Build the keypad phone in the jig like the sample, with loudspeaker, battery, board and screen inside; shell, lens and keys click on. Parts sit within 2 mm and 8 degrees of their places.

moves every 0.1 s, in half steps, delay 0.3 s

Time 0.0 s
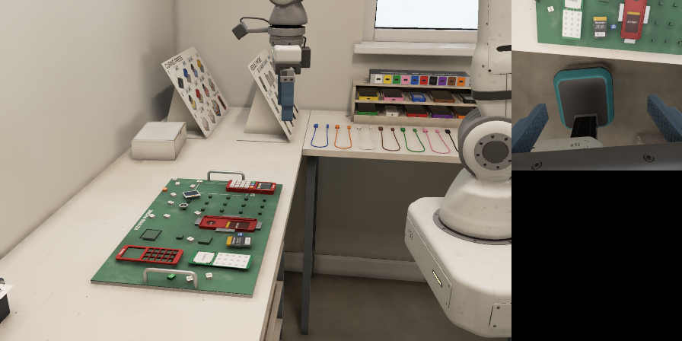C521 R517567504500600500499500600110e598472476

hold
R499502483
R497504456500498500500
R497508420500494500500
R499512395500492500500
R502514395500494500500
R506510418499496498500
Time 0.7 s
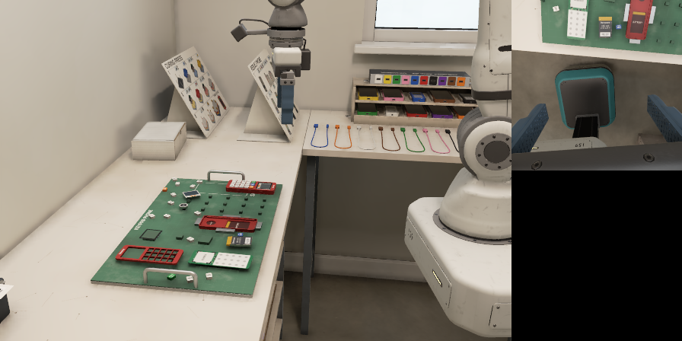C521 R517568496500600500497500600110e599472475

R505506452
R504502479
hold
hold
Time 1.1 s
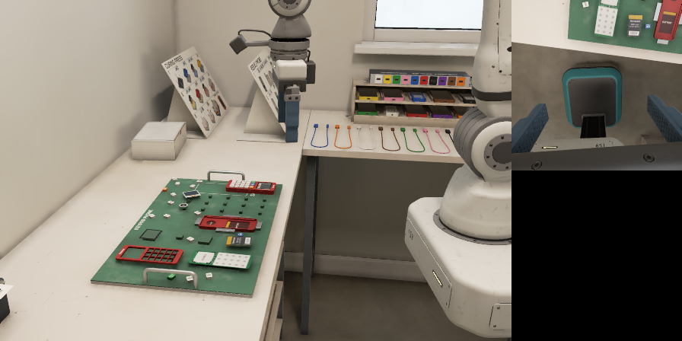C521 R517570479500600500494500600110e601472473

hold
B500500498
B500500491
B500500481
R500500503 B500500468
B500500454
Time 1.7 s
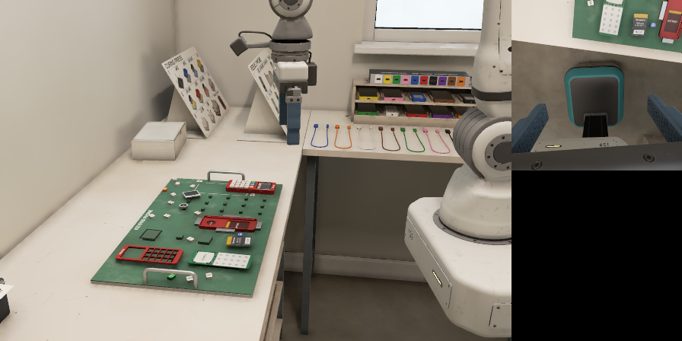C521 R518570479500600500494500600110e601472473

B500500443
B500500431
B500499419
R501500501 B499499409
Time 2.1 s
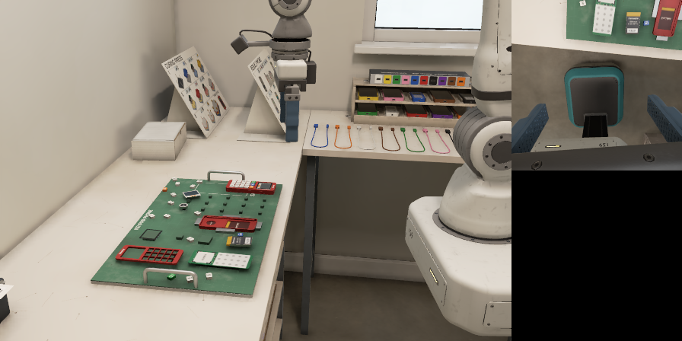C521 R518570485500600500500500600110e601472475

B500499400
R502500501 B500498392
B501497385
B499498380
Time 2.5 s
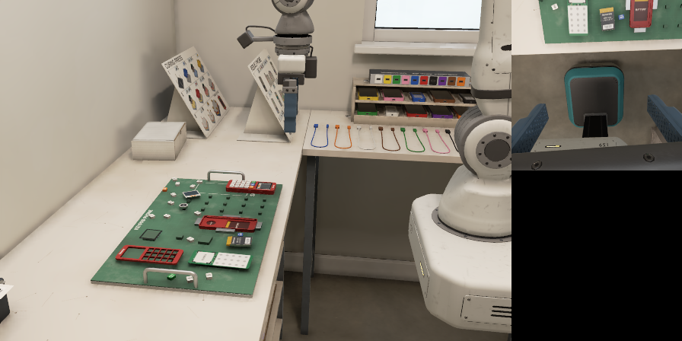C521 R521570500500600500515500599110e602472478

B499498377
R501498498 B501495377
R499502508 B500495375
B497498377
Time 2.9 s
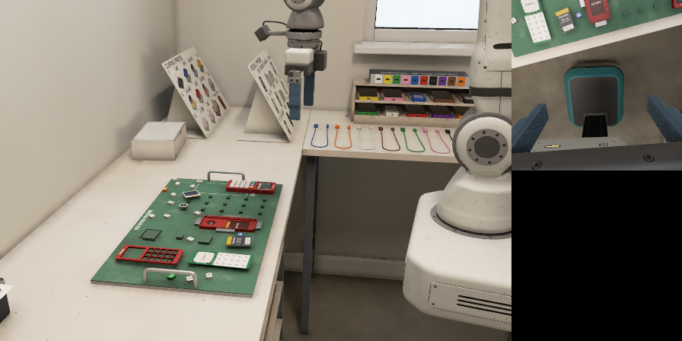C521 R530570521500600500537500593110e603472482

B499494383
B501490391
R498504510500500500500 B499494397
B500493400
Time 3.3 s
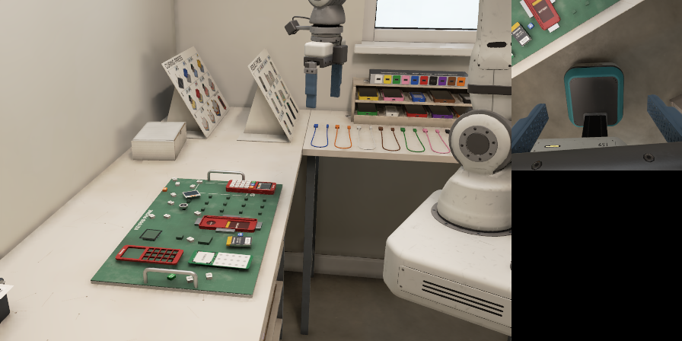C521 R545569542500600500559500581110e606472486

B503488415
B501491426
B500493433
B502489445
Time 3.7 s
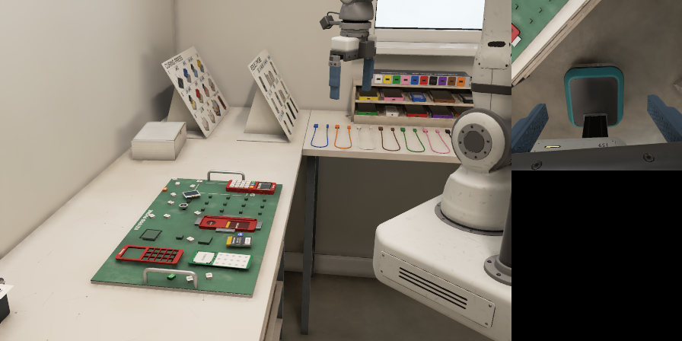C521 R563569558500600501576500565110e609472489

R503504510 B501489455
B499491464
R494496491 B499489475
B502488485
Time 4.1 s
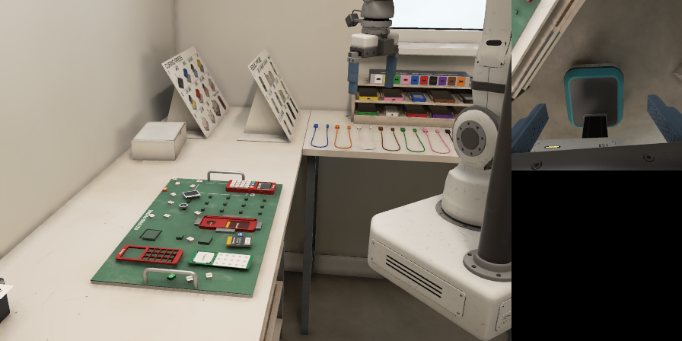C521 R575570567500600500584500554110e610472491

R498502502 B511489490
R497500497500498500500 B524489495
B535490506
B540492516
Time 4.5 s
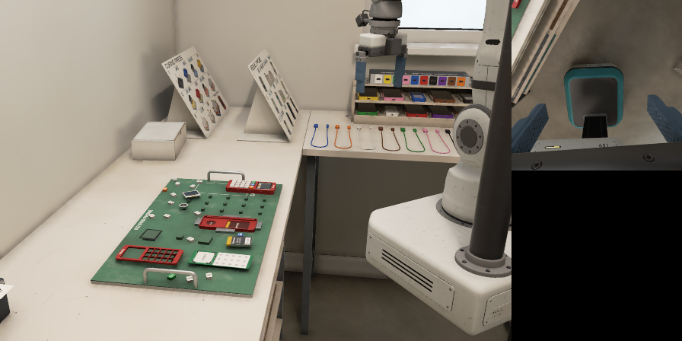C521 R579570570500600500587500549110e610472493

B540493517
B534493517
B523494518
B511493520
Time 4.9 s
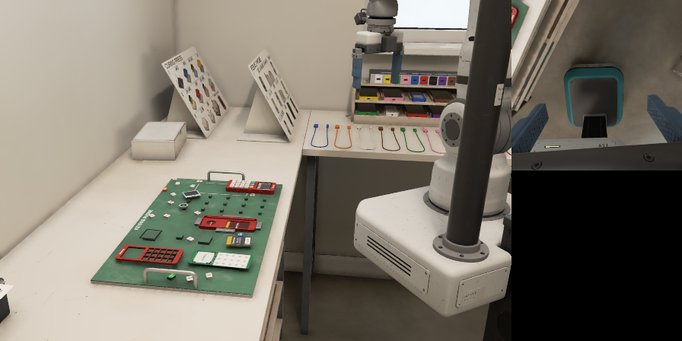C521 R576570584500600500588500547110e605472507

B503494524
B500494529
B501495538
R498500500 B503495549
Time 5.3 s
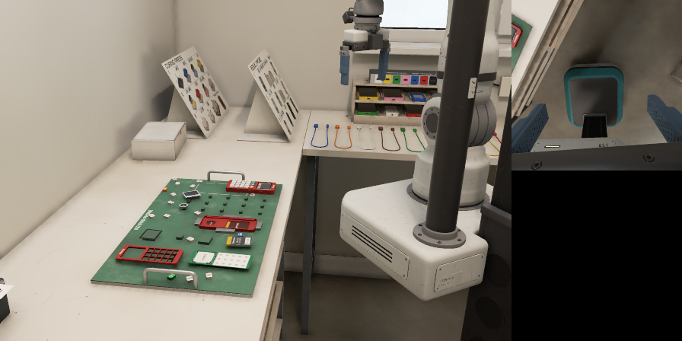C521 R571570591500600500588500548110e602472512

B504495564
B504495578
R498500498 B505496590
B506497600
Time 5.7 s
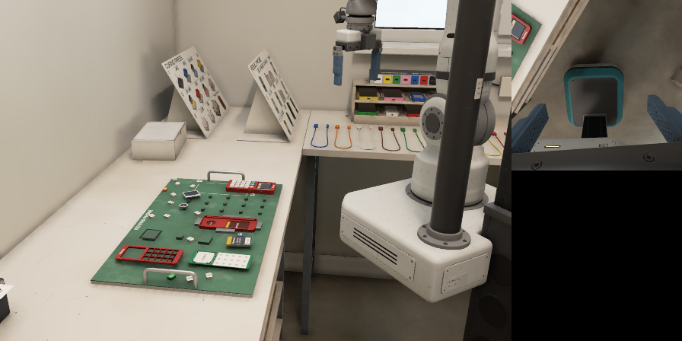C521 R565570589500600500584500554110e600472513

B507497610
B508497620
B509499625
B511500627
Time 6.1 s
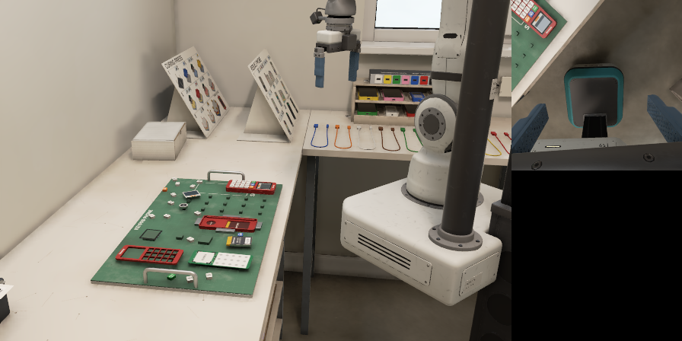C521 R549570582500600500575500567110e596472512

R494502499 B510499630
B509499628
B512503621
B510502613
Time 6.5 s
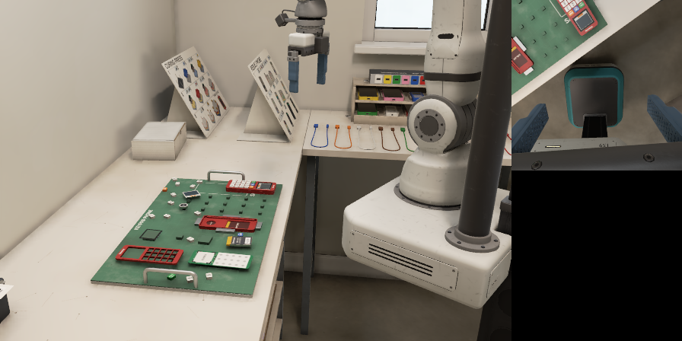C521 R529570568500600500557500582110e592472511

B506499602
R513496506 B506503589
B506505575
B503502562
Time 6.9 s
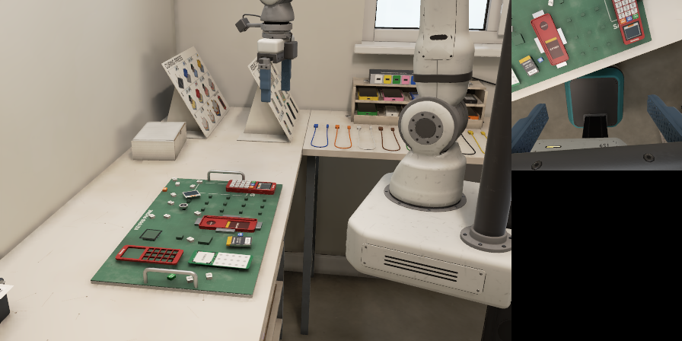C521 R512570549500600500535500594110e587472509

R512496507 B503504549
B502506533
R492502497
hold
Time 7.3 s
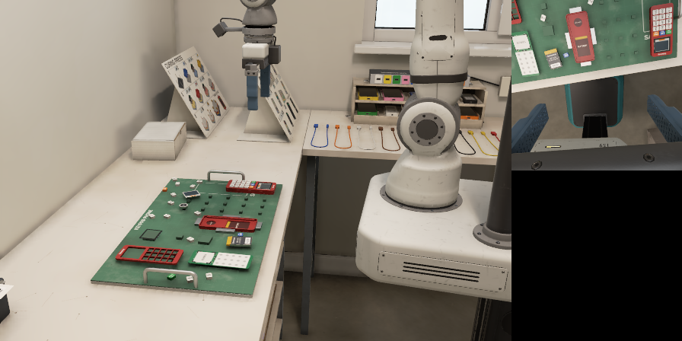C521 R506569536500600500521500598110e584472507

R504498505
hold
hold
hold
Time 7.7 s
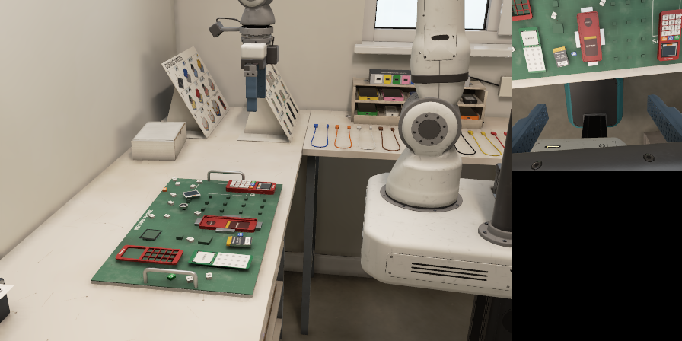C521 R504569532500600500517500599110e584472507

hold
hold
hold
hold
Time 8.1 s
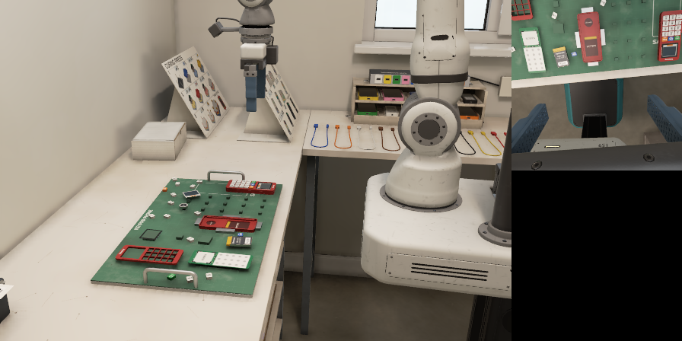C521 R503570532500600500517500599110e583472507

R484520508500500500460 B500500500
R465544516500500500460
R444574528500500500460
R432590534500500500460
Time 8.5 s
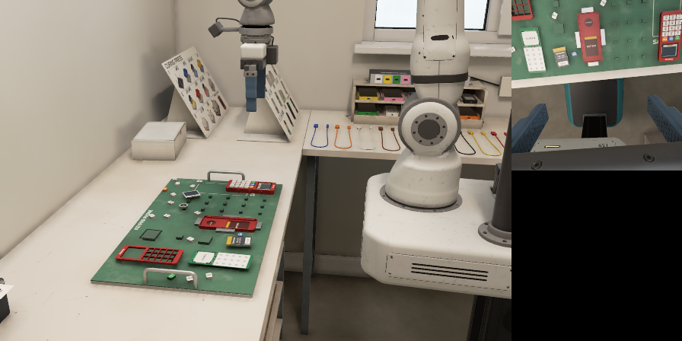C521 R503570532500600500517500599110e582472507

R428600536500500500460
R425604536500500500460
R425608536502500501460
R424610538500500503463
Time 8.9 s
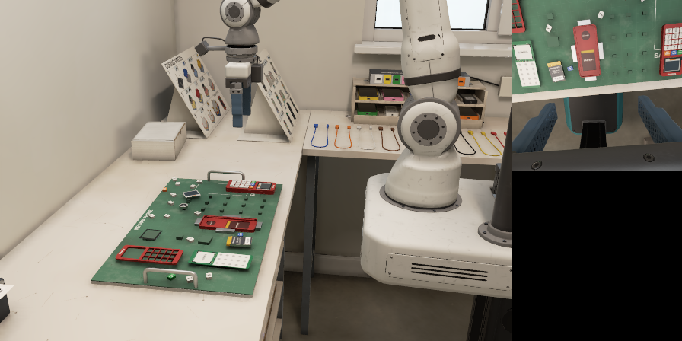C521 R492585538500600500517500599080e562476514

R424612538
R425616539
R425618536
R428616536
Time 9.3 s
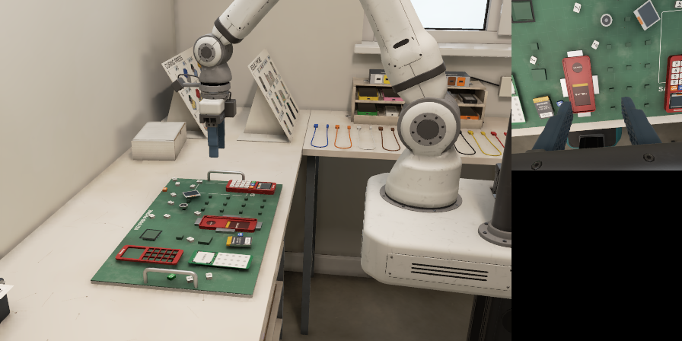C521 R477607545500600500517500599044e538487523

R440596530
R459570521
R477534510
hold
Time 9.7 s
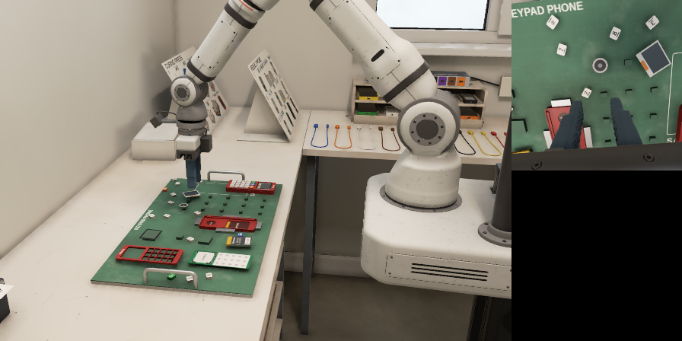C521 R462630552501600500517500599030e519504531

hold
hold
R500500500
hold
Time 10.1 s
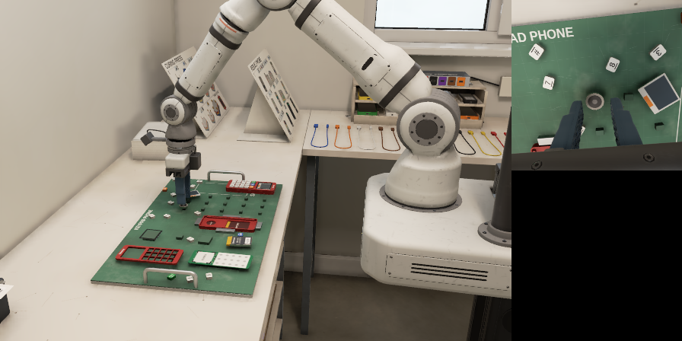C521 R458637554500600500517500599030e516509533

hold
R498508499
R498516496
R500518497
R500514500
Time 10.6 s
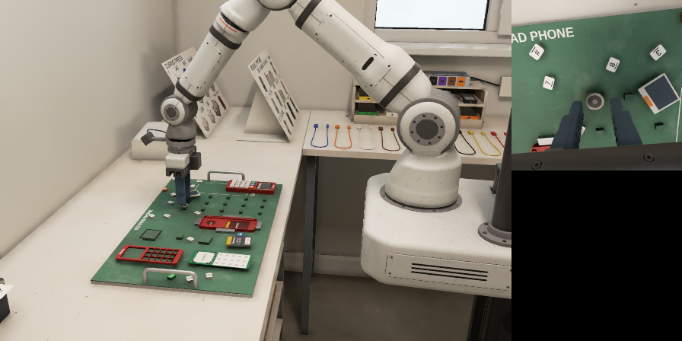C521 R458637554500600500517500599030e516509533

R500508500500498500500
R500504500500498500489
hold
R500500500
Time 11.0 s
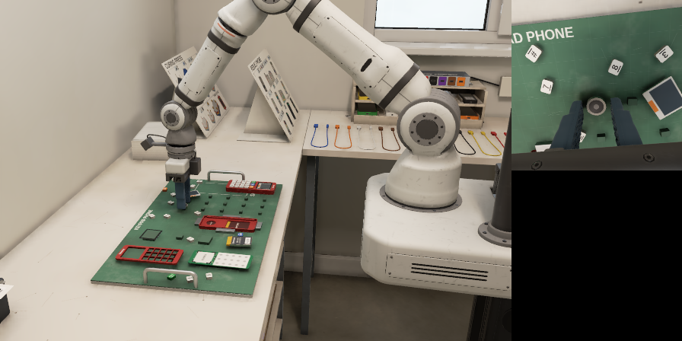C521 R458640554500600500517500599030e514511533

hold
hold
hold
R500486500
R504474495
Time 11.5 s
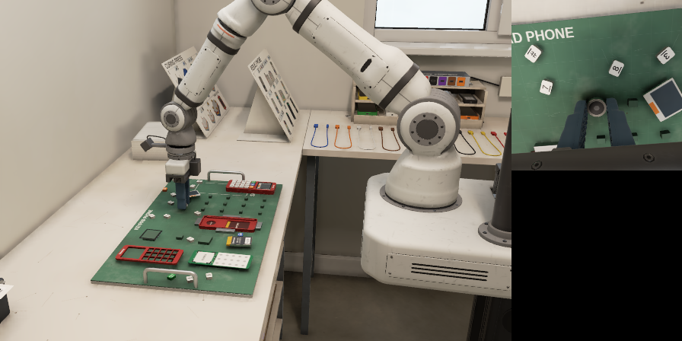C521 R458640554500600500516500599021e514511533

R521470478
R542480454
R566492429
R581502413
R573510423
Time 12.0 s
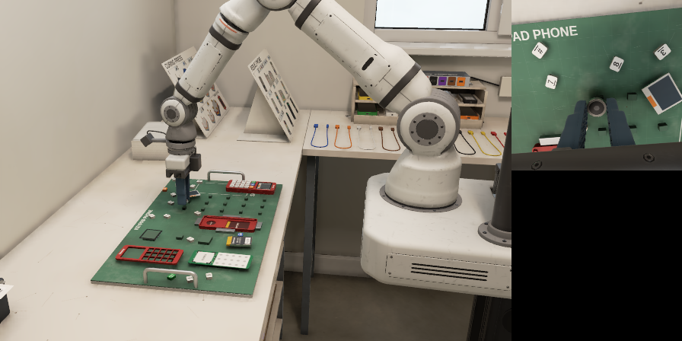C521 R460636551500600500516500599021e518506530

R552514444
R526512472
R510506490
hold
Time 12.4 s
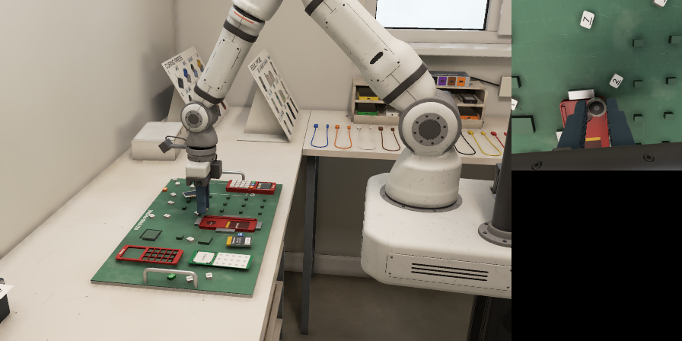C521 R474637536499600500516500599021e522499523

R500500500
hold
hold
hold
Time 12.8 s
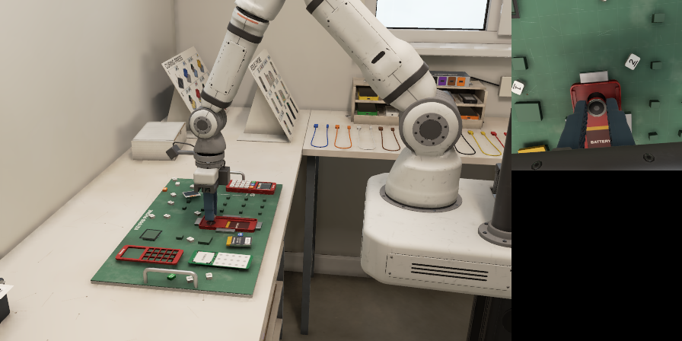C521 R477638534500600500516500599021e522499522

R500506500
R500512500
R500514500
R502512501
R502510501
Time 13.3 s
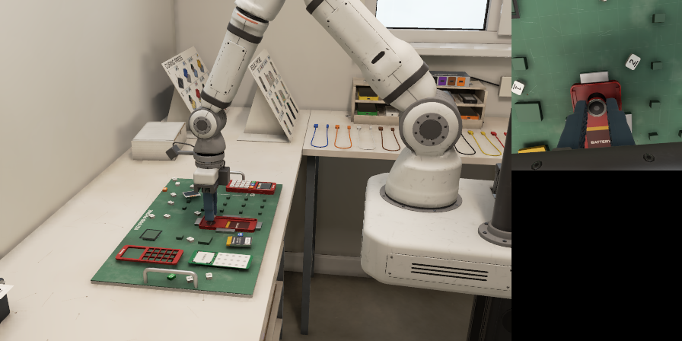C521 R477639534500600500516500599021e521500522

R500508500
R500506500
R500502500500498500500
hold
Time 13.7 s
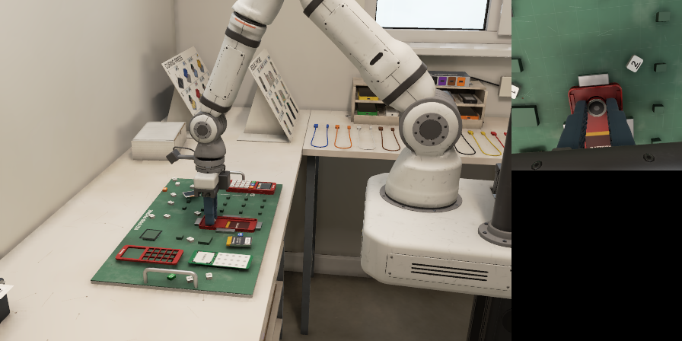C521 R477641534500600500516500599021e520501523

hold
R500500500500500500504
hold
R500498500
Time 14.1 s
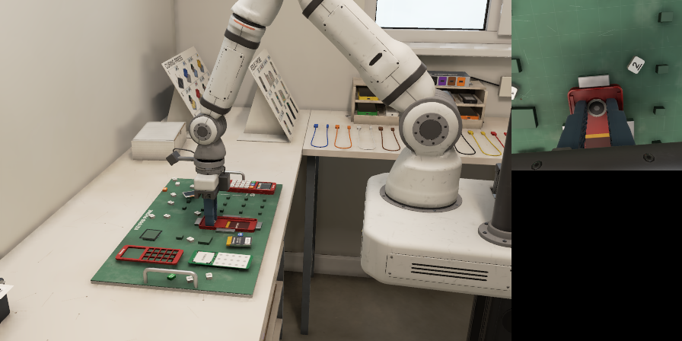C521 R477642534500600500515500599021e520501523

R500490500
R500480500
R500480500
R502486497500504500537
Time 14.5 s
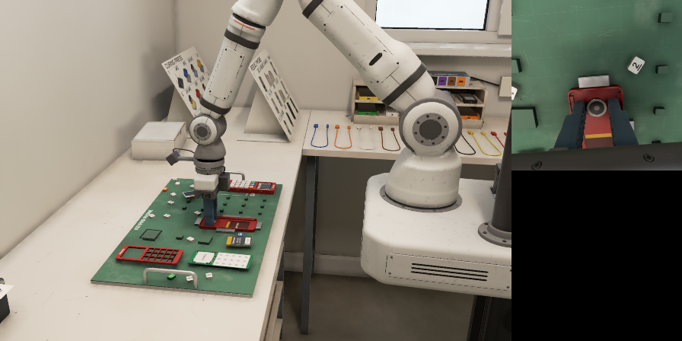C521 R476641534500600500515500599025e520501523

R510490487500524500500
R519488472500546500500
R531484456500574500500
R538484443501594498500
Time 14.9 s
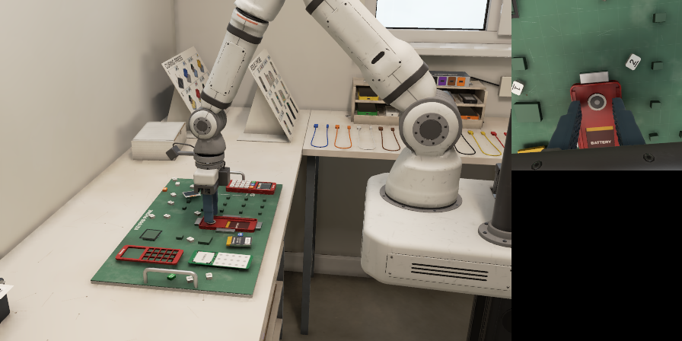C521 R477638533500600500521500598043e522499522

R543488437501604498500
R544494435500606500500
R544500438500606500500
R542506441500602500500
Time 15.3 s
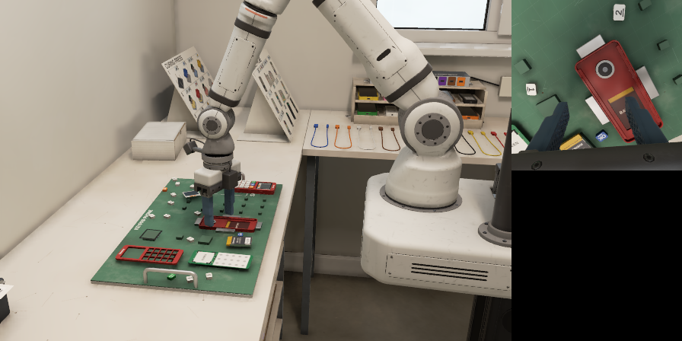C521 R484635522500600500572499569062e526494515

R535508451500584500500
R524506465500560500500
R513504482500532500500
R505502494
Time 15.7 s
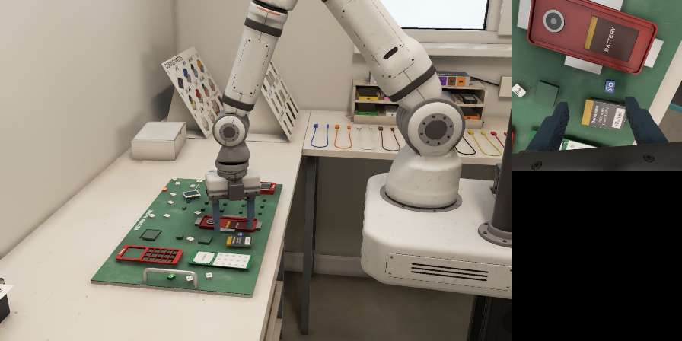C521 R492636511500600500600500508062e528492509

hold
hold
R500508500
R500516500
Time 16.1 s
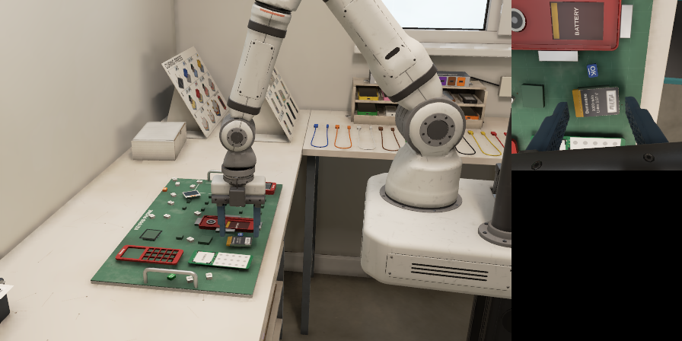C521 R494637508500600500600500494062e529492507

R500518500498502499500
R498512499
R500508500
R500504500500500500489
R500502500
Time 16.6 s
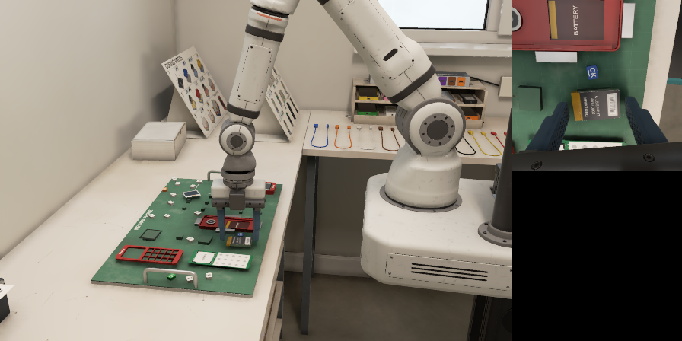C521 R494640508501600500600499493062e526494507

hold
hold
hold
R500500500500500503496
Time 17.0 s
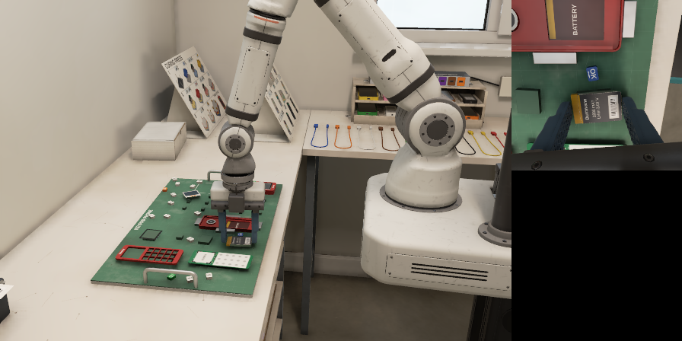C521 R494640508501600500600499493053e525494507

hold
R500500500500500500500
hold
hold
hold
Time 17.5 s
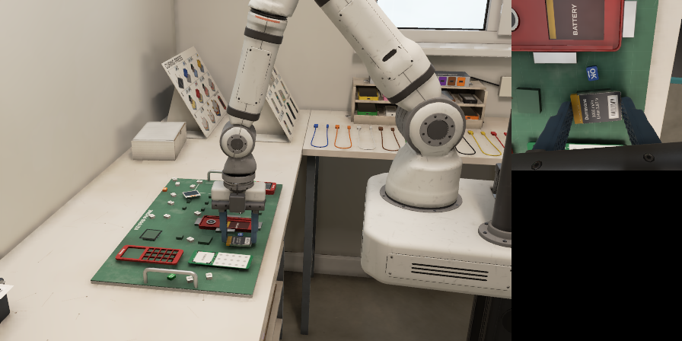C521 R494640508500600500600500493053e525494507

R502488501
R502476504
R499472524500502500500
R497482550500506500500
R493494582500510500500
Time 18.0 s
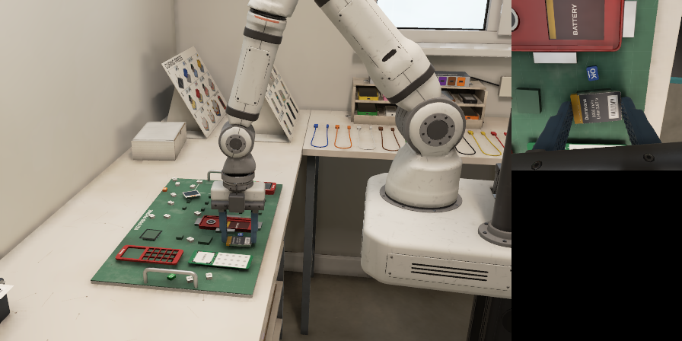C521 R494639508500600500600500493053e527493508

R494502598500510500500
R495510589500510500500
R496512565502508501500
R499510532
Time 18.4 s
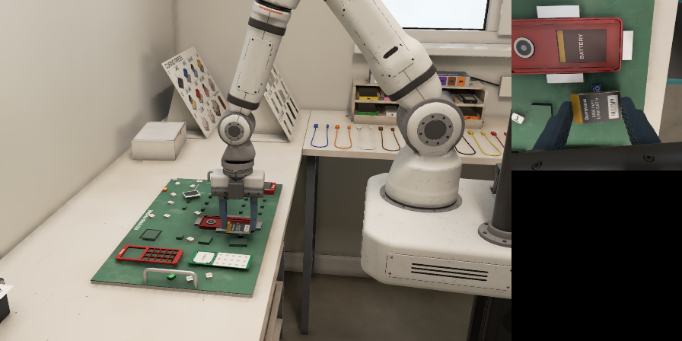C521 R493636520500600499599500489053e529492516

R500504510
hold
hold
hold
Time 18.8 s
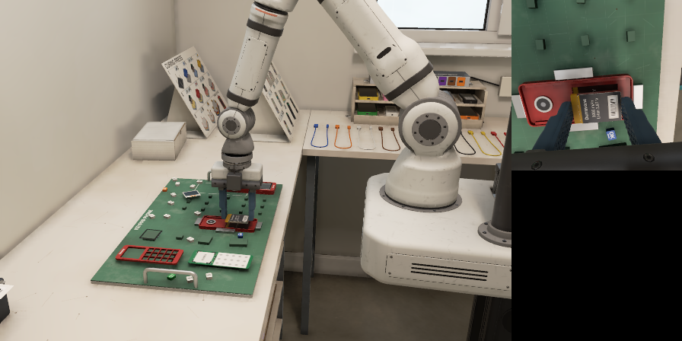C521 R492638531500600500599500484053e528494522

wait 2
R499506502
R499512502
R499512502
R500510500
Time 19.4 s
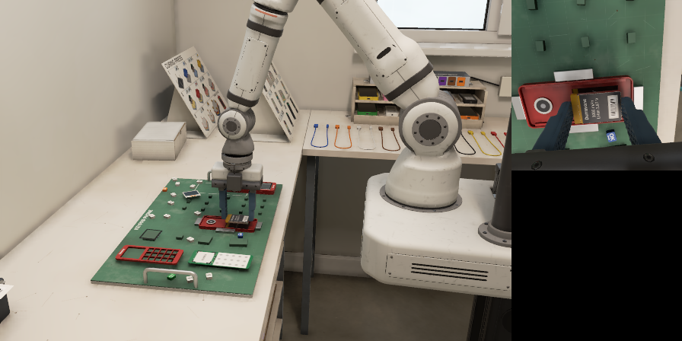C521 R492638531500600500599500485053e528494522

R501508498
R501510498
R500506500
hold
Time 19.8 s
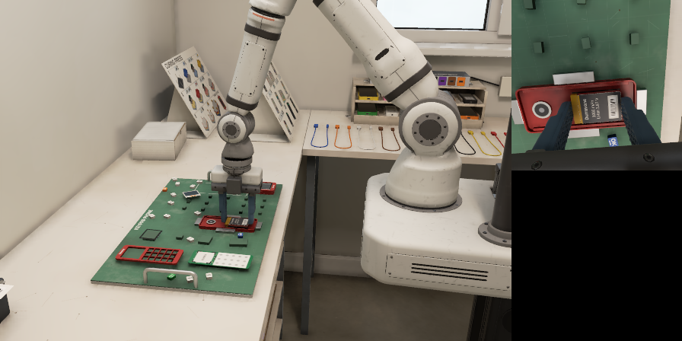C521 R492641531500600500599500484053e526496522

hold
hold
R500502500
R500504500
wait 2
R500502500
R500500500500500500510
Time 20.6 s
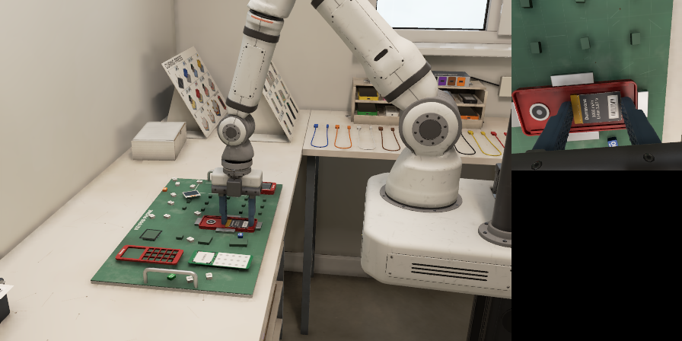C521 R492642531500600500599500484053e525496523

R500500500500500500505
hold
hold
R500496500
R500488500
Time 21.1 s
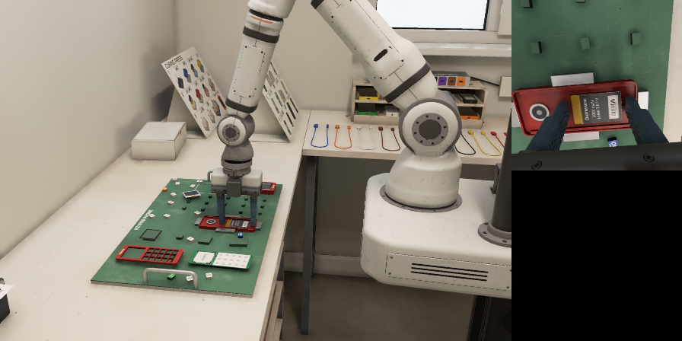C521 R492642531500600500599500484058e525497523

R500480500
R500482500
R501490496500496500503
R497492478500478500500
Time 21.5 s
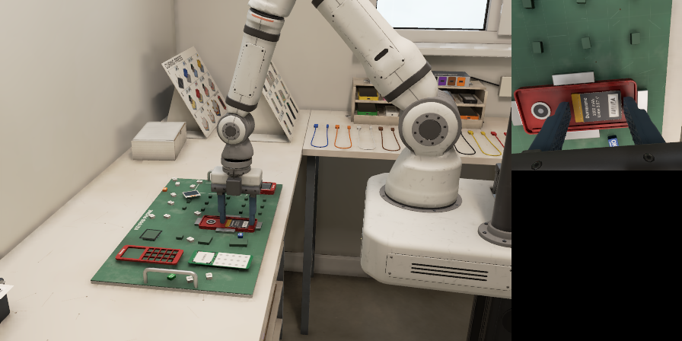C521 R492640531500600500599500484058e527495522

R492490454500452500500
R485486426500422500500
R484486408500402500500
R482490398498392499500
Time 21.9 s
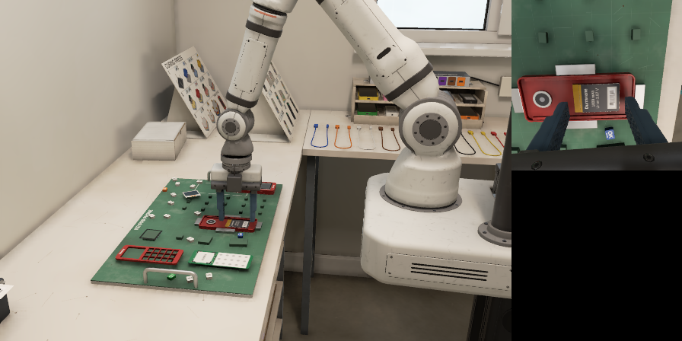C521 R491637525500600500600500506061e528494519

R483496397498390499500
R480504397498390499500
R482508401499394502500
R486510419499414502500
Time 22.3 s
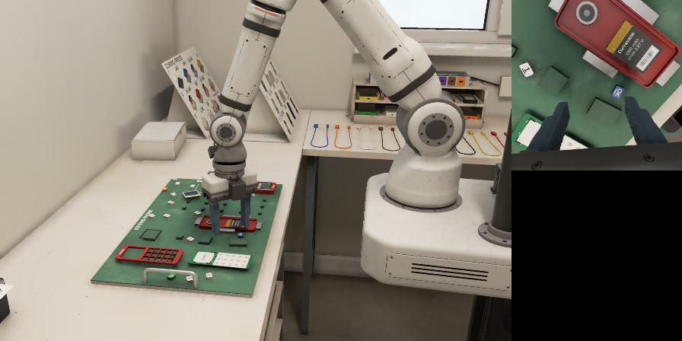C521 R488636508500600500575500566061e527493507

R491508443499440502500
R494504471498468499500
hold
hold
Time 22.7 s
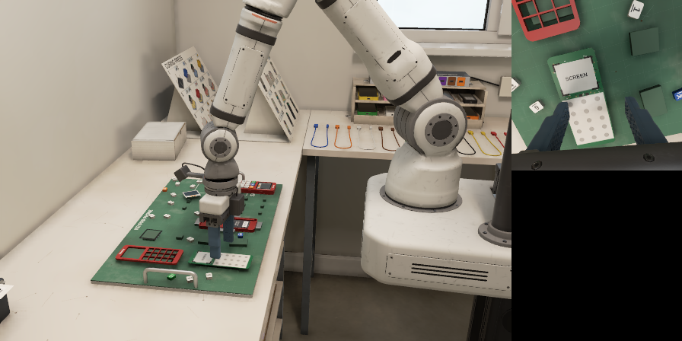C521 R485637491500600500524500597061e525495497

hold
R502508501
R502516501
R500518500
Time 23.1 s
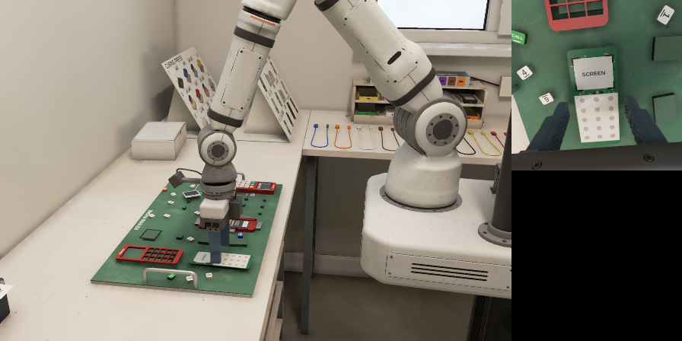C521 R485637490500600500519500598061e525495496

R500514500
R500508500
R500504500500500500489
hold
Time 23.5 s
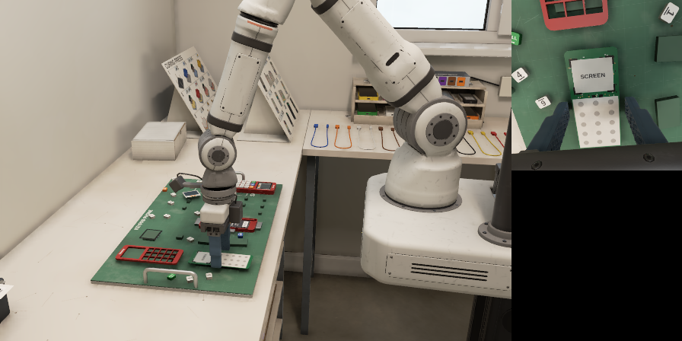C521 R485641490500600500519500598061e523497496

hold
hold
hold
hold
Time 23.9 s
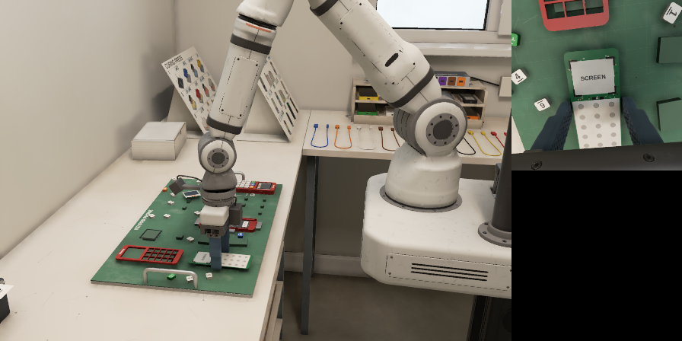C521 R485641490500600500519500598053e522498496

R501488498500500500496
R502476504
R503474522
R502482547500498500500
R503488575
R503490595
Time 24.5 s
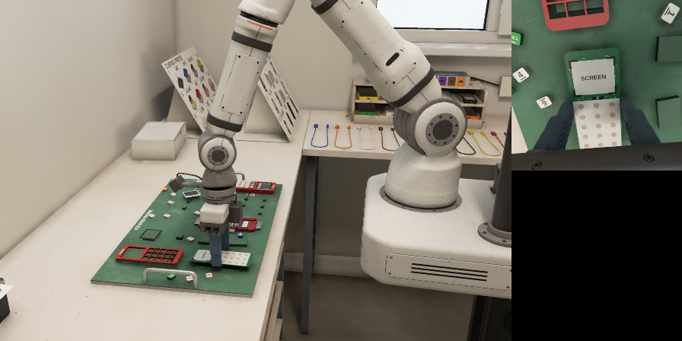C521 R485638490500600500519500598052e525495497

R504494604502498501500
R506500605
R504508604
R504512601500498500500
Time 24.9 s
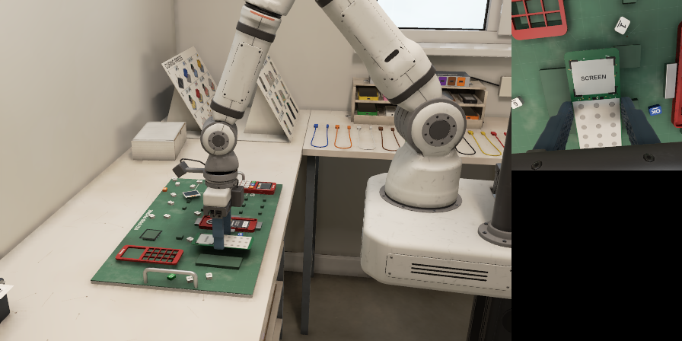C521 R485636506500600499518501598052e526494508

R503514582
R503512560
R503506530
R502502511
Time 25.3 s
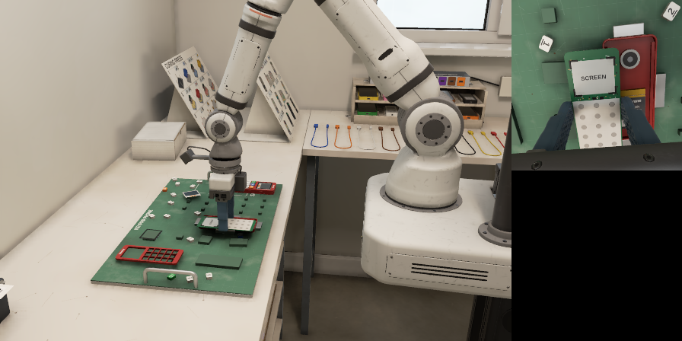C521 R486637527500600499516501599052e526495520

hold
hold
hold
hold
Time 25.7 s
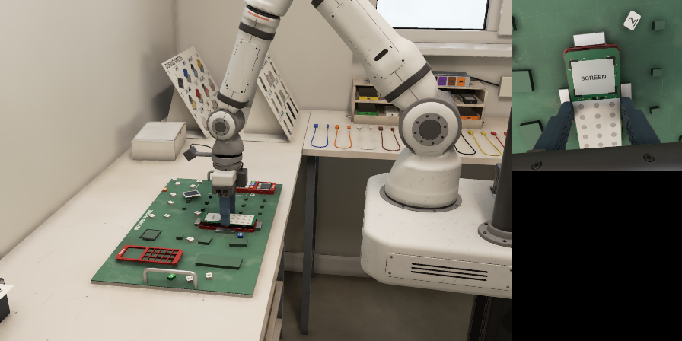C521 R487639532500600500516500599052e525496522

hold
R500506500
R500510500
R500510500
R498506499
R500504500
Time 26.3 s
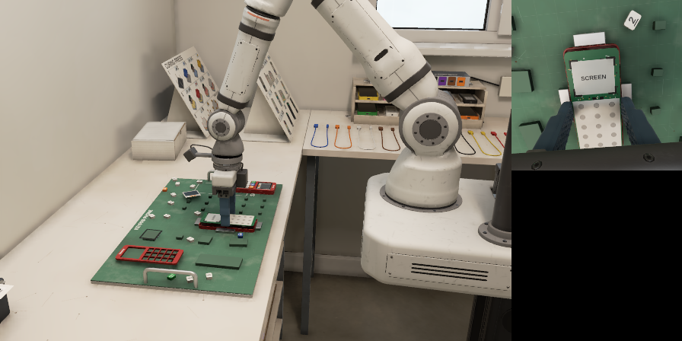C521 R487640532500600500516500599052e525497522

R500502500
hold
hold
R500500500
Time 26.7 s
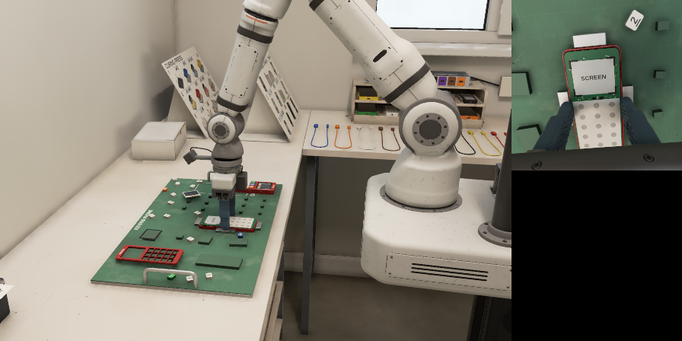C521 R487640532500600500516500599052e524497523

R500498500
hold
hold
R500500500500498500500
R500502500
hold
hold
R500500500500500500512
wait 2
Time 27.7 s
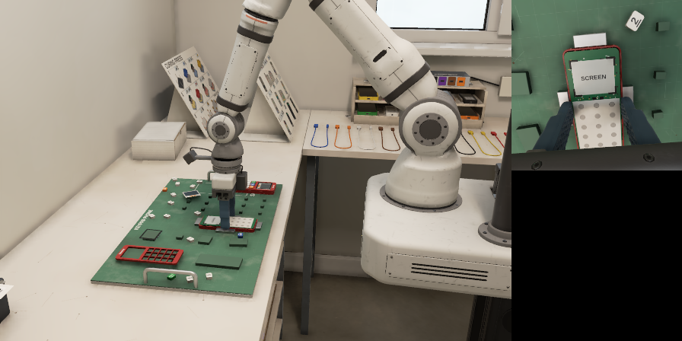C521 R486641532500600500516500599052e524497523

hold
R500498500
R501490498
R501480498
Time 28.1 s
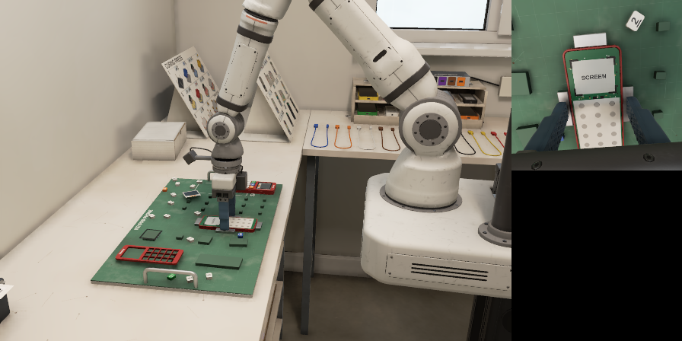C521 R486641532500600500516500599064e524497523

hold
R500492500
hold
hold
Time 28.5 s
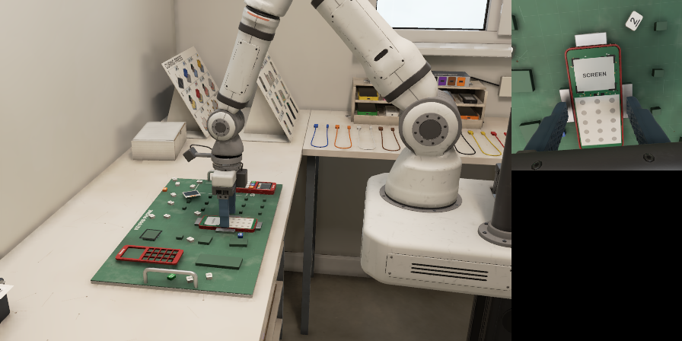C521 R487638532500600500516500599064e526496522

R488494523500516500485
R471490548500534500500
R452488577500554500500
R443488589500566500500
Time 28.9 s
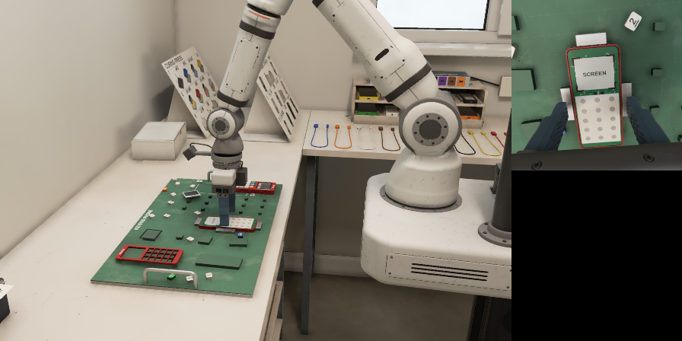C521 R486638533500600500519500598064e526496523

R435490599501572498500
R436496602501574498500
R436504602500574500500
R438510599502572501500
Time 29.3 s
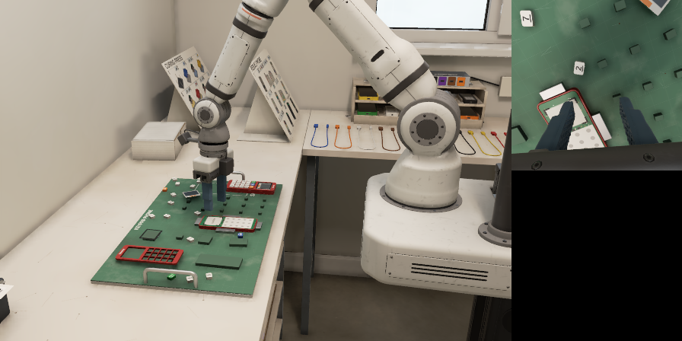C521 R475635550500600500558500582049e524500531

R450510580502558501500
R463508555502540501500
R482504527502522501500
hold
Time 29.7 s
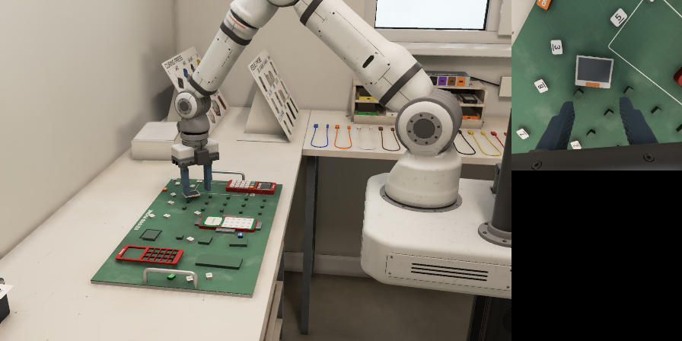C521 R463637569501600499589500545049e519510541

R500500500
hold
hold
R500508500
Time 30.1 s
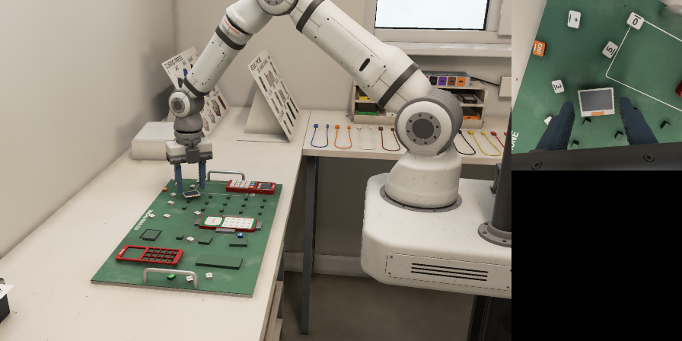C521 R460637573500600500593500537049e518512543

R500516500
R500518500
R500512500
R501506498
R501504498500500500488
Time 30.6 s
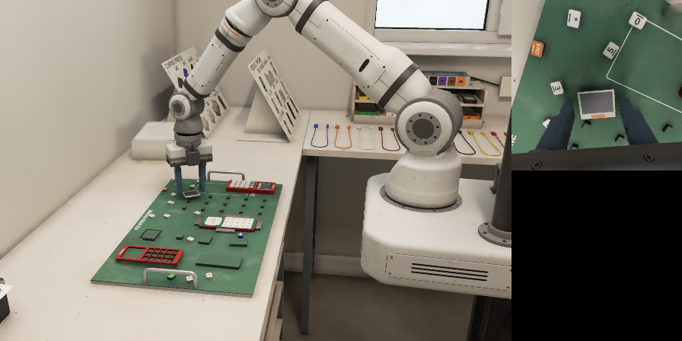C521 R460640573500600500593500537049e517513543

hold
hold
R500500500
hold
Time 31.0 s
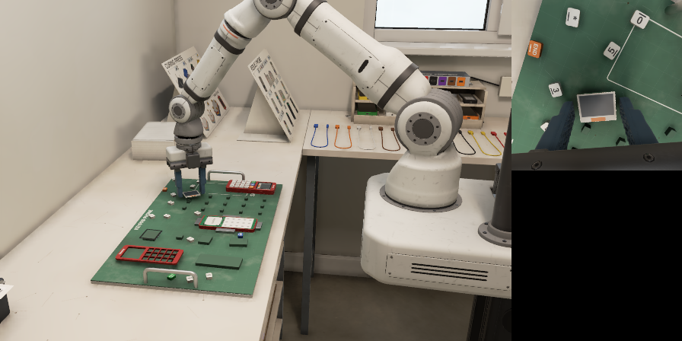C521 R460641573500600500593500537042e516514543

hold
R500486500
R502474497500498500500
R510474480500484500500
R520484457500466500500
R530490430500448500500
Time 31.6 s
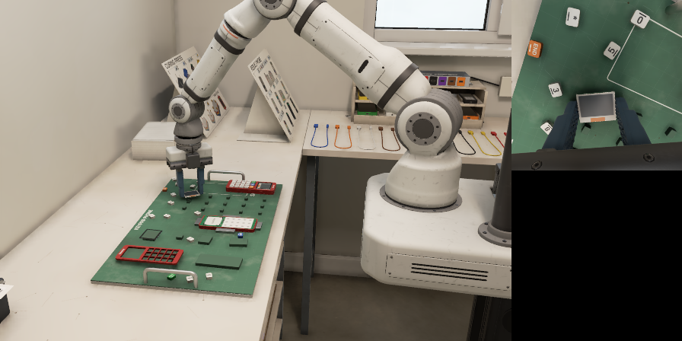C521 R460639573500600500593500537040e517512543

R538488413500434500500
R543492403498428499500
R543500403498426499500
R543510403498426499500
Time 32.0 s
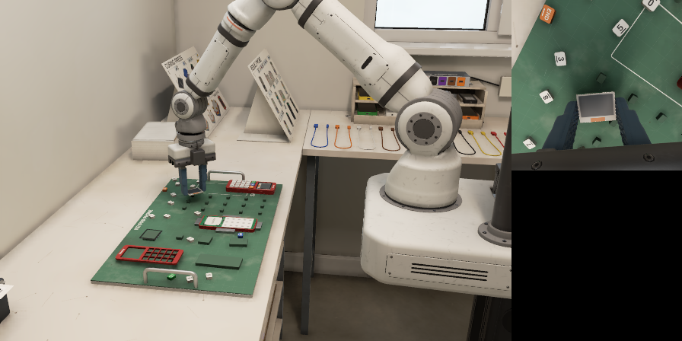C521 R466636560500600500576500565040e520506536

R543512407500428500500
R535512424500442500500
R525512446498458499500
R513508472498478499500
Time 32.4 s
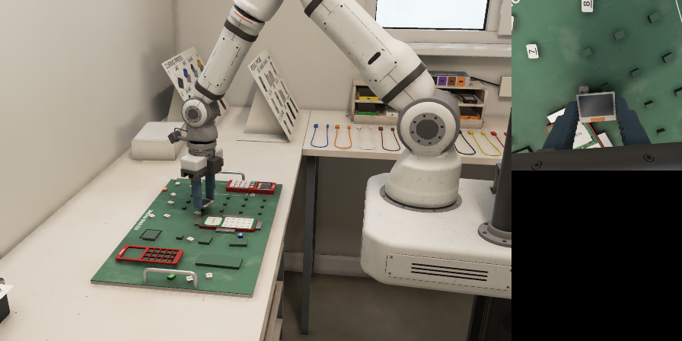C521 R474637543500600500540500592040e522500526

hold
hold
hold
hold
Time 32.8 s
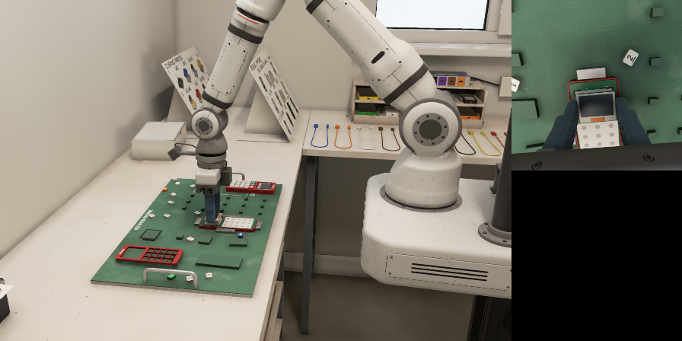C521 R478639534501600500515500599040e522499522

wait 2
R500504500
R498508499
R498510499
R500508500
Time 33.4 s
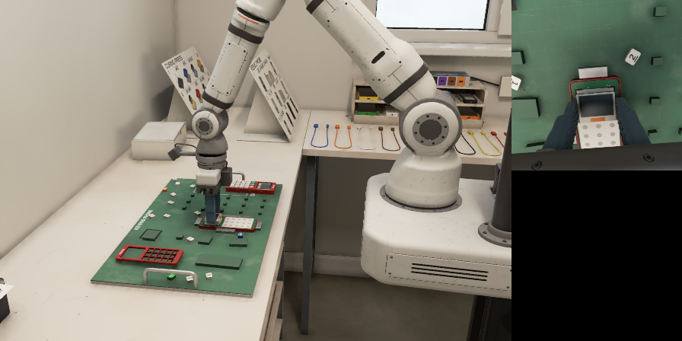C521 R478639534501600500515500599040e522499522

hold
hold
hold
R500500500499500502504
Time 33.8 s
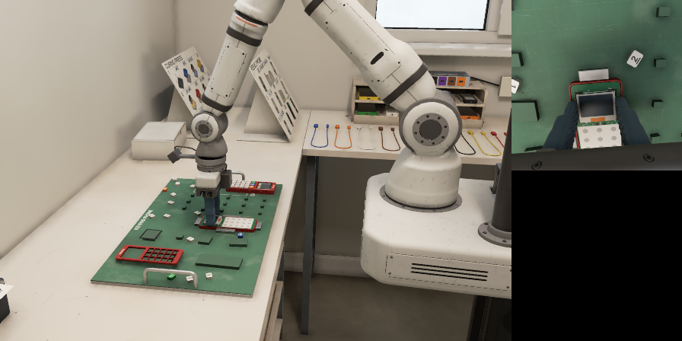C521 R478640534501600500515500599040e521500523

hold
R500498500500500500500
hold
R500494500
R500484500
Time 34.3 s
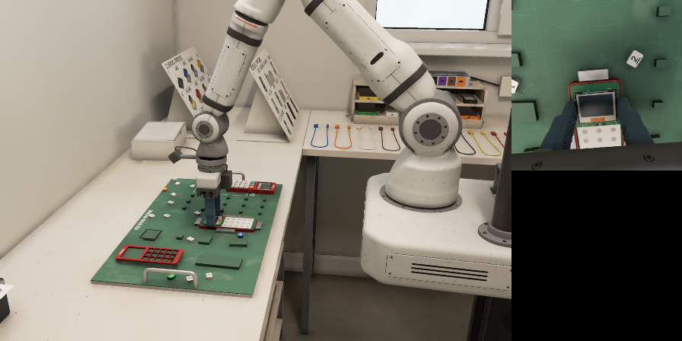C521 R478641534500600499516501599044e521500523

R493478490500500500522
R477482468
R455486443
R437488420
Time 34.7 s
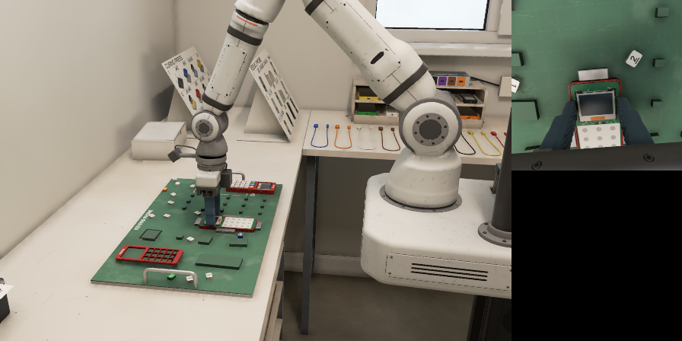C521 R478638534500600500515500599044e522499522

R428488406
R425494401
R425500401
R425506403499502502500
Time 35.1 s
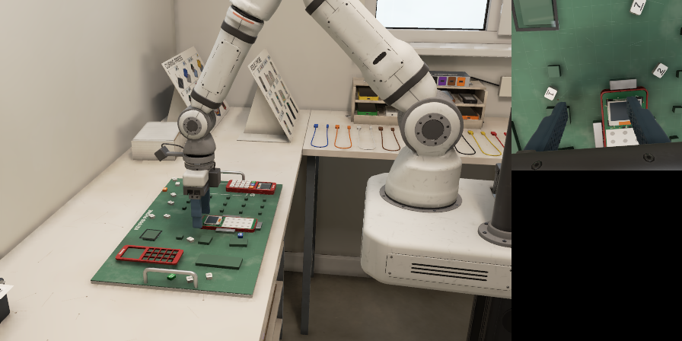C521 R468635521500600500515500599066e519500513

R435510413
R449510434
R469506459
R486502482
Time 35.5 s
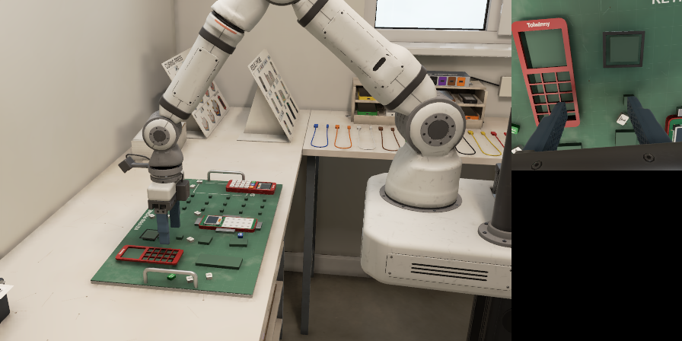C521 R453636501500600500516500599066e512507502

R498500496500500500500
hold
hold
R500508500
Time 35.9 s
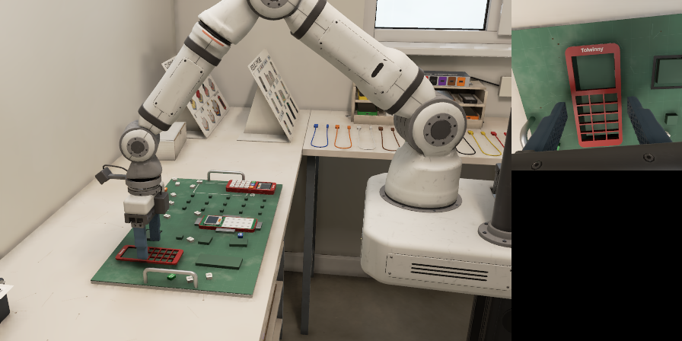C521 R448637494500600500516500599066e510510499

R500516500
R500518500
R500514500
R502508501
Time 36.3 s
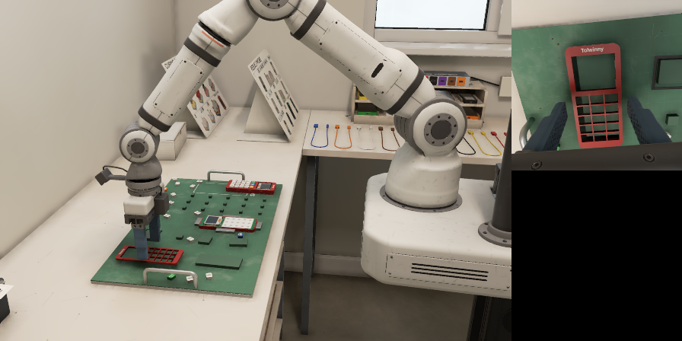C521 R448638494500600500516500599066e510511499

R502504501500500500488
hold
hold
R500500500
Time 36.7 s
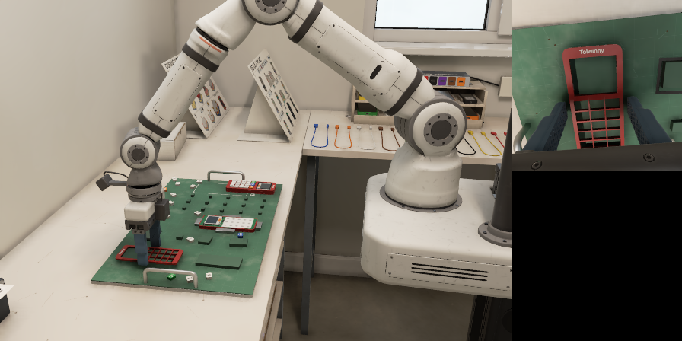C521 R448640494500600500516500599066e509512499

hold
R500500500500500500496
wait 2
R500488500
R503476502
R521474518
R544482541
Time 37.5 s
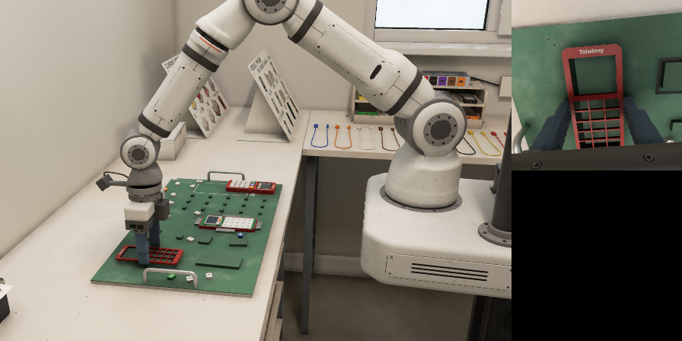C521 R448640494500600500516500599057e509512499

R571488569
R588490586
R596494595
R598500596
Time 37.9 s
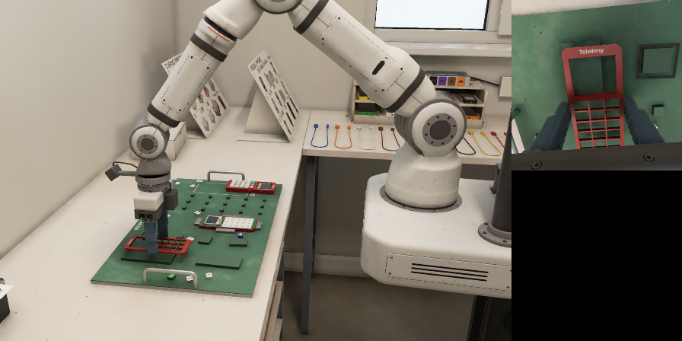C521 R455636501500600500516500599057e514505503

R597508593501498498500
R595512589
R577514573
R555512554
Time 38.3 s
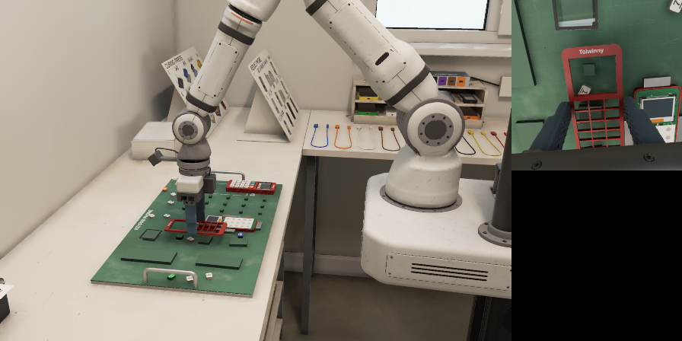C521 R475636521500600499516501599057e522498514

R528508526
R510502510
hold
hold
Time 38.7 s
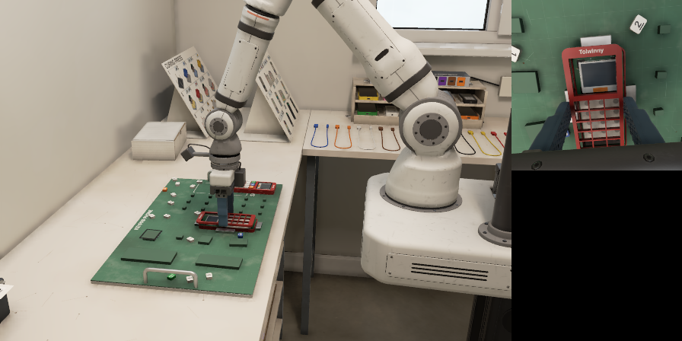C521 R487638532500600500515500599057e525496522

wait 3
R500504500
R500508500
R500510500
R500506500
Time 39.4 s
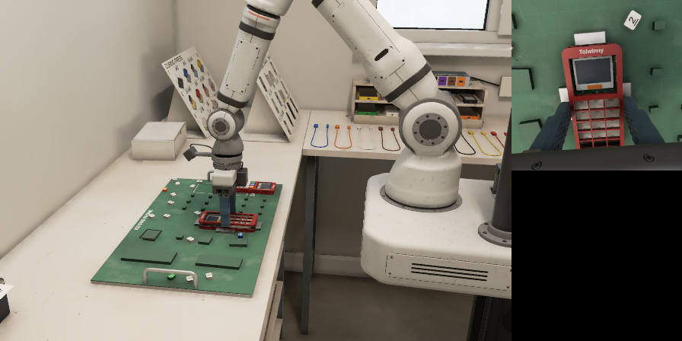C521 R487638532500600500515500599057e525496522

R500502500499500502500
hold
hold
hold
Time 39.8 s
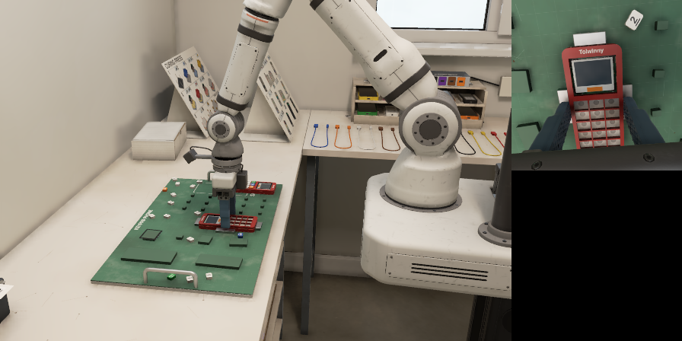C521 R487640532500600500515500599057e524497522

R500502500500498500510
R500502500500500500505
R500502500500500500500
hold
hold
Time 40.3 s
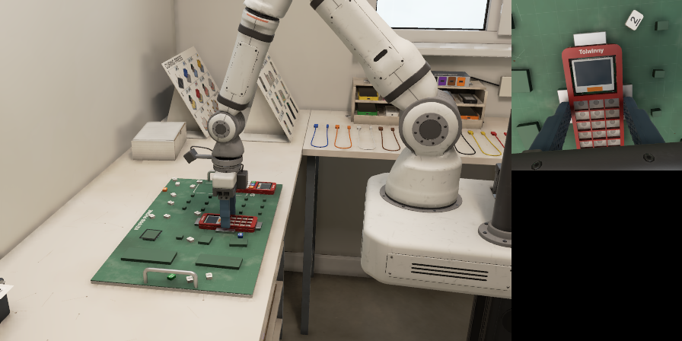C521 R487640532500600500515500599057e524497523

R501494498
R501488498500500500467
R500488500
hold
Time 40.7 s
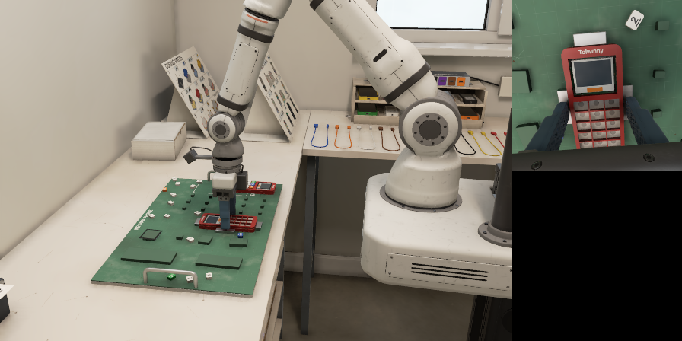C521 R487640532500600500515500599062e524497522

R500500500
R500504500
R500510500
R500518500
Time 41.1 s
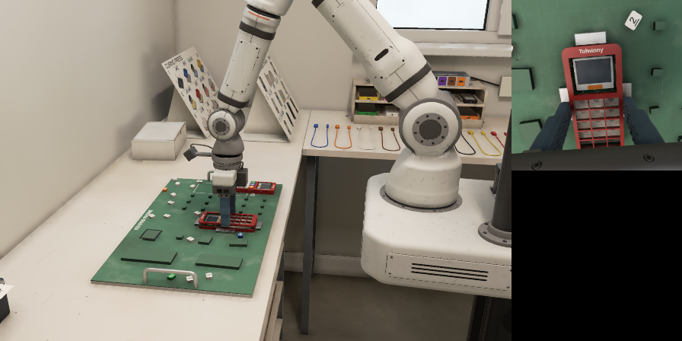C521 R487639532500600500515500599057e525496522

R500522500
R500530500
R500532500
R501532498
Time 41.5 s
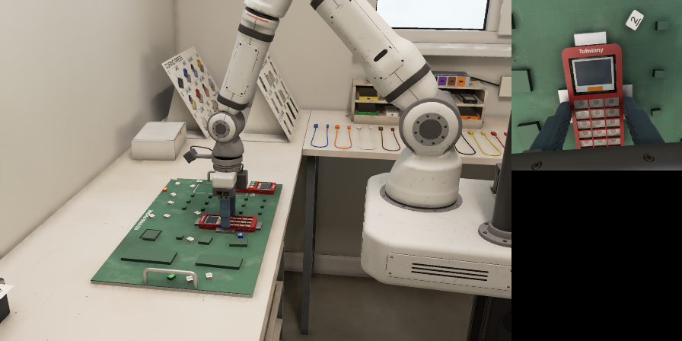C521 R487640532500600500515500599057e524497523

hold
hold
hold
R500502500
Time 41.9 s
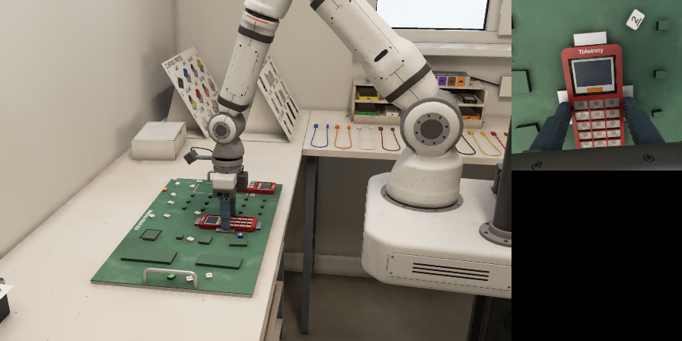C521 R487641532500600500515500599057e524498523

R497482498500500500505
R477474490
R452474484500502500500
R413480472
R377486464500502510500
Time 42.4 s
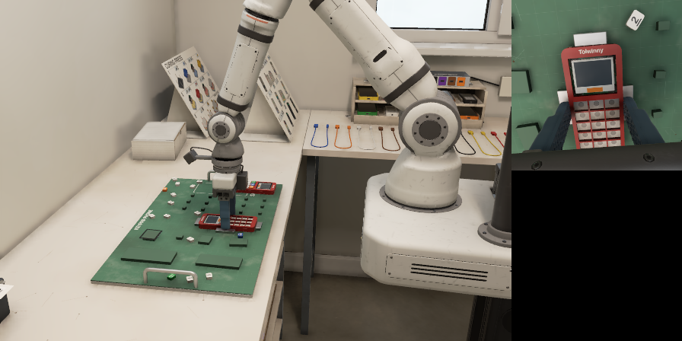C521 R487639532501600500515500599057e525496522

R364494458499502512500
R374504458500504507500
R385508460498504503500
R399510464499504502500
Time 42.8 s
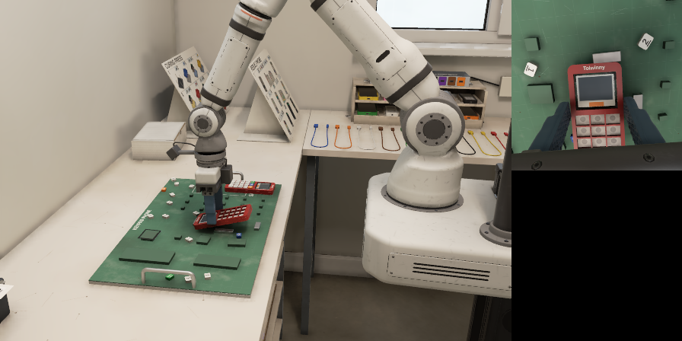C521 R472635526502600500517499598059e520500517

R437506477
hold
hold
hold
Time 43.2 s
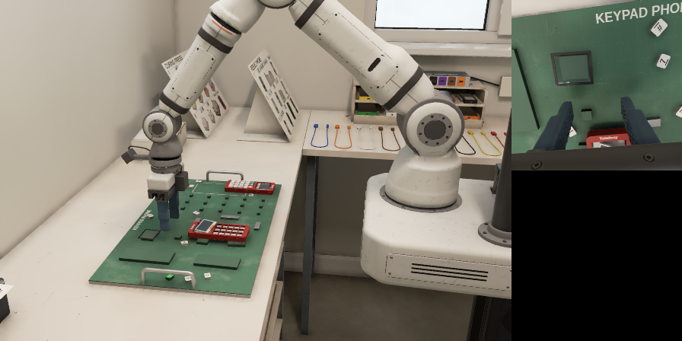C521 R450637519501600500520500598052e511509513

hold
R500498500
R506494499500500500524
R526486499
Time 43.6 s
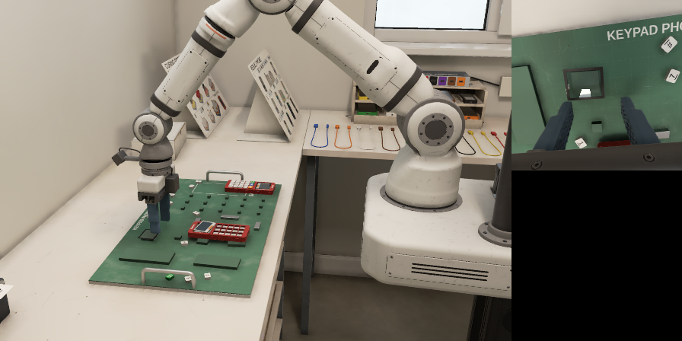C521 R449637518500600500520500598052e511509513

R551478499500498500500
R582468497500496500500
R604466496500496500500
R616474495500496500500
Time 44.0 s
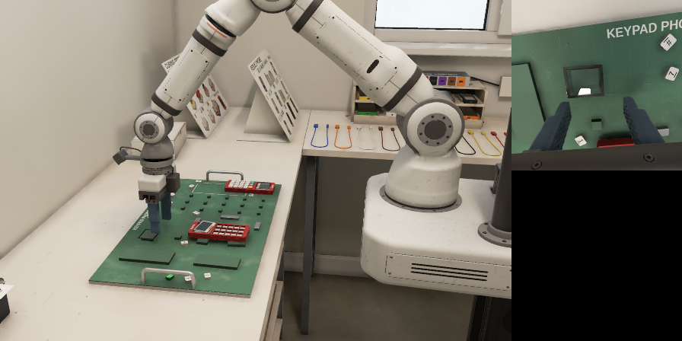C521 R452635518500600500520500598066e515505513

R615484497501496498500
R592494497
R564498498500498500500
R533500500
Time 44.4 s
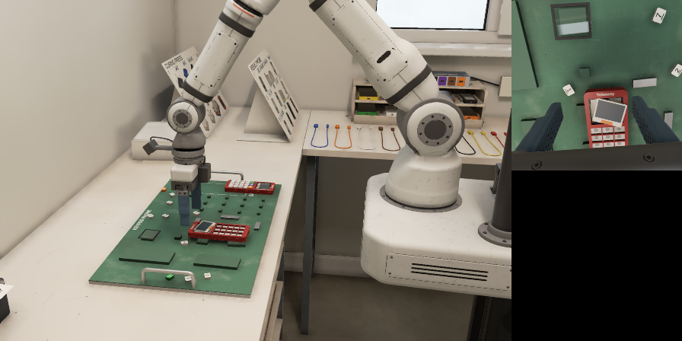C521 R473629518499600500517500599076e527493512

R513500500
hold
hold
hold
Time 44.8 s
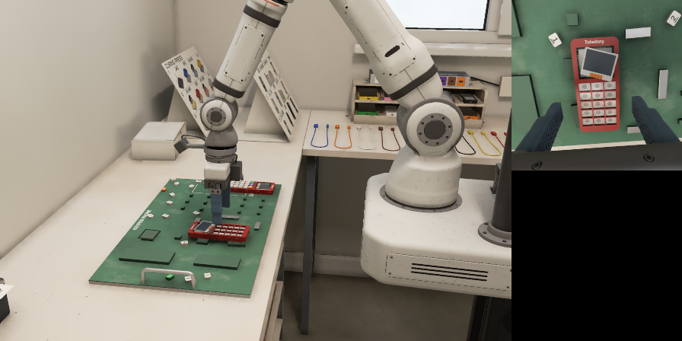C521 R484629517499600500516500599076e532490512

hold
hold
R492514504501504498492
R484530505501506498500
R486540505
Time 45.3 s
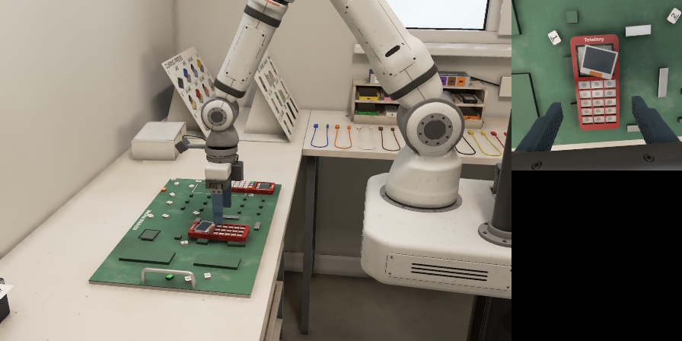C521 R484629517500600500516500599076e531490512

R493538502
R502528501
R500520500
R500514500
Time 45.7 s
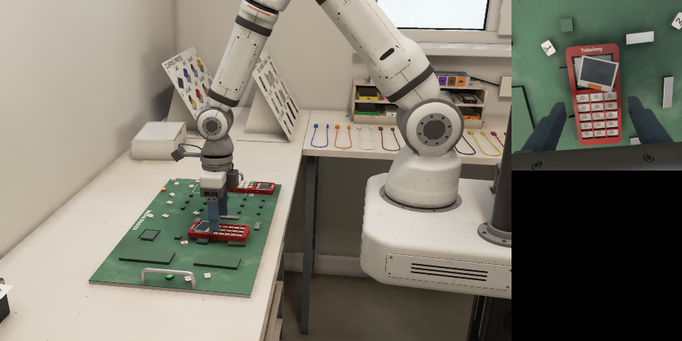C521 R482636518501600500518499598068e525495513

R500510500500500500485
hold
hold
hold
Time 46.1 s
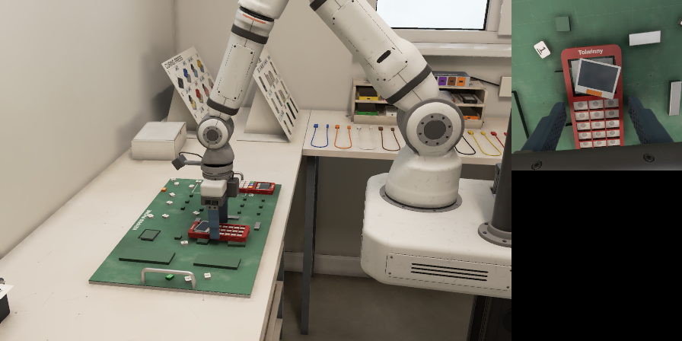C521 R482639518500600500518499598066e523497513

hold
R500500500500500500494
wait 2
R500498500
R500494500499500502500
R500492500
R502492501
R502494507
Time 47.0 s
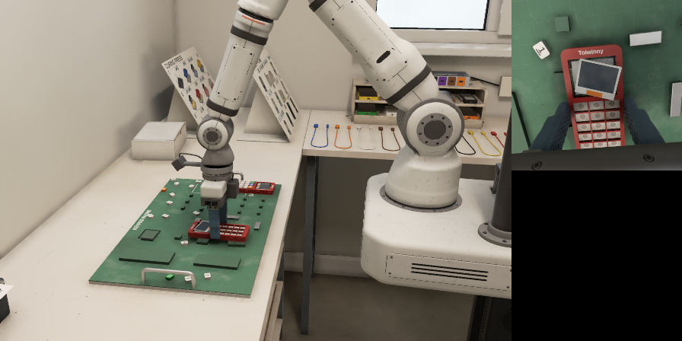C521 R482639518500600500518500598057e523497513

R505496516
R508498529
R511498536500498500500
R510500540
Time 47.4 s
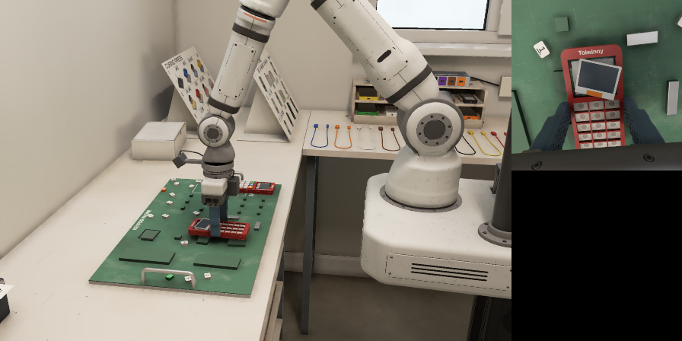C521 R483638520500600500518500598057e524496514

R510500540501496498500
R511502536
R510500527
R507500518
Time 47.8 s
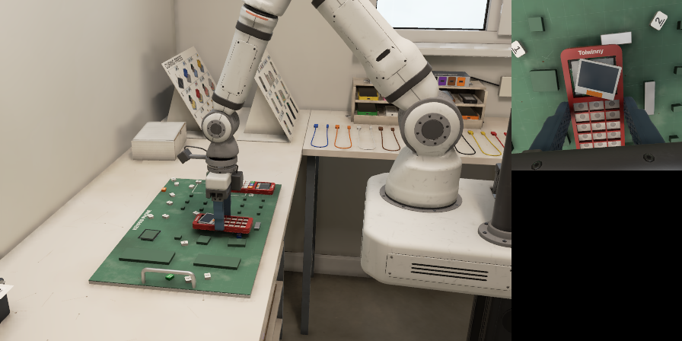C521 R485638527500600500517500599057e525496519

R503500512
hold
hold
hold
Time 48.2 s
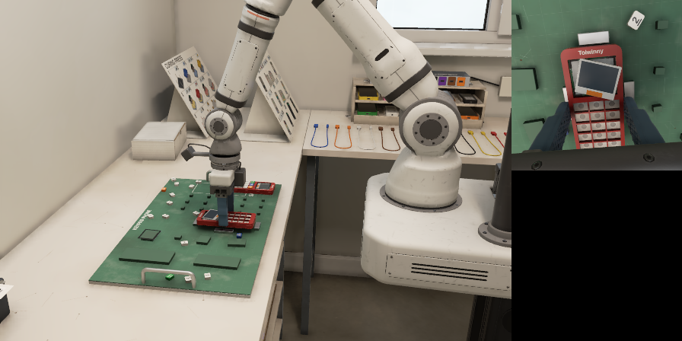C521 R486638532500600500516500599057e525496521

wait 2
R500502500
R499504502
R499506502499498502500
R500506500
R501506498
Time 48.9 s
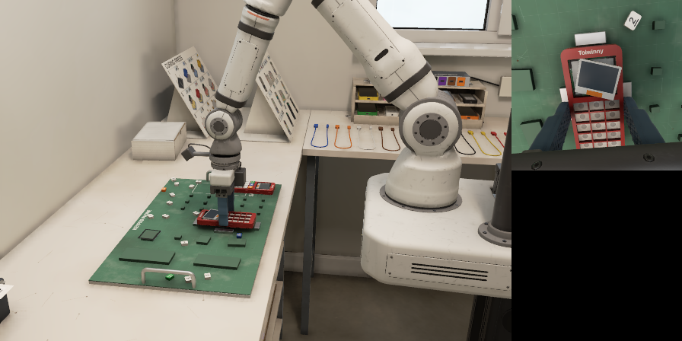C521 R486639532501600500516500599057e525496522

R501506498
R500508500
R502506501
R500504500
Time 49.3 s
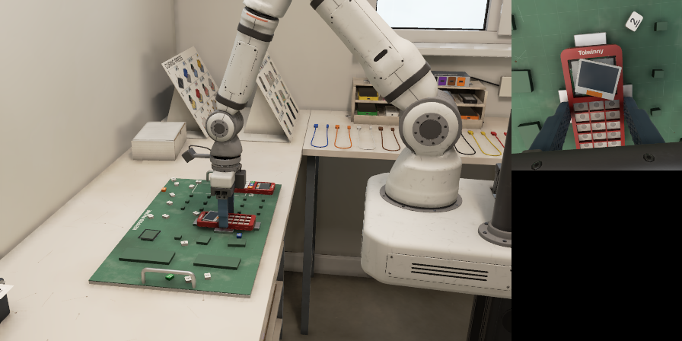C521 R486640532500600500515500599057e524497522

hold
hold
R500502500500502500510
hold
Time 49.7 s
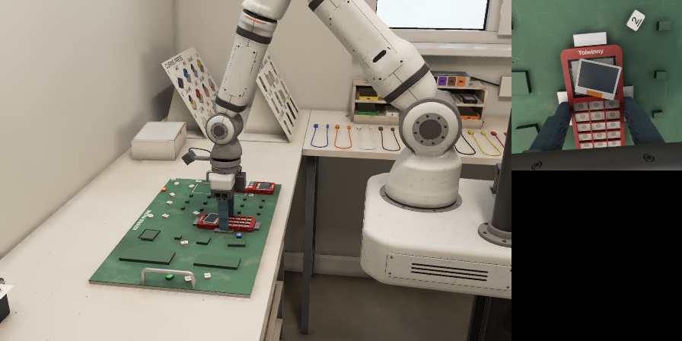C521 R486641532500600500515500599057e523498522

hold
hold
R500496500
R500488500
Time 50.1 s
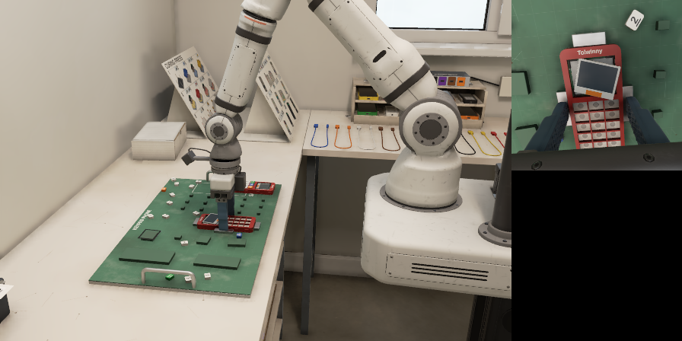C521 R486641532500600500516500599067e523498522

R500480500
R501476498
R499478502500512500479
R495486504500532500500
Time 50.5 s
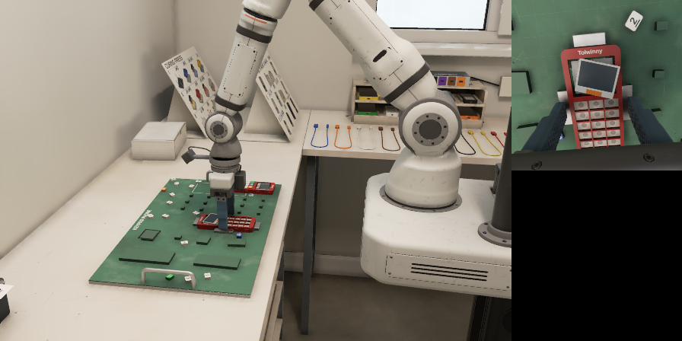C521 R486639532500600500516500599067e525497522

R491494506500560500500
R488496506500586500500
R487496508500600500500
R486498509500606500500
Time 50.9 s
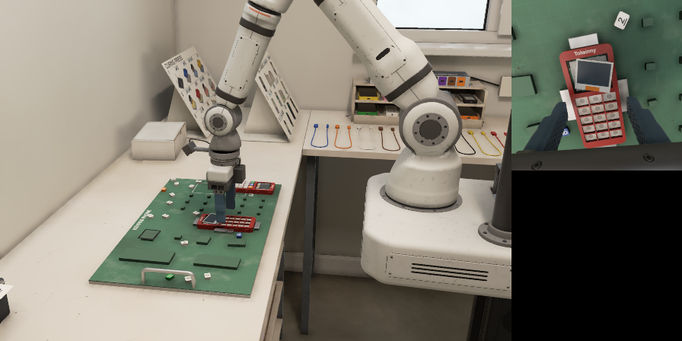C521 R485636533500600500536500593056e527495522

R487500510500606500500
R486500509500606500500
R486500509500606500500
R487500508500606500500
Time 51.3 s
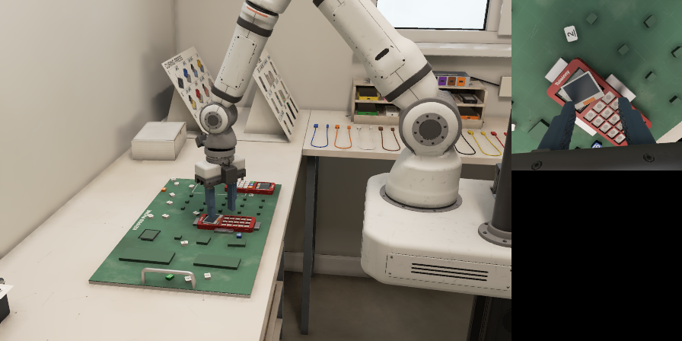C521 R482636534500600500589500546046e526496523

R488500509501594498500
R491500506501572498500
R495502504500546500500
hold
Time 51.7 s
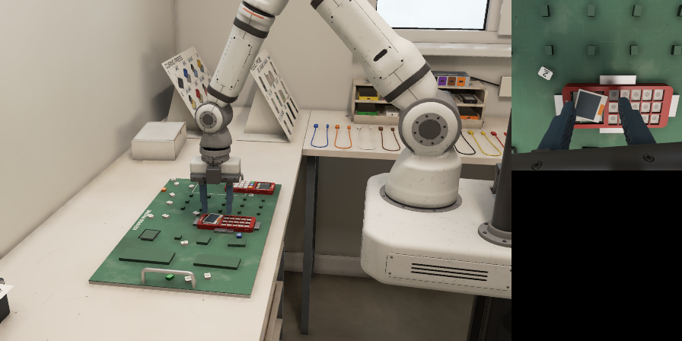C521 R479636536500600499597500477046e525497523

hold
hold
hold
hold
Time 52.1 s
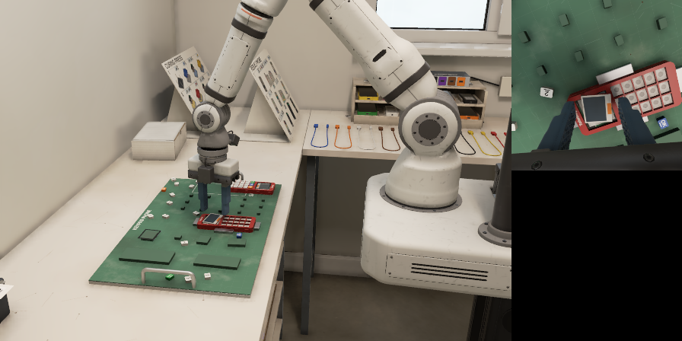C521 R479636536500600499591500458046e524497524

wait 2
R498508499500500500497
R498514499
R498518499
R500514500
R500508500502500501500
R500504500502500501488
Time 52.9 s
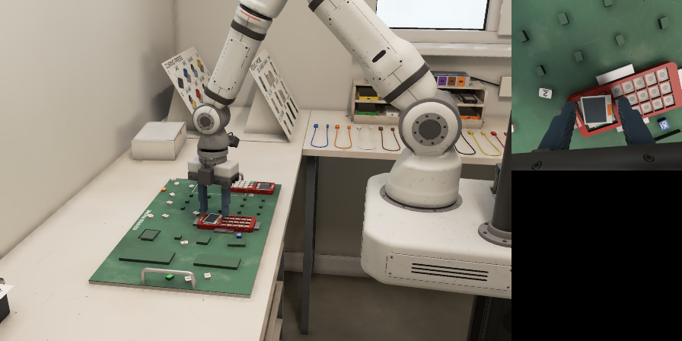C521 R479638536500600499591499458043e523499524

hold
hold
hold
R501500498500500500497
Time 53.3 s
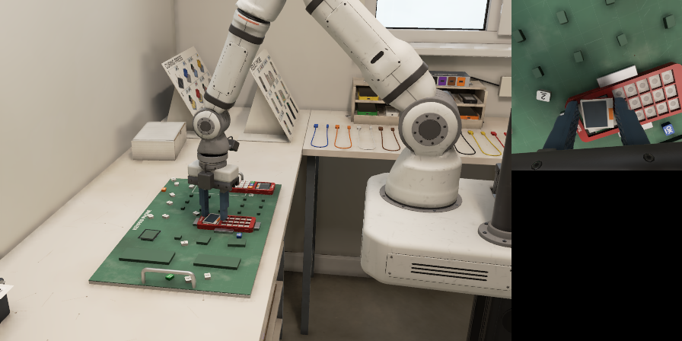C521 R478639536500600500591500458034e522500524

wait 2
R500494500
R500490500498498499500
R498490499500486500500
R496496499500472500500
R492498497500462500500
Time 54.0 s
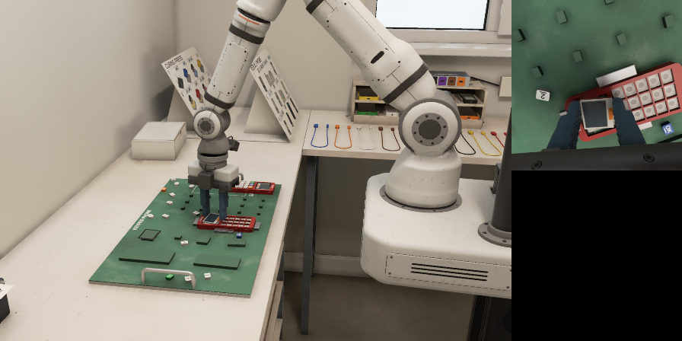C521 R478639536500600500591500459034e523499524

R492500497500464500500
R497500498500476500500
hold
hold
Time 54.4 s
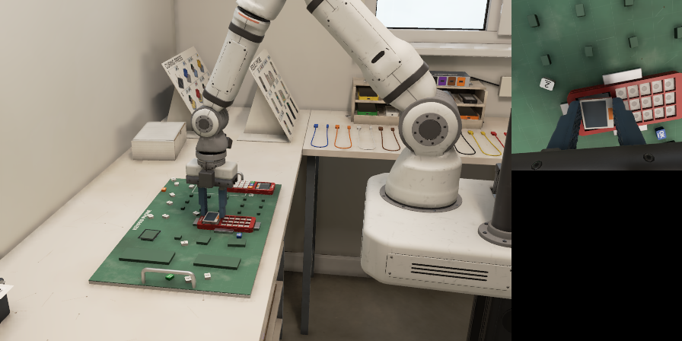C521 R477638536500600500598500480034e522499523

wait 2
R500502500
R500506500
R500506500
R500506500
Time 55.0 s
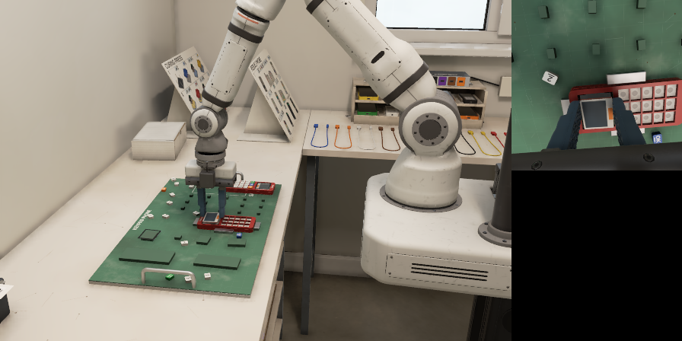C521 R477638535500600500599500484034e522499523

hold
R500502500
hold
hold
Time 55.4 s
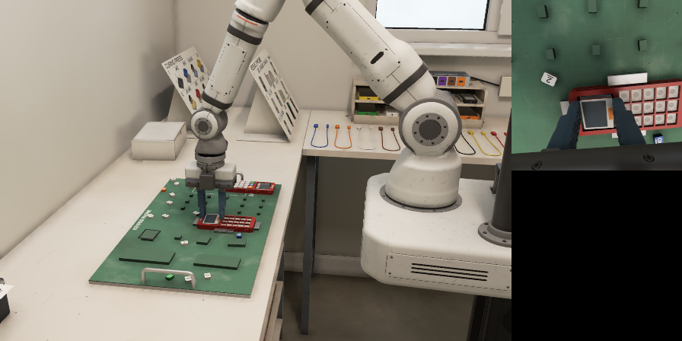C521 R477639535500600500599500484034e521500524

R500500500500500500505
hold
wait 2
R500494500
R500484500
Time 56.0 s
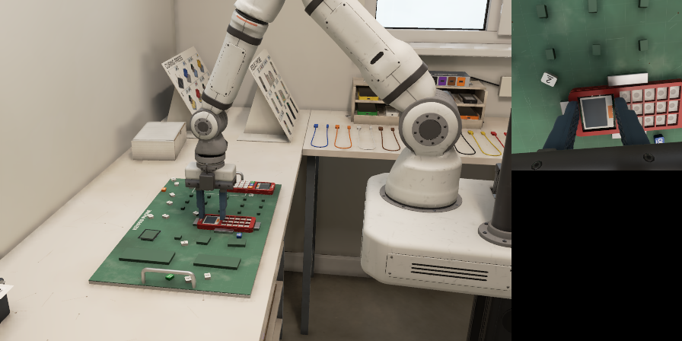C521 R477640535500600500599500484039e521500524

R500482500
R501488498
hold
hold
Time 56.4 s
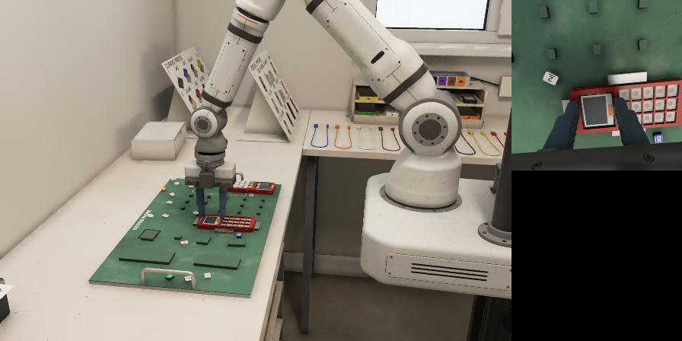C521 R477637535500600500599500484039e523499523

hold
R477496488500500500508
R448490473500502500500
R417488455500504500500
R399492444500504500500
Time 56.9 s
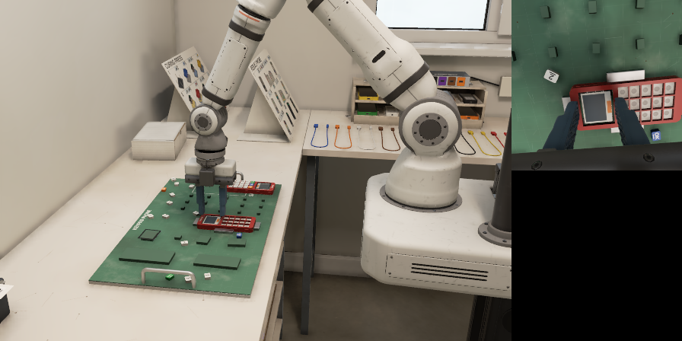C521 R477637535500600500599500484039e523499523

R389502438500504500500
R390510440500504500500
R412514451499504502500
R438512466
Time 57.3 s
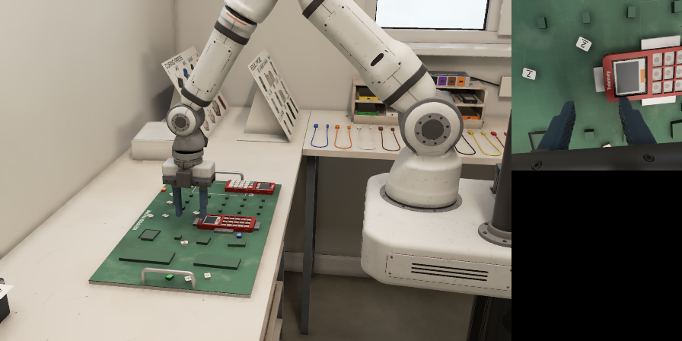C521 R460635526500600500598500482047e515505516

R469506482
hold
hold
hold
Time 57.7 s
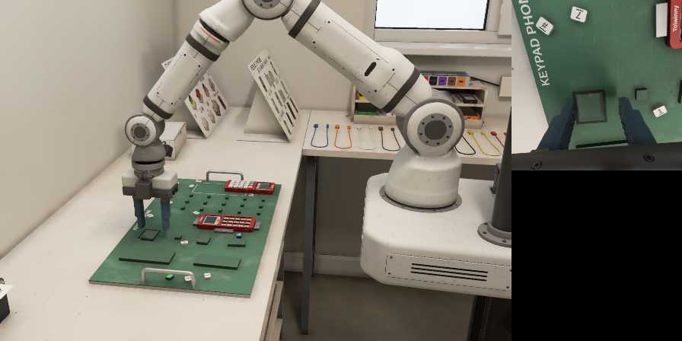C521 R444637517500600500598500479047e508513512

hold
R500508503500502500500
R502516501
R502518501
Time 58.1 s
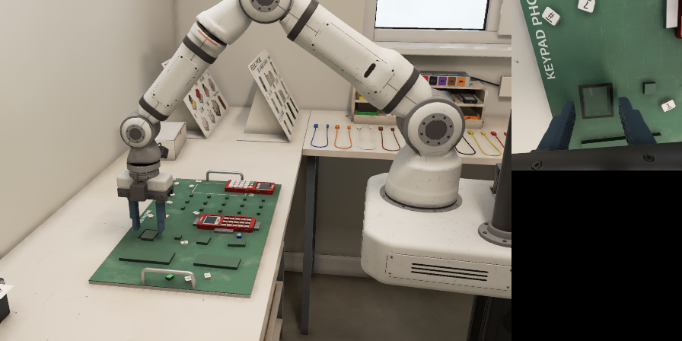C521 R443637516500600499598500479047e508513512

R500512500
R502508501
R502504501500500500490
hold
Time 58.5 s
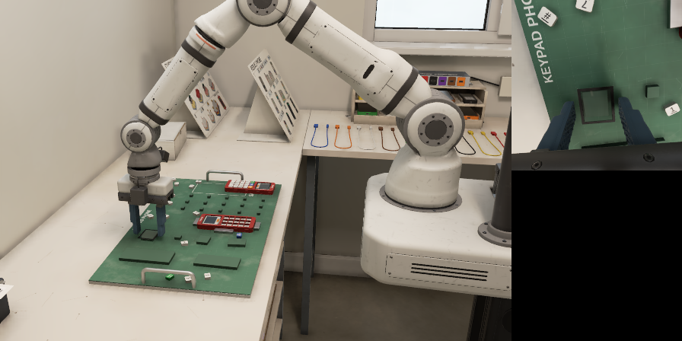C521 R443640517500600499598500478047e507514512

R500500500
hold
hold
R500500500500500500497
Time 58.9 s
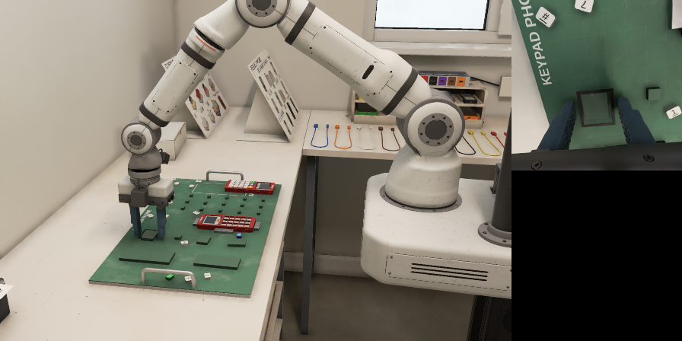C521 R443641517500600499598500478039e507515512

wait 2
R500486500
R504474501
R524472511500498500500
R549482525
R580488540500496500500
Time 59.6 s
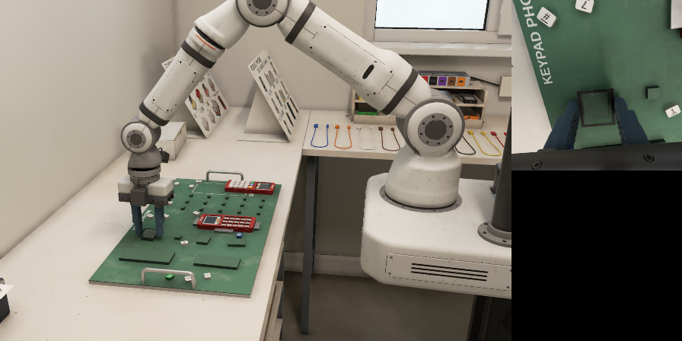C521 R444639517500600499598500478039e508513512

R600492550500494500500
R612500554501494498500
R607508554501494498500
R586512542500494500500
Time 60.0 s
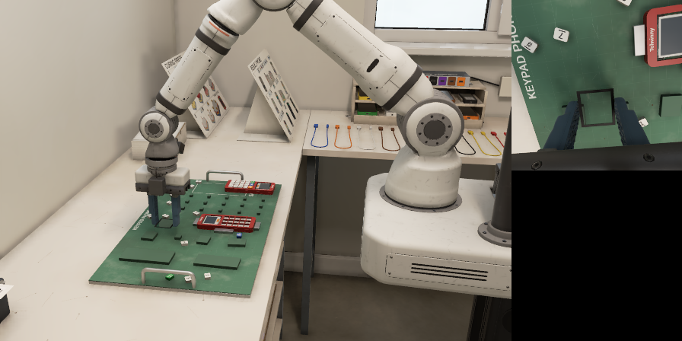C521 R460636525500600499598500482039e515505516

R563512530
R534508515
hold
hold
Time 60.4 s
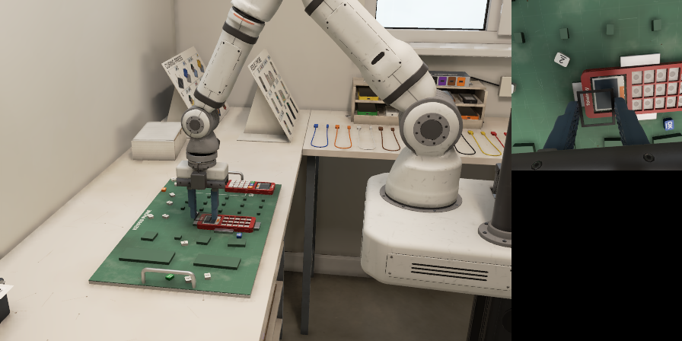C521 R475638533499600499599500485039e522499522

hold
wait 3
R500502500
R500504500
R500506500
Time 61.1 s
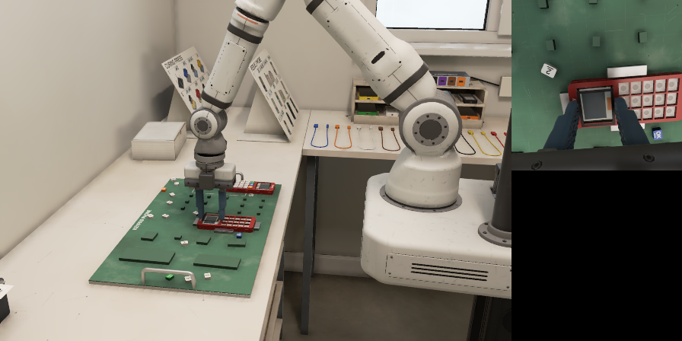C521 R477638533500600500599500485039e522499522

R500506500
hold
hold
hold
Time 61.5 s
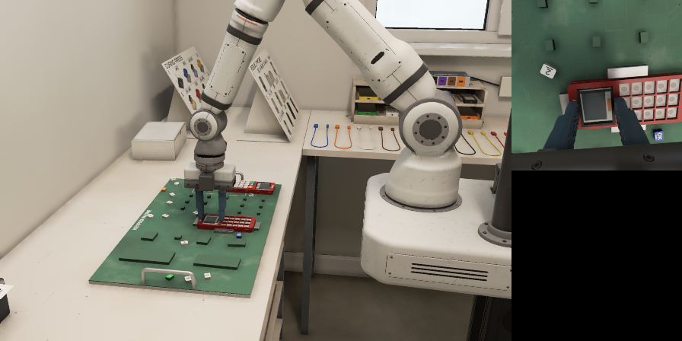C521 R477639533500600500599500485039e521500522

R500500500500500500504
hold
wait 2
R500498500
R500492500
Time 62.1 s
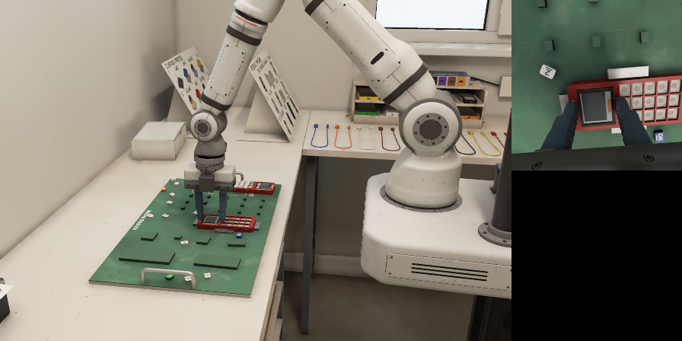C521 R477640533500600500599500485043e521500523

R501488498
R501488498
R500494500500500500481
hold
hold
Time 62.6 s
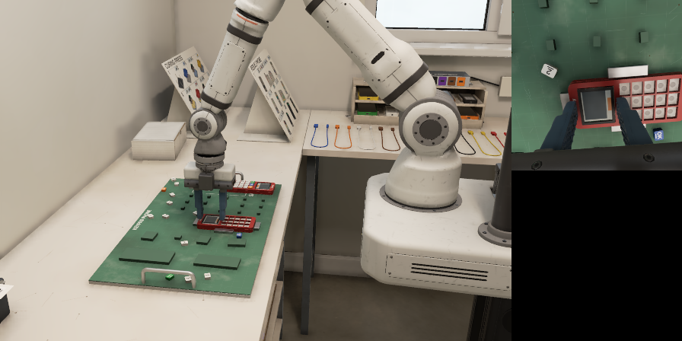C521 R477638533500600500599500485043e522499522

hold
hold
hold
R500502500
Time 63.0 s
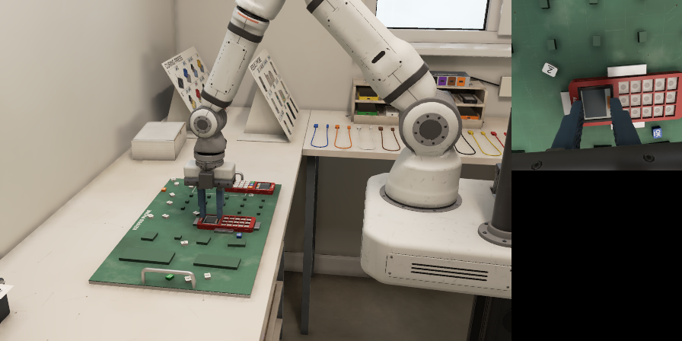C521 R477638533500600500599500485024e522499522

R500506500
R500512500
R500516500
R501516498
R501520498
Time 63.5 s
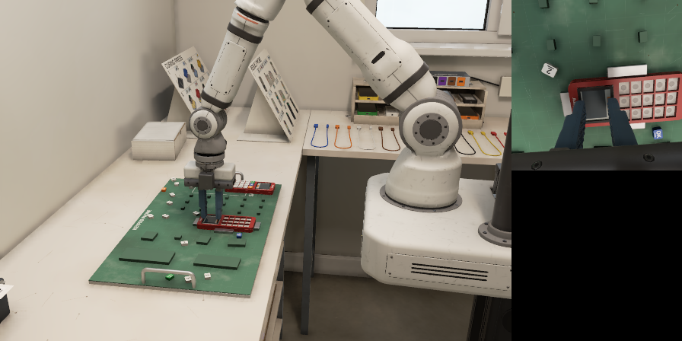C521 R477639533500600500599500485024e522499522

R500524500
hold
hold
hold
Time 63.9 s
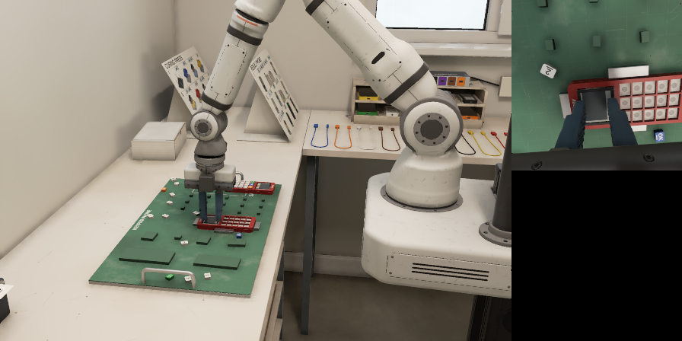C521 R477640533500600500599500485024e521500523

R501502498
R500486497500496500496
R496482482500476500500
R492480464500450500500
R483484442500422500500
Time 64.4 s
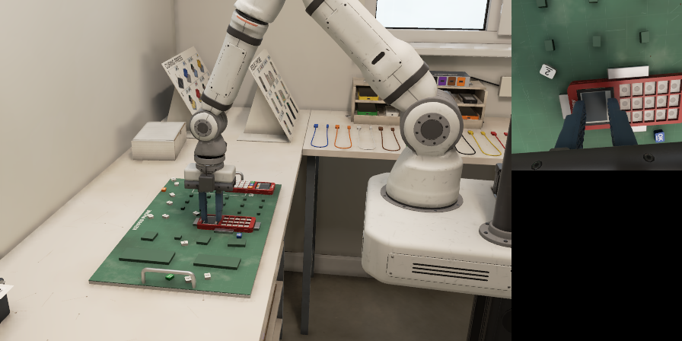C521 R477639533500600500599500485024e522499522

R479484429500402500500
R479484419500392500500
R480486417500390500500
R479488419498390499500
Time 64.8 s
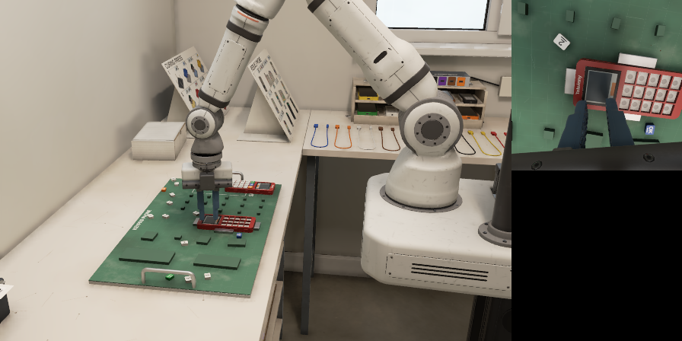C521 R474636525500600500597500524020e522498516

R477490420498390499500
R477492420497390500500
R480494420499390502500
R477496420500390500500
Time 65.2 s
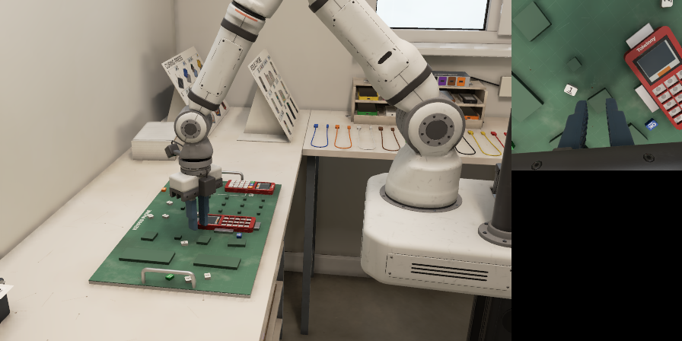C521 R470633507500600500545500590020e522497506

R477500420500390500500
R477502420498390499500
R481502423497394500500
R485502436500414500500
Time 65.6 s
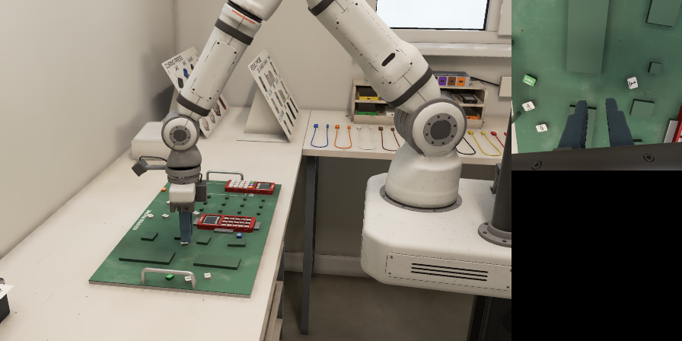C521 R466632492500600500479500598020e520499497

R487506455500440500500
R492522477500468500500
R498538493
R502532501
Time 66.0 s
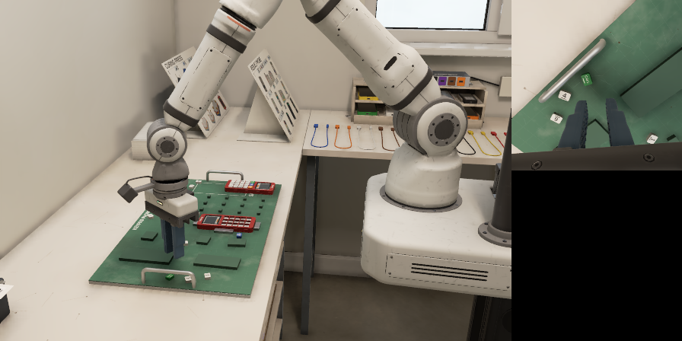C521 R462632478500600501423500564020e519502490

hold
R500500500499500502500
hold
R500500500
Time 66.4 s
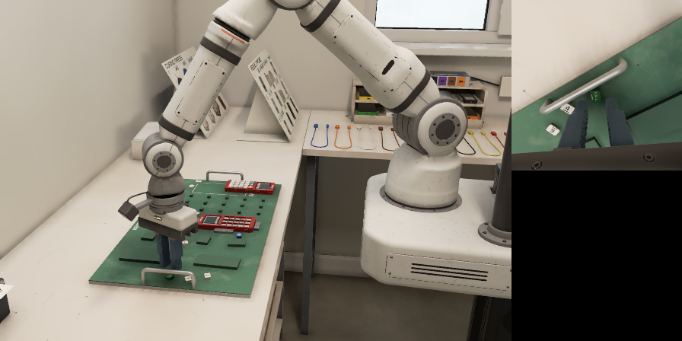C521 R461638476501600500418500557020e516505489

hold
R502504501
R501512498500496500500
R501516498
R500514500
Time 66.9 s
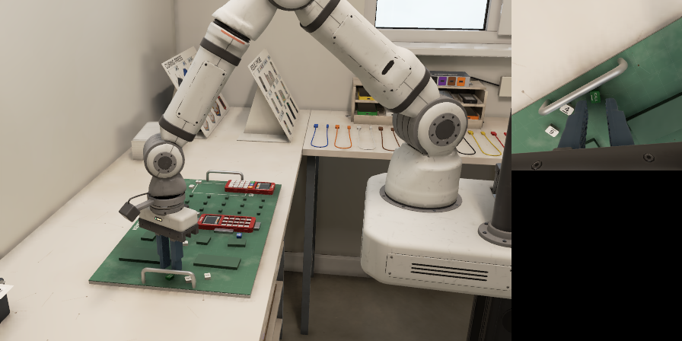C521 R461638476500600500418500557020e516505489

R502510501
R500506500
R500504500500500500488
hold
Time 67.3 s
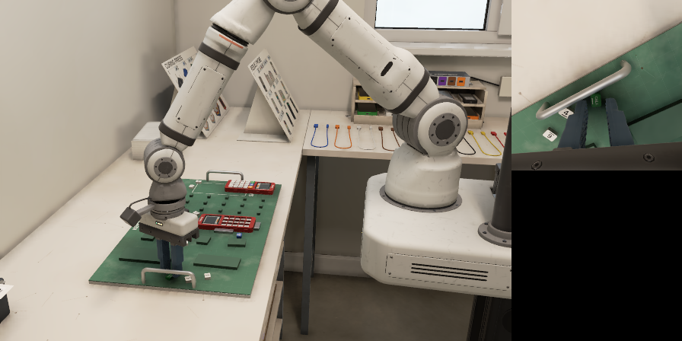C521 R462641476500600500417500555020e514507488

hold
hold
hold
R500500500500500500497
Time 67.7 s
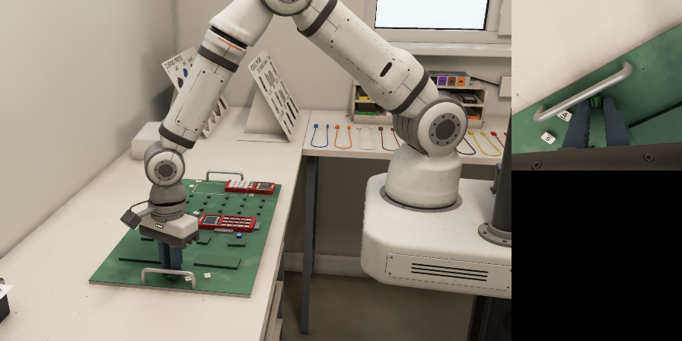C521 R462642476500600500416500555011e514507488

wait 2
R500482500
R500468500
R502470504
R506488512500498500500
R510496530500494500500
R520494550500488500500
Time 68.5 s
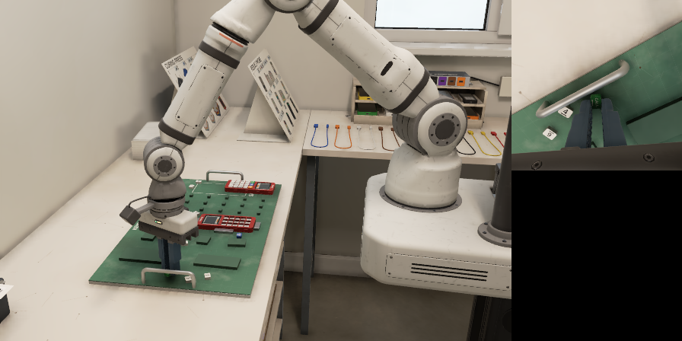C521 R462638476500600500417500555010e516504489

R532488574500484500500
R541488591500478500500
R546492602500476500500
R546494605501476498500
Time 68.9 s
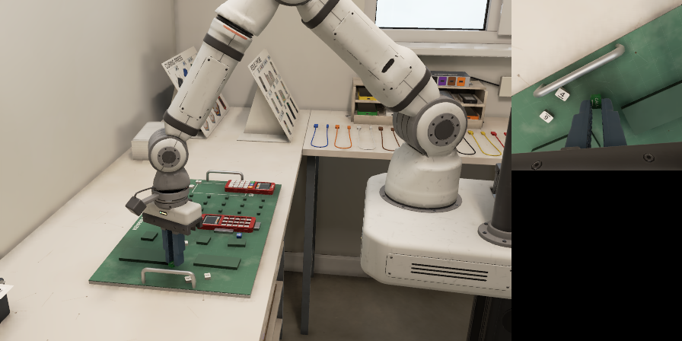C521 R464636484500600500414500550010e518501494

R544498604501476498500
R544502601500476500500
R544508601500476500500
R544510598500476500500
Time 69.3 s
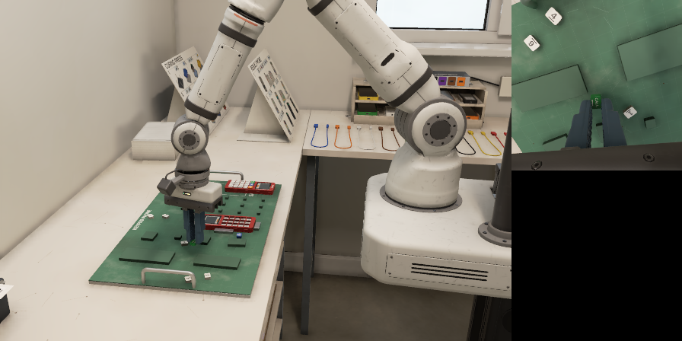C521 R473635504500600500407500536010e522497506

R536512582501480498500
R527508558501486498500
R514506528
R504502511502498501500
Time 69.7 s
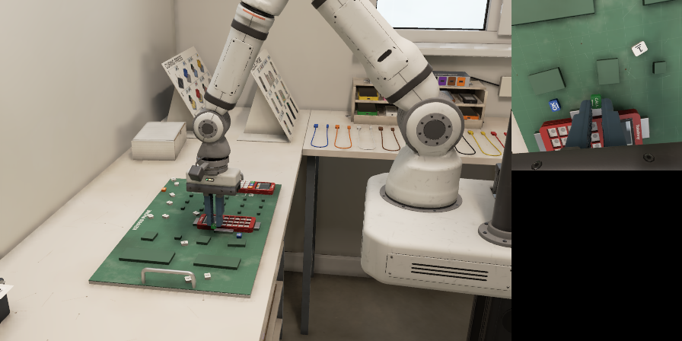C521 R482636524500600499402500520010e525496518

hold
hold
hold
R500502497
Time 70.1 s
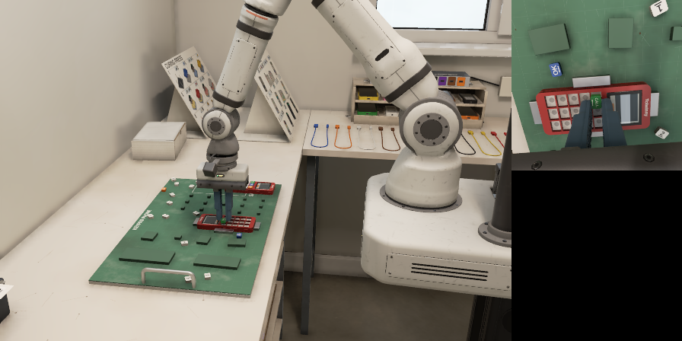C521 R484638530500600500401500515010e525496520

R500506497
R500510500
R500510500
R500508500
hold
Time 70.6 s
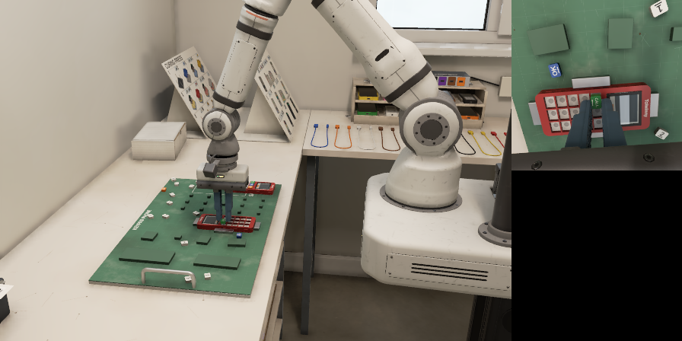C521 R484638529500600500401500515010e524497520

hold
R500502500500500500505
hold
hold
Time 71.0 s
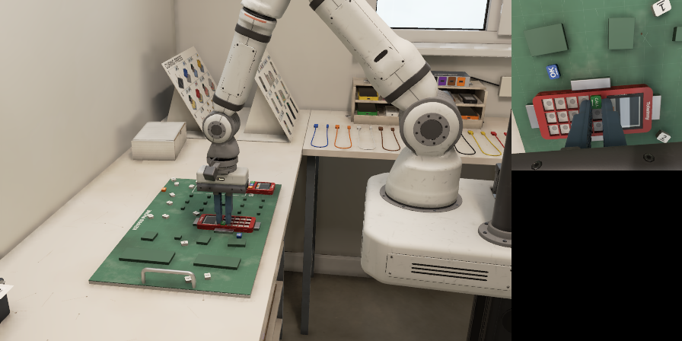C521 R484639529500600500401500515010e524497520

hold
R498498499
R500490500
R505486496
R516490489
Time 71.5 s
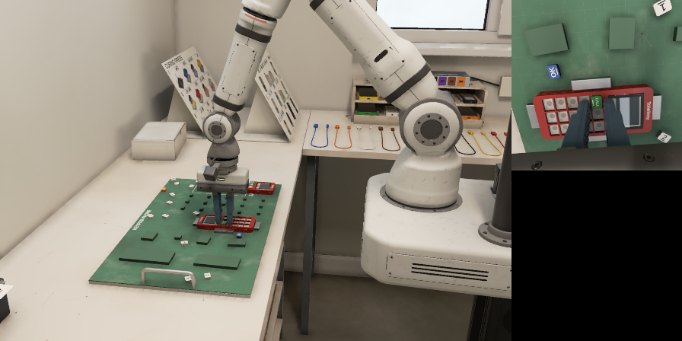C521 R484639529500600500401500515015e524497520

R518498486
R512506491
R504510498
R501516498
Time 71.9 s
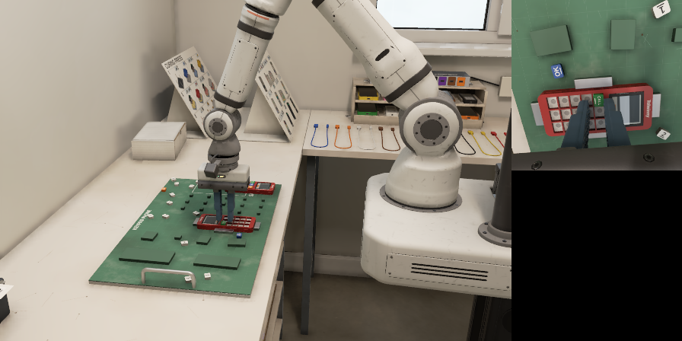C521 R486638528500600500401500515015e526495519

R500514500
R500512500
hold
hold
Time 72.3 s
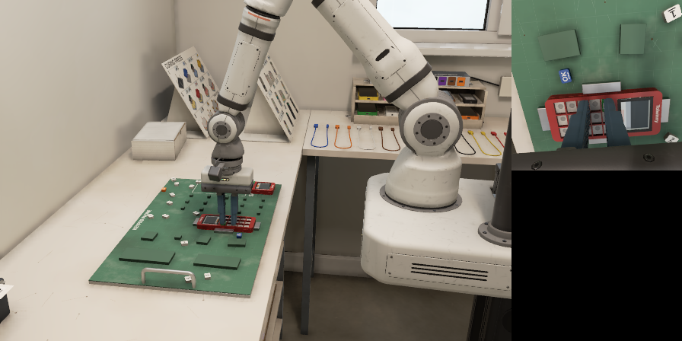C521 R487639527500600500401500515015e525496519

R500498500
R502486497500498497504
R514482478498492499500
R527488458500488500500
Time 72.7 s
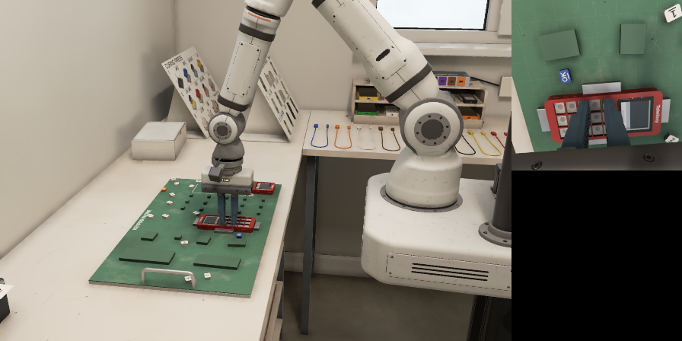C521 R487639527500600500401500515015e525496519

R533500450500486500500
R528508453500486500500
R519508472
R507502488500496500500
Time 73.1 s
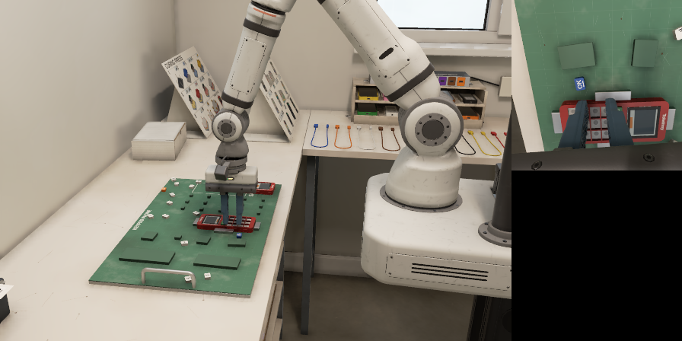C521 R491637521500600500400500508019e528493515

R501500498
hold
hold
R500508500
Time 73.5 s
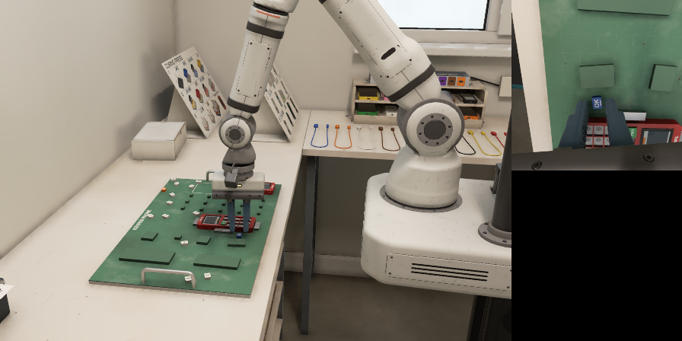C521 R493638517500600500400500504019e527493513

R500516500
R500518500
R500512500
R500506500
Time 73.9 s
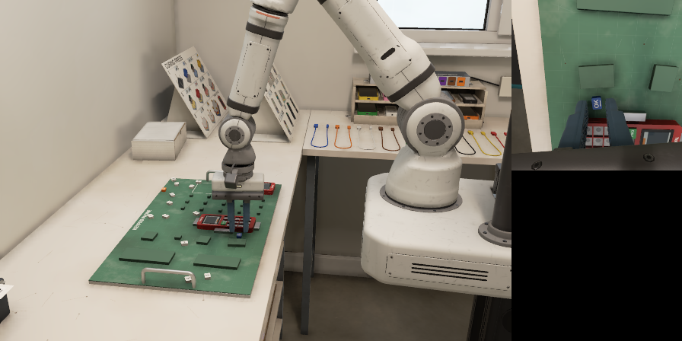C521 R493640517500600500400500504019e526494513

R500504500500500500489
hold
hold
hold
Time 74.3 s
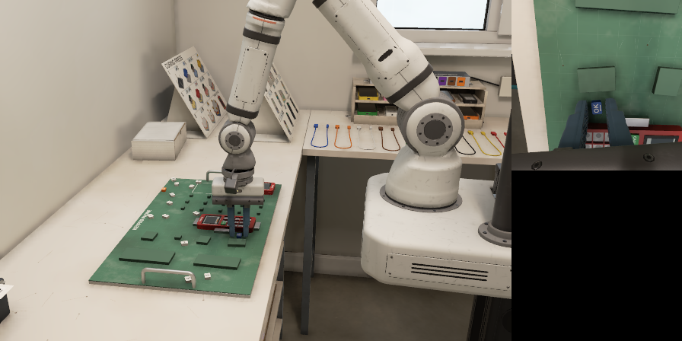C521 R493641517500600500400500504016e525495513

hold
R500500500500500500497
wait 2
R502484501
R502468501500504500500
R499470504500526500500
R494486508500552500500
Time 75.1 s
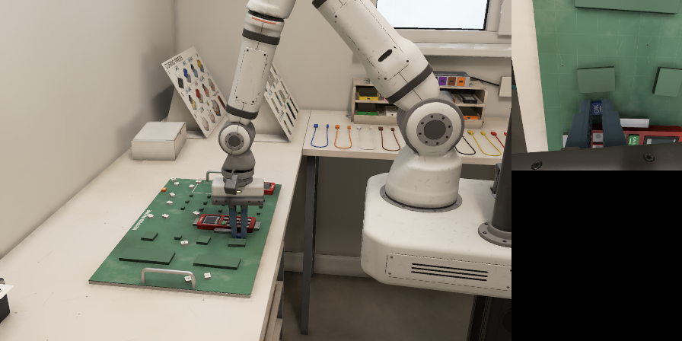C521 R493641517500600500400500504010e525495513

R490496513500582500500
R490494517500602500500
R490494520500614500500
R490494520500616500500
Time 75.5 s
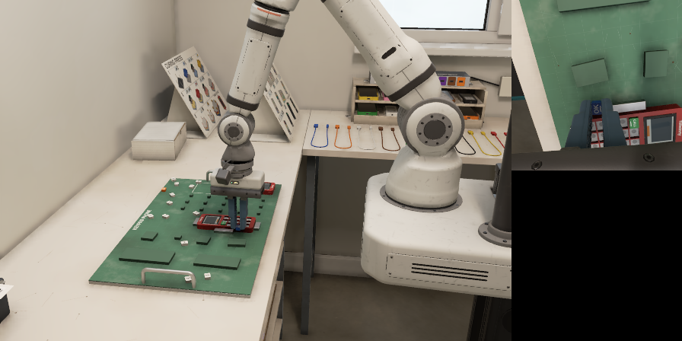C521 R492637519500600500407500536010e528492514

R488496519500616500500
R490496517500616500500
R488498519501616498500
R490500520501616498500
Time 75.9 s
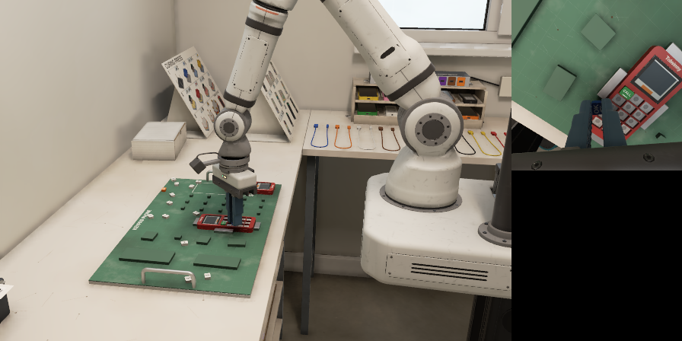C521 R490636522500600499460501592010e529492516

R490500520500616500500
R491500518500618500500
R488502519500618500500
R490504517501616498500
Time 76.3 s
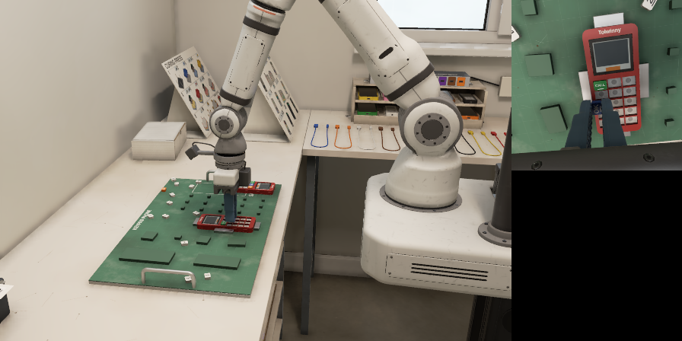C521 R488636526500600500539500592010e528493518

R490504517501616498500
R490502517502612501500
R491504516502592501500
R494504511500566500500
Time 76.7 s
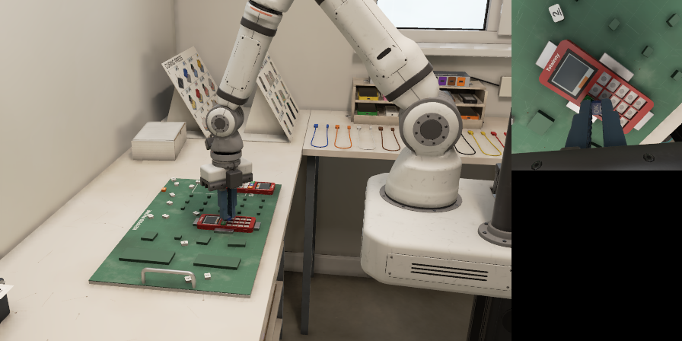C521 R486636530501600500594500535010e527495520

R498502506500536500500
hold
hold
hold
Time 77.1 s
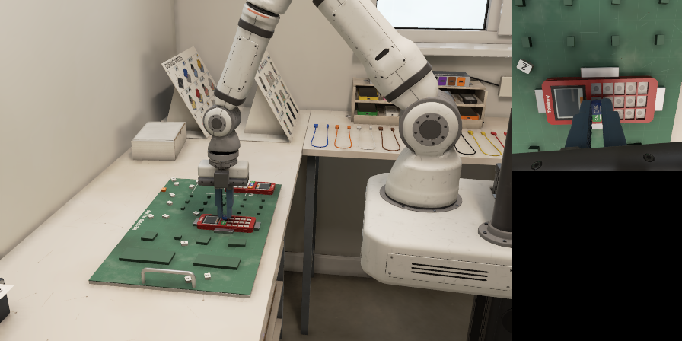C521 R485637532500600500599500486010e526496522

R500504500
R501510498
R500512500
R500512500
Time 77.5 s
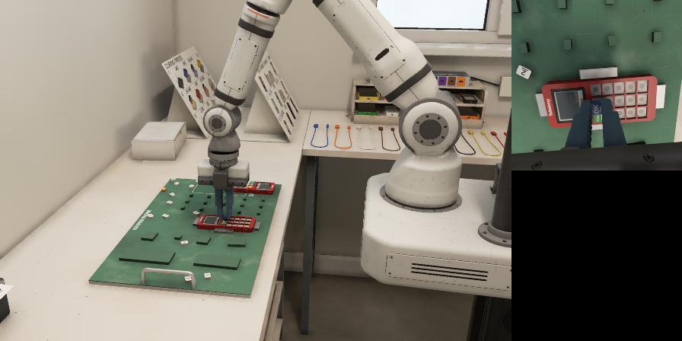C521 R485637532500600500599500485010e526496522

hold
hold
hold
R500502500500502500505
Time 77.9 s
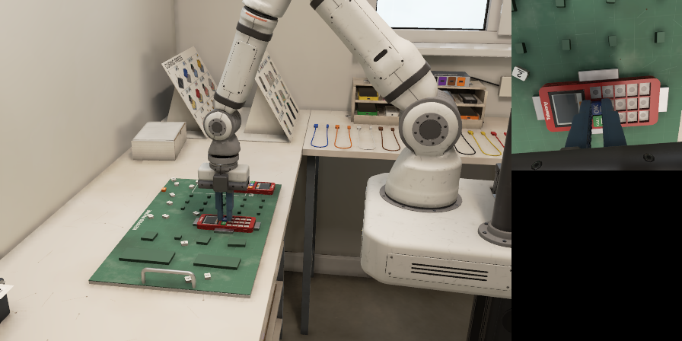C521 R485639532500600500599500485010e524497522

hold
hold
hold
R500498500
R500492500
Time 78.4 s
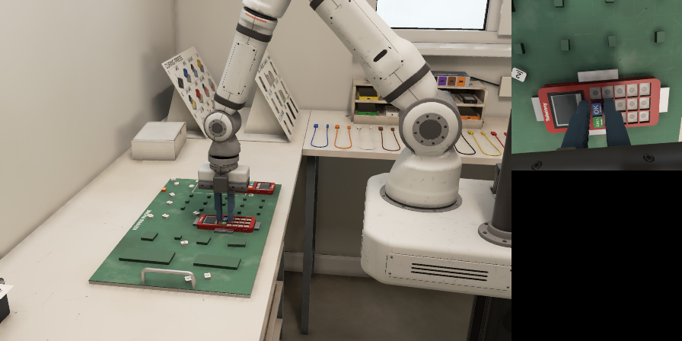C521 R485639532500600500599500485015e524497522

R503488500
R512490497
R519496494
R516502495
R507508498
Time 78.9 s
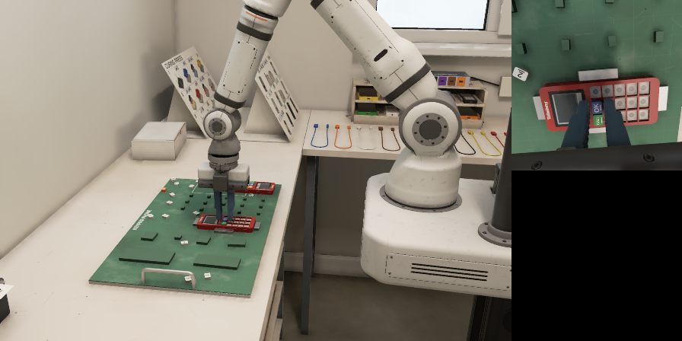C521 R485638532500600500599500485015e526496522

R503514500
R500516500
R500514500
hold
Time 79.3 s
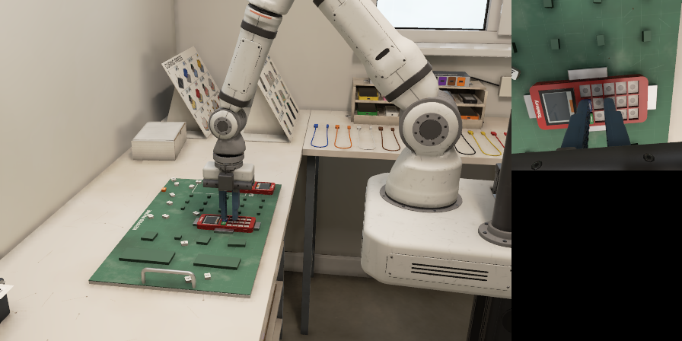C521 R488639532500600500599500485015e525496522

hold
hold
R500498500
R500486497500496497505
R496482485498476499500
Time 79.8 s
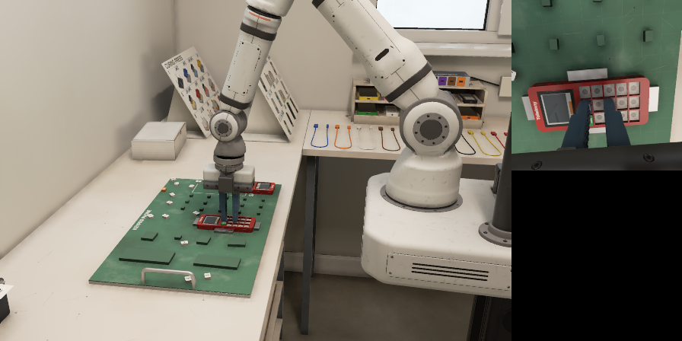C521 R488639532499600500599501485015e525496522

R493484470497450500500
R485486451496420502500
R479486439495400504500
R477484430494390505500
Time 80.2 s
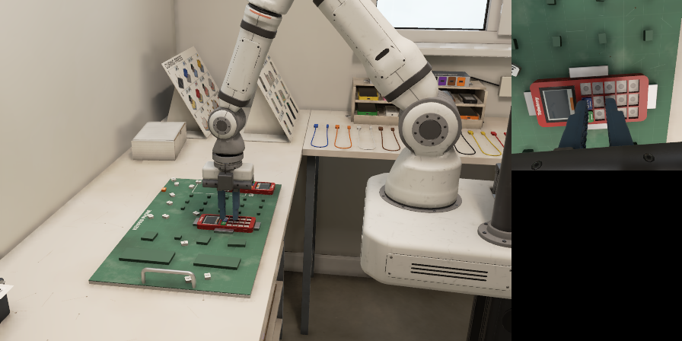C521 R487637530500600499600500495020e527495520

R479486429494388505500
R479488429495388506500
R479490429494388508500
R480490430493388510500
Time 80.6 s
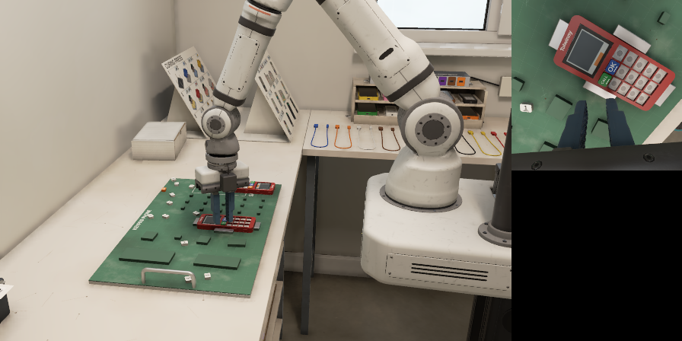C521 R483634517499600496580503560020e527493513

R479492432494388511500
R477494430496388512500
R479496429496388512500
R477498430495388514500
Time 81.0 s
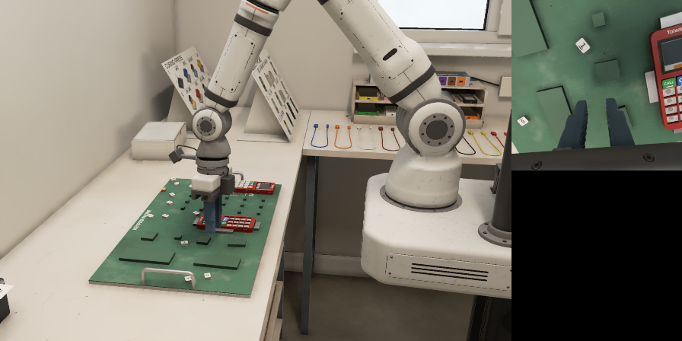C521 R479632503499600491515509598020e527493506

R479500432494388515500
R477500430495388516500
R479502432497392518500
R484502445496412515500
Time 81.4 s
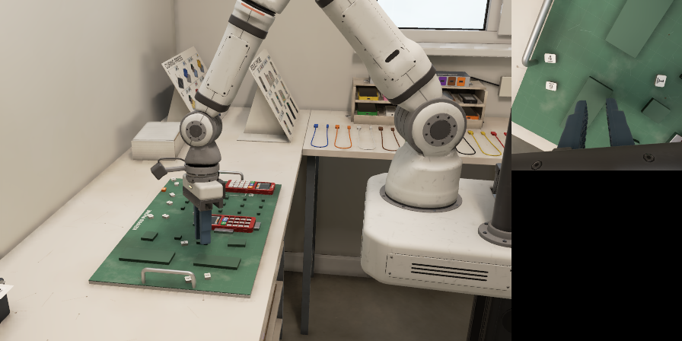C521 R475631489498599487441509580020e525495500

R489504462496438512500
R494512481498466506500
R499524492
R500530500
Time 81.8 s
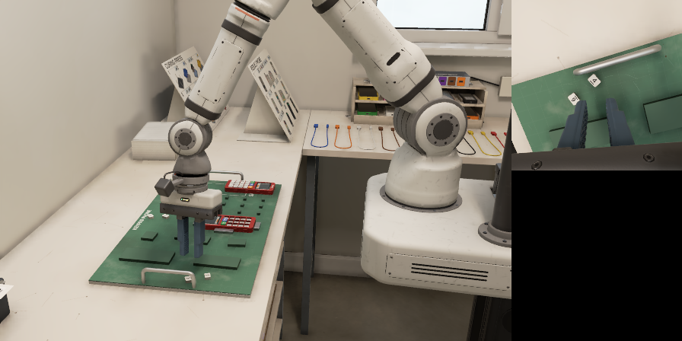C521 R471632476498599483403502525020e523497494

R500528500
R502518501
hold
hold
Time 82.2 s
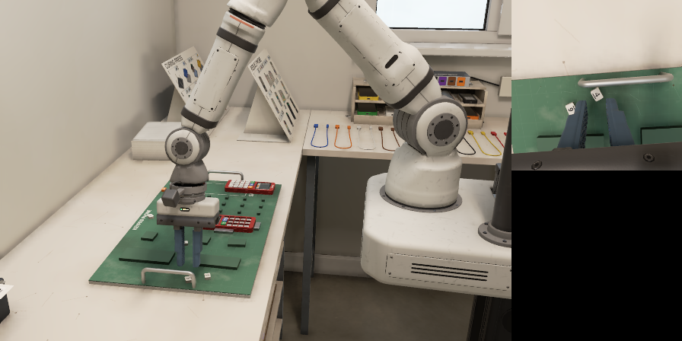C521 R470636475498598483401501515020e520500493

hold
hold
hold
hold
R499508494
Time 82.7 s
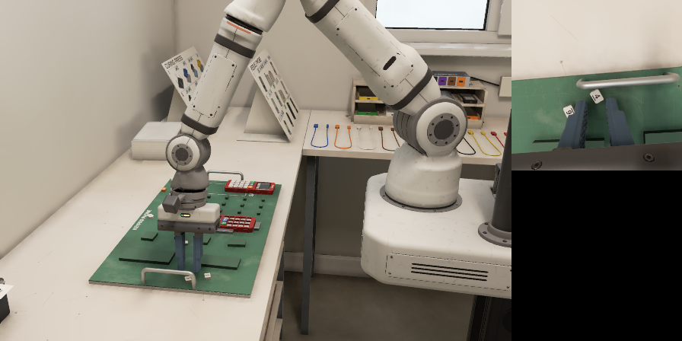C521 R470638475498598483401501516020e519501493

R497516490
R498520489
R499516492
R499510494
R500504497499502502489
hold
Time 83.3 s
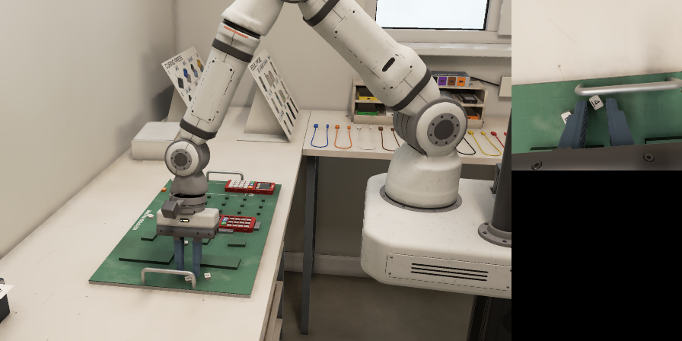C521 R470641473498598483401501515020e517503492

R500500500
hold
R500500500500500500497
hold
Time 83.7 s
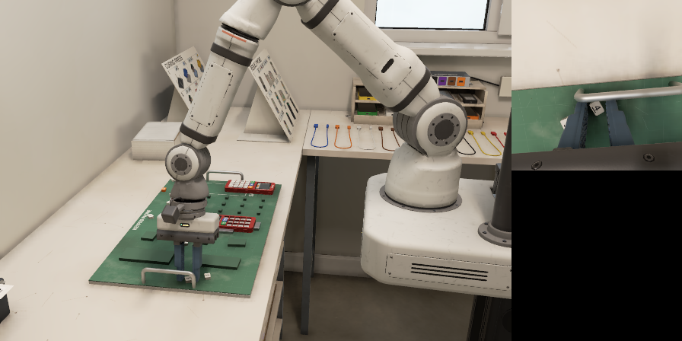C521 R470642472497598482401500516012e517503492

hold
hold
R502500504
R501498508
R502498517
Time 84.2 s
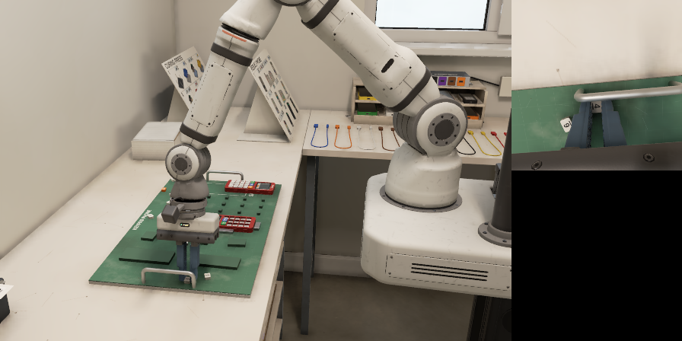C521 R470642472497598482401500516010e517503492

R503498522
R505500524
R503502520500500500513
R502502511
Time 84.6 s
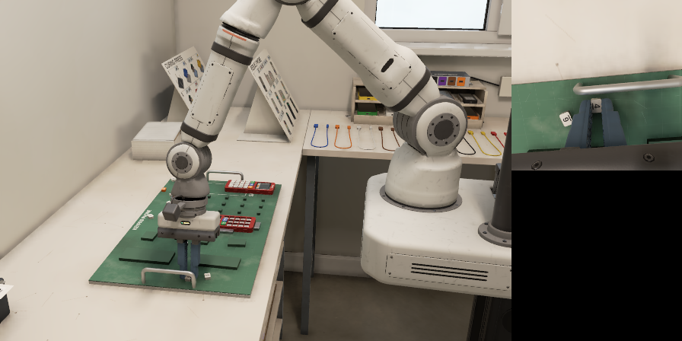C521 R470642475497598482401500516010e517503493

hold
hold
R501498498503500500500
R501490498510500497500
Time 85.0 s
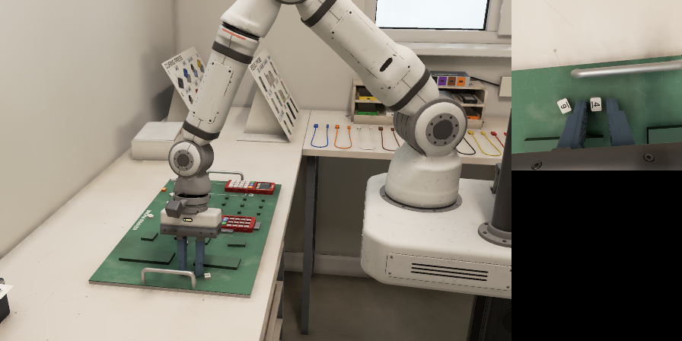C521 R471642478497598482401500516023e517503495

R501482498518500496500
R500478497524500495500
R499482494525500496500
R496488495
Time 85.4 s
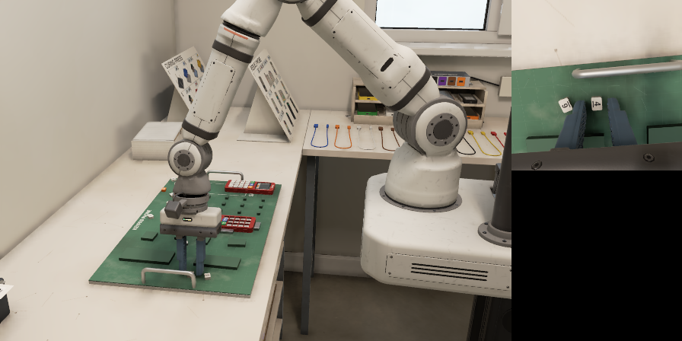C521 R471640478498599488401500516023e518502493

hold
hold
hold
hold
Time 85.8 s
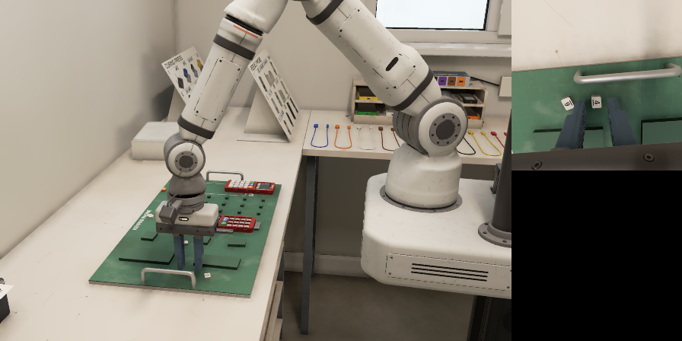C521 R471638477500600499401500516023e520501489

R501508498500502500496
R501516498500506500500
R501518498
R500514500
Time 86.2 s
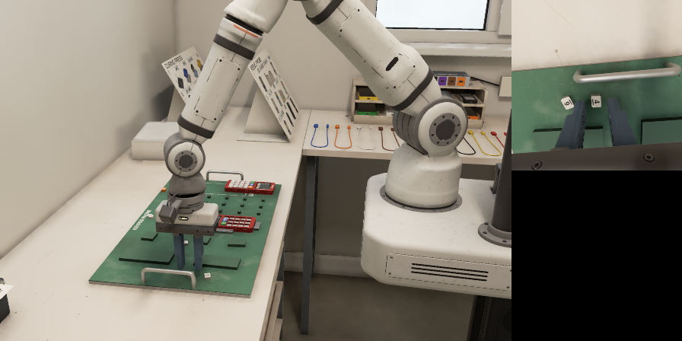C521 R471638477500600499401500517022e519501489

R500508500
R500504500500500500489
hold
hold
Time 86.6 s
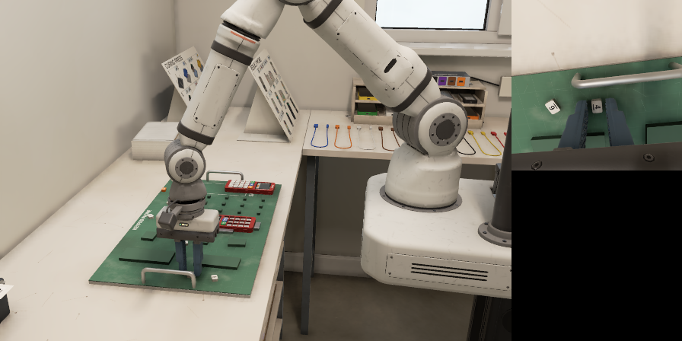C521 R471641477500600499402500519019e518503488

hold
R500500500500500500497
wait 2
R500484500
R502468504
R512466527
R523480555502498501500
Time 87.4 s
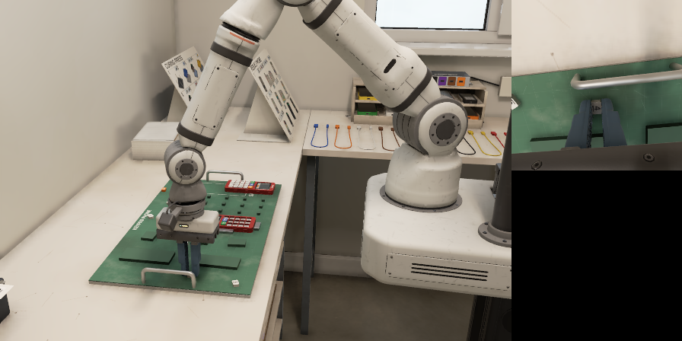C521 R471641477500600499402500519010e518503489

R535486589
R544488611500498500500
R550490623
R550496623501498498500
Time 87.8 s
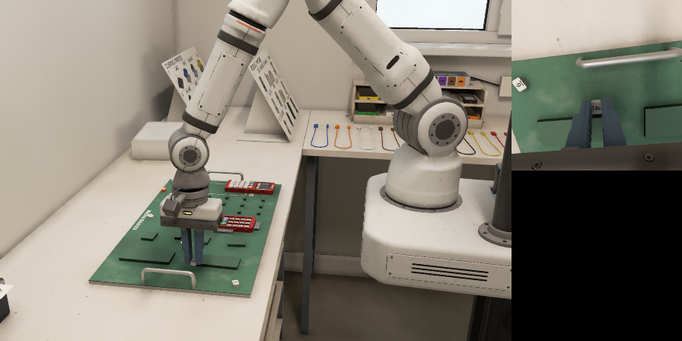C521 R475636487499600500402499518010e522497495

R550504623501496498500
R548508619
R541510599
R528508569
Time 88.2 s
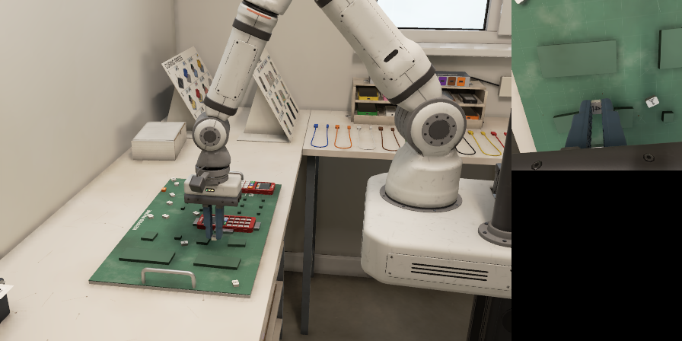C521 R483635508500600499401500517010e527493509

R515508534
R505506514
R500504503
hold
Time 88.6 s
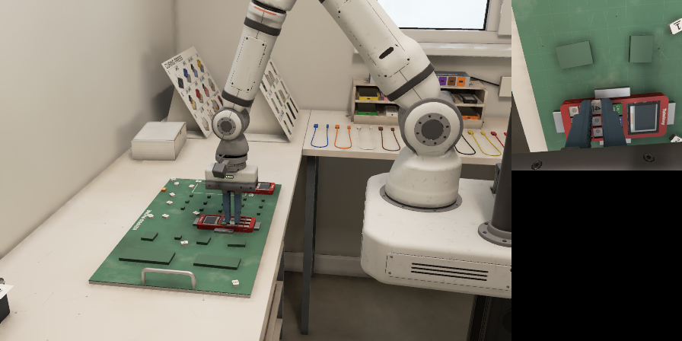C521 R491636526500600499401500516010e528493519

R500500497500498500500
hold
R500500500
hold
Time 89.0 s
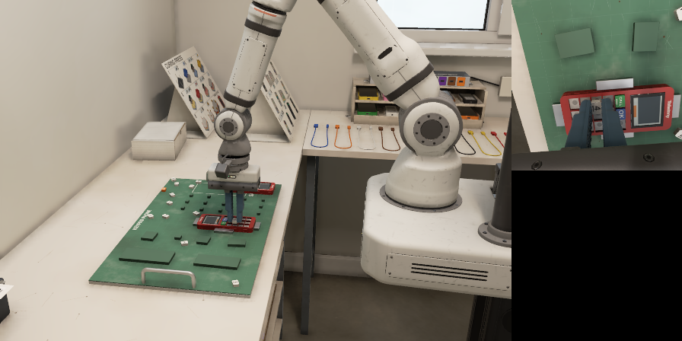C521 R491637527500600500401500516010e528494519

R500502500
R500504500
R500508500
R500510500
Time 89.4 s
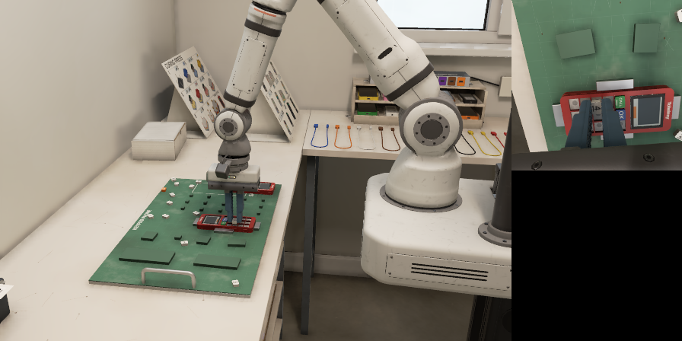C521 R491637527500600500401500515010e528494519

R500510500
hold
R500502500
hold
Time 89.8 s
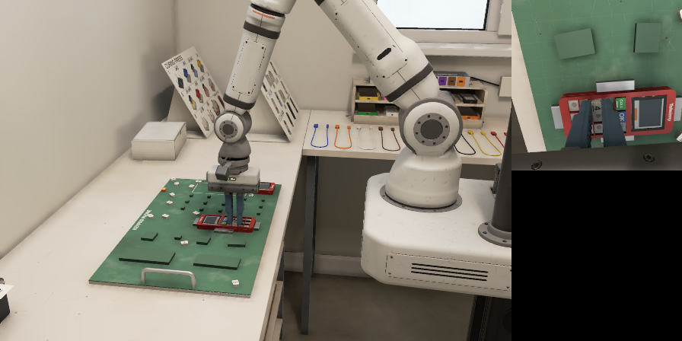C521 R491639527500600500401500515010e526495519

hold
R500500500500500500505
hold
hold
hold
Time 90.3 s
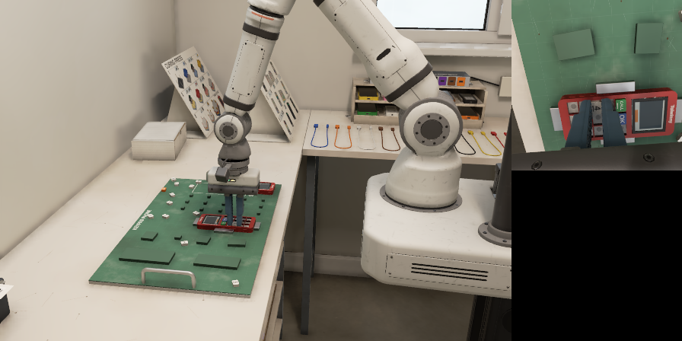C521 R491639527500600500401500515010e526495519

R500496500
R500490500
R494488501
R485494504
R479500504
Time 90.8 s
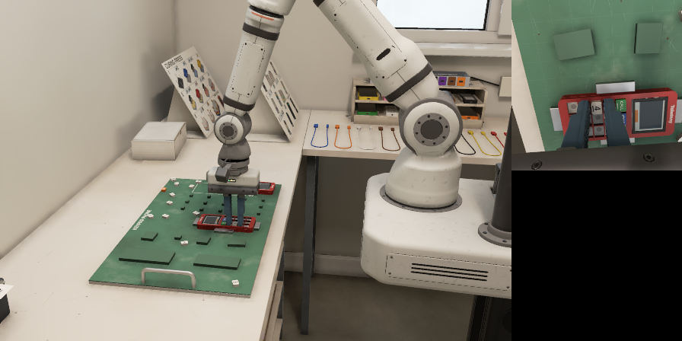C521 R491639527500600500401500515015e527494519

R488506503
R497508500
R501514498
R500516500
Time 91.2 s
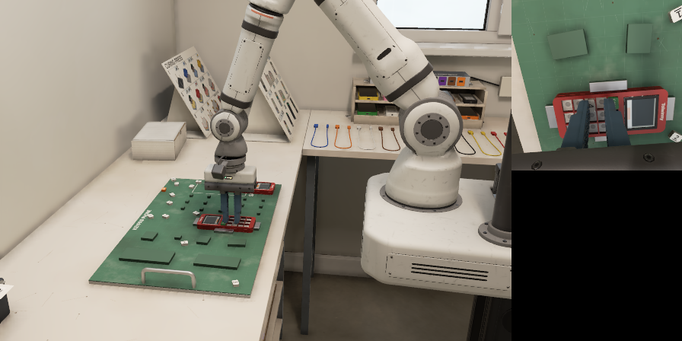C521 R488638527500600500401500515015e526495519

hold
hold
R500498500
R498486503500500500504
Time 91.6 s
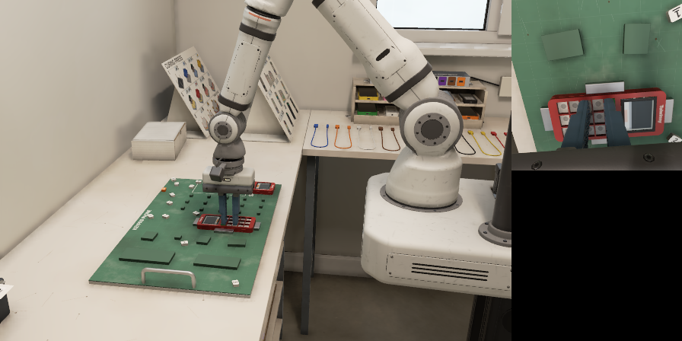C521 R488639527500600500401500515015e525496519

R488482526500502500500
R476484555500504500500
R459490587500506500500
R448492609500506500500
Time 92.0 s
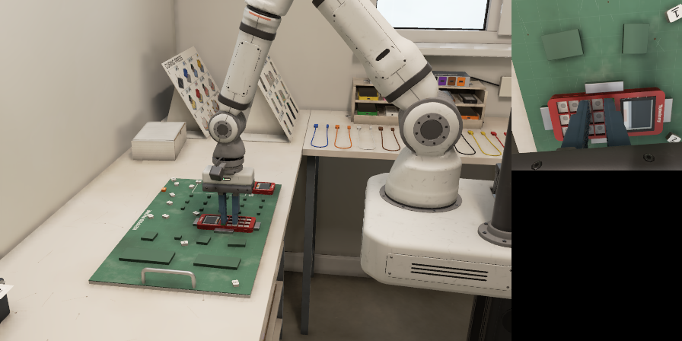C521 R487638528500600500401500515018e526495520

R442494619500508500500
R442496624500508500500
R443502622502508501500
R443504622502506501500
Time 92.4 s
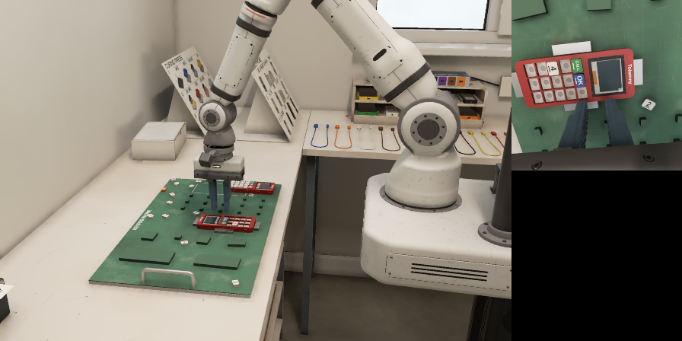C521 R479635546500600499402500519019e525499531

R443510622502508501500
R444512618500508500500
R456512595501506498500
R469508567503504500500
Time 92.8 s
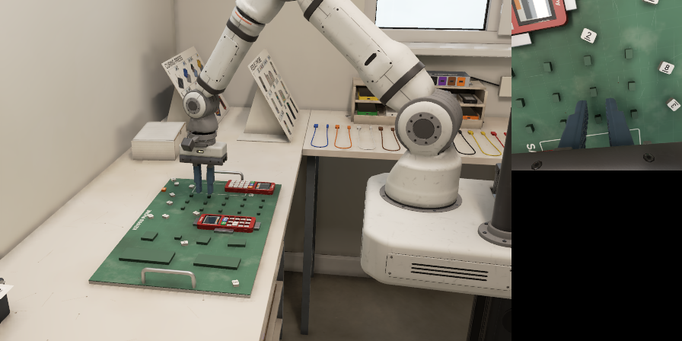C521 R467636571500600499403500524019e521509544

R485504534502502501500
R494502511
hold
hold
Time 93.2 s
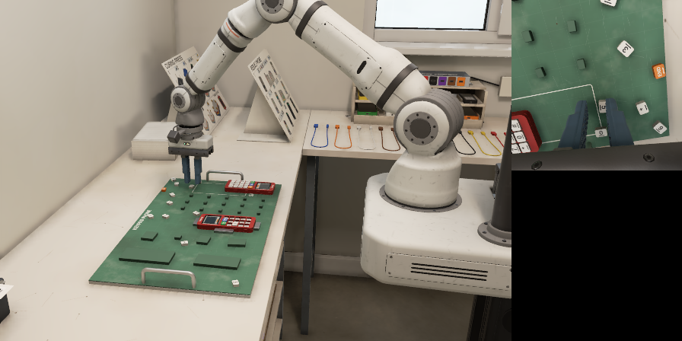C521 R459638588501600500404501528019e518518551

hold
R500508500
R500514500500502500500
R500518500
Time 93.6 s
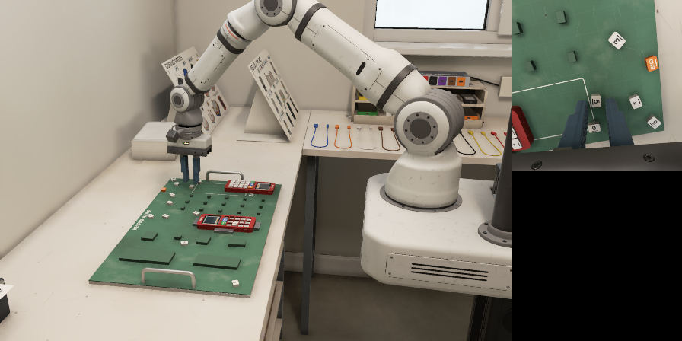C521 R459638589500600500404500528019e518518551

R500514500
R501508498
R500504500500500500489
hold
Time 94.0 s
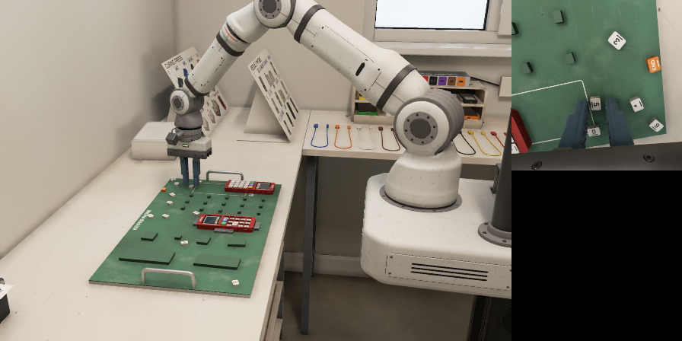C521 R459641589500600500404500529019e517520552

hold
hold
hold
hold
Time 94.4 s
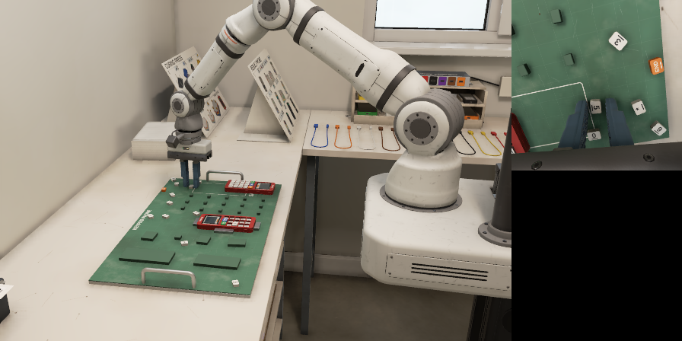C521 R459642589500600499404500529012e517520552

R500500500502500501497
hold
R501500498500500500500
hold
hold
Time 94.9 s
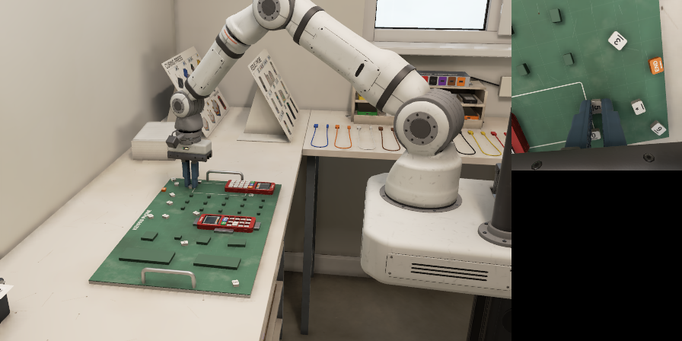C521 R459642589500600500404500529010e517520552

R500482500
R502468497
R514468475500498500500
R530482447500496500500
R546486419500494500500
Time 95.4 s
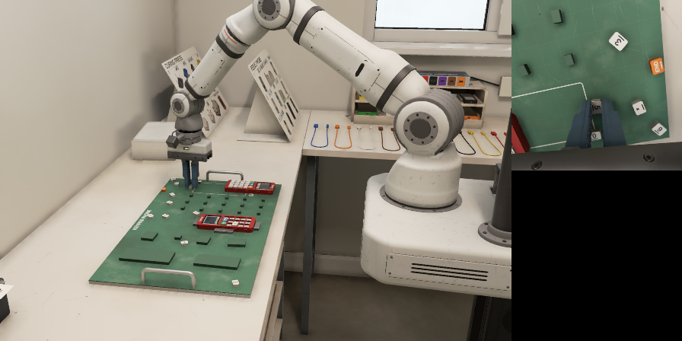C521 R459640589500600500404500529010e518518551

R559486399500492500500
R564488388500492500500
R567494385500492500500
R566498387498492499500
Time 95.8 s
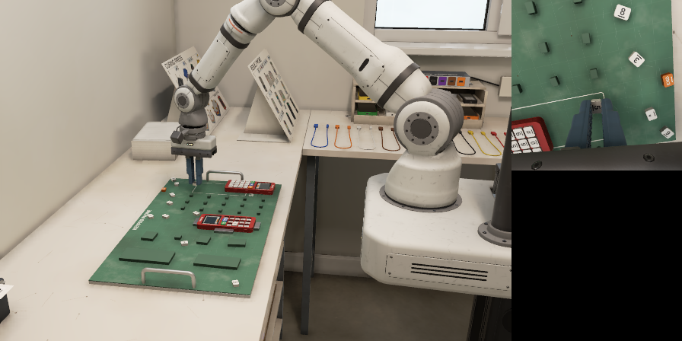C521 R465636577500600500403500526010e522508543

R566502387498492499500
R564506385498492499500
R563508390500492500500
R552508411
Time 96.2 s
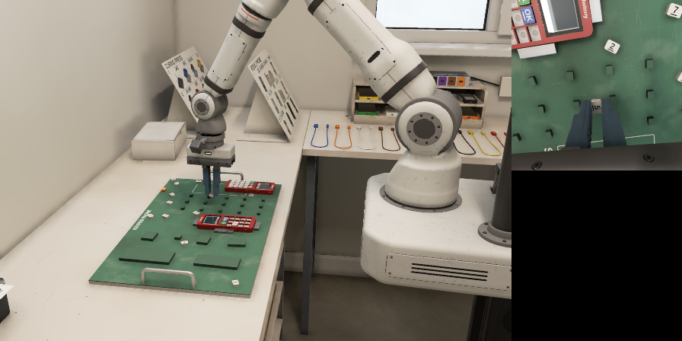C521 R479635554500600500402500520010e526498532

R537508438498496499500
R518506469
hold
hold
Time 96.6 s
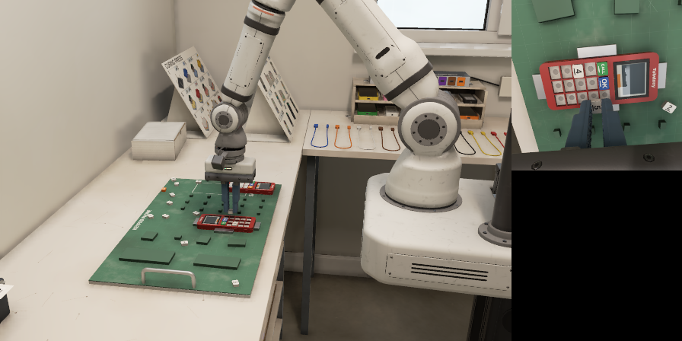C521 R490636534499600501401499516010e528494522

hold
R498504499
R498510499
R498512499
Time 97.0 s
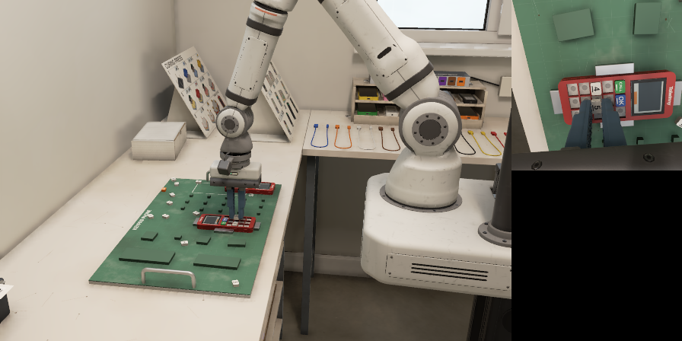C521 R492637531500600500401500515010e528494522

R500512500
hold
hold
hold
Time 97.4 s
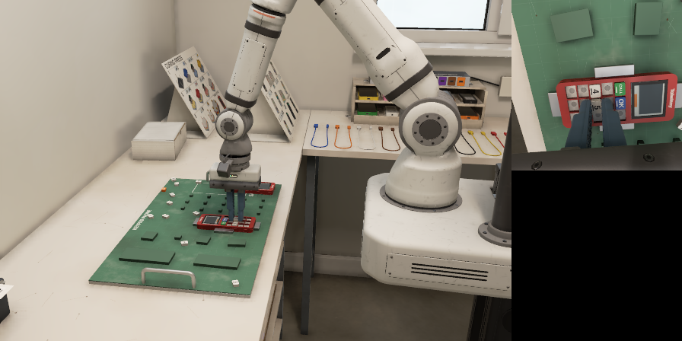C521 R491639531500600500401500515010e527495522

hold
R500500500500500500505
hold
hold
hold
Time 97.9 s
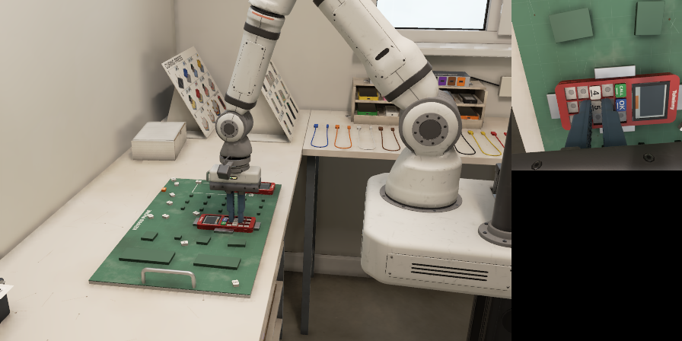C521 R491640531500600500401500515010e526495522

hold
R500492500
R499486502
R489488502
R479496502
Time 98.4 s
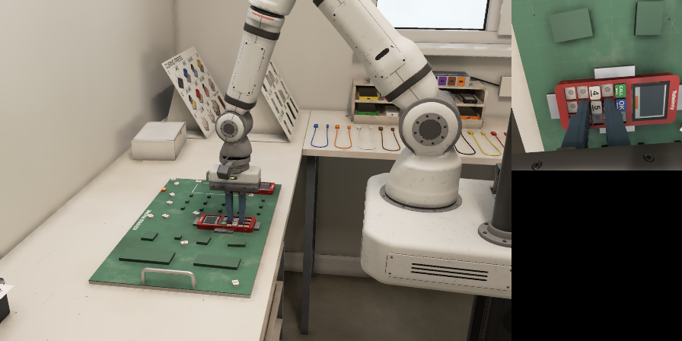C521 R491640531500600500401500515015e527495522

R482502501
R493506500
R501512498
R501516498
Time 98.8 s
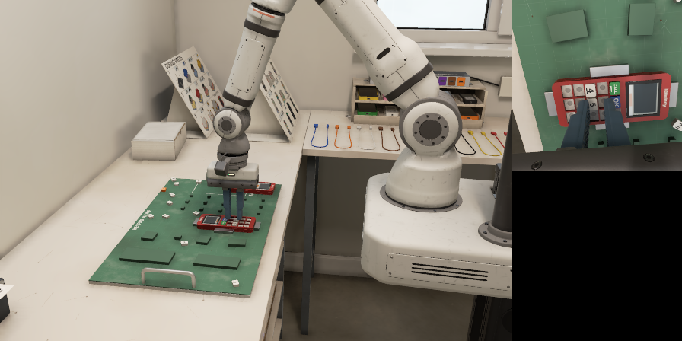C521 R489638532500600500401500515015e527495522

R500514500
hold
R500512500500500500500
hold
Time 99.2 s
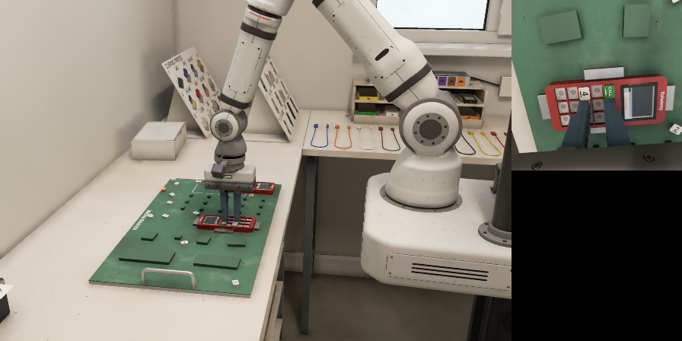C521 R489639531500600500401500515015e525496522

hold
R500498500
R498486503500500500504
R483484520500498500500
R465486539
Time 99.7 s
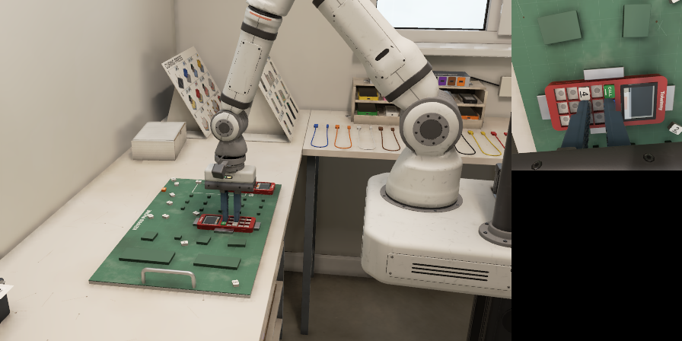C521 R489639531500600500401500515015e526496522

R443490562500496500500
R428492576500496500500
R422492584500496500500
R421496585500496500500
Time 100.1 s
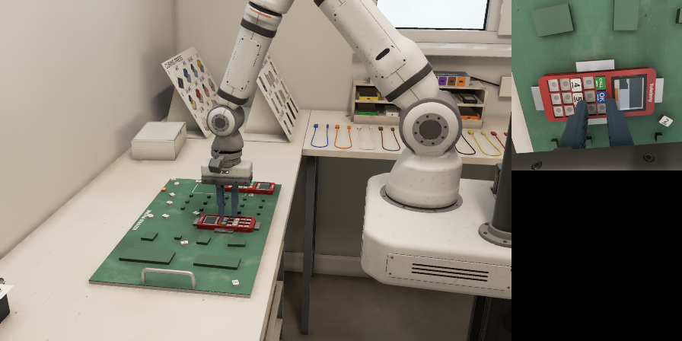C521 R484637537500600500401500514019e526497525

R421498585502494501500
R421500585502494501500
R422504584
R421508585500496500500
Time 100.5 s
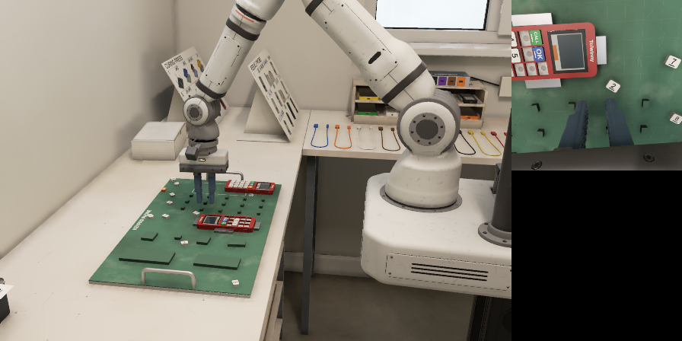C521 R468635553500600499401500511019e520504534

R421510585500494500500
R425512583
R439510567502496501500
R458508546
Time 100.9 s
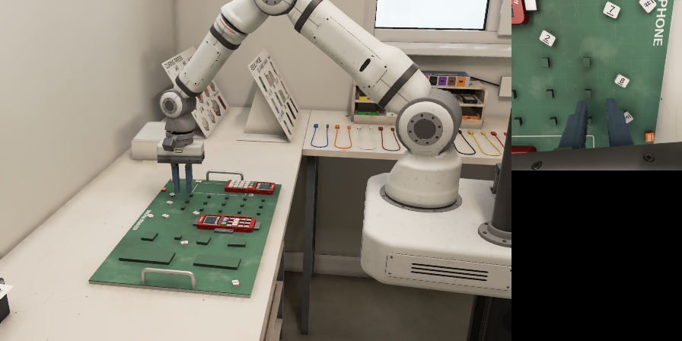C521 R452636570501600499400501507019e513517542

R478502523
R491500508
hold
hold
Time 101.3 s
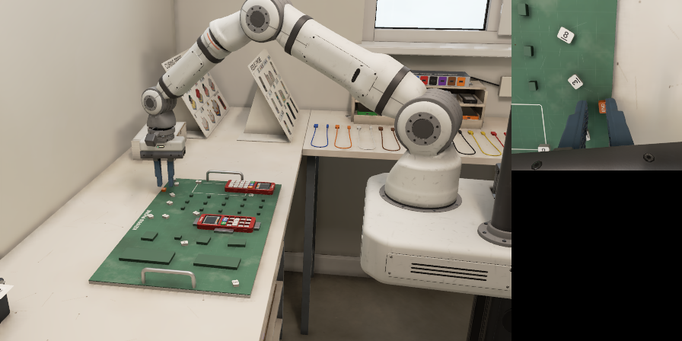C521 R441638583501600500400501505019e509528547

R501508498
R501514498500498500500
R501518498
R500512500
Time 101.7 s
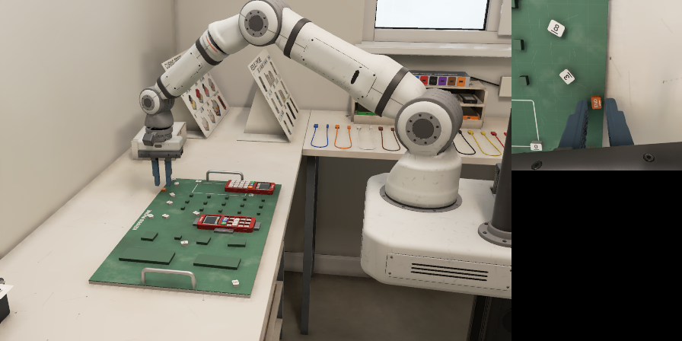C521 R441638583500600500400500505019e509528547

R500508500
R500504500500500500489
hold
hold
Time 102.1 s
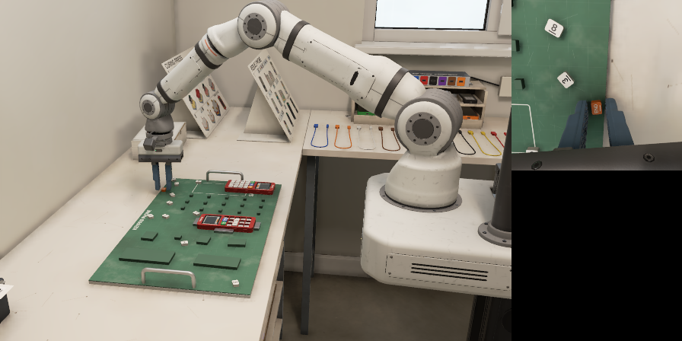C521 R441641583500600500400500504019e508530548

hold
hold
R500500500500500500497
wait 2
R500482500
R502468497500504500500
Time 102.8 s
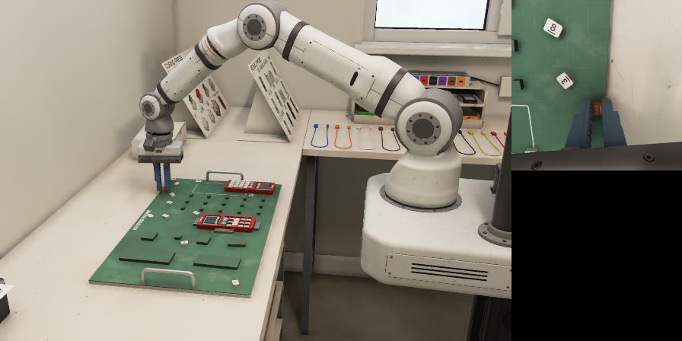C521 R441642583500600500400500504010e508530548

R512470487502526501500
R526484475502552501500
R540492460500582500500
R549490449500602500500
R556490442500614500500
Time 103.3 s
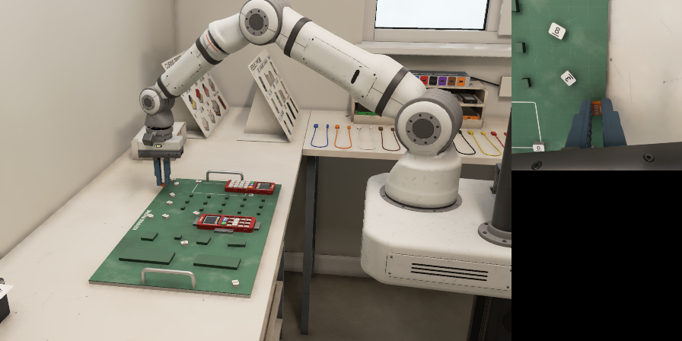C521 R442637581500600500401500515010e510524546

R556490442500616500500
R556492442498618499500
R556494442498618499500
R556496442500618500500
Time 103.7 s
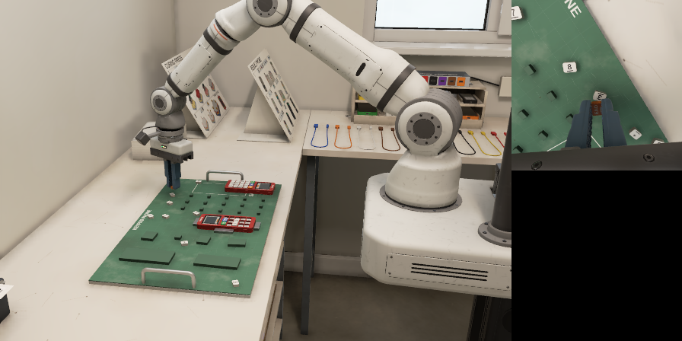C521 R452636571500600500435500576010e515514540

R556498442500616500500
R556500442500616500500
R556502442498618499500
R556504442498618499500
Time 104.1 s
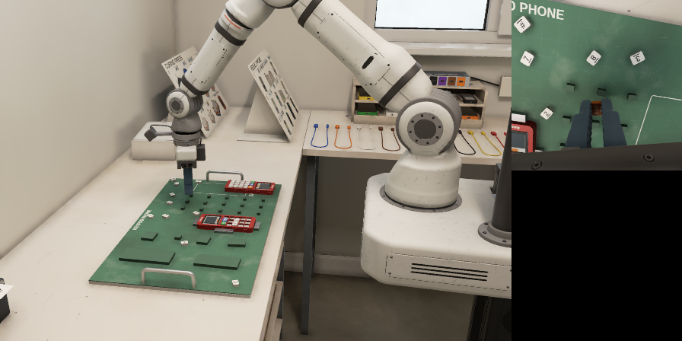C521 R463635560499600500510500599010e520505535

R556506442500618500500
R555506444500616500500
R554506445500612500500
R544506455498592499500
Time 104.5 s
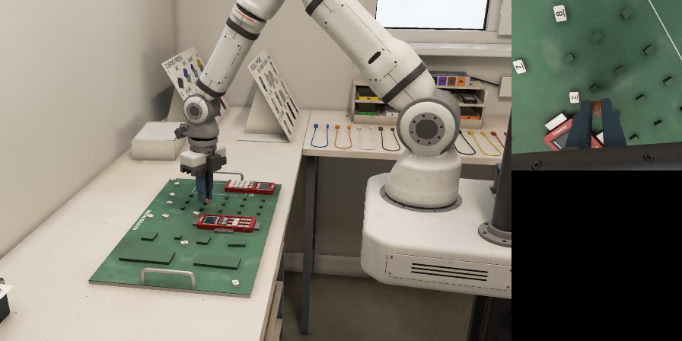C521 R474635548500600500579500561010e524499529

R531506468498568499500
R515504484500536500500
R506502495500514500500
hold
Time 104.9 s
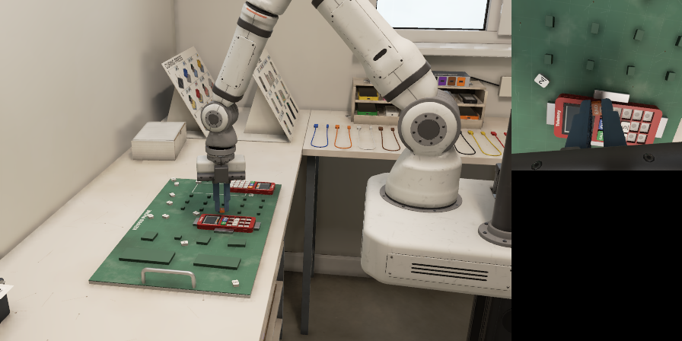C521 R484637538500600500600500495010e526496525

hold
hold
R500504500
R498508499
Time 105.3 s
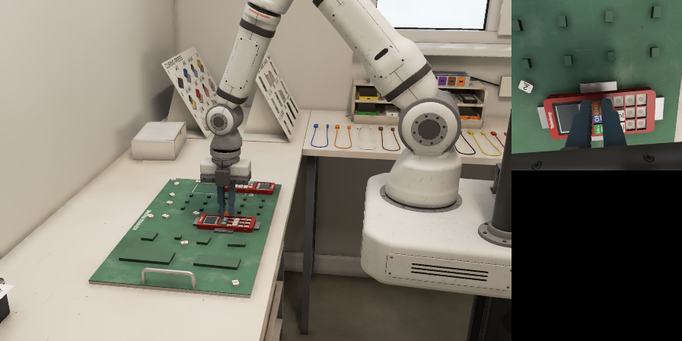C521 R486637537500600500599500484010e526496524

R498512499
R500512500
R500508500
hold
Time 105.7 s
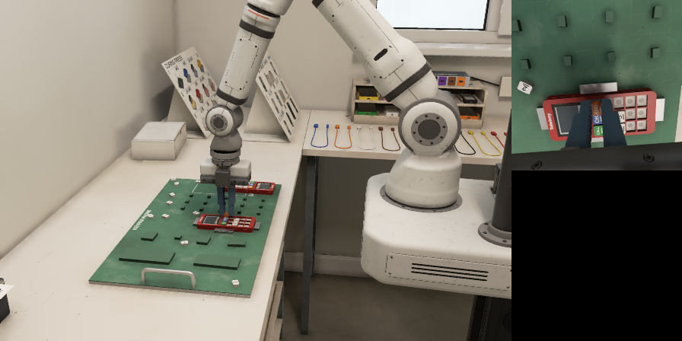C521 R485638537500600500599500484010e525497525

hold
hold
R500502500500498500505
hold
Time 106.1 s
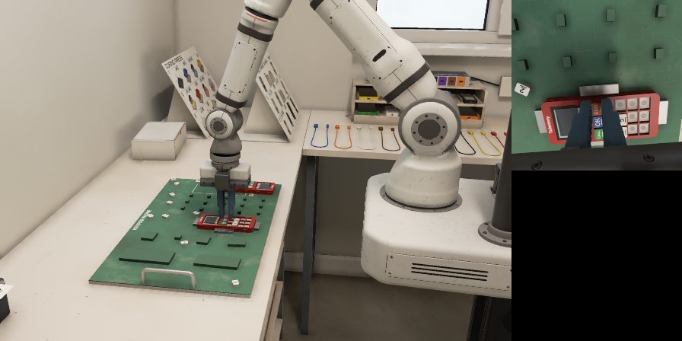C521 R485639536500600500599500484010e525497525

R500502500500500500500
hold
R499498502
R499490502
R506486499
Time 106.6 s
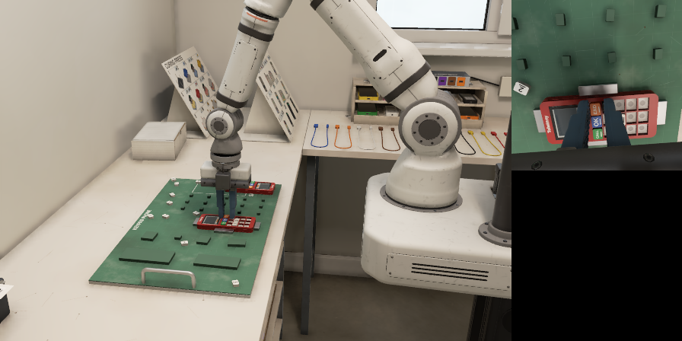C521 R486639536500600500599500485015e525497525

R516490495
R520498493
R514506495
R504510498
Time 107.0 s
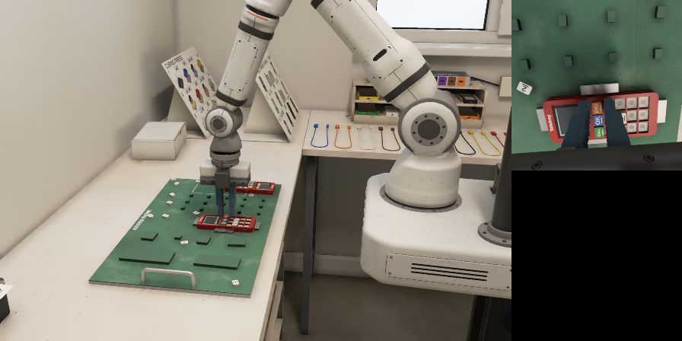C521 R486638536500600500599500485015e527496524

R500516500
R500514500
hold
R500512500
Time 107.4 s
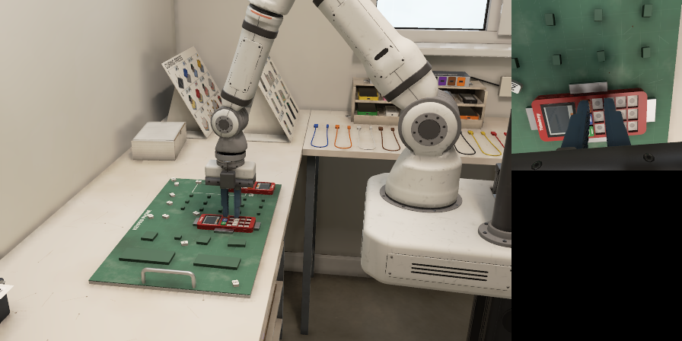C521 R488639536500600500599500485015e526496524

hold
hold
R500498500
R500486497501500498504
R496482475500496500500
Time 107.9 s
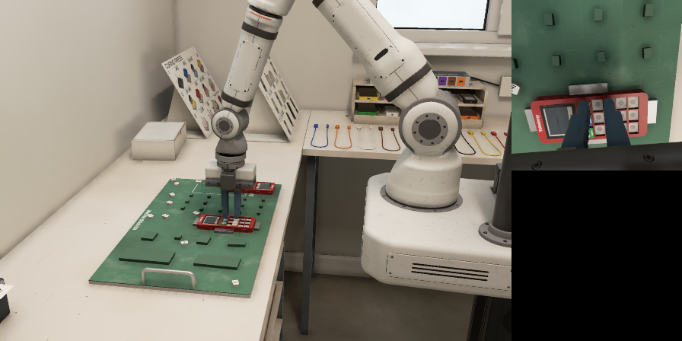C521 R488639536499600500599501485015e526496525

R493484447500492500500
R488490413500488500500
R484490392500484500500
R483492380500482500500
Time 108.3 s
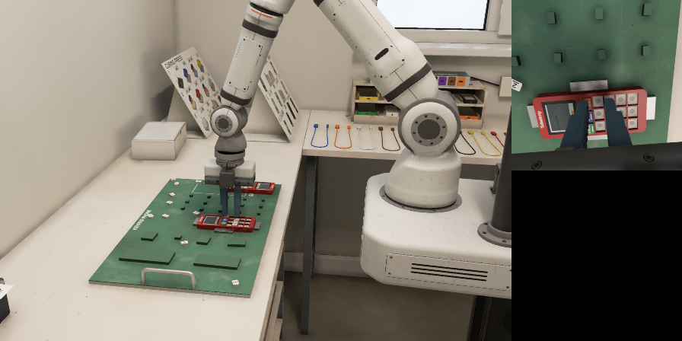C521 R488637533500600500599500487019e527494521

R482496378500482500500
R480502380498482499500
R482506381498482499500
R483510380499482502500
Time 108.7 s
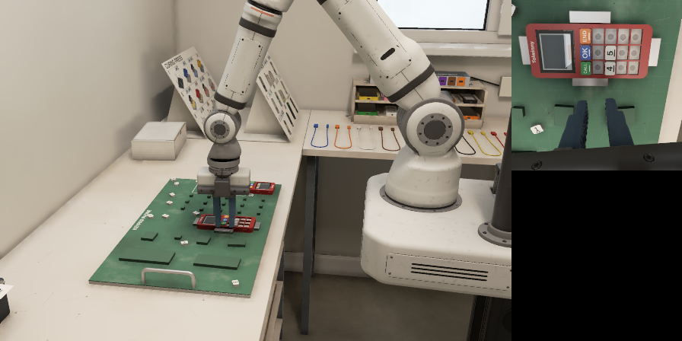C521 R485635511500600500600500497019e526493507

R484512382499482502500
R484510405499486502500
R488508433498490499500
R495504466
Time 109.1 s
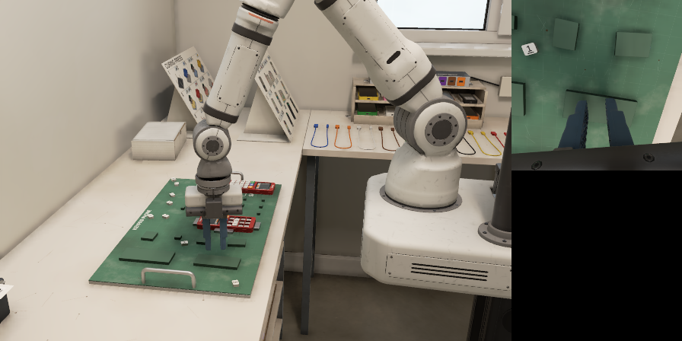C521 R481637487500600500599500510019e524496492

hold
R500500500
hold
hold
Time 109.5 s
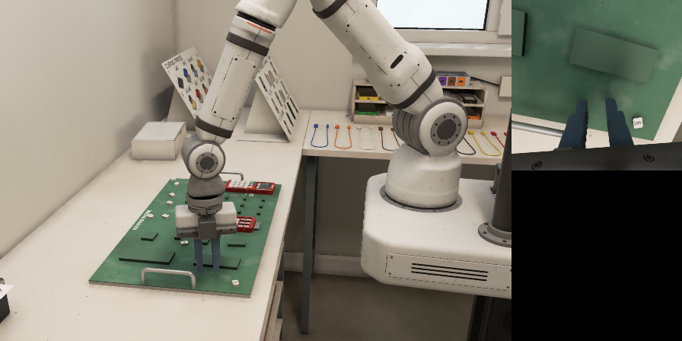C521 R479638475500600500599500516019e523498487

R515496494500496500500
R531494486500494500500
R550494477500490500500
R560498473500488500500
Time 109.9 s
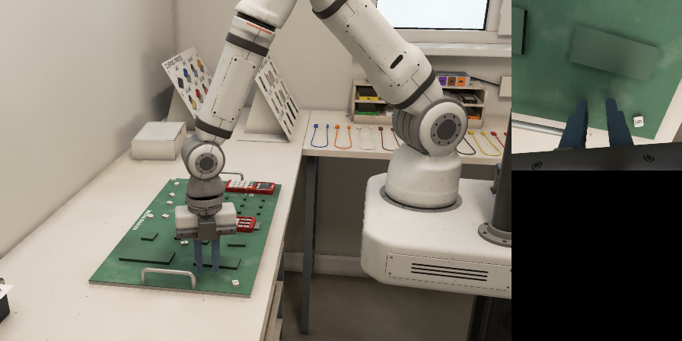C521 R480638475500600500599500517019e524498487

R554502478500488500500
R540506483500492500500
R519506492
R507502498
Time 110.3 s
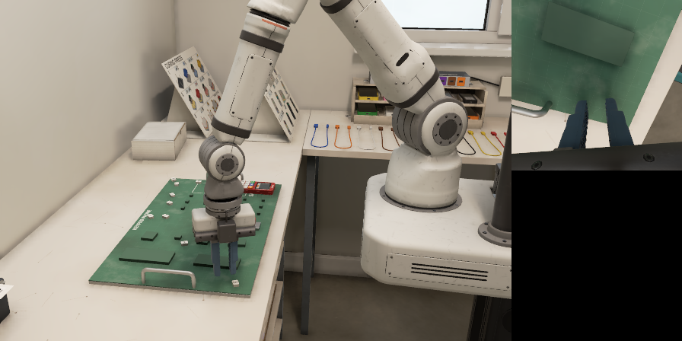C521 R491637470500600500597500524019e528495483

hold
hold
hold
R500508500
R500516500
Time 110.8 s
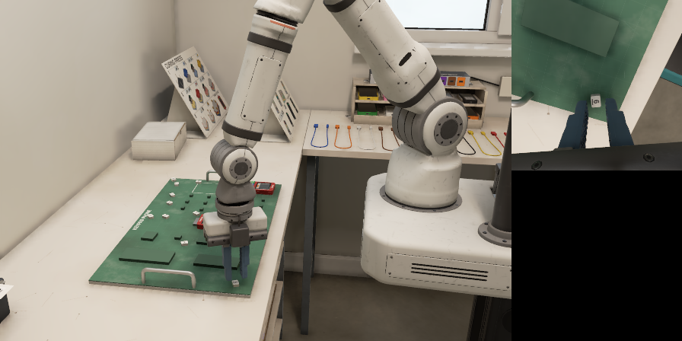C521 R493638469500600500597500526019e529495483

R500518500
R500512500
R500506500
R498504499499500502489
hold
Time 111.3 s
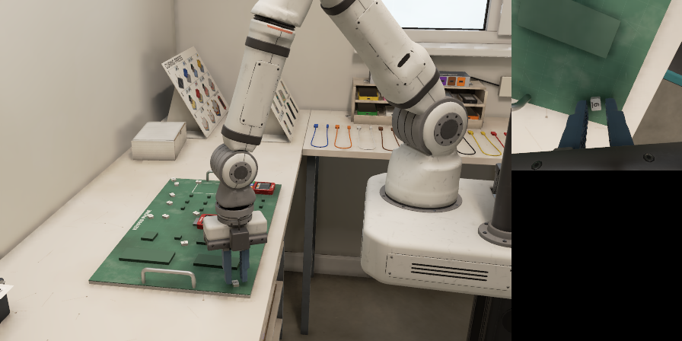C521 R493641469500600500597500526019e527497482

hold
hold
hold
hold
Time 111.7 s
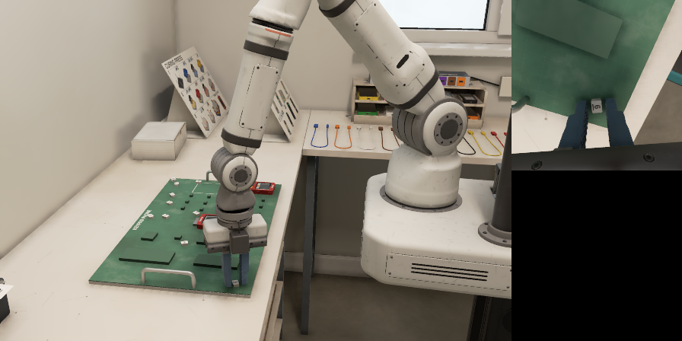C521 R493642469500600499597501526013e526497482

R502500501500500500497
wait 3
R500482500
R500468503501498498500
R500468520500478500500
R499484542500452500500
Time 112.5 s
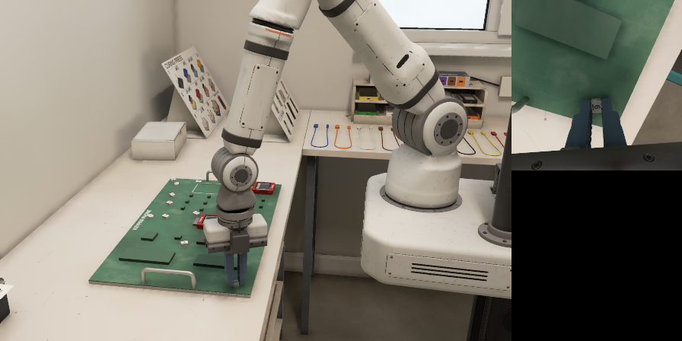C521 R493642469500600499597501526010e527496482

R497492568500422500500
R499492584500400500500
R500490593500390500500
R501490596500386500500
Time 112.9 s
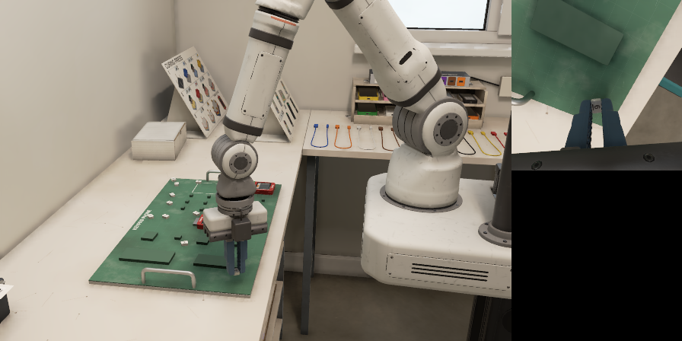C521 R493636474500600500589500546010e530493488

R499494594500386500500
R499496594502386501500
R499498594502388501500
R499500594502388501500
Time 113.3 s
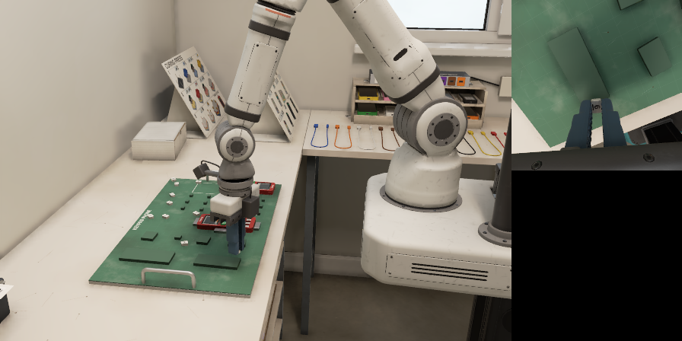C521 R493635493500600499533501594010e530491500

R499504594501386498500
R499506594501386498500
R499506594502386501500
R497508590500392503500
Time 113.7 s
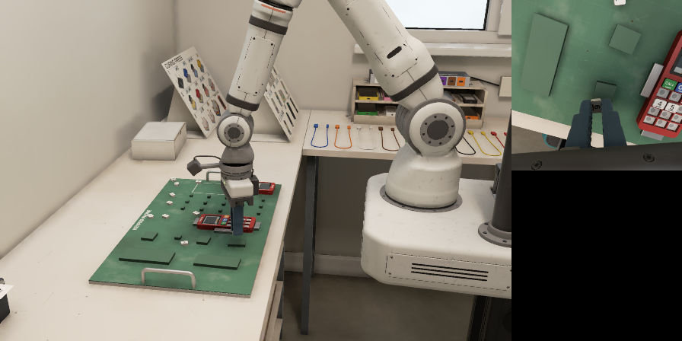C521 R493635512500600499458501591010e530491511

R499508574502410501500
R499508552501436498500
R500504527500466500500
R500502510500486500500
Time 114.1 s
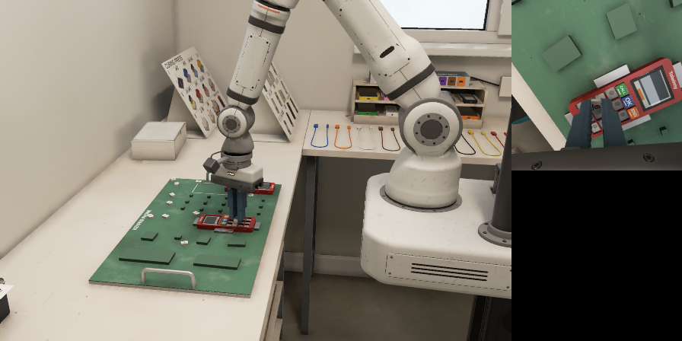C521 R492636531500600499407500536010e529493522

hold
hold
hold
R501504498
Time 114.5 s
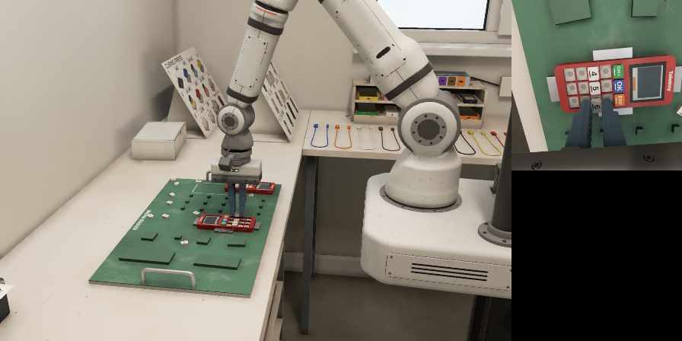C521 R492637536500600499401500515010e529494524

R501508498
R501512498
R500510500
R500506500
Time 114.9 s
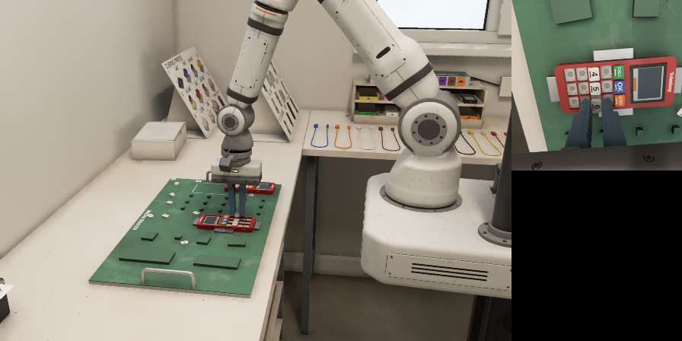C521 R492638535500600499401500515010e528494524

hold
hold
R500500500
hold
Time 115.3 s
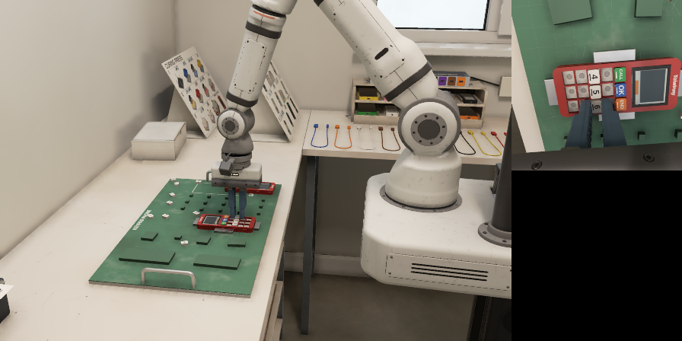C521 R492639535500600499401500515010e527495525

R500500500500500500505
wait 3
R500496500
R500490500
R494490501
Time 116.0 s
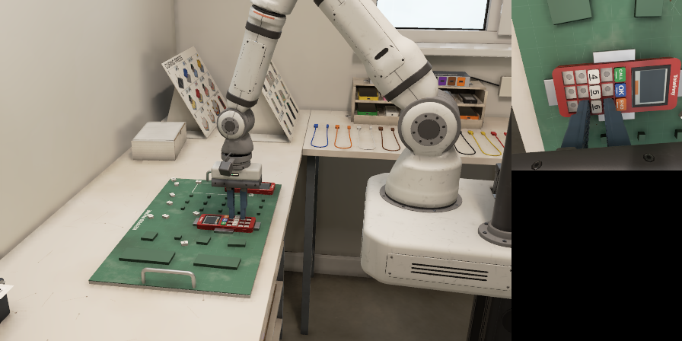C521 R492639535500600499401500515015e527495525

R483494500
R479500502
R486504502
R497510500
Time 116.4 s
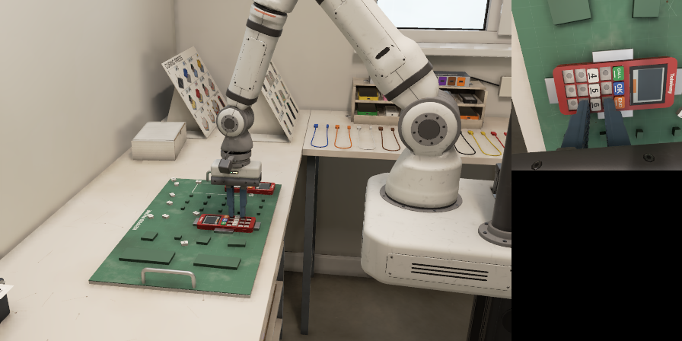C521 R490638535500600499401500515015e528495524

R500516500
R500514500
R501512498
hold
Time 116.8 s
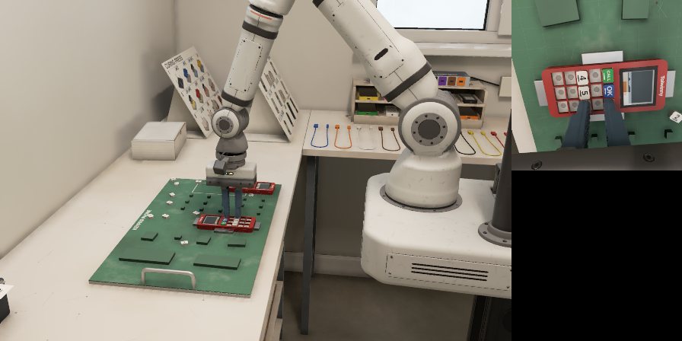C521 R489639536500600500401500515015e526496525

hold
R500498500
R498486503500500500504
R486484519500498500500
R471486541500496500500
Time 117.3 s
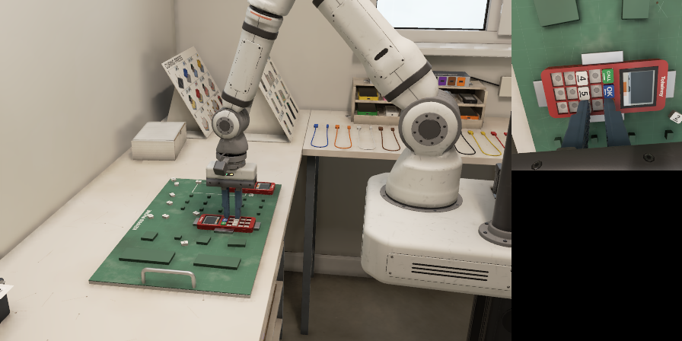C521 R489639536500600500401500515015e526496525

R451492568500494500500
R438492586500490500500
R433492595500490500500
R433494595502488501500
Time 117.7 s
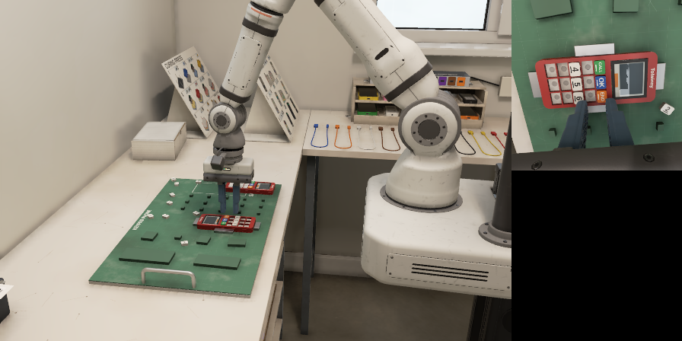C521 R485637541500600499401500513019e526497528

R432498594502490501500
R432500594502490501500
R432504594500490500500
R433508595500488500500
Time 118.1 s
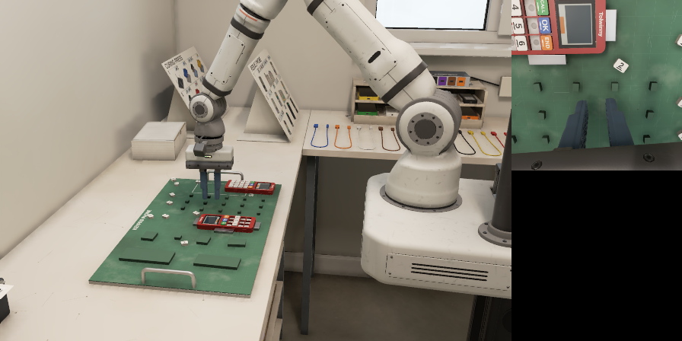C521 R472635560500600500400500505019e522504537

R432510594500488500500
R434512591502490501500
R446510575502492501500
R463508552502494501500
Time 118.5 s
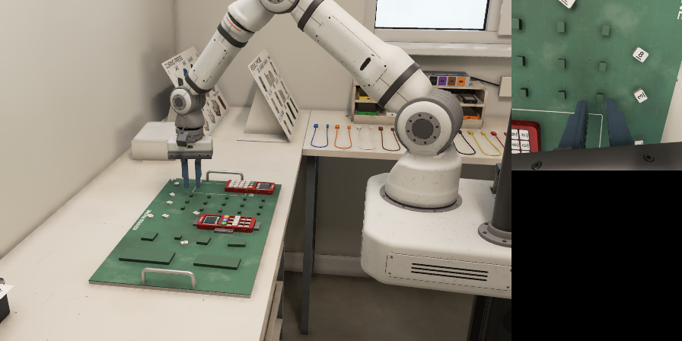C521 R458636579500600499400500498019e517516547

R481504526
hold
R499498502
hold
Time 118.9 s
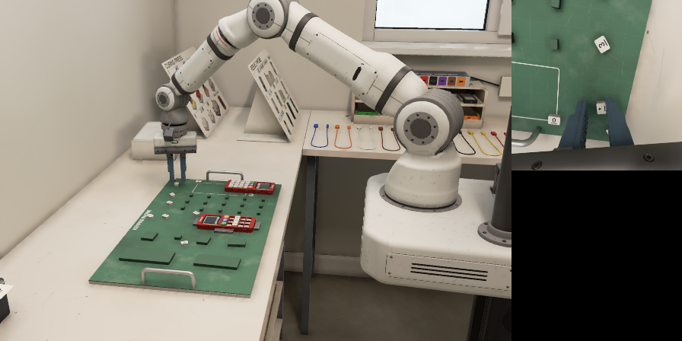C521 R448638592500600499400500493019e513527553

hold
R500508500
R500514500
R500518500
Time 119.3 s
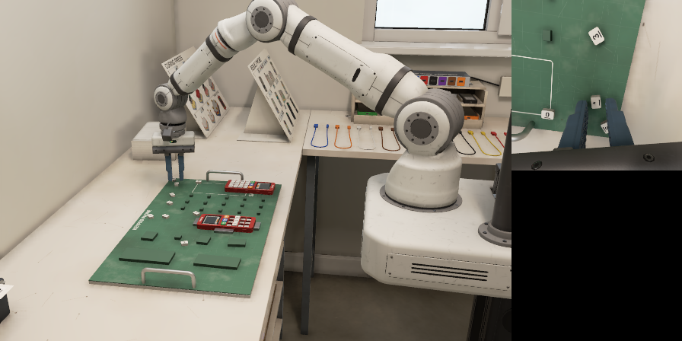C521 R448638593500600500400500493019e513527553

R500514500
R501508498
R501502498500500500489
hold
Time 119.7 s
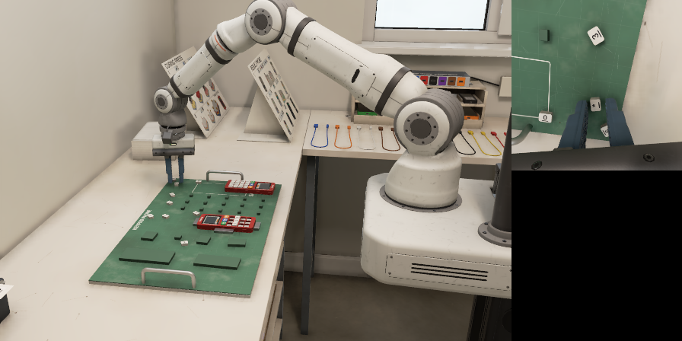C521 R448641593500600500400500493019e512529553

R500500500
hold
hold
hold
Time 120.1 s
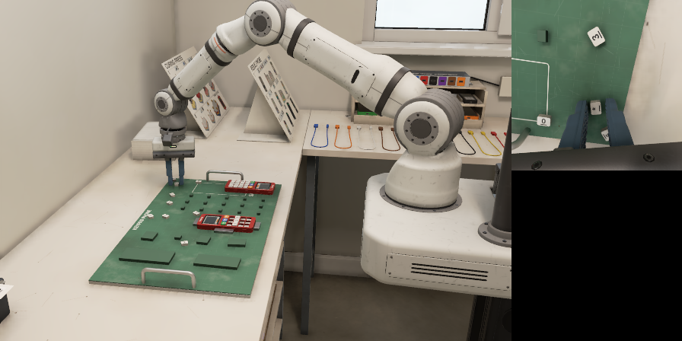C521 R448642593500600500400500493011e512529553

R502500501500500500497
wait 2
R500484500
R502470497500504500500
R512470484500524500500
R525484466500548500500
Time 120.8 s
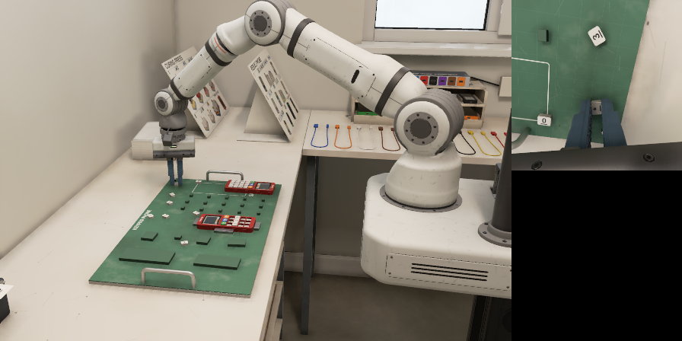C521 R448641593500600500400500493010e512528553

R537492448500574500500
R548492433500594500500
R555490427500604500500
R557490425500608500500
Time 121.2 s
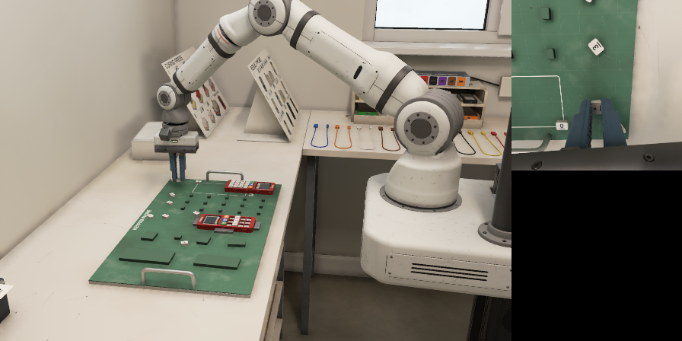C521 R452637587500600500403500522010e515521550

R555492427500608500500
R554494425498608499500
R555496427498608499500
R555496427498608499500
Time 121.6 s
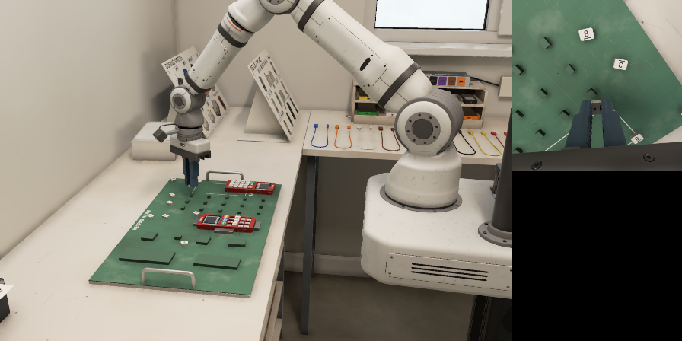C521 R463635572499600500443499582010e520509542

R555498427500608500500
R554500425500608500500
R555502427498608499500
R555502427498608499500
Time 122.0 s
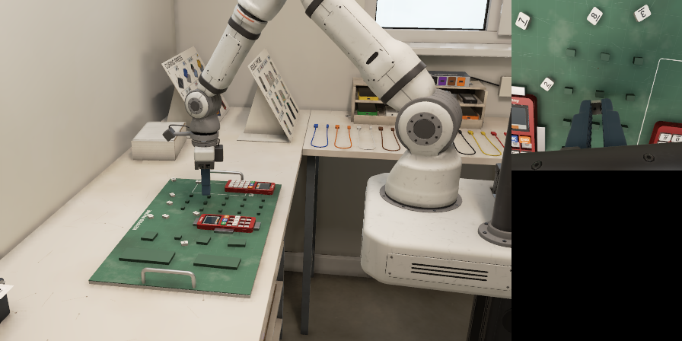C521 R474635557499600500514500599010e525501535

R555504427498608499500
R554504425498608499500
R554506425498608499500
R553506430500604500500
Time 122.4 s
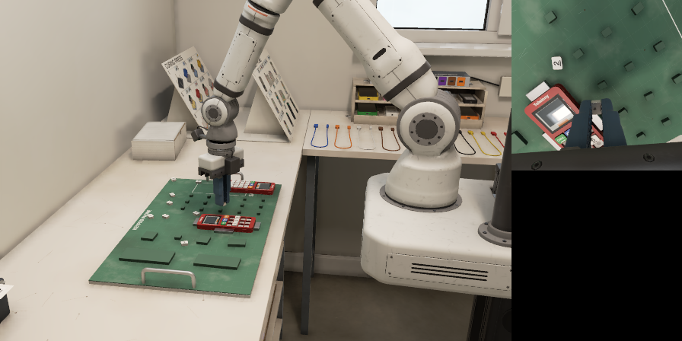C521 R485635543499600500578500563010e528495527

R543506443500584500500
R531504458500560500500
R516504479498534499500
R506504492
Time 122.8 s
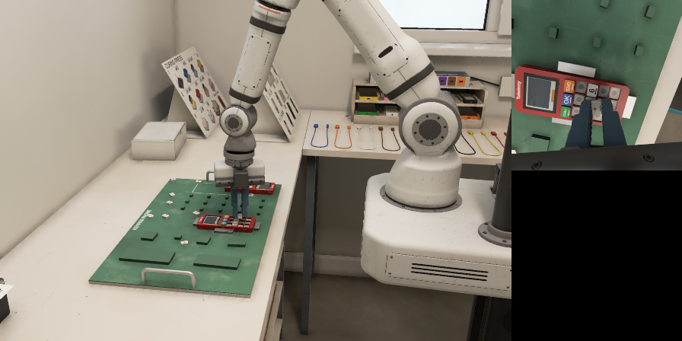C521 R496636529500600500600500499010e530492520

R500504500
hold
hold
hold
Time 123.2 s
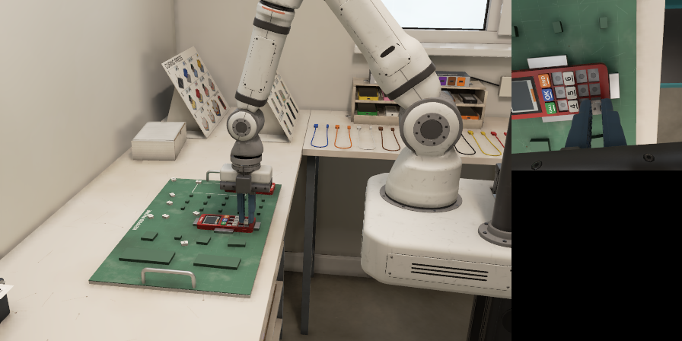C521 R498637526500600500599500484010e530492519

R500502500
R500506500
R500510500
R500510500
R500508500
hold
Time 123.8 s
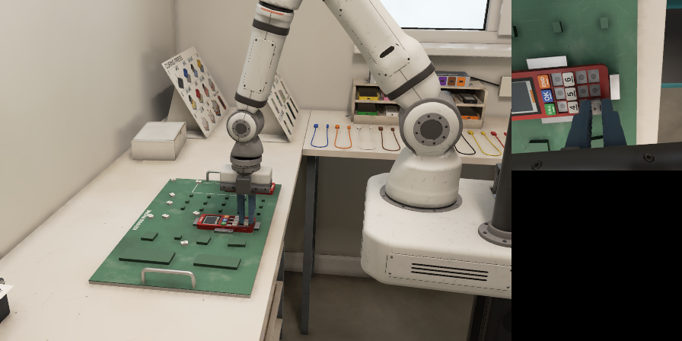C521 R498638526500600500599500484010e529493519

hold
R500500500500500500505
hold
hold
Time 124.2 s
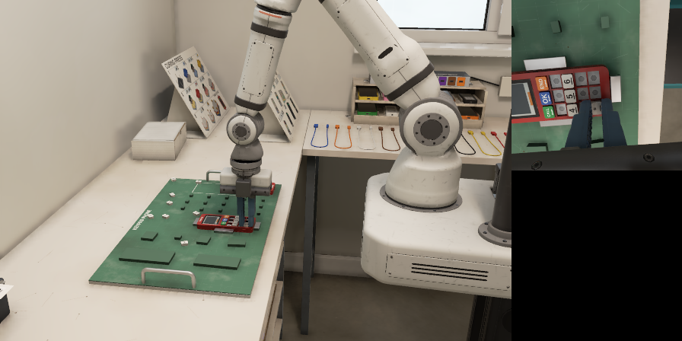C521 R497639526500600500599500484010e528493519

hold
hold
R500494500
R500488500
R490488500
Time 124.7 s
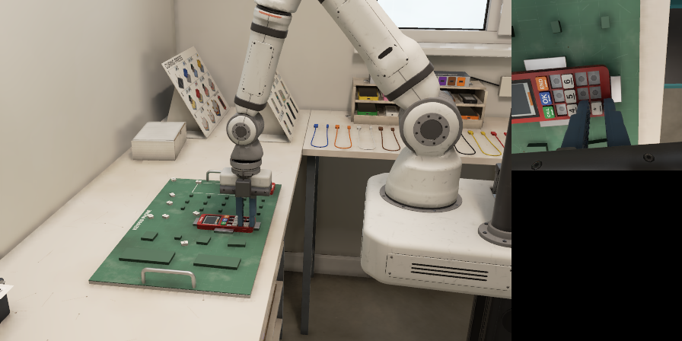C521 R497639526500600500599500484015e528493519

R479494502
R480502503
R492508501
R500512500
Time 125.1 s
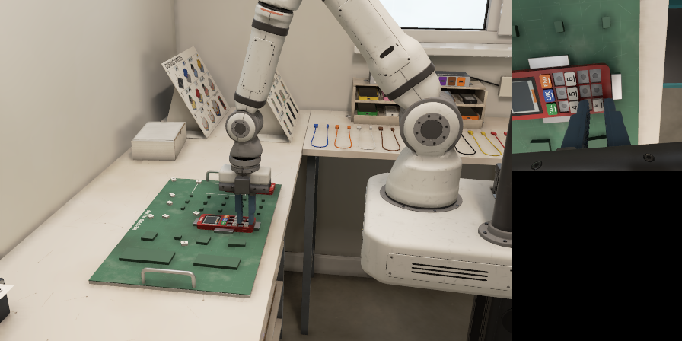C521 R496638526500600500599500484015e529493519

R501516498
R500514500
hold
hold
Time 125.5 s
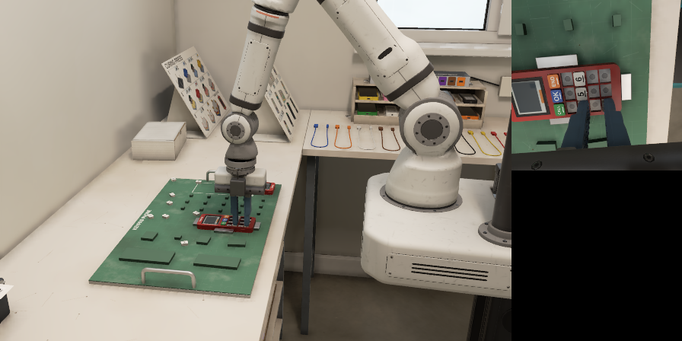C521 R495639526500600500599500484015e527494519

R500498500
R499486504500496500504
R489482524500484500500
R479482552500468500500
R462484584500448500500
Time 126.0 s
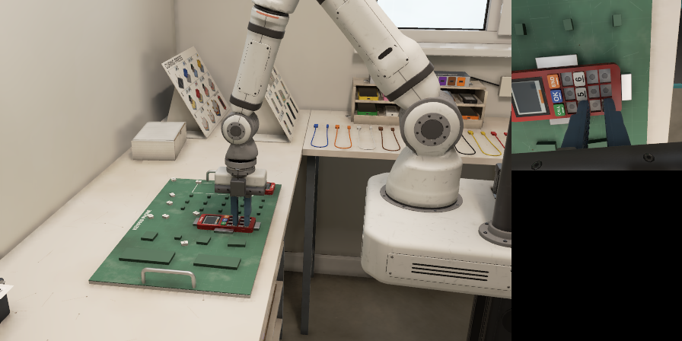C521 R494639526500600500599500485015e528493519

R452484607500434500500
R448484616500428500500
R446486617500426500500
R446488617502426501500
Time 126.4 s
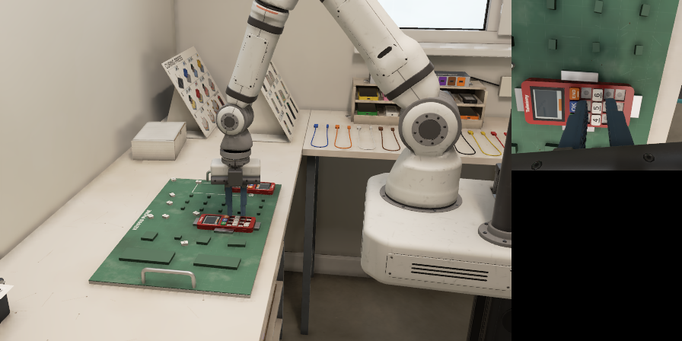C521 R489635538500600500599500511019e529494527

R448492616502426501500
R449496617502426501500
R446498617500426500500
R446500617500426500500
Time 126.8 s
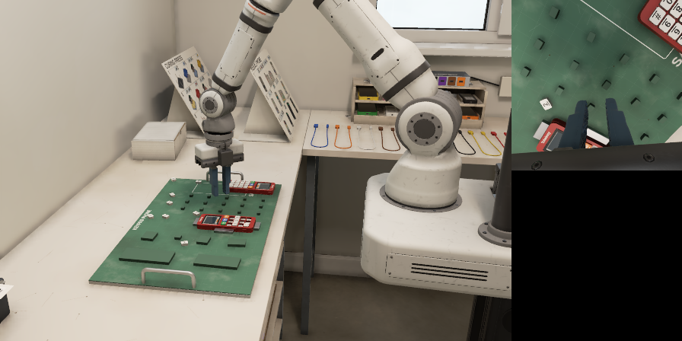C521 R478632562500600499581501558019e527500538

R448502611502428501500
R460504590502442501500
R472506564502458501500
R485522534502478501500
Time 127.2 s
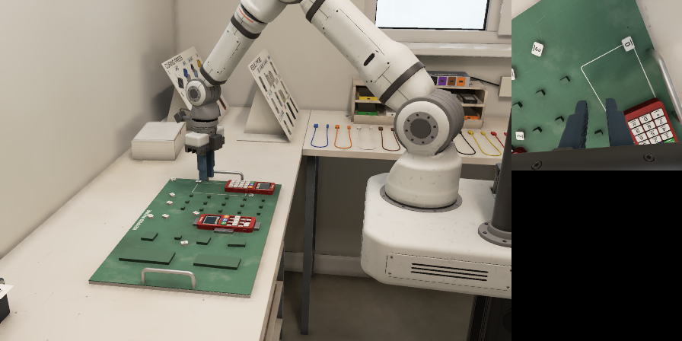C521 R468632586500600499542501591019e523511550

R496538512
R500532500
R500512497500500500500
R498500499
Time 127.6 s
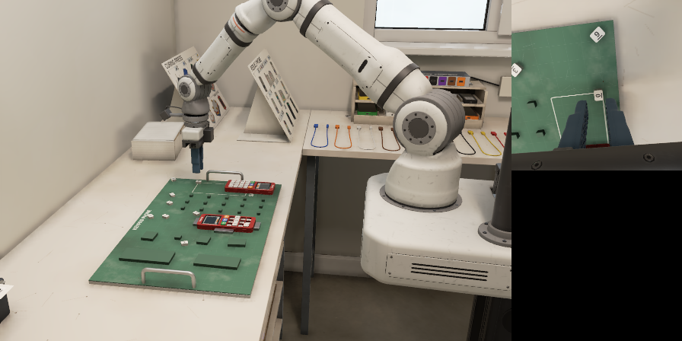C521 R463635597500600500518501598019e521518555

R500500500
hold
R501504498
R501510498
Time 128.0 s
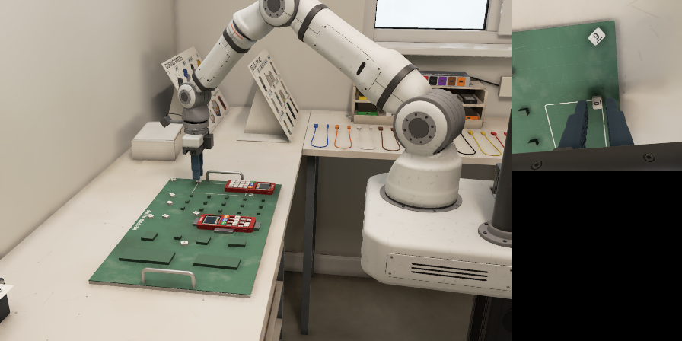C521 R462638597500600500518501598019e520519556

R500516500
R500516500
R500510500
hold
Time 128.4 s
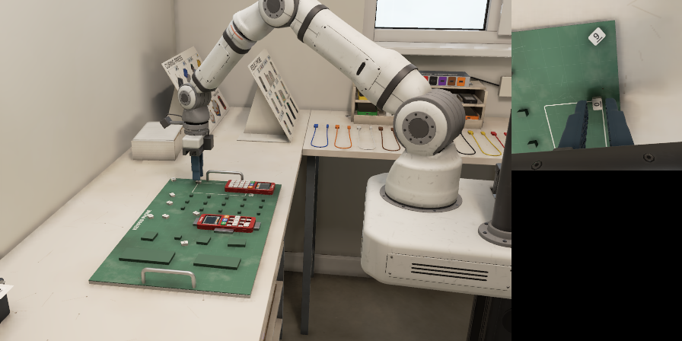C521 R463640597500600500518500598019e519520556

R500502500500500500489
hold
hold
hold
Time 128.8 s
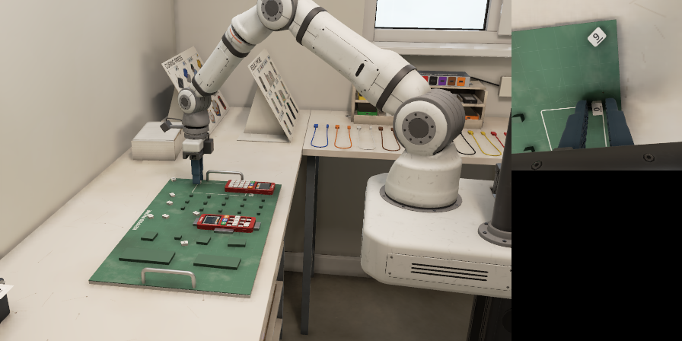C521 R462641597500600500518500598019e519521556

hold
hold
R500500500500500500497
hold
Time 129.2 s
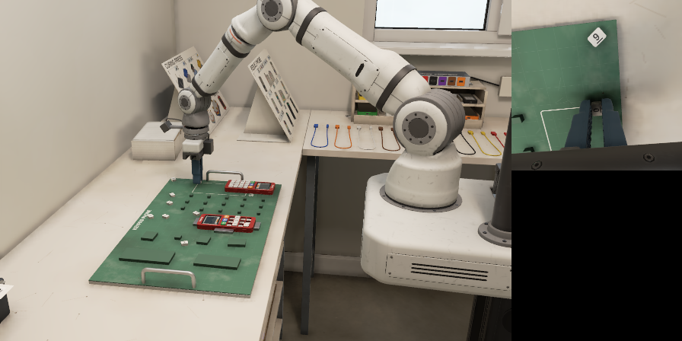C521 R462642597500600500518501598010e519521556

hold
R502482501
R501468498
R500472487
R499488474500502500500
R510496460501516498500
R525492446500532500500
R542490424500552500500
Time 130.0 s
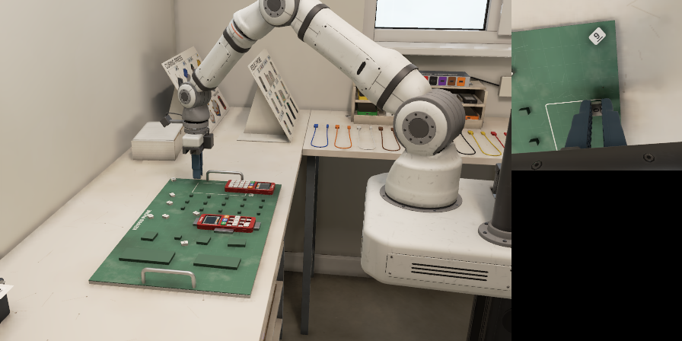C521 R463637595500600499518501598010e520518554

R554488405500566500500
R560490395500572500500
R561490393500574500500
R561494396500574500500
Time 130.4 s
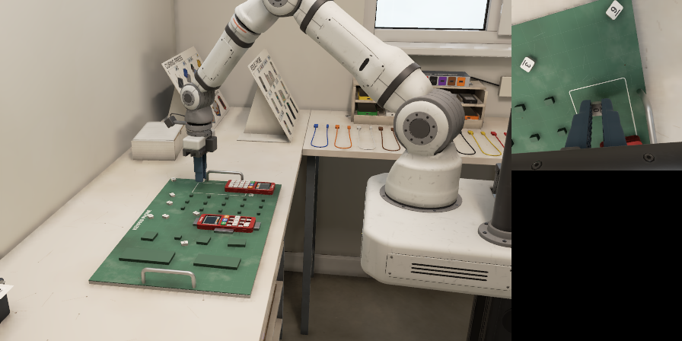C521 R468636583500600500543500590010e523509547

R561498396498574499500
R560502395498574499500
R560504395498574499500
R560506395500574500500
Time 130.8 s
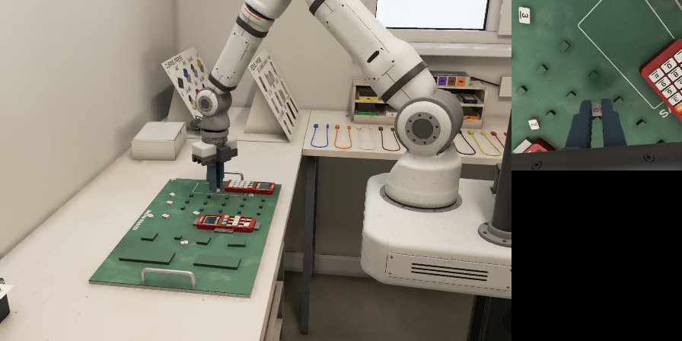C521 R480635562499600501582500558010e528498536

R559508399500572500500
R549508419500558500500
R533508442498542499500
R516504472498522499500
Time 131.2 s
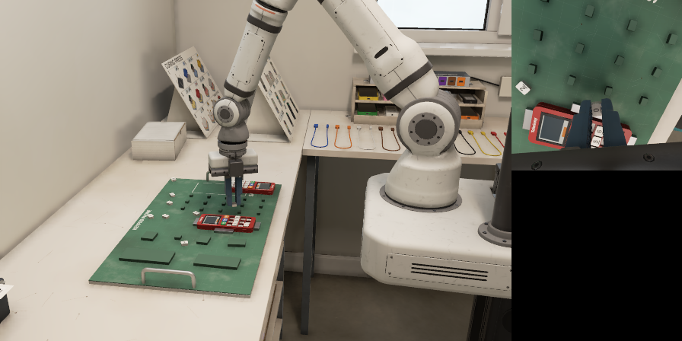C521 R492636541500600501599500510010e531493525

R506502489
hold
hold
R499504502
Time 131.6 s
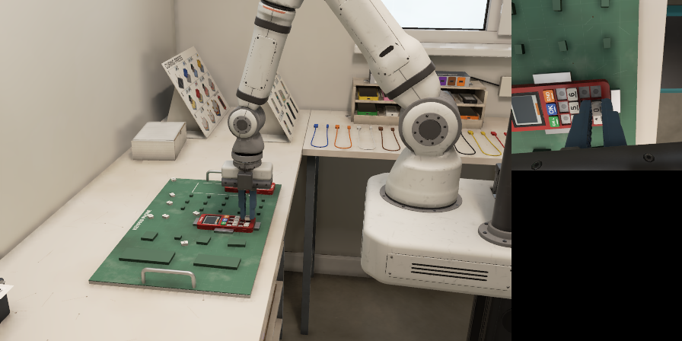C521 R498637530500600500599500485010e531492521

R499510502
R500512500
R500512500
hold
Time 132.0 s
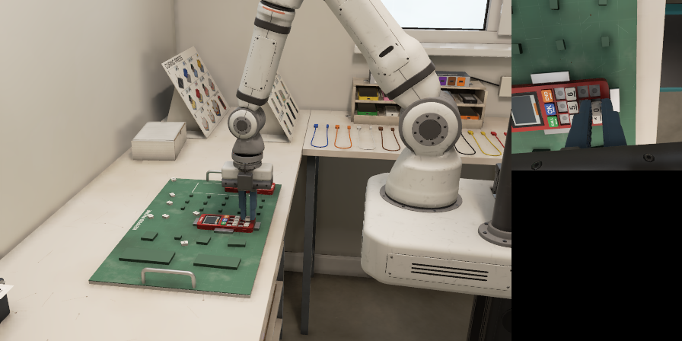C521 R498638530500600500599500485010e530492522

R500504500
hold
hold
R500500500500500500505
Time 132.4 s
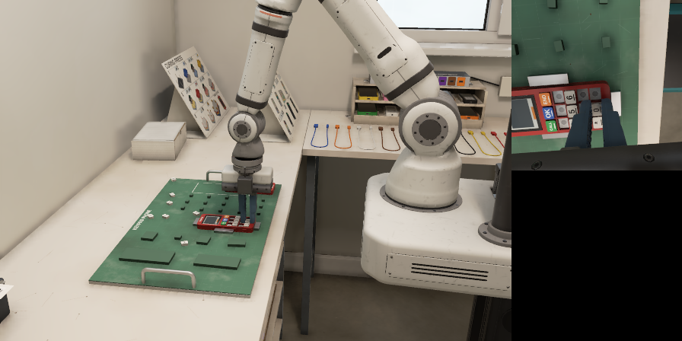C521 R498640530500600500599500485010e529493522

hold
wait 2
R500496500
R500490500
R494486501
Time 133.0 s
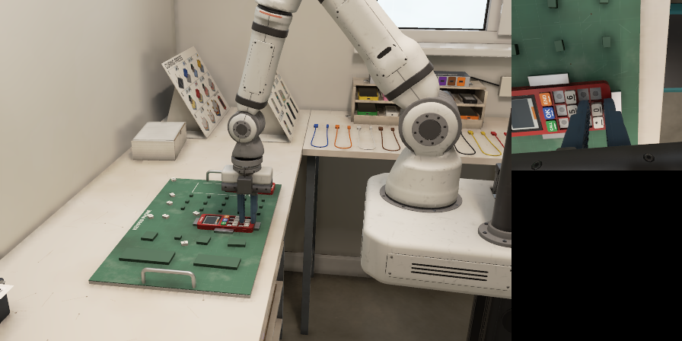C521 R498640530500600500599500485015e529494522

R483492500
R480498500
R488506499
R497510500
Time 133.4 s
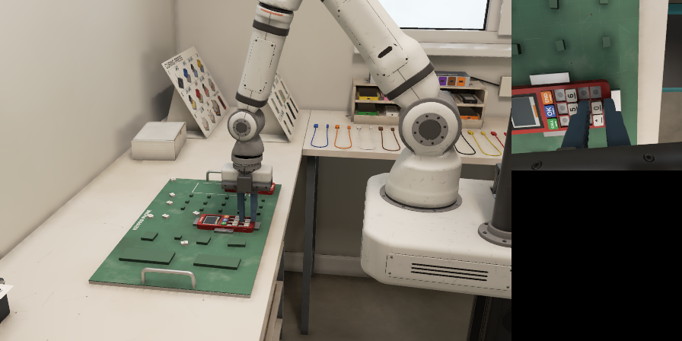C521 R498638531500600500599500485015e530493522

R500516500
R500514500
hold
R500512500
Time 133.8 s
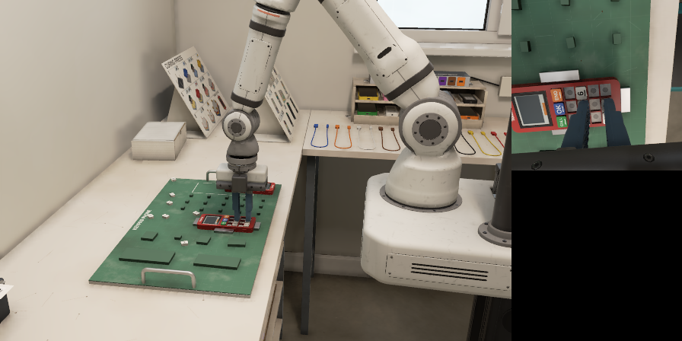C521 R495639530500600500599500485015e528494522

hold
hold
R500498500
R497486500500500500504
R476484505500492500500
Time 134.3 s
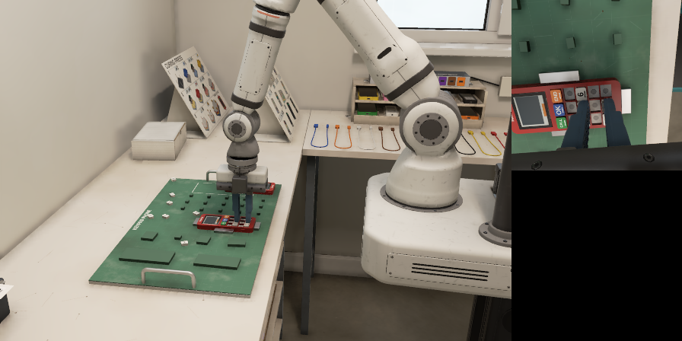C521 R495639530500600500599500485015e528494522

R453486509500480500500
R420490517500468500500
R399490521500460500500
R390492522500458500500
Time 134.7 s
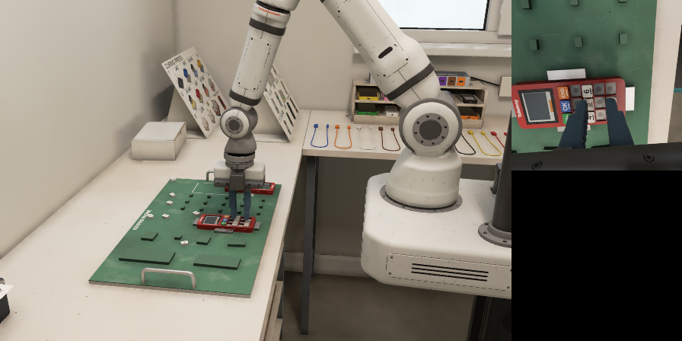C521 R491637531500600500600500491019e528494521

R389496521500456500500
R389502521499456502500
R389506521499456502500
R389510524500456500500
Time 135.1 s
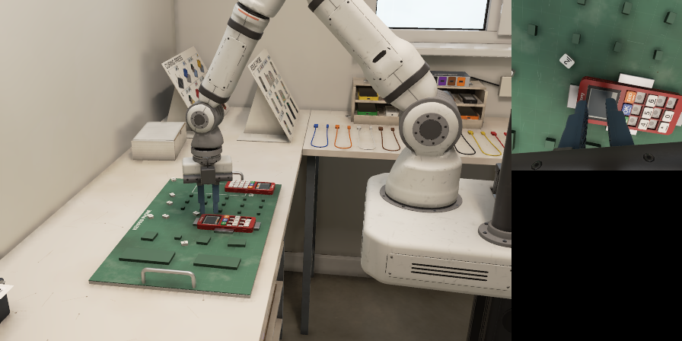C521 R470635535501600500598499520019e521500523

R393512522502458501500
R414512518500466503500
R440508513499476502500
R470504507500488500500
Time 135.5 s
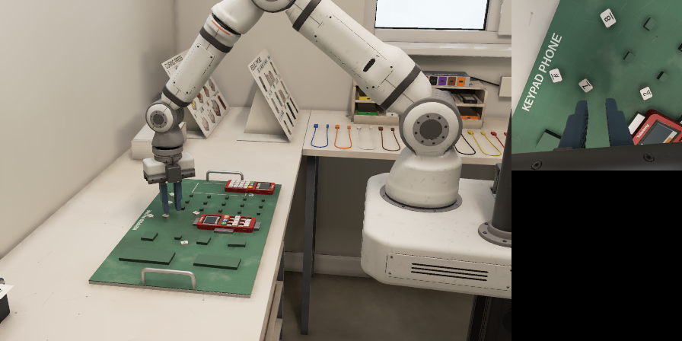C521 R447637540501600500587499549019e511512525

R488502503
hold
hold
hold
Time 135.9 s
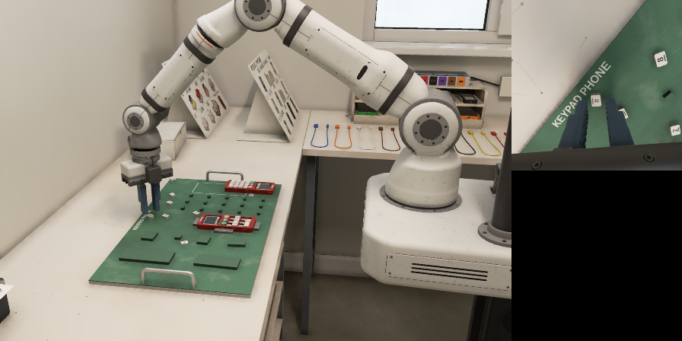C521 R439638542501600500581500558019e507518525

R500506500499498502500
R500514500
R502516501500498500500
R500512500
R501508498
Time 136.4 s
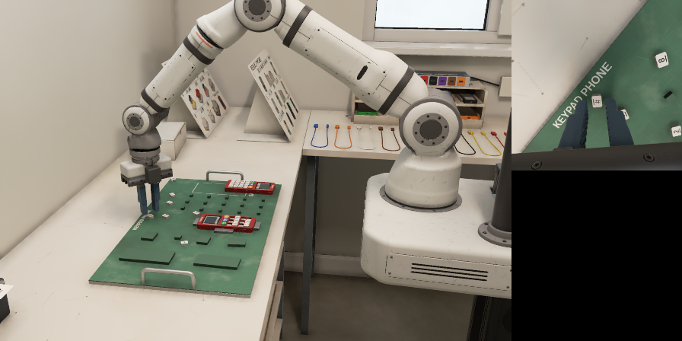C521 R439639542500600499581500559019e506519526

R501504498500500500489
hold
R500500500
hold
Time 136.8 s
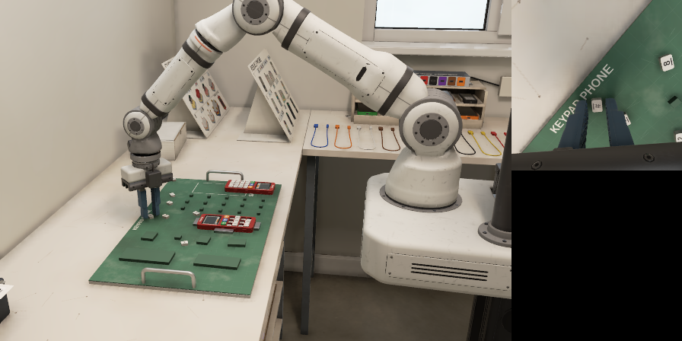C521 R439641542500600500581500559019e506520526

hold
hold
R500484500500500500497
R504470501500496500500
R521470498502476501500
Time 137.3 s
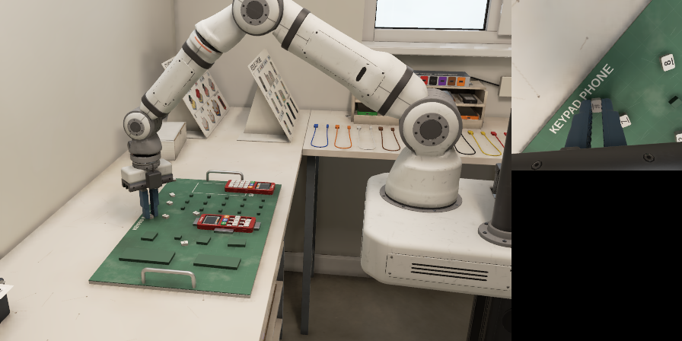C521 R439641542500600500581500559010e506520526

R544482495500450500500
R570488490500422500500
R588488489500400500500
R598488489500390500500
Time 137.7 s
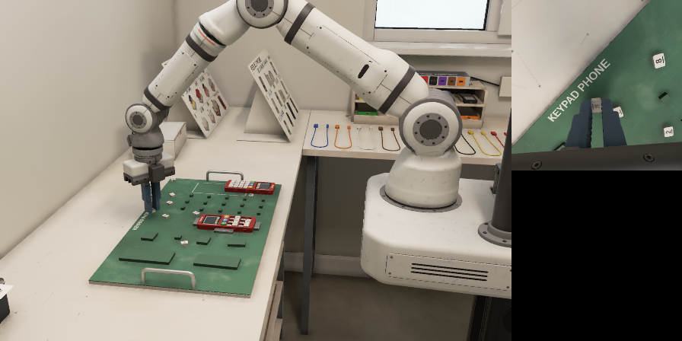C521 R443637541500600500570500571010e509514525

R600490490500388500500
R598494489498388499500
R600498487498386499500
R600502487501386498500
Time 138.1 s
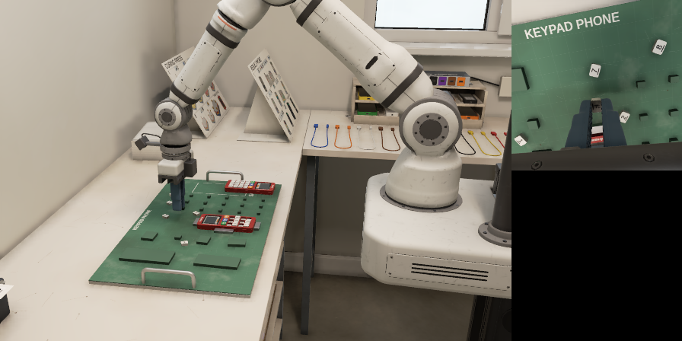C521 R462635539499600500505500600010e518503524

R600504487501386498500
R598506489500386500500
R594508488500392500500
R577508491500412500500
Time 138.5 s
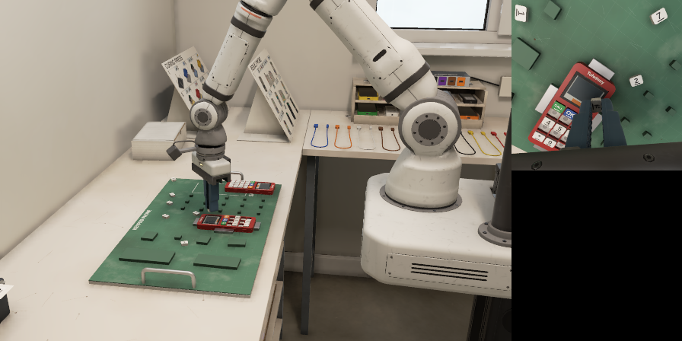C521 R482635537500600500433500574010e526496524

R555506494501436498500
R528504499498466499500
R511502498498486499500
hold
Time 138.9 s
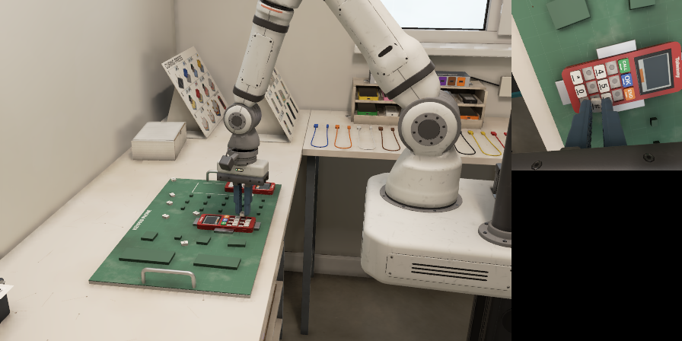C521 R498636535499600500402499521010e531492524

hold
hold
R500504500
R500510500
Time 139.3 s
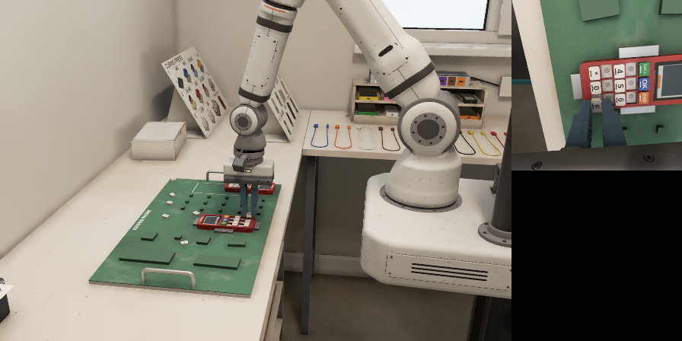C521 R499637535500600500401500515010e532492524

R500512500
R499512502
hold
R500504500
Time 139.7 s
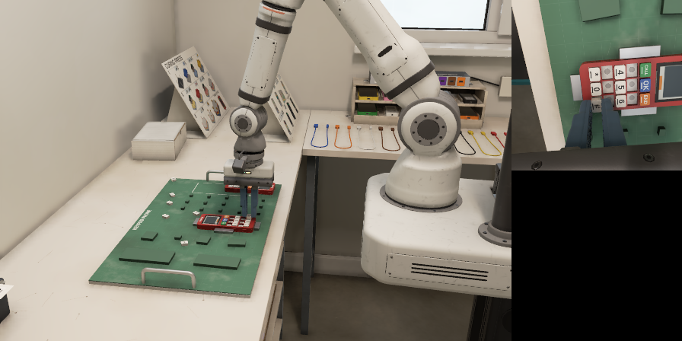C521 R499638535500600499401500515010e530493525

hold
hold
R500500500500500500505
hold
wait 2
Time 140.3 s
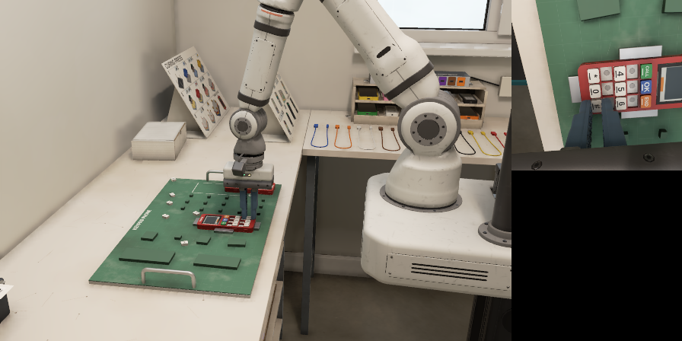C521 R499639535500600500401500515010e530493525

R500496500
R500490500
R493490500
R483494500
R480500500
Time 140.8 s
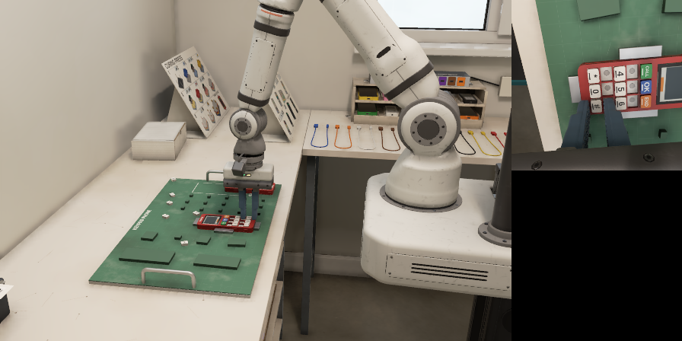C521 R499639535500600499401500515015e530493525

R487504500
R497510500
R500516500
R502516501
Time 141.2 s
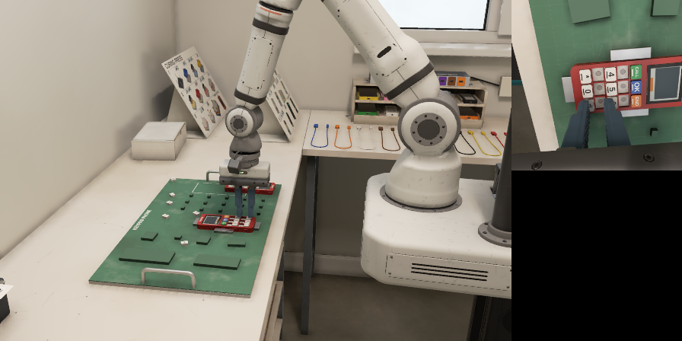C521 R496638535500600500401500515015e529493524

hold
hold
R500498500
R497486498501504498504
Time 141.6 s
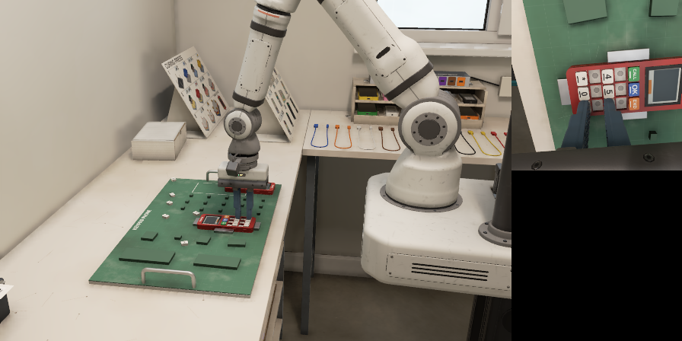C521 R496639535499600500401500515015e528494525

R479482482501524498500
R456482462500550500500
R429488439500578500500
R408492426500600500500
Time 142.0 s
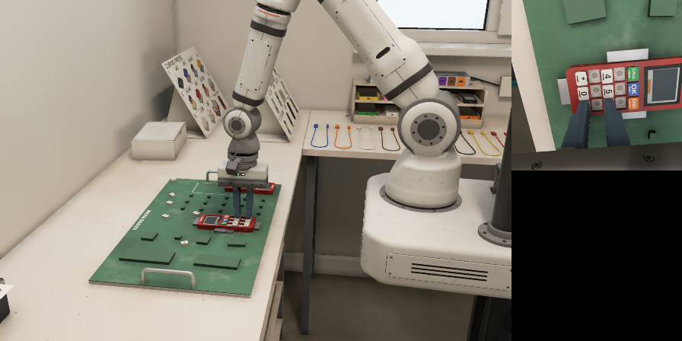C521 R495638534500600500402500517015e529493523

R400500417500610500500
R401510418500610500500
R421514433500590500500
R443514452500564500500
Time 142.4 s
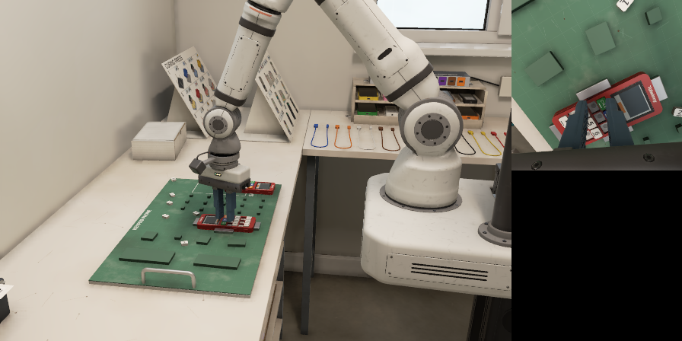C521 R480635522500600500426500568019e523496514

R471506476499534502500
R489502492499514502500
hold
hold
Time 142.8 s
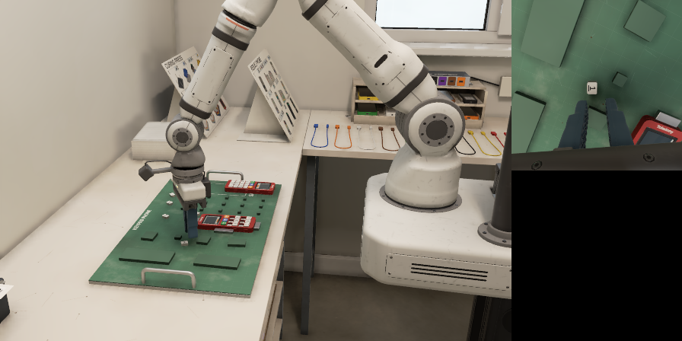C521 R466638509501600500474500596019e517502508

hold
R502508501
R502514501
R500518500
R498512499
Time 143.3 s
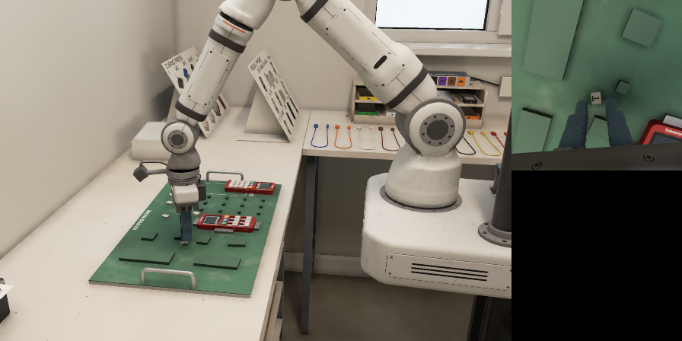C521 R465638509500600500476500597019e517502508

R501508498
R501504498500500500489
hold
R500500500
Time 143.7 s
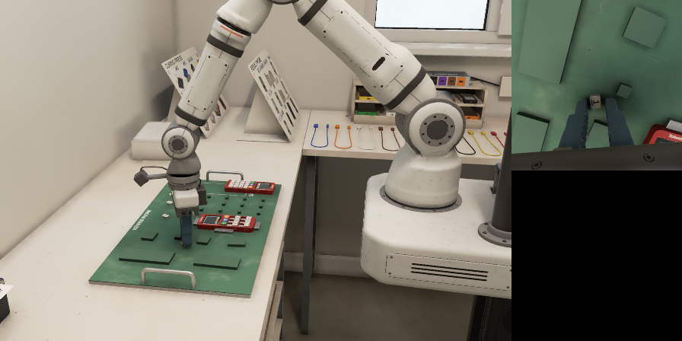C521 R465641509500600500476500597019e515504508

hold
hold
R500500500500500500497
hold
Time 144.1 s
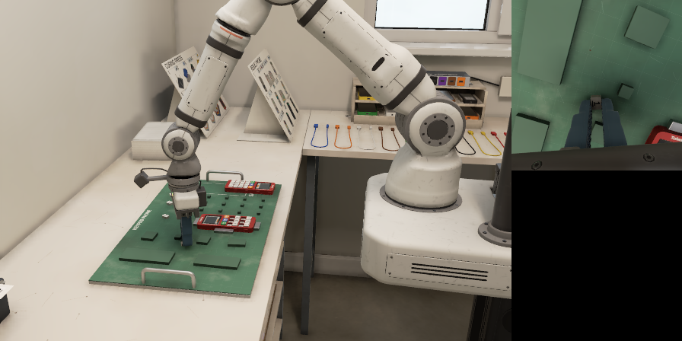C521 R465642509500600500476500597010e515504508

hold
R500484500
R503468502500496500500
R516466515500476500500
R534476531500450500500
R552486547500422500500
R567488558500400500500
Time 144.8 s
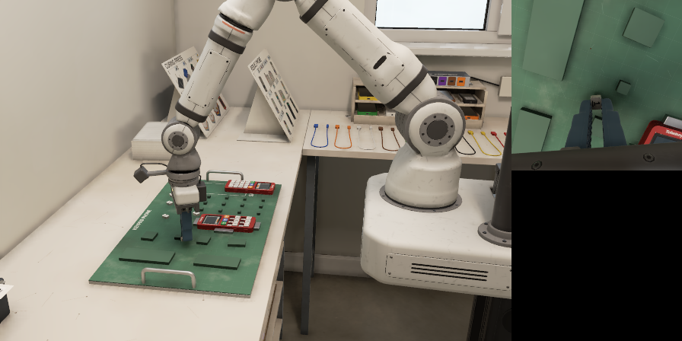C521 R466637510500600500470500596010e518501508

R575496564500390500500
R573504563500390500500
R560510550500410500500
R543510535500436500500
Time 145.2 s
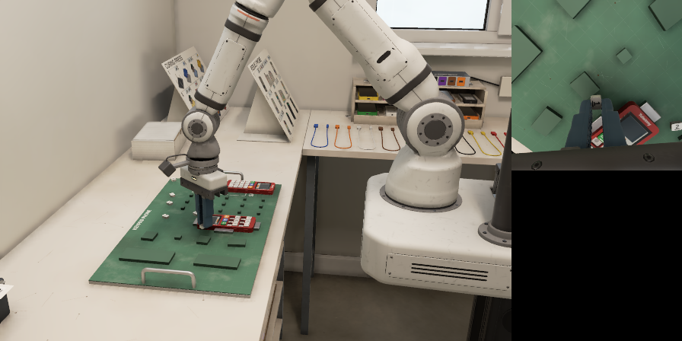C521 R478635521500600500420500560010e524496514

R521508518500466500500
R507504508
hold
hold
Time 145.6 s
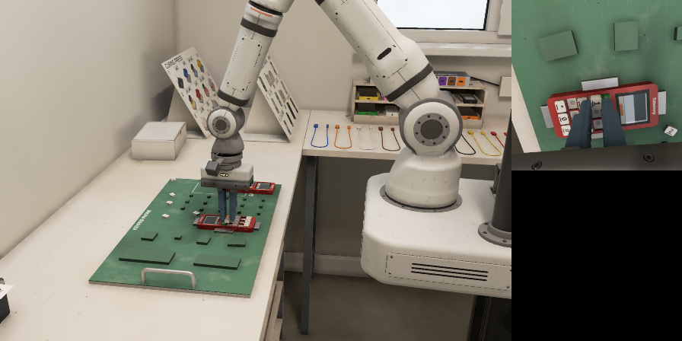C521 R488637529500600499401500516010e527494520

hold
R500504500
R500508500
R500510500
R500510500
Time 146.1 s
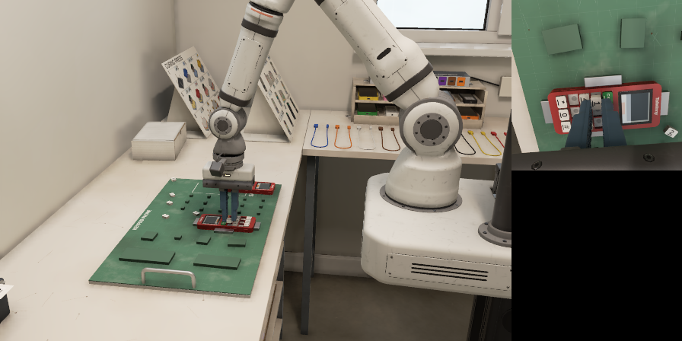C521 R488637529500600499401500515010e527495520

hold
R500504500500498500500
R500502500
hold
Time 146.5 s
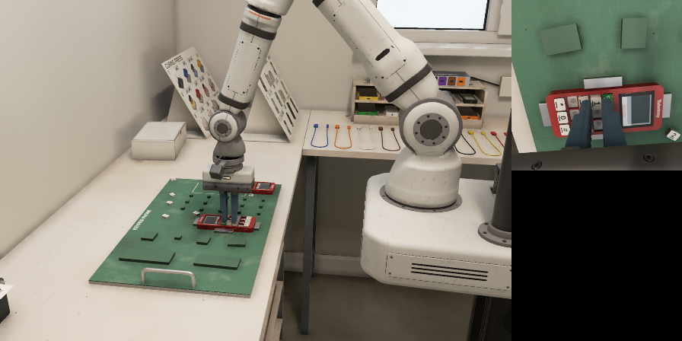C521 R488639529500600499401500515010e525496520

hold
R500502500500500500505
hold
hold
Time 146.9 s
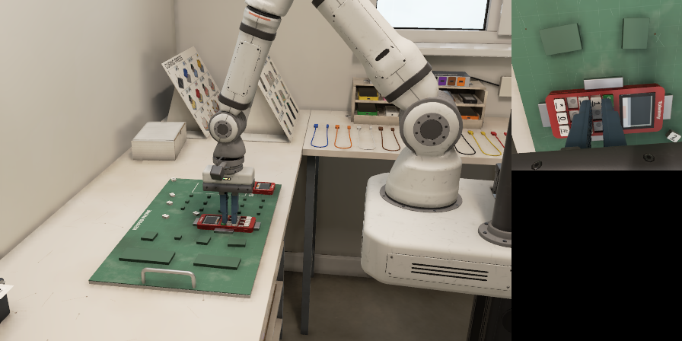C521 R488639529500600500401500515010e525496520

hold
R498498499
R498492499
R493490500
R482494497
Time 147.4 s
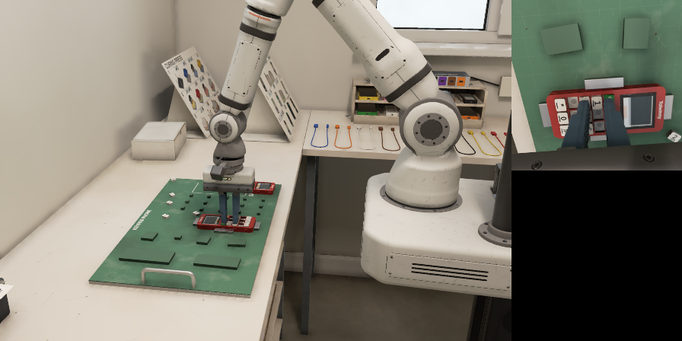C521 R488639529500600500401500515015e525496520

R479500494
R486504495
R497508498
R500514500
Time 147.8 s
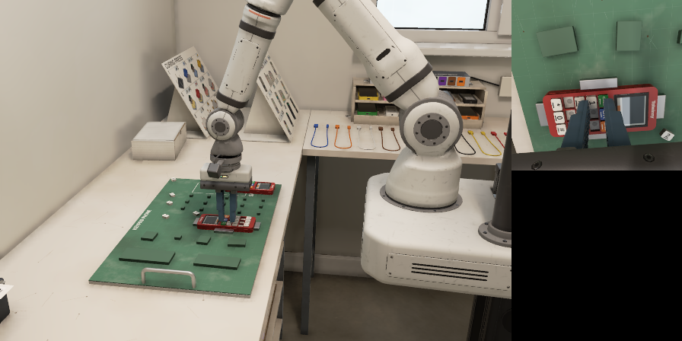C521 R485638528500600500401500515015e525496519

R500516500
hold
hold
hold
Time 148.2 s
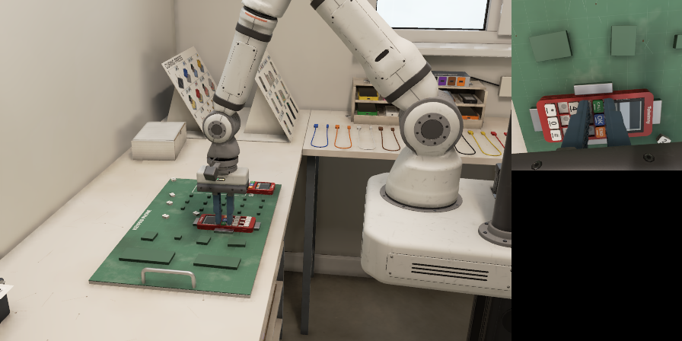C521 R485639528500600500401500515015e524497519

R500498500
R496486505502504501505
R480480520502518501500
R461480541500538500500
R436492565500560500500
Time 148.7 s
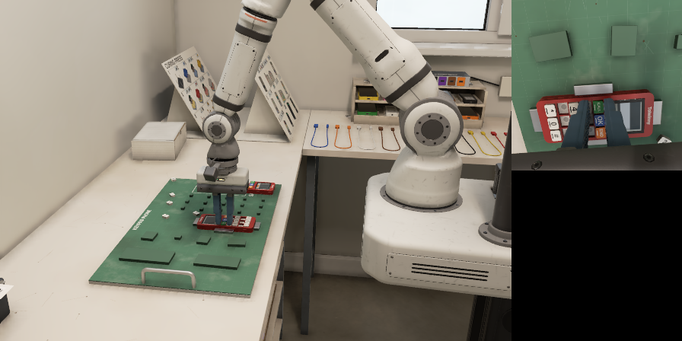C521 R485639528500600500401500515015e525496519

R421502578500572500500
R431510568500566500500
R451512551500548500500
R475510526502526501500
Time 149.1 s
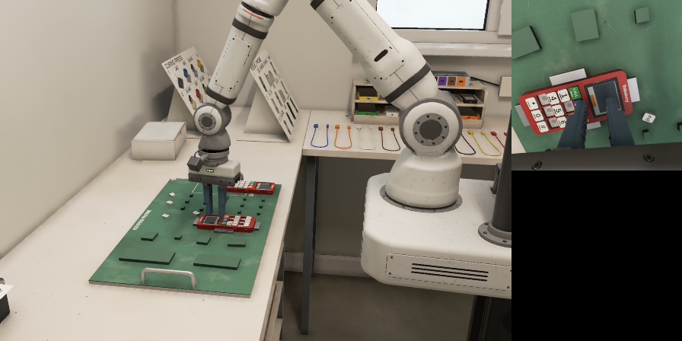C521 R475636537500600500410500544020e522500525

hold
hold
hold
hold
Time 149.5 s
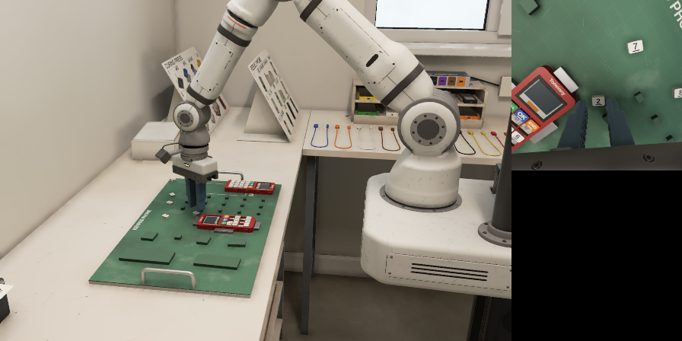C521 R466638546500600500427500568020e519504529

R500506500
R500514500
R500518500
R500514500
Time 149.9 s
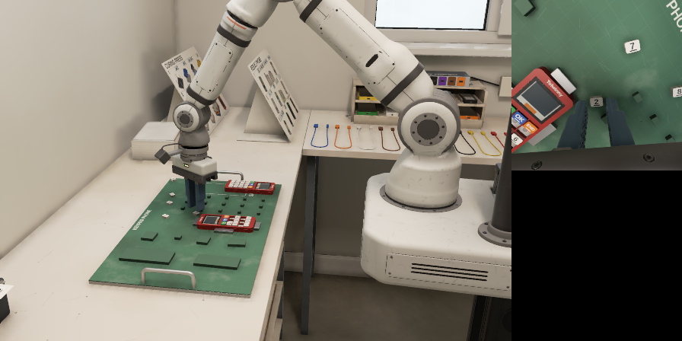C521 R466638546500600500426500568020e518504529

hold
R500502500500500500489
R500502500
hold
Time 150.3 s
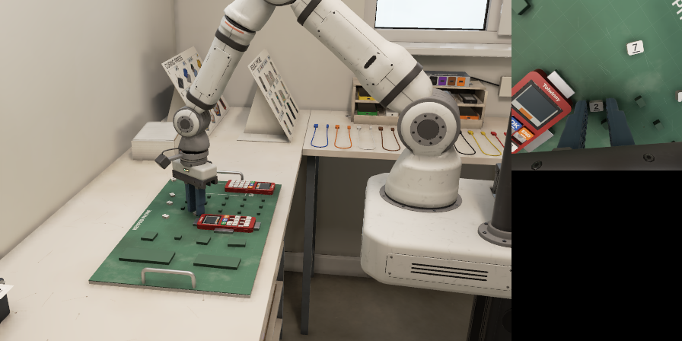C521 R466641546500600500426500568020e517506529

hold
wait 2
R501484498
R501470498
R500470500
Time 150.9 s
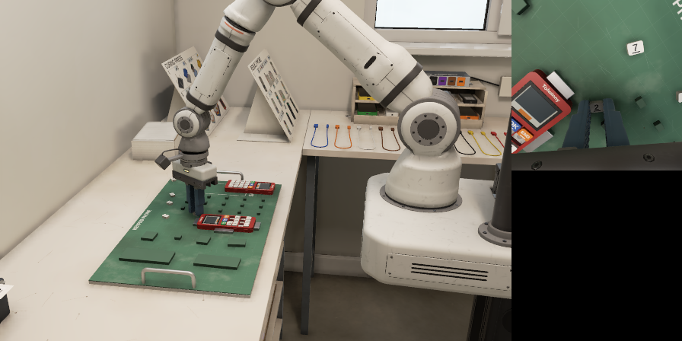C521 R466641546500600500426500568014e517506529

R503486500498504499500
R514492491498520499500
R531490478500540500500
R552486464502564501500
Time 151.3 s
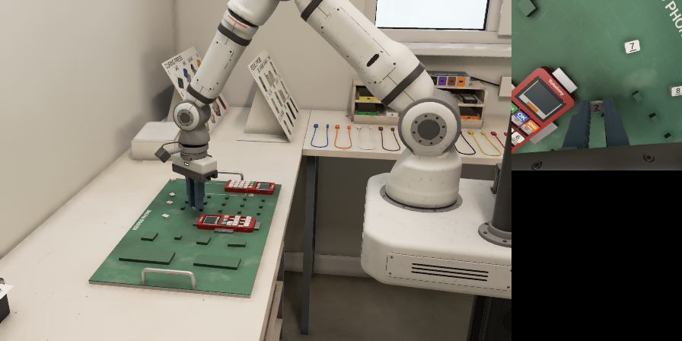C521 R467637546500600500428500569014e519504528

R565488457500582500500
R572496454498592499500
R569504455498590499500
R556510462500572500500
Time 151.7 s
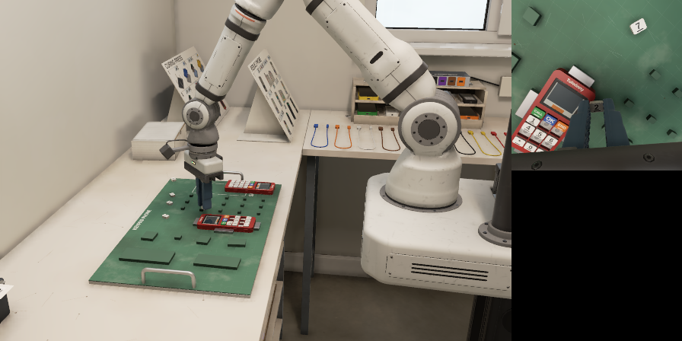C521 R476635540500600500460500591014e524498525

R539510475500552500500
R520508487500528500500
R506502495
R501500498
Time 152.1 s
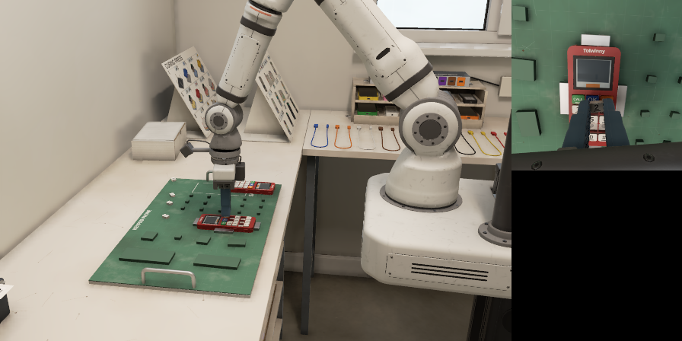C521 R487636532500600500510500600014e527494522

hold
hold
R500504500
R500510500
R500512500
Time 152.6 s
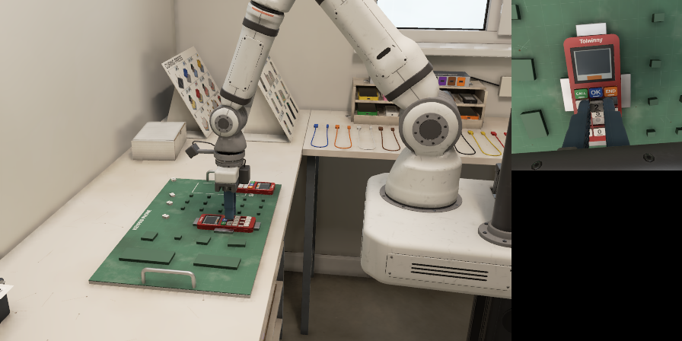C521 R488637532500600500514500599014e527494521

R500512500
R502508501500502500500
hold
hold
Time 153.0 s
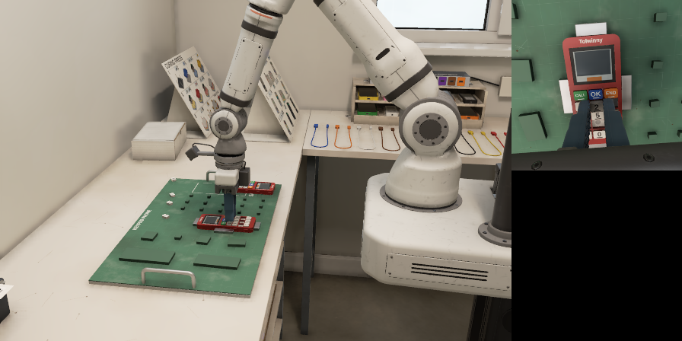C521 R488638532500600500514500599014e526496522

hold
R500502500500500500510
R500502500500500500505
hold
hold
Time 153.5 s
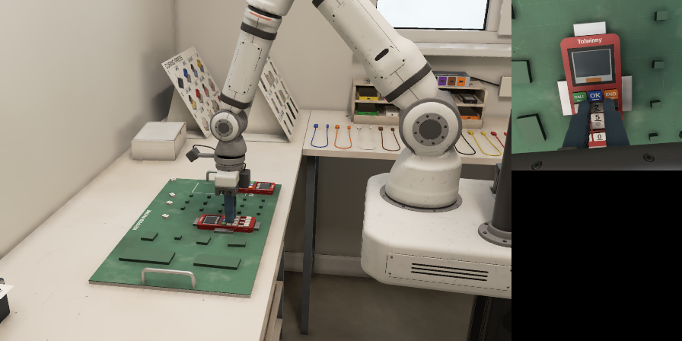C521 R488639532500600500515500599014e526496522

R500498500
R500492500
R500490493
R498494479
R498500476
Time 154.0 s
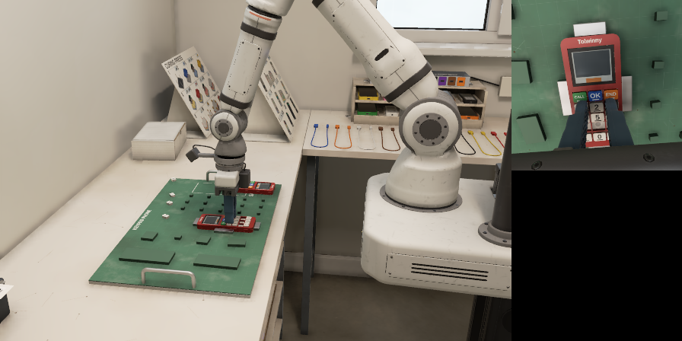C521 R488639532500600500515500599019e526495522

R498504486
R500508497
R500514500
R500516500
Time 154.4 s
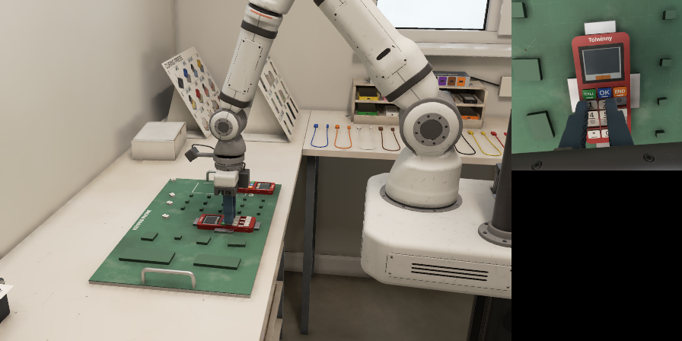C521 R488638528500600500515500599019e526495520

hold
hold
R500512500
R500510500
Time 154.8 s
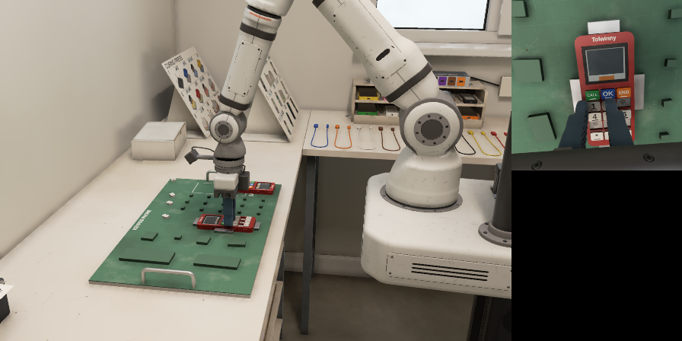C521 R488639528499600500515500599019e525496520

R500498500
R498486503
R483482520498510499500
R464484541500522500500
R443490565500538500500
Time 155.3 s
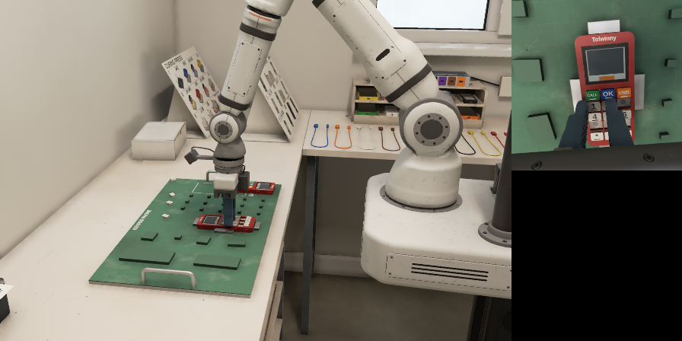C521 R488638528500600500515500599019e526495520

R429492581500546500500
R421494591500550500500
R420496593500552500500
R420502593500552500500
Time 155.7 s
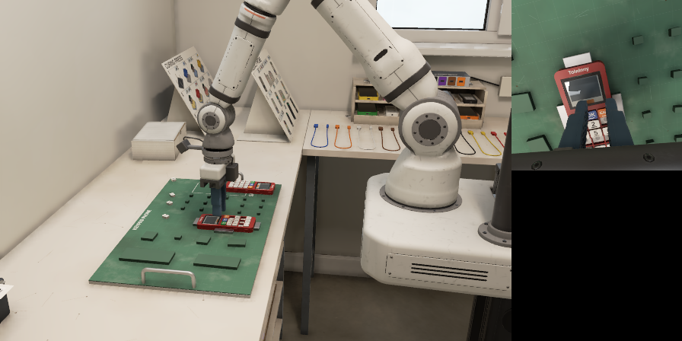C521 R477636540500600499537500593019e524498526

R421504591502552501500
R421510591503552500500
R424512588503550500500
R439512571500540500500
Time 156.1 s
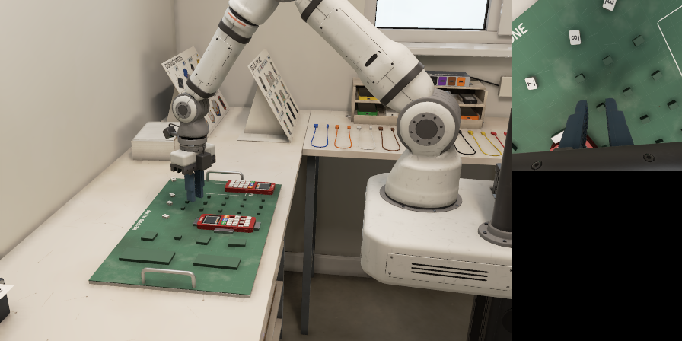C521 R459636561500600499571500571019e518507535

R457510550500528503500
R478504526502514501500
hold
R500500500500500500500
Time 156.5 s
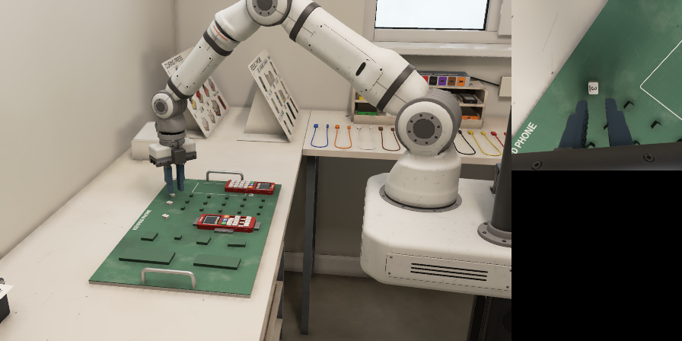C521 R449638573500600499586500551019e512519543

hold
hold
R498506499
R498514499
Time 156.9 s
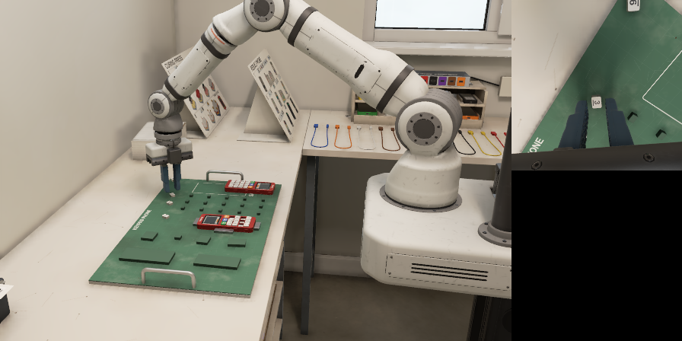C521 R448638574500600500587500550019e512520543

R500518500
R500514500
R500508500
R500504500500500500489
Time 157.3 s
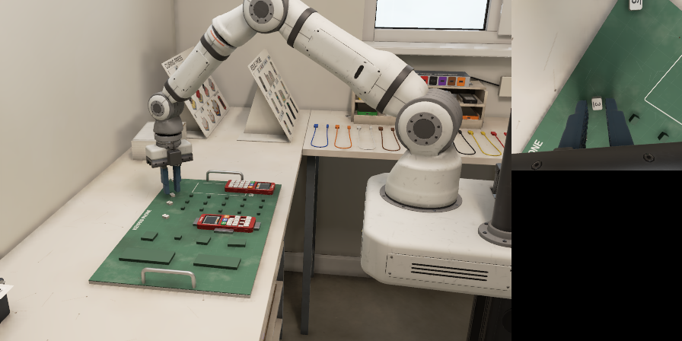C521 R448640574500600500587500550019e511521543

hold
hold
hold
hold
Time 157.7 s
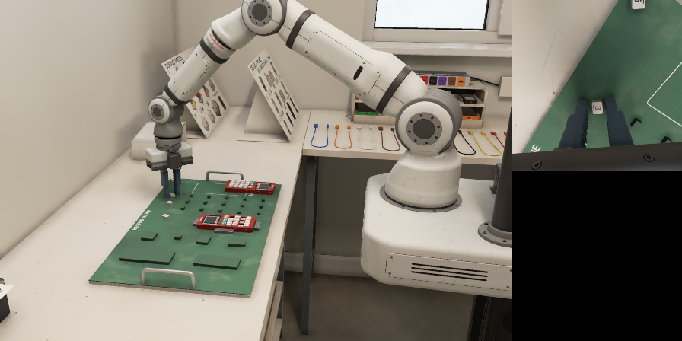C521 R448642574500600500587500550013e511522544

hold
R500484500500500500497
R504470498500496500500
R515468486500476500500
R532480471500450500500
R548490453500418500500
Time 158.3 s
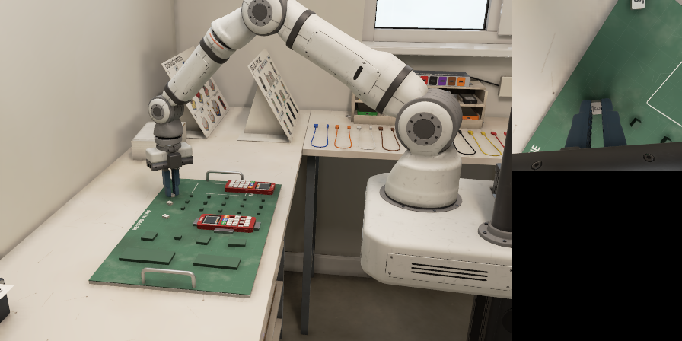C521 R447640574500600500587500550010e512520543

R561490443499396502500
R568488436499384502500
R570490437500382500500
R568494436500380500500
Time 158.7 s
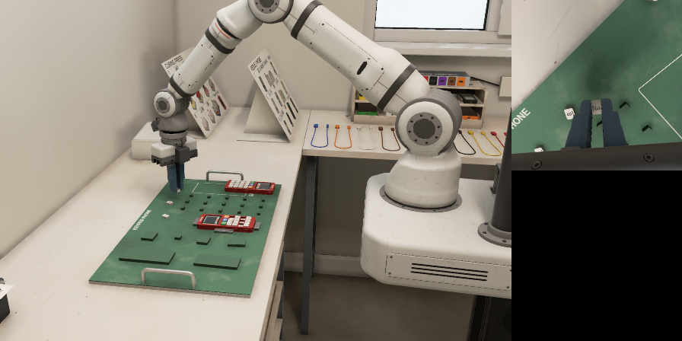C521 R455636568500600500559500580010e516511539

R568498436500380500500
R568500436500382500500
R568504436501382498500
R568506436500382497500
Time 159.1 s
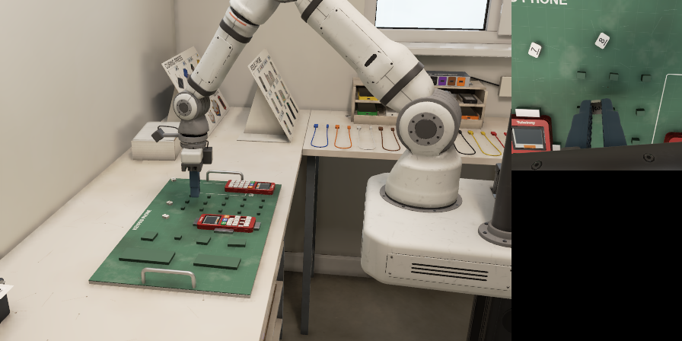C521 R468635555499600500481500598010e522502532

R566508439498386499500
R555508451498406499500
R538508466500432500500
R519506482500464500500
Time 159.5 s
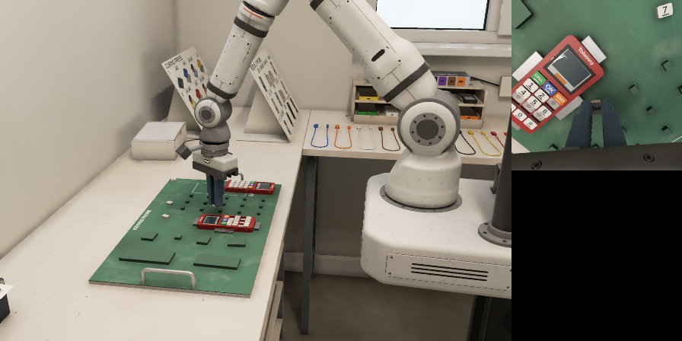C521 R482636542500600500415500553010e527496526

hold
hold
hold
R500504500
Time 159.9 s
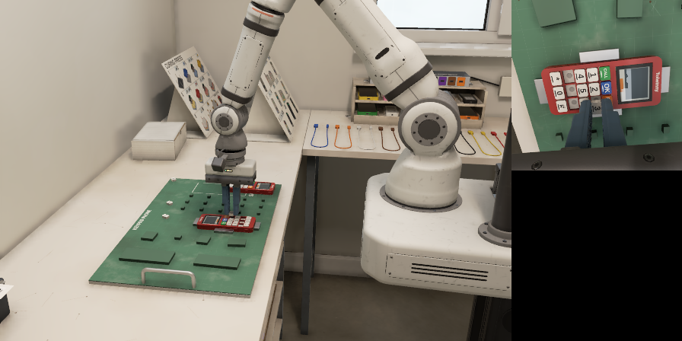C521 R489637536500600500401500515010e528495524

R500508500
R500510500
R500510500
hold
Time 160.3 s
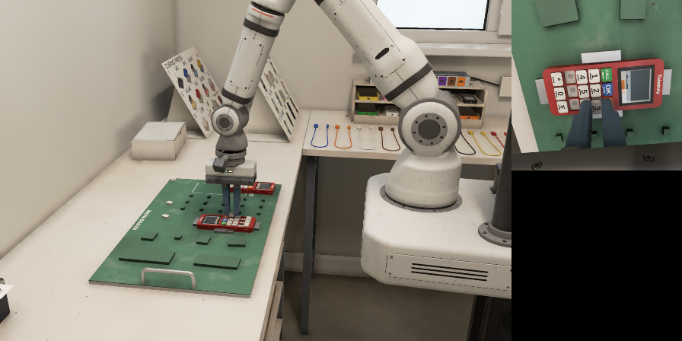C521 R489638536500600500401500515010e527495524

hold
hold
R500502500500500500505
hold
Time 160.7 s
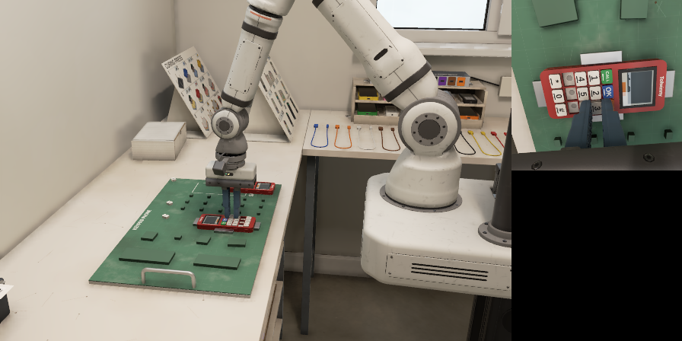C521 R489639536500600500401500515010e526496525

hold
hold
R497500500
R497496500
R497490500
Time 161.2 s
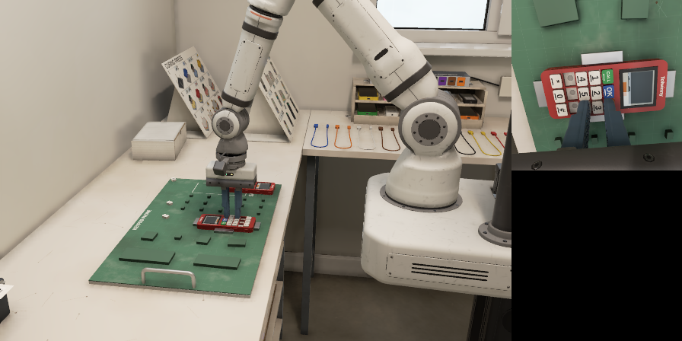C521 R489639536500600500401500515015e526496525

R489490502
R480496503
R482504504
R493508502
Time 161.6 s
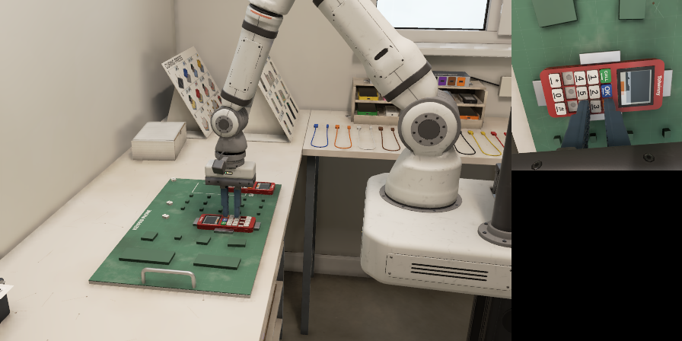C521 R488638536500600500401500515015e527495524

R500512500
R500514500
R500514500
hold
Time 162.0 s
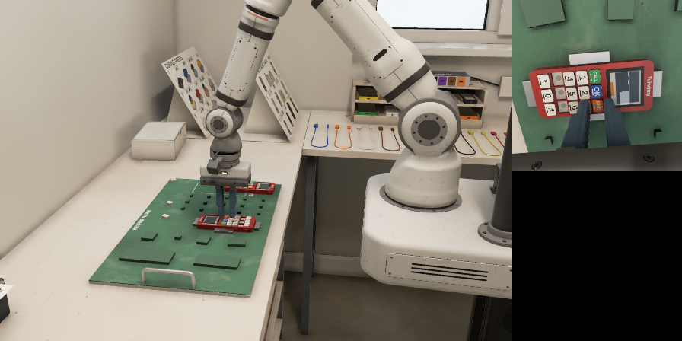C521 R486639536500600500401500515015e525497525

hold
R500498500
R496486499500500500508
R475480504500508500500
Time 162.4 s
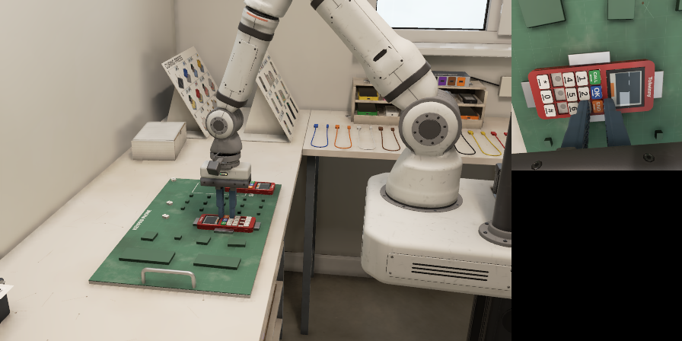C521 R486639536500600500401500515015e525497525

R446482509500518500500
R412488514500528500500
R387494517500536500500
R378500518500540500500
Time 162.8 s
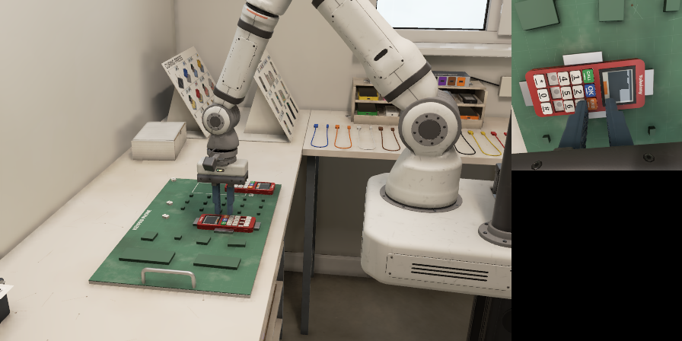C521 R481636537500600500402500521023e525497524

R381510518502540501500
R404514515502532501500
R432514511502522501500
R465508506499512502500
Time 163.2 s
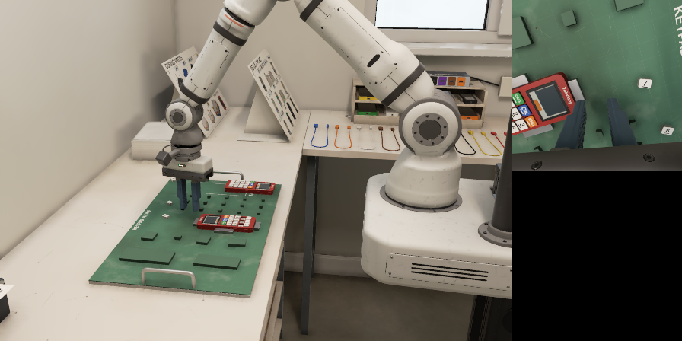C521 R458636541501600500411501546023e515507525

R488502503499504502500
hold
hold
hold
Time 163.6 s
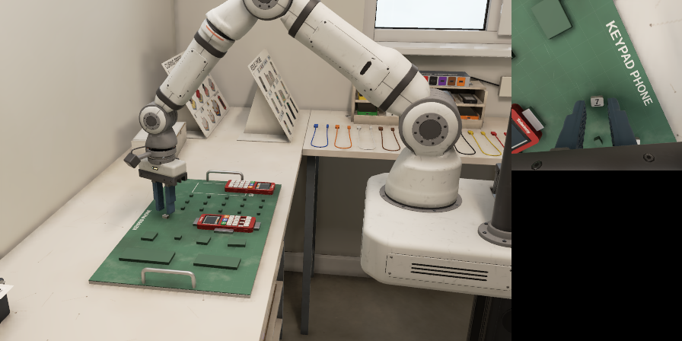C521 R448638542500600499416501555023e511513526

R501508498
R501516498
R501518498
R500512500
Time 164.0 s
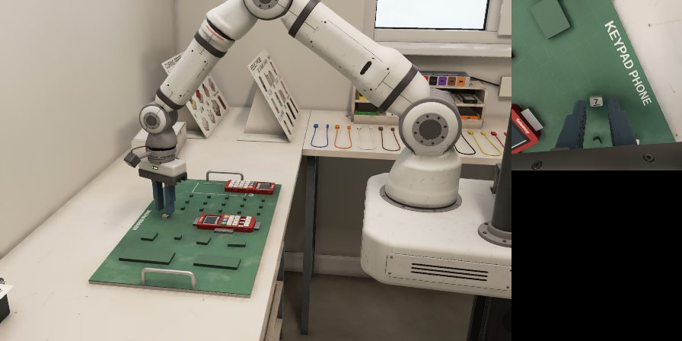C521 R448638542500600500416500555023e511513526

R500506500
R500504500500500500486
hold
hold
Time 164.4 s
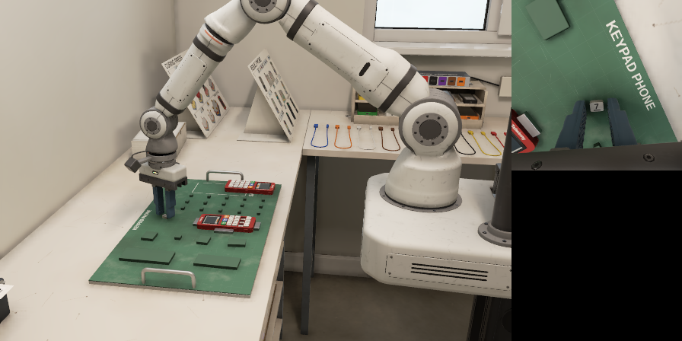C521 R448641542500600500416500554023e509514526

R500500500
hold
hold
R500484500
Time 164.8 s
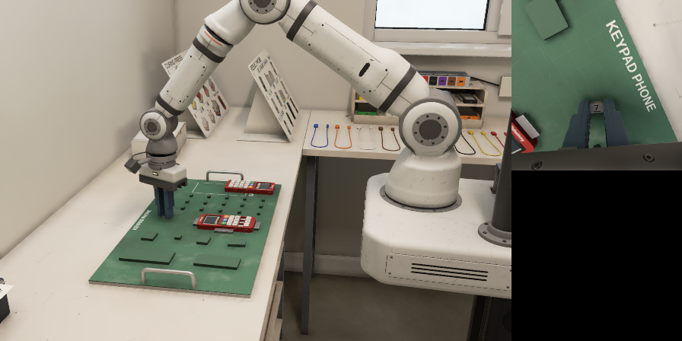C521 R448642542500600500416500554014e509515526

R506468499500504500500
R526468492500518500500
R553480483500536500500
R582486471500556500500
R601484466500572500500
R612488462501580498500
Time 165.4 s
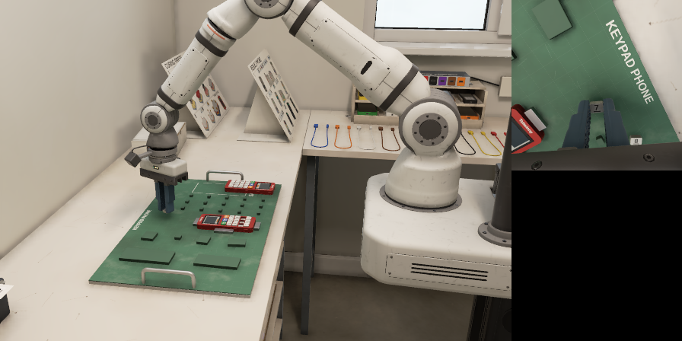C521 R451637541500600500421500561014e514509525

R615496461500582497500
R615504461498582499500
R611508463500578500500
R591510469500564500500
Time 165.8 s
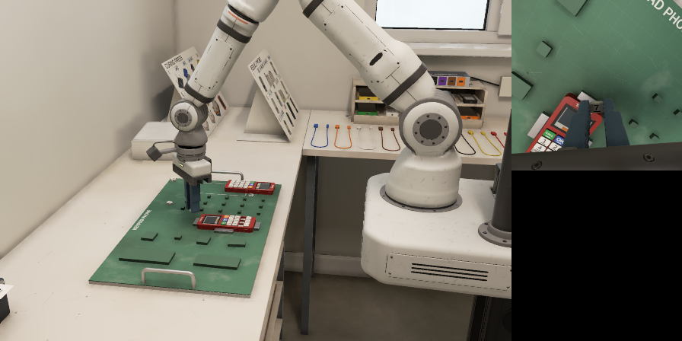C521 R471634534499600500459500591014e523498521

R562510477498546499500
R533506490498524499500
hold
hold
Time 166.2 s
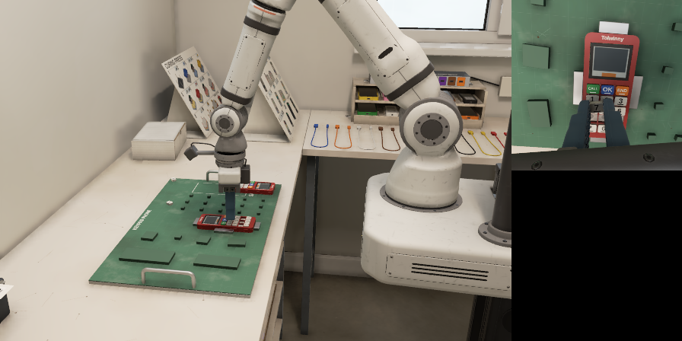C521 R493637527499600500511500599014e529493519

hold
R500506500
R500510500500502500500
R498512499
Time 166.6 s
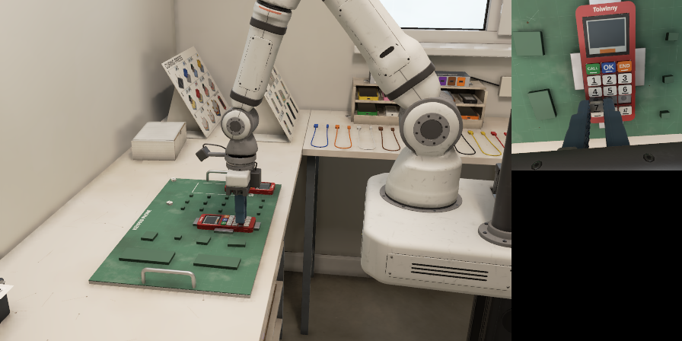C521 R494637527500600500514500599014e529492519

R498510499
R500508500
hold
hold
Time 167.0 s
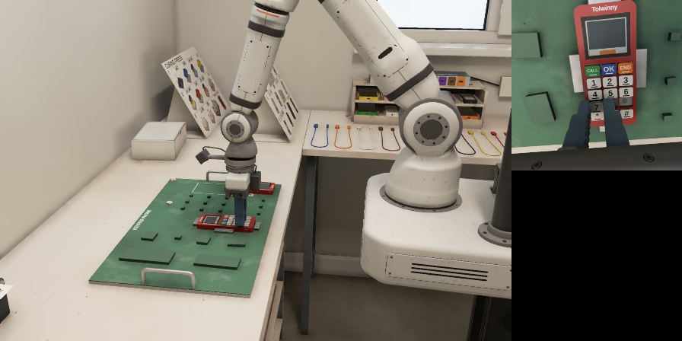C521 R494639526500600500515500599014e528494519

R500502500500500500510
R500502500500500500505
hold
hold
R502498501
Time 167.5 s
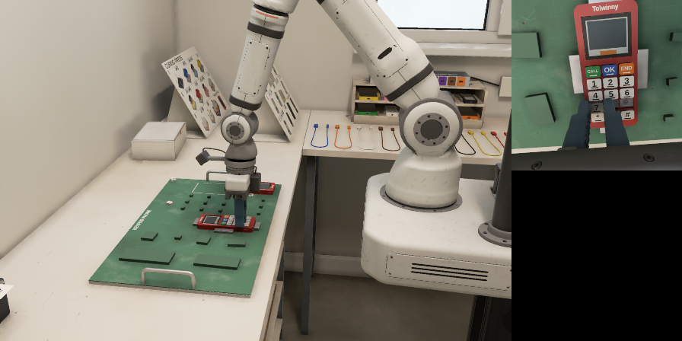C521 R494639526500600500515500599014e527494519

R502492501
R501490508
R503494520
R503500522
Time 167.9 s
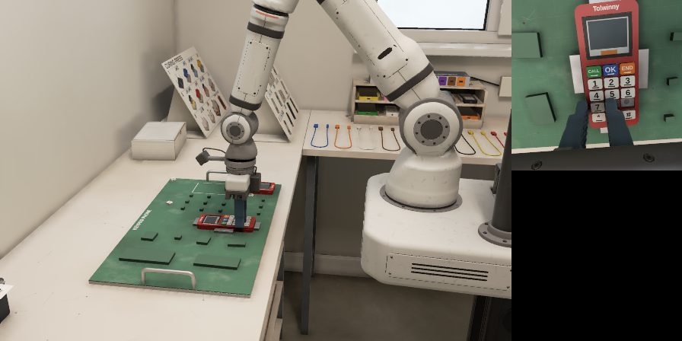C521 R494639526500600500515500599019e528493519

R502504514
R500508503
R500516500
R500516500
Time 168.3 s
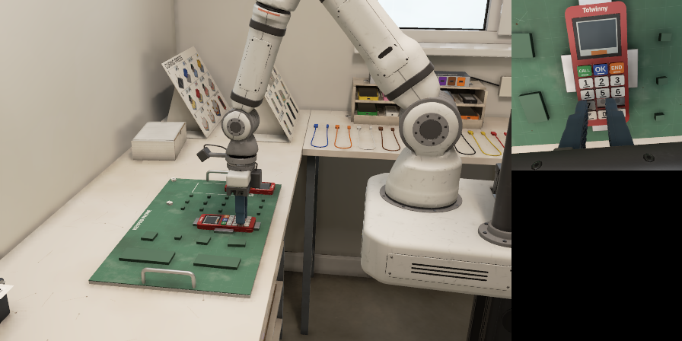C521 R495638530500600499515501599019e529493521

hold
hold
R500498500
R496486502
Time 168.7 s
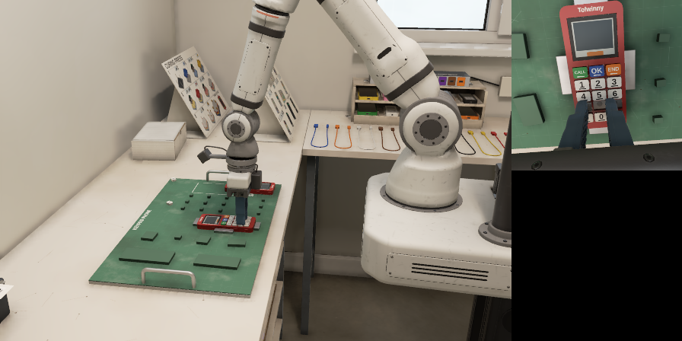C521 R495639530499600500515500599019e528494521

R479482514501506498500
R460486527500512500500
R433490545500520500500
R417492557500526500500
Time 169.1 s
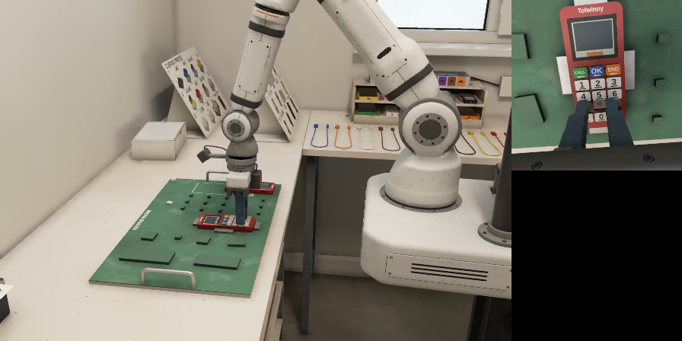C521 R494638530500600500515500599019e529493521

R407492563500530500500
R407496563500530500500
R407500563500528500500
R407506563502528501500
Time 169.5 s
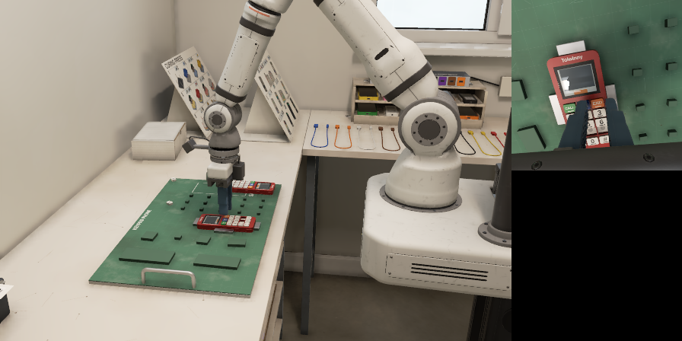C521 R480636539500600500530500595019e525498526

R407510563502530501500
R411512561502528501500
R428512549500522500500
R449510534500516500500
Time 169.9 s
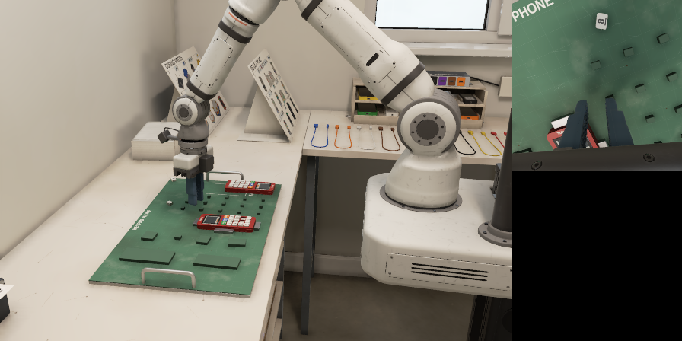C521 R462636552500600500549500587019e517508532

R474504518
R491500506
hold
hold
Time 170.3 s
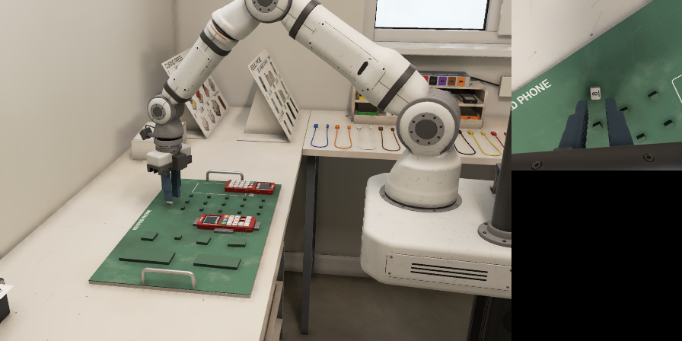C521 R448638561501600499561500579019e511517536

hold
R500508500
R500514500502502501500
R500518500
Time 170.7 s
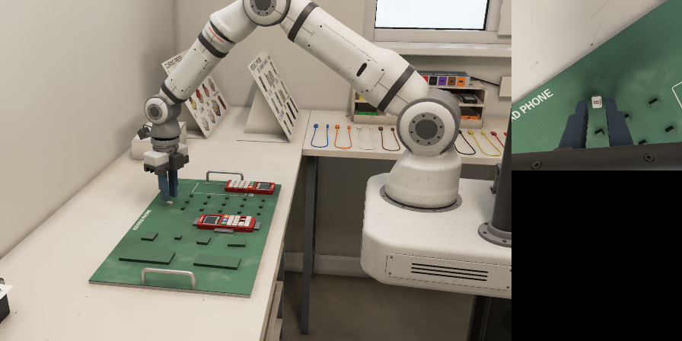C521 R448638561500600500561500579019e511516536

R500512500
R500508500
R500504500500500500489
hold
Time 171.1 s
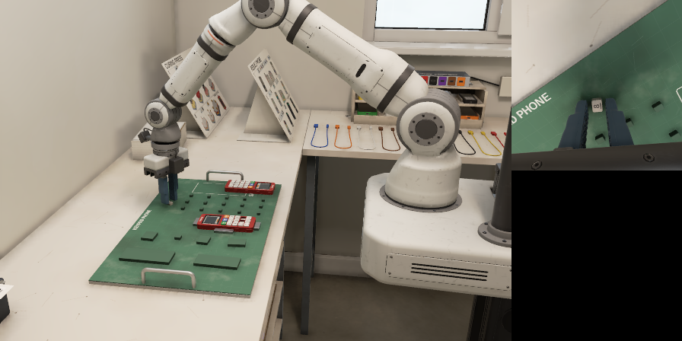C521 R448641561500600500562500579019e510518537

hold
hold
hold
hold
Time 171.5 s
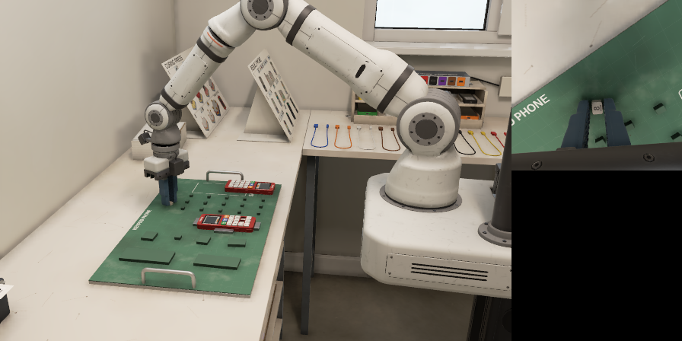C521 R448642561500600500562500579011e510518537

R500500500500500500497
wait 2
R502482501
R504468498499502502500
R520468487499512502500
R543482473498526499500
R567488455501542498500
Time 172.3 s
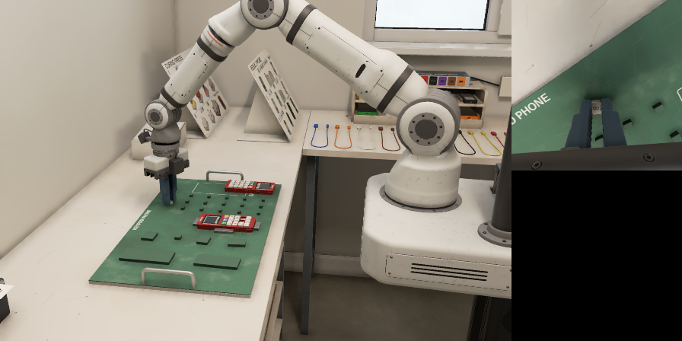C521 R448639561500600500562500579010e511516536

R585488444500554500500
R594488438500560500500
R594492438498562499500
R591498439498560499500
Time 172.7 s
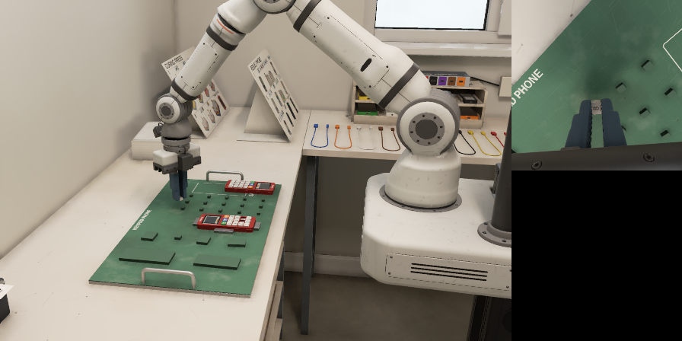C521 R460636553500600500580500560010e517507532

R594502438500560500500
R594504438500560500500
R590508440500560500500
R573510453498548499500
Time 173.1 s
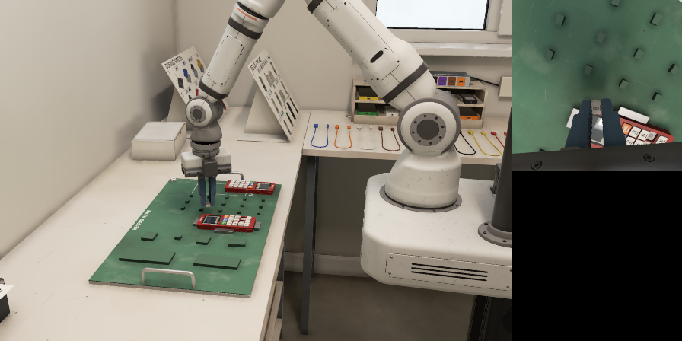C521 R479635541499600500598501521010e525497526

R552508467498534499500
R528506483500518497500
hold
hold
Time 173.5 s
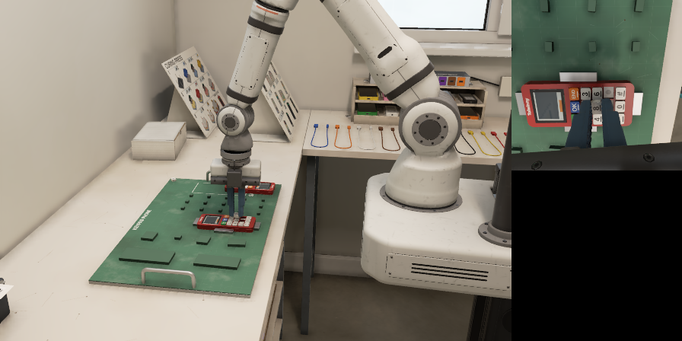C521 R494637531499600500599501488010e530493522

hold
hold
R500504500
R499508502
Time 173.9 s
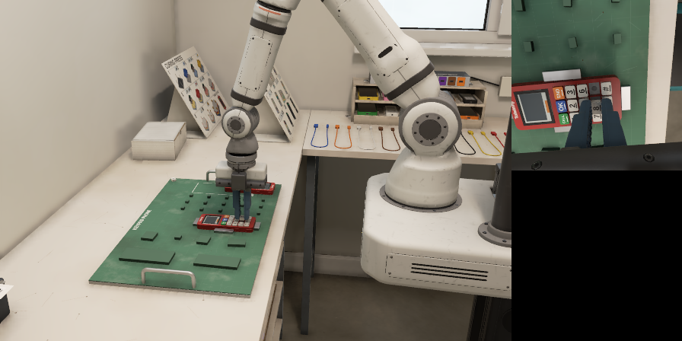C521 R495637531500600500599500485010e529493521

R499510502
R500510500
hold
hold
hold
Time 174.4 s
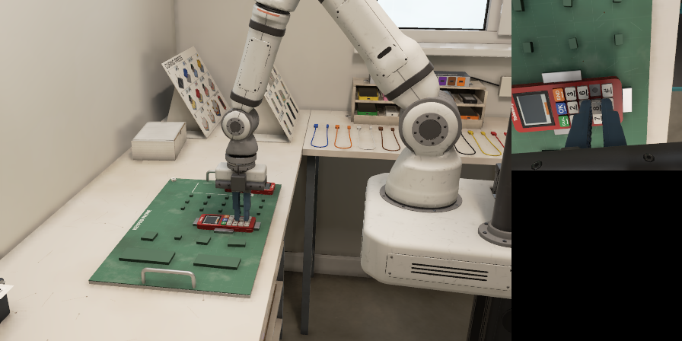C521 R495639531500600500599500485010e528494522

R500502500500498500505
hold
hold
hold
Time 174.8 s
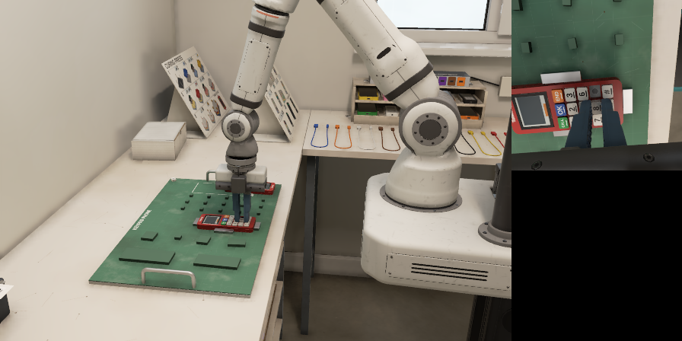C521 R495639531500600500599500485010e528494522

R497500500
R497496500
R497490500
R489490502
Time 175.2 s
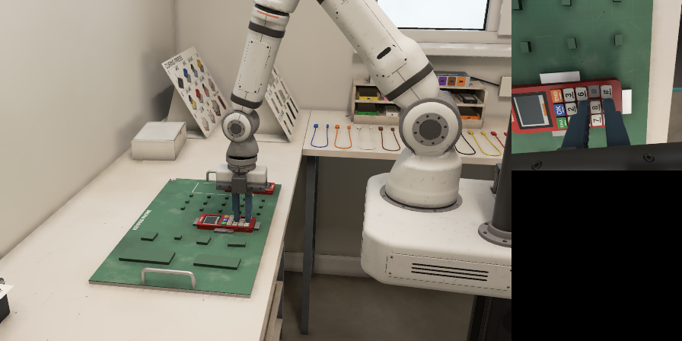C521 R495639531500600500599500486015e528494522

R480496503
R482504504
R492508501
R500512500
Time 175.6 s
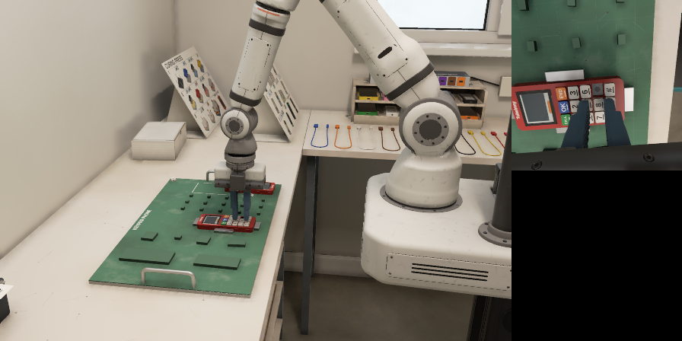C521 R493638531500600500599500486015e528494522

R501516498
hold
hold
R500498500
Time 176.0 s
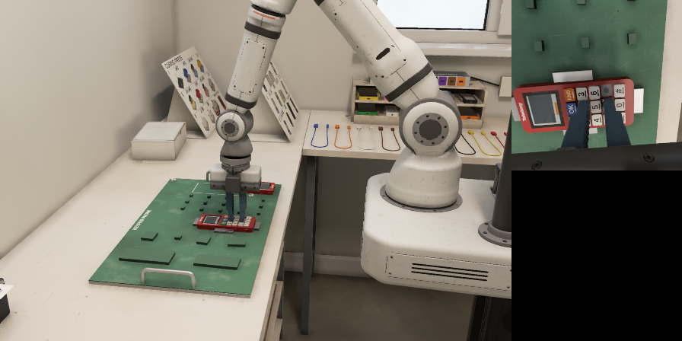C521 R492639531500600500599500486015e527495522

R498486503500500500504
R487484520500496500500
R472486544500488500500
R453492572500482500500
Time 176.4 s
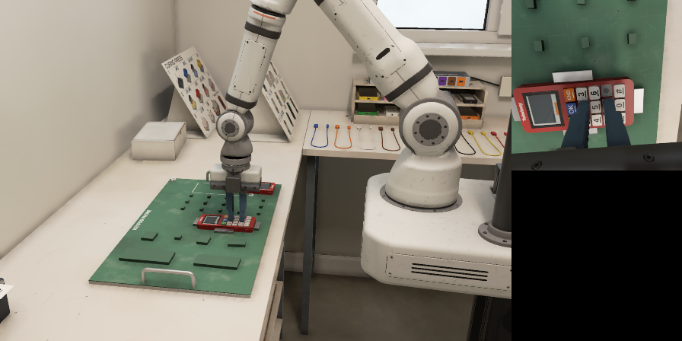C521 R491638531500600500599500486015e527494522

R440492590500476500500
R435492599500474500500
R434494601500474500500
R433498599500474500500
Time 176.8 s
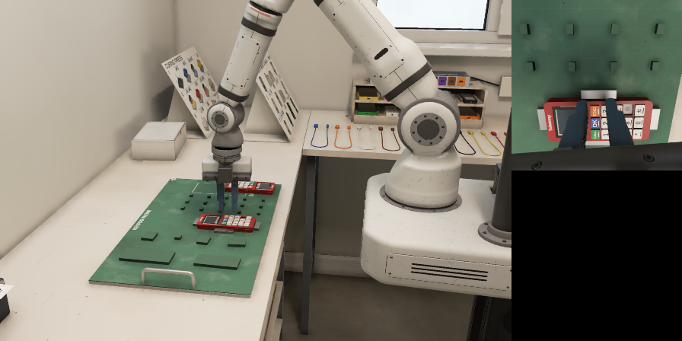C521 R483636544500600500600500497019e527497528

R433500599500474500500
R434500601502474501500
R434502601502474501500
R434506601502474501500
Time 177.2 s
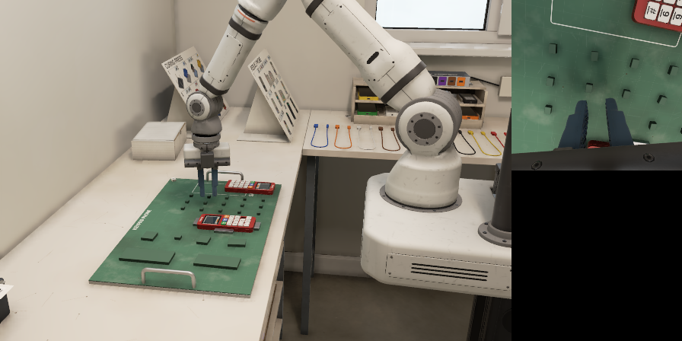C521 R470635564500600499599500516019e522505538

R433508599500474500500
R433510599500474500500
R435510596502476501500
R448510579502480501500
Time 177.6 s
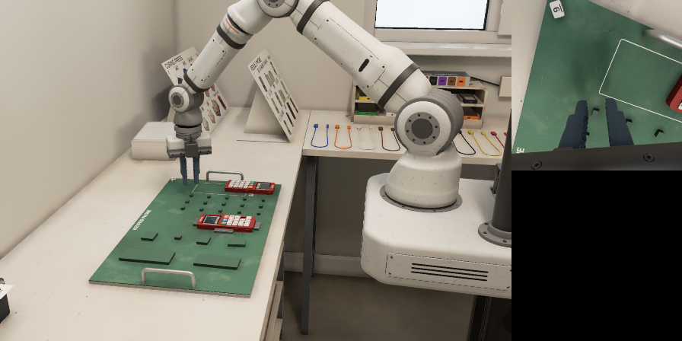C521 R456636584500600499594500533019e517517548

R463506555502486501500
R481502528500492503500
hold
hold
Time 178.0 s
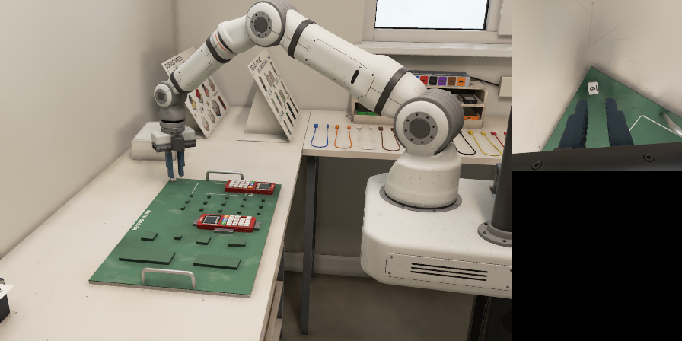C521 R446638600501600499589500547019e512532556

hold
R498500499
R498504499
R500512500
R500516500
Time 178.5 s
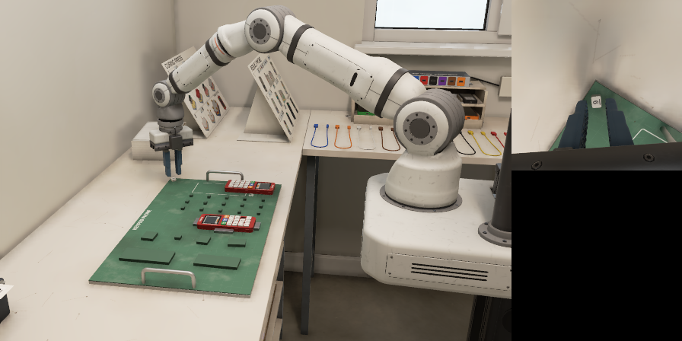C521 R445638602500600500588501548019e512533557

R500514500
R500508500
R500504500
R500502500501500498489
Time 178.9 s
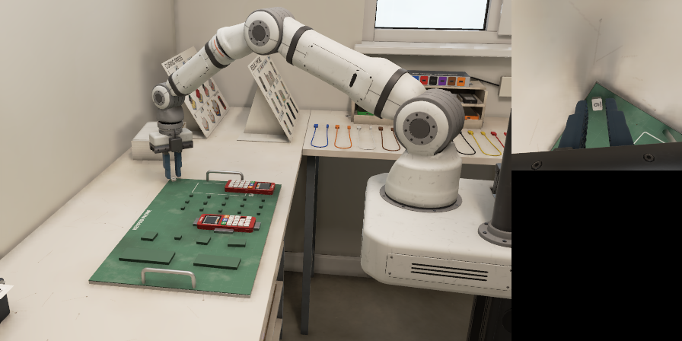C521 R444640602500600500588501548019e512535557

hold
R501502498
hold
hold
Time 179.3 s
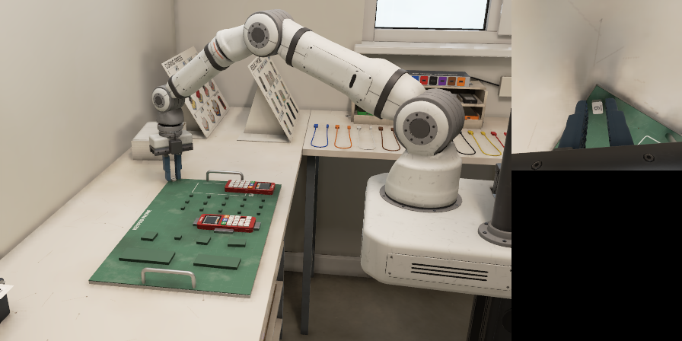C521 R444641602500600500588500548019e511536557

hold
R502500501500502500497
hold
hold
R500500500
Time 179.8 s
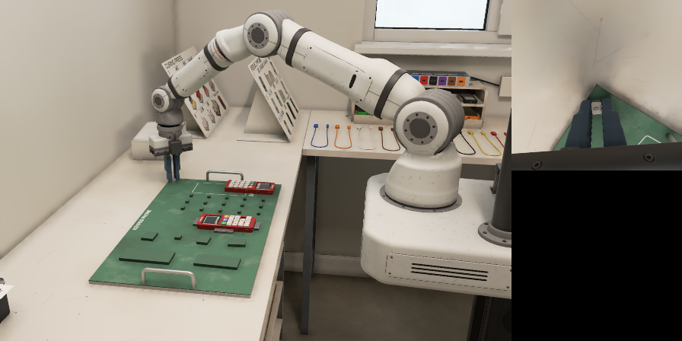C521 R444642601500600500588500548010e511536557

hold
R500498500
R500484500
R502470497
R516470479499504502500
R533482457500510500500
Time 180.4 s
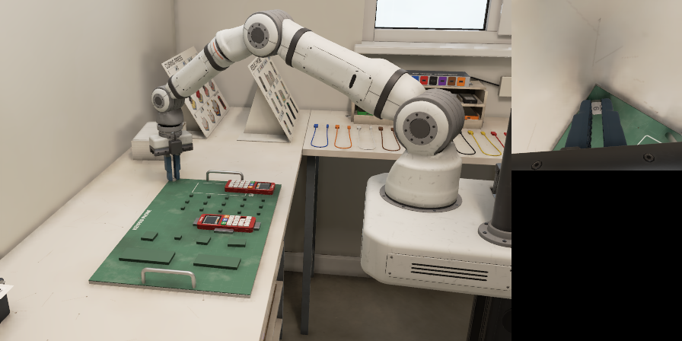C521 R445641602500600500588500547010e511535557

R552490431500518500500
R564488415500524500500
R571488406500526500500
R574490405498526499500
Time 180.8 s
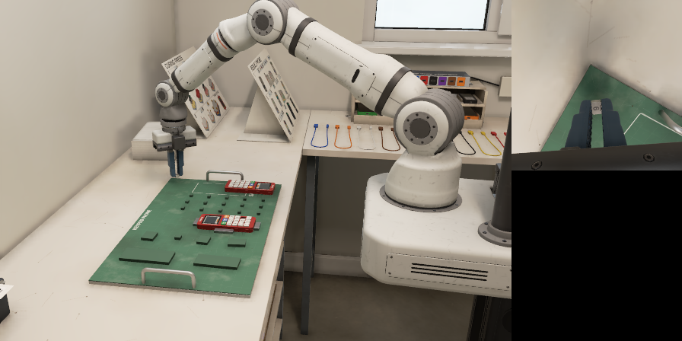C521 R450637594500600500591500541010e515524553

R572494404498526499500
R572496404498526499500
R572498404500526500500
R574500405500526500500
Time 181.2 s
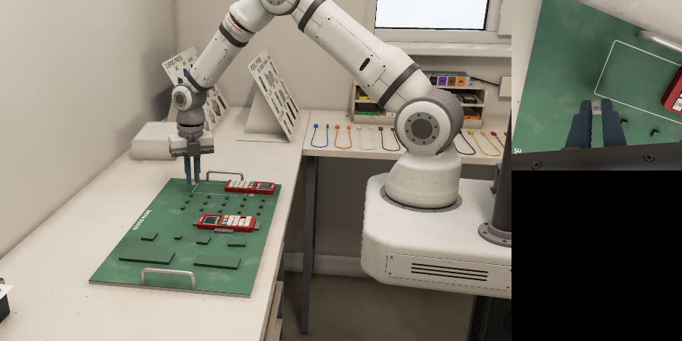C521 R465635575500600500597500524010e521509544

R574502405498526499500
R574504405498526499500
R571506406498526499500
R569506409500526500500
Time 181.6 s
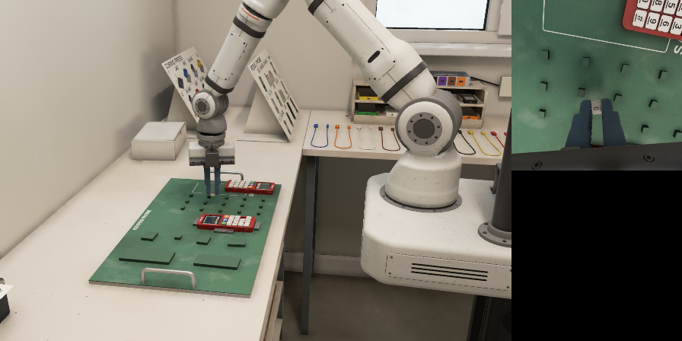C521 R479635556500600500600500506010e527499534

R557506425500522500500
R540506447498514499500
R520506473498506499500
hold
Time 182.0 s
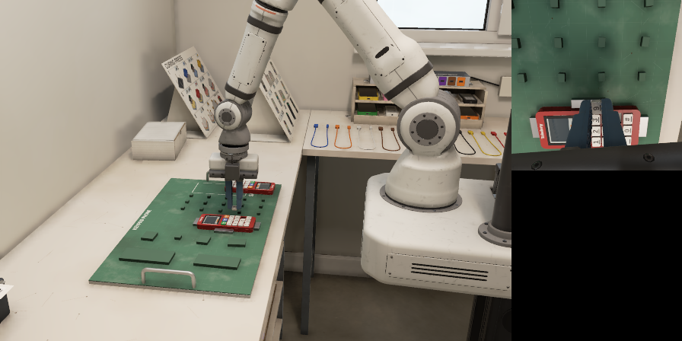C521 R494636537499600500599501487010e530493525

hold
hold
hold
R499504502
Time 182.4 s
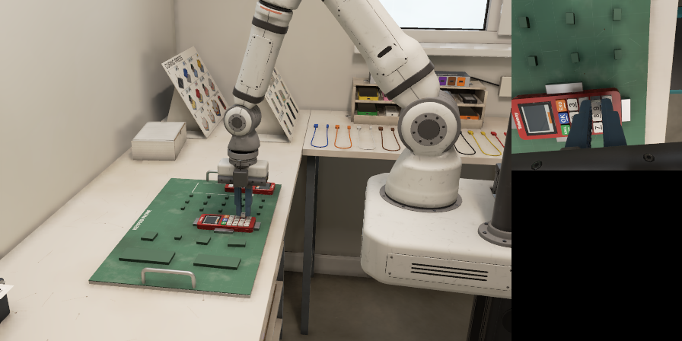C521 R496637535500600500599500485010e530493524

R499508502
R499510502
R500510500
hold
R503504500
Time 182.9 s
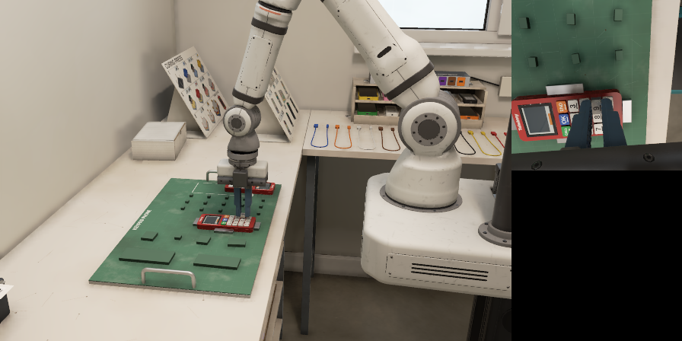C521 R495638535500600500599500485010e529494524

hold
hold
R500500500
R500500500500500500505
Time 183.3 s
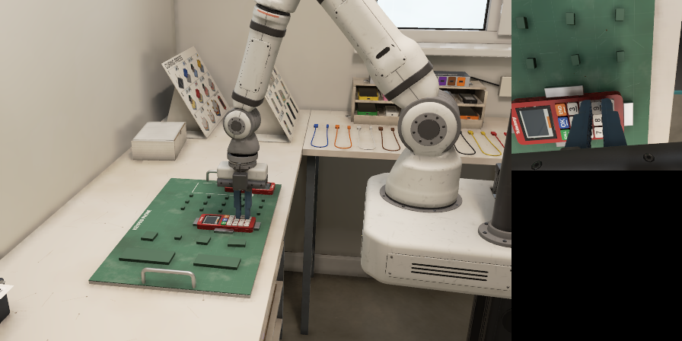C521 R495639535500600500599500485010e529494525

hold
hold
hold
R500498500
R500492500
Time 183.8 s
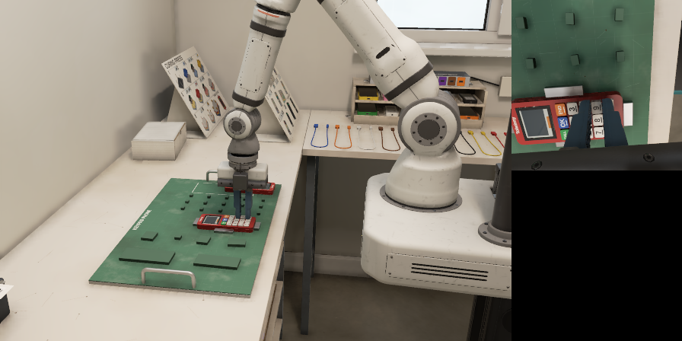C521 R496639535500600500599500485015e529494525

R494490501
R485492504
R480500503
R486506502
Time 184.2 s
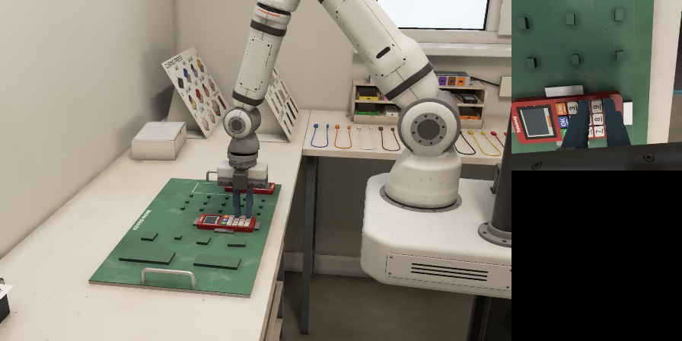C521 R495638535500600500599500485015e529493524

R496510499
R500514500
R502514501
hold
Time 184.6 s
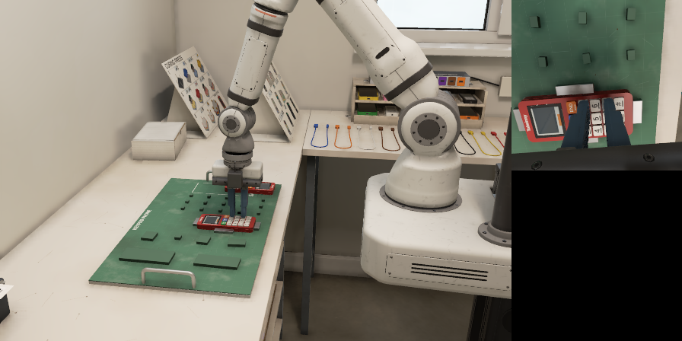C521 R492639535500600500599500485015e528495525

R500512500
hold
hold
R500498500
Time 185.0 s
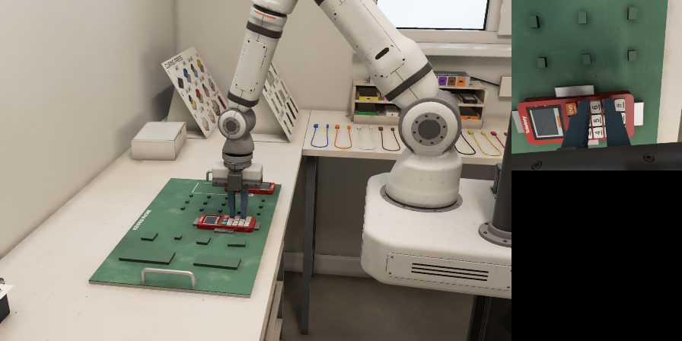C521 R492639535500600500599500485015e527495525

R500484497500500500540
R492466481500500500540
R485450461500500500540
R473442437500500500540
R468442423500500500540
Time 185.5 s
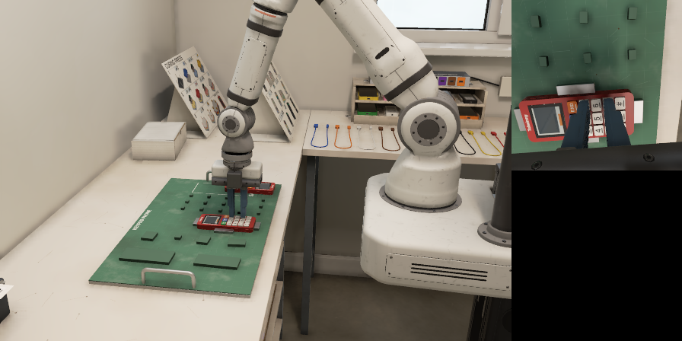C521 R492636534500600500599500485020e530493523

R472454431500500500540
R479472449500500500540
R489488474498500499540
R494496491498500499540
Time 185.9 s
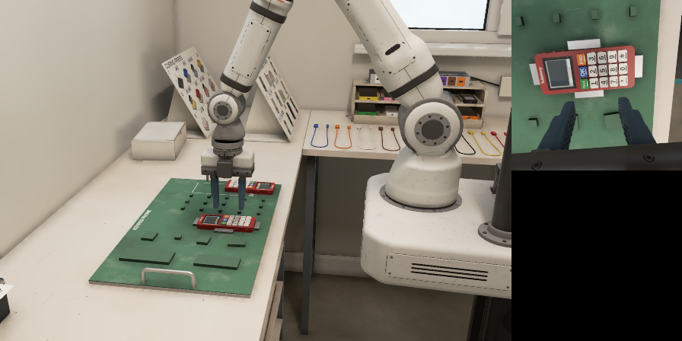C521 R486625521500600500599500485056e535488513

hold
hold
hold
hold
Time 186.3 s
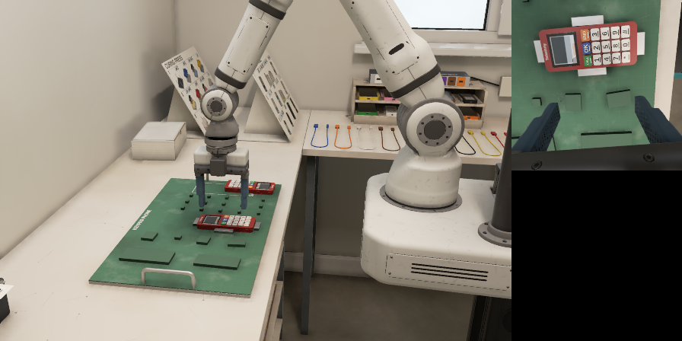C521 R485624517500600500599500485092e535487512

hold
hold
hold
hold
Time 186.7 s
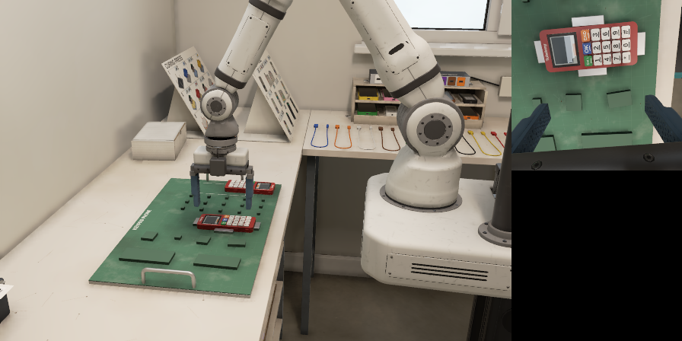C521 R485624517500600499599500485105e535487512

hold
hold
hold
hold
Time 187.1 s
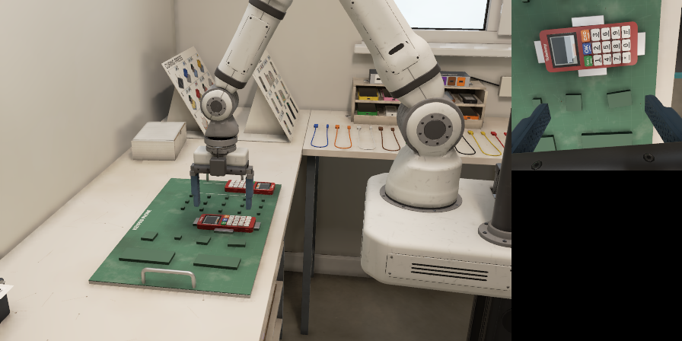C521 R485624517500600499599500485105e535487512

hold
hold
hold
hold
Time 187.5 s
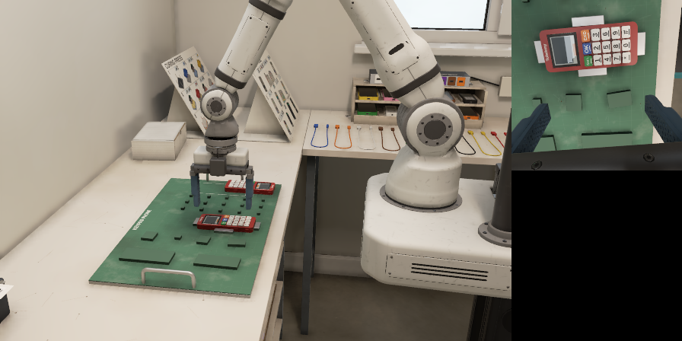C521 R485624517500600499599500485105e535487512

done
